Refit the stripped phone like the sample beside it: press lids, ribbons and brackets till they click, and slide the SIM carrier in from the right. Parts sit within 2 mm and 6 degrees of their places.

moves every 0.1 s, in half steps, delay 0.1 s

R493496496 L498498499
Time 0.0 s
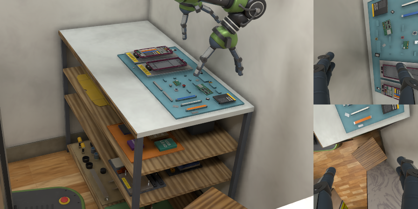C531 R561656571500600500597500523126t500425646i512574647m488574647e501569548 L554655666547588511415548480126t500575645i512426647m488426647e459595643

hold
hold
L496498499
hold
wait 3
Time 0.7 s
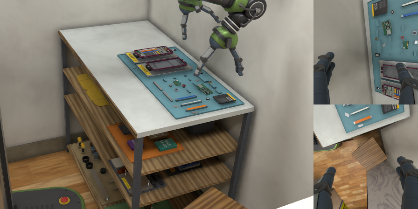C531 R561656571500600500597500523126t500425646i512574647m488574647e502568549 L554655666547588511414548480126t500575645i512426647m488426647e459595643

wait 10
R494494498501502498500t500501500i500499500m500499500 L498496499501502498500
R505494494500510494500t500509500i500491500m500491500 L502492504504512495500
R518492489499522489500t500512500i500488500m500488500 L505486507506526490500
R537488481500538482500t500511500i500489500m500489500 L502478513512544486500
R549486476501552477500t500510499i500490499m500490499 L496472515517560486500
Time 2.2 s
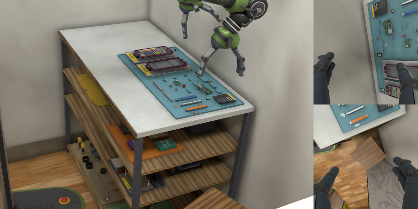C531 R565655570505600499599496513109t500436646i512562647m488562647e501570547 L555654667552585507415552492126t500575645i512426647m488426647e457596643

R561480468504568474500t500511500i500489500m500489500 L474466518523578488500
R569474462505580473500t500511500i500489500m500489500 L452464520529592496500
R570468457509592474500t500512500i500488500m500488500 L424464525535600506500
R564462452511598478500t500511498i500489497m500489497 L403464528537604515500
R546456449512596489500t500511493i500489492m500489492 L385466531537602524500
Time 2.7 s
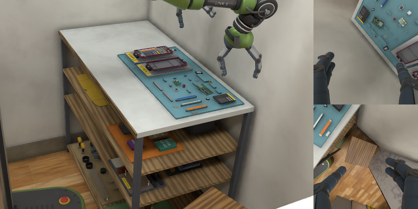C531 R580650562521598495587479456076t500452645i512546646m488546646e500576539 L545647671552585490431548554126t500575645i512426647m488426647e446604643

R523456448514592502500t500512487i500488486m500488486 L375466536538596530500
R503456453515582510500t500510493i500495498m500495498 L371466537537584534500
R491458458515574516500t500517495i500488498m500488498 L373466539534574537500
R486458464517564517500t500503494i500497494m500497494 L380466537530562539500
R483462470516556519500t500510496i500490495m500490495 L389468535527552536500
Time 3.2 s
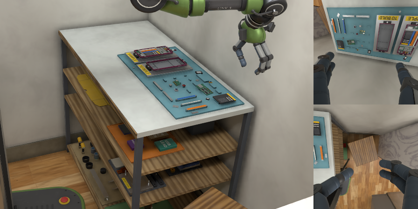C531 R582641552510599495545491411042t500471633i512530635m488530635e497581530 L517639680520598491474515595126t500575645i512426647m488426647e433611641

R484466476513546516500t500494497i500504497m500504497 L404470529522542532500
R486470483511536515500t500502498i500499499m500499499 L418474525518534528500
R486478486509528511500t500494498i500504497m500504497 L435478521512526523500
R488482490508520509500t500497498 L453482515509518518500
R491488495505512507500 L471490509
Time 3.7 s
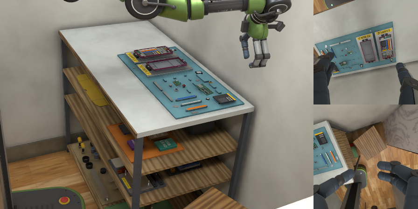C531 R579636549500600501523501403047t500467630i512532631m488532631e496583526 L502634685502600499493501600126t500575645i512426647m488426647e427613640

L485496503503504505500
hold
hold
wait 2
L497498500
R494496498 L496496499
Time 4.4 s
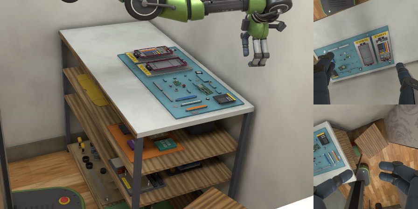C531 R579635549499600502521502402049t500467630i512532631m488532631e496583525 L500634685500600500494500600126t500575645i512426647m488426647e427613640

hold
hold
hold
hold
B502504505
B506514518
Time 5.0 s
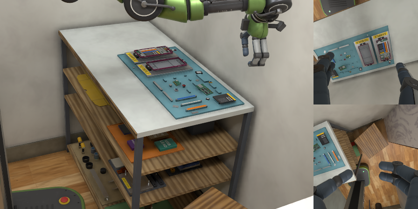C531 R579635550499600502522502402049t500467630i512532631m488532631e496583526 L500634686500600500494500600126t500575645i512426647m488426647e427614640

B511529536
R498498514 B516541551
B518548559
B518547558
B515539548
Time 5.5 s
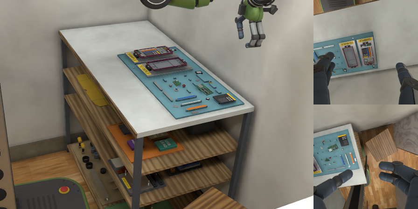C531 R582635608499600501539502408049t500467630i512533631m488533631e504583568 L480635727500600500476500597126t500575645i512426647m488426647e416613668

R493494485502502499500 B510525532
R495496474
hold
hold
hold
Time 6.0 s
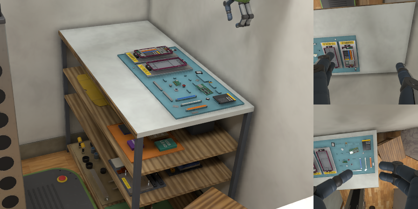C531 R580635621499600503543503410049t500467630i512533631m488533631e505584580 L472633735500600501471499596126t500575645i512426647m488426647e411614675

hold
hold
hold
hold
hold
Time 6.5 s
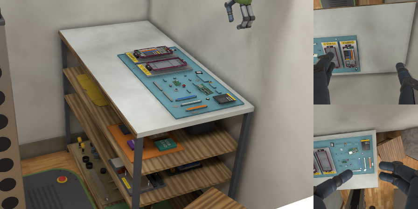C531 R580635625499600501543502410049t500467630i512533631m488533631e505584581 L472635738500600500471500596126t500575645i512426647m488426647e411614676

hold
hold
hold
hold
hold
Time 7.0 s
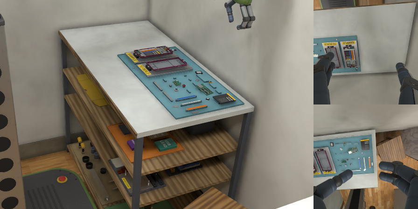C531 R580635623499600502543502410049t500467630i512533631m488533631e505584581 L472634737500600500471500596126t500575645i512426647m488426647e411613676

R496502501 L496504501
R496512498e503510500 L496512498e503512500
R496524495e504522502 L498524497e504526502
R498536497e504536502 L498536497e505538504
R499546498e504542502 L499544498e504546502
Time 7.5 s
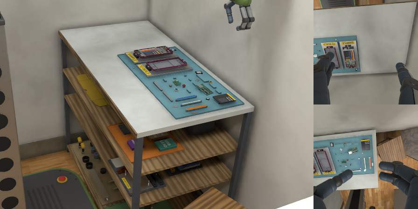C531 R580638623499600502543502410049t500467630i512533631m488533631e505587581 L472637737500600500471500596126t500575645i512426647m488426647e411617676

R498554501e504546502 L500556500e503550500
R497562500e504548502 L498562501e500554500
R497560500e504550502 L497562500e500554500
R496560498e503550500 L496560498e500554500
R496552498e504550502 L496552498e503552500
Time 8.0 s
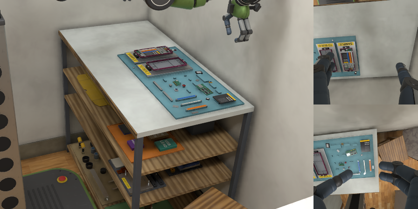C531 R580650623499600502543502410049t500467630i512533631m488533631e505598581 L472649737500600500471500596126t500575645i512426647m488426647e411628675

R496550498e504548502 L499552498e504552502
R497550500e504548502 L499552498e504552502
R497550500e504548502 L500552500e504552502
R497552500e504548502 L497552500e504552502
R497550500e504548502 L497550500e504552502
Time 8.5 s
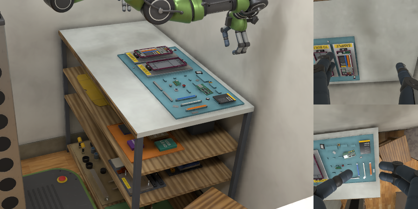C531 R580661623499600502543502410049t500467630i512533631m488533631e505610581 L472661737500600500471500596126t500575645i512426647m488426647e411640675

R497552500e504548502 L497552500e504552502
R497550500e504548502 L497550500e504552502
R499552498e504548502 L497552500e504552502
R499550498e504548502 L499550498e504552502
R499552498e504548502 L499552498e504552502
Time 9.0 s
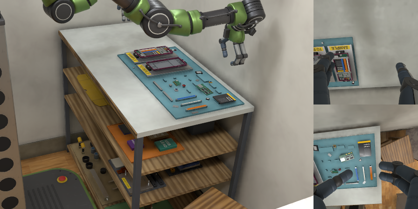C531 R580674623499600502543502410049t500467630i512533631m488533631e505621581 L472673737500600500471500596126t500575645i512426647m488426647e411651675

R497552500e503550500 L499552498e504552502
R497552500e503550500 L497552500e504552502
R497550500e503550500 L497552500e504552502
R497550500e504550502 L497552500e504552502
R497550500e504550502 L497552500e504552502
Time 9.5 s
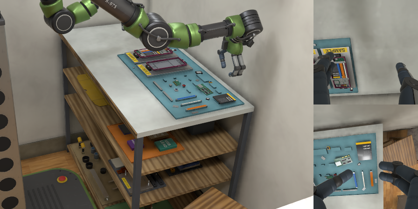C531 R580684623499600502543502410049t500467630i512533631m488533631e505632581 L472683737500600500471500596126t500575645i512426647m488426647e411662675

R497552500e503550500 L499552498e504552502
R497552500e503550500 L500552500e504552502
R498552497e503550500 L500552500e504552502
R498546497e503550500 L497548500e504552502
R499538498e504548502 L497538500e506550505
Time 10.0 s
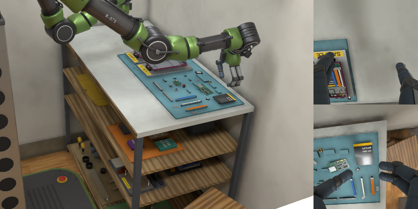C531 R580695623499600502543502410049t500467630i512533631m488533631e505644581 L472694737500600500471500596126t500575645i512426647m488426647e411673675

R497526500e504534502 L497526500e505538504
R497514500e504518502 L499514498e505522504
L499506498
hold
hold
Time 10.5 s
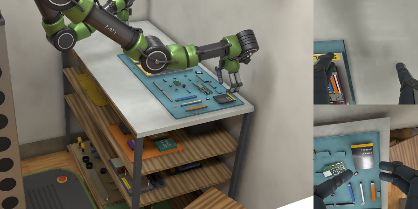C531 R580700623499600502543502410049t500467630i512533631m488533631e505649581 L472699737500600500471500596126t500575645i512426647m488426647e411678676

E496499
E476495
E446488
E415480
E398476
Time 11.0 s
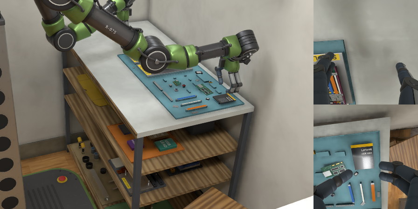C531 R580700623499600502543502410049t500467630i512533631m488533631e505649581 L472699737500600500471500596126t500575645i512426647m488426647e411678676

E402477
E426483
hold
hold
hold
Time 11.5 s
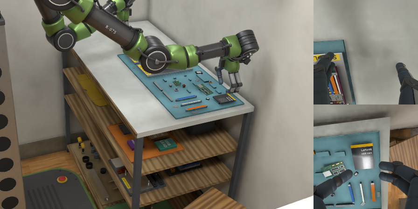C531 R580700623499600502543502410049t500467630i512533631m488533631e505649581 L472699737500600500471500596126t500575645i512426647m488426647e411678676

hold
hold
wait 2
R491484496500504500500
R480472492500510500500
R456468480500524500500
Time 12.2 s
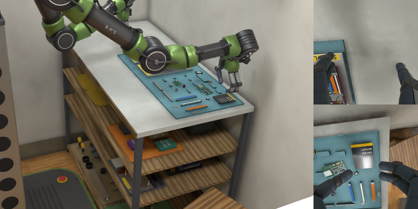C531 R578697623499600502540502408049t500467630i512533631m488533631e504650580 L472699737500600500471500596126t500575645i512426647m488426647e411678676

R431476467498540499500
R405486452497556501500
R387492445497566501500
R379496441499570502500
R382498445500568500500
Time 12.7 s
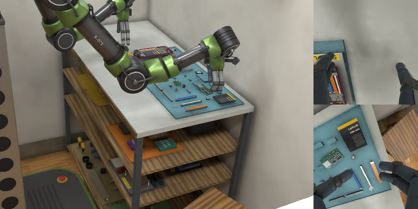C531 R561695614500600501504501400049t500467630i512533631m488533631e483669573 L472699737500600500471500596126t500575645i512426647m488426647e411678676

R394498452500560500500
R409500458498552499500
R426506465497542501500
R441514471499534502500
R458522481499524502500
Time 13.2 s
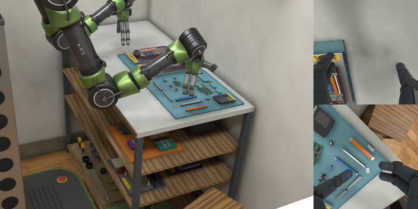C531 R542696605500600500467500405049t500467630i512533631m488533631e462680567 L472699737500600500471500596126t500575645i512426647m488426647e411678676

R473526487500516500500
R485520494
R493510497
hold
hold
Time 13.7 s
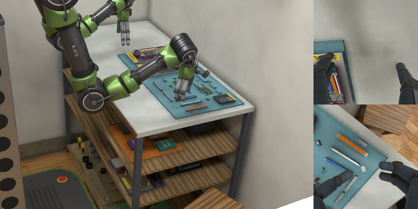C531 R539699603500600500461500408049t500467630i512533631m488533631e457681565 L472699737500600500471500596126t500575645i512426647m488426647e411678676

hold
hold
hold
R500500500
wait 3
B500501501
B499510509
B496524523
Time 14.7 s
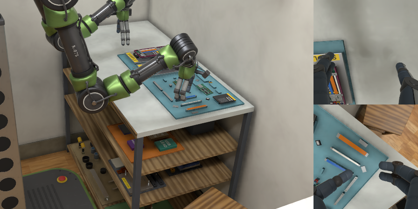C531 R539700605500600501462501408049t500467630i512533631m488533631e456681567 L470699738500600501470499595126t500575645i512426647m488426647e410678677

B494538536
B493544542
B494540538
B496526525
hold
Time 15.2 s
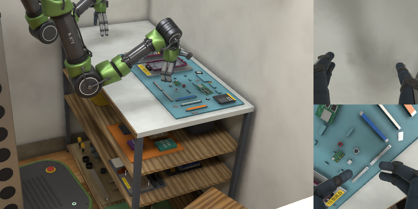C531 R523699641501600499474500403049t500467630i512533631m488533631e448681591 L438700764501600499458501591126t500575645i512426647m488426647e388678694

hold
hold
hold
hold
hold
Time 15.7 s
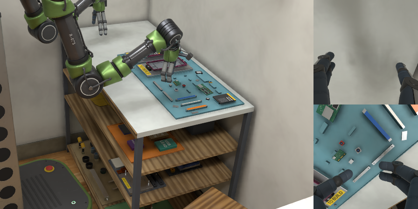C531 R525700639500600500474500404049t500467630i512533631m488533631e449681591 L440699762500600500458500591126t500575645i512426647m488426647e389678693

hold
hold
hold
hold
hold
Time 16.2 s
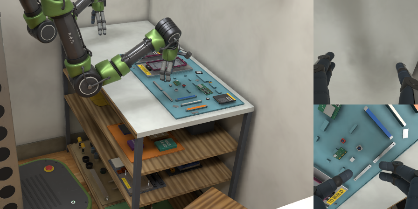C531 R525700639500600500474500403049t500467630i512533631m488533631e448681591 L440699762500600500458500591126t500575645i512426647m488426647e388678694

R498498499
hold
R505500499500504500500t500505500i500495500m500495500
R521500500502510501500
R543502502505522503500t500505500
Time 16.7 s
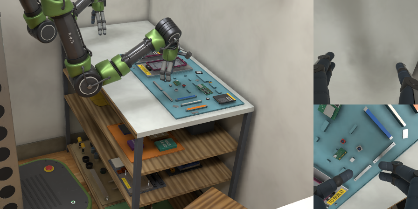C531 R526700639500600500472500404043t500470630i512530631m488530631e449681591 L440699762500600500458500591126t500575645i512426647m488426647e388678694

R571508505507536504500t500502499i500499499m500499499
R596514505509548508500t500511495i500492497m500492497
R616516507509558508500t500502499i500498499m500498499
R620516508509560508500t500511495i500491497m500491497
R612516507509556508500t500497502i500501501m500501501
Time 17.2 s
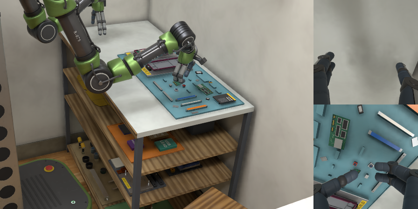C531 R548703641495600508438503421026t500479626i512522629m488522629e461677594 L440699762500600500458500591126t500575645i512426647m488426647e388678694

R596518505508548507500
R576522505506538506500i500503502m500503502
R556526503504530505500t500497502
R534530501502520504500
R519528499
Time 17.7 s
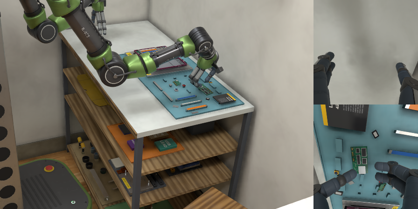C531 R562709642492599513421502439034t500474629i512525630m488525630e471672597 L440699762500600500458500591126t500575645i512426647m488426647e388678694

R507518500
hold
hold
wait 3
R499504502
R501510503503500499500
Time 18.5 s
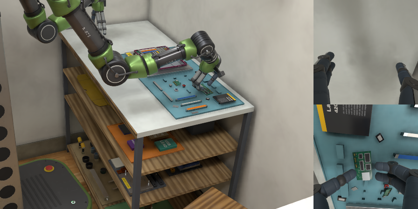C531 R562710642493599513421502439034t500474630i512525630m488525630e472671597 L440699762500600500458500591126t500575645i512426647m488426647e388678694

R501516505
R502516504
R501512503
R499506502
hold
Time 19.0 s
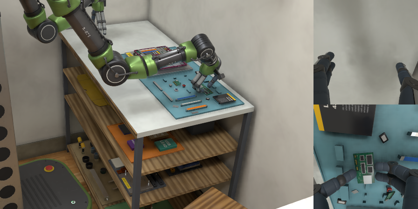C531 R563713643493599514421503439034t500474630i512525630m488525630e472671597 L440699762500600500458500591126t500575645i512426647m488426647e388678694

R498500499
hold
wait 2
Rt500505500i500495500m500495500
hold
Rt500505500i500495500m500495500
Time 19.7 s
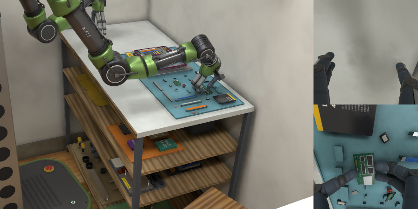C531 R563714643493599514421503439027t500478630i512522631m488522631e472672597 L440699762500600500458500591126t500575645i512426647m488426647e388678694

Rt500505500i500500501m500498500
Rt500502499i500499500
Rt500503498i500498499m500498499
hold
hold
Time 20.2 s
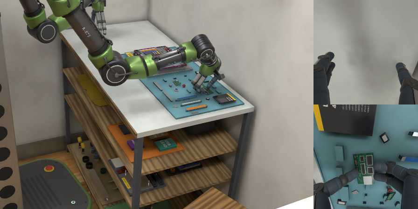C531 R563714643493599514421503439027t500478630i512522631m488522631e472671597 L440699762500600500458500591126t500575645i512426647m488426647e388678694

hold
R498496499
R498490499
R498486499
R498482499
R498482499
R498484499
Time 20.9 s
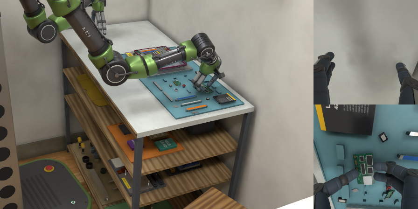C531 R563711643493599514421503439027t500478630i512522631m488522631e472671597 L440699762500600500458500591126t500575645i512426647m488426647e388678694

hold
hold
hold
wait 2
R497494505501490498500
R496490511500478496500
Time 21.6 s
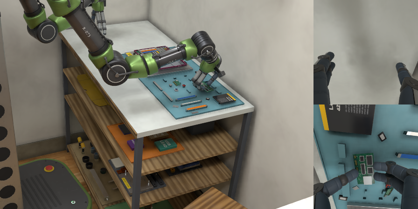C531 R563710644493599514422503437027t500478630i512522631m488522631e472671597 L440699762500600500458500591126t500575645i512426647m488426647e388678694

R492490521500460493500
R490492529499444490500
R488496537499426490500
R486496543498412487500
R484496547498404487500
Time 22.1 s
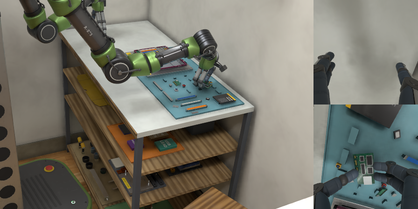C531 R561709650494599510454506412027t500478630i512522631m488522631e476669599 L440699762500600500458500591126t500575645i512426647m488426647e388678694

R484498547498404487500
R485496545497410489500
R488498540498418492500
R489498535497430494500
R490500529498440496500
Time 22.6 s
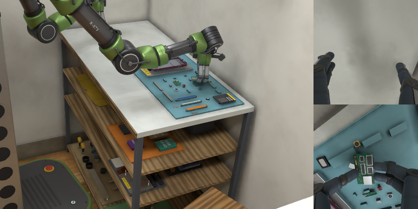C531 R558709659497600505520505402027t500478630i512522631m488522631e483662605 L440699762500600500458500591126t500575645i512426647m488426647e388678694

R491502523498450496500
R493506517498460499500
R493512512498472499500
R495514509498482499500
hold
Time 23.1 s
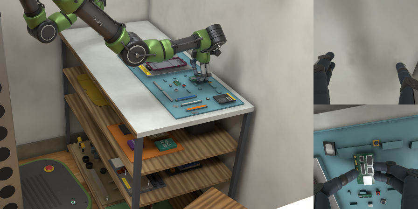C531 R557711662498600503543503410027t500478630i512522631m488522631e487657609 L440699762500600500458500591126t500575645i512426647m488426647e388678694

hold
R498500499
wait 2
R498502499
R498506499
R498506499
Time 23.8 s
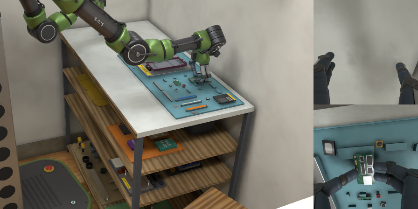C531 R557712663498600502544503410027t500478630i512522631m488522631e488657609 L440699762500600500458500591126t500575645i512426647m488426647e388678694

R498504499
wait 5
Rt500501499i500499499m500499499
Rt500500501i500499500m500499500
Rt500498500i500502500m500502500
Rt500497500i500503500m500503500
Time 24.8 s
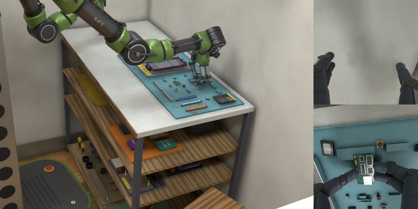C531 R557713663498600502544503410027t500478630i512522631m488522631e488657609 L440699762500600500458500591126t500575645i512426647m488426647e388678694

hold
Rt500498500
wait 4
R498496499
R498492499
R498488499
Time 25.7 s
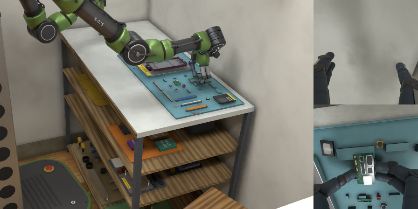C531 R557713663498600502544503410033t500475630i512525631m488525631e487657609 L440699762500600500458500591126t500575645i512426647m488426647e388678694

R498484499
R498484499
R498484499
hold
hold
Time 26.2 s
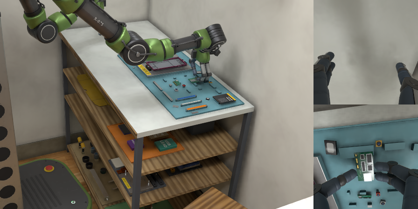C531 R557710663498600502544503410033t500475630i512525631m488525631e488657609 L440699762500600500458500591126t500575645i512426647m488426647e388678694

hold
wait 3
R497484498503494495500
R497470498506484490500
R495458497509470480500
R495456497512458472500
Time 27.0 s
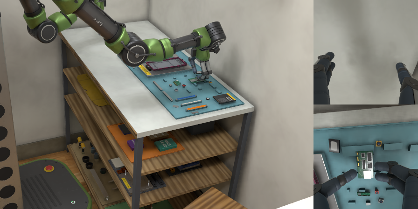C531 R557705663505600506554503416033t500475630i512525631m488525631e486658608 L440699762500600500458500591126t500575645i512426647m488426647e388678694

R493456496513444461500
R495456497514434452500
R493460496510426443500
R492462498506424439500
R492464498499424434500
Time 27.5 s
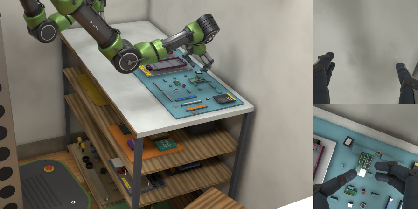C531 R557697662534591523585481450033t500475630i512525631m488525631e478665605 L440699762500600500458500591126t500575645i512426647m488426647e388678694

R492466498494426431500
R494470499485428431500
R494474499478428431500
R496478500468428435500
R496482500458430441500
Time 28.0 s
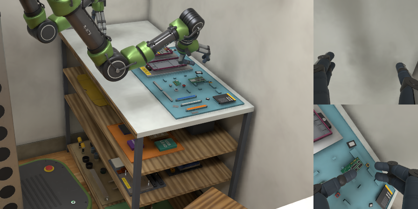C531 R557691662557574537580440496033t500475630i512525631m488525631e468672603 L440699762500600500458500591126t500575645i512426647m488426647e388678694

R496488500450430447500
R495494501441430454500
R497500501436430463500
R499504502432430470500
R499510502430430480500
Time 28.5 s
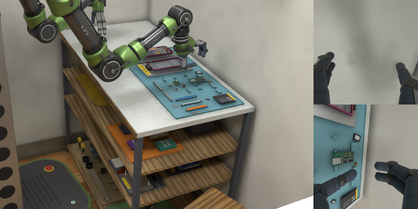C531 R557691663560571538539433563033t500475630i512525631m488525631e464673607 L440699762500600500458500591126t500575645i512426647m488426647e388678694

R499514502427430490500
R499522502428430504500
R501526503428432516500
R503532502434434526500
R503534502439436534500
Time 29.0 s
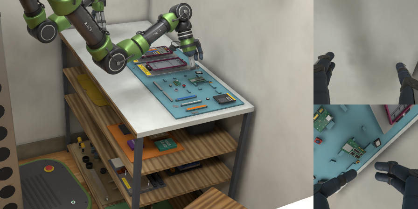C531 R557697663538590523500476597033t500475630i512525631m488525631e470667615 L440699762500600500458500591126t500575645i512426647m488426647e388678694

R502534501448440534500
R502534501457446535500
R500534500465454533500
R500532500472460528500
R500530500479466525500
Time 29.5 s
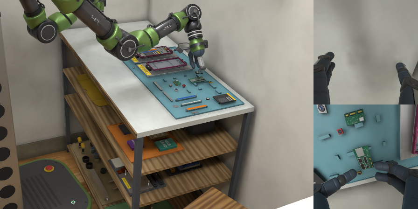C531 R557704663512599505469499595033t500475630i512525631m488525631e478658623 L440699762500600500458500591126t500575645i512426647m488426647e388678694

R500528500484472519500
R500526500490480513500
R498526499493488508500
R498518499
hold
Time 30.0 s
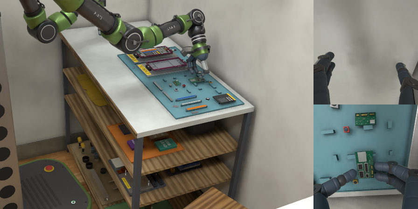C531 R557710663501600497456503590033t500475630i512525631m488525631e481653626 L440699762500600500458500591126t500575645i512426647m488426647e388678694

hold
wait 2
R498504499
R498510499
R498514499
R500514500
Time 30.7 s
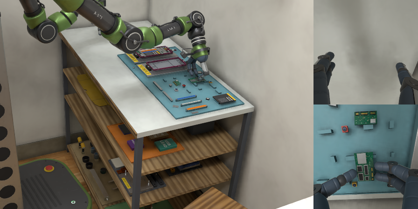C531 R557712664502600497456503590033t500475630i512525631m488525631e481653626 L440699762500600500458500591126t500575645i512426647m488426647e388678694

R499510497
R499506497
hold
hold
R498500499
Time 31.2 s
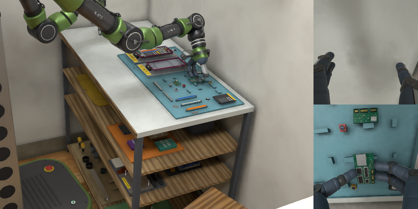C531 R557713664502600497456503590033t500475630i512525631m488525631e481653626 L440699762500600500458500591126t500575645i512426647m488426647e388678694

hold
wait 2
Rt500505500i500495500m500495500
hold
Rt500505500i500495500m500495500
Ri500500499m500500499
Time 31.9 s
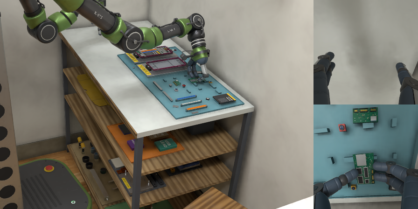C531 R557713664502600497456503590027t500478630i512522631m488522631e481653626 L440699762500600500458500591126t500575645i512426647m488426647e388678694

Rt500503499i500498499m500498499
Rt500503498
Ri500497499m500497499
hold
R498498499
R498494499
R499490497
R499484497
R499482497
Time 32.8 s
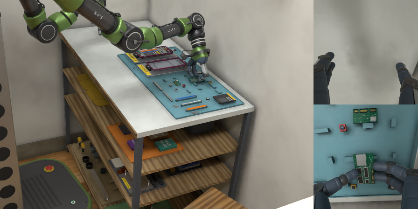C531 R557712664502600497456503590027t500478629i512522631m488522631e481653626 L440699762500600500458500591126t500575645i512426647m488426647e388678694

R498482499
R498486499
R498490499
hold
hold
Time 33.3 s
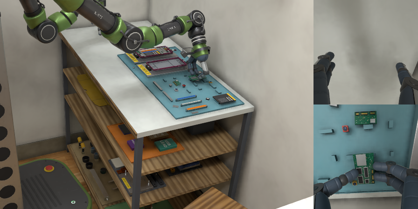C531 R557710664502600497456503590027t500478629i512522631m488522631e481653626 L440699762500600500458500591126t500575645i512426647m488426647e388678694

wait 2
R494484503502492501500
R489472510502484501500
R481468521500466500500
R473474531500450500500
R463484543500432500500
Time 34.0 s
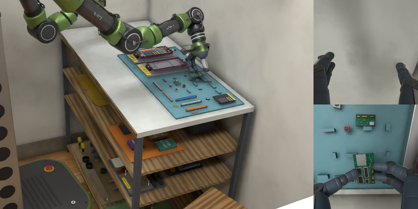C531 R554706667501600498442502581027t500478629i512522631m488522631e478656626 L440699762500600500458500591126t500575645i512426647m488426647e388678694

R455492553502418501500
R450496561502408501500
R448498565500402500500
R448498565501402498500
R449498563501404498500
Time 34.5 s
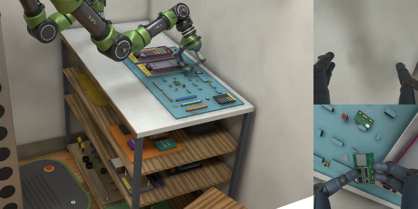C531 R545705680502600499405502530027t500478629i512522631m488522631e468664624 L440699762500600500458500591126t500575645i512426647m488426647e388678694

R455498557501412498500
R458498552501422498500
R463500543501432498500
R469502537503442499500
R476506530503452499500
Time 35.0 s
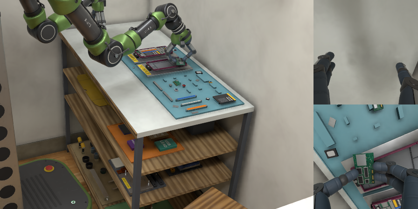C531 R537705690503600500403503478027t500478629i512522631m488522631e462668622 L440699762500600500458500591126t500575645i512426647m488426647e388678694

R480512523503462499500
R486516515500474500500
R490518508500484500500
R495514504
R497508501
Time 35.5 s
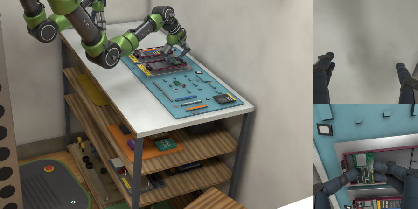C531 R534708694502600501410503456027t500478629i512522631m488522631e461669621 L440699762500600500458500591126t500575645i512426647m488426647e388678694

hold
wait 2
R499500497
R501500498
R501502498
hold
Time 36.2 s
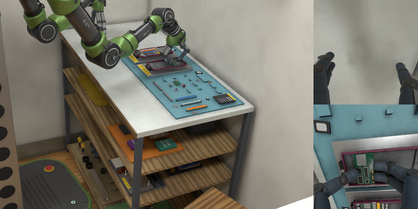C531 R534709694502600501410503456027t500478629i512522631m488522631e461669621 L440699762500600500458500591126t500575645i512426647m488426647e388678694

hold
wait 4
Rt500502499i500498499m500498499
Rt500499500i500499500m500499500
Rt500498500i500502500m500502500
Rt500497500i500503500m500503500
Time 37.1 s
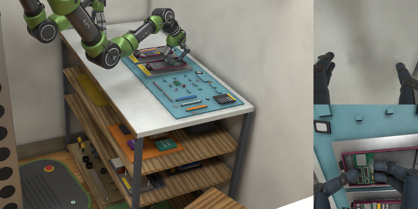C531 R534709694502600501410503456027t500477630i512522631m488522631e461669621 L440699762500600500458500591126t500575645i512426647m488426647e388678694

hold
Ri500501500m500501500
R499496497
R499494497
R498488499
R498484499
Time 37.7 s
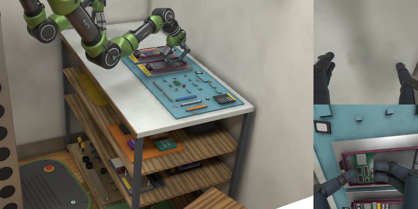C531 R534708694502600501410503456032t500475630i512524631m488524631e461668621 L440699762500600500458500591126t500575645i512426647m488426647e388678694

R498484499
R499486497
R499490497
hold
hold
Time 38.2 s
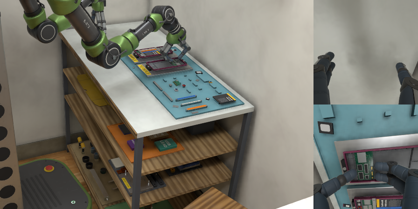C531 R534706694503600502410503456032t500475630i512524631m488524631e461668621 L440699762500600500458500591126t500575645i512426647m488426647e388678694

hold
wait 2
R498496483500502500500t500509500i500491500m500491500
R500494465501506498500t500503499i500497499m500497499
R499494434501508498500t500512494i500491496m500491496
R499496411501512498500t500505500i500495500m500495500
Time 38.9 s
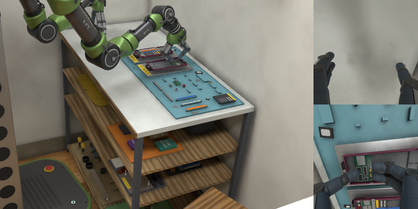C531 R534705690503600502409504458021t500481628i512519630m488519630e460670618 L440699763500600500458500591126t500575645i512426647m488426647e388678694

R498498385501514498500t500503501
R498498369501518498500t500501503i500497502m500497502
R497498359499518497500t500506497i500495498m500495498
R498498357499518497500t500517489i500487493m500487493
R497500366498518499500t500504498i500497498m500497498
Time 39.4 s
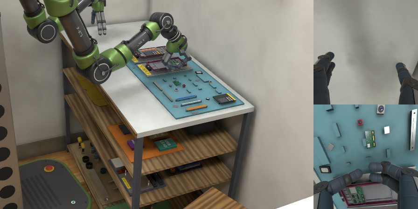C531 R534705661505600502405506470000t500494623i512508627m488508627e452678603 L440699762500600500458500591126t500575645i512426647m488426647e388678694

R498502381500516500500t500496504i500502502m500502502
R497510401500514500500t500491507i500506504m500506504
R498520420499510497500
R498528448
R498530471498504499500
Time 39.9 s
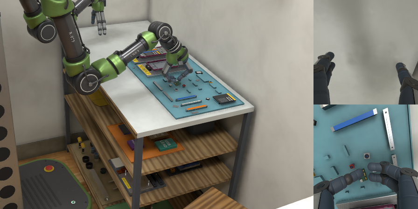C531 R533708643506600502403506478009t500487629i512512630m488512630e445682593 L440699762500600500458500591126t500575645i512426647m488426647e388678694

R498520487
R499510495
hold
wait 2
R498504499
R500510500500502500500
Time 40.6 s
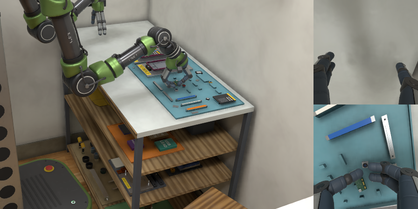C531 R533711642506600501402506479009t500487629i512512630m488512630e444682592 L440699762500600500458500591126t500575645i512426647m488426647e388678694

R500514500500504500500
R500514500
R498512499
R498508499
hold
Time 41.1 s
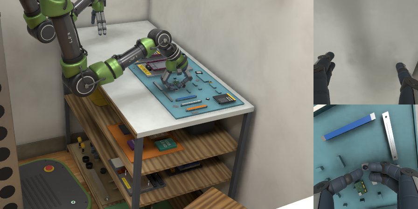C531 R534714642506600501402506481009t500487629i512512630m488512630e443682592 L440699762500600500458500591126t500575645i512426647m488426647e388678694

hold
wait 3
Rt500505500i500495500m500495500
hold
Rt500505500m500495500
Rt500500499i500500499m500495500
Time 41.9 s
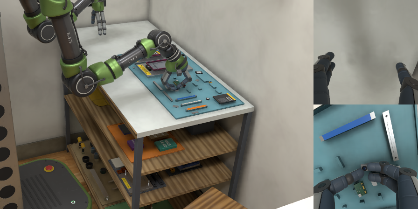C531 R533714642506600501402506481003t500489630i512511631m488508630e443682592 L440699762500600500458500591126t500575645i512426647m488426647e388678694

Rt500502499i500498499m500500499
Rt500503498m500500499
Ri500497499
hold
R498498499
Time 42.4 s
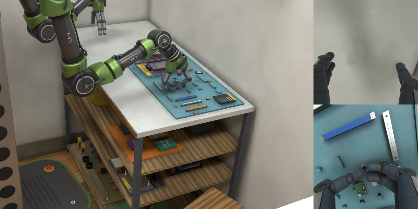C531 R533714642506600501402506481003t500489630i512511631m488507630e443682592 L440699762500600500458500591126t500575645i512426647m488426647e388678694

R498494499
R498490499
R498486499
R498484499
R498482499
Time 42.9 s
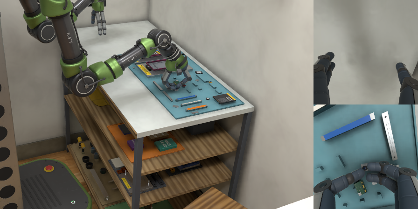C531 R533713642506600501402506481002t500490630i512511631m488507630e443682592 L440699762500600500458500591126t500575645i512426647m488426647e388678694

R501484498
hold
hold
R498498499
hold
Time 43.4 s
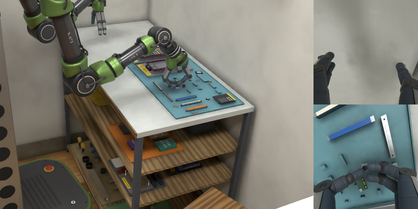C531 R534710642506600501402506481002t500490630i512511631m488507630e444682592 L440699762500600500458500591126t500575645i512426647m488426647e388678694

hold
R499484506
R500468516
R502460545500496500500
R503466574500494500500
R503478606500490500500
R505488626500488500500
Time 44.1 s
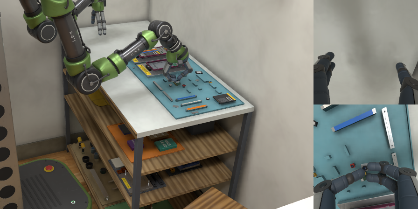C531 R534705653506600501403506478002t500490630i512511631m488507630e449680599 L440699762500600500458500591126t500575645i512426647m488426647e388678694

R505494637500488500500
R507496643502488501500
R506498645503488499500
R506498640503488499500
R505498630501488498500
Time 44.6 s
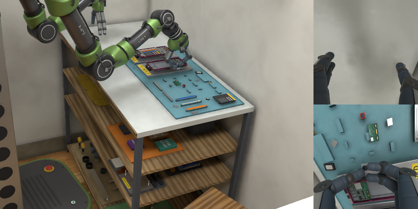C531 R536704682505600502405506469002t500490630i512511631m488507630e459672615 L440699762500600500458500591126t500575645i512426647m488426647e388678694

R503498618501490498500
R503502599501492498500
R502508580503492499500
R503514555
R501518533
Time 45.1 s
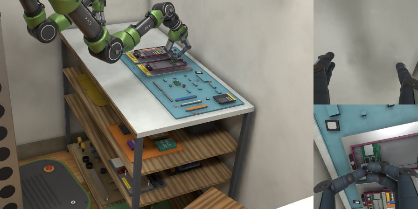C531 R537706703506600502407506463002t500490630i512511632m488507630e464663628 L440699763500600500458500591126t500575645i512426647m488426647e388678694

R501516514
hold
hold
R499498497500500500500t500502499i500496497
hold
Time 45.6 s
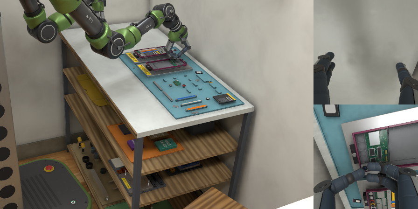C531 R537708705506600503407506463002t500490630i512511631m488507630e464662629 L440699762500600500458500591126t500575645i512426647m488426647e388678694

hold
Rt500501499i500497498
Rt500501500i500499500
Rt500499500i500501501m500501500
Rt500498500i500503501m500503500
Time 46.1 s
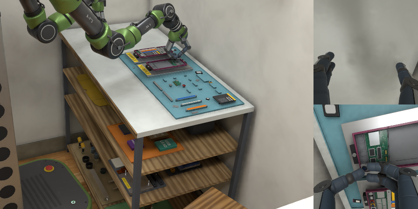C531 R537708705506600502407506463003t500489630i512511631m488507630e464662629 L440699762500600500458500591126t500575645i512426647m488426647e388678694

Rt500497500i500504500
Ri500502500m500504501
hold
Ri500499500
Rt500500499m500502500
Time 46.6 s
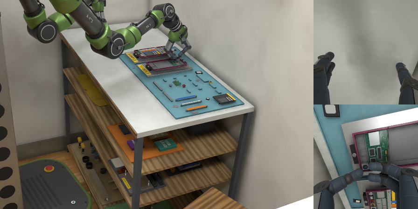C531 R537708705506600502407506463009t500486630i512513631m488512630e464662629 L440699762500600500458500591126t500575645i512426647m488426647e388678694

R498496499m500501500
R498492499
R498486499
R499482497
R499484497
R499488497
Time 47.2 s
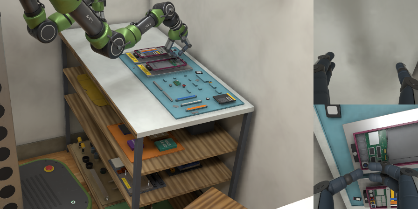C531 R537705705506600502407506463009t500486629i512513631m488512630e464662629 L440699762500600500458500591126t500575645i512426647m488426647e388678694

hold
hold
hold
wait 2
R500482488500502500500 L509496484500506500500t500492500i500509500m500509500
R503468474500504500500 L523496469500512500500t500488500i500512500m500512500
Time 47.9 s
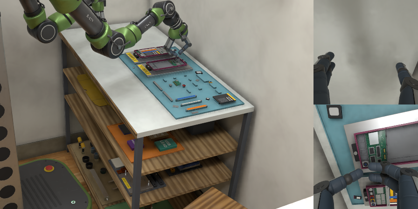C531 R537703705506600502407506463009t500486629i512513631m488512630e464662629 L441699762500600500460500591123t500571646i512431647m488431647e388678694

R509464445502510501500 L542496444501520498500t500488500i500511500m500511500
R515470414501516503500 L558498420501528498500t500489499i500511499m500511499
R522478383501522503500 L575500400501536498500t500489500i500511500m500511500
R524484364501526503500 L584500387501542498500t500489500i500511500m500511500
R526488353501530503500 L588502380501546498500t500488500i500512500m500512500
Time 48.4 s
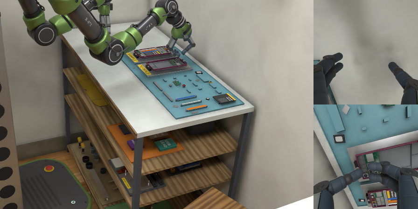C531 R540698687505600503403505474009t500486629i512513631m488512630e464668620 L453699746501600501478499598091t500555646i512447647m488447647e389679687

R525490350499530502500 L590502377501548498500t500488498i500512497m500512497
R527490351498530503500 L590502377501548498500t500489493i500512493m500512493
R527490351498530503500 L592502378501546498500t500488487i500513486m500513486
R528488349499530502500 L592502378501546498500t500488486i500512487m500512487
R526490348499530502500 L592502378501546498500t500488490i500510491m500510491
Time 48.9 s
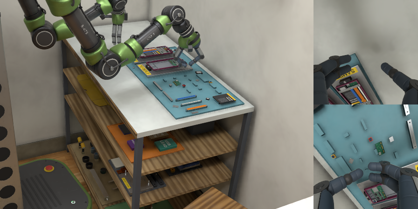C531 R547696653503600502400503498009t500486629i512513631m488512630e462674607 L474700718502600502516498599048t500534633i512469633m488469633e393679680

R526488348499530502500 L592502378499548497500t500489495i500510496m500510496
R525488350498530503500 L592502378499546497500t500490498i500509498m500509498
R525488350498530503500 L592502378501546498500t500487499i500513499m500513499
R527490351498530503500 L592502378501546498500t500488500i500512500m500512500
R526490353499530502500 L589502378501548498500t500491500
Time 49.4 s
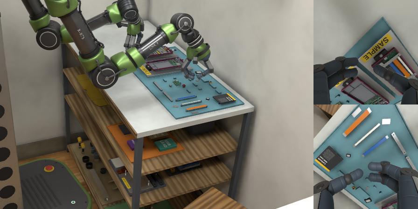C531 R553694621501600501402501520009t500486629i512513631m488512630e462676596 L494700692503600502548497588016t500517630i512484631m488484631e402676674

R525490355499530502500 L589502378501548498500t500493497i500505498m500505498
R522488363499528502500 L589502378502546497500t500497500i500503500m500503500
R520490375499526502500 L591502379502546497500t500493496i500506497m500506497
R518490394497522501500 L591502379501546498500t500486490i500512494m500512494
R514494413497518501500 L589500383501546498500t500498499i500502499m500502499
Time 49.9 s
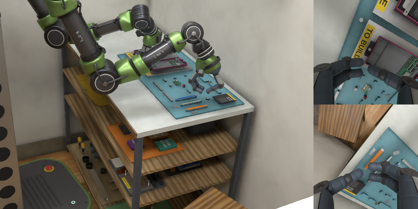C531 R557693596500600501407500537009t500486629i512513631m488512630e465676588 L512701669504600503572495569000t500508625i512491628m488491628e414670666

R509498436497512501500 L583502389501544498500t500493497i500506498m500506498
R505502456500508500500 L575506400501540498500t500508507i500495504m500495504
L559520419501532498500t500506505
L543534442499522497500
R498498499 L525540466499514497500
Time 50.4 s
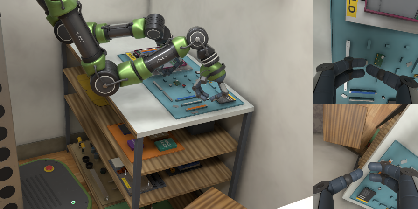C531 R559693587500600501410500543009t500486629i512513631m488512630e466676586 L528705648504600503589495546004t500511629i512490630m488490630e425660658

L512538484
L503526495
hold
L497502501
hold
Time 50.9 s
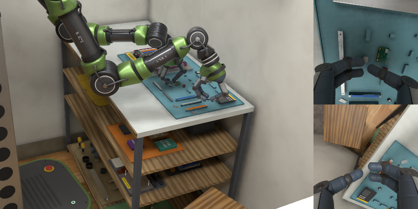C531 R559693587500600501410500543009t500486629i512513631m488512630e466676586 L529710647505600503589494544005t500512629i512490630m488490630e426660658

hold
hold
hold
hold
R496496502 L496498502
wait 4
L499502502
L499508502
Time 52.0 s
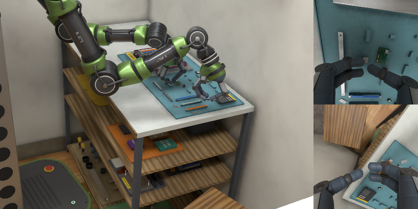C531 R559693587500600501410500543009t500486629i512513631m488512630e466676586 L529710647505600503589494544005t500512629i512490630m488490630e426660658

L498512503
L498512503
L498510503
L497506501
hold
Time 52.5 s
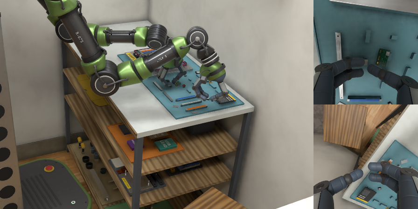C531 R559693587500600501410500543009t500486629i512513631m488512630e466676586 L529712648505600503589494544005t500512629i512490630m488490630e426660658

L498500499
hold
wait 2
Lt500495500i500505500m500505500
hold
Lt500495500i500505500m500505500
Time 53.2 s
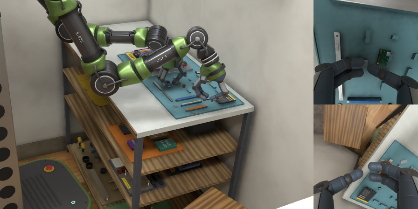C531 R559693587500600501410500543009t500486629i512513631m488512630e466676586 L529713648505600503589494544000t500508629i512492631m488492631e426660658

Lt500499500i500501500m500501500
Lt500498499i500501499m500501499
Li500501499m500501499
L497496501
L497494501i500501500m500501500
L497490501
L497486501
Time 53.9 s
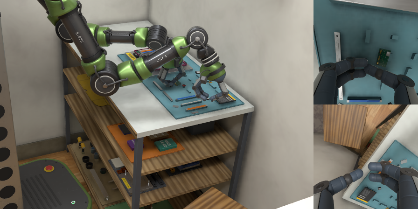C531 R559693587500600501410500543009t500486629i512513631m488512630e466676586 L529712648505600503589494544000t500506629i512495630m488495630e426660658

L497482501
L497482501
L497486501
L497490501
hold
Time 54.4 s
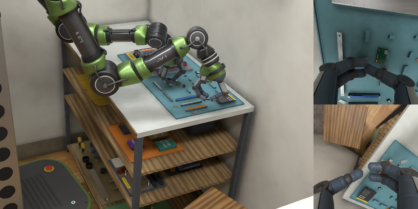C531 R559693587500600501410500543009t500486629i512513631m488512630e466676586 L529710648505600503589494544000t500506629i512495630m488495630e426660658

hold
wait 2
L497492501t500500499i500499500m500499500
L497488501t500504500i500496500m500496500
L497486501t500509501i500492501m500492501
L497490501t500510501i500491500m500491500
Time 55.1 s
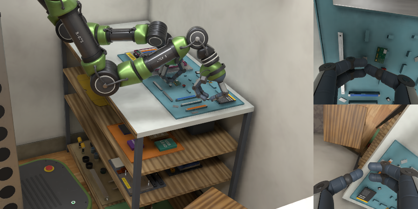C531 R559693587500600501410500543009t500486629i512513631m488512630e466676586 L529708648505600503589494544000t500508629i512493630m488493630e426660658

L497492501
Li500496500m500496500
Lt500501500
hold
hold
L514496499t500499500
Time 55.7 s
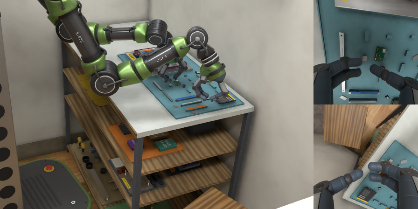C531 R559693587500600501410500543009t500486629i512513631m488512630e466676586 L529707648505600503589494544014t500516629i512485630m488485630e426660658

L535496500500498500500t500493496i500505498m500505498
L558496499t500497500i500503500m500503500
L568500498501496498500t500493497i500505498m500505498
L560506500t500486490i500512494m500512494
L541512501t500498499i500502499m500502499
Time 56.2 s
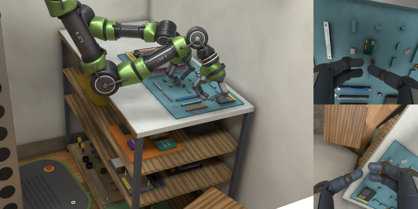C531 R559693587500600501410500543009t500486629i512513631m488512630e466676586 L541708647505600503589494546000t500504623i512493627m488493627e437648656

Lt500493496i500507497m500507497
L506504501t500508507i500495504m500495504
hold
hold
hold
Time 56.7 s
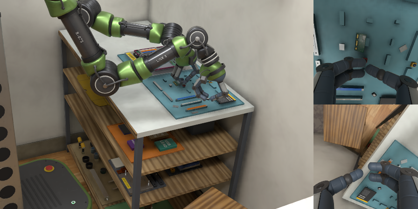C531 R559693587500600501410500543009t500486629i512513631m488512630e466676586 L543709648506600503588493546003t500511629i512490630m488490630e440644656

hold
L496502500
L496508500500502500500
L496512500
L496512500
L496510502
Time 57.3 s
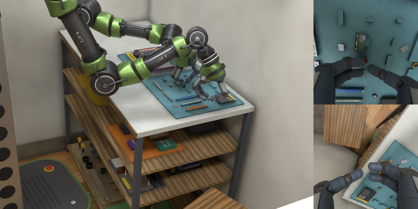C531 R559693587500600501410500543009t500486629i512513631m488512630e466676586 L543711647506600503589494545005t500512630i512489630m488489630e440643656

L497506501
hold
hold
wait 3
Lt500495500i500505500m500505500
hold
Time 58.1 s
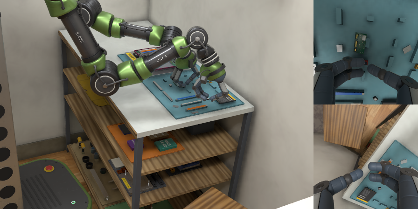C531 R559693587500600501410500543009t500486629i512513631m488512630e466676586 L543712647506600503589494545004t500511630i512490631m488490631e440643656

Lt500495500i500505500m500505500
Lt500499499i500501499m500501499
Lt500498498i500501499m500501499
Lt500498499i500501500m500501500
L496496502i500501500m500501500
L496494502
L496490502
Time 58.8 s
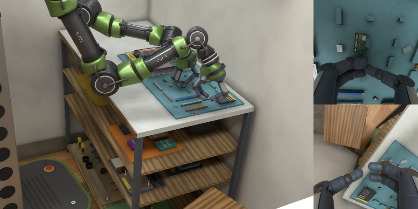C531 R559693587500600501410500543009t500486629i512513631m488512630e466676586 L543712648506600503589494545000t500505629i512494630m488494630e440643656

L496484500
L496482500
L496480500
L497486501
L497490501
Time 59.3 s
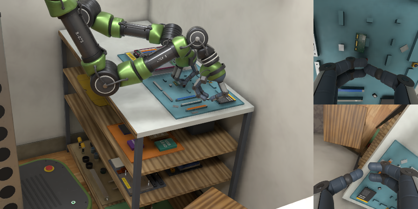C531 R559693587500600501410500543009t500486629i512513631m488512630e466676586 L543709647506600503589494545000t500505629i512494630m488494630e440644656

hold
hold
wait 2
L497492501t500501500
L497486501t500505500i500496500m500496500
L497484501t500509500i500492500m500492500
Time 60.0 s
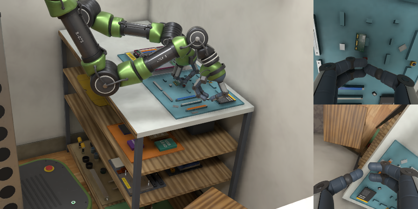C531 R559693587500600501410500543009t500486629i512513631m488512630e466676586 L543708647506600503589494545000t500507629i512494630m488494630e440644656

Lt500509501i500491501m500491501
Lt500507501
L496496500
hold
Li500499500m500499500
hold
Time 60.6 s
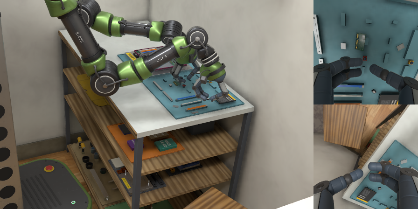C531 R559693587500600501410500543009t500486629i512513631m488512630e466676586 L543707647506600503589494545014t500516630i512485631m488485631e439644656

hold
L478498501502500501500t500497499i500502499m500502499
L460498502504500500500t500488493i500509496m500509496
L437502500509502501500t500496498i500503499m500503499
L426506501511502502500t500489492i500510495m500510495
L434512498t500503503i500498501m500498501
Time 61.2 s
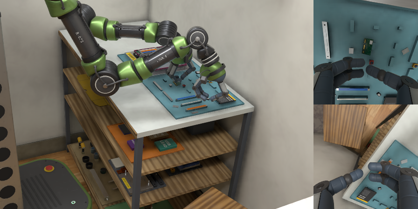C531 R559693587500600501410500543009t500486629i512513631m488512630e466676586 L533707648505600508589492544000t500507624i512492628m488492628e432654656

L452516500506500501500t500496499i500504499m500504499
L474514501t500506505i500496503m500496503
hold
Li500497502m500497502
hold
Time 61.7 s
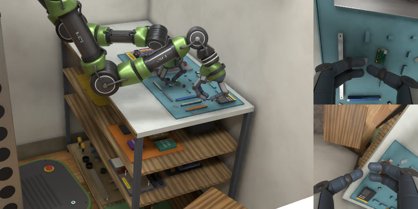C531 R559693587500600501410500543009t500486629i512513631m488512630e466676586 L529710648505599510589492544005t500512629i512490630m488490630e427659656

hold
L498502499
L498508499503500499500
L498514499
L497514501
L497510501501500498500
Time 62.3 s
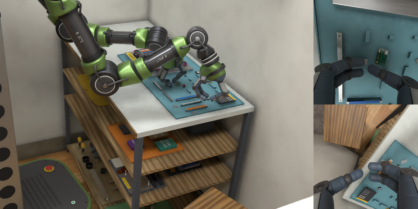C531 R559693587500600501410500543009t500486629i512513631m488512630e466676586 L529712648505599511589491544005t500512629i512489630m488489630e427659656

L497506501
hold
hold
L497500501
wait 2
Lt500496500i500505500m500505500
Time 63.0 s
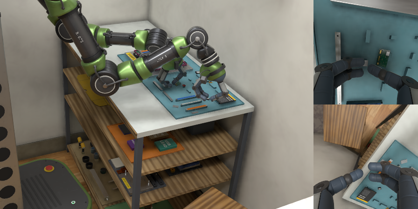C531 R559693587500600501410500543009t500486629i512513631m488512630e466676586 L529713648505599511589490544005t500512629i512489630m488489630e426659656

hold
Lt500496500
Lt500496500i500504500m500504500
Lt500499500i500501500m500501500
Lt500499499i500501499m500501499
L497496501t500499499i500501499m500501499
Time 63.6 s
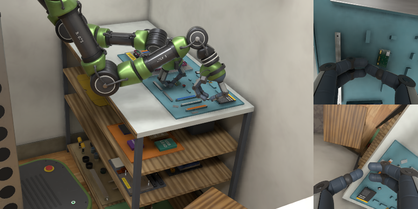C531 R559693587500600501410500543009t500486629i512513631m488512630e466676586 L529713648505599511589490544000t500507628i512495630m488495630e426659656

L497494501
L497488501t500499500i500501500m500501500
L497484501
L498482499
L498482499
L498486499
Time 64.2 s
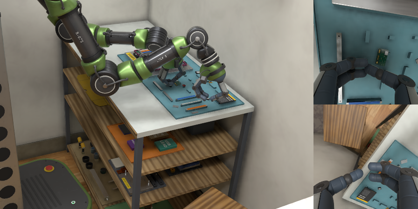C531 R559693587500600501410500543009t500486629i512513631m488512630e466676586 L529710648505599511589490544000t500506629i512496630m488496630e426659656

L497490501
hold
hold
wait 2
L497492501t500501500i500499500m500499500
L497488501t500504500i500496500m500496500
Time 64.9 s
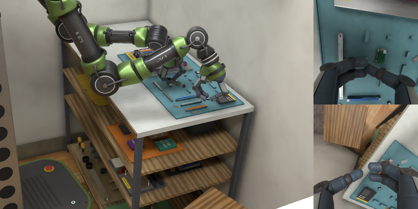C531 R559693587500600501410500543009t500486629i512513631m488512630e466676586 L529709648505599511589490544000t500506629i512496630m488496630e426659656

L497486501t500508501i500491501m500491501
L497488501t500509501i500490501m500490501
hold
Lt500503500i500496500m500496500
hold
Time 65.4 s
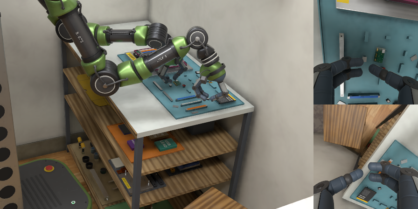C531 R559693587500600501410500543009t500486629i512513631m488512630e466676586 L529707648505599511589490544014t500516630i512485631m488485631e427659656

hold
hold
L514496499497498498500t500497499i500502499m500502499
L535494500493498496500t500489493i500509495m500509495
L557494501490498494500t500497498i500503499m500503499
L566498502488500493500t500489493i500509496m500509496
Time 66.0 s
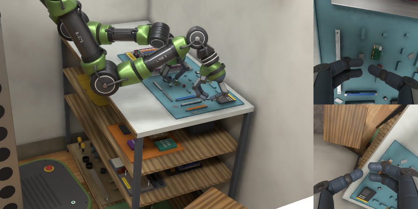C531 R559693587500600501410500543009t500486629i512513631m488512630e466676586 L535707647507599508589490545002t500510626i512490628m488490628e430655656

L558506504490500494500t500503504i500499503m500499503
L541510501491500495500t500496499i500504499m500504499
L521510500t500505505i500497503m500497503
hold
Lt500504503
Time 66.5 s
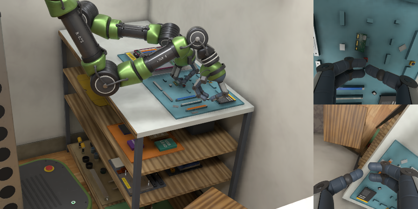C531 R559693587500600501410500543009t500486629i512513631m488512630e466676586 L543709647509600503588490546003t500510629i512490630m488490630e438647656

hold
hold
L497504501499500502500
L497508501498502503500
L496512502497502505500
L496512502497502505500
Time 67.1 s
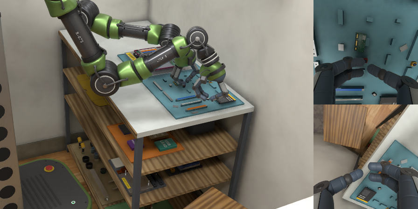C531 R559693587500600501410500543009t500486629i512513631m488512630e466676586 L543710647508600502589492545005t500511629i512490631m488490631e438646656

L497510501
L497506501
hold
hold
hold
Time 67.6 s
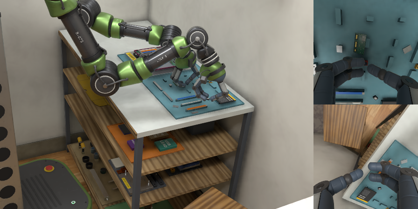C531 R559693587500600501410500543009t500486629i512513631m488512630e466676586 L543712648506600501589494545005t500511629i512490631m488490631e440644657

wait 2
Lt500495500i500505500m500505500
hold
Lt500495500i500505500m500505500
Lt500499499i500501499m500501499
Lt500498499i500502499m500502499
hold
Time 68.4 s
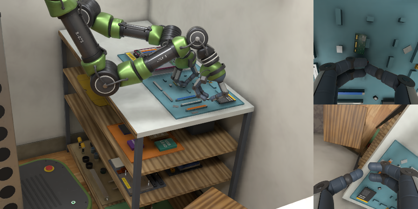C531 R559693587500600501410500543009t500486629i512513631m488512630e466676586 L543712648506600501589494545000t500506629i512495630m488495630e440644657

hold
L497494501
L497490501
L497484501
L496482500
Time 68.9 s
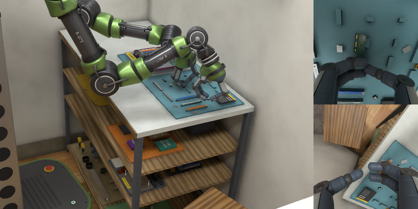C531 R559693587500600501410500543009t500486629i512513631m488512630e466676586 L543711648506600501589494545000t500506629i512495630m488495630e439645657

L496480500
L496484500
hold
hold
hold
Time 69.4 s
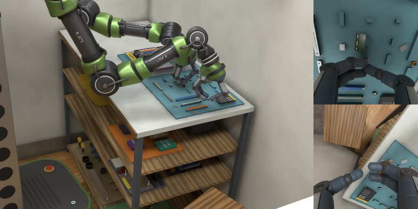C531 R559693587500600501410500543009t500486629i512513631m488512630e466676586 L543709648506600501589494545000t500506629i512495630m488495630e439645657

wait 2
L497492501t500501500i500499500m500499500
L497486501t500504500i500496500m500496500
L497484501t500509501i500492501m500492501
L497488501t500509501i500491501m500491501
hold
Li500496500m500496500
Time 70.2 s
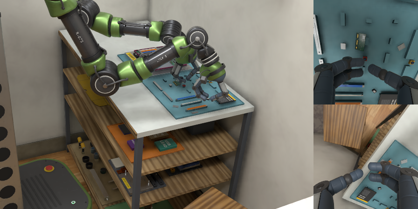C531 R559693587500600501410500543009t500486629i512513631m488512630e466676586 L543707648506600501589494545011t500515630i512487631m488487631e439645657

hold
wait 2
R498494503499510497500t500491500i500508499m500509500 L489482507498498499500
R500492507500520493500t500483500i500517499m500517500 L479468516497496501500
R502488513502536485500t500482501i500518500m500519501 L457462538499492502500
R504488516505548480500 L436466558499488502500
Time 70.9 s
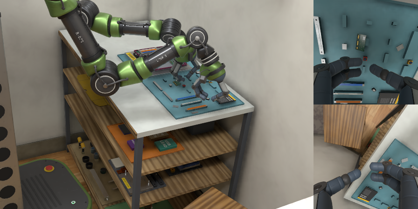C531 R559692588502600501413502549029t500476629i512522630m488522630e466676587 L541704649506600500588494546014t500516630i512485631m488485631e436649658

R507488523509564473500t500494500m500507500 L412474579499484502500
R510486527513574470500i500503500 L398478591499480502500
R511484529519582467500 L390482598498478503500
R512484530525586466500 L385484602500478504500
R512484530532586465500 L385484602500478504500
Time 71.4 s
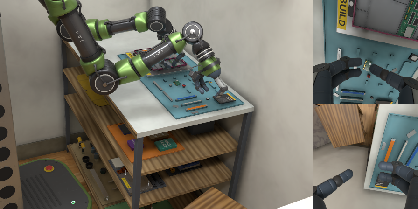C531 R562690594526597504453509588048t500467630i512532631m488532631e464676590 L520698668505600500581496558014t500516630i512485631m488485631e420666666

R514484531536584466500 L385484602500478504500
R512484530543582465500 L385484602500476504500
R512484530547580467500 L385484602500476504500
R512484530553576468500 L387484603500476504500
R513484529557574470500 L388484601500478504500
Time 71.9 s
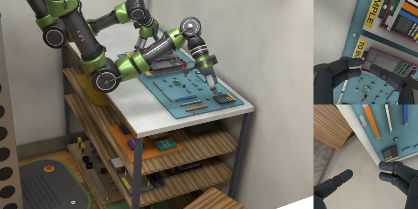C531 R566687600550586508505487599048t500467630i512532631m488532631e465676592 L499695687503600500572498570014t500516630i512485631m488485631e404675674

R513484529563572472500 L395486596500480504500
R513484529566568474500 L403488587500480504500
R513486529571566477500 L417488574500482504500
R515490530573562482500 L432490560501486503500
R515494530576560489500 L451496543501490503500
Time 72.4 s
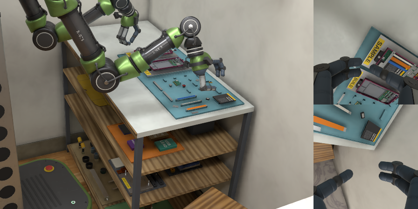C531 R570684607572568514546438564048t500467630i512532631m488532631e464676591 L478692707501600499560500580014t500516630i512485631m488485631e393679678

R517498531577560499500 L467502529
R517504531578560509500 L481504517
R519508532577558519500 L490502508500498500500
R519512532573558529500
R519516532568558538500
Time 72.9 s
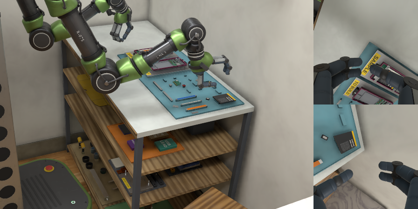C531 R574685613576563517563422506048t500467630i512532631m488532631e468675589 L474693711500600500558500582014t500516630i512485631m488485631e390680679

R517522531561560547500
R517528531552562554500
R516532528541562561500
R516536528532560568500
R515536525522558569500
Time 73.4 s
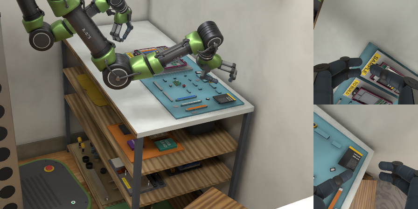C531 R578691619557581515574457448048t500467630i512532631m488532631e481667590 L474693711500600500558500582014t500516630i512485631m488485631e390680679

R515538522514554568500
R512536519506550561500
R511536518501544554500
R509536517499540546500
R508534514497534537500
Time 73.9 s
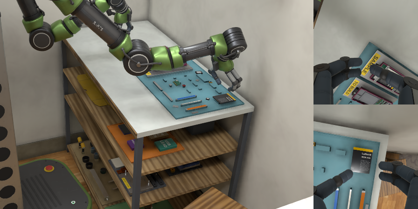C531 R580700623519598507560494420048t500467630i512532631m488532631e496653592 L474693711500600500558500582014t500516630i512485631m488485631e390680679

R505534512496528530500
R502532508496522523500
R501532505495516516500
R500528504
R497518501498504503500
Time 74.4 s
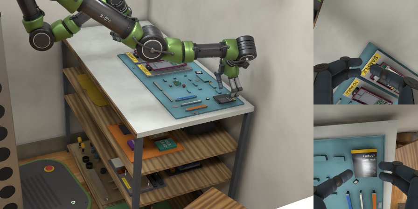C531 R581707625500600502545502411048t500467630i512532631m488532631e504642594 L474693711500600500558500582014t500516630i512485631m488485631e390680679

R497508501
hold
hold
hold
R496502500
R496508500
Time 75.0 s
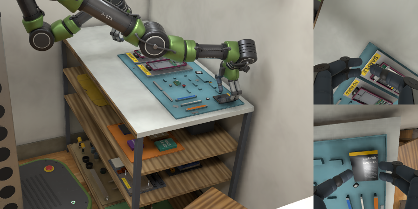C531 R582709626499600502544502410048t500467630i512532631m488532631e505641594 L474693711500600500558500582014t500516630i512485631m488485631e390680679

R496512500
R496512500
R496508500
R496506500
hold
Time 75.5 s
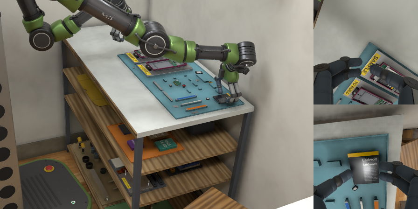C531 R581712625499600502544502410048t500467630i512532631m488532631e505641594 L474693711500600500558500582014t500516630i512485631m488485631e390680679

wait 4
Rt500505500i500495500m500495500
hold
Rt500505500i500495500m500495500
Rt500502499i500499499m500499499
Rt500504498i500497499m500497499
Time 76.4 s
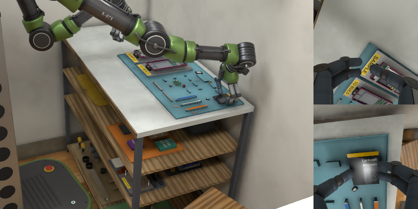C531 R581713625499600502544502410045t500469630i512531631m488531631e505641594 L474693711500600500558500582014t500516630i512485631m488485631e390680679

Rt500506497i500496498m500496498
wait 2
R496496502
R496494502
R497488501
R496484500
R496480500
R496480500
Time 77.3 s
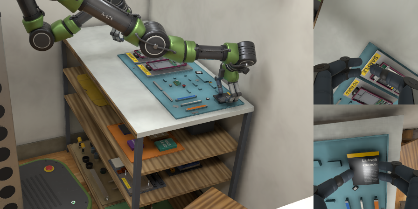C531 R581711626499600502544502410045t500469630i512531631m488531631e505642594 L474693711500600500558500582014t500516630i512485631m488485631e390680679

R497482501
hold
hold
R496496500
hold
hold
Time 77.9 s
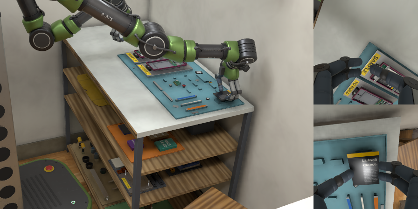C531 R581709625499600502544502410045t500469630i512531631m488531631e505642594 L474693711500600500558500582014t500516630i512485631m488485631e390680679

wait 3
R490484506
R482472515
R463466536
R444472556
R423482576
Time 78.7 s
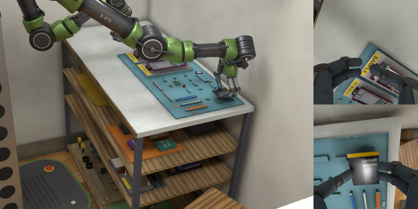C531 R577705630499600502544502410045t500469630i512531631m488531631e500648596 L474693711500600500558500582014t500516630i512485631m488485631e390680679

R411490589
R402494596
R400498599
R398498600
R398498603502500501500
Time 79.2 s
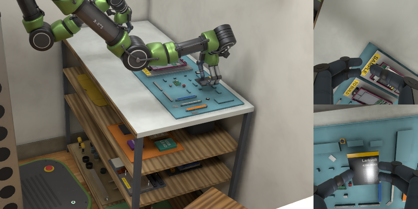C531 R558704650500600501544501410045t500469630i512531631m488531631e485661603 L474693711500600500558500582014t500516630i512485631m488485631e390680679

R398498603
R399498601
R400498599
R402498596
R408498590
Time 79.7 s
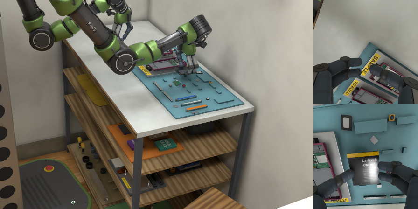C531 R539704669499600502544502410045t500469630i512531631m488531631e473667610 L474693711500600500558500582014t500516630i512485631m488485631e390680679

R418498582
R430502568
R444506556
R462512538
R474516524
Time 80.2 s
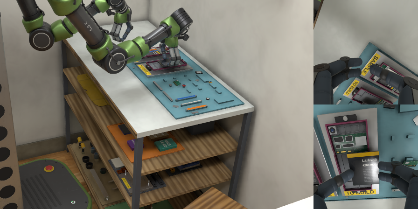C531 R524705685499600502544502410045t500469630i512531631m488531631e467669614 L474693711500600500558500582014t500516630i512485631m488485631e390680679

hold
hold
hold
R498500499
hold
hold
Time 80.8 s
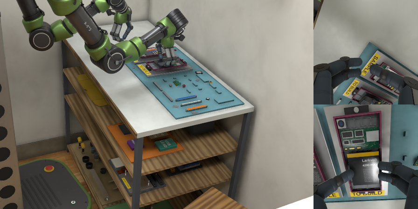C531 R522707687499600502544502410045t500469630i512531631m488531631e466669615 L474693711500600500558500582014t500516630i512485631m488485631e390680679

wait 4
R499498497
hold
hold
hold
Rt500504499i500497499m500497499
Rt500501500i500499500m500499500
Rt500499500i500501500m500501500
Rt500498501i500503501m500503501
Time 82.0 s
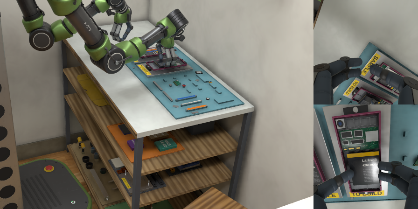C531 R522707687499600502544502410045t500468630i512531631m488531631e466669614 L474693711500600500558500582014t500516630i512485631m488485631e390680679

hold
Rt500498501i500502501m500502501
hold
R498496499
R498492499
R498486499
R498484499
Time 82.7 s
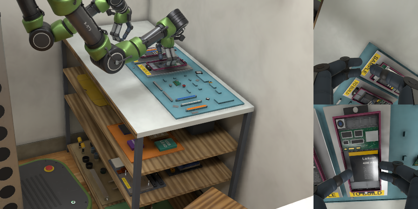C531 R522706687499600502544502410050t500466631i512533632m488533632e466669615 L474693711500600500558500582014t500516630i512485631m488485631e390680679

R498484499
R498488499
hold
hold
hold
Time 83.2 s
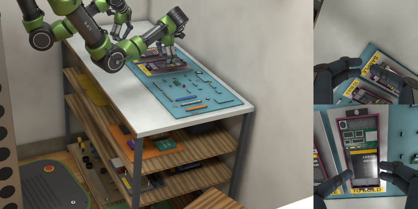C531 R522704687499600502544502410050t500466631i512533632m488533632e466669615 L474693711500600500558500582014t500516630i512485631m488485631e390680679

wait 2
R506496485t500508499i500491499m500491499
R515494467t500512499i500488499m500488499
R529496438500502500500
R539498414t500512499i500488499m500488499
R552500391502502501500t500512499i500487499m500487499
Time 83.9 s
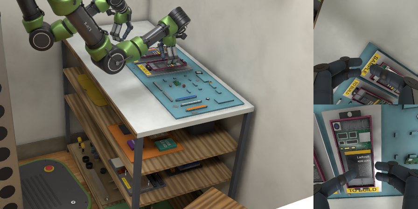C531 R526704679499600502543502410026t500478630i512521631m488521631e467670611 L474693711500600500558500582014t500516630i512485631m488485631e390680679

R557500378t500504498i500497499m500497499
R557502378501502503500t500512493i500491496m500491496
R553502385t500502500i500498500m500498500
R545508403t500510495i500491497m500491497
R536516422500502500500t500498504i500499502m500499502
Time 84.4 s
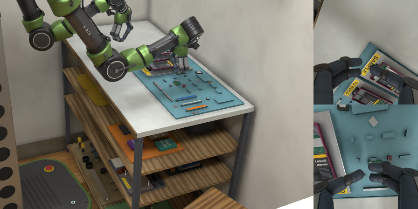C531 R538704655498600504542504410005t500490627i512511629m488511629e470671601 L474693711500600500558500582014t500516630i512485631m488485631e390680679

R523524449t500505498i500495498m500495498
R513528470t500511493i500490495m500490495
R504520486t500497502i500501501m500501501
Ri500504503m500504503
R498502499t500492506
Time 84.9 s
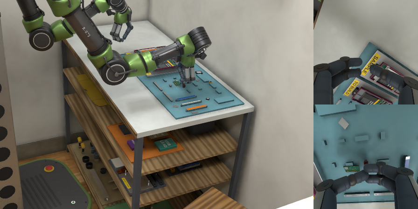C531 R541709648498600504542504409000t500494625i512506628m488506628e471672598 L474693711500600500558500582014t500516630i512485631m488485631e390680679

hold
hold
hold
R498504499
R498508499
R498514499
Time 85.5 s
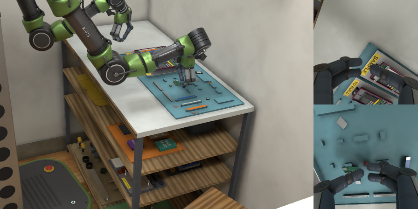C531 R541710648498600504542504409005t500488630i512510630m488510630e470672598 L474693711500600500558500582014t500516630i512485631m488485631e390680679

R500514500
R500512500
R498508499
hold
hold
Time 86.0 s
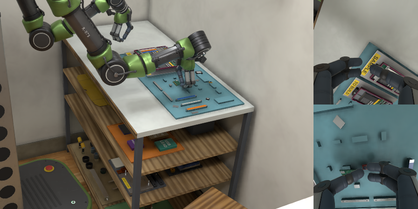C531 R541712647498600504542504409005t500488630i512510630m488510630e470672598 L474693711500600500558500582014t500516630i512485631m488485631e390680679

hold
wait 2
Rt500505500i500495500m500495500
hold
Rt500505500i500495500m500495500
Rt500501499i500499499m500500499
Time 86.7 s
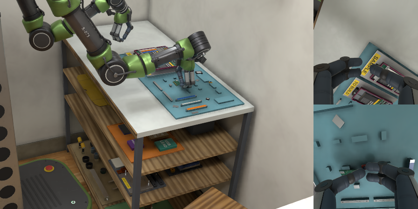C531 R541712647498600504542504409000t500491631i512509632m488506630e470672598 L474693711500600500558500582014t500516630i512485631m488485631e390680679

Rt500502498i500498498
hold
Rt500503498i500496498m500499500
hold
R497496501
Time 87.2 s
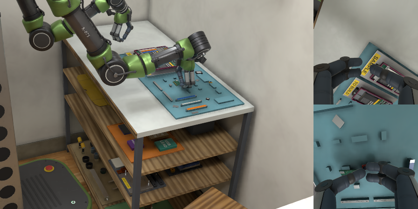C531 R541712647498600504542504409000t500491630i512509631m488506630e470672598 L474693711500600500558500582014t500516630i512485631m488485631e390680679

R499494502
R499490502
R500484500
R498482499
R498482499
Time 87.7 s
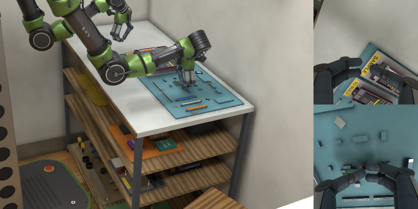C531 R541710648498600504542504409000t500491630i512509631m488506630e471672598 L474693711500600500558500582014t500516630i512485631m488485631e390680679

R498486499
hold
hold
hold
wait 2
R497484510
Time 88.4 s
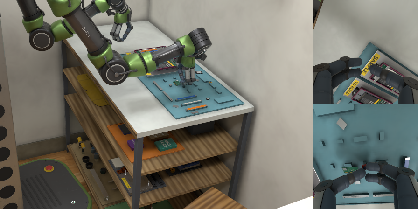C531 R541709647498600504542504409000t500491630i512509631m488506630e471672599 L474693711500600500558500582014t500516630i512485631m488485631e390680679

R497472521500502500500
R495466548500504500500
R495472576502506501500
R492484604502508501500
R493492623503510499500
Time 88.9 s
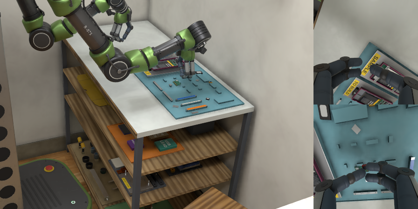C531 R541704659497600504539505408000t500491630i512509631m488506630e473669604 L474693711500600500558500582014t500516630i512485631m488485631e390680679

R491496634503512499500
R492496637503512499500t500502499
R491498627503512499500
R494498614503510499500
R493502595503508499500
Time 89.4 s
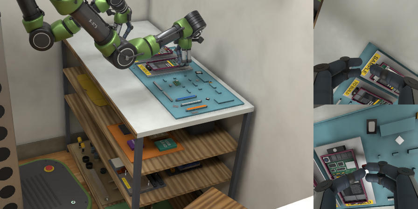C531 R540704686498600505531505405000t500491630i512509631m488506630e477662616 L474693711500600500558500582014t500516630i512485631m488485631e390680679

R494506578503506499500
R495514553501504498500
R498520531
R498514515
hold
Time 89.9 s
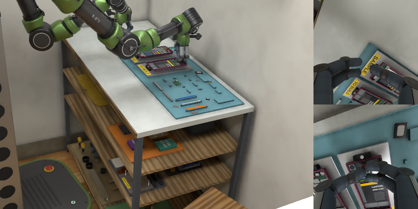C531 R539707697498600505528506404000t500491630i512509631m488506630e478658623 L474693711500600500558500582014t500516630i512485631m488485631e390680679

hold
hold
hold
R498502499
hold
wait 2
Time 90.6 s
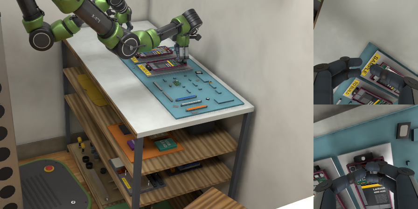C531 R539708697498600506528506404000t500491630i512509631m488506630e478658623 L474693711500600500558500582014t500516630i512485631m488485631e390680679

hold
hold
hold
R499498497
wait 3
R497498498
hold
hold
R498498499
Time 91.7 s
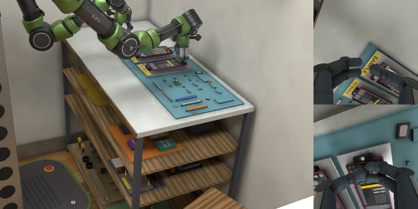C531 R539708697498600506528506404000t500491630i512509631m488506630e478658622 L474693711500600500558500582014t500516630i512485631m488485631e390680679

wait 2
Rt500501500i500498499
Rt500501500i500499500
Rt500498500i500502500m500502500
Rt500497500i500503500m500503500
Rm500504500
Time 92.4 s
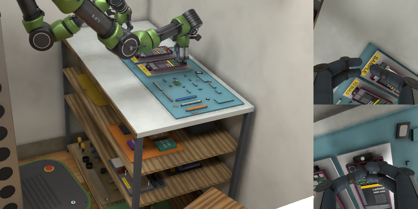C531 R539708697498600506528506404003t500489630i512510631m488507630e478658622 L474693711500600500558500582014t500516630i512485631m488485631e390680679

Rt500498500
Rm500502501
Rt500500499i500500499
R498496499
R498492499m500501500
R498488499
R498484499
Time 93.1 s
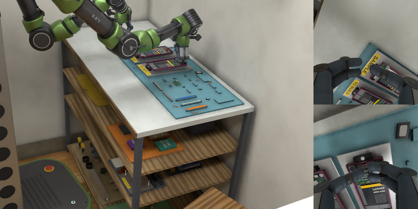C531 R539707697498600506528506404005t500488629i512511630m488510630e478658623 L474693711500600500558500582014t500516630i512485631m488485631e390680679

R498484499
R498486499
R498490499
hold
R498496499
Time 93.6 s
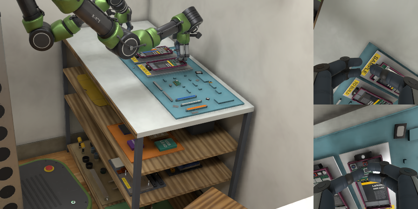C531 R539705697498600506528506404006t500488629i512511630m488511630e478658623 L474693711500600500558500582014t500516630i512485631m488485631e390680679

hold
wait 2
R499484490500502500500 L509500484500504500500t500497498i500502499m500502499
R500470479500506500500 L523502469501506498500t500488493i500509496m500509496
R503464451500512500500 L544506445502512497500t500497498i500502499m500502499
R508468423499520502500 L562510425502516497500t500489493i500509495m500509495
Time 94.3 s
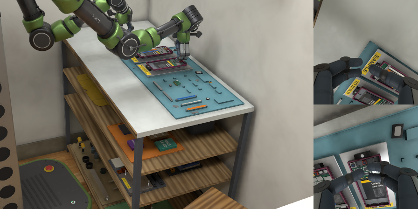C531 R539702695498600506527506404006t500488629i512511630m488511630e477659621 L476693708500600500559500580003t500510626i512489629m488489629e392680678

R511476393497526501500 L579514405502522497500t500504504i500498502m500498502
R515484372497532501500 L590518393501524494500t500495499i500505499m500505499
R516488361497536501500 L597520385501526494500t500506505i500497503m500497503
R516488357496538502500 L598520384502526492500
R516488357496538502500 L599520382502526492500
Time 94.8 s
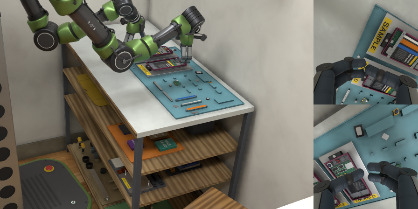C531 R543698672499600505506505400006t500488629i512511630m488511630e472669607 L494697688503600501571497570000t500508627i512492629m488492629e401676672

R516488357495538501500 L599522382502526492500
R514488357496538500500 L598522384502526492500
R514488357496538500500 L597520385502526492500
R514488357497536501500 L590518393501524494500
R515486358497536501500 L581518401501522494500
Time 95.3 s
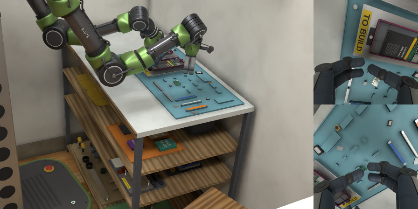C531 R547695638499600503476503403006t500488629i512511630m488511630e467674595 L517702661508600503584492554005t500512629i512489630m488489630e414669664

R517486359496536500500 L569522418501518494500
R515488363496536500500 L554528434503516495500
R512490373496534500500 L537530457
R512490384496532500500 L519530476499506497500
R509490401497526501500 L506522490
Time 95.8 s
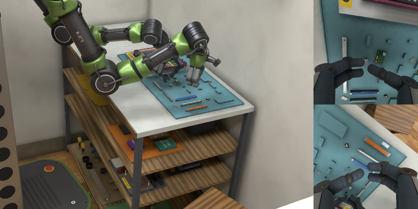C531 R550693612500600502454501411006t500488629i512511630m488511630e465676586 L528708648511599503589489545005t500512629i512489630m488489630e423663658

R508492419497522501500
R504498442498516499500
R502502462498510499500
R500502479
hold
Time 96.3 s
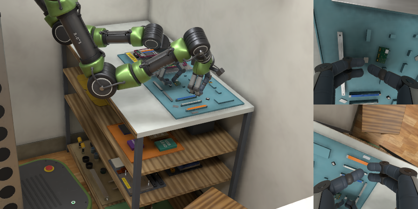C531 R552693598500600501443500418006t500488629i512511630m488511630e465676582 L528710647511599502589489544005t500512629i512489630m488489630e422663658

hold
R497498501
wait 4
R496498502
hold
hold
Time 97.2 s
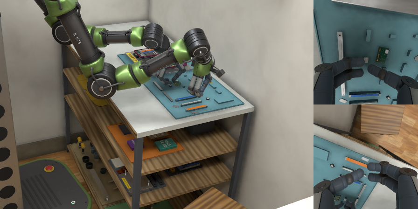C531 R552693598500600500442500418006t500488629i512511630m488511630e464676582 L528710647511599502589489544005t500512629i512489630m488489630e422663658

hold
L498504499502500501500
L498510499502500504500
L498514499
L499514502500500504500
L497512501
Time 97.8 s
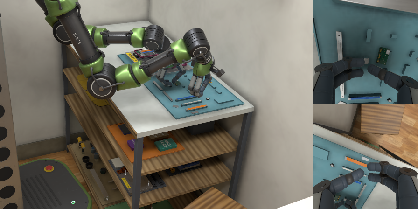C531 R552693598500600500442500418006t500488629i512511630m488511630e464676582 L529712647509600503589490544005t500512629i512489630m488489630e423662658

hold
L497504501
hold
hold
hold
hold
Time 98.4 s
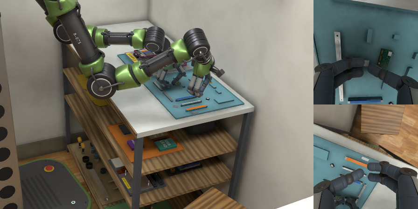C531 R552693598500600500442500418006t500488629i512511630m488511630e464676582 L529713647508600503589491544005t500512629i512489630m488489630e424661658

Lt500495500i500504500m500504500
hold
Lt500495500i500505500m500505500
Lt500499500i500501500m500502500
Lt500498499i500502499m500500499
Lt500498498m500499500
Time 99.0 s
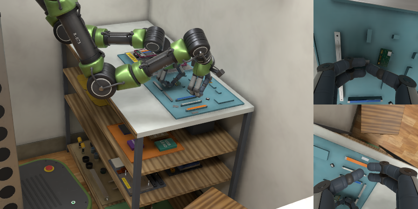C531 R552693598500600500442500418006t500488629i512511630m488511630e464676582 L529713647509600503589491544000t500509630i512491631m488494630e424661658

L497498501t500497498i500503499m500501500
L497494501m500501500
L497490501
L497484501
L497482501
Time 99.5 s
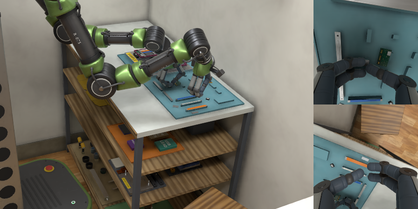C531 R552693598500600500442500418006t500488629i512511630m488511630e464676582 L529712647508600503589491544000t500508630i512491632m488494630e424661658

L497482501
L498486499
L498490499
hold
hold
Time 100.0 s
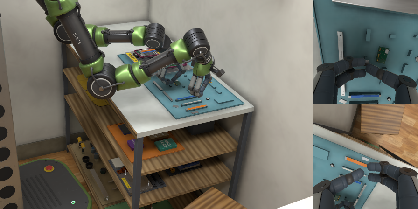C531 R552693598500600500442500418006t500488629i512511630m488511630e464676582 L529710647508600503589491544000t500508630i512491632m488494630e424661658

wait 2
L498484511
L498472524
L500468551500498500500t500498499i500504497
L500474579500496500500
L504484609499494502500
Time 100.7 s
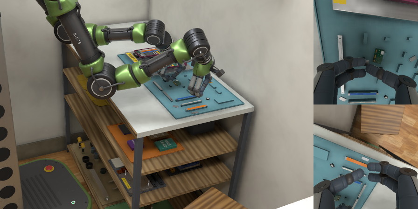C531 R552693597500600500442500418006t500488629i512511630m488511630e464676582 L529705654508600503589491545000t500509630i512491631m488494630e424662661

L503492629501494503500
L504496639501492503500
L504498639501492503500
L505498630499494502500
L504498620499494502500
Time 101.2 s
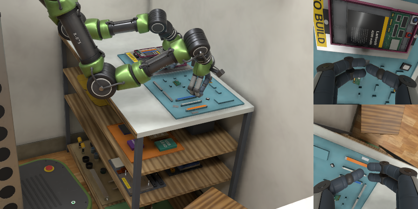C531 R552693598500600500442500418006t500488629i512511630m488511630e464676582 L531705681506600503587493549000t500509630i512491631m488494630e426661672

L503500601
L502504584500496500500
L501512558
L499516537500498500500
L497514517
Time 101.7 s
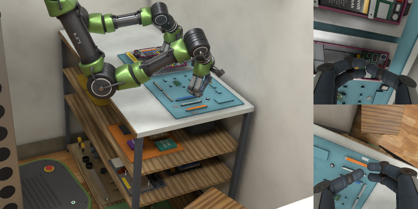C531 R552693598500600500442500418006t500488629i512511630m488511630e464676582 L531706697505600503585494552000t500509630i512491631m488494630e427660679

hold
hold
hold
hold
L498500499500494500500
L499502497500490500500
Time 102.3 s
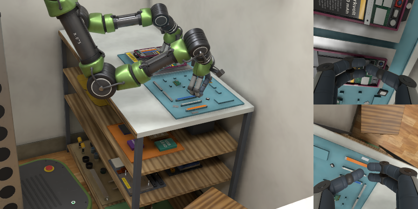C531 R552693598500600500442500418006t500488629i512511630m488511630e464676582 L531708699505600503585494552000t500509630i512491631m488494630e427660679

L499502497500490500500
hold
hold
hold
hold
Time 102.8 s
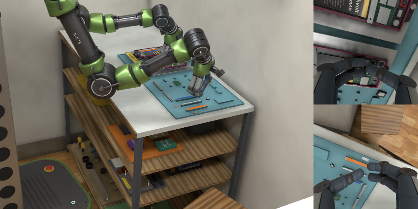C531 R552693598500600500442500418006t500488629i512511630m488511630e464676582 L532708699505600503583494556000t500509630i512491631m488494630e428659678

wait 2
L496498502500502500500
L496498502500504500500
L496496502
L496496502500504500500
hold
L497498501
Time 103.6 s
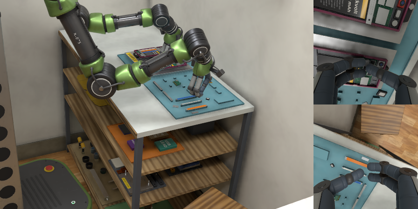C531 R552693598500600500442500418006t500488629i512511630m488511630e464676582 L531708699505600503584494554000t500509630i512491631m488494630e428659679

hold
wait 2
Lt500499499i500502499
Lt500500499i500501500
Lt500502500i500498500m500498500
Lt500503500i500497500m500497500
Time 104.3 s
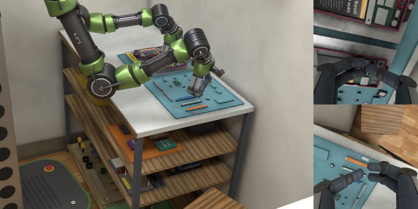C531 R552693598500600500442500418006t500488629i512511630m488511630e464676582 L531708699505600503584494554001t500510630i512491631m488493630e428659679

Lt500503500m500496500
Li500499500
hold
L497494501m500499501
L497488501
L497484501
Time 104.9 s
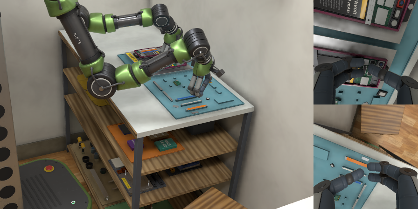C531 R552693598500600500442500418006t500488629i512511630m488511630e464676582 L531707699505600503584494554006t500512630i512489631m488490631e428659679

L497484501
L497486501
hold
L497492501
hold
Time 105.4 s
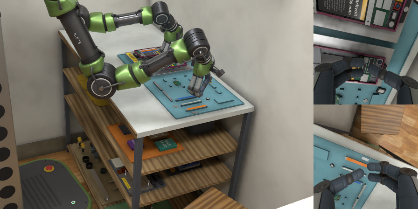C531 R552693598500600500442500418006t500488629i512511630m488511630e464676582 L531705699505600503584494554006t500512630i512489631m488490631e428659679

hold
hold
hold
L492500498495492504500t500508500i500492500m500491500
L487502495491486511500t500512500i500488500m500487500
L483502493485480517500
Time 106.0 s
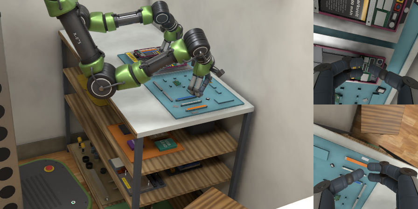C531 R552693598500600500442500418006t500488629i512511630m488511630e464676582 L531705699503600501582497557017t500518630i512484631m488484631e429658679

L482502492484478519500
L483504493484478519500
L484502491488480516500
L487504495490486513500
L490504497493490508500
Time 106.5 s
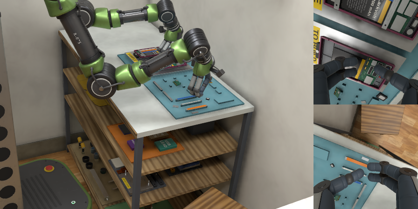C531 R552693598500600500442500418006t500488629i512511630m488511630e464676582 L528706697491599491573513568030t500524630i512477631m488477631e434653680

L494506499
L496508500499498502500
L497508501
L497508501
hold
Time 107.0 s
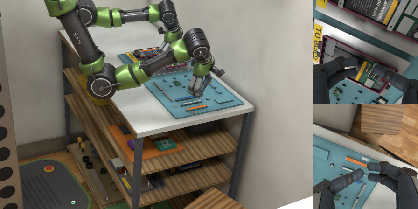C531 R552693598500600500442500418006t500488629i512511630m488511630e464676582 L527708697489599489571515569029t500523629i512477631m488477631e435652680

hold
L496504500499508502500
L493504500499514502500
hold
L493504500500508500500t500502501
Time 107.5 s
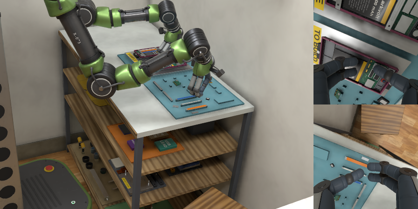C531 R552693598500600500442500418006t500488629i512511630m488511630e464676582 L527708697488599490574515565029t500523629i512477631m488477631e434652681

L494508499
L494512499
L494516499t500502502
L494518499
L492518498t500503503
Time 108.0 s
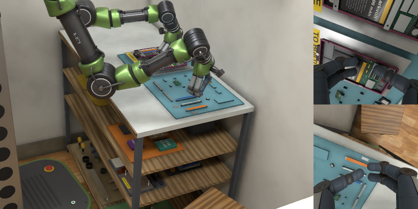C531 R552693598500600500442500418006t500488629i512511630m488511630e464676582 L527708697490599491575514564028t500522628i512477631m488477631e434653681

hold
Lt500505504
hold
hold
L490522497t500506505
L489524498
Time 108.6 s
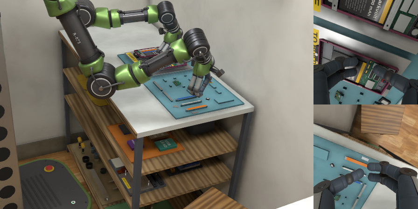C531 R552693598500600500442500418006t500488629i512511630m488511630e465676582 L527709697490599491575514564028t500522628i512477631m488477631e434653680

L489528498t500506505
L488532497t500507505
hold
Lt500508506
Lt500509507
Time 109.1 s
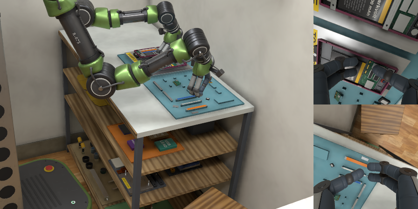C531 R552693597500600500442500418006t500488629i512511630m488511630e465676582 L527709697491599492576512564027t500521627i512477631m488477631e433653681

Lt500510507
Lt500511507
hold
Lt500512508
Lt500512508
L488528497t500513508
L490518497
L492510498t500514508
L494502499t500514508
L496494500
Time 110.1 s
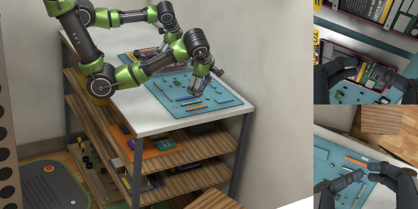C531 R552693597500600500442500418006t500488629i512511630m488511630e465676582 L527708697490599491575513564030t500524631i512477631m488477631e434653680

L496488500
L496488500
L496486500t500504501
L496488500t500500499
Lt500493496
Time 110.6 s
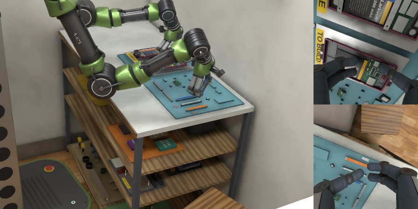C531 R552693598500600500442500418006t500488629i512511630m488511630e465676582 L527705697488599490575515564039t500533635i512477631m488477631e434653681

Lt500491495
Lt500492495
hold
hold
R487506506500494500500t500498500i500501500m500502500 L489484503
R473514514501486498500 L477470503501498498500
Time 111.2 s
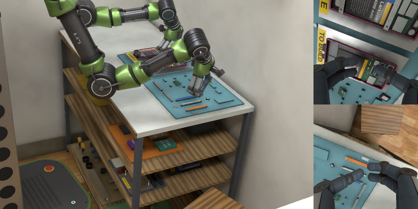C531 R552693598500600500442500418006t500488629i512511630m488511630e464676582 L527705697488599490575516564030t500525630i512477631m488477631e434653681

R453530526504474498500 L449462505502494497500
R438544535505466499500 L419466508504490498500
R426556540505460499500 L389472512505488496500
R425558542506458497500 L371476515507486495500
R434556538506462497500 L359480515507484495500
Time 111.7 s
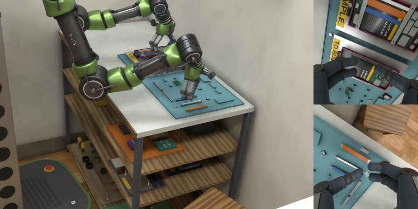C531 R541701604501600503461503408009t500486629i512512630m488512630e453681583 L513698698491599492572512568030t500524629i512477631m488477631e420666680

R445550531505468499500 L355482515507484495500
R463544520503478499500 L355482515507484495500
R477536512 L356484516507484495500
R490524506 L366484515507486495500
L377486512505486496500
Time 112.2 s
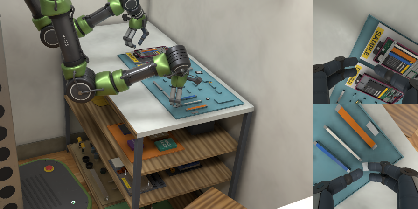C531 R532712609501600506479506403009t500486629i512512630m488512630e445682583 L481694702498600497563504577030t500524629i512477631m488477631e396678677

R497502501 L396488511504488498500
L413490510504490498500
L438496508
L459502504503496499500
L477504503
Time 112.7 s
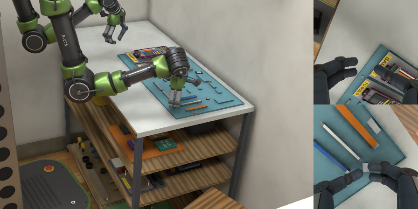C531 R532712609501600506479506403009t500486629i512512630m488512630e445682583 L465692703500600500558500581030t500524629i512477631m488477631e382682676

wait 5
L498500499
hold
hold
R497504501 L498500499
R497510501
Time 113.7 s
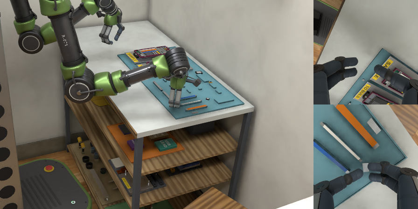C531 R532712609501600506478506403009t500486629i512512630m488512630e445682583 L463693704500600500558500582030t500524629i512477631m488477631e381683675

R497514501
R498514499
R498512499
R498508499
hold
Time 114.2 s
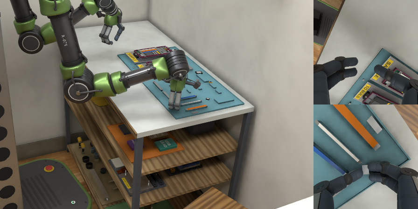C531 R532715609501600506479506403009t500486629i512512630m488512630e444682583 L463693704500600500558500582030t500524629i512477631m488477631e381683675

hold
R497500501
hold
hold
Rt500505500i500495500m500495500
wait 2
Rt500500501i500499500m500499500
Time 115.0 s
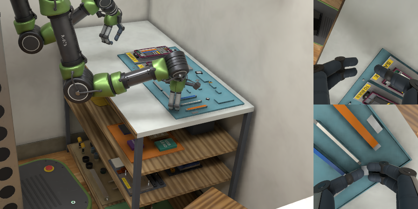C531 R532715609501600506479506403004t500489629i512510631m488510631e444682583 L463693704500600500558500582030t500524629i512477631m488477631e381683675

Rt500501499i500498499m500499499
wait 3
R498500499
R498496499
R498492499
R498486499
R497482501i500499499
R497482501
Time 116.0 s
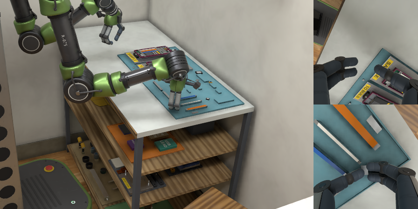C531 R532714609501600506478506403004t500489629i512510631m488510631e445682583 L463693704500600500558500582030t500524629i512477631m488477631e381683675

R499486502
R500490500
hold
hold
hold
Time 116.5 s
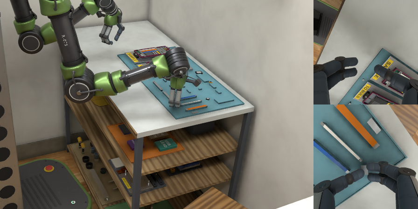C531 R532712609501600506478506403004t500489629i512510631m488510631e445682583 L463693704500600500558500582030t500524629i512477631m488477631e381683675

hold
R496480502502494497500
R496462507501488494500
R496450514502476485500
R497448521503462479500
R495454532502446469500
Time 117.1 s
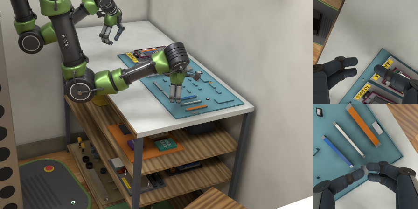C531 R532704612509599508495508401004t500489629i512510631m488510631e446682583 L463693704500600500558500582030t500524629i512477631m488477631e381683675

R496460539502434462500
R494468545499424453500
R495470548495420449500
R494472550493418445500
R494472550489418443500
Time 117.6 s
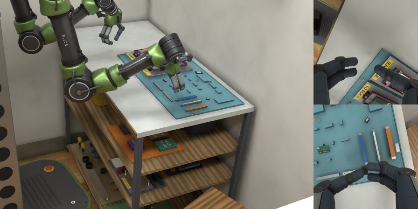C531 R532698620533593516544500410004t500489629i512510631m488510631e444683584 L463693704500600500558500582030t500524629i512477631m488477631e381683675

R494472550486420441500
R496474551482422439500
R496474551479424437500
R497476554475426437500
R496476555467426437500
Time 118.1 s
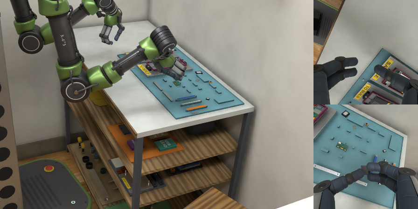C531 R532692631558575531577462449004t500489629i512510631m488510631e439683585 L463693704500600500558500582030t500524629i512477631m488477631e381683675

R497480556461428440500
R496484558454428443500
R498488559451430446500
R498492559446430450500
R499494562442432452500
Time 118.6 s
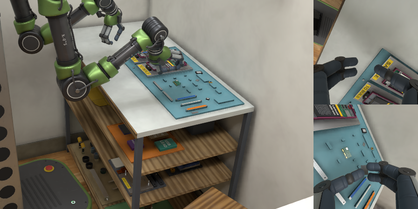C531 R532689644567561543565424508004t500489629i512510631m488510631e439683587 L463693704500600500558500582030t500524629i512477631m488477631e381683675

R499498562439432458500
R499500562436432463500
R500504560433432468500
R501508561431432471500
R500510560431430476500
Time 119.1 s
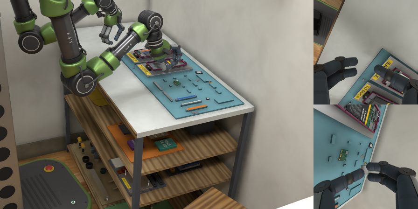C531 R533690658560566546520432571004t500489629i512510631m488510631e443682595 L463693704500600500558500582030t500524629i512477631m488477631e381683675

R500512560431428479500
R501512558433426480500
R501512558435424481500
R501512558438422483500
R501514558440420484500
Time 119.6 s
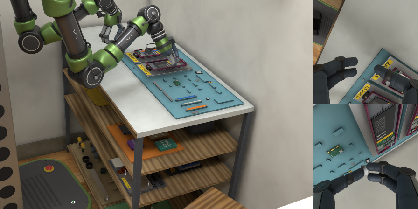C531 R533693671546579540466474590004t500489629i512510631m488510631e448679604 L463693704500600500558500582030t500524629i512477631m488477631e381683675

R501516558441418486500
R501516558443418487500
R501516558445416491500
R501516558448414493500
R502516557451412497500
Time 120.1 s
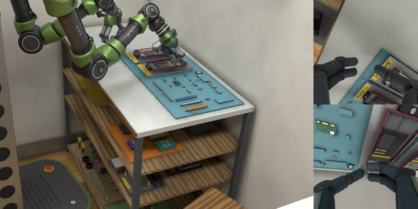C531 R533697683530591529418509557004t500489629i512510631m488510631e451676612 L463693704500600500558500582030t500524629i512477631m488477631e381683675

R503516555453412498500
R501516554458412501500
R502516552461416503500
R502514548466422506500
R503512543471430506500
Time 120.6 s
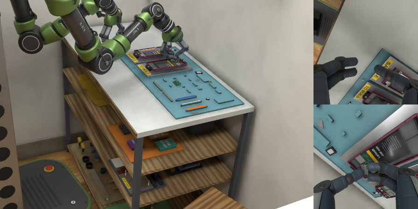C531 R533701693516598515401516501004t500489629i512510631m488510631e456672619 L463693704500600500558500582030t500524629i512477631m488477631e381683675

R499514537475438506500
R501514531480446507500
R499514525484456507500
R501516519489466507500
R499518513493476505500
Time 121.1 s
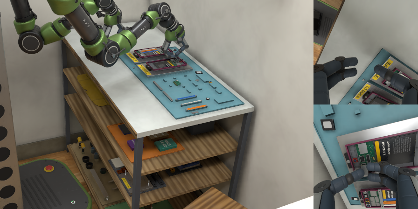C531 R534704700507600504408508462004t500489629i512510631m488510631e461667624 L463693704500600500558500582030t500524629i512477631m488477631e381683675

R499520506496484502500
R498514503
hold
hold
hold
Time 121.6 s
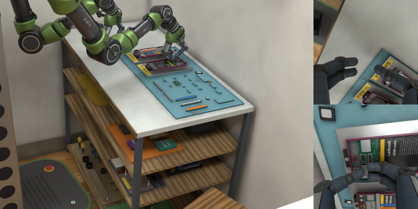C531 R533707701505600503411506456004t500489629i512510631m488510631e461667624 L463693704500600500558500582030t500524629i512477631m488477631e381683675

hold
hold
hold
R500498496
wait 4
R500498500
R500500500
hold
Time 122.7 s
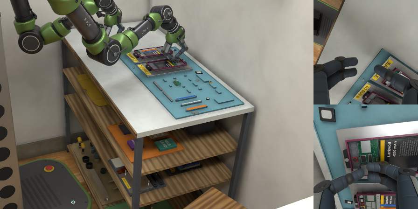C531 R534708701505600503411506456004t500489629i512510631m488510631e461667624 L463693704500600500558500582030t500524629i512477631m488477631e381683675

hold
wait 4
Rt500499500i500499500m500499500
Rt500498500i500502500m500502500
hold
hold
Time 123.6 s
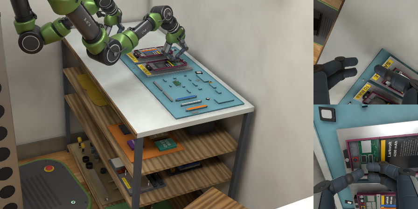C531 R534708701505600503411506456006t500488629i512511631m488511631e461667624 L463693704500600500558500582030t500524629i512477631m488477631e381683675

hold
R498496499
R498492499
R498488499
R498484499
R498484499
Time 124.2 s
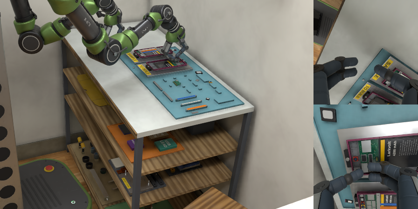C531 R534706701505600503411506456008t500487629i512512631m488512631e462666624 L463693704500600500558500582030t500524629i512477631m488477631e381683675

R500486500
hold
R499494497
hold
hold
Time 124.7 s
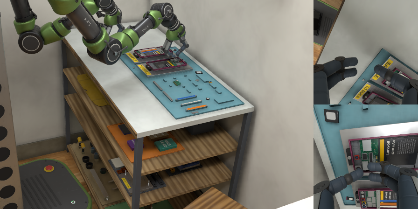C531 R534705701505600503411506456008t500487629i512512631m488512631e462666625 L463693704500600500558500582030t500524629i512477631m488477631e381683675

hold
hold
R493502496494496510500t500492500i500508500m500508500
R486504492489490519500t500489500i500511500m500511500
R482504487485486526500
R482504487485486526500
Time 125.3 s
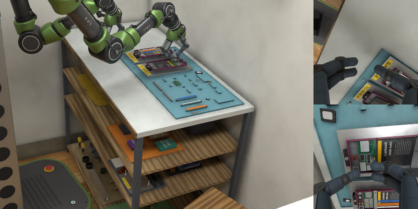C531 R532705699495600497413494451027t500477629i512521631m488521631e464664626 L463693704500600500558500582030t500524629i512477631m488477631e381683675

R485504489488488521500
R489506491492492514500
R492508493
R496510495498498503500
R498512496
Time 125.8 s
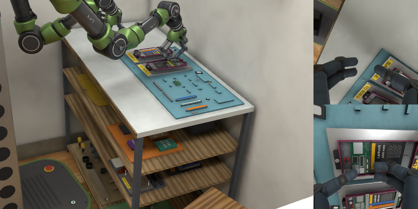C531 R530707698487599492416485447029t500476629i512523631m488523631e467662628 L463693704500600500558500582030t500524629i512477631m488477631e381683675

R498512499
R497512498
R497516498t500499501
R496518495
R494522494
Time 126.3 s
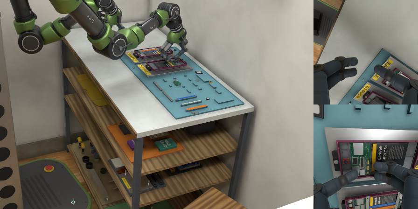C531 R530708698488599492416486447027t500478627i512523631m488523631e467662628 L463693704500600500558500582030t500524629i512477631m488477631e381683675

R492526493t500497503
R492528493498500503500t500496504
Rt500495505
Rt500494506
R492518493t500492507
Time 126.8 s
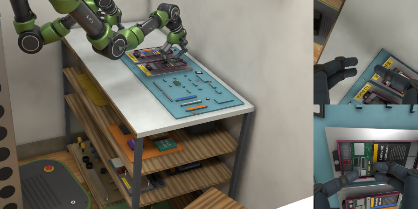C531 R530709698489599493416487447026t500480626i512523631m488523631e466662627 L463693704500600500558500582030t500524629i512477631m488477631e381682675

R492510493
R493502496t500491507
R495496497t500490507
R497490498
R498486499
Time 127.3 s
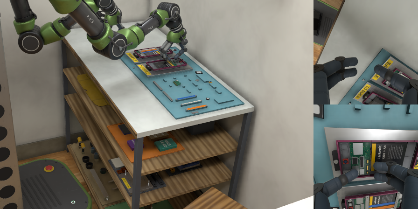C531 R530707698487599492416485447030t500476631i512523631m488523631e467662628 L463693704500600500558500582030t500524629i512477631m488477631e381683675

R498484499t500493503
R500486500t500495501
R498488499t500500499
Rt500505497
Rt500506496
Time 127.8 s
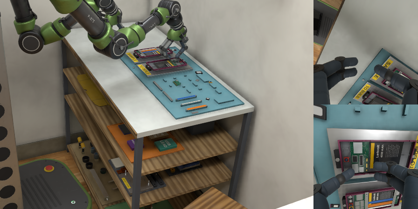C531 R530705698487599492416484447033t500472632i512523631m488523631e467661628 L463693704500600500558500582030t500524629i512477631m488477631e381683675

hold
hold
R498510499
R498518499
R499522497
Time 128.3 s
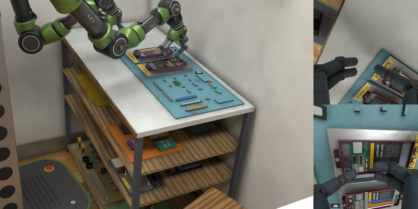C531 R530706698486599491416484447030t500475630i512523631m488523631e467662628 L463693704500600500558500582030t500524629i512477631m488477631e381683675

R499518497
R498516496
R496518495
R496522495
R494524494
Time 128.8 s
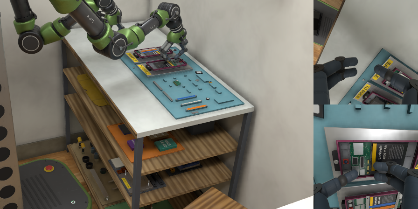C531 R530708698488599492416485447028t500478627i512523631m488523631e467662628 L463693704500600500558500582030t500524629i512477631m488477631e381682675

R492528493t500498503
R491530492t500497504
R491534492t500495505
R490538489t500494506
Rt500493507
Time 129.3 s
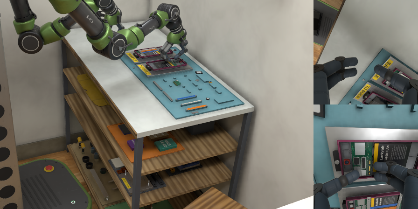C531 R531709698489599494416487447025t500480625i512523631m488523631e466662627 L463693704500600500558500582030t500524629i512477631m488477631e381682675

Rt500492508
Rt500490509
Rt500489509
Rt500488510
Rt500487510
Rt500486510
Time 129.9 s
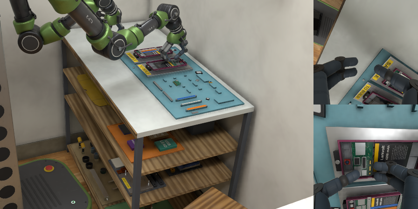C531 R531709698490599494416488447026t500480627i512523631m488523631e466662627 L463693704500600500558500582030t500524629i512477631m488477631e381682675

Rt500485510
R489532491t500484510
R491522492
R492512493t500484509
R494502494t500484508
R498494496
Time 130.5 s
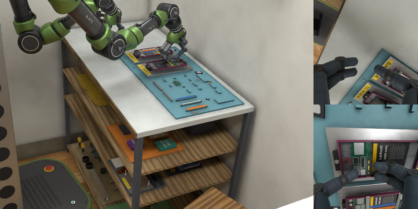C531 R530708698489599493416487447029t500476631i512523631m488523631e466662627 L463693704500600500558500582030t500524629i512477631m488477631e381683675

R499490497t500485506
R501486498t500487504
R498486499t500491502
R498488499t500495500
Rt500499499
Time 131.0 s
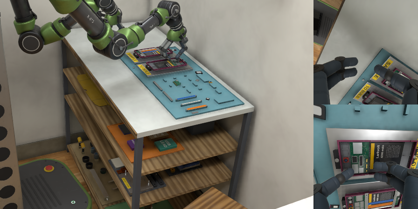C531 R530705698487599492416485447040t500466635i512523631m488523631e467662628 L463693704500600500558500582030t500524629i512477631m488477631e381683675

Rt500503498
Rt500509496
Rt500510496
Rt500508497
Rt500504498
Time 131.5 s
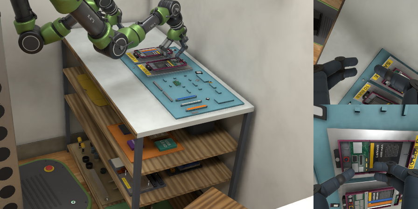C531 R530705698487599492416484447032t500473631i512523631m488523631e467661628 L463693704500600500558500582030t500524629i512477631m488477631e381683675

R498492499
R498480499
R498476499
hold
hold
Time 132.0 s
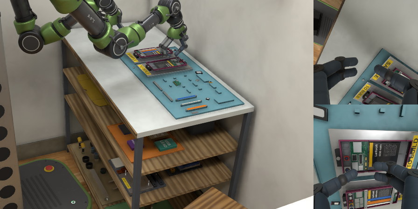C531 R530702698487599492416484447030t500476630i512523631m488523631e467661629 L463693704500600500558500582030t500524629i512477631m488477631e381683675

hold
R499498497
hold
B500499499
B502490491
B505475476
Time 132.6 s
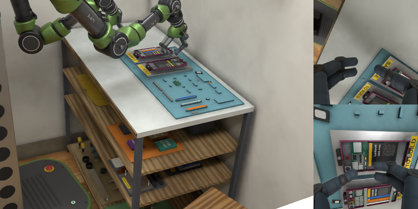C531 R532701694487599491415484449030t500476630i512523631m488523631e468661627 L466693701501600499559500581030t500524629i512477631m488477631e382683674

B507462463
B508456459
B507461464
B505475477
hold
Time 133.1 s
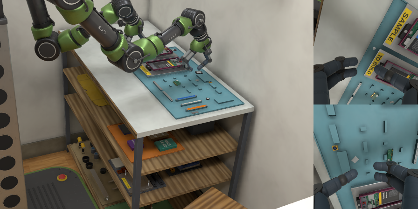C531 R555702660485599494410484459030t500476630i512523631m488523631e482661601 L490693675499600501568500573030t500524629i512477631m488477631e403683660

hold
hold
hold
hold
hold
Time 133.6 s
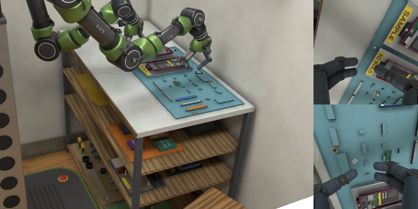C531 R553702662486599493410484459030t500476630i512523631m488523631e482661602 L488693677500600500568500573030t500524629i512477631m488477631e402683660

hold
hold
hold
R497498501
hold
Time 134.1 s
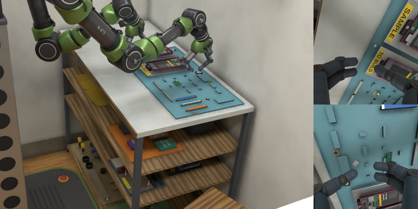C531 R553702662486599493410484459030t500476630i512523631m488523631e482661602 L488693677500600500568500573030t500524629i512477631m488477631e403683660

hold
R502500510502502496500t500502499i500498499m500498499 L488490504
R505502524503506493500t500508496i500494498m500494498 L473484508
R511508546503510488500t500504498i500497499m500497499 L450482516
R518516562504514484500t500509495i500493497m500493497 L432488522
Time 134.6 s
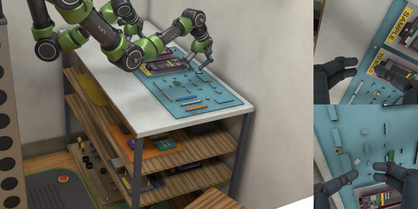C531 R555703667489599495408488462021t500481627i512519630m488519630e482660604 L483691679500600500568500573030t500524629i512477631m488477631e401683660

R520522571506516481500t500498502i500501501m500501501 L427494524
R521524574508518480500 L432502522
R520524567508516482500 L450510516
R516524554507512483500i500502501 L468514510
R511526537505508489500 L483512504
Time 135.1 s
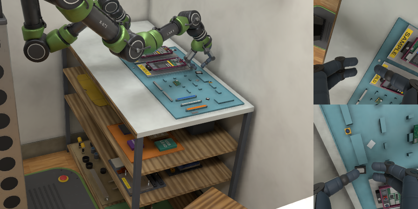C531 R560708681502600500404501472023t500479629i512520631m488520630e483654612 L472692683500600500568500573030t500524629i512477631m488477631e389684659

R505526519
R503516508t500499500
R500508500501502498500
R498502499
hold
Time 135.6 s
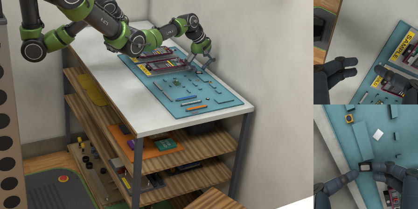C531 R560711683503600501403504474024t500478629i512520631m488520631e484652613 L472693683500600500568500573030t500524629i512477631m488477631e388684659

L498498499
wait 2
R499502497
R499508497
R499512497
R498512499
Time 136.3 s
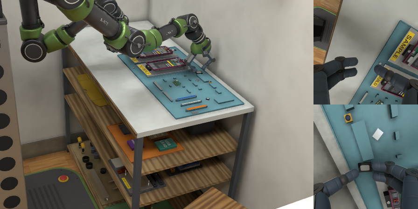C531 R560712683504600501403504474024t500478629i512520631m488520631e483652614 L472693683500600500568500573030t500524629i512477631m488477631e388684659

R498510499
R498506499
hold
R499500497
hold
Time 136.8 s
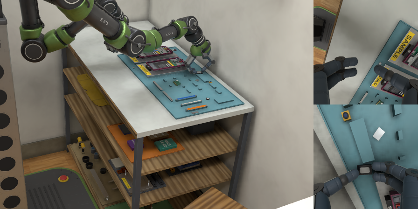C531 R560714683504600501403504474024t500478629i512520631m488520631e484652614 L472693683500600500568500573030t500524629i512477631m488477631e388684659

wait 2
Rt500504500i500496500m500496500
Rt500505500i500495500m500495500
Ri500495500m500495500
Rt500505500i500495500m500495500
Rt500502499i500499499m500499499
Ri500498498m500498498
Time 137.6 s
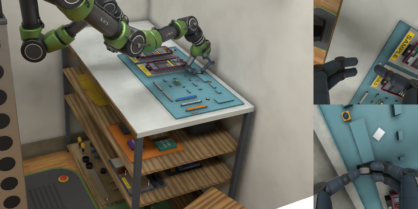C531 R560714683504600501403504474018t500481630i512517632m488517632e484652614 L472693683500600500568500573030t500524629i512477631m488477631e388684659

hold
hold
Rt500503498i500499499
R498496499
R498492499
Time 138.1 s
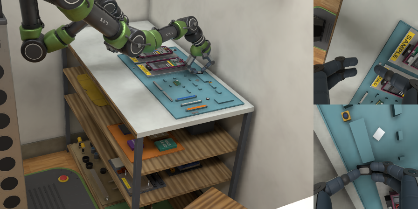C531 R560714683504600501403504474019t500481629i512517630m488517631e484652614 L472693683500600500568500573030t500524629i512477631m488477631e388684659

R498486499
R498482499
R499482497
R499484497
hold
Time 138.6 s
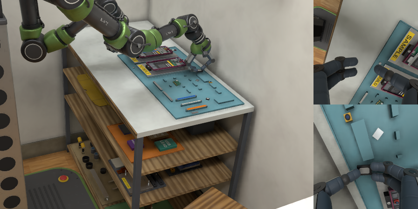C531 R560711683504600501403504474019t500481629i512517630m488517631e483652614 L472693683500600500568500573030t500524629i512477631m488477631e388684659

hold
hold
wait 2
R496478498503504499500
R494460498505510498500
R489446495509522495500
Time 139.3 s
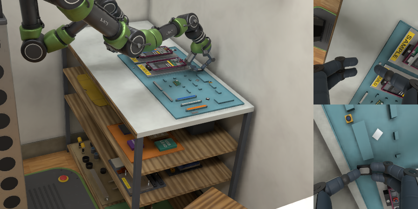C531 R560708683504600502403504476019t500481629i512517630m488517631e483653613 L472693683500600500568500573030t500524629i512477631m488477631e388684659

R484444496512536492500
R476450494519554491500
R472460495524568490500
R466468492530580491500
R464474492535586493500
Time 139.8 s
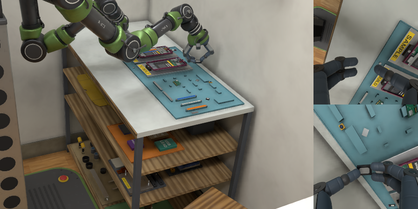C531 R556699682512599511401511510019t500481629i512517630m488517631e477658612 L472693683500600500568500573030t500524629i512477631m488477631e388684659

R464476492541588495500
R464478492544588499500
R464478492547588502500
R463480491550586506500
R463480491552584511500
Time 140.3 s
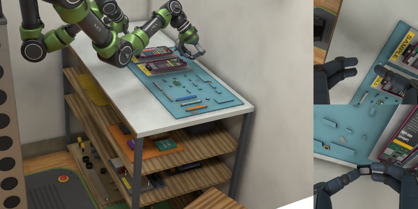C531 R549694681528591531432496573019t500481629i512517630m488517631e471663609 L472693683500600500568500573030t500524629i512477631m488477631e388684659

R463480491555582514500
R464480492558580518500
R464482492559578520500
R464480492562574524500
R464482492562570528500
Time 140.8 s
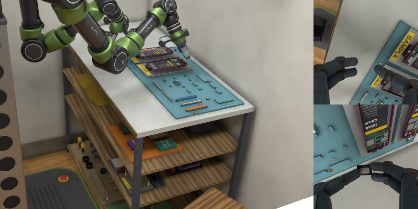C531 R541690681540579547484456588019t500481629i512517630m488517631e468667604 L472693683500600500568500573030t500524629i512477631m488477631e388684659

R464482492565568531500
R464484492564566538500
R463486491562564543500
R464490492557564550500
R464496494550564558500
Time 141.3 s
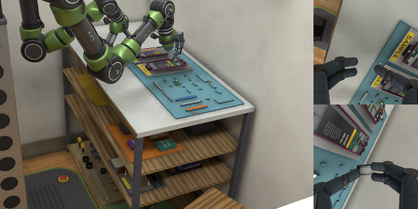C531 R534687680546566559537425555019t500481629i512517630m488517631e465673595 L472693683500600500568500573030t500524629i512477631m488477631e388684659

R464502494541562563500
R465506496532562568500
R466512494524564573500
R467516497514566575500
R468520498504566573500
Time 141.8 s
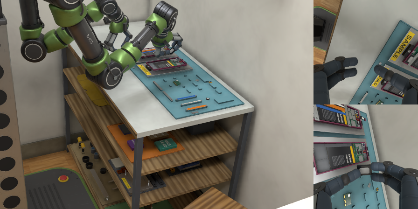C531 R527689679540574554585448509019t500481629i512517630m488517631e466673592 L472693683500600500568500573030t500524629i512477631m488477631e388684659

R468522498499568571500
R468524498493570569500
R468524498490574565500
R468524498486576559500
R468524498482576553500
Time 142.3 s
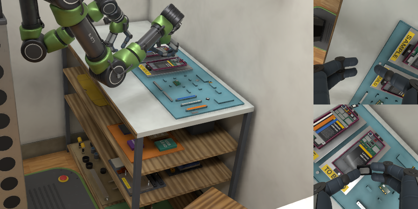C531 R520695678522592533592492462019t500481629i512517630m488517631e468672594 L472693683500600500568500573030t500524629i512477631m488477631e388684659

R470522498481574546500
R472522499481568540500
R477522499482562534500
R479524498482554527500
R484526498483546521500
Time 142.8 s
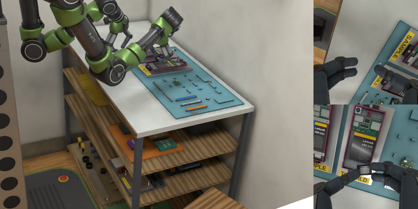C531 R515700678505599513563507423019t500481629i512517630m488517631e467672595 L472693683500600500568500573030t500524629i512477631m488477631e388684659

R486526498485538515500
R487528499487530510500
R492528499491520507500
R494528498494512504500
R499520497
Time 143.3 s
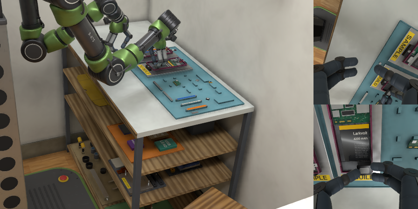C531 R512705677499600504546504411019t500481629i512517630m488517631e466672596 L472693683500600500568500573030t500524629i512477631m488477631e388684659

hold
hold
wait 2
R498500499
R497502501
R497502501502500501500
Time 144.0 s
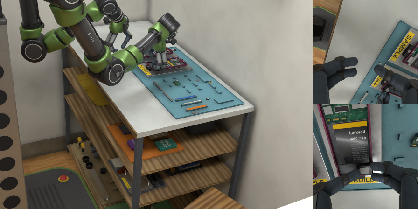C531 R512708677498600503544504410019t500481629i512517630m488517631e466672596 L472693683500600500568500573030t500524629i512477631m488477631e388684659

hold
hold
R499500497
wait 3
Rt500501499i500499500m500499500
Rt500501500i500499500m500499500
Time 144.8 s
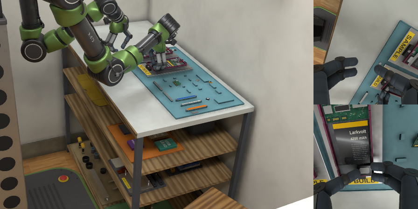C531 R512708678498600504544505411019t500481629i512517630m488517631e466672595 L472693683500600500568500573030t500524629i512477631m488477631e388684659

Rt500498500i500502500m500502500
hold
hold
Rm500502500
R498496499i500501500m500501500
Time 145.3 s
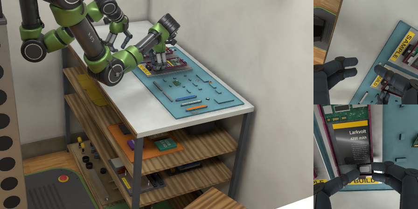C531 R512708678498600504544505411023t500479629i512519631m488519631e466672595 L472693683500600500568500573030t500524629i512477631m488477631e388684659

R498492499
R498488499
R498486499
R498484499
R498486499
hold
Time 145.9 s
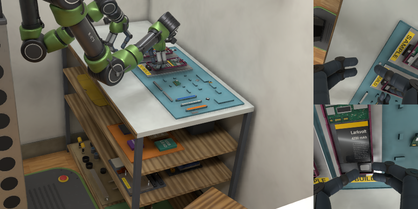C531 R512706678498600504544505410023t500479629i512520631m488520631e466672596 L472693683500600500568500573030t500524629i512477631m488477631e388684659

R499494497
hold
hold
hold
hold
R500484489500504500500 L504494495502490496500t500492500i500505500m500509500
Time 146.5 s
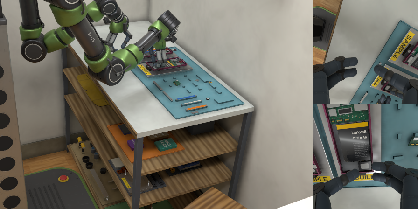C531 R512705678498600504544505411023t500479629i512520631m488520631e466672596 L472693683500600500568500573030t500524629i512477631m488477631e388684659

R502470475500510500500 L510490491502480490500t500489500m500510500
R506464444498520499500 L520488484501466481500t500495500i500505500m500505500
R508468412498532499500 L526486478503454473500t500495500i500505500m500505500
R511476381497542501500 L533484473499440465500i500505500
R513482360497550501500 L539482469494428458500t500497499i500502499m500502499
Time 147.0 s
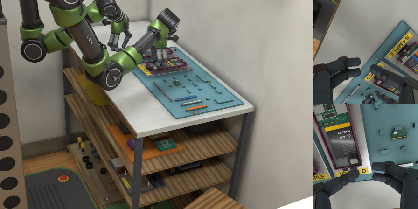C531 R514699665499600504529504404023t500479629i512520631m488520631e463676588 L476691680514599503547491588013t500515630i512484631m488486631e388684659

R515484350497554501500 L545480465487422453500t500490494i500507496m500508496
R516486348497556501500 L550478464480420450500t500499500i500502500m500501500
R516486346497556501500 L551478465472420447500t500502501
R516488346496556500500 L551480467465422449500
R514488346496556500500 L548480468459426448500
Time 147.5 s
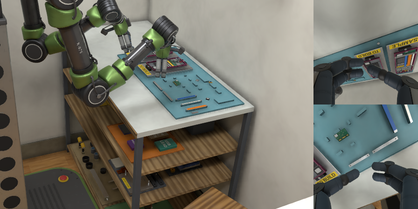C531 R518696630499600503486503401023t500479629i512520631m488520631e453682572 L488686672548587505484503599009t500514629i512487631m488488631e392684658

R514488346496556500500 L549480466454430448500t500501501m500499500
R514486348496556500500 L548480468447432450500
R515486350496554500500 L548482468440436451500
R515488359496552498500 L550482469435440453500
R514490372496546498500 L551486467431444458500
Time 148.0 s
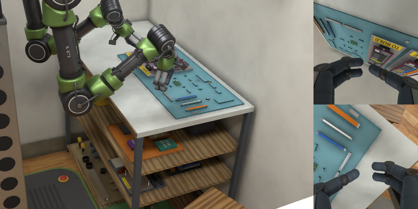C531 R521694602499600502452501412023t500479629i512520631m488520631e443684563 L499682666572569503453546575010t500514630i512487631m488487631e395684658

R511492390496540498500 L551488465426446465500
R510492409498534499500 L553492466420448473500
R506498433498524499500 L555498467416448482500
R503502456498516499500 L558502466414450492500
R501504477 L558508466414450503500
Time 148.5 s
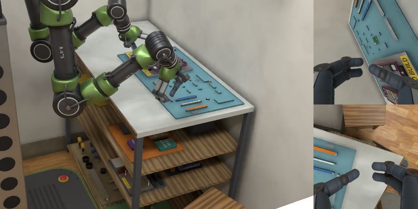C531 R523693583500600501433501426023t500479629i512520631m488520631e439684561 L511681658584555499446583516010t500514630i512487631m488487631e401683658

L558510466415450512500
L556516465418448520500
L556520465421446528500
L556522465424444531500
L558522466427442535500
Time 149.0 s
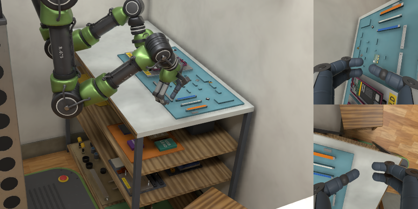C531 R523693582500600501432501427023t500479629i512520631m488520631e438684561 L525686650575566496444560443010t500514630i512487631m488487631e415679660

L558522466431438536500
L558522464433436537500
L557524463437432537500
L557524463442428536500
L557524463448426537500
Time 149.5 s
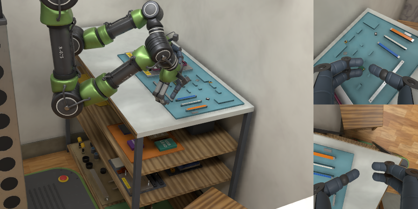C531 R523693582501600500432501427023t500479629i512520631m488520631e438684561 L537691642557582494473511404010t500514630i512487631m488487631e428674660

L557524463452422538500
L558526464456420538500
L558526464460418538500
L558526464465416537500
L558524466472414536500
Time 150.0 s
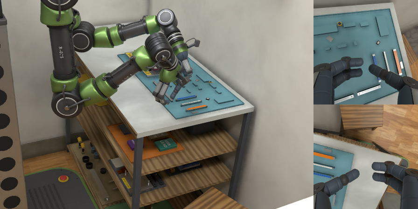C531 R523693582501600500432501427023t500479629i512520631m488520631e438684561 L549697635534594494533482407010t500514630i512487631m488487631e439668658

L556524465477416534500
L552522468482420532500
L547520470487428527500
L543518475492434525500
L535520478496444520500
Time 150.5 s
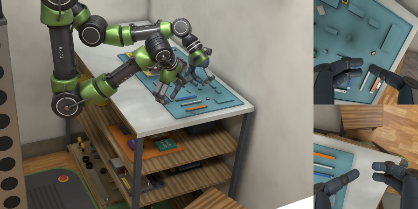C531 R523693582500600500432501427023t500479629i512520631m488520631e438684561 L560703628515599496579486440010t500514630i512487631m488487631e451658652

L529524482497452518500
L521530485498460514500
L517532490500468511500
L510532491500480506500
L506530496501488503500
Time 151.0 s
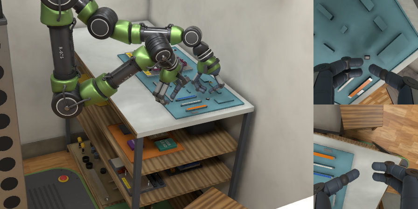C531 R523693582500600501432501427023t500479629i512520631m488520631e438684561 L564709625506600498592494461010t500514630i512487631m488487631e459648647

L500522500
L497510501500498500500
L497502501
hold
L497498501
hold
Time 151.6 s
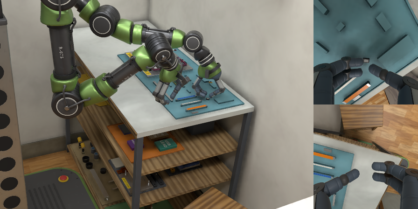C531 R523693582500600501432501427023t500479629i512520631m488520631e438684561 L564712625505600498593494463010t500514630i512487631m488487631e460647647

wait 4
R497498503
hold
hold
hold
L497502501
L498508499
L498512499
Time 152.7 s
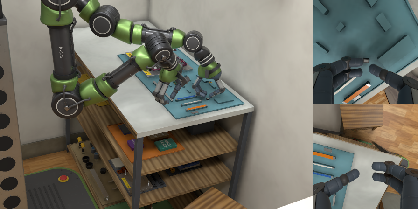C531 R523693582500600501432501427023t500479629i512520631m488520631e438684561 L564712625505600498593494463010t500514630i512487631m488487631e460647647

L498512499
L497508501
L497506501
hold
hold
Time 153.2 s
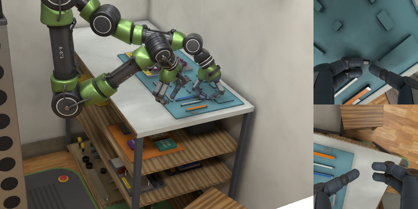C531 R523693582500600501432501427023t500479629i512520631m488520631e438684561 L564715625505600498593494463010t500514630i512487631m488487631e460646647

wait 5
L495496502
hold
hold
L497498501
hold
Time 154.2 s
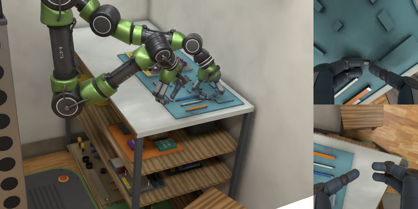C531 R523693582500600501432501427023t500479629i512520631m488520631e438684561 L564714625505600498593494463010t500514630i512487631m488487631e460647647

hold
hold
Lt500495500i500505500m500505500
hold
Lt500495500i500505500m500505500
Lt500499500i500501500m500505500
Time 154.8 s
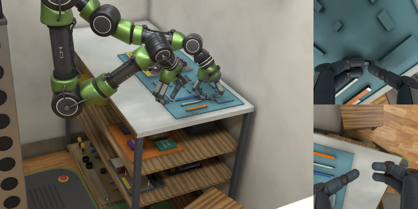C531 R523693582500600501432501427023t500479629i512520631m488520631e438684561 L564714625505600498593494463003t500511630i512490631m488492631e460646647

Lt500498498i500502498m500501499
Lt500497498
L497496501t500496498i500503498m500500499
L497494501
L496488500t500497499i500504499
L496486500
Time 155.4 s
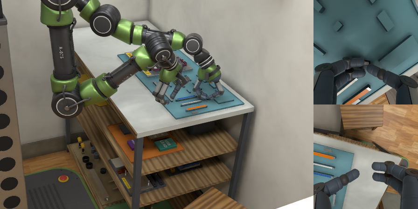C531 R523693582500600501432501427023t500479629i512520631m488520631e438684561 L564714625505600498593494463002t500510630i512489631m488493630e460647647

L496482500
L497482501
L497484501
hold
hold
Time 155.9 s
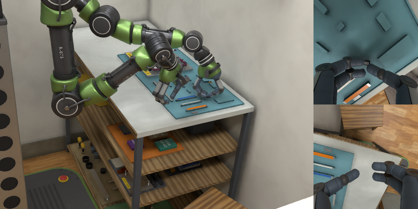C531 R523693582500600501432501427023t500479629i512520631m488520631e438684561 L564711625505600498593494463002t500510630i512489632m488493630e460647647

hold
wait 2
L495482507
L492468514500504500500
L484460539500510500500
L475464565500518500500
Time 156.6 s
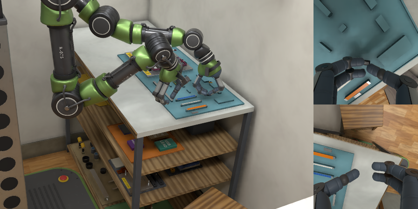C531 R523693582500600501432501427023t500479629i512520631m488520631e438684561 L564708626505600498592494462002t500510630i512489632m488493630e458649648

L466476598500526500500
L459486619500530500500
L454494630500534500500
L451498633500536500500
L453498634500536500500
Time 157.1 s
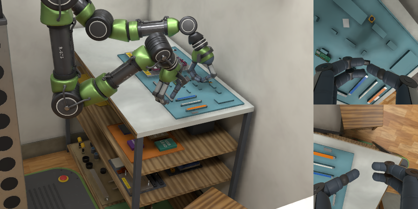C531 R523693583500600501432501427023t500479629i512520631m488520631e438684561 L556704648505600497583494445002t500510630i512489632m488493630e452657661

L453498634499536502500
L453498634499536502500
L454498632500536500500
L456498620500532500500
L461498609500528500500
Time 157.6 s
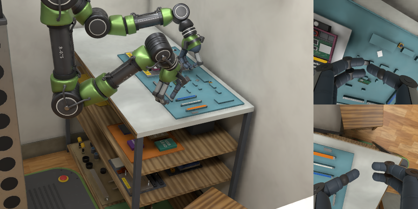C531 R523693583500600501432501427023t500479629i512520631m488520631e438684561 L546704679504600496564494424002t500510630i512489632m488493630e449659674

L467502590500524500500
R498500499 L473506575500520500500
L478514552500514500500
L486518533499508502500
L492514514500504500500
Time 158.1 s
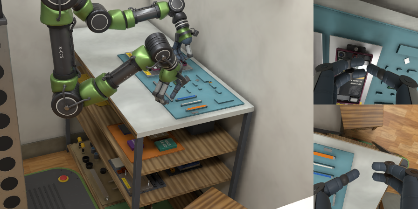C531 R523693583500600500432501427023t500479629i512520631m488520631e438684561 L541706693504600495553494416002t500510630i512489632m488493630e448657682

R498498499
L497502501
hold
hold
L498498499
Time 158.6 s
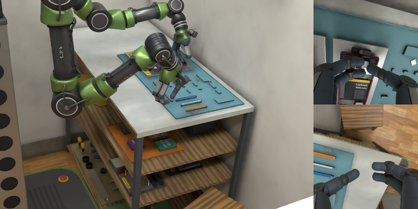C531 R523693582500600500432501427023t500479629i512520631m488520631e438684561 L541707694504600495553494415002t500510630i512489632m488493630e448657682

hold
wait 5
L501500498
L501502498499502502500
hold
hold
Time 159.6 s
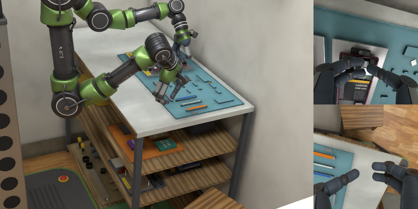C531 R523693582500600500432501427023t500479629i512520631m488520631e438684561 L541708694503600495552494415002t500510630i512489632m488493630e449656682

L497500501
L497500501
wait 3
Lt500499499i500502498
Lt500499500i500501500
Lt500502500i500498500m500498500
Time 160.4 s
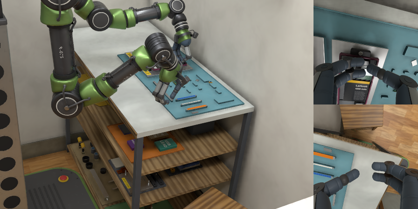C531 R523693582500600500432501427023t500479629i512520631m488520631e438684561 L541708694503600495552494415002t500510630i512489632m488493630e449656682

Lt500503500i500497500m500497500
Lt500504500i500496500m500495500
Li500499500
Lt500501499i500500499
Li500501499m500498501
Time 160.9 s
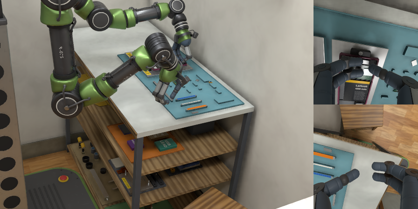C531 R523693582500600500432501427023t500479629i512520631m488520631e438684561 L541708694503600495552494415009t500514630i512487631m488488630e449656682

L498496499
L498494499
L498488499
L498484499
L498484499
L498486499
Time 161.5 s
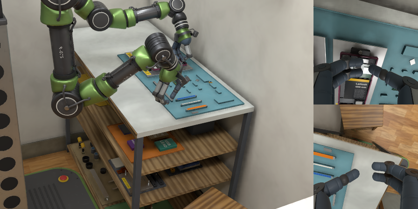C531 R523693582500600500432501427023t500479629i512520631m488520631e438684561 L541706694503600495552494415009t500514629i512487631m488488631e449656682

hold
hold
hold
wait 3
R505498513t500491500i500508500m500508500 L488482502500496500500
R516498528499498502500t500483506i500517506m500517506 L474466504500490500500
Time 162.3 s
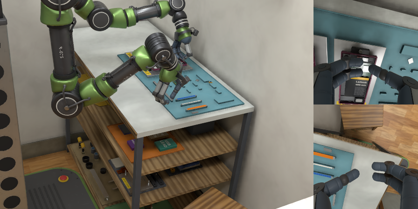C531 R523693583500600500432501427026t500478629i512521631m488521631e438684561 L541705694503600495553494415009t500514629i512487631m488488631e449656682

R532502554497496501500t500476516i500520515m500520515 L446460510502478501500
R544504572497494503500t500474515i500523514m500523514 L417462517501466503500
R556508595497494503500t500476509i500528509m500528509 L386470524503452503500
R565510609497492503500t500474503i500525504m500525504 L367472529502444505500
R570512618495492502500t500479501i500524501m500525501 L356476529502438505500
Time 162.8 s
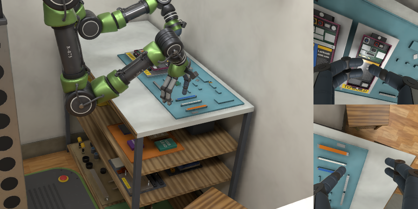C531 R534695601498600498435497424108t500437646i512561647m488561647e451683565 L521697698502600497575496434009t500514629i512487631m488488631e434669679

R573512621495492502500t500484500i500516500m500516500 L356478529502438505500
R573512621497492503500 L364480526502442505500
R575512622497492501500 L378482523503448503500
R573512621497490501500t500499500i500501500m500501500 L396484520503456503500
R572512619497492501500 L415488517503464503500
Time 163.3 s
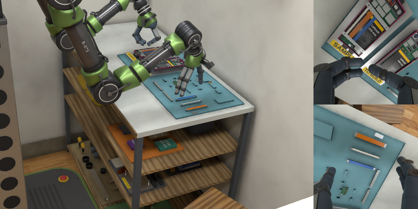C531 R550698626496600494440492420126t500425646i512574647m488574647e470676578 L495693704501600499595498468009t500514629i512487631m488488631e413679674

R567510610497492501500 L441494512503474503500
R559512598497494501500 L462500508501482503500
R549516581499494502500 L479502504
R538524564
R525528539500496500500
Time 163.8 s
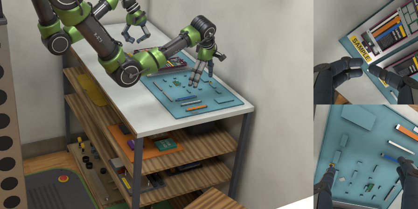C531 R561701644494599491444489418126t500425646i512574647m488574647e483666590 L488693705500600500598500478009t500514629i512487631m488488631e407681671

R513528521
R505520509
hold
hold
hold
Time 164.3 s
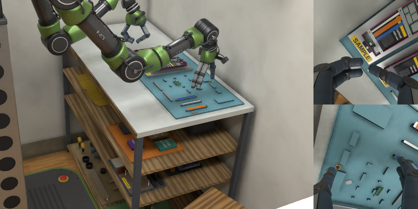C531 R563705647494599491445490417126t500425646i512574647m488574647e484665592 L488693705500600500598500478009t500514629i512487631m488488631e407681671

hold
hold
R499498497
R500498496
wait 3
R498504499
R498510499
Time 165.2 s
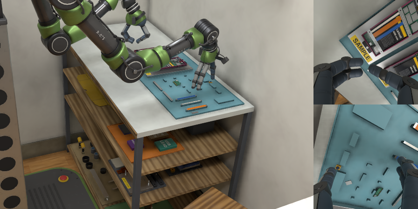C531 R563705647494599491445490417126t500425646i512574647m488574647e484665591 L488693705500600500597500478009t500514629i512487631m488488631e407681671

R498514499
R498514499
R498510499
R498506499
hold
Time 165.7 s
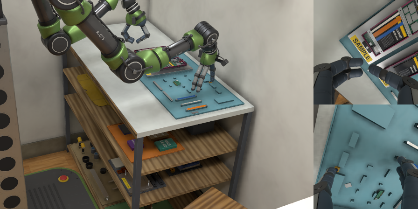C531 R563708647494599491445490417126t500425646i512574647m488574647e484665591 L488693705500600500597500478009t500514629i512487631m488488631e407681671

hold
R495502496
R492502494
R486502492
R480500492
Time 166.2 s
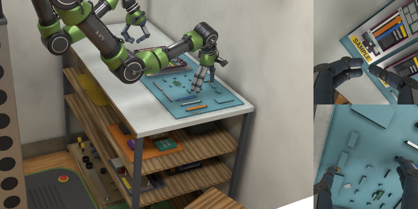C531 R562708646495600492445490417126t500424645i512574647m488574647e483666590 L488693705500600500597500478009t500514629i512487631m488488631e407681671

R474500489
R473500487
R473500487
R477498488
R483498493
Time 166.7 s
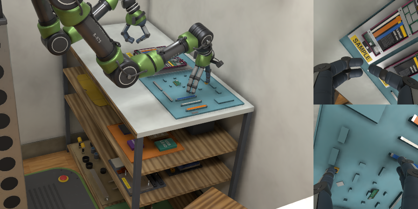C531 R557708644495600492445490417126t500424645i512574647m488574647e479669588 L488693705500600500597500478009t500514629i512487631m488488631e407681671

hold
R496494498t500501500
R499490497
R499482497
R498480499
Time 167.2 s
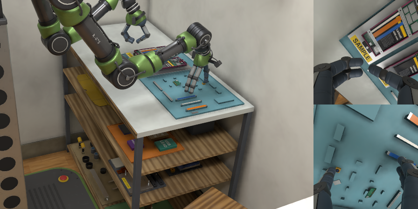C531 R556707644495599491445490417126t500425645i512574647m488574647e478670588 L488693705500600500597500478009t500514629i512487631m488488631e407681671

R498484499
hold
hold
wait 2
R500496500502496501500t500509500i500491500m500491500
R501494503502492501500t500512500i500488500m500488500
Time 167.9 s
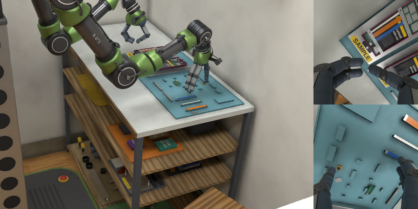C531 R556705644494599491445490417126t500427646i512572647m488572647e479669588 L488693705500600500597500478009t500514629i512487631m488488631e407681671

R502494505504486502500t500512500i500489500m500489500
R503496508504480500500t500511499i500490499m500490499
R504498510506474500500t500511500i500489500m500489500
R505498513506470500500t500512500i500489500m500489500
R506496516506464500500t500512500i500488500m500489500
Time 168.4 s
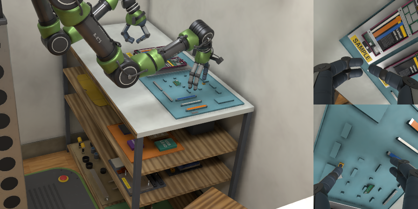C531 R557705646495600494458492410091t500446645i512554647m488554647e481668588 L488693705500600500597500478009t500514629i512487631m488488631e407681671

R508498518508460501500t500512496i500489498m500489498
R509498519508456501500t500512491i500489493m500489494
R511498520509454499500t500513484i500488487m500488488
R511498520509454499500t500512488i500488486m500487486
R509498519509454499500t500511492i500489490m500489489
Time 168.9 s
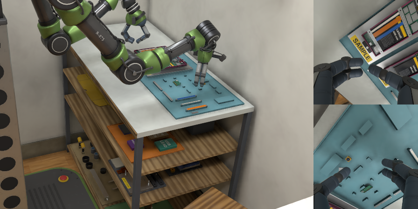C531 R559705649496600497485497401056t500464634i512536638m488537639e486664590 L488693705500600500597500478009t500514629i512487631m488488631e407681671

R508498518509458499500t500511497i500489495m500490494
R506498518507460499500t500510499i500490499m500490498
R506498516507464499500t500512500i500488500m500488500
R506500516507466499500t500512500i500488500m500488500
R505502513507470499500t500503500i500495500m500494500
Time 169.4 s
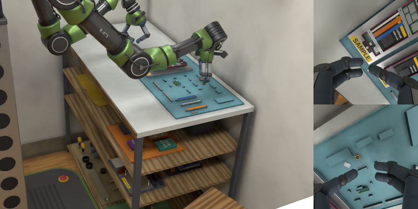C531 R561705654497600502517503402020t500482630i512519631m488519631e491659592 L488693705500600500597500478009t500514629i512487631m488488631e407681671

R504506510505472498500t500508496i500494497m500494497
R504508510505476498500t500503500i500496500m500497500
R503510508503478497500t500508496i500494498m500495498
R503510508503482499500t500515490i500488494m500488494
R502512505503484499500t500502500i500498500m500499500
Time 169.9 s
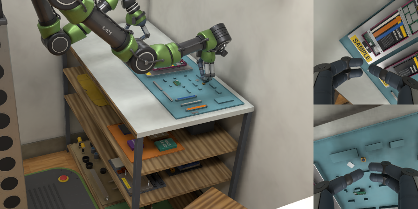C531 R562707656498600505535505406001t500492625i512510628m488511628e495656594 L488693705500600500597500478009t500514629i512487631m488488631e407681671

R500514504503488499500t500507497i500494498m500494498
R499516502503490499500t500491507i500505504m500504504
R499516502
R500514500
hold
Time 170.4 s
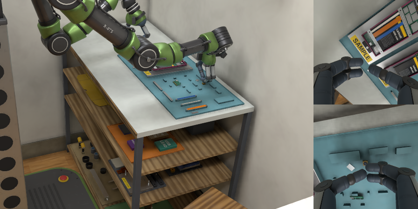C531 R563710657498600506541506409004t500490629i512510630m488510630e496654595 L488693705500600500597500478009t500514629i512487631m488488631e407681671

R498504499
hold
hold
hold
R498504499
R496508498
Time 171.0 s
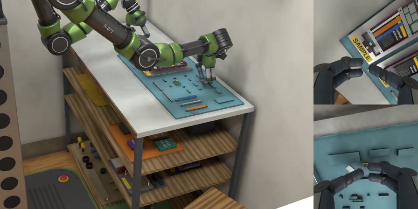C531 R563712657498600506541506409007t500488630i512511631m488511630e496654595 L488693705500600500597500478009t500514629i512487631m488488631e407681671

R497512497
R497514497
hold
R498506499
R498502499
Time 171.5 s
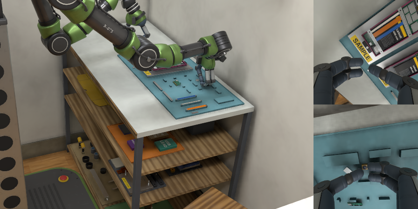C531 R563714657497600506541506409007t500488630i512511631m488511630e496654595 L488693705500600500597500478009t500514629i512487631m488488631e407681671

hold
hold
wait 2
Rt500505500i500495500m500495500
hold
Rt500505500i500495500m500495500
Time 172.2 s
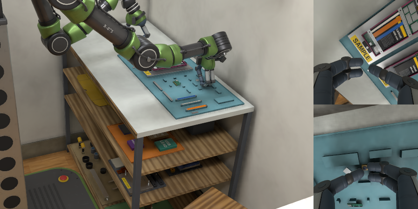C531 R563714657498600506541506409001t500491630i512510632m488508631e496654595 L488693705500600500597500478009t500514629i512487631m488488631e407681671

Rt500501499i500499499m500500499
Rt500502498i500498498m500500499
Ri500497498
Rt500503499m500499500
hold
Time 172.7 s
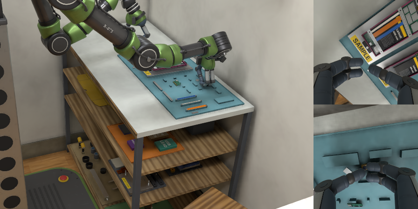C531 R563714657498600506541506409000t500491630i512510631m488507630e496654595 L488693705500600500597500478009t500514629i512487631m488488631e407681671

R498496499
R498494499
R498490499
R498486499
R498484499
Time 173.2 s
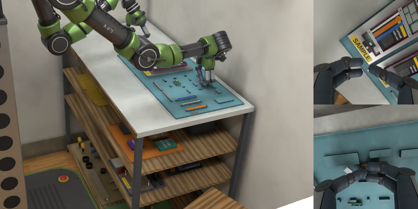C531 R563713657498600506541506409000t500491630i512510632m488506630e496654595 L488693705500600500597500478009t500514629i512487631m488488631e407681671

R498482499
R498486499
R498490499
hold
hold
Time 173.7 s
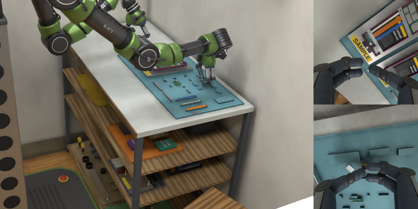C531 R563711657498600506541506409000t500491630i512510632m488506630e496654595 L488693705500600500597500478009t500514629i512487631m488488631e407681671

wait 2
R495482502
R491466511
R476458536500504500500
R462462560500506500500
R445476590500508500500
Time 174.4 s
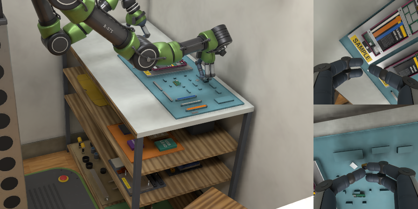C531 R560705662498600506539506408000t500491630i512510632m488506630e494655597 L488693705500600500597500478009t500514629i512487631m488488631e407681671

R436488608500510500500 L498500499
R429494618500512500500
R427498617500512500500
R431498608500510500500
R440498598501510498500
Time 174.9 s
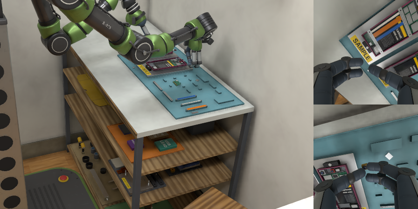C531 R547704683498600505533506406000t500491630i512510632m488506630e488653608 L488693705500600500597500478009t500514629i512487631m488488631e407681671

R448502582503508499500
R456508568503506499500
R470516546502504501500
R482518527
R491516511500502500500
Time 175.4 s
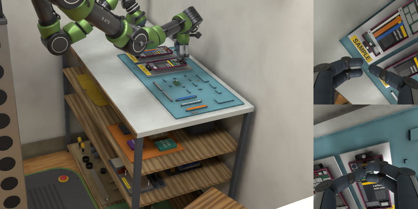C531 R538706699498600506528506404000t500491630i512510632m488506630e486649615 L488693705500600500597500478009t500514629i512487631m488488631e407681671

hold
hold
hold
hold
Rt500501499i500498499
Rt500499500i500499500
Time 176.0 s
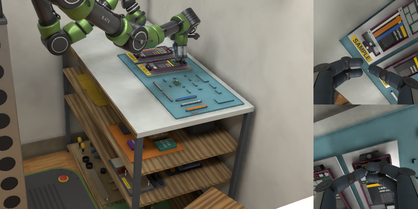C531 R538708700498600506528506404000t500491630i512510632m488506630e485649615 L488693705500600500597500478009t500514629i512487631m488488631e407681671

Rt500498500i500502500m500502500
Rt500497500i500503500m500503500
Rt500497500m500504500
Ri500501500
Rm500503501
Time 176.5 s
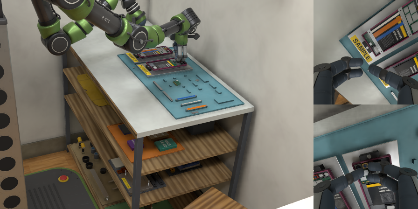C531 R538708700498600506528506404007t500488630i512512632m488510630e485649615 L488693705500600500597500478009t500514629i512487631m488488631e407681671

Ri500499499
R499496497t500500499
R499492497
R499488497
R499484497
R499484497
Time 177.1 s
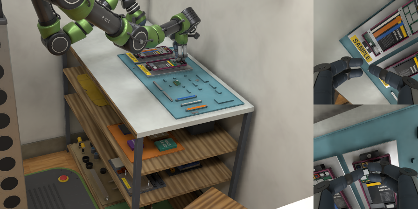C531 R538706700498600506528506404007t500488629i512512631m488511631e485649615 L488693705500600500597500478009t500514629i512487631m488488631e407681671

R499486497
hold
hold
hold
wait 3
R503486488t500491500i500508500m500509500 L487490501
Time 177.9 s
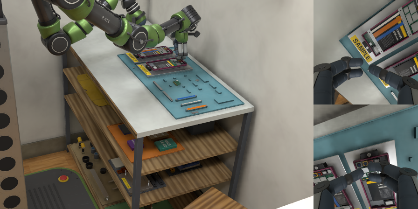C531 R538705700498600506528506404007t500487629i512512631m488511631e485649615 L488693705500600500597500478009t500514629i512487631m488488631e407681671

R510476476498498499500t500483500i500517500m500517500 L474482506
R524474454496496498500t500476506i500524506m500524506 L451482514
R537480431494494498500t500477515i500524515m500523515 L434486518
R552488407493492497500t500477514i500524514m500524514 L427496519
R561494391491490496500t500474510i500528509m500529509 L431502519
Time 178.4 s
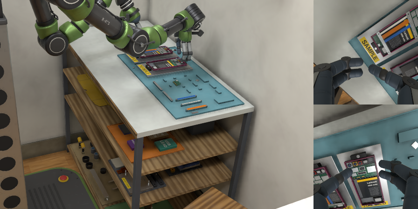C531 R545701688500600503531502405073t500455643i512545645m488544645e487651611 L477691709500600500597500478009t500514629i512487631m488488631e402682670

R565498380491488496500t500470504i500525504m500525504 L449510513
R566500378489488495500t500475501i500525501m500525501 L466514508
R568498379489488495500t500484500m500516500 L483512504
R566498382489488495500
R561500391490488498500
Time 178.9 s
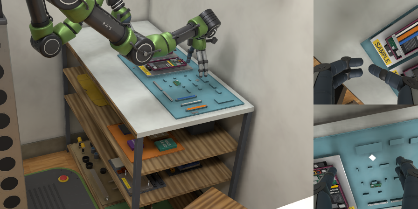C531 R559701663503600495539495408126t500425646i512574647m488574647e493654601 L472693711500600500597500478009t500514629i512487631m488488631e397683668

R554502401490490498500
R543508418493492497500
R534518434494494498500
R520526456
R513526475
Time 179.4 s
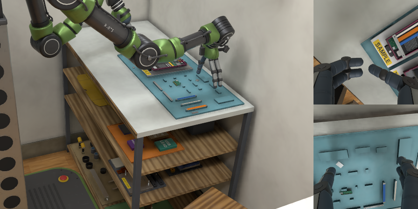C531 R567704648504600492544490411126t500425646i512574647m488574647e497653595 L472693711500600500597500478009t500514629i512487631m488488631e397683668

R505518489498500499500
hold
R498502499
hold
hold
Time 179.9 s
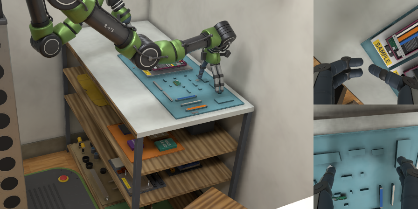C531 R568706647505599491544490411126t500425646i512574647m488574647e497653594 L472693711500600500597500478009t500514629i512487631m488488631e397683668

R498504499
R498508499
R498512499
R498514499
R498512499
hold
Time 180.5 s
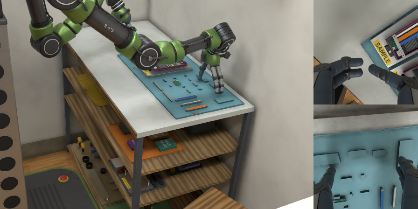C531 R568709647505599491544490411126t500425646i512574647m488574647e497653595 L472693711500600500597500478009t500514629i512487631m488488631e397683668

R498502499
hold
R497500501
R495500502
R491500507
R487500510t500500499
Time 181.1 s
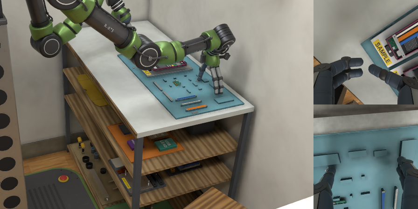C531 R567709648504600491544490411126t500425646i512574647m488574647e497653595 L472693711500600500597500478009t500514629i512487631m488488631e397683668

R486500512
R487500510
hold
R495498502
R497494501
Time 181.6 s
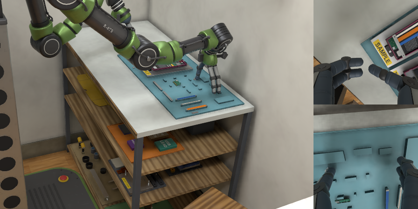C531 R565709650505599491544490411126t500425645i512574647m488574647e496654595 L472693711500600500597500478009t500514629i512487631m488488631e397683668

R498488499
R498482499t500500501
R498480499
R498484499
hold
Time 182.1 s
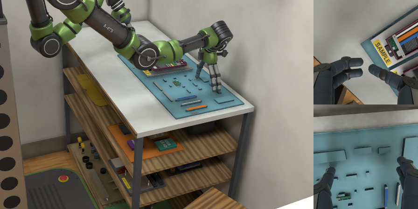C531 R565707650505599491544490411126t500425646i512574647m488574647e496654596 L472693711500600500597500478009t500514629i512487631m488488631e397683668

hold
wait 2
R496480498501496498500t500508500i500492500m500491500
R496462500502490494500t500512500i500488500m500488500
R495446502507476488500m500489499
R492442503512464481500t500510499i500490499m500490499
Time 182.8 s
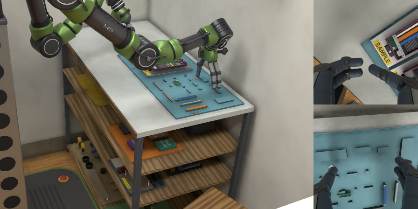C531 R565703650507599492546490412113t500434646i512564647m488564647e495655595 L472693711500600500597500478009t500514629i512487631m488488631e397683668

R490442504513448473500t500510499i500490499m500489499
R489446506515436465500t500511500i500489500m500488500
R487452510511426457500t500512500i500488500m500487500
R487460510508422449500t500512498i500488497m500487495
R486464512503422445500t500511494i500488493m500488491
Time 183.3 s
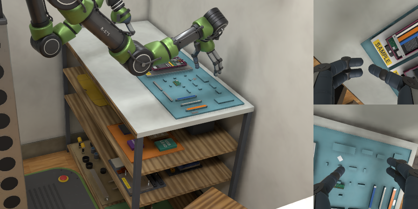C531 R564691653533594511578479441077t500452645i512547646m488545646e489661593 L472693711500600500597500478009t500514629i512487631m488488631e397683668

R485466511499422441500t500512488i500487487m500486485
R485468511494424437500t500513486i500488487m500488489
R486470512488426436500t500512489i500489490m500489492
R488474512479426437500t500511494i500490495m500490497
R488478514469428439500t500510498i500491499m500489499
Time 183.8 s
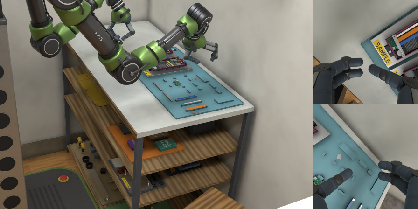C531 R562685655557576531582445484043t500469631i512529631m488528631e479668590 L471693711500600500597500478009t500514629i512487631m488488631e397683668

R487484516460428444500t500513500i500488500m500488500
R487488516452430448500t500512500i500488500m500489500
R489492517446432454500t500503498i500497499m500498499
R489498517439432459500t500512493i500491496m500491496
R489504517433434468500t500502499i500498499m500499499
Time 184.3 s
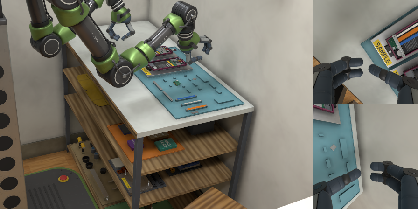C531 R560682659565564542549423542017t500482629i512517630m488515630e473670593 L472693711500600500597500478009t500514629i512487631m488488631e397683668

R491508516430434475500t500512494i500490496m500491496
R491514516429434483500t500499504i500499502m500500502
R491518516430432492500t500504498i500496499m500496499
R491520516428430500500t500511494i500490496m500490496
R493520517429430503500t500497503i500502502m500502502
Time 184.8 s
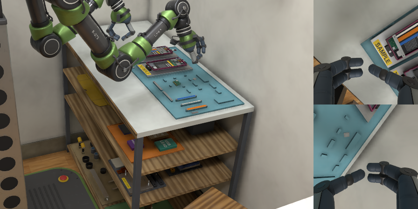C531 R558685663554575537505452588002t500490626i512510629m488509628e474667600 L472693711500600500597500478009t500514629i512487631m488488631e397683668

R493522517432426506500i500504503
R494524515436424508500t500491506
R494524515441422512500
R492524514446422516500
R492524514451426519500
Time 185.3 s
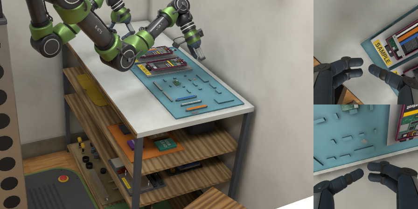C531 R556691667530593519451498587008t500487629i512512631m488512631e476661608 L471693711500600500597500478009t500514629i512487631m488488631e397683668

R495526513457430519500
R495534511464436518500
R496540509472442516500
R495548507477452514500
R495552507481460514500
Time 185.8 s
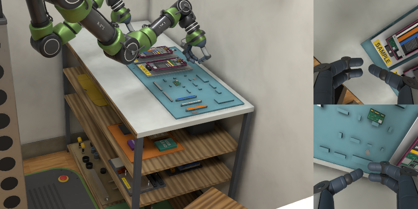C531 R555699669512599503417508555008t500487629i512512631m488512631e479657611 L471693711500600500597500478009t500514629i512487631m488488631e397683668

R498556506486468512500
R498558504492476510500
R498554499496486505500
R498544499
R498528499500498500500
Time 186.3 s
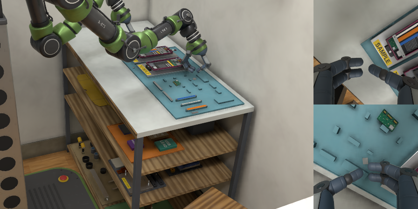C531 R555709670506600498409506540008t500487629i512512631m488512631e479656612 L472693711500600500597500478009t500514629i512487631m488488631e397683668

hold
R499502497
hold
hold
R499504497500502500500
R502510496500504500500
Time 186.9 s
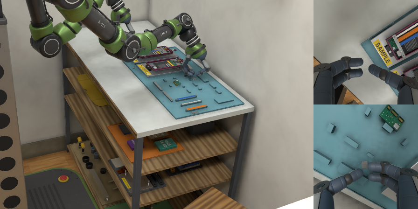C531 R555712670506600498409506540008t500487629i512512631m488512631e479656612 L471693711500600500597500478009t500514629i512487631m488488631e397683668

R502512496500504500500
R502512496500504500500
R499510497
R499508497500502500500
hold
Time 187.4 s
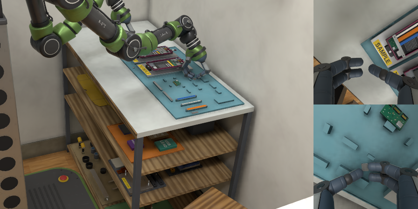C531 R555715670506600497410506542008t500487630i512512631m488512631e480655612 L472693711500600500597500478009t500514629i512487631m488488631e397683668

hold
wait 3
Rt500505500i500495500m500495500
hold
Rt500505500i500495500m500495500
Rt500505500i500500499m500495500
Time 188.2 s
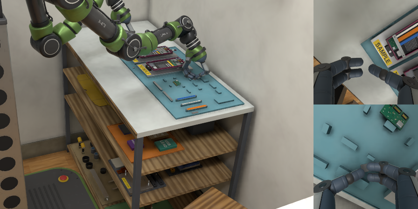C531 R555715670506600497410506543002t500490630i512510631m488508631e480655613 L471693711500600500597500478009t500514629i512487631m488488631e397683668

Rt500502499i500498499m500500499
Ri500498498
hold
Rt500500499m500501500
R499498497
R499496497
R499490497
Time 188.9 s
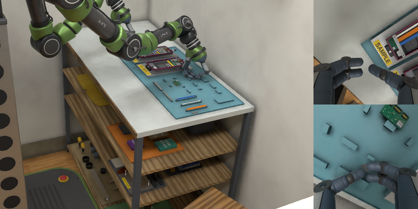C531 R555715670506600497410506543002t500490629i512510631m488507630e480655612 L471693711500600500597500478009t500514629i512487631m488488631e397683668

R499486497
R499482497
R499482497
R498486499
R498490499
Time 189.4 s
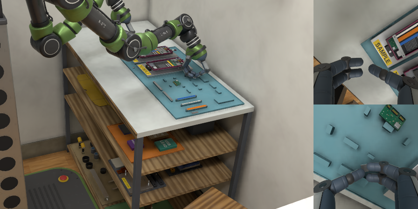C531 R555712669506600497410506543002t500490629i512510631m488507630e480655612 L471693711500600500597500478009t500514629i512487631m488488631e397683668

hold
hold
hold
hold
R497484501500498500500
R492470508500494500500
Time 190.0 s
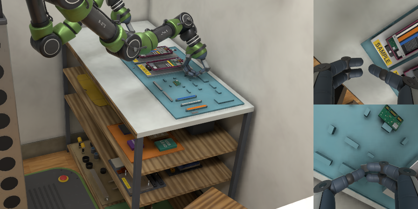C531 R555711670506600497409506542002t500490629i512510631m488507630e480655612 L472693711500600500597500478009t500514629i512487631m488488631e397683668

R482460523500482500500
R469462539500468500500
R456474560502454501500
R446486573502444501500
R444496578500440500500
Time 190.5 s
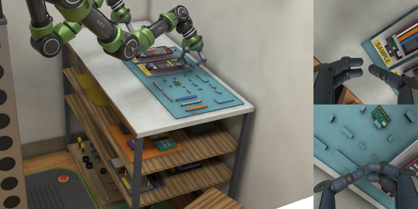C531 R547705681506600499401506515002t500490629i512510631m488507630e476656614 L471693711500600500597500478009t500514629i512487631m488488631e397683668

R445498575500442500500
R450498568500448500500
R456500558502454501500
R465502548503462499500
R472506536503470499500
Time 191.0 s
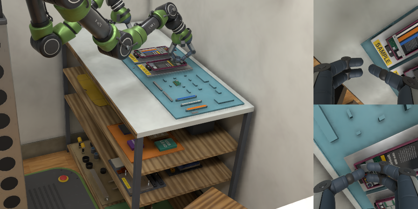C531 R539705693506600501402506483002t500490629i512510631m488507630e472657617 L471693711500600500597500478009t500514629i512487631m488488631e397683668

R479512524501480498500
R488516512500488500500
R493512506
hold
hold
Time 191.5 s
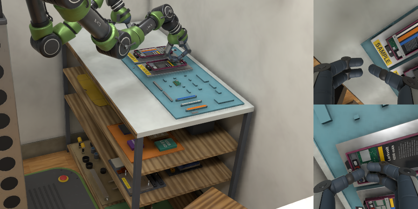C531 R536708697506600501404506474002t500490629i512510631m488507630e471657618 L471693711500600500597500478009t500514629i512487631m488488631e397683668

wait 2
Ri500499500
Rt500501500i500499500
Rt500498500i500502500m500502500
Rt500497500i500503500m500503500
Ri500502500m500503500
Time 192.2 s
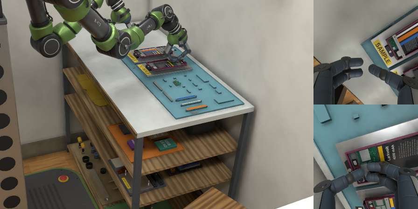C531 R536708697506600501404506474003t500489629i512511631m488508630e471657618 L471693711500600500597500478009t500514629i512487631m488488631e397683668

Rm500503500
R499496497m500502501
R499494497
R499488497
R499484497m500501500
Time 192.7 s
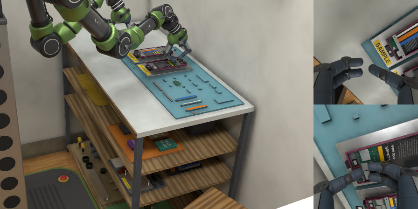C531 R536707697506600502404506474008t500487629i512512631m488511631e471657617 L471693711500600500597500478009t500514629i512487631m488488631e397683668

R499484497
R499486497
hold
hold
hold
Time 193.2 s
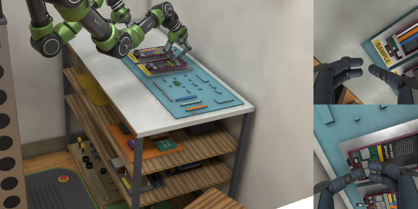C531 R536705697506600501404506474009t500487629i512512631m488512630e471656618 L471693711500600500597500478009t500514629i512487631m488488631e397683668

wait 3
R492498494500506511500t500492500i500508500m500508500
R485500489498512521500t500489500i500511500m500511500
R481502488495516528500
R481504488494516530500
R484502491494514524500
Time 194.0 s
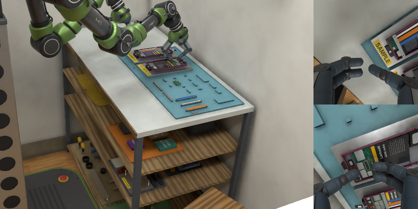C531 R533706696491600499402490482030t500476629i512523631m488523631e474653620 L471693711500600500597500478009t500514629i512487631m488488631e397683668

R486504492495510517500
R492506494498506510500
R496510494
R499510497
R499508497
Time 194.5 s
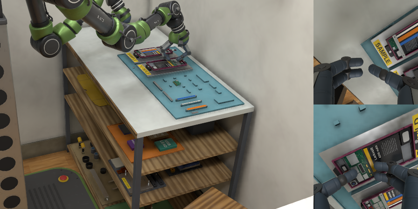C531 R531708695484599498402484486030t500476629i512523631m488523631e475651621 L471693711500600500597500478009t500514629i512487631m488488631e397683668

hold
hold
R497504497500496500500
R498502495500492500500t500499501
R498502495500492500500
hold
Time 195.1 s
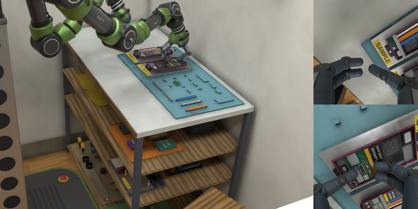C531 R531708695485599498403485483030t500477629i512523631m488523631e475651620 L471693711500600500597500478009t500514629i512487631m488488631e397683668

R498508495
R498514495t500499502
R496518494t500498502
R496522494
R494528493
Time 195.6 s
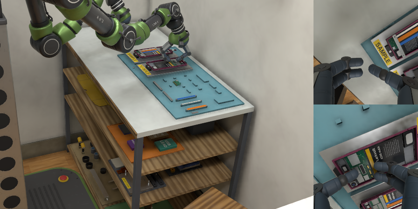C531 R532708695486599498403486482028t500478628i512523631m488523631e475652620 L471693711500600500597500478009t500514629i512487631m488488631e397683668

R492532492t500496503
R490536492t500495504
R489536489t500494505
R489536489t500493506
Rt500491507
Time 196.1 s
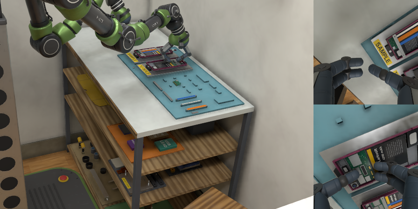C531 R532709695487599499402488482026t500480626i512523631m488523631e475652620 L471693710500600500597500478009t500514629i512487631m488488631e397683668

R489524491t500490508
R490514492
R492502494t500489509
R493494495t500489508
R495488496t500489507
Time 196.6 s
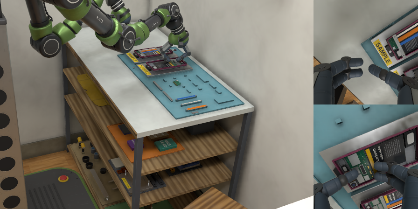C531 R531707695486599498403486482031t500476631i512523631m488523631e475652620 L471693711500600500598500478009t500514629i512487631m488488631e398683668

R497484497
R501484498
R501484498t500496501
Rt500502498
Rt500507495
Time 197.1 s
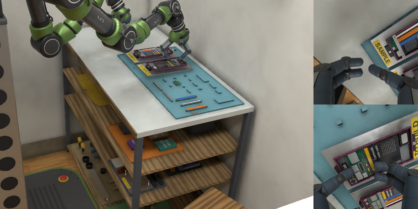C531 R531705695485599498403485482037t500469634i512523631m488523631e475651620 L472693711500600500597500478009t500514629i512487631m488488631e397683668

Rt500507495
R499498497
Rt500503498 L499500497
hold
R499490493t500492500i500508500m500509500
R499476487500502500500t500483511i500517510m500517511
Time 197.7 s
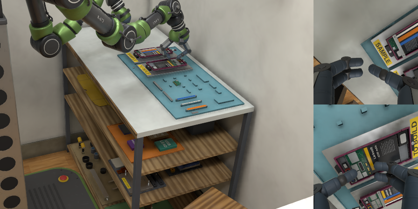C531 R531705695485599498403485482033t500475629i512524631m488524631e475651620 L471693711500600500597500478009t500514629i512487631m488488631e397683668

R501468466498510499500t500477516i500524516m500524516
R504468439498518499500t500475514i500527514m500527514
R508476408499528497500t500474507i500522507m500522507
R512486384499534497500t500472502i500526501m500526501
R512494368499540497500t500481501m500520500
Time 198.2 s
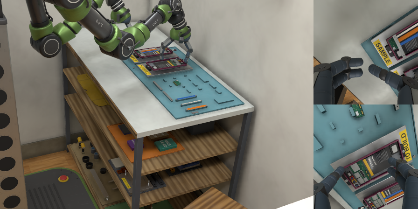C531 R533699679486599500401486499117t500431646i512566647m488566647e473659612 L471693711500600500597500478009t500514629i512487631m488488631e397683668

R513498360499542497500t500489499i500513499m500513499
R512500358497542497500
R512500356497544497500
R512500356499544497500
R512500356499544497500
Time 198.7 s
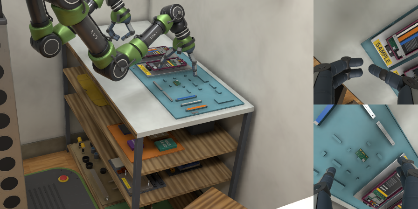C531 R536699650489599503405488530126t500425645i512574646m488574646e469671596 L471693711500600500597500478009t500514629i512487631m488488631e397683668

R512500358499544497500
R513500360498542499500
R512500368498540499500
R510502378498536499500
R507510399500530500500
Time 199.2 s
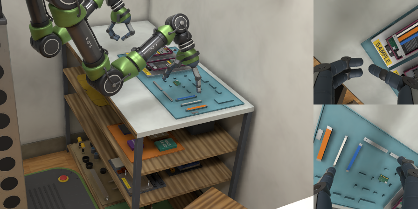C531 R539699622491599506418489556126t500425645i512574646m488574646e465677583 L471693711500600500597500478009t500514629i512487631m488488631e397683668

R505524420500524500500
R503534445500516500500
R502536468498510499500
R500530485
hold
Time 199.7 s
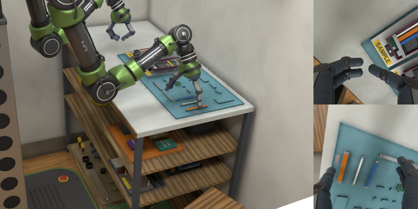C531 R539706613492599507424489564126t500425645i512574646m488574646e462679577 L471693711500600500597500478009t500514629i512487631m488488631e397683668

R498506499
hold
hold
hold
R500504500
R500510500
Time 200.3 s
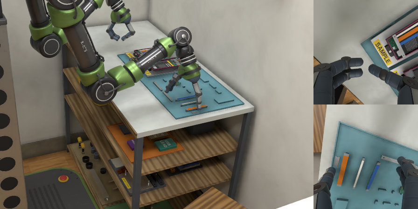C531 R540706613492599507424490564126t500425645i512574646m488574646e462679577 L471693711500600500597500478009t500514629i512487631m488488631e397683668

R498514499
R498514499
R498510499
R498506499
hold
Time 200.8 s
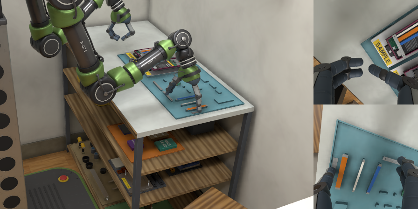C531 R540709613492599507424490564126t500425645i512574646m488574646e461679577 L471693711500600500597500478009t500514629i512487631m488488631e397683668

hold
R496500498
R493500497
R487500495
R482500490
R480500490t500500501
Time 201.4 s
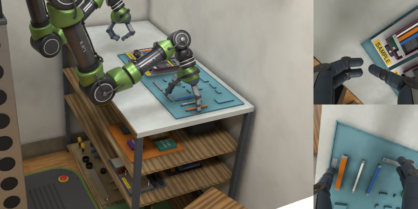C531 R538709612492599506424490564126t500425645i512574646m488574646e460680576 L471693711500600500597500478009t500514629i512487631m488488631e397683668

R480500490
R486498492
hold
R494494498
R498490499
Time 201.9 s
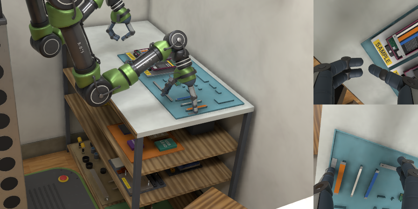C531 R536709611492599506424490564126t500424646i512574646m488574646e458681575 L471693711500600500597500478009t500514629i512487631m488488631e397683668

R498484499t500501500
R500482500
R499486497
hold
R499496497
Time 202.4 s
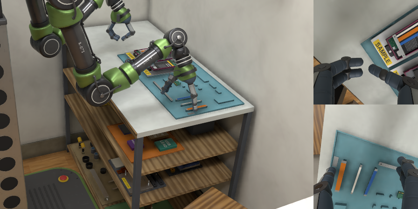C531 R536707611492599507424490564126t500425646i512574646m488574646e458680575 L471693711500600500597500478009t500514629i512487631m488488631e397683668

R498498499
hold
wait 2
R497496492500490500500
R494492484500480500500
R491492479500472500500
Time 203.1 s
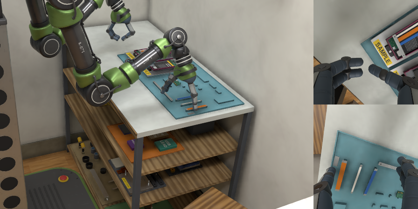C531 R535706610491599506420490559126t500425646i512574646m488574646e458681574 L471693711500600500597500478009t500514629i512487631m488488631e397683668

R491494479500470500500
R492500484500476500500
R495504487500484500500
hold
R497502497501496498500
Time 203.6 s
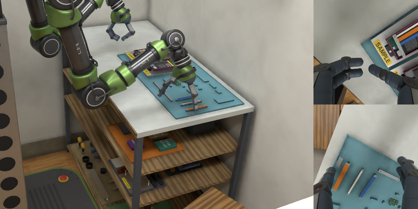C531 R534706607491599505412490547126t500425646i512574646m488574646e455681572 L471693710500600500597500478009t500514629i512487631m488488631e397683668

hold
R498500499
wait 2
R498504499
R498510499
R498514499
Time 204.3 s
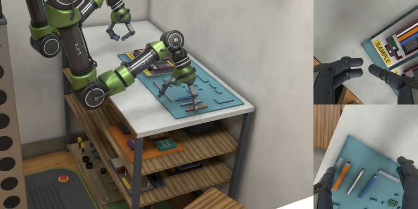C531 R534707607491599505412490547126t500425646i512574646m488574646e454682571 L471693711500600500597500478009t500514629i512487631m488488631e397683668

R498514499
R498510499
R498508499
hold
hold
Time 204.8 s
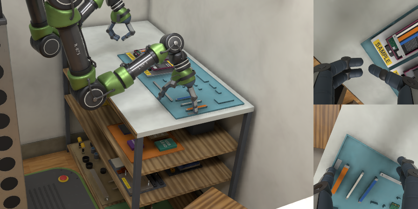C531 R534709607491600505412490547126t500425646i512574646m488574646e453682571 L471693711500600500597500478009t500514629i512487631m488488631e397683668

R494500498
R493502497
R484502496
R478502495
R470502494
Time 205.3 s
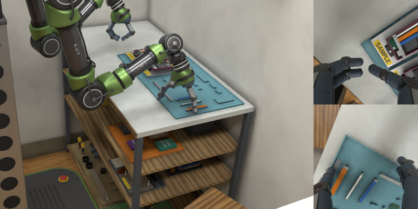C531 R533709607492600505412490546126t500424645i512574646m488574646e452682570 L471693711500600500597500478009t500514629i512487631m488488631e397683668

R468500493
R466500492
R468500493
R470500494
R474498496t500502500
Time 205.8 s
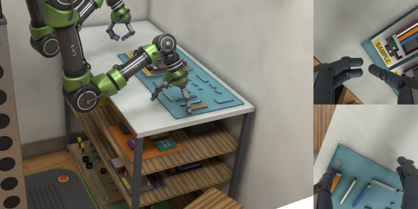C531 R526710605492600505412491546126t500424645i512574646m488574646e447683567 L471693710500600500597500478009t500514629i512487631m488488631e397683668

R482498497
R490498498
R496494498
R498488499
R498482499t500499500
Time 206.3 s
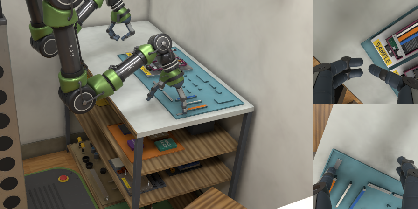C531 R523709605491600505412490546126t500426645i512574646m488574646e445683567 L471693711500600500597500478009t500514629i512487631m488488631e397683668

R498480499
hold
hold
hold
hold
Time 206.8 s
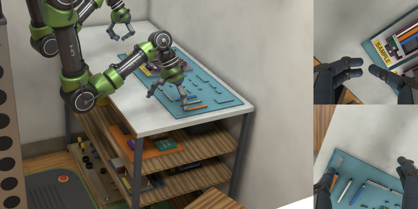C531 R523706605491600505412490547126t500425645i512574646m488574646e446683567 L471693711500600500597500478009t500514629i512487631m488488631e397683668

hold
R501496498500502500500t500509500i500491500m500491500
R503494497500506500500t500513500i500487500m500488500
R505494493498510499500t500512500i500488500m500488500
R508498492496514498500t500512500i500489500m500489500
R509498489494518498500t500512500i500488500m500489500
R512498488494520498500t500512500i500488500m500488500
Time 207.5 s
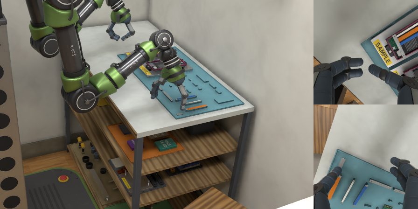C531 R525706604492600504416491553097t500443646i512556647m488557647e448683568 L471693711500600500597500478009t500514629i512487631m488488631e397683668

R514498486495524496500t500512500i500489500m500489500
R517498485493528495500t500512495i500488495m500488496
R517500485493530495500t500512491i500488491m500488492
R517500485493530495500t500513485i500487486m500487487
R517498485494528493500t500512488i500489488m500488487
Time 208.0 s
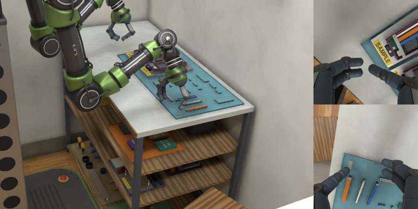C531 R529706601496600500429497570054t500464635i512534636m488535637e451682570 L471693711500600500597500478009t500514629i512487631m488488631e397683668

R517498485494528493500t500511492i500489492m500490491
R515500485496526494500t500511497i500490497m500490496
R514500486495524496500t500510499i500490499m500490499
R512502488495522496500t500512500i500488500m500488500
R513502490495522496500t500512500i500488500m500488500
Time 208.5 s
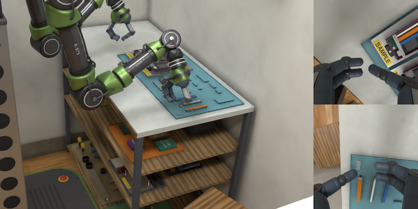C531 R532706598500600497443502582022t500480630i512519631m488520631e454682571 L471693710500600500597500478009t500514629i512487631m488488631e397683668

R511506489497520497500t500503499i500498499m500498499
R508508490497518497500t500512493i500491496m500491496
R508510490498514495500t500502499i500497499m500497499
R508510492497512497500t500511494i500491496m500491496
R505512493499512497500t500499504i500499502m500499502
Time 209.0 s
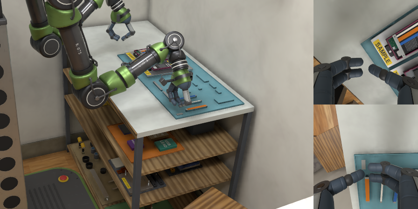C531 R534708596502600495453505588002t500491625i512510628m488510628e455681572 L471693710500600500597500478009t500514629i512487631m488488631e397683668

R504512495499510497500t500504499i500497499m500497499
R502514494499508497500t500510494i500491496m500491496
R502516496t500497502i500501501m500500501
R501514498
R501512498m500505504
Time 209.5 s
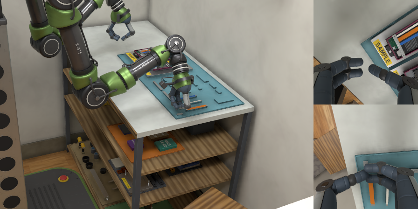C531 R535711596503600494457506590000t500492627i512508629m488508629e455681572 L471693711500600500597500478009t500514629i512487631m488488631e397683668

Rm500503502
R498504499i500501501
hold
hold
hold
R498504499
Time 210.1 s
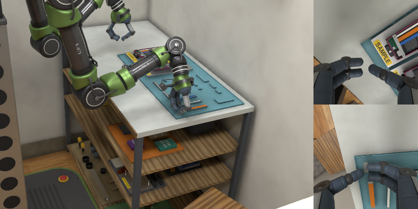C531 R535712596503600494457506590006t500488629i512511631m488511631e455681572 L471693711500600500597500478009t500514629i512487631m488488631e397683668

R498510499
R498514499
R498514499500502500500
R498510499
R498508499
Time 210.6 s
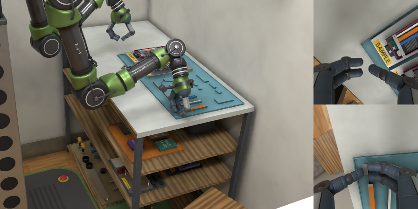C531 R535715596503600494458506590006t500488629i512511631m488511631e454682572 L471693711500600500597500478009t500514629i512487631m488488631e397683668

hold
hold
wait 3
Rt500505500i500495500m500495500
hold
Ri500495500m500495500
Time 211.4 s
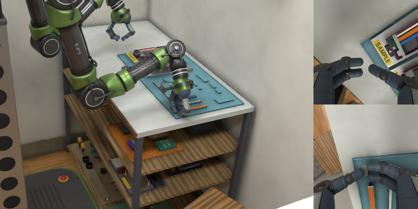C531 R535715596503600494458506590001t500490630i512509631m488509631e454682572 L471693711500600500597500478009t500514629i512487631m488488631e397683668

Rt500500499i500499499m500499499
Rt500501499m500499498
hold
Rm500499499
hold
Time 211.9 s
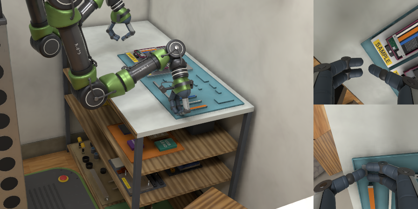C531 R535715596503600494458506590001t500491629i512509631m488509631e454682572 L471693711500600500597500478009t500514629i512487631m488488631e397683668

R499498497
R499496497
R499492497
R498486499
R500484500
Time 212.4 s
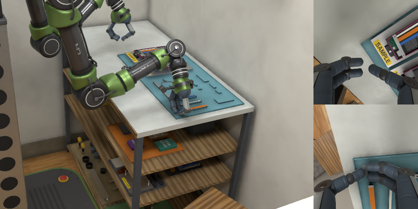C531 R535714596503600494458506590001t500491629i512509631m488509631e455682572 L471693710500600500597500478009t500514629i512487631m488488631e397683668

R500482500
R500486500
hold
hold
hold
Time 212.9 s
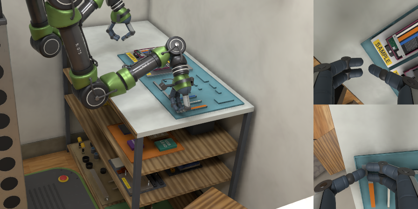C531 R535712596503600494458506590001t500491629i512509631m488509631e455681572 L471693710500600500597500478009t500514629i512487631m488488631e397683668

R498498499
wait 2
R498482504500496500500
R498466514500492500500
R498458542502480501500
R498464573502466501500
R495478606502452501500
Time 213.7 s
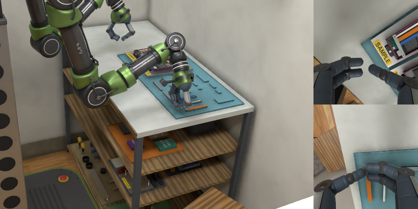C531 R535707600503600495452506587001t500491629i512509631m488509631e457681574 L471693710500600500597500478009t500514629i512487631m488488631e397683668

R494488628502442501500
R495496641502434501500
R494498645502432501500
R495498647502432501500
R495498647502432501500
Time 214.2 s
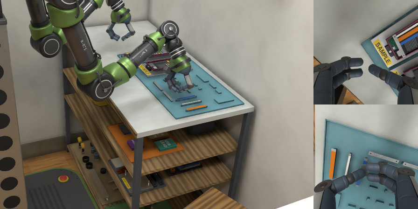C531 R535705627504600497419505559001t500491629i512509631m488509631e460678584 L471693711500600500597500478009t500514629i512487631m488488631e397683668

R495498647502432501500
R495498647503432499500
R495498647503432499500
R496498646503432499500
R495498643503432499500
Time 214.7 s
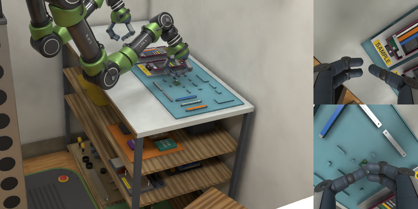C531 R534705662504600499400504508001t500491629i512509631m488509631e463672597 L471693711500600500597500478009t500514629i512487631m488488631e397683668

R496498639503434499500
R494498628503440497500
R497498611503446497500
R496502592503456497500
R499506571503466499500
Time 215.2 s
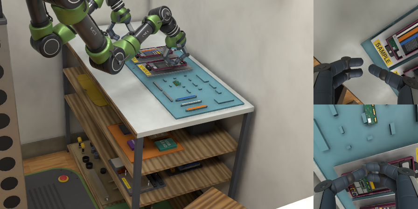C531 R533705688506600501406506466001t500491629i512509631m488509631e467664609 L471693711500600500597500478009t500514629i512487631m488488631e397683668

R499512549503476499500
R499516528503486499500
R499514513
hold
hold
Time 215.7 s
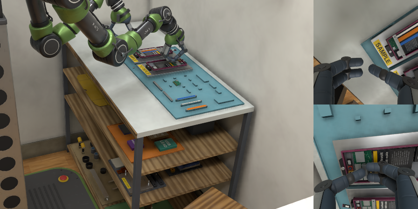C531 R533708695506600503410506456001t500491629i512509631m488509631e468662613 L471693711500600500597500478009t500514629i512487631m488488631e397683668

hold
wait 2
R499500497
R499502497
hold
hold
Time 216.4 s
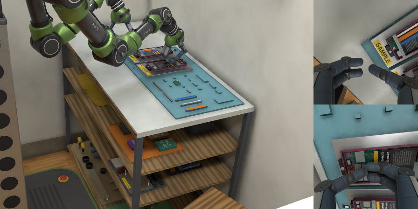C531 R533709695506600503410507456001t500491629i512509631m488509631e468662612 L471693711500600500597500478009t500514629i512487631m488488631e397683668

hold
hold
hold
R502496496
hold
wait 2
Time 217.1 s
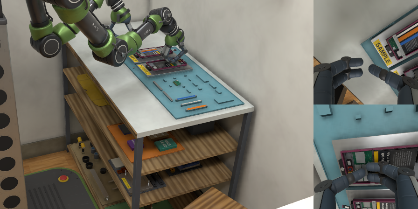C531 R533708695506600503410507456001t500491629i512509631m488509631e468662612 L471693711500600500597500478009t500514629i512487631m488488631e397683668

hold
hold
hold
Rm500499500
Rt500500499i500499500m500499500
Rt500498500i500502500m500502500
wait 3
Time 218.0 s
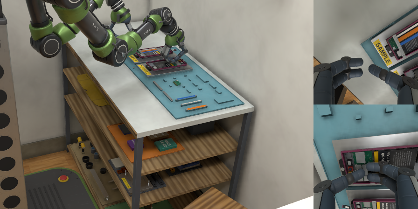C531 R533708695506600503410507456004t500489629i512510631m488510631e468662612 L471693711500600500597500478009t500514629i512487631m488488631e397683668

R499496497t500499500
R499492497
R499488497
R499484497
R499484497
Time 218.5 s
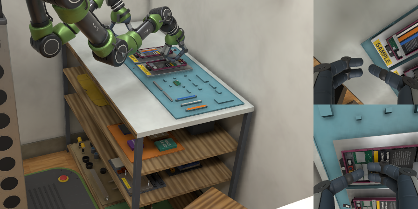C531 R533707695506600503410507456006t500488629i512511631m488511631e468662612 L471693711500600500597500478009t500514629i512487631m488488631e397683668

R499486497
R499490497
hold
hold
hold
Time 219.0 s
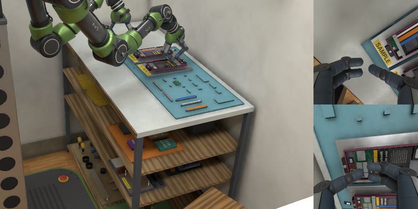C531 R533705695506600503410507456006t500488629i512511631m488511631e468662612 L471693711500600500597500478009t500514629i512487631m488488631e397683668

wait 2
R495498496495494507500t500492500i500508500m500509500
R490500492490486513500t500488500i500512500m500512500
R488500488488478519500m500511500
R486500488487476521500i500507500
R486502488489476521500
R488500488490480518500
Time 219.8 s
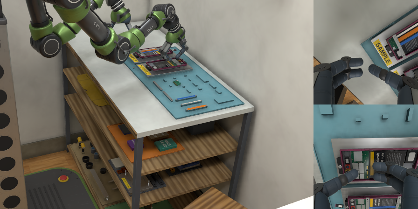C531 R531706693496600496416494446029t500477629i512522631m488522631e472659614 L471693711500600500597500478009t500514629i512487631m488488631e397683668

R490502492492484514500
R492504492494490510500
R495506496
R497508497
R499510497
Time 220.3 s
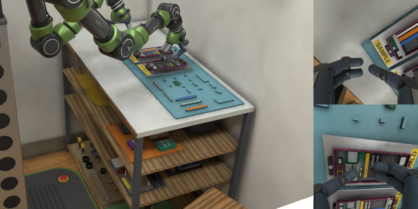C531 R529707692488599490422484439030t500476629i512523631m488523631e474657616 L471693711500600500597500478009t500514629i512487631m488488631e397683668

R499512497
R498514495
R496516494t500499501
R496520494
R494524493
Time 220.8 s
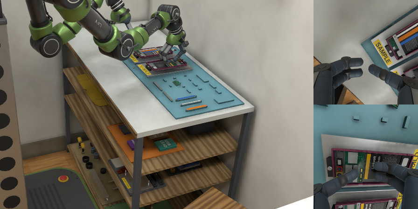C531 R529708692488599491422485439028t500478628i512523631m488523631e473657615 L471693711500600500597500478009t500514629i512487631m488488631e397683668

R495526491499500502500t500496503
R493530491t500495504
R493532491t500495505
R491536490t500494506
Rt500492507
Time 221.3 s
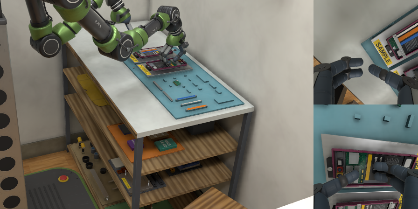C531 R530709692489599492422487439026t500480626i512523631m488523631e473657615 L471693710500600500597500478009t500514629i512487631m488488631e397683668

R490534487t500491508
R489524489t500489509
R491512490t500488509
R492502492t500488509
R496494494t500487508
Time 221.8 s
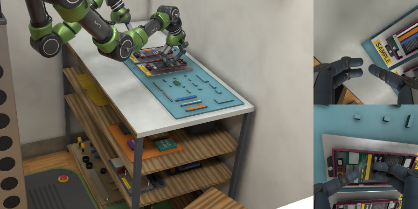C531 R529708692489599492422486439028t500478630i512523631m488523631e473658615 L471693711500600500597500478009t500514629i512487631m488488631e397683668

R497488497t500488507
R499484497
R499484497
R499484497t500494501
Rt500499499
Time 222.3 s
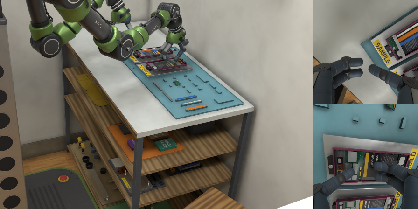C531 R529705692488599490422484439039t500467635i512523631m488523631e473657615 L472693711500600500597500478009t500514629i512487631m488488631e397683668

Rt500506496
Rt500508495
Rt500507496
hold
Rt500502499
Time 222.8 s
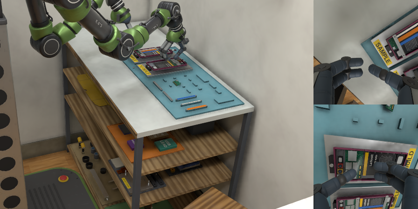C531 R529705692488599490422484439031t500475630i512523631m488523631e474657615 L471693711500600500597500478009t500514629i512487631m488488631e397683668

R500490494 L506498492t500508500i500492500m500491500
R500476485501502498500 L517498479t500517500i500484500m500483500
R502466464501506498500 L536500461501502503500t500524508i500476508m500476508
R503466436502512496500 L557506441t500526515i500478514m500478514
R505472405500518494500 L578510422502502505500t500526514i500477513m500477513
R507478379501524492500 L593512407502502505500t500527508i500473508m500473508
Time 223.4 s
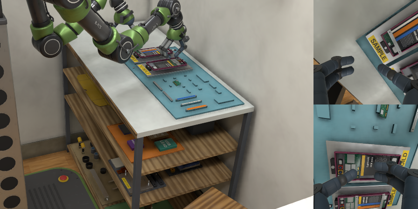C531 R529700686489599492419486442030t500475630i512523631m488523631e472662610 L478694704499600500597501477061t500541640i512462641m488462641e401682668

R507480364501528492500 L602514395502504505500t500528503i500470504m500470504
R506482355503530493500 L606514392502504505500t500520501i500478502
R507484353503530493500 L606514390502504505500t500514500i500485500m500485500
R507484353501530492500 L606514392
R507486353501530492500 L602516395500502504500
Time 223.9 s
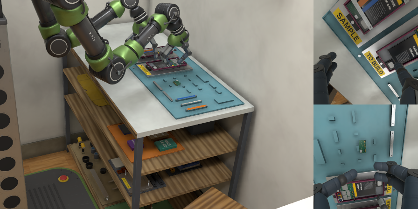C531 R531696657493600496409492460030t500475630i512523631m488523631e465674592 L500697683493600502597507475126t500574646i512427647m488428647e414680666

R506486355503530493500 L595514403500502504500
R507486364502528494500 L583516415
R505486374502524494500 L568522431501502503500
R504488391502522496500 L549528451
R504490408502518496500 L528532470500502500500
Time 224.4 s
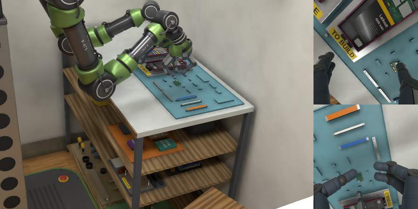C531 R533693629498600499402498478030t500475630i512523631m488523631e458680577 L518701665490599503596511474126t500576645i512426647m488426647e427675662

R501492429502516496500 L512528486
R501498451
R499502471499506497500
R499504487
hold
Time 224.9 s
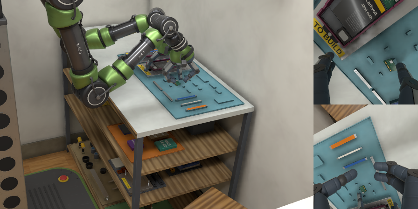C531 R534693616500600500401500487030t500475630i512523631m488523631e455681573 L521705662490599503596510473126t500576645i512426647m488426647e427674661

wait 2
R498498499
hold
L498502499
L496504498
L496508498
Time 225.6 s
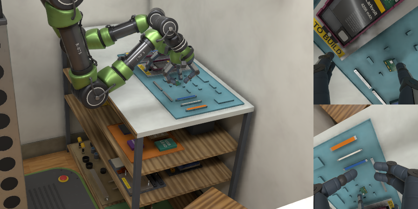C531 R534693616500600500401500487030t500475630i512523631m488523631e454681573 L521706662490599503596510473126t500576645i512426647m488426647e427675661

L496508500
L497508501
L497506501
L498504499
L497502497
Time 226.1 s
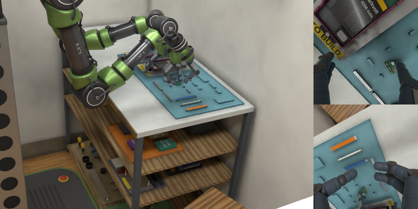C531 R534693616500600500401500487030t500475630i512523631m488523631e454681573 L520708662490599503596510473126t500576645i512426647m488426647e426675661

L495500496
L493500495
L493500495
L493500495
L493498495
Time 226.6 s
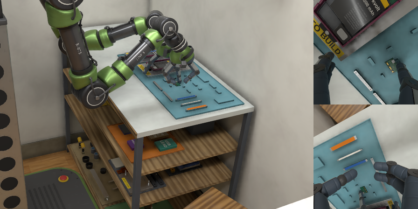C531 R534693616500600500401500487030t500475630i512523631m488523631e454681573 L520708661490599503596510473126t500576645i512426647m488426647e426675661

L493498495t500499500
L493500495
hold
L493502495
L493502495
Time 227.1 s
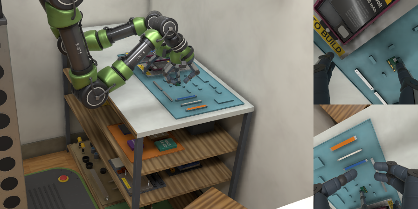C531 R534693616500600500401500487030t500475630i512523631m488523631e454681573 L519708660490599503596510473126t500575645i512426647m488426647e425676660

L493504495
L493502495
hold
hold
L496498498
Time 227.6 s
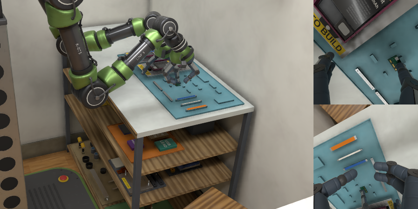C531 R534693616500600500401500487030t500475630i512523631m488523631e454681573 L518709659490599503596510473126t500575645i512426647m488426647e424676660

L498492499
L498484499
L500478500
L497476501
L497480501
L497486501
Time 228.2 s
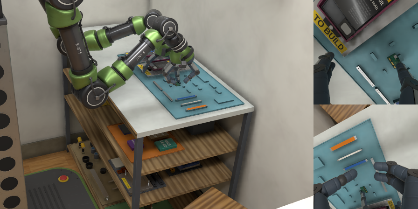C531 R534693616500600500401500487030t500475630i512523631m488523631e454681573 L518705659490599503596510473126t500575645i512426647m488426647e425676660

hold
hold
hold
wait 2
R501484492500502500500 L512496496501500503500
R508472482500506500500 L523496492501500507500
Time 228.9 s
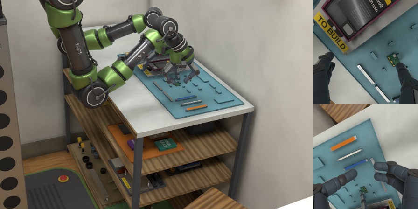C531 R534693616500600500401500488030t500475630i512523631m488523631e455681573 L518704659490599503596511473126t500575645i512426647m488426647e426675660

R520468456500514500500 L528502490502500510500
R533474431500522500500 L523508492
R546484406500528500500 L513508495
R552492392500532500500
R552498390500532500500
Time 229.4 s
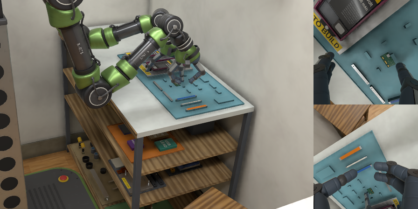C531 R541688601500600501400500503030t500475630i512523631m488523631e459681571 L523705658485599504595515473126t500575645i512426647m488426647e431672659

R549500397498530499500 L498500499500500500500
R542508414498526499500
R534516430498522499500
R519524454
R509526473498508499500
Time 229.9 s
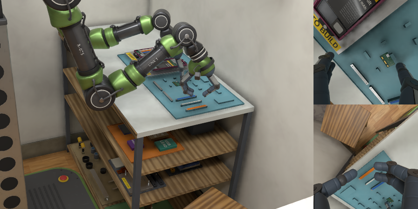C531 R550690584500600500402499521030t500475630i512523631m488523631e462680568 L523706658485599504595516473126t500575645i512426647m488426647e431672659

R502520490
hold
hold
hold
hold
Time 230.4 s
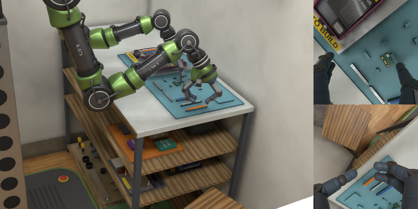C531 R551693582500600500403500522030t500475630i512523631m488523631e461680567 L523706658485599504595516473126t500575645i512426647m488426647e431672659

hold
hold
hold
R497498503
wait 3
L500504500
L500508500
L500512500
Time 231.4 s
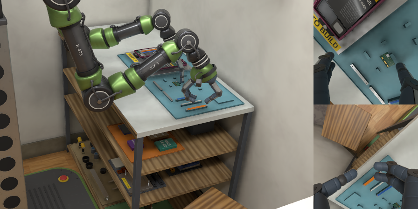C531 R551693583500600500403500522030t500475630i512523631m488523631e461680567 L523706658485599504595516473126t500575645i512426647m488426647e431672659

L497514501
L497512501
L497508501
hold
hold
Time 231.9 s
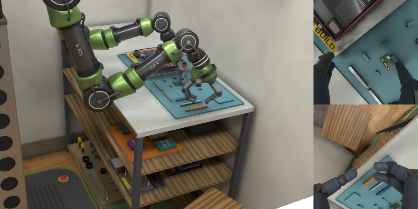C531 R551693583500600500403500522030t500475630i512523631m488523631e461680567 L523709658485599504595516473126t500575645i512426647m488426647e431673659

L497500501500504500500
L497498503500510500500
L494498504500518500500
L493498506500524500500
L494500508500528500500
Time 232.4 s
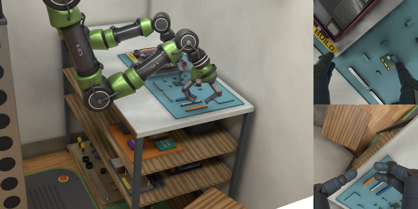C531 R551693583500600500403500522030t500475630i512523631m488523631e461680567 L523709658485599505593516467126t500575645i512426647m488426647e431673660

L494498508500526500500
L497498507500520500500
hold
L499496502
L499492502
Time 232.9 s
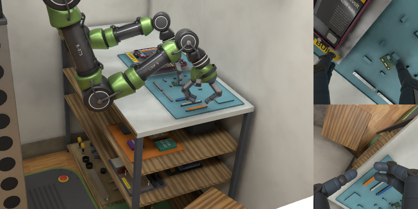C531 R551693583500600500403500522030t500475630i512523631m488523631e461680567 L522709660486599507587516454126t500575645i512426647m488426647e431673661

L499486502
L499482502
L500482500
L498484499
hold
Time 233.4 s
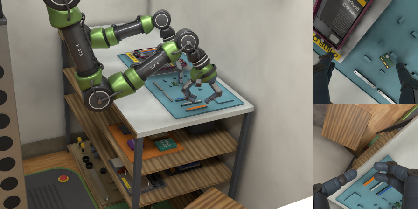C531 R551693583500600500403500522030t500475630i512523631m488523631e461680567 L523706660486599507587516454126t500575645i512426647m488426647e432672661

hold
hold
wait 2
L497480501499504497500t500491500i500509500m500508500
L497462501499510493500t500488500i500512500m500512500
L500446500498524488500t500488500m500511500
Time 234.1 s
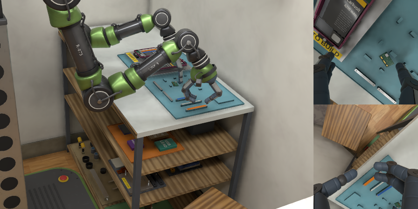C531 R551693583500600500403500522030t500475630i512523631m488523631e461680567 L523703660487599507586514452117t500568646i512434648m488433647e432672661

L498440499497538481500t500489499i500509499m500510499
L499440497497554475500t500489500i500510500m500511500
L499446497500568470500t500488500i500510500m500511500
L502454496504580465500t500488500i500511500m500512500
L502462496509586463500t500488496i500511499m500511497
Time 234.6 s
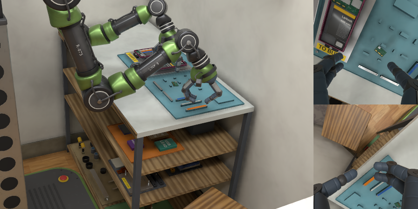C531 R551693583500600500403500522030t500475630i512523631m488523631e461680567 L523691659508599508562501422085t500551646i512448647m488449647e430673662

L502468496514588460500t500488491i500511496m500511493
L502472496521588459500t500487485i500512490m500513487
L504474495528588460500t500488488i500513485m500513487
L504474495532586459500t500489492i500511488m500511491
L504474495538584462500t500496497i500510493m500509496
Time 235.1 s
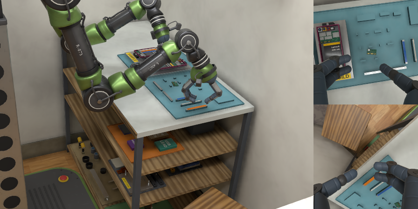C531 R551693583500600500403500522030t500475630i512523631m488523631e461680567 L525686658538592507510504401048t500533632i512466635m488468634e426675663

L502476494544580462500t500498498i500503497m500502498
L502476494550578462500t500496499i500504499m500504499
L502476494555576462500t500496499i500502499m500503499
L504476495559572462500t500488495i500508497m500509497
L504478495563568463500t500497499i500503499m500503499
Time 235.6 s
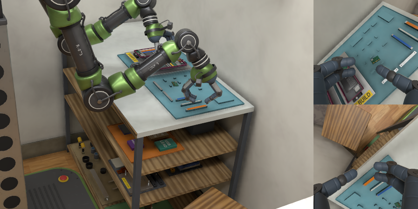C531 R551693583500600500403500522030t500475630i512523631m488523631e461680567 L527680657568573505458546422032t500525628i512474630m488476630e423677662

L504480495568566468500t500501501i500501500m500499500
L504482495572562472500i500498502
L504488495576560480500m500497501
L507492494580560486500
L507496494581558497500
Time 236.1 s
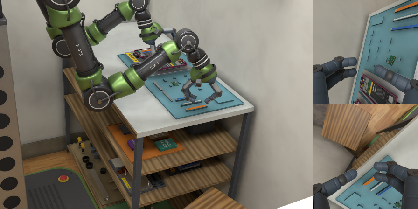C531 R551693583500600500403500522030t500475630i512523631m488523631e461680567 L529677657583556504447580472033t500525629i512475631m488476630e419678659

L507500494583558504500
L507502494582556506500
L507504494581558508500
L507510494577558519500
L508516497571558532500
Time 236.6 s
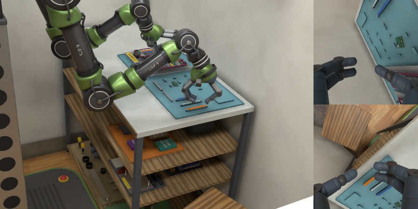C531 R551693583500600500403500522030t500475630i512523631m488523631e461680567 L531678655581558501449570550033t500526629i512475631m488475630e421677655

L510524498562556548500
L510532498556556558500
L508540497545554564500
L508548497536550569500
L507560499525544569500
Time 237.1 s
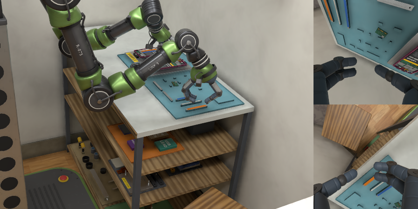C531 R551693583500600500403500522030t500475630i512523631m488523631e461680567 L533684654556583501458528586033t500526629i512475631m488475630e434671651

L507570499518536566500
L504580500510528558500
L504586500507522551500
L503584499504516543500
L500576500502510536500
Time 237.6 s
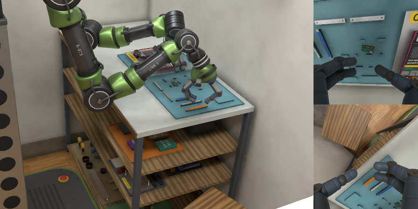C531 R551693583500600500403500522030t500475630i512523631m488523631e461680567 L534701654515599502473502596033t500526629i512475631m488475630e447661649

L500560500503506525500
L497546501501502518500
L497526501
L497512501
hold
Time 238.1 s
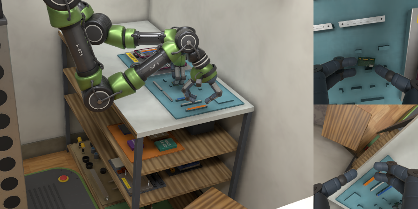C531 R551693583500600500403500522030t500475630i512523631m488523631e461680567 L533712654499600503477497597033t500526629i512475631m488475630e452656649

hold
hold
L498504499
L498510499
L498512499
L497512501
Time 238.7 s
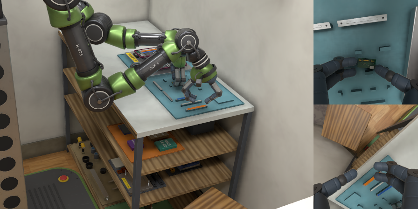C531 R551693583500600500403500522030t500475630i512523631m488523631e461680567 L534714654499600503477497597033t500526629i512475631m488475630e453656648

L497510501
L497508501
hold
hold
hold
hold
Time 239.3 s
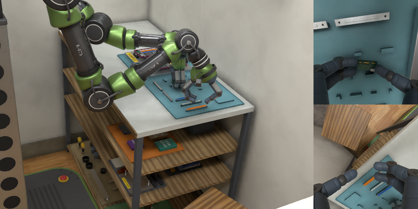C531 R551693583500600500403500522030t500475630i512523631m488523631e461680567 L534715654499600503477497597033t500526629i512475631m488475630e453656648

hold
L497500501496500498500
L497500501494500498500
hold
L497502501
Lt500501501
hold
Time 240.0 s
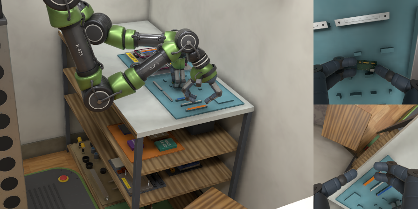C531 R551693583500600500403500522030t500475630i512523631m488523631e461680567 L534715654500600501476499597033t500525629i512475631m488475630e452656649

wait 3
Lt500496501i500505500m500505500
hold
Li500505500
Lt500500501i500505500m500499500
Lt500501500i500503500m500499500
Lt500498500i500502499m500501500
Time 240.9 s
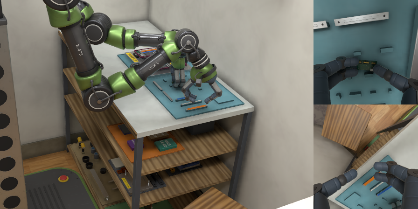C531 R551693583500600500403500522030t500475630i512523631m488523631e461680567 L534715654500600501476499597027t500523630i512479631m488478631e452656649

Li500501499
hold
L496502498
L496498498
L496494498
L496488498
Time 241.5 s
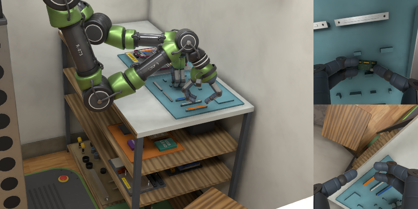C531 R551693583500600500403500522030t500475630i512523631m488523631e461680567 L533715654500600501476499597027t500523630i512479631m488479631e452656649

L498484499
L497482501
L497484501
L497490501
hold
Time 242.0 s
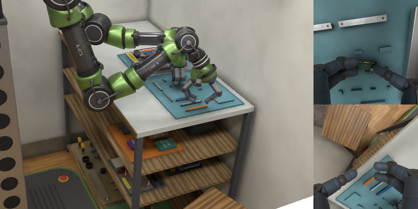C531 R551693583500600500403500522030t500475630i512523631m488523631e461680567 L533712654500600501477499597027t500523630i512479631m488479631e452657649

hold
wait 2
L497480501499500497500
L499460502499496493500
L503438503497490481500
L506426507495482470500
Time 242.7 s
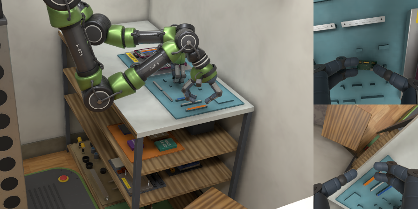C531 R551693583500600500403500522030t500475630i512523631m488523631e461680567 L534707654504600500475501597027t500523630i512479631m488479631e451658649

L509424510494474456500
L507430514491464444500
L501442518486454436500
L492450520477446430500
L477458525469440433500
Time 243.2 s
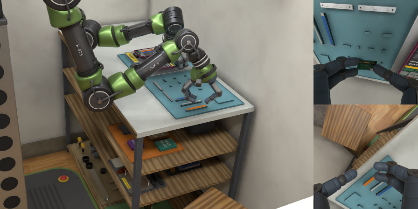C531 R551693583500600500403500522030t500475630i512523631m488523631e461680567 L536692657548588499452527583027t500523630i512479631m488479631e439667652

L465462527462436436500
L455468529453434446500
L450472531446434454500
L449478533438434461500
L451484534432434470500
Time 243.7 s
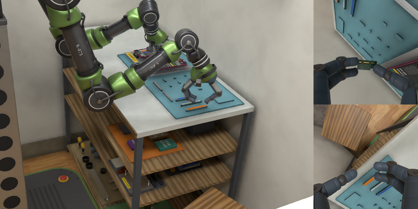C531 R551693583500600500403500522030t500475630i512523631m488523631e461680567 L529686663575566501440567543027t500523630i512479631m488479631e421677658

L456488534429434477500
L458492532426436484500
L462498534425436493500
L465502533425436499500
L466506534423436507500
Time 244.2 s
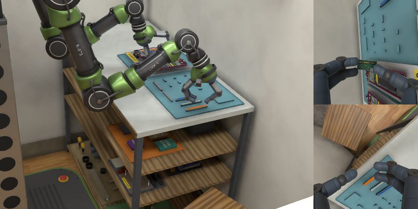C531 R551693583500600500403500522030t500475630i512523631m488523631e461680567 L520685670580560506445577467027t500523630i512479631m488479631e411681662

R498498499 L471508533426436512500
L474512532429434520500
L474518530432434528500
L477522529438432535500
L477524529442432541500
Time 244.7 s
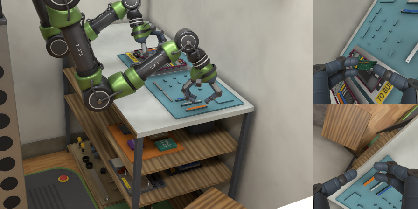C531 R551693583500600500403500522030t500475630i512523631m488523631e461680567 L515688677567574508462543418027t500523630i512479631m488479631e411680666

L480528528446430547500
L480530526451430549500
L483528525458432550500
L484528524465434548500
L484526522473438545500
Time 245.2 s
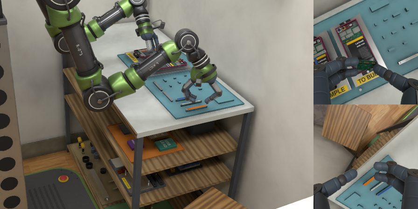C531 R551693583500600500403500522030t500475630i512523631m488523631e461680567 L511695682534594504502504400027t500523630i512479631m488479631e418678671

L485528520479444541500
L487530516484452534500
L489532515488458530500
L491532511492466525500
L492534510493474521500
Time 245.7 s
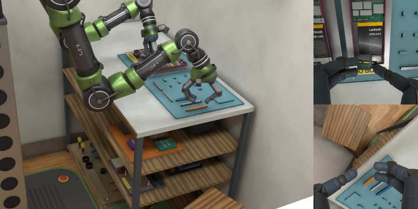C531 R551693583500600500403500522030t500475630i512523631m488523631e461680567 L508702686506600499538496408027t500523630i512479631m488479631e422676673

L493534506496482514500
L497532503
L497522501499496502500
L498510499500498500500
hold
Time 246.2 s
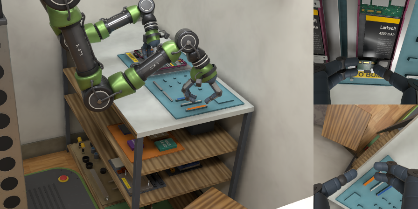C531 R551693583500600500403500522030t500475630i512523631m488523631e461680567 L507708686502600497544497410027t500523630i512479631m488479631e421676673

hold
hold
L499500502
L499502502499500502500
hold
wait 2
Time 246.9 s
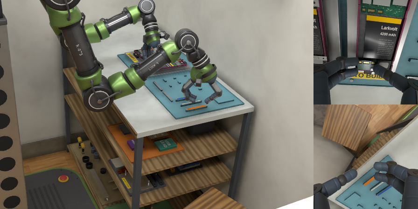C531 R551693583500600500403500522030t500475630i512523631m488523631e461680567 L507708687501600497544497410027t500523630i512479631m488479631e422676673

L498498499
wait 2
Lt500499499i500501500
Lt500499500i500501500m500501500
Lt500502500i500498500m500498500
Lt500503500i500497500m500497500
hold
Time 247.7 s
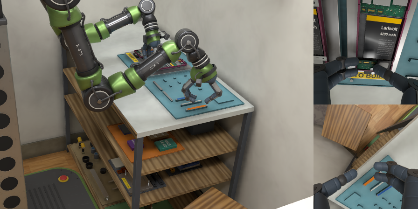C531 R551693583500600500403500522030t500475630i512523631m488523631e461680567 L507708686501600497544497410029t500524630i512478631m488477631e422676673

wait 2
Li500500499
L498496499
L498494499
L498488499
L498486499
L498484499
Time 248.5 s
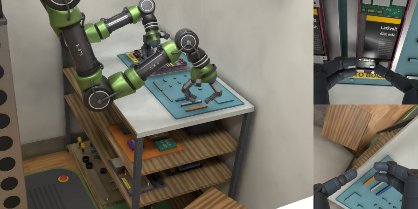C531 R551693583500600500403500522030t500475630i512523631m488523631e461680567 L507707686501600497544497410032t500526630i512476631m488476631e422676673

L498486499
hold
hold
hold
hold
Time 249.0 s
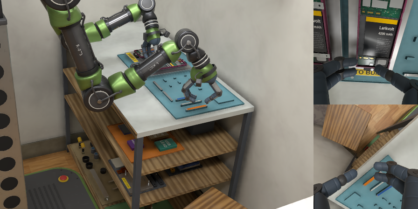C531 R551693583500600500403500522030t500475630i512523631m488523631e461680567 L507705686501600497544497410032t500526630i512476631m488476631e422676673

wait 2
L493484506502496501500t500508500i500492501m500492500
L485470511504488502500t500516511i500483512m500484511
L470466524507476505500t500523515i500480515m500481514
L456474534508464508500t500525513i500477512m500477512
L448486541510456508500t500526506i500475506m500474506
L448494541511456509500t500527502i500475503m500475503
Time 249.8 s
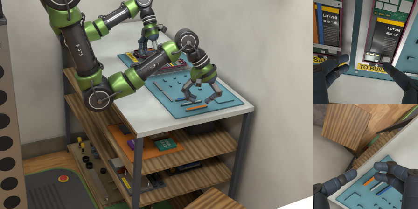C531 R551693583500600500403500522030t500475630i512523631m488523631e461680567 L503700691498600501557502418083t500552645i512452645m488452645e419677673

L454498537512460507500i500483502m500483502
L462500530510468506500i500487500m500487500
L474504522507478503500
L482508512504486502500i500496499
L491506507
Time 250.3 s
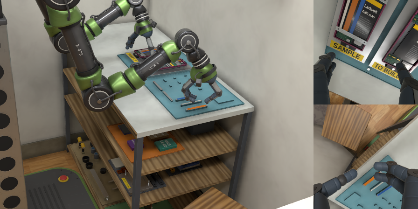C531 R551693583500600500403500522030t500475630i512523631m488523631e461680567 L494701698493600506576510435126t500575646i512426647m488426647e414679672

hold
L497500501
L498500499502500501500
hold
hold
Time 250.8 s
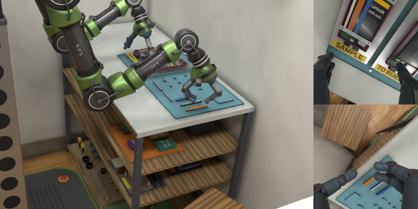C531 R551693583500600500403500522030t500475630i512523631m488523631e461680567 L494701698492599507576510436126t500575646i512426647m488425647e413679672

hold
L498504499
L498510499
L498514499
L498514499
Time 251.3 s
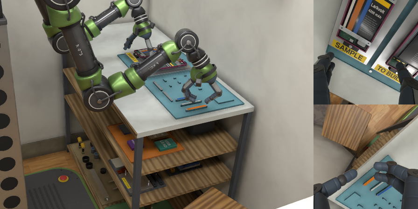C531 R551693583500600500403500522030t500475630i512523631m488523631e461680567 L494703698492599507576511436126t500575646i512426646m488425647e413679672

L496510498
L496506498
L498502499
hold
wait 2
L500502500500502500500
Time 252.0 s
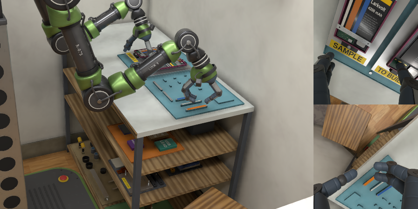C531 R551693583500600500403500522030t500475630i512523631m488523631e461680567 L494704698492599507576510436126t500575645i512426646m488425647e412679671

hold
hold
hold
L498496499
L498490499
L498484499
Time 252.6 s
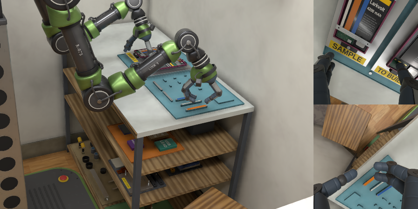C531 R551693583500600500403500522030t500475630i512523631m488523631e461680567 L494704698492599507576510436126t500575646i512426646m488425647e412679671

L498482499
L498486499
hold
hold
hold
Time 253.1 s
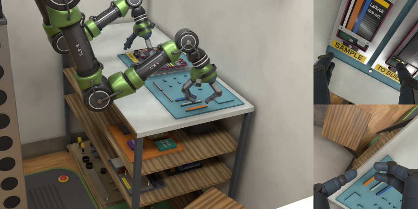C531 R551693583500600500403500522030t500475630i512523631m488523631e461680567 L494702698492599507576511436126t500575646i512426646m488425647e413679672

hold
L487492499500496500500
L470486498500492500500
L447486497500486500500
L426490495500480500500
L414498492500476500500
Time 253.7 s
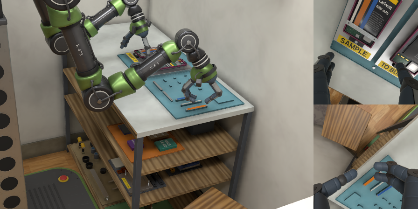C531 R551693583500600500403500522030t500475630i512523631m488523631e461680567 L487700698492599507580510441126t500575646i512426646m488425647e408681670

L412504494500476500500
L422516494500480500500
L439526496500484500500
L462532497
L479530498499494502500
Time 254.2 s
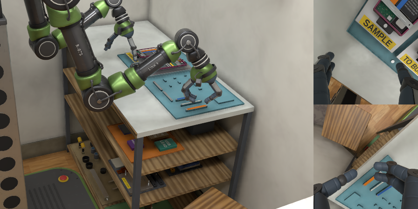C531 R551693583500600500403500522030t500475630i512523631m488523631e461680567 L472703696491599505587510453126t500575646i512426646m488425647e394684664

L492520499
hold
hold
L498500499
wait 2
L498504499
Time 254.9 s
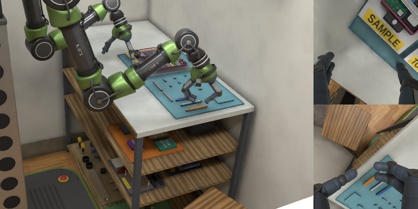C531 R551693583500600500403500522030t500475630i512523631m488523631e461680567 L471706696490599505588511454126t500575646i512426646m488425647e393684663

L500510500
L499514502
L499514502
L497512501
L498508499
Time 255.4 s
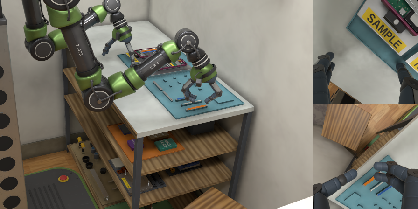C531 R551693583500600500403500522030t500475630i512523631m488523631e461680567 L472709697490599505588511454126t500575646i512426646m488425647e392684662

hold
hold
L499502497
L500502496
L501502492
L503502488
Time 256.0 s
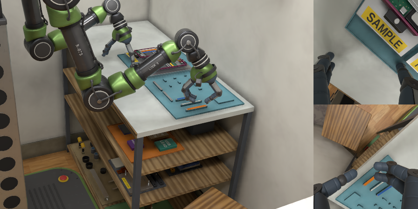C531 R551693583500600500403500522030t500475630i512523631m488523631e461680567 L472709696491599504588510454126t500575645i512426646m488425647e392684662

L506502485
L508502482
L509502478
L511502474
L512502470
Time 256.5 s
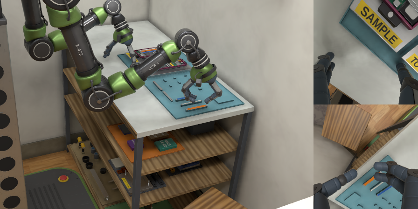C531 R551693583500600500403500522030t500475630i512523631m488523631e461680567 L474709692491600504588510454126t500576645i512426646m488425647e392684662

L514502467
L515502465t500499500
L517502464
L518502462
L518502462t500499501
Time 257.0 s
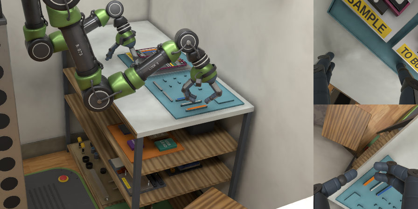C531 R551693583500600500403500522030t500475630i512523631m488523631e461680567 L477709685491600505588510454126t500575645i512426646m488425647e392684661

L517502459
L516502461
L516502461
L518502462
L517502464
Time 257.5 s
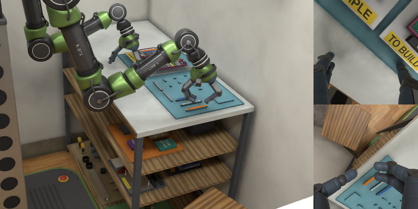C531 R551693583500600500403500522030t500475630i512523631m488523631e461680567 L482709677491600504588510454126t500576646i512426646m488425647e393684661

L516502466t500498500
L513502469
L512502472
L510500476
L508500480t500499501
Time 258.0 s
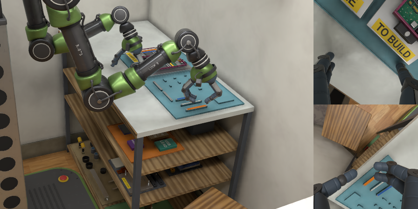C531 R551693583500600500403500522030t500475630i512523631m488523631e461680567 L485709671491600504588510454126t500574645i512426646m488425647e395684661

L507500483
L506500485
hold
hold
L499496497
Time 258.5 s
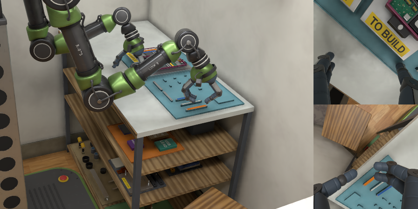C531 R551693583500600500403500522030t500475630i512523631m488523631e461680567 L486709669491599505588510454126t500575646i512426646m488425647e396683661

L498490499
L498484499
L498480499t500501500
hold
hold
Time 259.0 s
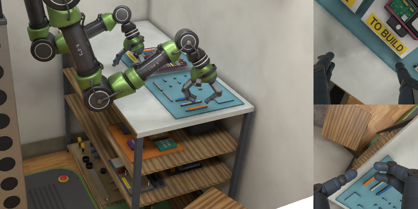C531 R551693583500600500403500522030t500475630i512523631m488523631e461680567 L486706669490599505588511454126t500575646i512426646m488425647e397683661

hold
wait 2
L496494494
L494490489
L495494487
L496500490
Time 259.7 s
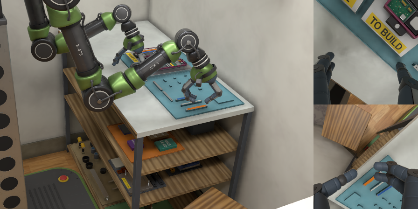C531 R551693583500600500403500522030t500475630i512523631m488523631e461680567 L485705668491599505588511453126t500575646i512426646m488425647e397683661

L497504492
hold
hold
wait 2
L497504501
L497510501
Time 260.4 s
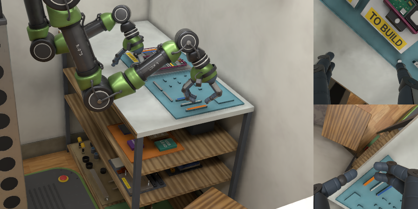C531 R551693583500600500403500522030t500475630i512523631m488523631e461680567 L485706666490599505588511453126t500575646i512426646m488425647e397683661

L497514501
L498516499
L498512499
L498508499
hold
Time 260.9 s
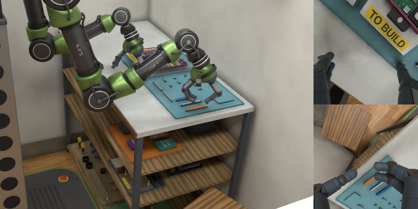C531 R551693583500600500403500522030t500475630i512523631m488523631e461680567 L485709666490599505588511453126t500575646i512426646m488425647e395684660

hold
L500502500
L504502500t500499499
L511502500
L515502500
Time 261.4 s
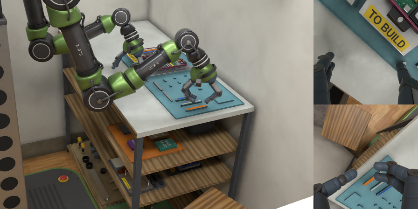C531 R551693583500600500403500522030t500475630i512523631m488523631e461680567 L486709666491599505588510453126t500575645i512426646m488425647e396683660

L522502498
L527502498t500499501
L531502498
L534502497
L536500498
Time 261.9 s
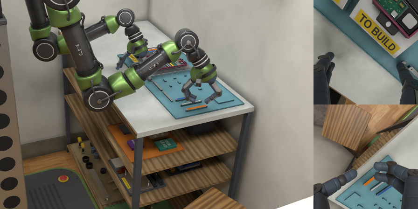C531 R551693583500600500403500522030t500475630i512523631m488523631e461680567 L491709666491600504588510453126t500576645i512426646m488425647e401683661

L536500498
L533500499
L531502498
L527500498t500499501
L520500498
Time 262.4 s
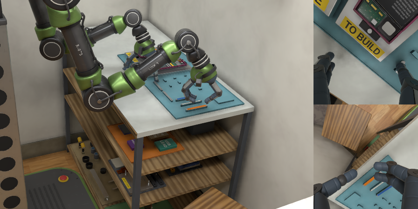C531 R551693583500600500403500522030t500475630i512523631m488523631e461680567 L499709666491600504588510453126t500576645i512426646m488425647e408681662

L512500498
L504498500
L500494500
L499490502
L500484500
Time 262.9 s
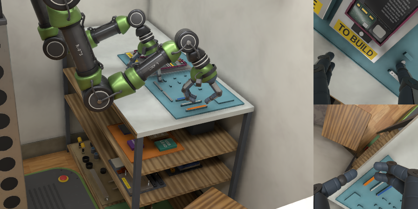C531 R551693583500600500403500522030t500475630i512523631m488523631e461680567 L501709665491599505588510453126t500575646i512426646m488425647e410681662

L498482499t500500499
L498484499t500501499
hold
Lt500501500
hold
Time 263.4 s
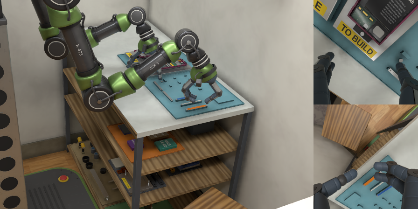C531 R551693583500600500403500522030t500475630i512523631m488523631e461680567 L501706665491599505588511453126t500575645i512426646m488425647e411681662

hold
L498494499t500491500i500509500m500509500
L500488500t500488500i500512500m500513500
L503482499499502497500t500489500i500512500
L506480496499506497500t500490499i500511499m500510499
L511480494497510497500t500489500i500511500m500511500
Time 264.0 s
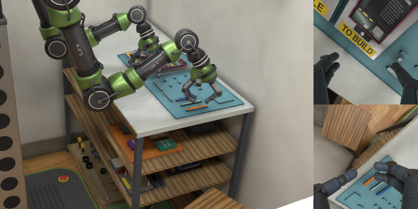C531 R551693583500600500403500522030t500475630i512523631m488523631e461680567 L501704665491599505588510453108t500564646i512439647m488438647e412680662

L517480490495512496500t500489500i500512500m500512500
L522484488493514495500t500488500i500512500m500512500
L528488486494516493500t500489498i500512496m500512497
L530492484494520493500t500489494i500512491m500512492
L530496484495520491500t500488488i500513485m500513487
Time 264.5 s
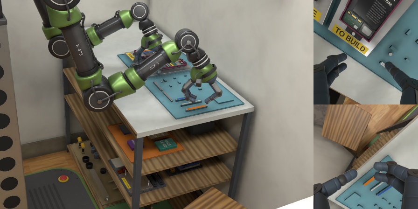C531 R551693583500600500403500522030t500475630i512523631m488523631e461680567 L507701663495600502582505443069t500545644i512459643m488458644e416679662

L530498484494520493500t500487486i500512488m500512487
L528498484495518491500t500488489i500511492m500511491
L528500486494516493500t500489494i500510497m500510496
L523504486494516493500t500490498i500510499m500509499
L522508490496514494500t500488499i500512499m500513499
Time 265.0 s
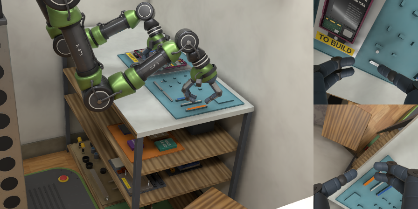C531 R551693583500600500403500522030t500475630i512523631m488523631e461680567 L513701659500600498574499433034t500527630i512476631m488475631e420678663

L519514491498514495500t500488500i500512500m500512500
L516518492498512495500t500497499i500502499m500503499
L514522493498510495500t500488493i500509496m500509496
L511524494497508497500t500497500i500501500m500502500
L509526495497506497500t500489495i500509497m500509497
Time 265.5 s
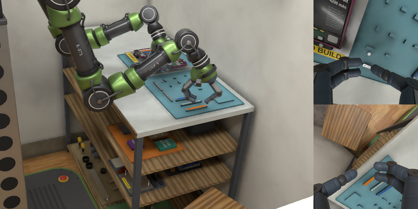C531 R551693583500600500403500522030t500475630i512523631m488523631e461680567 L517705657503600496568495427008t500512626i512488628m488487629e422677663

L506526496499504497500t500501503i500500502m500501502
L503524499t500495497i500505498m500505498
L499520497t500504504i500498502m500498502
L498516499
L498514499
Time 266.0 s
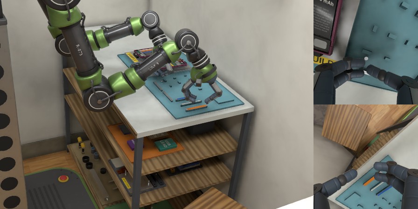C531 R551693583500600500403500522030t500475630i512523631m488523631e461680567 L518710657504600496566494425005t500512628i512490629m488490630e421677663

L498512499
hold
hold
hold
hold
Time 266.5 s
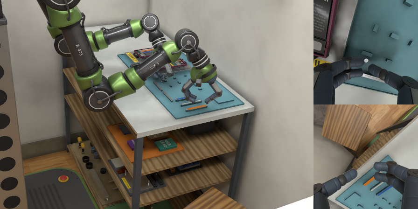C531 R551693583500600500403500522030t500475630i512523631m488523631e461680567 L518712657504600496566494425008t500513630i512488630m488489630e421677663

hold
L497504501
L497510501
L497514501500502500500
L499514502
L499510502
L499508502
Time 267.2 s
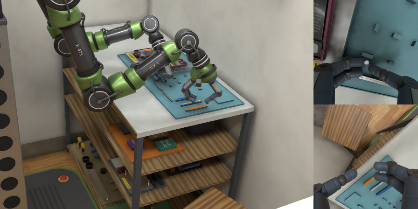C531 R551693583500600500403500522030t500475630i512523631m488523631e461680567 L518714657504600496566494425008t500513630i512488630m488489630e420678663

hold
L498500499
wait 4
L497496501
hold
L497496501
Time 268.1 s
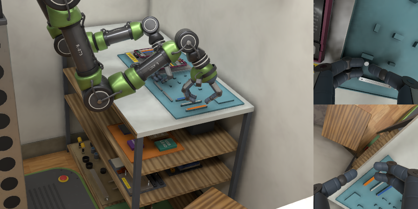C531 R551693583500600500403500522030t500475630i512523631m488523631e461680567 L518715657504600496566494425008t500513630i512488630m488489630e420678663

hold
L498498499
hold
L498498499
hold
L498500499
L498502499
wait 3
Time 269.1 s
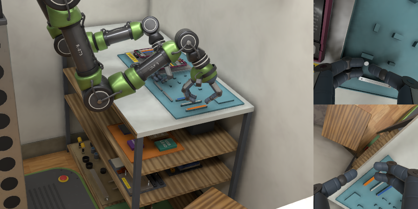C531 R551693583500600500403500522030t500475630i512523631m488523631e461680567 L518715657504600496566494425008t500513630i512488630m488489630e420678663

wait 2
Lt500495500i500504500m500505500
hold
Lt500495500i500505500m500505500
Lt500495500i500505500m500505500
Lt500499499i500501500m500500499
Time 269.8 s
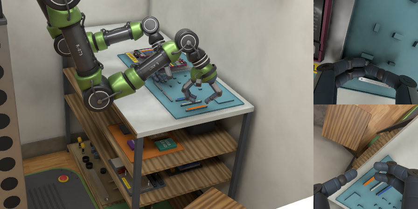C531 R551693583500600500403500522030t500475630i512523631m488523631e461680567 L518715657504600496566494425000t500509631i512491631m488494631e420678663

L497500501t500498498i500501499m500500499
Li500501498
Lt500497499i500503499m500502500
L497496501i500502499
L498494499
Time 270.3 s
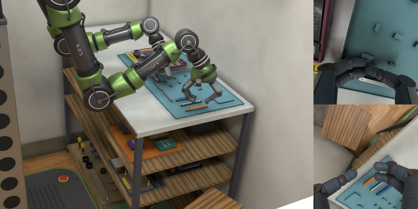C531 R551693583500600500403500522030t500475630i512523631m488523631e461680567 L518715657504600496566494425000t500506629i512494630m488495630e420678663

L498490499i500501500
L498486499t500499499
L497482501i500501500
L497482501
L497486501
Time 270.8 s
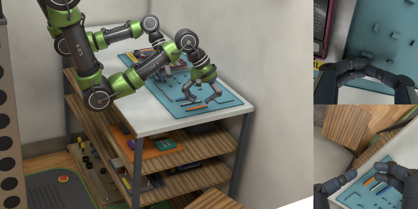C531 R551693583500600500403500522030t500475630i512523631m488523631e461680567 L518712657504600496566494425000t500506628i512494630m488495630e420677663

Lt500499500
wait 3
L498498499i500501500
hold
hold
L498492499i500500499
L500488500t500504500i500496500m500496500
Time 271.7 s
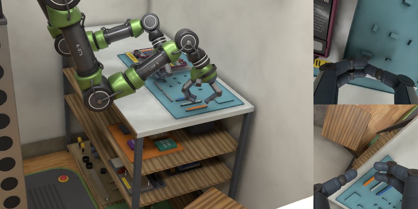C531 R551693583500600500403500522030t500475630i512523631m488523631e461680567 L518711657504600496566494425000t500506629i512495630m488495630e421677663

L499486502t500509501i500492501m500491501
L497490501t500510501i500491501m500490501
Lm500493500
hold
L498498499
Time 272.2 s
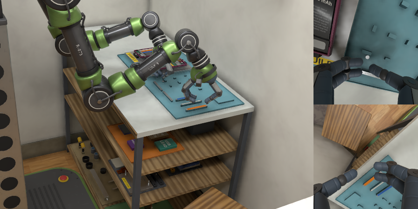C531 R551693583500600500403500522030t500475630i512523631m488523631e461680567 L518710657504600496566494425013t500516630i512485631m488486630e421677663

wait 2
L494478504500498500500t500508500i500492500m500492500
L489460511501496503500t500516500i500484500m500483500
L471448529508488508500t500524510i500476510m500476511
L452454547512482514500t500525515i500473516m500473516
L443476559516478518500t500525513i500472514m500472514
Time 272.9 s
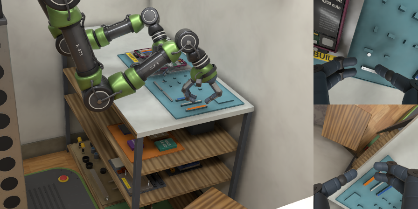C531 R551693583500600500403500522030t500475630i512523631m488523631e461680567 L516704659502600498569497427050t500534635i512467636m488467636e421677663

L443498559515480517500t500525507i500477506m500477506
L458518543512486512500t500528502i500473501m500473501
L473526528508492508500t500520501m500480500
L486522512t500513500
Li500496500
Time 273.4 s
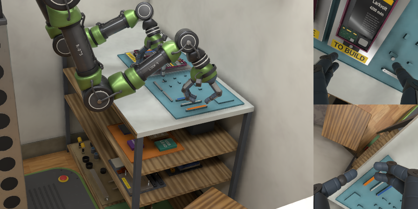C531 R551693583500600500403500522030t500475630i512523631m488523631e461680567 L506705669492599506576510436126t500573646i512427646m488427646e417678664

hold
hold
hold
L498504499
L498510499
L498514499501498498500
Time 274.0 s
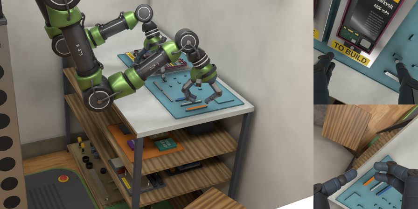C531 R551693583500600500403500522030t500475630i512523631m488523631e461680567 L506707669492599506576510436126t500575646i512426647m488426646e417679664

L498514499
L499510502
L497508501500500500500
L497504501
hold
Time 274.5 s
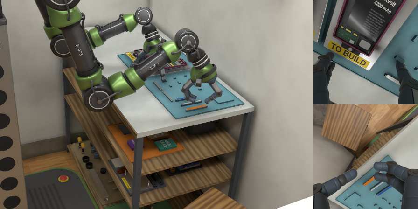C531 R551693583500600500403500522030t500475630i512523631m488523631e461680567 L506709669492600507577510437126t500575646i512426647m488426646e416679664

L496500498
L493502495
L489500491
L485500489
Lt500499500
hold
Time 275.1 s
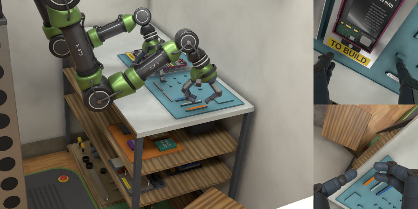C531 R551693583500600500403500522030t500475630i512523631m488523631e461680567 L505709668493600506577510436126t500576646i512426647m488426646e414680663

L496494498
L498490499
L498484499
L500482500
L498484499
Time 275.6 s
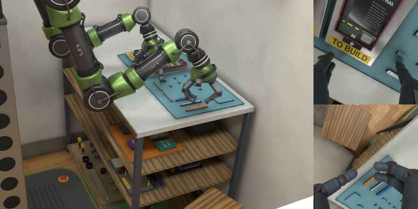C531 R551693583500600500403500522030t500475630i512523631m488523631e461680567 L504707667492599507577510436126t500575645i512426647m488426646e415679663

hold
hold
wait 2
L500494500t500492500i500509500m500509500
L500488500500502500500t500488500i500512500m500512500
L503482497498504499500t500489500i500511500m500512500
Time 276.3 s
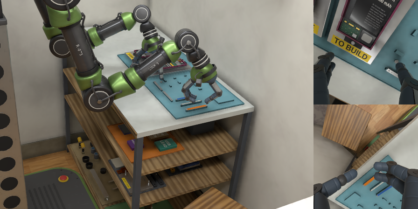C531 R551693583500600500403500522030t500475630i512523631m488523631e461680567 L504706667492599507577510436122t500571646i512431647m488431647e416679663

L505480493498508499500t500489500i500511500m500511500
L508480490497510497500t500489500i500511500m500511500
L512480486495514496500t500489500i500511500m500511500
L516484483493516495500t500489500i500511500m500511500
L519488480493520497500t500489498i500511497m500511496
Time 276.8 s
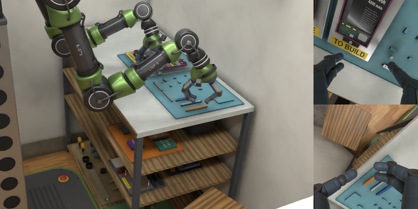C531 R551693583500600500403500522030t500475630i512523631m488523631e461680567 L507701665495600505571507430085t500552646i512449647m488450647e419678664

L522494479493522497500t500489494i500511494m500512493
L522496479492522494500t500488489i500512488m500513487
L522498479492522494500t500488485i500512486m500512487
L519500480492520492500t500489489i500511490m500511491
L518502482493520495500t500489494i500510495m500510496
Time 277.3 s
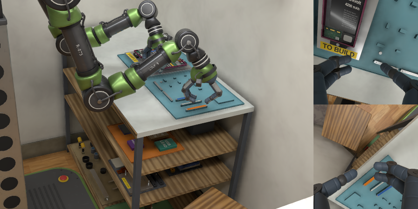C531 R551693583500600500403500522030t500475630i512523631m488523631e461680567 L512701661498600500560501420047t500533632i512469632m488470632e423676664

L516504483494518493500t500490498i500510499m500509499
L515508485495516496500t500488499i500513499m500513499
L512512486495514496500t500487499i500513499m500513499
L512518488497512497500t500496499i500503499m500503499
L509520489497512497500t500488493i500509496m500509496
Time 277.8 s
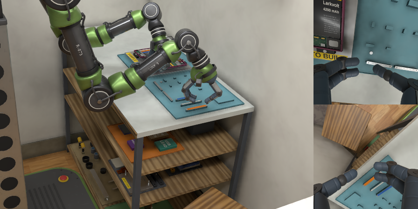C531 R551693583500600500403500522030t500475630i512523631m488523631e461680567 L515703657501600496550496413016t500517629i512484631m488485630e425676664

L508524492497510497500t500497500i500502500m500501500
L505526493497508497500t500489494i500509496m500509496
L504526495t500501504i500501502m500501502
L502524496499504497500t500495498i500505499m500505499
L501520498t500489493i500510495m500510495
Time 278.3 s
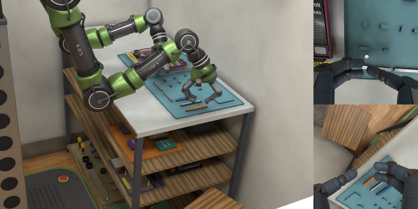C531 R551693583500600500403500522030t500475630i512523631m488523631e461680567 L517708656502600495545494411003t500510627i512489629m488490629e425676664

L498518499t500503502i500499501m500498501
L498514499
L498512499m500493504
hold
Lt500501501i500498501
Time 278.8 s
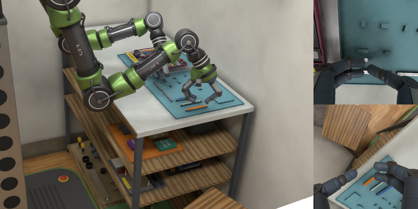C531 R551693583500600500403500522030t500475630i512523631m488523631e461680567 L517712655503600495544494411007t500513629i512489630m488488630e424676664

L497500501
hold
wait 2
L497504501
L497510501
L497514501
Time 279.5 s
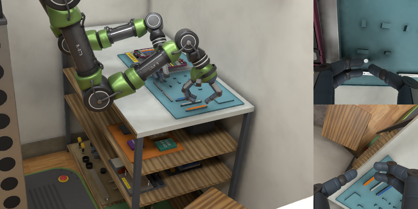C531 R551693583500600500403500522030t500475630i512523631m488523631e461680567 L517713656503600495544494411008t500513629i512488631m488488630e424676664

L498514499
L498510499
L498508499
hold
hold
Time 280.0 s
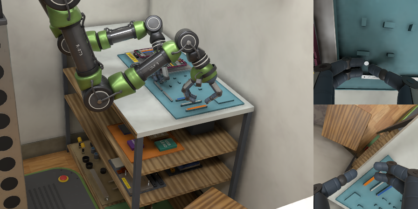C531 R551693583500600500403500522030t500475630i512523631m488523631e461680567 L517715655503600495544494411008t500513629i512488631m488488630e423676664

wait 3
Lt500495500i500505500m500505500
hold
Lt500495500i500505500
Li500502500m500505500
Lt500499499i500501499m500500499
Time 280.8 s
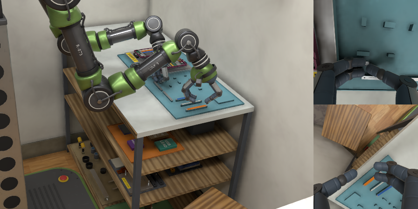C531 R551693583500600500403500522030t500475630i512523631m488523631e461680567 L517715655503600495544494411000t500509630i512491631m488493630e423676664

Lt500498498i500502498m500500499
Lt500497498i500504498m500500499
hold
L497498501
L497494501
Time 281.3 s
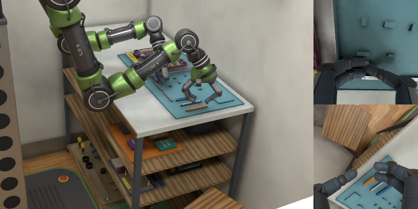C531 R551693583500600500403500522030t500475630i512523631m488523631e461680567 L517715655503600495544494411000t500509629i512491631m488494629e423676664

L497490501
L500486500
L500482500
L498482499
L497486501
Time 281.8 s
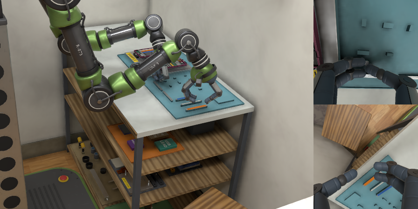C531 R551693583500600500403500522030t500475630i512523631m488523631e461680567 L517713656503600495544494411000t500508629i512491631m488494629e424676664

hold
L497496501
hold
L498498499
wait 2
L502480505500498500500
L509464515500494500500
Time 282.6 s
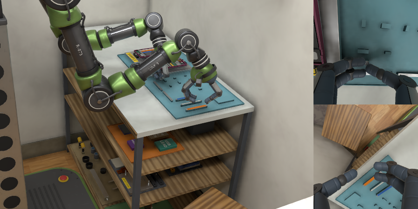C531 R551693583500600500403500522030t500475630i512523631m488523631e461680567 L517711656503600495544494411000t500508629i512491631m488494629e424676664

L527458539500482500500
L546464567500472500500
L566478592500460500500
L578488610500452500500
L579496613500452500500t500498499
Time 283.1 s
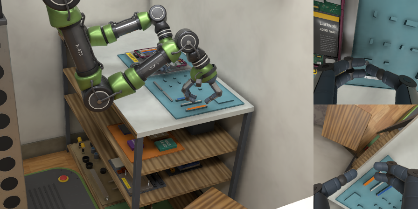C531 R551693583500600500403500522030t500475630i512523631m488523631e461680567 L528705670503600495562494422000t500508629i512491631m488494629e433671669

L575498605501454498500
L564500592501460498500
L553504576501466498500
L536510554501476498500
L523518533501486498500
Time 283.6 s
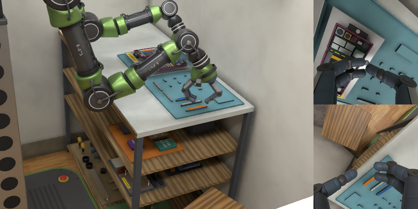C531 R551693583500600500403500522030t500475630i512523631m488523631e461680567 L540706687504600496581494441000t500509629i512491631m488494629e442664676

hold
L502508505
hold
hold
hold
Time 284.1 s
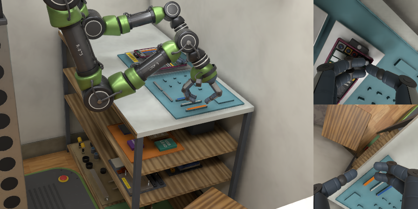C531 R551693583500600500403500522030t500475630i512523631m488523631e461680567 L543708690505600496583494444000t500509629i512491631m488494629e443663677

hold
L497500501500498500500
hold
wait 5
Lt500499500i500502499
Lt500499500i500501500
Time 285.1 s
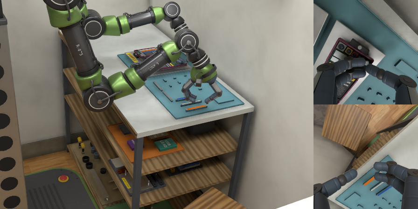C531 R551693583500600500403500522030t500475630i512523631m488523631e461680567 L543708690505600496583494445000t500509629i512491631m488494629e443663677

Lt500502500i500498500m500498500
Lt500503500i500497500m500497500
hold
Lt500502500i500499500m500497501
Li500500499
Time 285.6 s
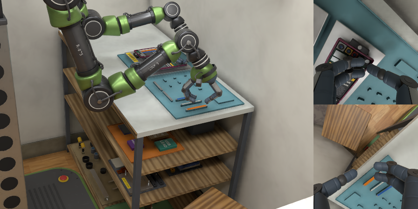C531 R551693583500600500403500522030t500475630i512523631m488523631e461680567 L543708690505600496583494445004t500511630i512489631m488491630e443663677

L498494499
L498490499
L498484499
L498484499
L497486501
L497490501
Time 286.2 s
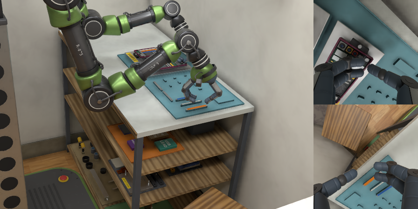C531 R551693583500600500403500522030t500475630i512523631m488523631e461680567 L543706690505600496583494445005t500512630i512489630m488490630e443663677

hold
L498496499
hold
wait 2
L493484501502498501500t500504500i500496500m500495500
L485472505503494503500t500513500i500488500m500487500
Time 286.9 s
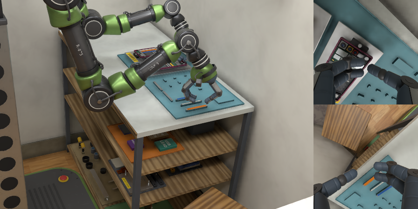C531 R551693583500600500403500522030t500475630i512523631m488523631e461680567 L542705690505600497583494445006t500512630i512489630m488489630e443663677

L469464513503484508500t500520500i500480500m500479500
L451468519505474513500t500525510i500474511m500474511
L441480523506466516500t500526515i500472516m500472516
L438490524508466518500t500526514i500471514m500472514
L446496521506470516500t500527507i500477506m500477506
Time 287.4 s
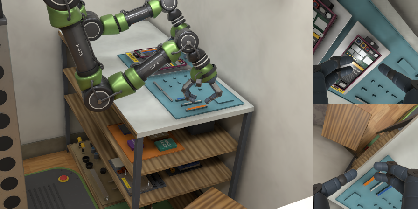C531 R551693583500600500403500522030t500475630i512523631m488523631e461680567 L535700693498600500591502458068t500543641i512457643m488457643e439666676

L456498518505476513500t500528502i500474501m500473501
L469502513505482509500i500480500m500480500
L479506509504488506500i500487500
Lt500504500
hold
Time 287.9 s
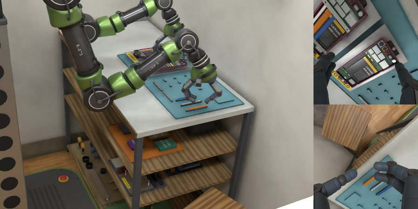C531 R551693583500600500403500522030t500475630i512523631m488523631e461680567 L527700697490599503596510473126t500575645i512426647m488426646e436668675

hold
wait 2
L498504499
L496510500
L496514500
L496512500
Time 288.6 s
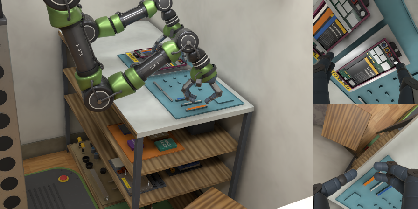C531 R551693583500600500403500522030t500475630i512523631m488523631e461680567 L527702697490599503596511473126t500575646i512426647m488426646e436668675

L498510499
hold
L498504499
hold
hold
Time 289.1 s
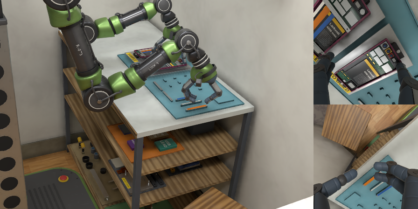C531 R551693583500600500403500522030t500475630i512523631m488523631e461680567 L527703697490599503596510473126t500575646i512426647m488426646e435668675

L496502498
L494502498
L493502497
Lt500499500
hold
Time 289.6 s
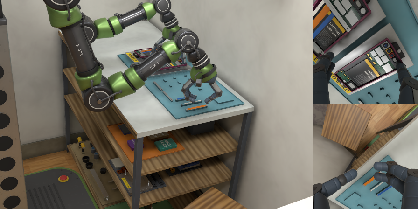C531 R551693583500600500403500522030t500475630i512523631m488523631e461680567 L526703696491600503596510473126t500576645i512426647m488426646e435669674

L496496500
L496492500
L497486501
L498480499
hold
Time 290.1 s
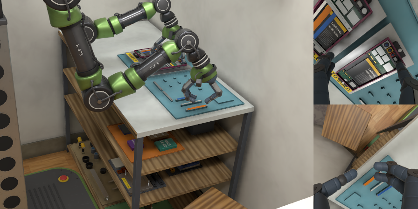C531 R551693583500600500403500522030t500475630i512523631m488523631e461680567 L526701696490599503596510473126t500575645i512426647m488426646e435669675

L498490499
hold
hold
hold
L499494491500502500500t500491500i500508500m500509500
L501492481498506499500t500488500i500512500m500513500
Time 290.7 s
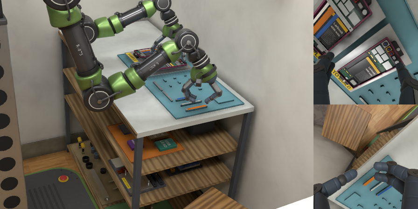C531 R551693583500600500403500522030t500475630i512523631m488523631e461680567 L526701696490599503596511473126t500573646i512428647m488428647e436668674

L506490466497512497500t500489500i500511500m500512500
L508492454497516497500t500489499i500510499m500511499
L513496438495520496500t500489500i500510500m500512500
L516498426495524496500t500489500i500511500m500512500
L518498414493528495500t500488500i500511500m500513500
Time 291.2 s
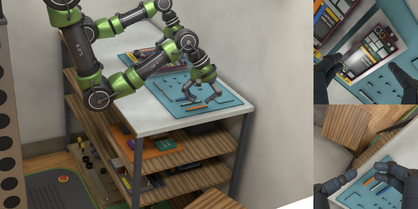C531 R551693583500600500403500522030t500475630i512523631m488523631e461680567 L528700686492600502592508462091t500554646i512446647m488448646e436669672

L520498406493530495500t500488497i500511499m500512495
L521498403493532495500t500488492i500511494m500512490
L522498401493534495500t500487486i500512489m500513485
L522498401494534493500t500488486i500513485m500511488
L522498401494534493500t500489491i500511489m500511493
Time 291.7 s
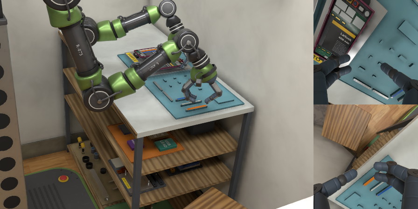C531 R551693583500600500403500522030t500475630i512523631m488523631e461680567 L534699664496600499579502439048t500533632i512467634m488469632e439667666

L519500402494532493500t500489496i500510494m500510498
L519498402494532493500t500490499i500510498m500512500
L520498400494534493500t500487500i500512500m500512500
L522498401494534493500t500488500i500513500m500512500
L520498404494532493500t500489500i500512500m500506500
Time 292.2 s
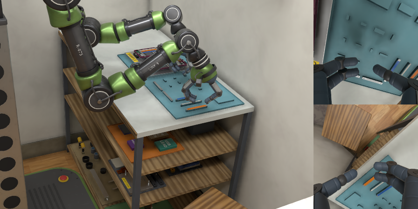C531 R551693583500600500403500522030t500475630i512523631m488523631e461680567 L539700643500600496562497422015t500516630i512483631m488485631e443665660

L520500411495530491500t500494500i500506500m500506500
L516504420495526491500t500498499i500503499m500501499
L512512429496524494500t500494496i500504497m500506497
L510524446498518495500t500499500i500503500m500502500
L508534460497514497500t500495497i500504498m500504498
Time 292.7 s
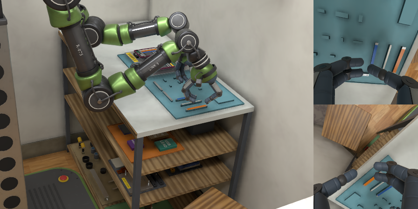C531 R551693583500600500403500522030t500475630i512523631m488523631e461680567 L542702627503600493547492412003t500510628i512490630m488491630e447662654

L504540474499508497500t500492495i500507497m500506497
L502538486499506497500t500502502i500500501m500499501
L499532493t500504503
L497524497
L498514499i500498501
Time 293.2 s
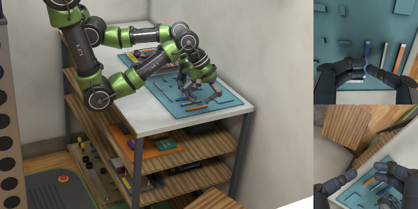C531 R551693583500600500403500522030t500475630i512523631m488523631e461680567 L543709624504600492544491411002t500510629i512491631m488491630e447661653

hold
hold
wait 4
L497498503
hold
hold
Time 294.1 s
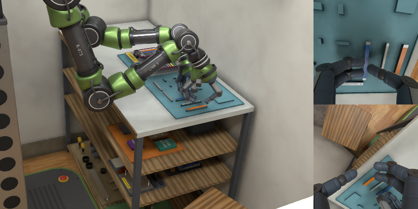C531 R551693583500600500403500522030t500475630i512523631m488523631e461680567 L543710624504600492544491411004t500511629i512490631m488490631e447661653

hold
L496504500
L496508498
L496512498
L498512499
L497510501
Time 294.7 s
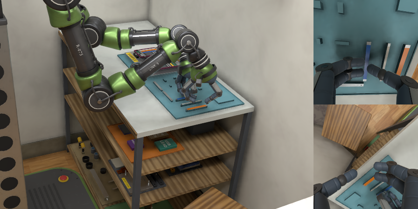C531 R551693583500600500403500522030t500475630i512523631m488523631e461680567 L543712624504600492544491411004t500511629i512490631m488490631e447662653

L497508501
hold
hold
hold
hold
hold
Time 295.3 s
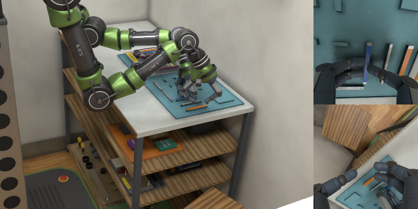C531 R551693583500600500403500522030t500475630i512523631m488523631e461680567 L543713624504600492544491411004t500511629i512490631m488490631e447662653

Lt500495500i500505500m500505500
hold
Li500505500m500505500
Lt500500499i500500499m500500499
hold
hold
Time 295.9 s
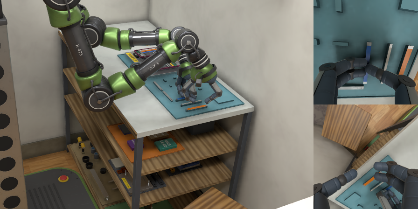C531 R551693583500600500403500522030t500475630i512523631m488523631e461680567 L543713624504600492544491411000t500508628i512493630m488493630e447662653

Lt500499500i500501500m500501500
L497494501
L497490501
L497484501
L497482501
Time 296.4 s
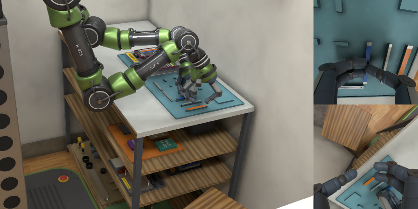C531 R551693583500600500403500522030t500475630i512523631m488523631e461680567 L543712624504600492544491411000t500507629i512493631m488494631e447662653

L497482501
L497486501
L497490501
hold
hold
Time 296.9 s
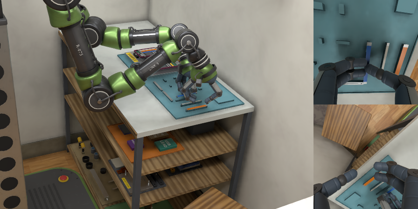C531 R551693583500600500403500522030t500475630i512523631m488523631e461680567 L543710624504600492544491411000t500507629i512494631m488494631e447662653

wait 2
L494484510
L488470523
L480466554
L470474583502500501500
L459486613
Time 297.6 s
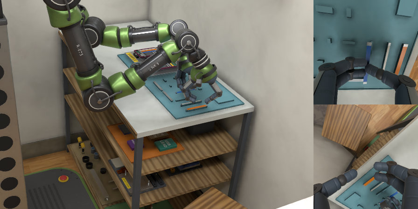C531 R551693583500600500403500522030t500475630i512523631m488523631e461680567 L540705631504600493544491411000t500507629i512494631m488494631e444664656

L452492630503500503500
L450498642503500503500
L449498643504502502500
L448498645504502502500
L447498643
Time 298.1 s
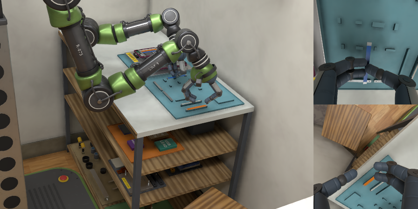C531 R551693583500600500403500522030t500475630i512523631m488523631e461680567 L531705660503600494544494410000t500507629i512494631m488494631e437668667

L451498633504500502500
L456500622504500502500
L463504604
L469510585504500502500
L478518558
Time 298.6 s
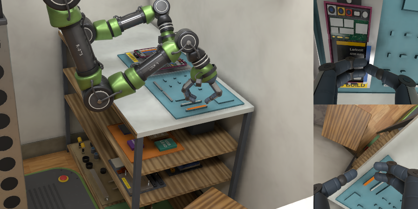C531 R551693583500600500403500522030t500475630i512523631m488523631e461680567 L522705685502600496544495410000t500507629i512494631m488494631e433670675

L485522535
L491518516
hold
hold
hold
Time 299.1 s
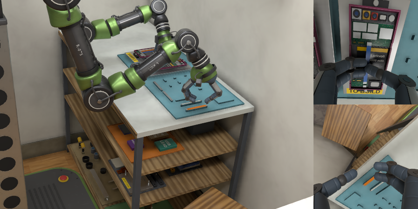C531 R551693583500600500403500522030t500475630i512523631m488523631e461680567 L520709689502600497544496410000t500507629i512494631m488494631e432670677

hold
hold
hold
Lt500501500i500499500m500499500
Lt500503500i500497500m500497500
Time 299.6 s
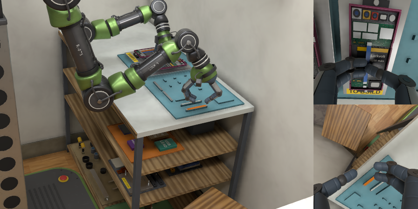C531 R551693583500600500403500522030t500475630i512523631m488523631e461680567 L520709689502600497544497410000t500508629i512493631m488493631e432670677

Lt500505500i500495500m500495500
hold
hold
hold
hold
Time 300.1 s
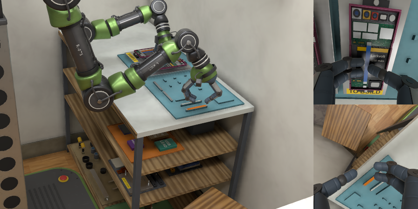C531 R551693583500600500403500522030t500475630i512523631m488523631e461680567 L520709689502600497544497410006t500512629i512489631m488489631e432670677

hold
L500494500
L500492500
L498486499
L498484499
L497484501
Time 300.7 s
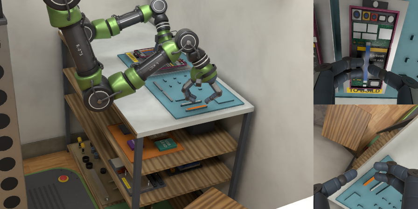C531 R551693583500600500403500522030t500475630i512523631m488523631e461680567 L520707689502600497544497410006t500512629i512489631m488489631e432670677

L497488501
hold
L498496499
hold
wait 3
L495498507508494506500t500504500i500496500m500496500
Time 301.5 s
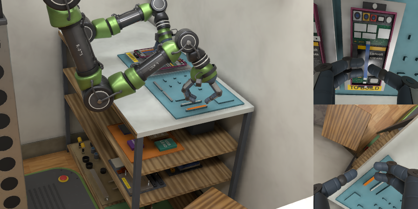C531 R551693583500600500403500522030t500475630i512523631m488523631e461680567 L520706689502600497544497410006t500512629i512489631m488489631e433670677

L490498513517488511500t500512500i500488500m500488500
L486498518522486514500
L486500518523486512500
L488502514518488510500
L489504511515490506500
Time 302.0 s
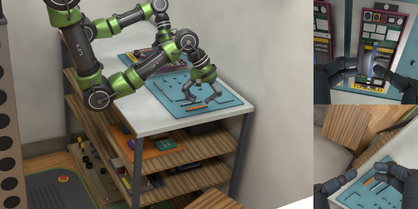C531 R551693583500600500403500522030t500475630i512523631m488523631e461680567 L518706693494599510551512415029t500524629i512477631m488477631e433670675

L493506506
L497508503504498502500
L498508499
L498508499
hold
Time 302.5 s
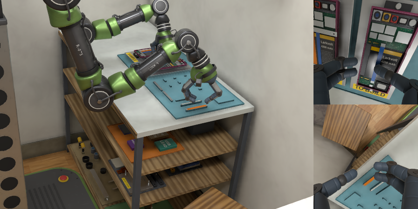C531 R551693583500600500403500522030t500475630i512523631m488523631e461680567 L518708694492599513553516417030t500524629i512477631m488477631e433670675

Lt500500501
L497504501500502500500
L497504501500504500500
Lt500501502
Lt500502502
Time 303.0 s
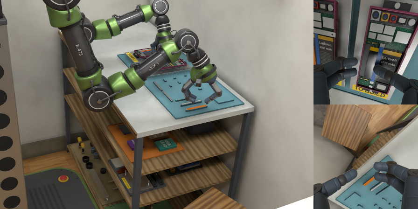C531 R551693583500600500403500522030t500475630i512523631m488523631e461680567 L518708694493599513551515416029t500523629i512477631m488477631e433670675

L496508500
L496514500
L493518501t500503502
L493522501
L491526501
R499498502 L490528502t500504503
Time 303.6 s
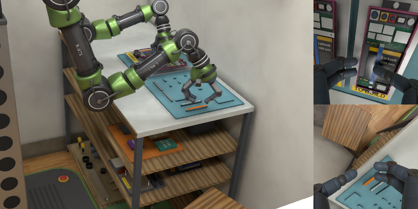C531 R551693582500600500403500522030t500475630i512523631m488523631e461680567 L518708693494599513551514415028t500522627i512477631m488477631e433670675

L490528502t500505504
Lt500506505
Lt500507506
Lt500508507
Lt500509507
Lt500510508
Lt500511508
Lt500511509
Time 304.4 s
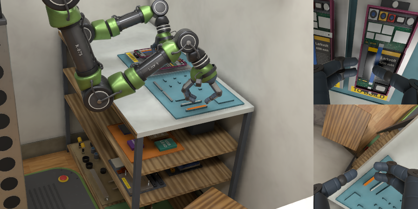C531 R551693582500600500403500522030t500475630i512523631m488523631e461680567 L518709693494599512552514415027t500521627i512477631m488477631e433670675

L490522504t500512509
L491514505t500512509
L492508503t500513508
L494502504t500513507
L497496503
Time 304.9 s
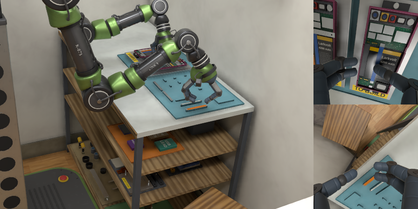C531 R551693583500600500402500522030t500475630i512523631m488523631e461680568 L518707694493599512551514415031t500525632i512477631m488477631e433670675

L497490501
L498486499
L499486497t500507502
L497488497t500498498
Lt500492495
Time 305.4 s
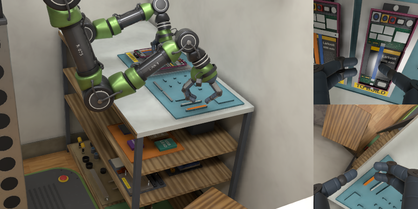C531 R551693583500600500403500522030t500475630i512523631m488523631e461680567 L518705694492599513551515416039t500533635i512477631m488477631e434670675

Lt500491495
L497498501t500494496
Lt500497498
hold
R497498497500502500500 L499498497t500495500i500504500m500504500
R493490486500510500500 L504496484t500488500i500511500m500511500
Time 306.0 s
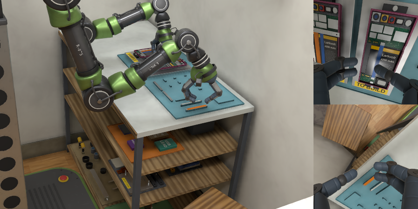C531 R551693583500600500403500522030t500475630i512523631m488523631e461680567 L518705694492599513551516416029t500524630i512477631m488477631e434670675

R489482469501518498500 L512496466498502499500t500493497i500506498m500506498
R481482447501532498500 L522496438496502498500t500498500i500502500m500502500
R476488432500540500500 L532498414493502497500t500498499i500502499m500502499
R475496429500542500500 L540498389492502494500t500487493i500510496m500510496
R479502437500538500500 L546498374492504494500t500498501i500503501m500503501
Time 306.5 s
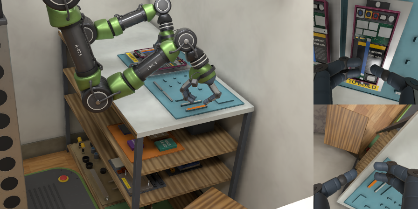C531 R547690572500600500410500543030t500475630i512523631m488523631e460681565 L523704681494599510550512415011t500514628i512486629m488486629e436669671

R482510454500528500500 L550500365490504494500t500497499i500503499m500503499
R488516471500518500500 L551500361489504495500t500490494i500509496m500509496
R494512484 L552500359489504495500t500497499i500503499m500503499
L552498359490504494500t500492495i500507497m500507497
L551498361488504493500t500508506i500495504m500495504
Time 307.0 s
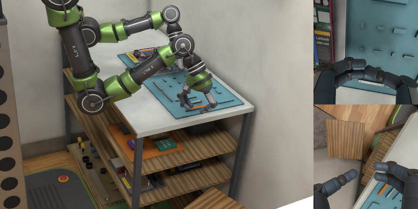C531 R546693566500600500416500555030t500475630i512523631m488523631e457682564 L534704651497600504548505412000t500505624i512493627m488493627e443665661

L551498361488504493500
L551498361488504493500
L551498363490504494500
L547500372490504494500
L541500385492504494500
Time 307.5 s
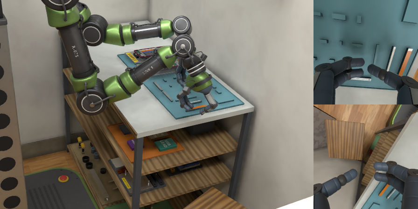C531 R546693566500600500416500554030t500475630i512523631m488523631e457682564 L546705622501600496546496411006t500512629i512489631m488489631e451657651

L534508404492502494500
L526518422493502495500
L516526450
L507528473
L502520490499500497500
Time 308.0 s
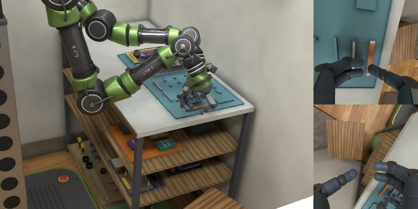C531 R545693566500600500416500554030t500475630i512523631m488523631e457682564 L551708607503600493544492411006t500512629i512489631m488489631e457650644

L499510497
hold
hold
hold
L497504501
L497510501
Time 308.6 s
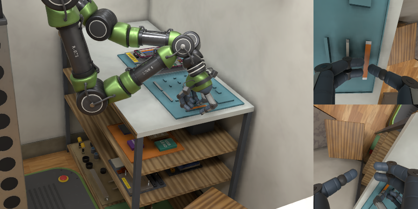C531 R545693566500600500416500554030t500475630i512523631m488523631e457682564 L552710606504600492544491411006t500512629i512489631m488489631e457650644

L497514501
L498512499
L498510499
hold
L497502501
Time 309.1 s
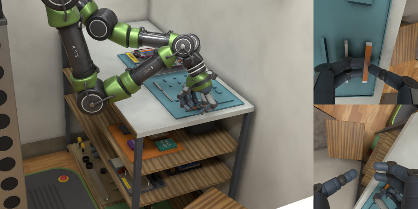C531 R545693566500600500416500554030t500475630i512523631m488523631e457682564 L552713606504600492544491411006t500512629i512489631m488489631e457649644

hold
hold
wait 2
Lt500495500i500505500m500505500
hold
Lt500495500i500505500m500505500
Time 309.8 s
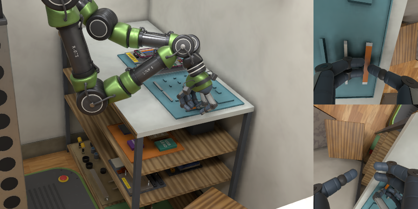C531 R545693566500600500416500554030t500475630i512523631m488523631e457682564 L552713606504600492544491411000t500509629i512492631m488492631e457649644

L496500500t500499500i500501500m500501500
Lt500500499i500500499m500500499
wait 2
Lt500499500i500501500m500501500
L497496501
L497494501
L497490501
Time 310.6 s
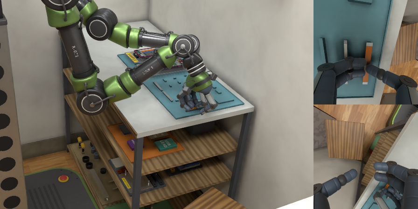C531 R545693566500600500416500554030t500475630i512523631m488523631e457682564 L552713606504600492544491411000t500509629i512493631m488493631e457650644

L497484501
L497482501
L497482501
L497484501
hold
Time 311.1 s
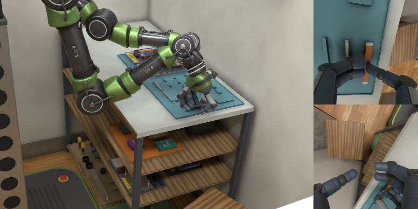C531 R545693566500600500416500554030t500475630i512523631m488523631e457682564 L552710606504600492544491411000t500509629i512493631m488493631e457650644

hold
hold
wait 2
L494484510
L488472523
L478468552
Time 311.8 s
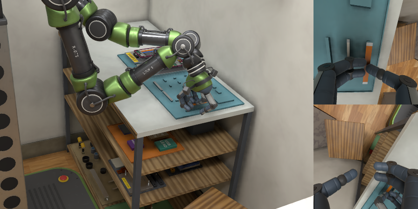C531 R546693566500600500416500554030t500475630i512523631m488523631e457682564 L551708607504600492544491411000t500509629i512493631m488493631e456651645

L467474579
L456484610
L450492626
L445498637501500503500
L444498639
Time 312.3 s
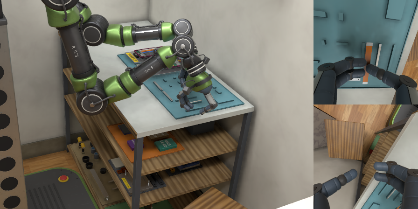C531 R545693566500600500416500554030t500475630i512523631m488523631e457682564 L542705632504600492544491411000t500509629i512493631m488493631e447661655

L445498642
L445498642502502501500
L443500641
L443500641
L444498639504500502500
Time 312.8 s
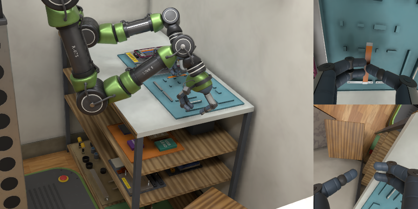C531 R545693566500600500416500554030t500475630i512523631m488523631e457682564 L531705662504600493543492410000t500509629i512493631m488493631e438668667

L445498637
L449498628
L453502617
L461504599
L466510581
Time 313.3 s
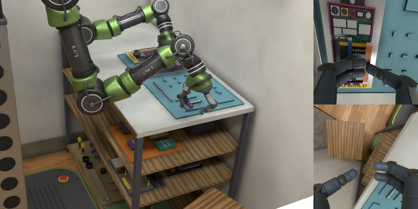C531 R545693566500600500416500554030t500475630i512523631m488523631e457682564 L521705687503600494544493410000t500509629i512493631m488493631e433670676

L477518555
L486522533
L492518514
L495510507
hold
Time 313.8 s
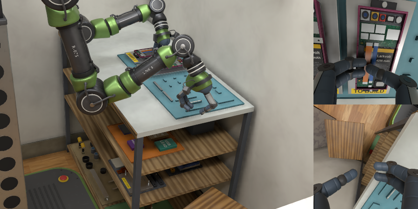C531 R545693566500600500416500554030t500475630i512523631m488523631e457682564 L519709693503600494544493410000t500509629i512493631m488493631e431670678

hold
hold
hold
Lt500501500i500498500m500498500
Lt500503500i500496500m500496500
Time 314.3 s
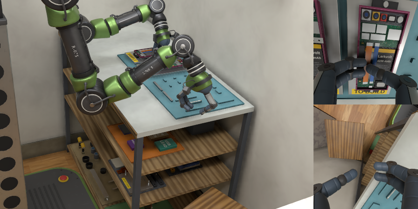C531 R545693566500600500416500554030t500475630i512523631m488523631e457682564 L519709693503600494544494410000t500509629i512493630m488493630e431670678

Lt500504500i500495500m500495500
Lt500504500i500495500m500495500
Li500496501m500495501
Lt500501500i500496501
hold
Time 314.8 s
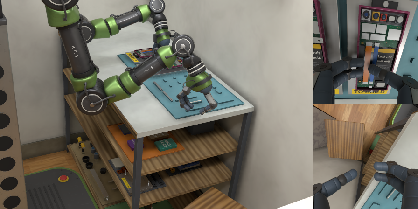C531 R545693566500600500416500554030t500475630i512523631m488523631e457682564 L519709693503600494544494410008t500513629i512488630m488488630e431670678

L498498499
L497494501i500498502
L497490501i500498502m500498502
L499486502
L500484500i500501500m500501500
L498486499
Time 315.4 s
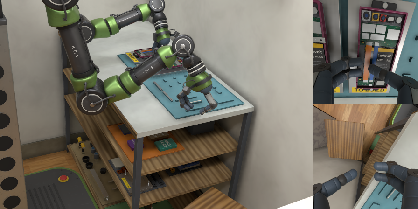C531 R545693566500600500416500554030t500475630i512523631m488523631e457682564 L519707693503600494544494410010t500513629i512486632m488486632e432670679

L498490499i500502499m500502499
L498494499
hold
hold
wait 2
L495498507511506505500t500508500i500492500m500492500
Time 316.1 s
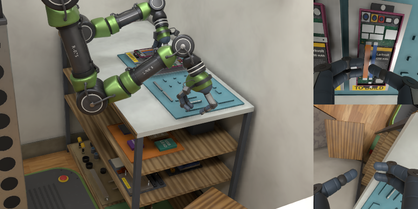C531 R545693566500600500416500554030t500475630i512523631m488523631e457682564 L519706693503600494544494410009t500513629i512488631m488488631e432670679

L492498514520510508500t500511500i500489500m500489500
L490500518528514512500
L490500520528512512500
L491502516522510509500i500498500m500498500
L493504512517508507500
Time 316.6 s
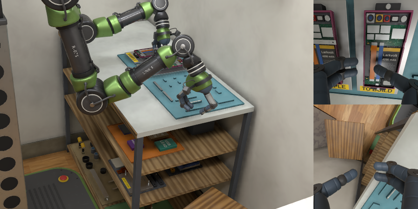C531 R545693566500600500416500554030t500475630i512523631m488523631e457682564 L517706697496599512536512407030t500524630i512477631m488477631e434669677

L495506507
L497508501
L498510499
L498512499
L496514500
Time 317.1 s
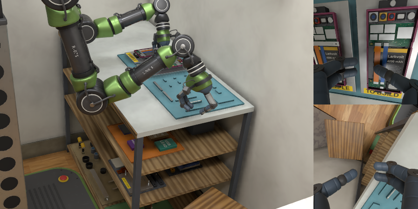C531 R545693566500600500416500554030t500475630i512523631m488523631e457682564 L517708697495599515534515407029t500523628i512477631m488477631e435669677

L496516500
L495520502
L493522501t500502503
L492526503t500503504
L492528503t500504504
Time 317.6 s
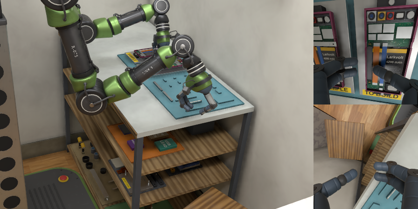C531 R545693565500600500416500554030t500475630i512523631m488523631e457682564 L517709697496599514534514407026t500521626i512477631m488477631e434669677

Lt500505505
Lt500506506
L492516508t500508507
L492508508t500509508
L495500507t500510508
L496494505
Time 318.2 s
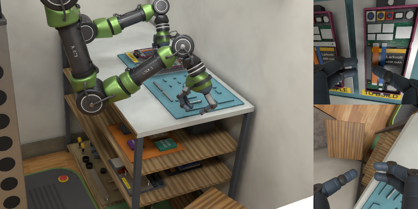C531 R545693566500600500416500554030t500475630i512523631m488523631e457682564 L517708697496599514534514407028t500522628i512477631m488477631e434669677

L497490503t500508506
L497486501
L498484499t500506503
L498486499t500504501
L498488499t500498498
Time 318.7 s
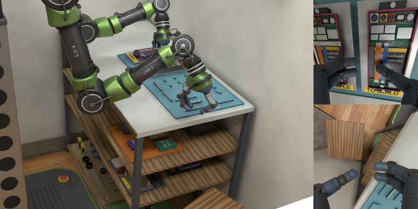C531 R546693566500600500416500554030t500475630i512523631m488523631e457682564 L517706698495599514534515407036t500530634i512477631m488477631e435668677

Lt500495496
Lt500494496
hold
hold
R498502514500504500500t500505500i500495500m500495500 L493484501500496500500
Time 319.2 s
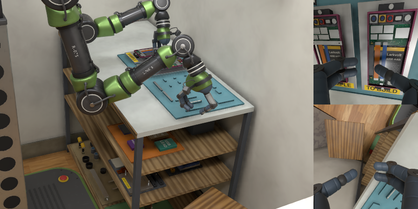C531 R545693566500600500416500554030t500475630i512523631m488523631e457682564 L517705697495599515534515407030t500524630i512477631m488477631e435668677

R499504534498510499500 L482470506499490497500
R501510561496518498500t500505500i500495500m500495500 L461462510498478495500
R502516583496526498500t500505500i500495500m500495500 L438466518496464494500
R503524607494534498500t500505500i500495500m500495500 L414472525495450491500
R502530624495538496500t500505500i500495500m500495500 L396476530493438491500
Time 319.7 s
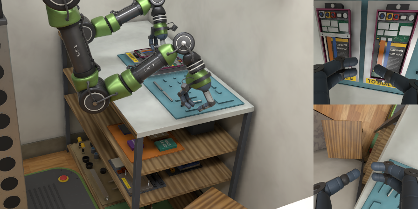C531 R546695576501600499423501563018t500482630i512517631m488517631e460681568 L511699699496599513547513413030t500524630i512477631m488477631e428672677

R502532635495542496500t500505500i500495500m500495500 L384478534491430490500
R502532635496542494500t500503498i500498499m500498499 L381480535491428490500
R502530624496540494500t500511492i500491495m500491495 L389480532492430492500
R501530611496534494500t500504498i500497499m500497499 L397482529492436494500
R502532590497528497500t500510494i500492496m500492496 L412484524493446495500
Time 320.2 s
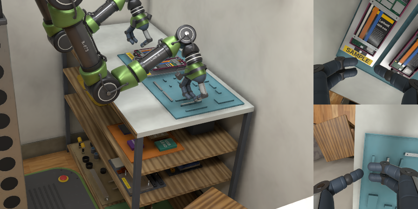C531 R547702605503600494447507584000t500493625i512508628m488508628e467677580 L486694707499600504586503449030t500524630i512477631m488477631e408680673

R501534570499522497500t500496505i500502503m500502503 L422486522494454498500
R500534546t500496504 L437490517496462498500
R501532524501508498500m500504503 L449492513496470498500
R498522510i500502501 L466498508496478498500
L478502506498486499500
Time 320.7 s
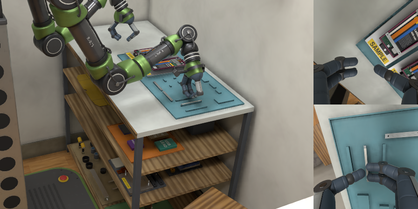C531 R547709615504600492456509589003t500490629i512509631m488509631e469675585 L473693710500600501596500473030t500524630i512477631m488477631e398683669

L488504502
hold
hold
hold
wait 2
R499500497
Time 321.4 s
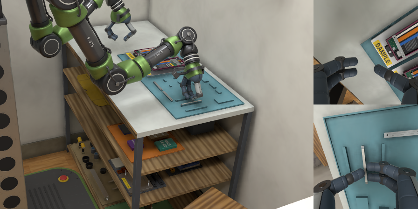C531 R547710616504600492456509589004t500489629i512510631m488510631e469675585 L471693711500600500597500478030t500524630i512477631m488477631e397683668

R502500496 L499500497
hold
hold
L499498497
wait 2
R498504499
R496510498
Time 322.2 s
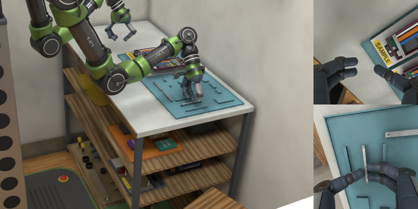C531 R548710615504600492456509589004t500489629i512510631m488510631e469675585 L471693711500600500597500477030t500524630i512477631m488477631e397683668

R496514498
R496514498
R498512499
R498508499
hold
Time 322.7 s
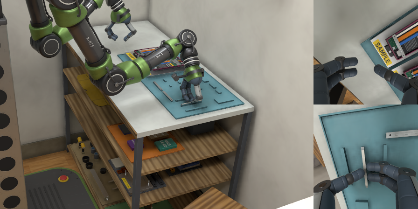C531 R547713615504600492456509589004t500489629i512510631m488510631e469675585 L472693711500600500597500477030t500524630i512477631m488477631e397683668

hold
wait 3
Rt500505500i500495500m500495500
hold
Ri500495500m500495500
Rt500501499i500499499m500498499
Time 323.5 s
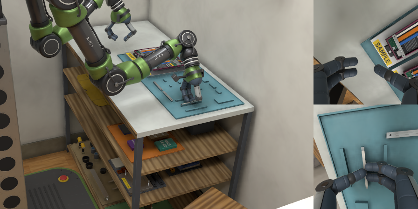C531 R547713615504600492456509589000t500494629i512506631m488506631e469675585 L471693711500600500597500477030t500524630i512477631m488477631e397683668

Ri500499499
R498496499t500501499i500499499m500499499
R498492499
R498486499
R499482497t500501500
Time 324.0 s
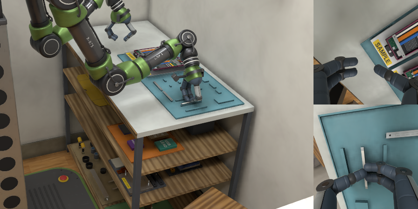C531 R547712615504600492456509589000t500494629i512505630m488505630e469675585 L472693711500600500597500477030t500524630i512477631m488477631e397683668

R499482497
R501486498
hold
R498496499
hold
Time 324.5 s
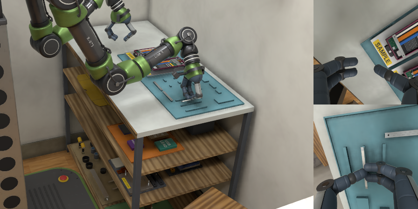C531 R547710615504600492456509589000t500494629i512505630m488505630e469675585 L472693711500600500597500477030t500524630i512477631m488477631e397683668

R498498499
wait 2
R497480501503502497500
R497462503506506492500
R492444508513512479500
R488440512521518470500
R483440519531526457500
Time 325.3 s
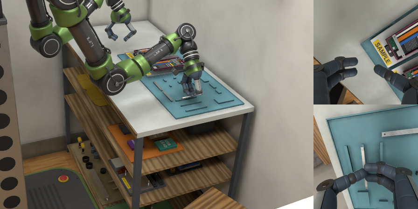C531 R547703617513599498462507592000t500494629i512505630m488505630e467676584 L472693711500600500597500477030t500524630i512477631m488477631e397683668

R480444526540534450500
R477450534552542448500
R477454540560546449500
R476460548570550458500
R474464552576552469500
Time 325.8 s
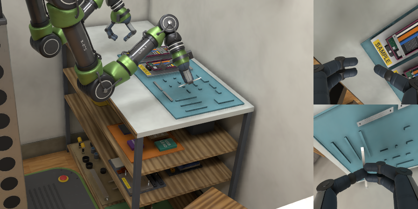C531 R544693624547586520486485598000t500494629i512505630m488505630e456680578 L471693711500600500597500477030t500524630i512477631m488477631e397683668

R472470558580552484500
R472474562584550496500
R472478566584548511500
R472484568584548522500
R473490571579546535500
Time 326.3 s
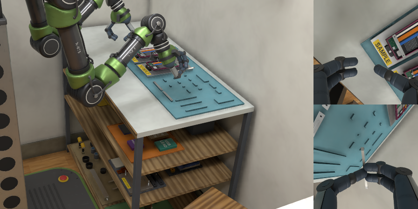C531 R539687638565563543517434573000t500494629i512505630m488505630e451682575 L471693711500600500597500477030t500524630i512477631m488477631e397683668

R471496575574546546500
R473500575568544556500
R470504576560546564500
R473510575549546570500
R473514575538548576500
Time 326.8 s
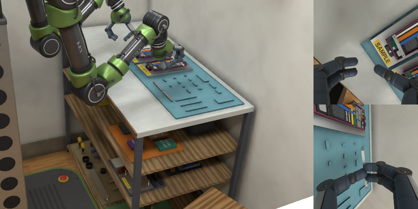C531 R532687655558563552565426517000t500494629i512505630m488505630e455680578 L472693711500600500597500477030t500524630i512477631m488477631e397683668

R476518574528552579500
R476522574519556579500
R476524574511560578500
R476524574505564576500
R476524574499568571500
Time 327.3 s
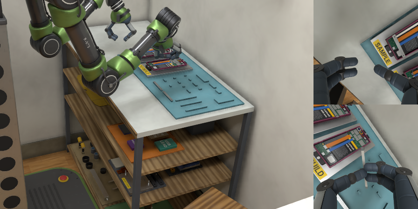C531 R527692671536583542593472475000t500494629i512505630m488505630e465675588 L472693711500600500597500477030t500524630i512477631m488477631e397683668

R474526574494570567500
R475526570488570560500
R475524565484568554500
R480522559482562544500
R480520552481556535500
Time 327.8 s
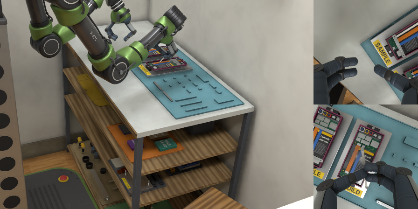C531 R522697684515596523576503436000t500494629i512505630m488505630e471668600 L471693711500600500597500477030t500524630i512477631m488477631e397683668

R483522545480550526500
R486524538483542521500
R490528530485534515500
R491532522488526512500
R495534513492518508500
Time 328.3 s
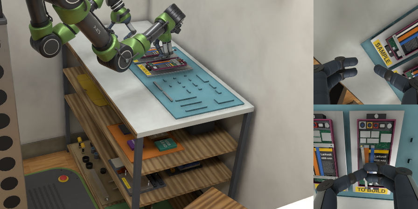C531 R518704694501600506549504413000t500494629i512505630m488505630e473662608 L471693711500600500597500477030t500524630i512477631m488477631e397683668

R495532507496512505500
R497522503
hold
R499502497
hold
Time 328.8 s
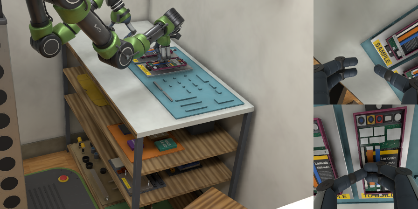C531 R518708695499600504544504410000t500494629i512505630m488505630e473662609 L471693711500600500597500477030t500524630i512477631m488477631e397683668

hold
hold
R499496497
hold
hold
R501500498
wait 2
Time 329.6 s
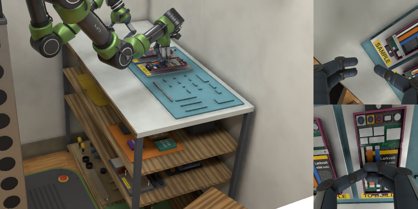C531 R518708695499600504544504410000t500494629i512505630m488505630e473662609 L471693711500600500597500477030t500524630i512477631m488477631e397683668

hold
hold
R498498499
hold
hold
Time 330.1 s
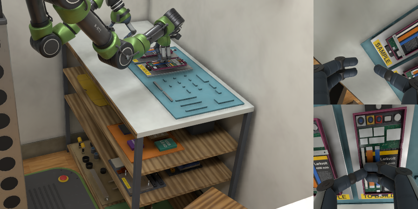C531 R518708695499600504544504410000t500494629i512506630m488505631e474662609 L471693711500600500597500477030t500524630i512477631m488477631e397683668

hold
Rt500498501i500502500m500502500
Rt500495501i500504500m500504500
R499498497t500494501i500505500m500505500
hold
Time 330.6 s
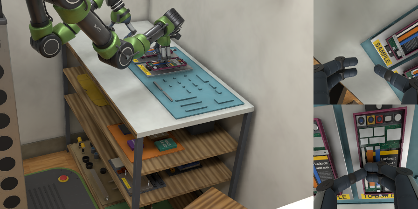C531 R518708695499600504544504410000t500491629i512509630m488508631e474662609 L471693711500600500597500477030t500524630i512477631m488477631e397683668

Ri500502500
Rt500498500
hold
R499498497
R499494497
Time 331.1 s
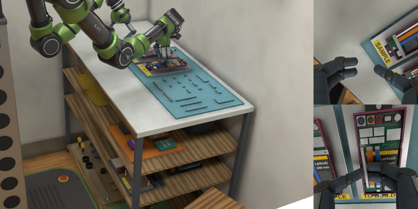C531 R518708695499600504544504410005t500488629i512510631m488511631e474662609 L471693711500600500597500477030t500524630i512477631m488477631e397683668

R499490497
R499484497
R498482499
R498484499t500501500
hold
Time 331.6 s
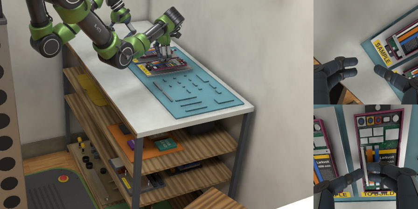C531 R518706695499600504544504410006t500488629i512510631m488511631e474662609 L471693711500600500597500477030t500524630i512477631m488477631e397683668

hold
hold
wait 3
R504498491492490494500t500491500i500509500m500508500
R511500485485480489500t500487500i500513500m500512500
R512500481479472487500i500511500
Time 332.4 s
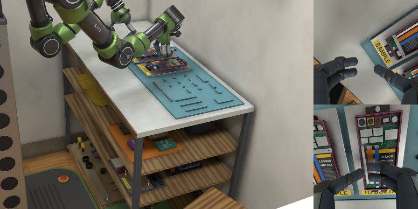C531 R518706694500600501547501412012t500485629i512514631m488514631e474661610 L471693711500600500597500477030t500524630i512477631m488477631e397683668

R512500481478472486500m500507500
R510502482480478490500
R507502488486484492500
R504506491491490496500
R502508496
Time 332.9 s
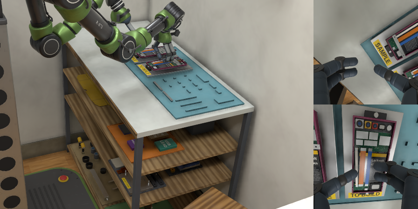C531 R521706691509599489560486421030t500476629i512523631m488523631e475657614 L471693711500600500597500477030t500524630i512477631m488477631e397683668

R499508497
R499508497
hold
R500504496500502500500
R498504495500506500500t500499501
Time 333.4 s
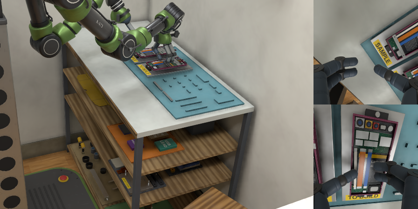C531 R521708691510599488561484423029t500477628i512523631m488523631e475657614 L471693711500600500597500477030t500524630i512477631m488477631e397683668

R498504495500510500500
Rt500499502
hold
R498508495
R498514495t500498502
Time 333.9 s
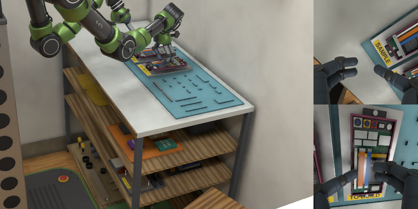C531 R521707691509599488558485420029t500477629i512523631m488523631e475657614 L471693711500600500597500477030t500524630i512477631m488477631e397683668

R499518493
R499522493
R498526490t500496503
R498530488
Rt500495505
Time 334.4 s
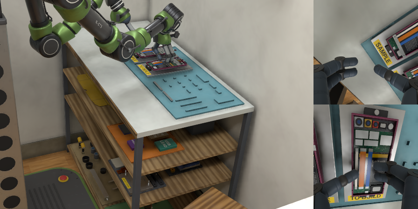C531 R520708691509599489558486420027t500479627i512523631m488523631e475657614 L471693711500600500597500477030t500524630i512477631m488477631e397683668

Rt500493506
R500518489
R500510489t500491507
R501502492t500491507
R500496494t500491507
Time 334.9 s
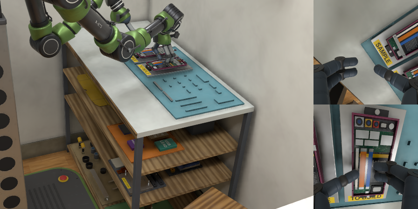C531 R521708691509599489558486420028t500478628i512523631m488523631e475657614 L471693711500600500597500477030t500524630i512477631m488477631e397683668

R500490494t500491506
R500486496
R499486497
R498486499t500496501
R498488499t500500499
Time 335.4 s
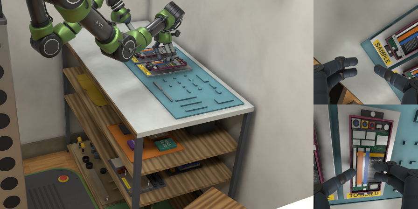C531 R521705690509599487558485420036t500470634i512523631m488523631e475657614 L472693711500600500597500477030t500524630i512477631m488477631e397683668

Rt500505496
Rt500506496
R499498497
hold
Rt500501499
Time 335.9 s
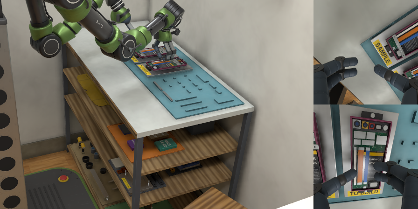C531 R521705691509599487558484420031t500475630i512523631m488523631e475657614 L471693711500600500597500477030t500524630i512477631m488477631e397683668

R499500497
R499508497
R499518497
R499522497
R497520497
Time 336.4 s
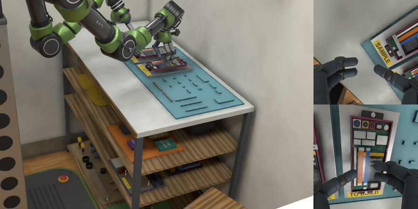C531 R521706691509599487558484420030t500476629i512523631m488523631e475657614 L471693711500600500597500477030t500524630i512477631m488477631e397683668

R497516497
R498516495
R499520493
R499522491t500498503
R498526490
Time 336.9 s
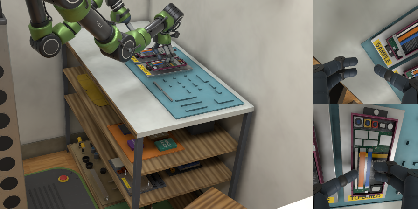C531 R521708691509599488558485420027t500478627i512523631m488523631e475657614 L471693711500600500597500477030t500524630i512477631m488477631e397683668

R498530488t500496504
R498534488t500495505
R499538487t500493506
Rt500492507
Rt500490508
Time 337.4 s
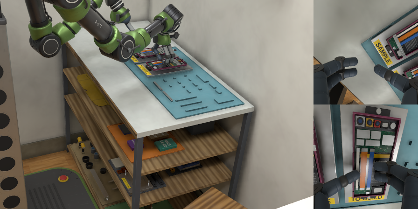C531 R520709691509599490558487420025t500481625i512523631m488523631e475658613 L471693711501600500597499477030t500524630i512477631m488477631e397683668

Rt500489509
R500534485t500488509
Rt500487510
Rt500486510
Rt500485511
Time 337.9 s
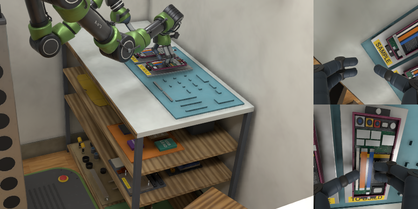C531 R520709691509599490558487419026t500480626i512523631m488523631e475658613 L471693711501600500597499477030t500524630i512477631m488477631e397683668

Rt500484511
R499532487
R500522489t500484510
R502512490t500484509
R501502492t500484508
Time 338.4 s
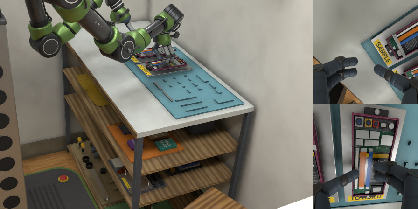C531 R521708691508599490558487420028t500478630i512523631m488523631e475657613 L471693710500600500597500477030t500524630i512477631m488477631e397683668

R500496496t500484507
R499490497
R498486499
R496486500t500490503
R496488500t500493501
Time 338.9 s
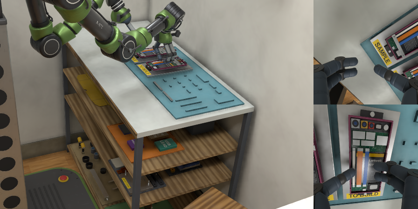C531 R521705690509599488558485420039t500467635i512523631m488523631e475657614 L472693711500600500597500477030t500524630i512477631m488477631e397683668

Rt500498499
Rt500509495
R499496497t500511495
Rt500510495
hold
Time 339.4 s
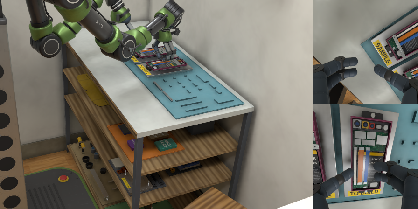C531 R521705691509599487558484420033t500472631i512523631m488523631e475657614 L471693711500600500597500478030t500524630i512477631m488477631e397683668

Rt500505499i500497500m500496500
R498488495503494499500t500512500i500488500m500488500
R497474492506486496500t500512500
R497464486514472493500t500507497i500495498m500495498
R495462481518458488500t500502500i500498500m500498500
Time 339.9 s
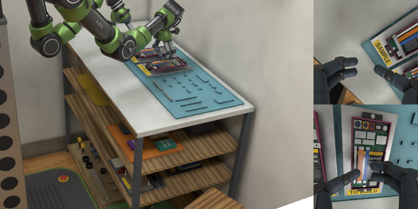C531 R521701690512599491563486424010t500486629i512513630m488513631e475658613 L471693711500600500597500477030t500524630i512477631m488477631e397683668

R494464472524442480500t500506497i500495498m500495498
R493464469525430471500t500515491i500488494m500488494
R493466465525422465500t500502499i500498499m500498499
R491466464522418457500t500497503i500502502m500502502
R491468464519418449500
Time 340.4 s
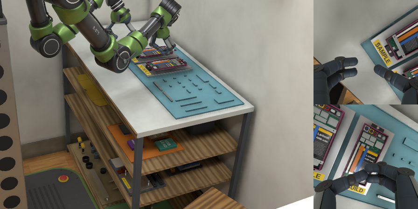C531 R520694685527595516587482454000t500494625i512507627m488507627e469667603 L471693711500600500597500477030t500524630i512477631m488477631e397683668

R491468464515420443500t500496503
R491470464511424437500
R491470464506426433500
R490474466498430432500
R490476466491432429500
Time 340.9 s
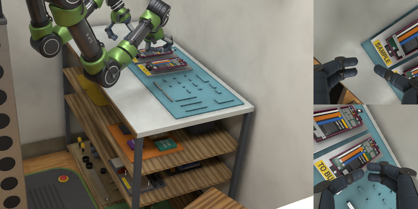C531 R519688679547575546584446502005t500488629i512510630m488510631e460676591 L471693711500600500597500477030t500524630i512477631m488477631e397683668

R493480465480436429500
R493486465471436429500
R493490465460438434500
R493496465453440437500
R492500466444442442500
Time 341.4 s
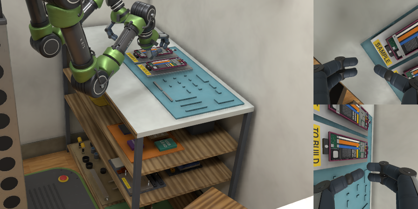C531 R518684672555559559537419545005t500488629i512510630m488511631e451680584 L471693711500600500597500477030t500524630i512477631m488477631e397683668

R494506467437442448500
R494510467432442454500
R496514468429440462500
R495516470429438468500
R495516470430436471500
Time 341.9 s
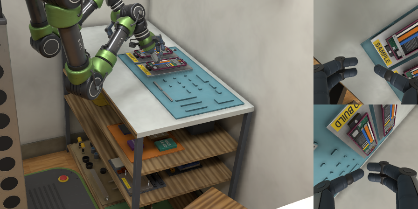C531 R517686665552566554483446582005t500488629i512510630m488511631e448681583 L471693711500600500597500477030t500524630i512477631m488477631e397683668

R495518470431434473500
R496520468432432476500
R496520468434428481500
R496520468435426484500
R495520470438422487500
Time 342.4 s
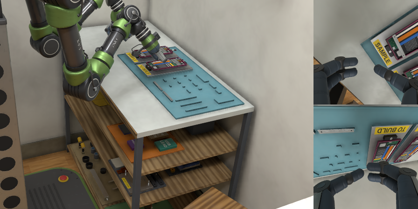C531 R516691658539583539432498573005t500488629i512510630m488511631e446681580 L471693711500600500597500477030t500524630i512477631m488477631e397683668

R495520470441420491500
R496520468444418494500
R498520469449418498500
R497518471454420502500
R498520473457424504500
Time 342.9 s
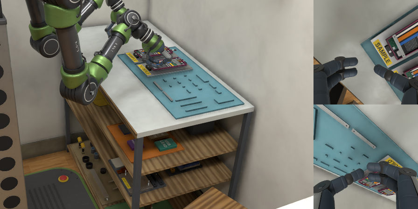C531 R515696652524595522404520519005t500488629i512510630m488511631e445682575 L471693711500600500597500477030t500524630i512477631m488477631e397683668

R497520475465430507500
R498524478469436507500
R498528480477444508500
R498534484482452508500
R497538486486462507500
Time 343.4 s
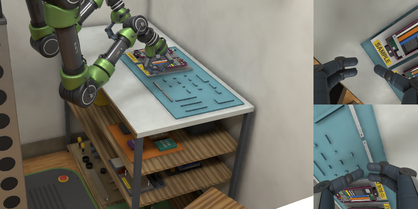C531 R515701648513599509405515474005t500488629i512510630m488511631e445683573 L471693711500600500597500477030t500524630i512477631m488477631e397683668

R498542488489470506500
R499542493491480505500
R498538495
R499526497
hold
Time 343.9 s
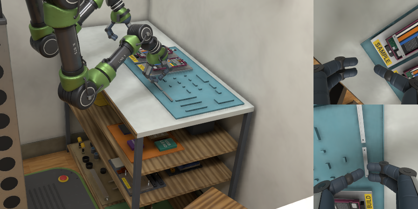C531 R514710646507600504410508456005t500488629i512510630m488511631e444683571 L472693711500600500597500477030t500524630i512477631m488477631e397683668

hold
hold
R498500499
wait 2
R499504497
R500510496
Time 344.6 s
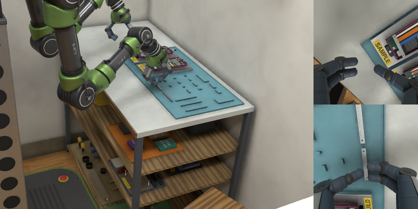C531 R514711646508600504410509457005t500488629i512510630m488511631e444683571 L471693711500600500597500477030t500524630i512477631m488477631e397683668

R500514494500502500500
R500516494
R500512496
R499508497
hold
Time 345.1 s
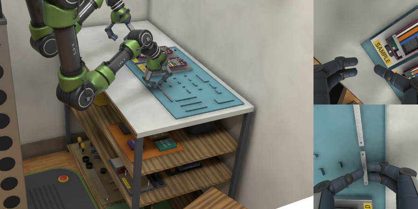C531 R515714645508600504410508457005t500488629i512510630m488511631e444683570 L471693711500600500597500477030t500524630i512477631m488477631e397683668

hold
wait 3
Rt500505500i500495500m500495500
hold
Ri500495500m500495500
Rt500500499i500500499m500500499
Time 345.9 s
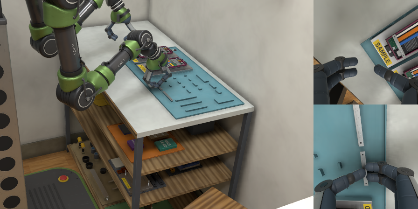C531 R515714645508600504410508457000t500491630i512507631m488507631e443683570 L471693711500600500597500477030t500524630i512477631m488477631e397683668

Rt500501499i500499499m500499499
Rt500502499i500498499m500498499
hold
R500496500
R498490499
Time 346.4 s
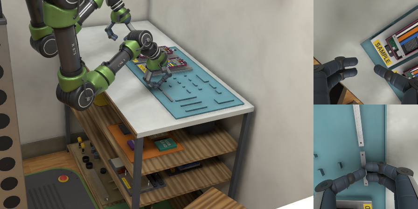C531 R515713645508600504410508457000t500491630i512507631m488507631e444683570 L471693711500600500597500477030t500524630i512477631m488477631e397683668

R498486499
R499482497
R499482497
R501486498
hold
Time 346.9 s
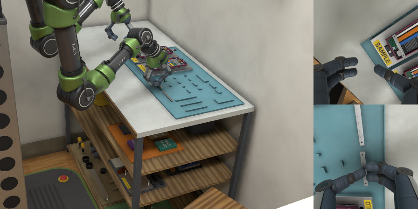C531 R515710645508600504410508457000t500492630i512507631m488507631e444683571 L471693711500600500597500477030t500524630i512477631m488477631e397683668

hold
R498498499
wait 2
R497484507
R496472520
R493468547
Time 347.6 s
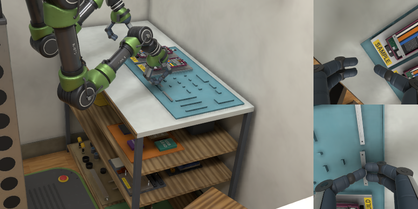C531 R514708647508600504410509457000t500492630i512507631m488507631e445683572 L471693711500600500597500477030t500524630i512477631m488477631e397683668

R492474572
R488484601
R486490618500498500500
R485496619
R484498610
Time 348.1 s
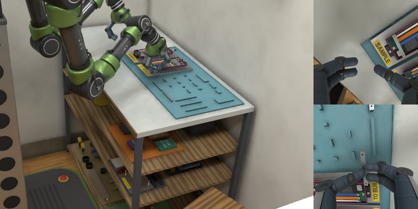C531 R512705667507600503410508457000t500492630i512507631m488507631e451679586 L472693711500600500597500477030t500524630i512477631m488477631e397683668

R487502594
R490506576
R493514553
R495518533
R496514514
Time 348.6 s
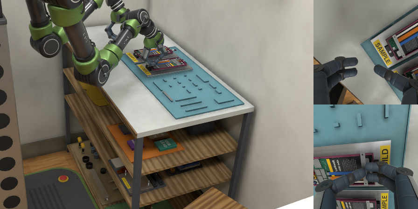C531 R511707682508600503410508456000t500492630i512507631m488507631e454675597 L471693711500600500597500477030t500524630i512477631m488477631e397683668

hold
hold
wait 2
Ri500499499m500499499
Rt500499500i500501499m500501499
Rt500496500i500504499m500504499
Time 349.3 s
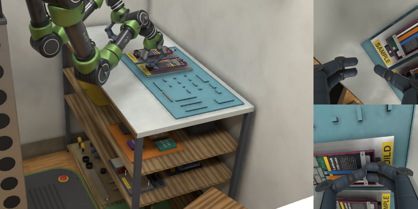C531 R510708683508600504410508456000t500492629i512507631m488507631e454675597 L471693711500600500597500477030t500524630i512477631m488477631e397683668

Ri500504500m500504500
Rt500496500i500504500m500504500
hold
Ri500501500m500501500
hold
R501496498
R501494498
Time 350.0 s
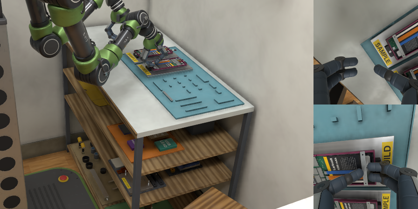C531 R510708683508600504410508456007t500487629i512511630m488511630e454675597 L471693711500600500597500477030t500524630i512477631m488477631e397683668

R499488497
R498484499
R498484499
R498486499
hold
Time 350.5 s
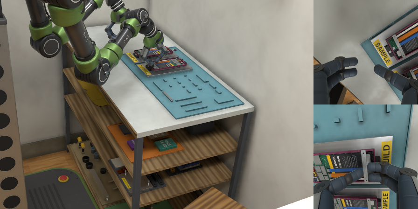C531 R510706683508600504410508456007t500487629i512511630m488511630e454674598 L471693711500600500597500477030t500524630i512477631m488477631e397683668

R499494497
hold
hold
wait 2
R493498497495504511500t500492500i500509500m500509500
R485498494491510522500t500489500i500512500m500512500
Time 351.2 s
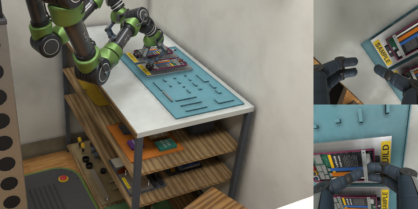C531 R510705683505600502410505457014t500484629i512515630m488515630e454674598 L471693711500600500597500477030t500524630i512477631m488477631e397683668

R482498492488514530500
R480500490488514530500m500506500
R484502491490512524500
R488504493492508518500
R493506497
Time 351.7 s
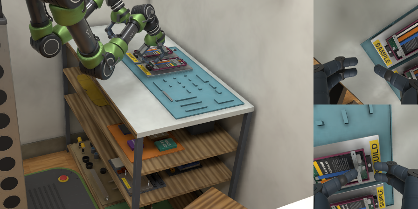C531 R506706682488599496407487465030t500476629i512523630m488523631e458671604 L471693711500600500597500477030t500524630i512477631m488477631e397683668

R496508498498502506500
R499508497
R499508497
hold
Rt500499501
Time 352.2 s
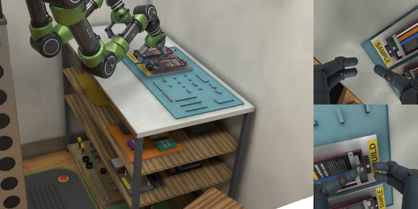C531 R506707682485599495407485466029t500477628i512523630m488523631e459670604 L471693711500600500597500477030t500524630i512477631m488477631e397683668

hold
R497504497500498500500t500498502
hold
R497506497
R498510495t500497502
R498516495
R496520494
R496524494t500496503
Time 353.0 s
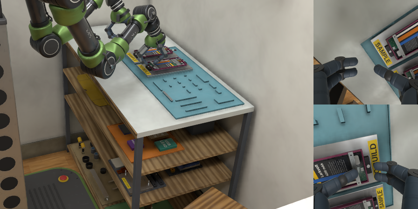C531 R506708682486599495407486465029t500478628i512523630m488523631e459671604 L471693711500600500597500477030t500524630i512477631m488477631e397683668

R494528493
R493530491t500495504
Rt500494505
hold
Rt500493507
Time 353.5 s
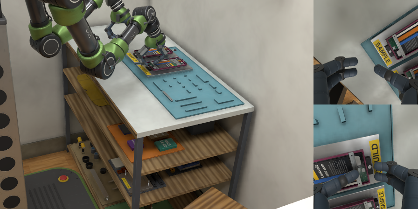C531 R506708682488599496407487465027t500479627i512523630m488523631e458671603 L471693711500600500597500477030t500524630i512477631m488477631e397683668

Rt500492507
hold
Rt500490508
hold
Rt500489508
R492524492t500489508
R494518493t500488508
R494510493t500488508
R495502496t500488508
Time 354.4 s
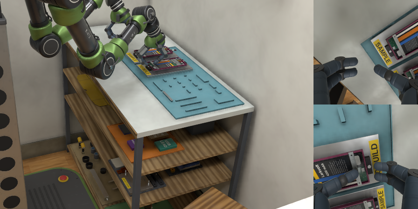C531 R506708682488599496407487465029t500478629i512523630m488523631e458671603 L471693711500600500597500477030t500524630i512477631m488477631e397683668

R497496497t500488507
R499490497
R501488498
R501488498t500494501
R499488497t500503497
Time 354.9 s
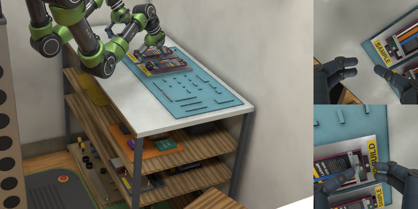C531 R506706682486599495407485465039t500468636i512523630m488523631e459670604 L472693711500600500597500477030t500524630i512477631m488477631e397683668

Rt500507495
Rt500508495
hold
hold
hold
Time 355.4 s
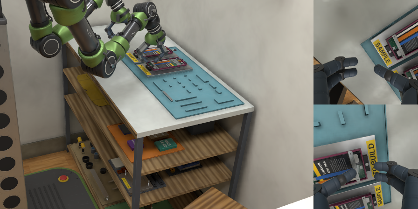C531 R506705681485599495407484465031t500475630i512523630m488523631e459670604 L471693711500600500597500477030t500524630i512477631m488477631e397683668

R506496481501500498500t500509500i500492500m500492500
R512494462502498496500t500512500i500488500m500488500
R521496429503496493500t500509500i500491500m500491500
R530498402505496489500t500508496i500494498m500494498
R536500376508494486500t500503500i500497500m500497500
R542500362507494483500t500508495i500494497m500494497
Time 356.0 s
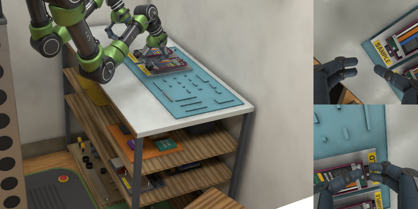C531 R511704667491600497408491463008t500488628i512512630m488512630e456676593 L471693711500600500597500477030t500524630i512477631m488477631e397683668

R544502352507492483500t500515490i500488494m500488494
R544500352507492483500t500503499i500498499m500498499
R543502360507492483500t500495505i500503503m500503503
R539502371504494484500
R532512392504496486500
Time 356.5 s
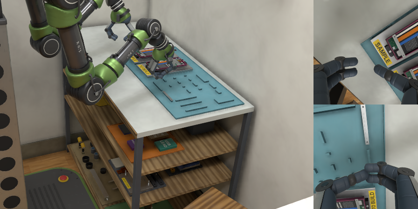C531 R520704640502600502409503458000t500492627i512509629m488509629e447683572 L471693711500600500597500477030t500524630i512477631m488477631e397683668

R525522415502496490500
R517530444t500499500
R509532469500498496500
R504524486
R500514496501500498500
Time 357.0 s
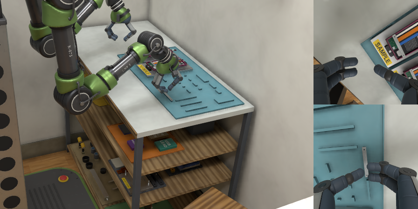C531 R524709626507600504411508456005t500489630i512511631m488511631e441684565 L472693711500600500597500477030t500524630i512477631m488477631e397683668

R499504497
hold
hold
R498504499
R498510499
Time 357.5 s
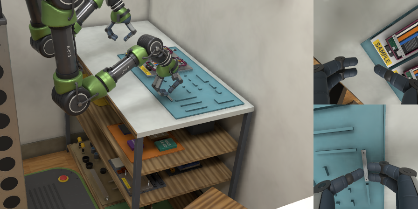C531 R524711626508600504411509456005t500488630i512511631m488511631e440684564 L472693711500600500597500477030t500524630i512477631m488477631e397683668

R498514499
R500514500
R501512498
R499508497
R499504497
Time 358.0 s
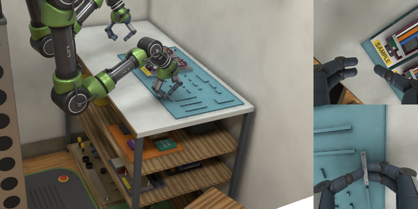C531 R524714626508600504411509456005t500488630i512511631m488511631e440684564 L472693711500600500597500477030t500524630i512477631m488477631e397683668

hold
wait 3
Rt500505500i500495500m500495500
hold
Rt500505500i500495500m500495500
Rt500501499i500499499m500499499
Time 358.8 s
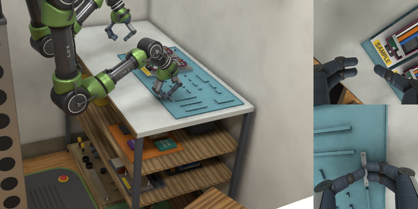C531 R524714626508600504411509456000t500492630i512508631m488507631e440684564 L471693711500600500597500477030t500524630i512477631m488477631e397683668

hold
hold
Rt500502499i500498499m500498499
hold
R498498499
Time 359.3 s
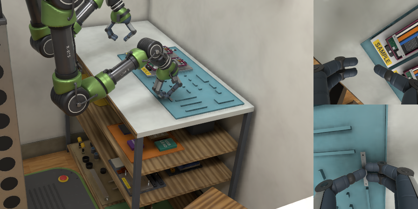C531 R524714626508600504411509456000t500492629i512507631m488507631e440684564 L472693711500600500597500477030t500524630i512477631m488477631e397683668

R498494499
R498490499
R498486499
R498484499
R498484499
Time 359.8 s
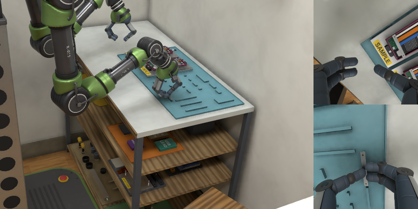C531 R524712626508600504411509456000t500492630i512507631m488507631e440684564 L472693711500600500597500477030t500524630i512477631m488477631e397683668

R500486500
R500490500
hold
hold
hold
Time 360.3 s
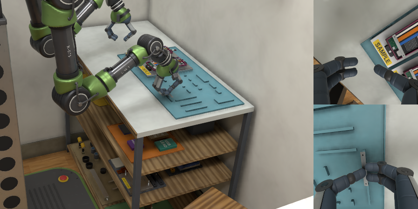C531 R524710626508600504411509456000t500492629i512507631m488507631e441684564 L472693711500600500597500477030t500524630i512477631m488477631e397683668

hold
R499484508
R500472522
R504468552
R507476583499500502500
R510486612
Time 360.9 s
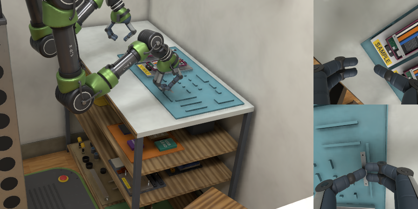C531 R525706635507600504411508456000t500492629i512507631m488507631e445683569 L471693711500600500597500477030t500524630i512477631m488477631e397683668

R512492633
R512496644
R512496648500500500500
R510496647
R511496645499500502500
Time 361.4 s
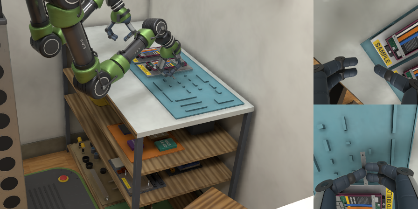C531 R528705666507600503410507456000t500492629i512507631m488507631e458677588 L472693711500600500597500477030t500524630i512477631m488477631e397683668

R510498636
R509498623
R507502603
R506506585500498500500
R504512558
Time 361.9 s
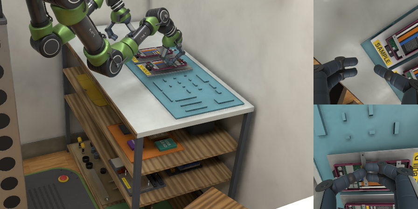C531 R530706689505600502410506456000t500492629i512507631m488507631e465667607 L471693711500600500597500477030t500524630i512477631m488477631e397683668

R502516536
R500514515
hold
hold
hold
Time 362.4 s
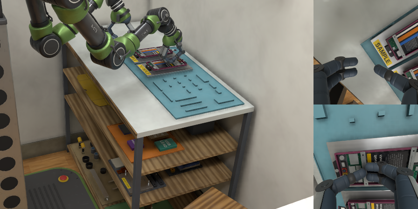C531 R530708693506600502411506455000t500492629i512507631m488507631e467664610 L471693711500600500597500477030t500524630i512477631m488477631e397683668

hold
Ri500499499m500499499
Rt500499500i500501499m500501499
Rt500496500i500503499m500503499
Rt500495501i500504500m500504500
Rt500495501
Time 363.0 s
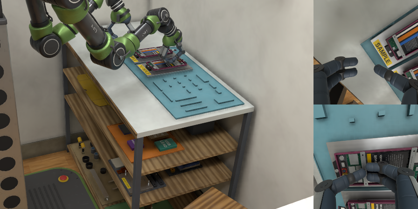C531 R530708693505600502411506455004t500489629i512510630m488510630e467664610 L471693711500600500597500477030t500524630i512477631m488477631e397683668

hold
Rt500499500i500501500
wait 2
R499494497
R499488497
R501484498
R501484498
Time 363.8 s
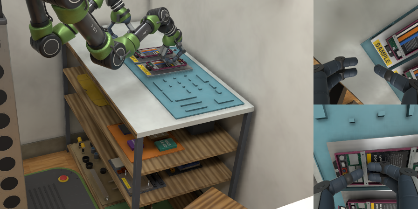C531 R530708693506600502411506455007t500487630i512512631m488511631e467664610 L471693711500600500597500477030t500524630i512477631m488477631e397683668

R499486497
R499490497
hold
hold
hold
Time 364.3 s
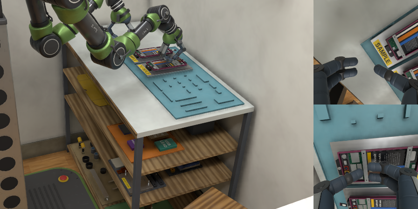C531 R530706693505600502411506455007t500487630i512512631m488511631e467664611 L471693711500600500597500477030t500524630i512477631m488477631e397683668

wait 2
R495498496498494506500t500492500i500508500m500509500
R490498492493486512500t500489500i500511500m500512500
R488498488489480517500
R486498488487478521500i500506500
R486498488489478521500
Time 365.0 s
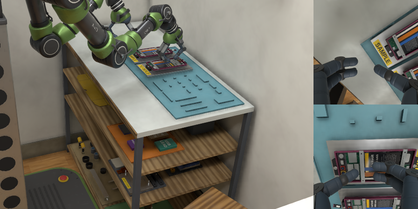C531 R529706691497600497415496447028t500477630i512522631m488522631e469662612 L471693711500600500597500477030t500524630i512477631m488477631e397683668

R488500488490480520500
R490500492494486515500
R492502492496490509500
R495506496498494506500
R497508497
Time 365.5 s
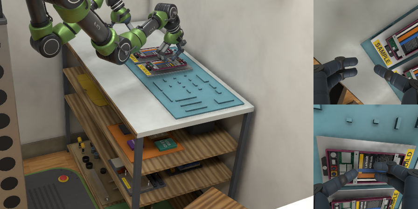C531 R526706690488599491422484439030t500476630i512523631m488523631e471660613 L471693711500600500597500477030t500524630i512477631m488477631e397683668

R499510497
R499512497
R498514495
R496518494
R494522493t500498502
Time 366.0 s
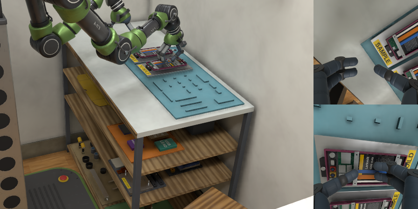C531 R527707690488599491422485439028t500478628i512523631m488523631e471660613 L471693711500600500597500477030t500524630i512477631m488477631e397683668

R495524491t500497502
R493526491
R493530491t500496504
Rt500495505
hold
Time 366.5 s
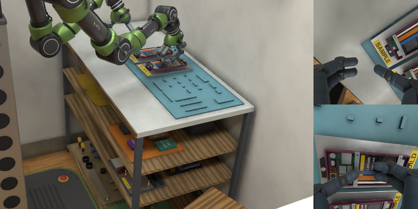C531 R527708690489599492422487439027t500479626i512523631m488523631e471660613 L471693711500600500597500477030t500524630i512477631m488477631e397683668

R491518490t500493506
R493510491t500492507
R494502493t500492507
R496496494t500492507
R495490496t500492506
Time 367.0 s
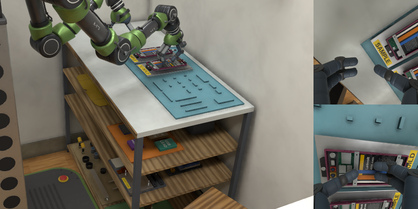C531 R527707690488599491422485439029t500477630i512523631m488523631e471660613 L471693711500600500597500477030t500524630i512477631m488477631e397683668

R497486497
R499486497t500493503
R501486498t500496501
R499488497t500503497
Rt500506496
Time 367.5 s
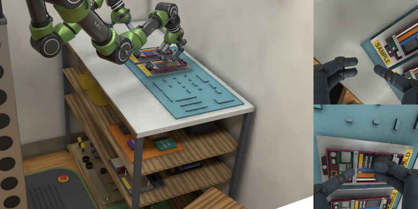C531 R527705690488599490422484439035t500470633i512523631m488523631e472660613 L472693711500600500597500477030t500524630i512477631m488477631e397683668

hold
Rt500503498
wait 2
R498484490501504498500 L510498506501502503500t500508500i500492500m500492500
R497468477501506498500 L525498519502502505500t500516510i500484510m500484510
R495462450502514496500 L546500536503506508500t500521515i500477516m500477516
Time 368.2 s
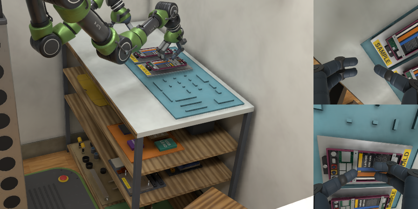C531 R526702689488599491421485440030t500476630i512523631m488523631e471660613 L473693712499600500597501477043t500531632i512471633m488471633e399683670

R494464422500522494500 L563504552503508508500t500523513i500474513m500474513
R491470392502532490500 L581506566504510510500t500525507i500473507m500473507
R488474372503538488500 L593506578505510513500t500529503i500473502m500473502
R488478358503542488500 L604506584507512514500t500520501i500483501m500483501
R488478358505542489500 L606508588507512514500t500513499i500489499m500489499
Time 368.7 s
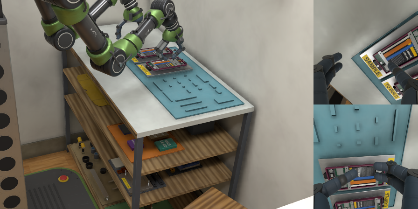C531 R525696668493600495409492458030t500476630i512523631m488523631e464671598 L490695726491600503595510470123t500570646i512430647m488430647e417676682

R488480367504540491500 L605508587507512514500t500505499
R490482379504536491500 L601508585507512514500
R489486396503530493500 L595510579505512513500
R490488414502526494500 L586512570506510511500i500499500m500499500
R494494437502518496500 L568520556505508509500
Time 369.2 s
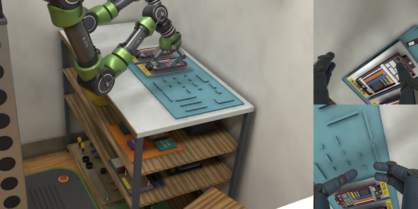C531 R523693644499600500402499482030t500476630i512523631m488523631e456679584 L510697744480598508590522463126t500575645i512426646m488426646e437659697

R495500459501512498500 L551528543504506506500
R497504477 L530534528
L514532512502502501500
L505522504
L500510500
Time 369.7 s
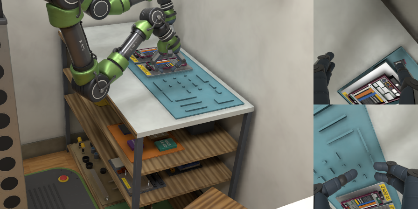C531 R522693639500600500401500487030t500476630i512523631m488523631e454680580 L517704750477597510589525461126t500575645i512426646m488426646e444651701

hold
hold
R499498497500502500500 L499498497500500500500
hold
hold
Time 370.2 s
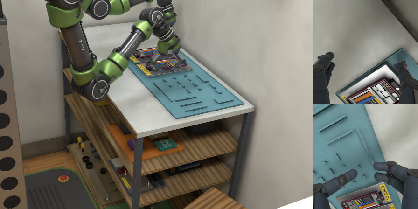C531 R522693638500600500401500488030t500476630i512523631m488523631e454680581 L517704750477597510589525461126t500575645i512426646m488426646e444651701

hold
L498502499
L498508499
L498512499
L499512497
L499508497
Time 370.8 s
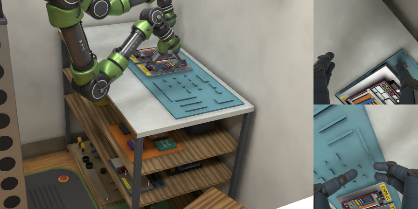C531 R522693638500600500401500488030t500476630i512523631m488523631e454680581 L517706750477597510589525461126t500575645i512426646m488426646e444651701

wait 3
L498500499
hold
hold
L499500497
hold
L500500496
L500500494
L502500490
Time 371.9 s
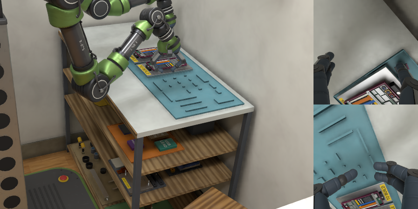C531 R522693638500600500401500488030t500476630i512523631m488523631e454680581 L518707750477597510589525461126t500575645i512426646m488426646e444651701

L503500488
L504500486
L505500483
L506502481
L507502477
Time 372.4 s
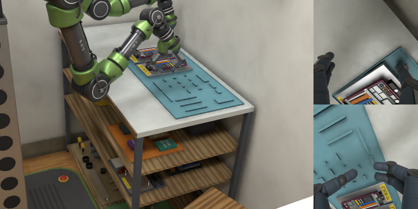C531 R522693638500600500401500488030t500476630i512523631m488523631e454680581 L519707748478597510589525461126t500575645i512426646m488426646e445652700

L508502475
L510502472
L512502470t500499501
L513502469
L514502467
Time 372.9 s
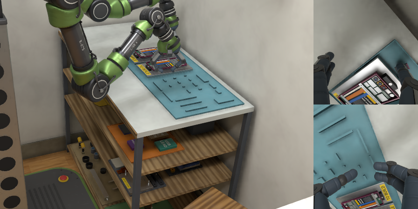C531 R522693638500600500401500488030t500476630i512523631m488523631e454680581 L521707743478597510589524461126t500576645i512426646m488426646e445652697

L515502465
L515502463
L516502461
L515502459
L516502457t500498500
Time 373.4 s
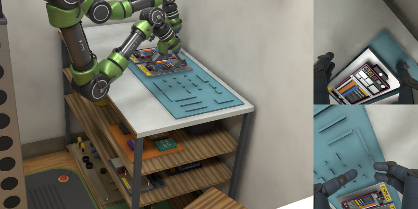C531 R522693638500600500401500488030t500476630i512523631m488523631e454680581 L525707736478597510589524461126t500575646i512426646m488426646e447653693

L516502457
L518502456
L518502456
L519502454
L518502456t500501500
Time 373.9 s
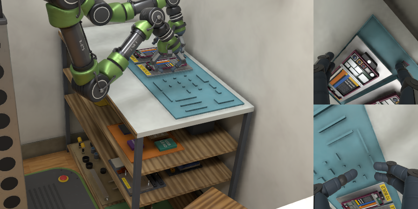C531 R522693638500600500401500488030t500476630i512523631m488523631e454680581 L529707727478597510589524461126t500574646i512426646m488426646e448654689

L518502456
L518502456
L518502456
L518502456
L518500456
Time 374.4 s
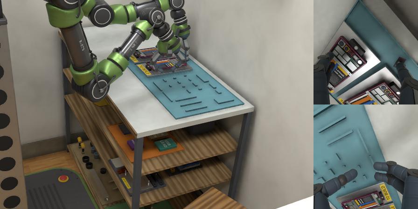C531 R522693638500600500401500488030t500476630i512523631m488523631e454680581 L533707718478597510589524461126t500575645i512426646m488426646e450653686

L518500458
L518500458
L517500459
L516500461
L514500462
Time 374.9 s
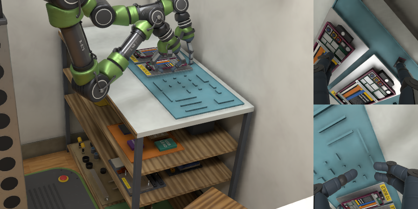C531 R522693638500600500401500488030t500476630i512523631m488523631e454680581 L538707709478597510589524461126t500575645i512426646m488426646e453652682

L513500464
L515500465
L513500469t500499500
L512500470
L510500472
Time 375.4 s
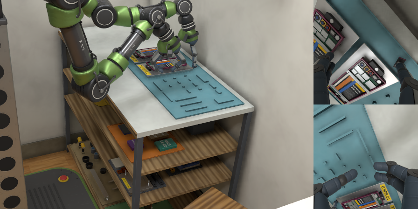C531 R522693638500600500401500488030t500476630i512523631m488523631e454680581 L541707703478597510589525461126t500575645i512426646m488426646e455651679

L508500475
L507500477t500500501
L508500482
L507500483
L504500484
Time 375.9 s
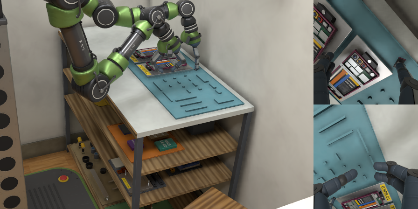C531 R522693638500600500401500488030t500476630i512523631m488523631e454680581 L543707698478597510589524461126t500575646i512426646m488426646e456650677

L503500488
L502500490t500499500
hold
L499498497t500499500
L496494498
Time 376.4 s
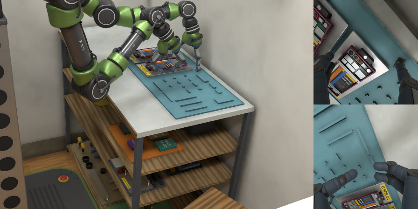C531 R522693638500600500401500488030t500476630i512523631m488523631e454680581 L544707696478597510589524461126t500575646i512426646m488426646e457650676

L496490500
L496484500
L498480499
L498484499
Lt500501499
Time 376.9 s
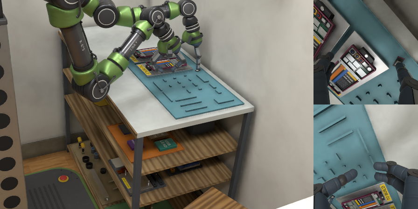C531 R522693638500600500401500488030t500476630i512523631m488523631e454680581 L544704696477597510589525461126t500574646i512426646m488426646e457649676

hold
Lt500501500
hold
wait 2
L496502498500494500500
L497508497500488500500
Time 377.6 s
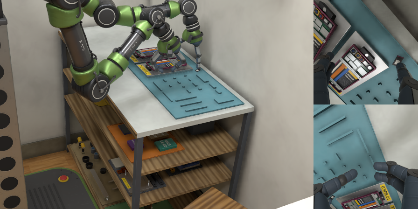C531 R522693638500600500401500488030t500476630i512523631m488523631e454680581 L544704696477597510589525461126t500576646i512426646m488426646e457649676

L495512496500486500500
L495512496500488500500
L497510497500492500500
hold
L498502499
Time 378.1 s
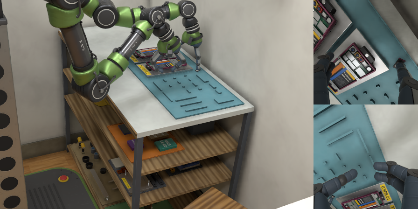C531 R522693638500600500401500488030t500476630i512523631m488523631e454680581 L544707695476597508591525468126t500576646i512426646m488426646e456650676

hold
L496502498500504500500
L498502499500512500500
L498502499500522500500t500499499
L498502499500532500500
L501502498500542500500
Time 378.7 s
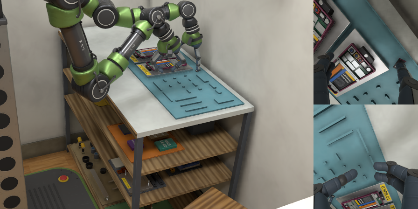C531 R522693638500600500401500488030t500476630i512523631m488523631e454680581 L544707695477597510589525462126t500575645i512426646m488426646e456650676

L503500497502550501500
L506500496502552501500
L507498494500552500500t500500501
L507498494499548502500
L507498494500542500500
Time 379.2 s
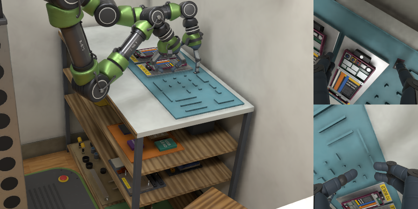C531 R522693638500600500401500488030t500476630i512523631m488523631e454680581 L545707695483597517570525433126t500575645i512426646m488426646e459647677

L504498495500528500500
hold
L498494499
L498488499
L498482499
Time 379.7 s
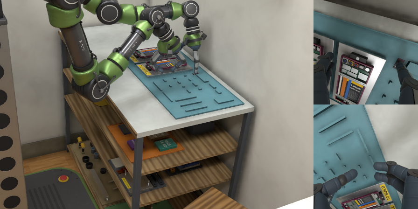C531 R522693638500600500401500488030t500476630i512523631m488523631e454680581 L546706694485597519559524423126t500575646i512426646m488426646e460646677

L498480499
L496484498
hold
hold
hold
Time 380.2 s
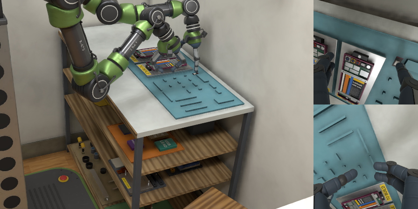C531 R522693638500600500401500488030t500476630i512523631m488523631e454680581 L546704694485597520559525423126t500575646i512426646m488426646e459646677

hold
R507502514500496500500t500503498i500498499m500498499 L494480500
R520506530500492500500t500512493i500491496m500491496 L485464500500498500500
R539512553501488498500t500505498i500497499m500497499 L459452500497492497500
R554520572501484498500t500512494i500490496m500490496 L428454500494486493500
R570530592502480496500t500496504i500502502m500501502 L392464500490480487500
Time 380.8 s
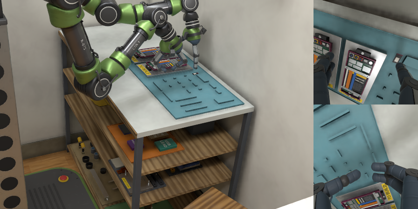C531 R528695646500600500402500482016t500484626i512517628m488518629e458678585 L541698694486597518562522425126t500575646i512426646m488426646e454652676

R579534607502476496500m500502502 L367474501488476486500
R585536613502474496500 L353482499486474486500
R587536614502474494500 L351484499486474486500
R584536606502476494500 L360488498486474488500
R575534596502478494500 L371490498487476490500
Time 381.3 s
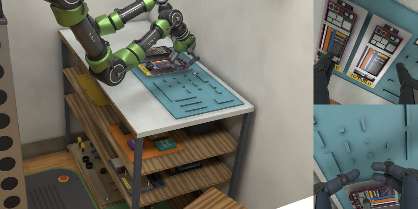C531 R544702666501600500406501467022t500480629i512519630m488519630e472668600 L516694694495600508575510435126t500575646i512426646m488426646e428673674

R562534580503482497500 L390492498488480493500
R549536564503486497500 L409492499492484494500
R532538542503490497500 L434498498493488495500
R519534523 L455502499494492498500
R507524509
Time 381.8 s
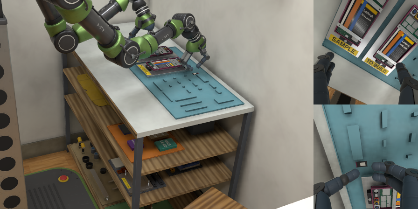C531 R556711681503600501410503456023t500480629i512519630m488519630e480658609 L495693694500600500583500445126t500575646i512426646m488426646e412679671

L490502498
hold
hold
hold
hold
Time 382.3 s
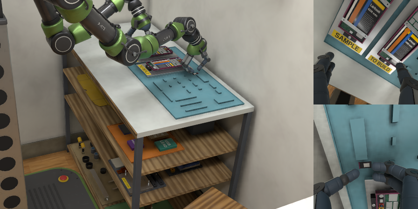C531 R556712682504600502410504456023t500480629i512519630m488519630e480658609 L494693694500600500584500445126t500575646i512426646m488426646e411680671

R499504497
R497508497
R497514497
R497514497
R498510499
R498506499
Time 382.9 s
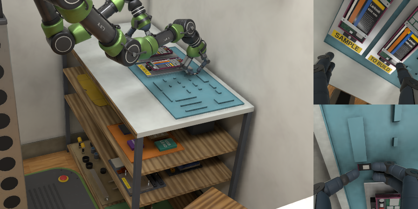C531 R556715682503600502410504456023t500480629i512519630m488519630e480658609 L494693694500600500584500445126t500575646i512426646m488426646e411680671

hold
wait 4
Rt500505500i500495500m500495500
hold
hold
Rt500505500i500501500m500495500
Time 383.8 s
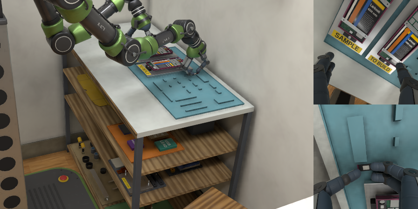C531 R556715682504600502410504456016t500483630i512517631m488515630e480658609 L494693694500600500584500445126t500575646i512426646m488426646e411680671

R499502497t500499500m500495500
Rt500499500m500495500
Rt500499500i500499500m500495500
Rm500495500
Rm500495500
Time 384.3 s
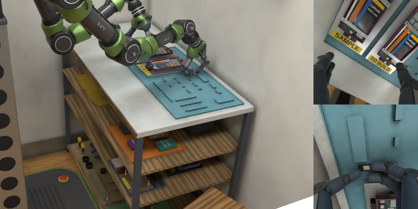C531 R556715682504600502410504456012t500483629i512518631m488508631e480658609 L494693694500600500584500445126t500575646i512426646m488426646e411680671

Ri500499500m500500499
Rt500502500m500500499
Ri500498500
hold
Ri500498499
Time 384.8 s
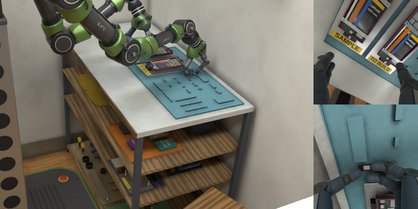C531 R556715682504600502410504456011t500484629i512518631m488507630e480658609 L494693694500600500584500445126t500575646i512426646m488426646e412680671

R499500497
R499498497
R499492497
R499488497
R499482497t500501499
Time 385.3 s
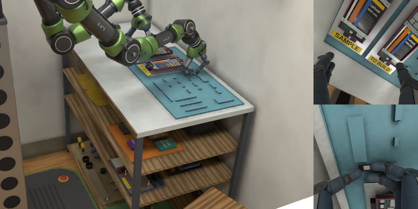C531 R556714682504600502410504456011t500484630i512518631m488507630e480658609 L494693694500600500584500445126t500575646i512426646m488426646e412680671

R499482497
R499484497
hold
R498494499
hold
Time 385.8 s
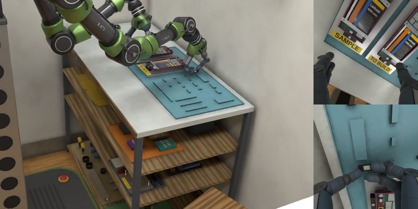C531 R556712682504600502410504456011t500484629i512518631m488507630e480658609 L494693694500600500584500445126t500575646i512426646m488426646e411680671

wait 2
R499488493500508500500
R499478487500520500500
R498474478500538500500
R498478469499554502500
R498486458499572502500
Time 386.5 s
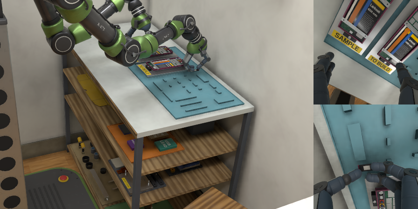C531 R556709680504600502405504468011t500484629i512518631m488507630e479659609 L494693694500600500584500445126t500575646i512426646m488426646e411680671

R498492452499586502500
R499496445500598500500
R500498444500602500500
R498498443498602499500
R499498445498598499500
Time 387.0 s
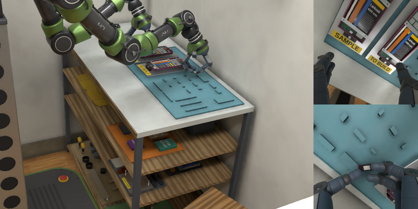C531 R556708668503600500408502539011t500484629i512518631m488507630e480657610 L494693694500600500584500445126t500575646i512426646m488426646e411680671

R499498450498590499500
R498498452498582499500
R500500459498570499500
R498502462498560499500
R499506471498550499500
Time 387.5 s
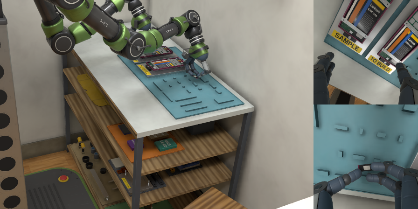C531 R556708659502600497445504583011t500484629i512518631m488507630e485652612 L494693694500600500584500445126t500575646i512426646m488426646e411680671

R498508478501540498500
R498514484500528500500
R496518488500516500500
R499514493500508500500
hold
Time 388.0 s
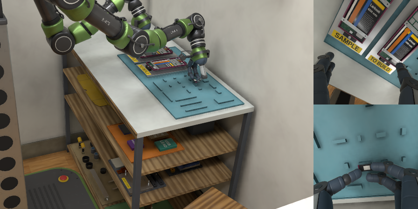C531 R555712656502600497463504593011t500484629i512518631m488507630e487651612 L494693694500600500584500445126t500575646i512426646m488426646e411680671

hold
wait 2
R498502499
R498504499
R498506499
hold
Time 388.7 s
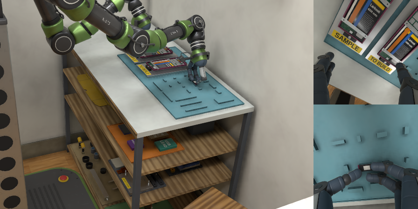C531 R556713656502600497463504593011t500484629i512518631m488507630e487650612 L494693694500600500584500445126t500575646i512426646m488426646e411680671

R499502497
hold
hold
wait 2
Ri500499500
Rt500501500i500499500
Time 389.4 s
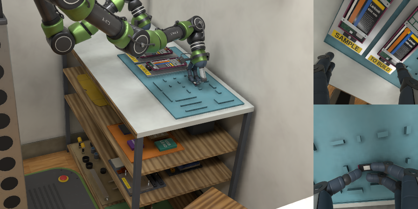C531 R556713656502600497463504593011t500484629i512518631m488507630e487650612 L494693694500600500584500445126t500575646i512426646m488426646e411680671

Rt500498500i500502500m500502500
Rt500497500i500503500m500503500
Rt500495500i500505500m500505500
Ri500503500m500511501
Rt500498500i500499500
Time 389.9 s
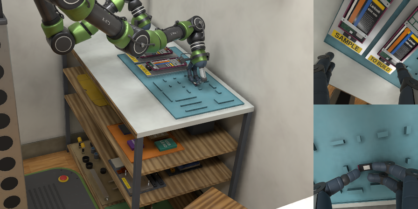C531 R556713656502600497463504593021t500480629i512522631m488514630e487650612 L494693694500600500584500445126t500575646i512426646m488426646e411680671

Ri500498500
hold
hold
R498496499m500501500
R496492498
R496488498
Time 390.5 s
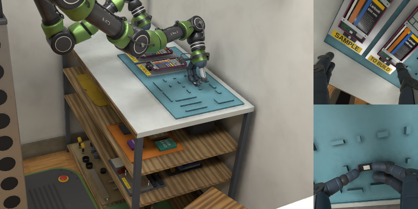C531 R556713656502600497463504593023t500479629i512520631m488519631e487650612 L494693694500600500584500445126t500575646i512426646m488426646e411680671

R497484497
R499484497
R499484497
hold
hold
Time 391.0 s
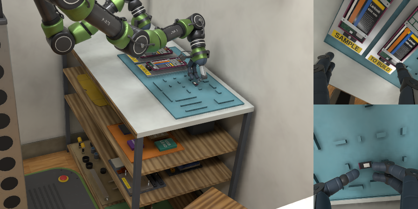C531 R555710656502600497463504593023t500479629i512520631m488520631e487651612 L494693694500600500584500445126t500575646i512426646m488426646e411680671

hold
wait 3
R498482490500498500500 L500482496502506496500t500492500i500509500m500509500
R498468480500494500500 L502466494506514492500t500488500i500513500m500513500
R498460454500484500500 L508454490509528484500t500489500i500512500m500512500
R494462426501472503500 L512454486512542477500t500490500i500511500m500511500
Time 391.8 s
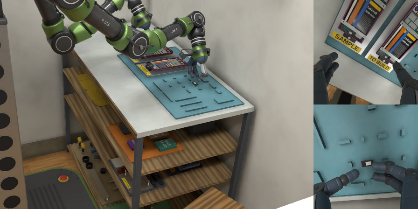C531 R555705651502600497458504591023t500479629i512520631m488520631e485654609 L495688693506600502578497437107t500563646i512439647m488439647e412679671

R492466395501460503500 L519458480518558468500t500489500i500511500m500512500
R490470374501454503500 L525464476522570462500t500490500i500512500m500512500
R489472361499450502500 L529468473530578460500t500490500i500511500m500511500
R488474356499448502500 L531468472535582458500t500490499i500512496m500512495
R488474356499446502500 L531468472541582459500t500490496i500512492m500512492
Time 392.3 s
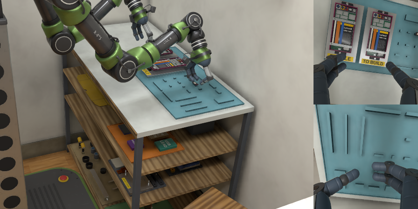C531 R554700628501600499433502574023t500479629i512520631m488520631e476670591 L501681689532594510540496408078t500550646i512454646m488454646e412680671

R489474359499446502500 L531468472546580458500t500489492i500513487m500513486
R489474361499446502500 L531470472552578459500t500487484i500512487m500512487
R490474364499448502500 L533472473557576461500t500488487i500510491m500510492
R490476372500452500500 L533472473562572461500t500489491i500510496m500510497
R491478386500458500500 L534472471567570463500t500489497i500510499m500511499
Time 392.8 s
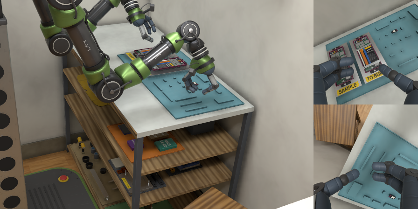C531 R552695599500600499410501543023t500479629i512520631m488520631e466678574 L509675684565575515488529405042t500531630i512472631m488473631e410680668

R492482404500464500500 L534474471571566465500t500490499i500512500m500513500
R494486422500470500500 L536476472575564471500t500488500i500511500m500511500
R495494444500478500500 L538480470578562478500t500490500i500505500m500505500
R496498464500486500500 L541484469582560484500t500495500i500504500m500503500
R497502481 L541488469586558492500t500499499i500501499m500501499
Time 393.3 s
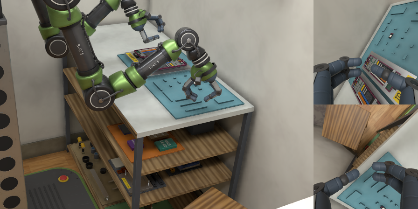C531 R551693583500600500403500524023t500479629i512520631m488520631e462680568 L517670678585551513462576447015t500516630i512484631m488485631e410681665

L541492469587556499500t500496497i500505498m500505498
L541496469588556508500t500499500i500501500m500501500
L542502468586556516500t500494497i500504498m500504498
L543506470584556522500t500491495i500507497m500507497
L543510470582556528500t500500502i500499501m500499501
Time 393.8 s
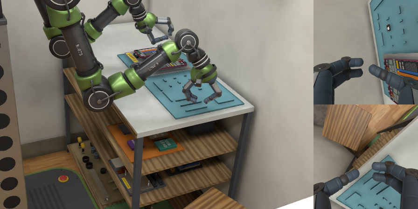C531 R551693582500600500403500523023t500479629i512520631m488520631e461680567 L527669671586550508450584519005t500511626i512489629m488490629e418678660

L542512472576558536500t500503503
L540516471571558543500
L539520473568562546500
L539522473564564548500m500499500
L539522473561570547500
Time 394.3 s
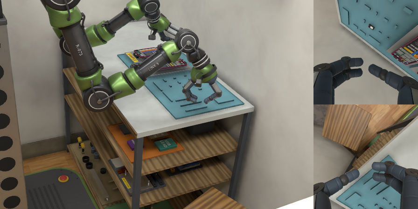C531 R551693582500600500403500523023t500479629i512520631m488520631e461680567 L536674665571570504453544577010t500514629i512487631m488487631e431672655

L539522475556572547500
L539524475551576545500
L539524475548578546500
L539524473542582544500
L539522475539584542500
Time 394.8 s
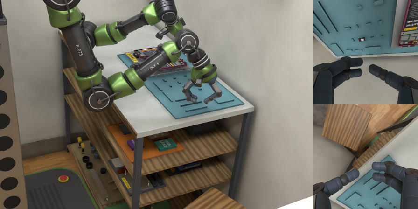C531 R551693582500600500403500523023t500479629i512520631m488520631e461680567 L545680659542591501503497600010t500514629i512486631m488487631e442665651

L539522475532586542500
L538520477527584539500
L535520478522578535500
L530522480517572531500
L525534482513562527500
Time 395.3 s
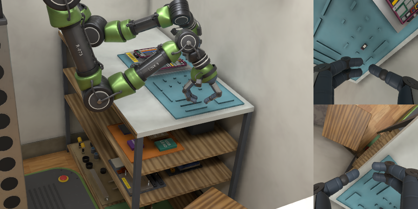C531 R551693582500600500403500523023t500479629i512520631m488520631e461680567 L552685654518598502555489583010t500514629i512486631m488487631e450658650

L521550485508554523500
L517572490503544519500
L514588493503536514500
L509592495501524509500
L504584495502516505500
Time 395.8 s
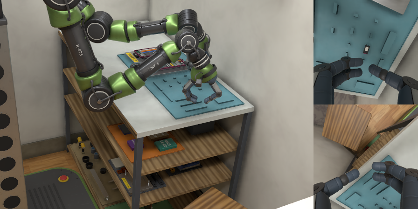C531 R551693582500600500403500523023t500479629i512520631m488520631e461680567 L556700652504600502579495561010t500514629i512486631m488487631e454655650

L501566498
L498550499500504500500
L497528501
L497514501
hold
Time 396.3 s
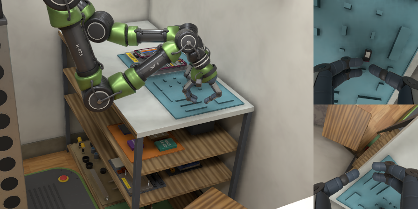C531 R551693582500600500403500523023t500479629i512520631m488520631e461680567 L556710651503600502582496558010t500514629i512486631m488487631e454655650

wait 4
R497498503
L495496502
hold
hold
hold
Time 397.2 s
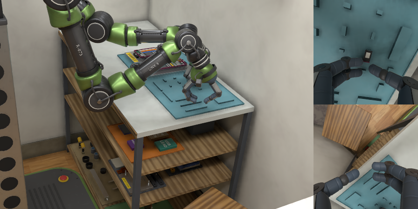C531 R551693583500600500403500523023t500479629i512520631m488520631e461680567 L556710651503600502582496558010t500514629i512486631m488487631e453655651

hold
L497504501
L497510501
L497514501
L498514499
L498510499
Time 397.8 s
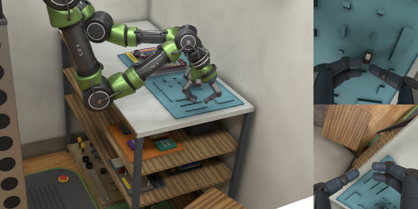C531 R551693583500600500403500523023t500479629i512520631m488520631e461680567 L556712652503600502582496558010t500514629i512486631m488487631e454655651

L498506499
hold
L497500501
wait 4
L497496501
hold
L497496501
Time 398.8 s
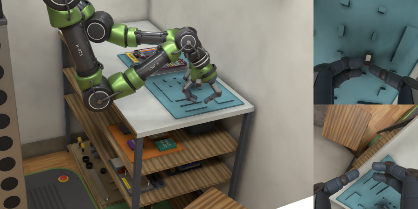C531 R551693583500600500403500523023t500479629i512520631m488520631e461680567 L556713651503600502582496558010t500514629i512486631m488487631e454655651

hold
hold
hold
L497500501
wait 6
L498496499
hold
hold
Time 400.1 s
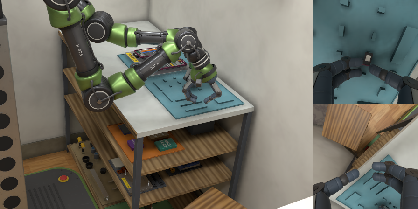C531 R551693583500600500403500523023t500479629i512520631m488520631e461680567 L556713651503600502582496558010t500514629i512486631m488487631e454655650

hold
hold
L497500501
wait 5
Lt500495500i500505500m500505500
hold
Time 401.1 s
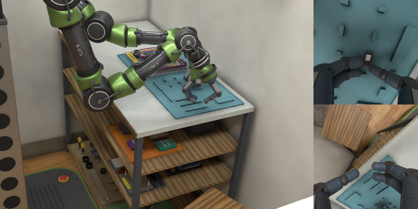C531 R551693583500600500403500523023t500479629i512520631m488520631e461680567 L556713651503600502582496558010t500514629i512486631m488487631e454655650

Lt500495500i500505500m500505500
Lt500501500i500501500m500505500
Lt500499500i500502499m500501500
Lt500498498m500500499
hold
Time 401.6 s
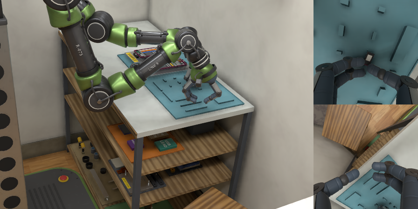C531 R551693583500600500403500523023t500479629i512520631m488520631e461680567 L556713651503600502582496558002t500511630i512490631m488493631e454655650

Lt500497499i500503499
hold
L497494501
L497490501t500498499i500503498
L497486501
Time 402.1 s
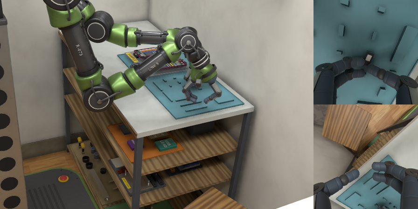C531 R551693583500600500403500523023t500479629i512520631m488520631e461680567 L556713651503600502582496558002t500510630i512489632m488492630e454655650

L496482500
L496482500
L497484501
hold
hold
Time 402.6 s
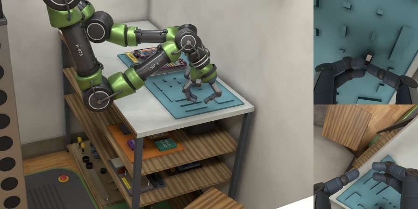C531 R551693583500600500403500523023t500479629i512520631m488520631e461680567 L556710651503600502582496558002t500510630i512489631m488492630e454655651

hold
hold
hold
L494484510500496500500
L488472523503492499500
L477470551504482495500
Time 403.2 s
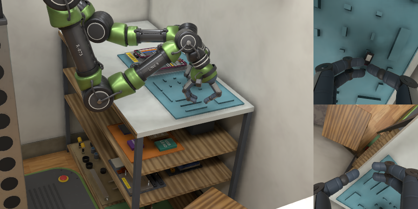C531 R551693583500600500403500523023t500479629i512520631m488520631e461680567 L556708653503600503580496559002t500510630i512489631m488492630e453655651

L464478576507472494500
L456490594508466492500
L456494601508462490500
L460502592508466490500
R497498501 L465508579508470492500
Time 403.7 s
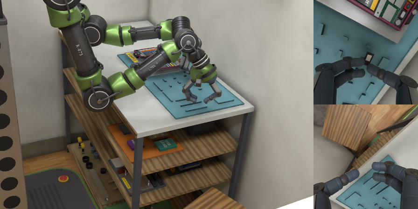C531 R551693583500600500403500523023t500479629i512520631m488520631e461680567 L548706671508599509565488575002t500510630i512489631m488492630e446662656

L475516555507480494500
L484520534503488497500
L490518520
L492510514
L493504512
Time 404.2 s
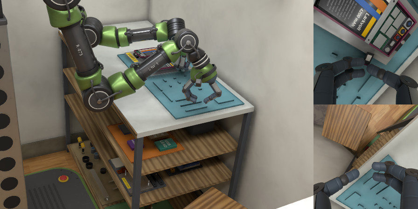C531 R551693583500600500403500523023t500479629i512520631m488520631e461680567 L545709679509599512557485581002t500510630i512489631m488492630e443665658

L494500510
hold
hold
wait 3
L497498501503498499500
hold
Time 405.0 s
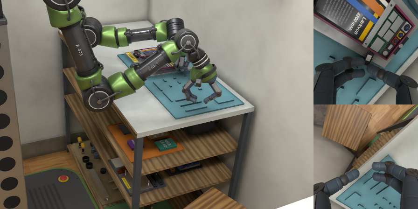C531 R551693583500600500403500523023t500479629i512520631m488520631e461680567 L544709680509599512557485581002t500510630i512489631m488492630e443665659

L496500505
L495500507
hold
hold
hold
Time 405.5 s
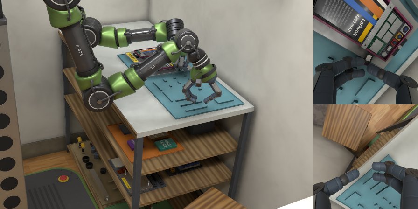C531 R551693583500600500403500523023t500479629i512520631m488520631e461680567 L544710681510599513556484581002t500510630i512489631m488492630e442665659

L496498500
hold
hold
L497498501
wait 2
L499500502502502501500
L499500502504504502500
L498500504504506502500
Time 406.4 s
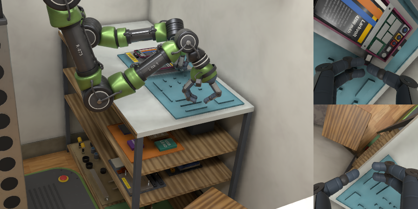C531 R551693583500600500403500523023t500479629i512520631m488520631e461680567 L544710681509599514557483580002t500510630i512489631m488492630e442665659

L497498503502508501500
L496498505500508500500
L494498504501508498500
L494500504500512500500
L493500501500518500500
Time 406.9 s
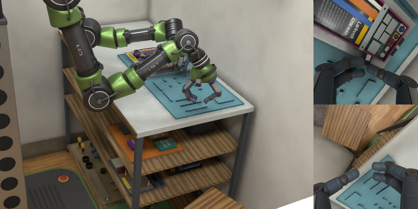C531 R551693583500600500403500523023t500479629i512520631m488520631e461680567 L543710682510598515562482577002t500510630i512489631m488492630e441666659

L493498501498520499500
L493498501498516499500
L493498501500510500500
hold
hold
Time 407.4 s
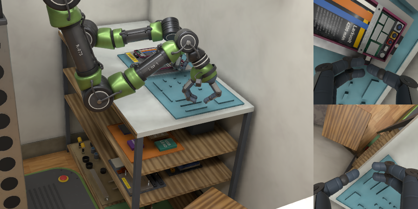C531 R551693583500600500403500523023t500479629i512520631m488520631e461680567 L543710682511598513569483570002t500510630i512489631m488492630e438668660

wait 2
Lt500499499i500501499
Lt500501500i500501500
Lt500502500i500498500m500498500
Lt500503500i500497500m500497500
Lt500505500i500494500m500494500
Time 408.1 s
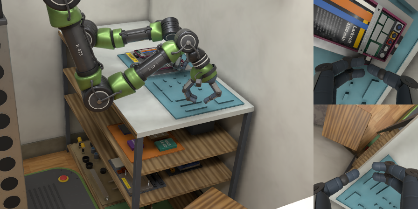C531 R551693583500600500403500523023t500479629i512520631m488520631e461680567 L543710682511598513569483570006t500512630i512487631m488490630e438668660

Li500497500
Lm500496501
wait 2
Li500500499m500499500
L498500499
L502500494
L505500489
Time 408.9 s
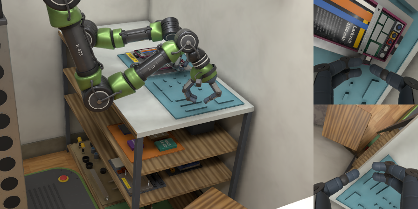C531 R551693583500600500403500523023t500479629i512520631m488520631e461680567 L543710682511598513569483570014t500516630i512485630m488485630e438668660

L508498482
L508498480498502499500
L511500483497506503500
L513502490493512506500
L515506500489520511500
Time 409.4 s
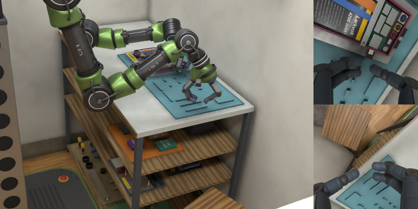C531 R551693583500600500403500523023t500479629i512520631m488520631e461680567 L545710678510599512571484569014t500516630i512485630m488485630e441666659

L517508507487522510500
L514506508487522510500
L508504508491516507500
hold
hold
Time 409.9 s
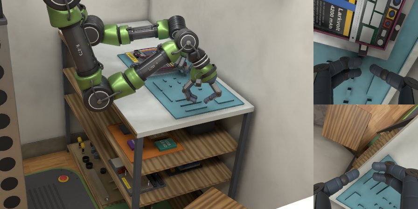C531 R551693583500600500403500523023t500479629i512520631m488520631e461680567 L548712679504600503581495559014t500516630i512485630m488485630e445663662

hold
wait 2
L499498502
L500500506
L499498508
L497498507
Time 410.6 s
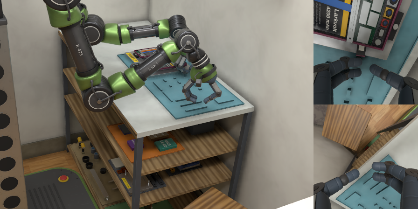C531 R551693583500600500403500523023t500479629i512520631m488520631e461680567 L548712680504600503581495559014t500516630i512485630m488485630e445663662

L495498507
L494498504
L494498504
L492496503
L491496507
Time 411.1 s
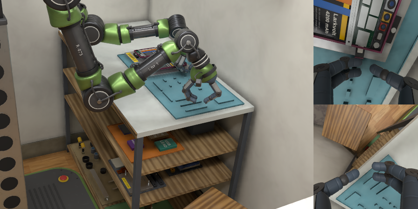C531 R551693583500600500403500523023t500479629i512520631m488520631e461680567 L547712681504600503581495559014t500516630i512485630m488485630e445664663

L490498509
L491498511
L493498512
L492498514
L492498514
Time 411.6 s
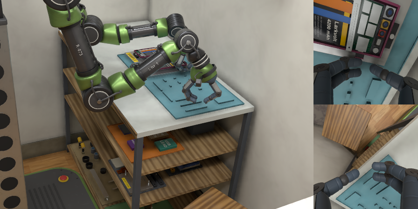C531 R551693583500600500403500523023t500479629i512520631m488520631e461680567 L546711683504600503581495559014t500516630i512485630m488485630e443664664

L491498511
L494498510
hold
hold
L498498499
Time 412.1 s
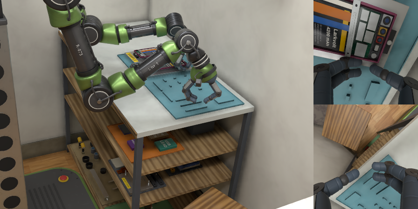C531 R551693583500600500403500523023t500479629i512520631m488520631e461680567 L545712685504600503581495559014t500516630i512485630m488485630e443665664

L500496496
L501496492
L503494488
L503492488
L502492490
L500492494
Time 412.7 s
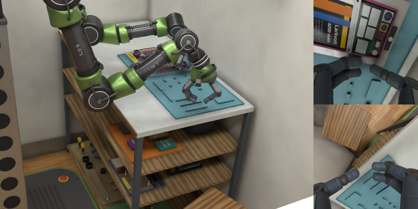C531 R551693583500600500403500523023t500479629i512520631m488520631e461680567 L546711683504600503581495559014t500516630i512485630m488485630e443664664

hold
hold
hold
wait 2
Rt500493500i500507500m500507500 L497480501t500507499i500494500m500493500
Rt500485504i500515504m500515504 L495460502500498500500t500515499i500485500m500485500
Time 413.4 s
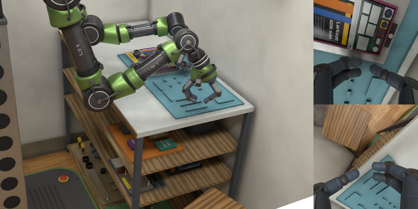C531 R551693583500600500403500523025t500478629i512521631m488521631e461680567 L546710682504600503581495559016t500517630i512484630m488484630e444664663

Rt500478515i500523515m500522515 L476434510500494500500t500522508i500478508m500477508
Rt500478515i500525515m500525515 L451424519500488500500t500525516i500478515m500478515
Rt500474511i500523510m500523510 L414434534497478501500t500526515i500477514m500477514
Rt500474504i500524503m500525503 L386450546497470503500t500527508i500473508m500474508
Rt500475502i500524501m500524501 L367466555497464503500t500528502i500471503m500471503
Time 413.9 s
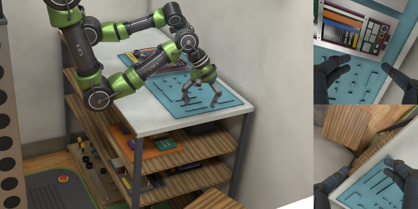C531 R551693583500600500403500523087t500447645i512551646m488551646e461680567 L538698686504600503576495565077t500549645i512455645m488454645e438668665

Rt500483500i500519500m500519500 L360472556497462503500t500521501i500476501m500476501
Rt500490499 L357476557497462503500t500513500i500485500m500485500
L360476556496464505500
L367478553498466506500
L378480549498468506500
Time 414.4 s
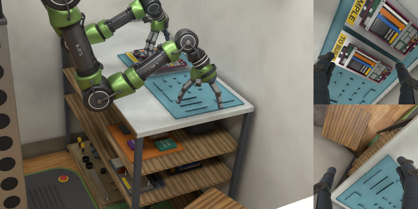C531 R551693583500600500403500523126t500425645i512574647m488574647e461680567 L506691698502600501554498584126t500575646i512426647m488426647e421677667

L396484541498472504500
R498498499 L413486533498476504500
L435494525499482502500
L456500516499488502500
L476502510
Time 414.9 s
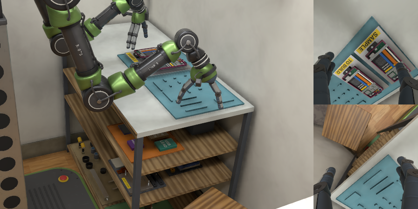C531 R551693583500600500403500523126t500425645i512574647m488574647e461680567 L490689705501600500541500591126t500575646i512426647m488426647e412680667

hold
hold
hold
hold
hold
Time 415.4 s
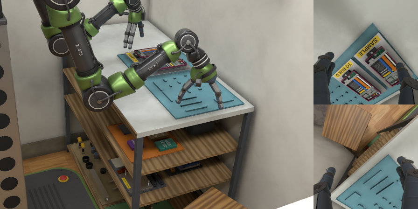C531 R551693583500600500403500523126t500425645i512574647m488574647e461680567 L488689706500600500539500592126t500575646i512426647m488426647e412680667

L498500499
hold
hold
L498500499
hold
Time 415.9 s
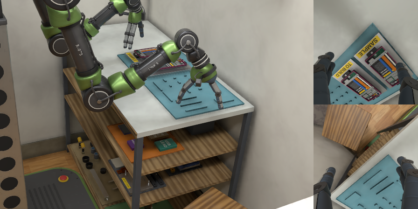C531 R551693583500600500403500523126t500425645i512574647m488574647e461680567 L488689706500600500539500592126t500575646i512426647m488426647e412680667

done
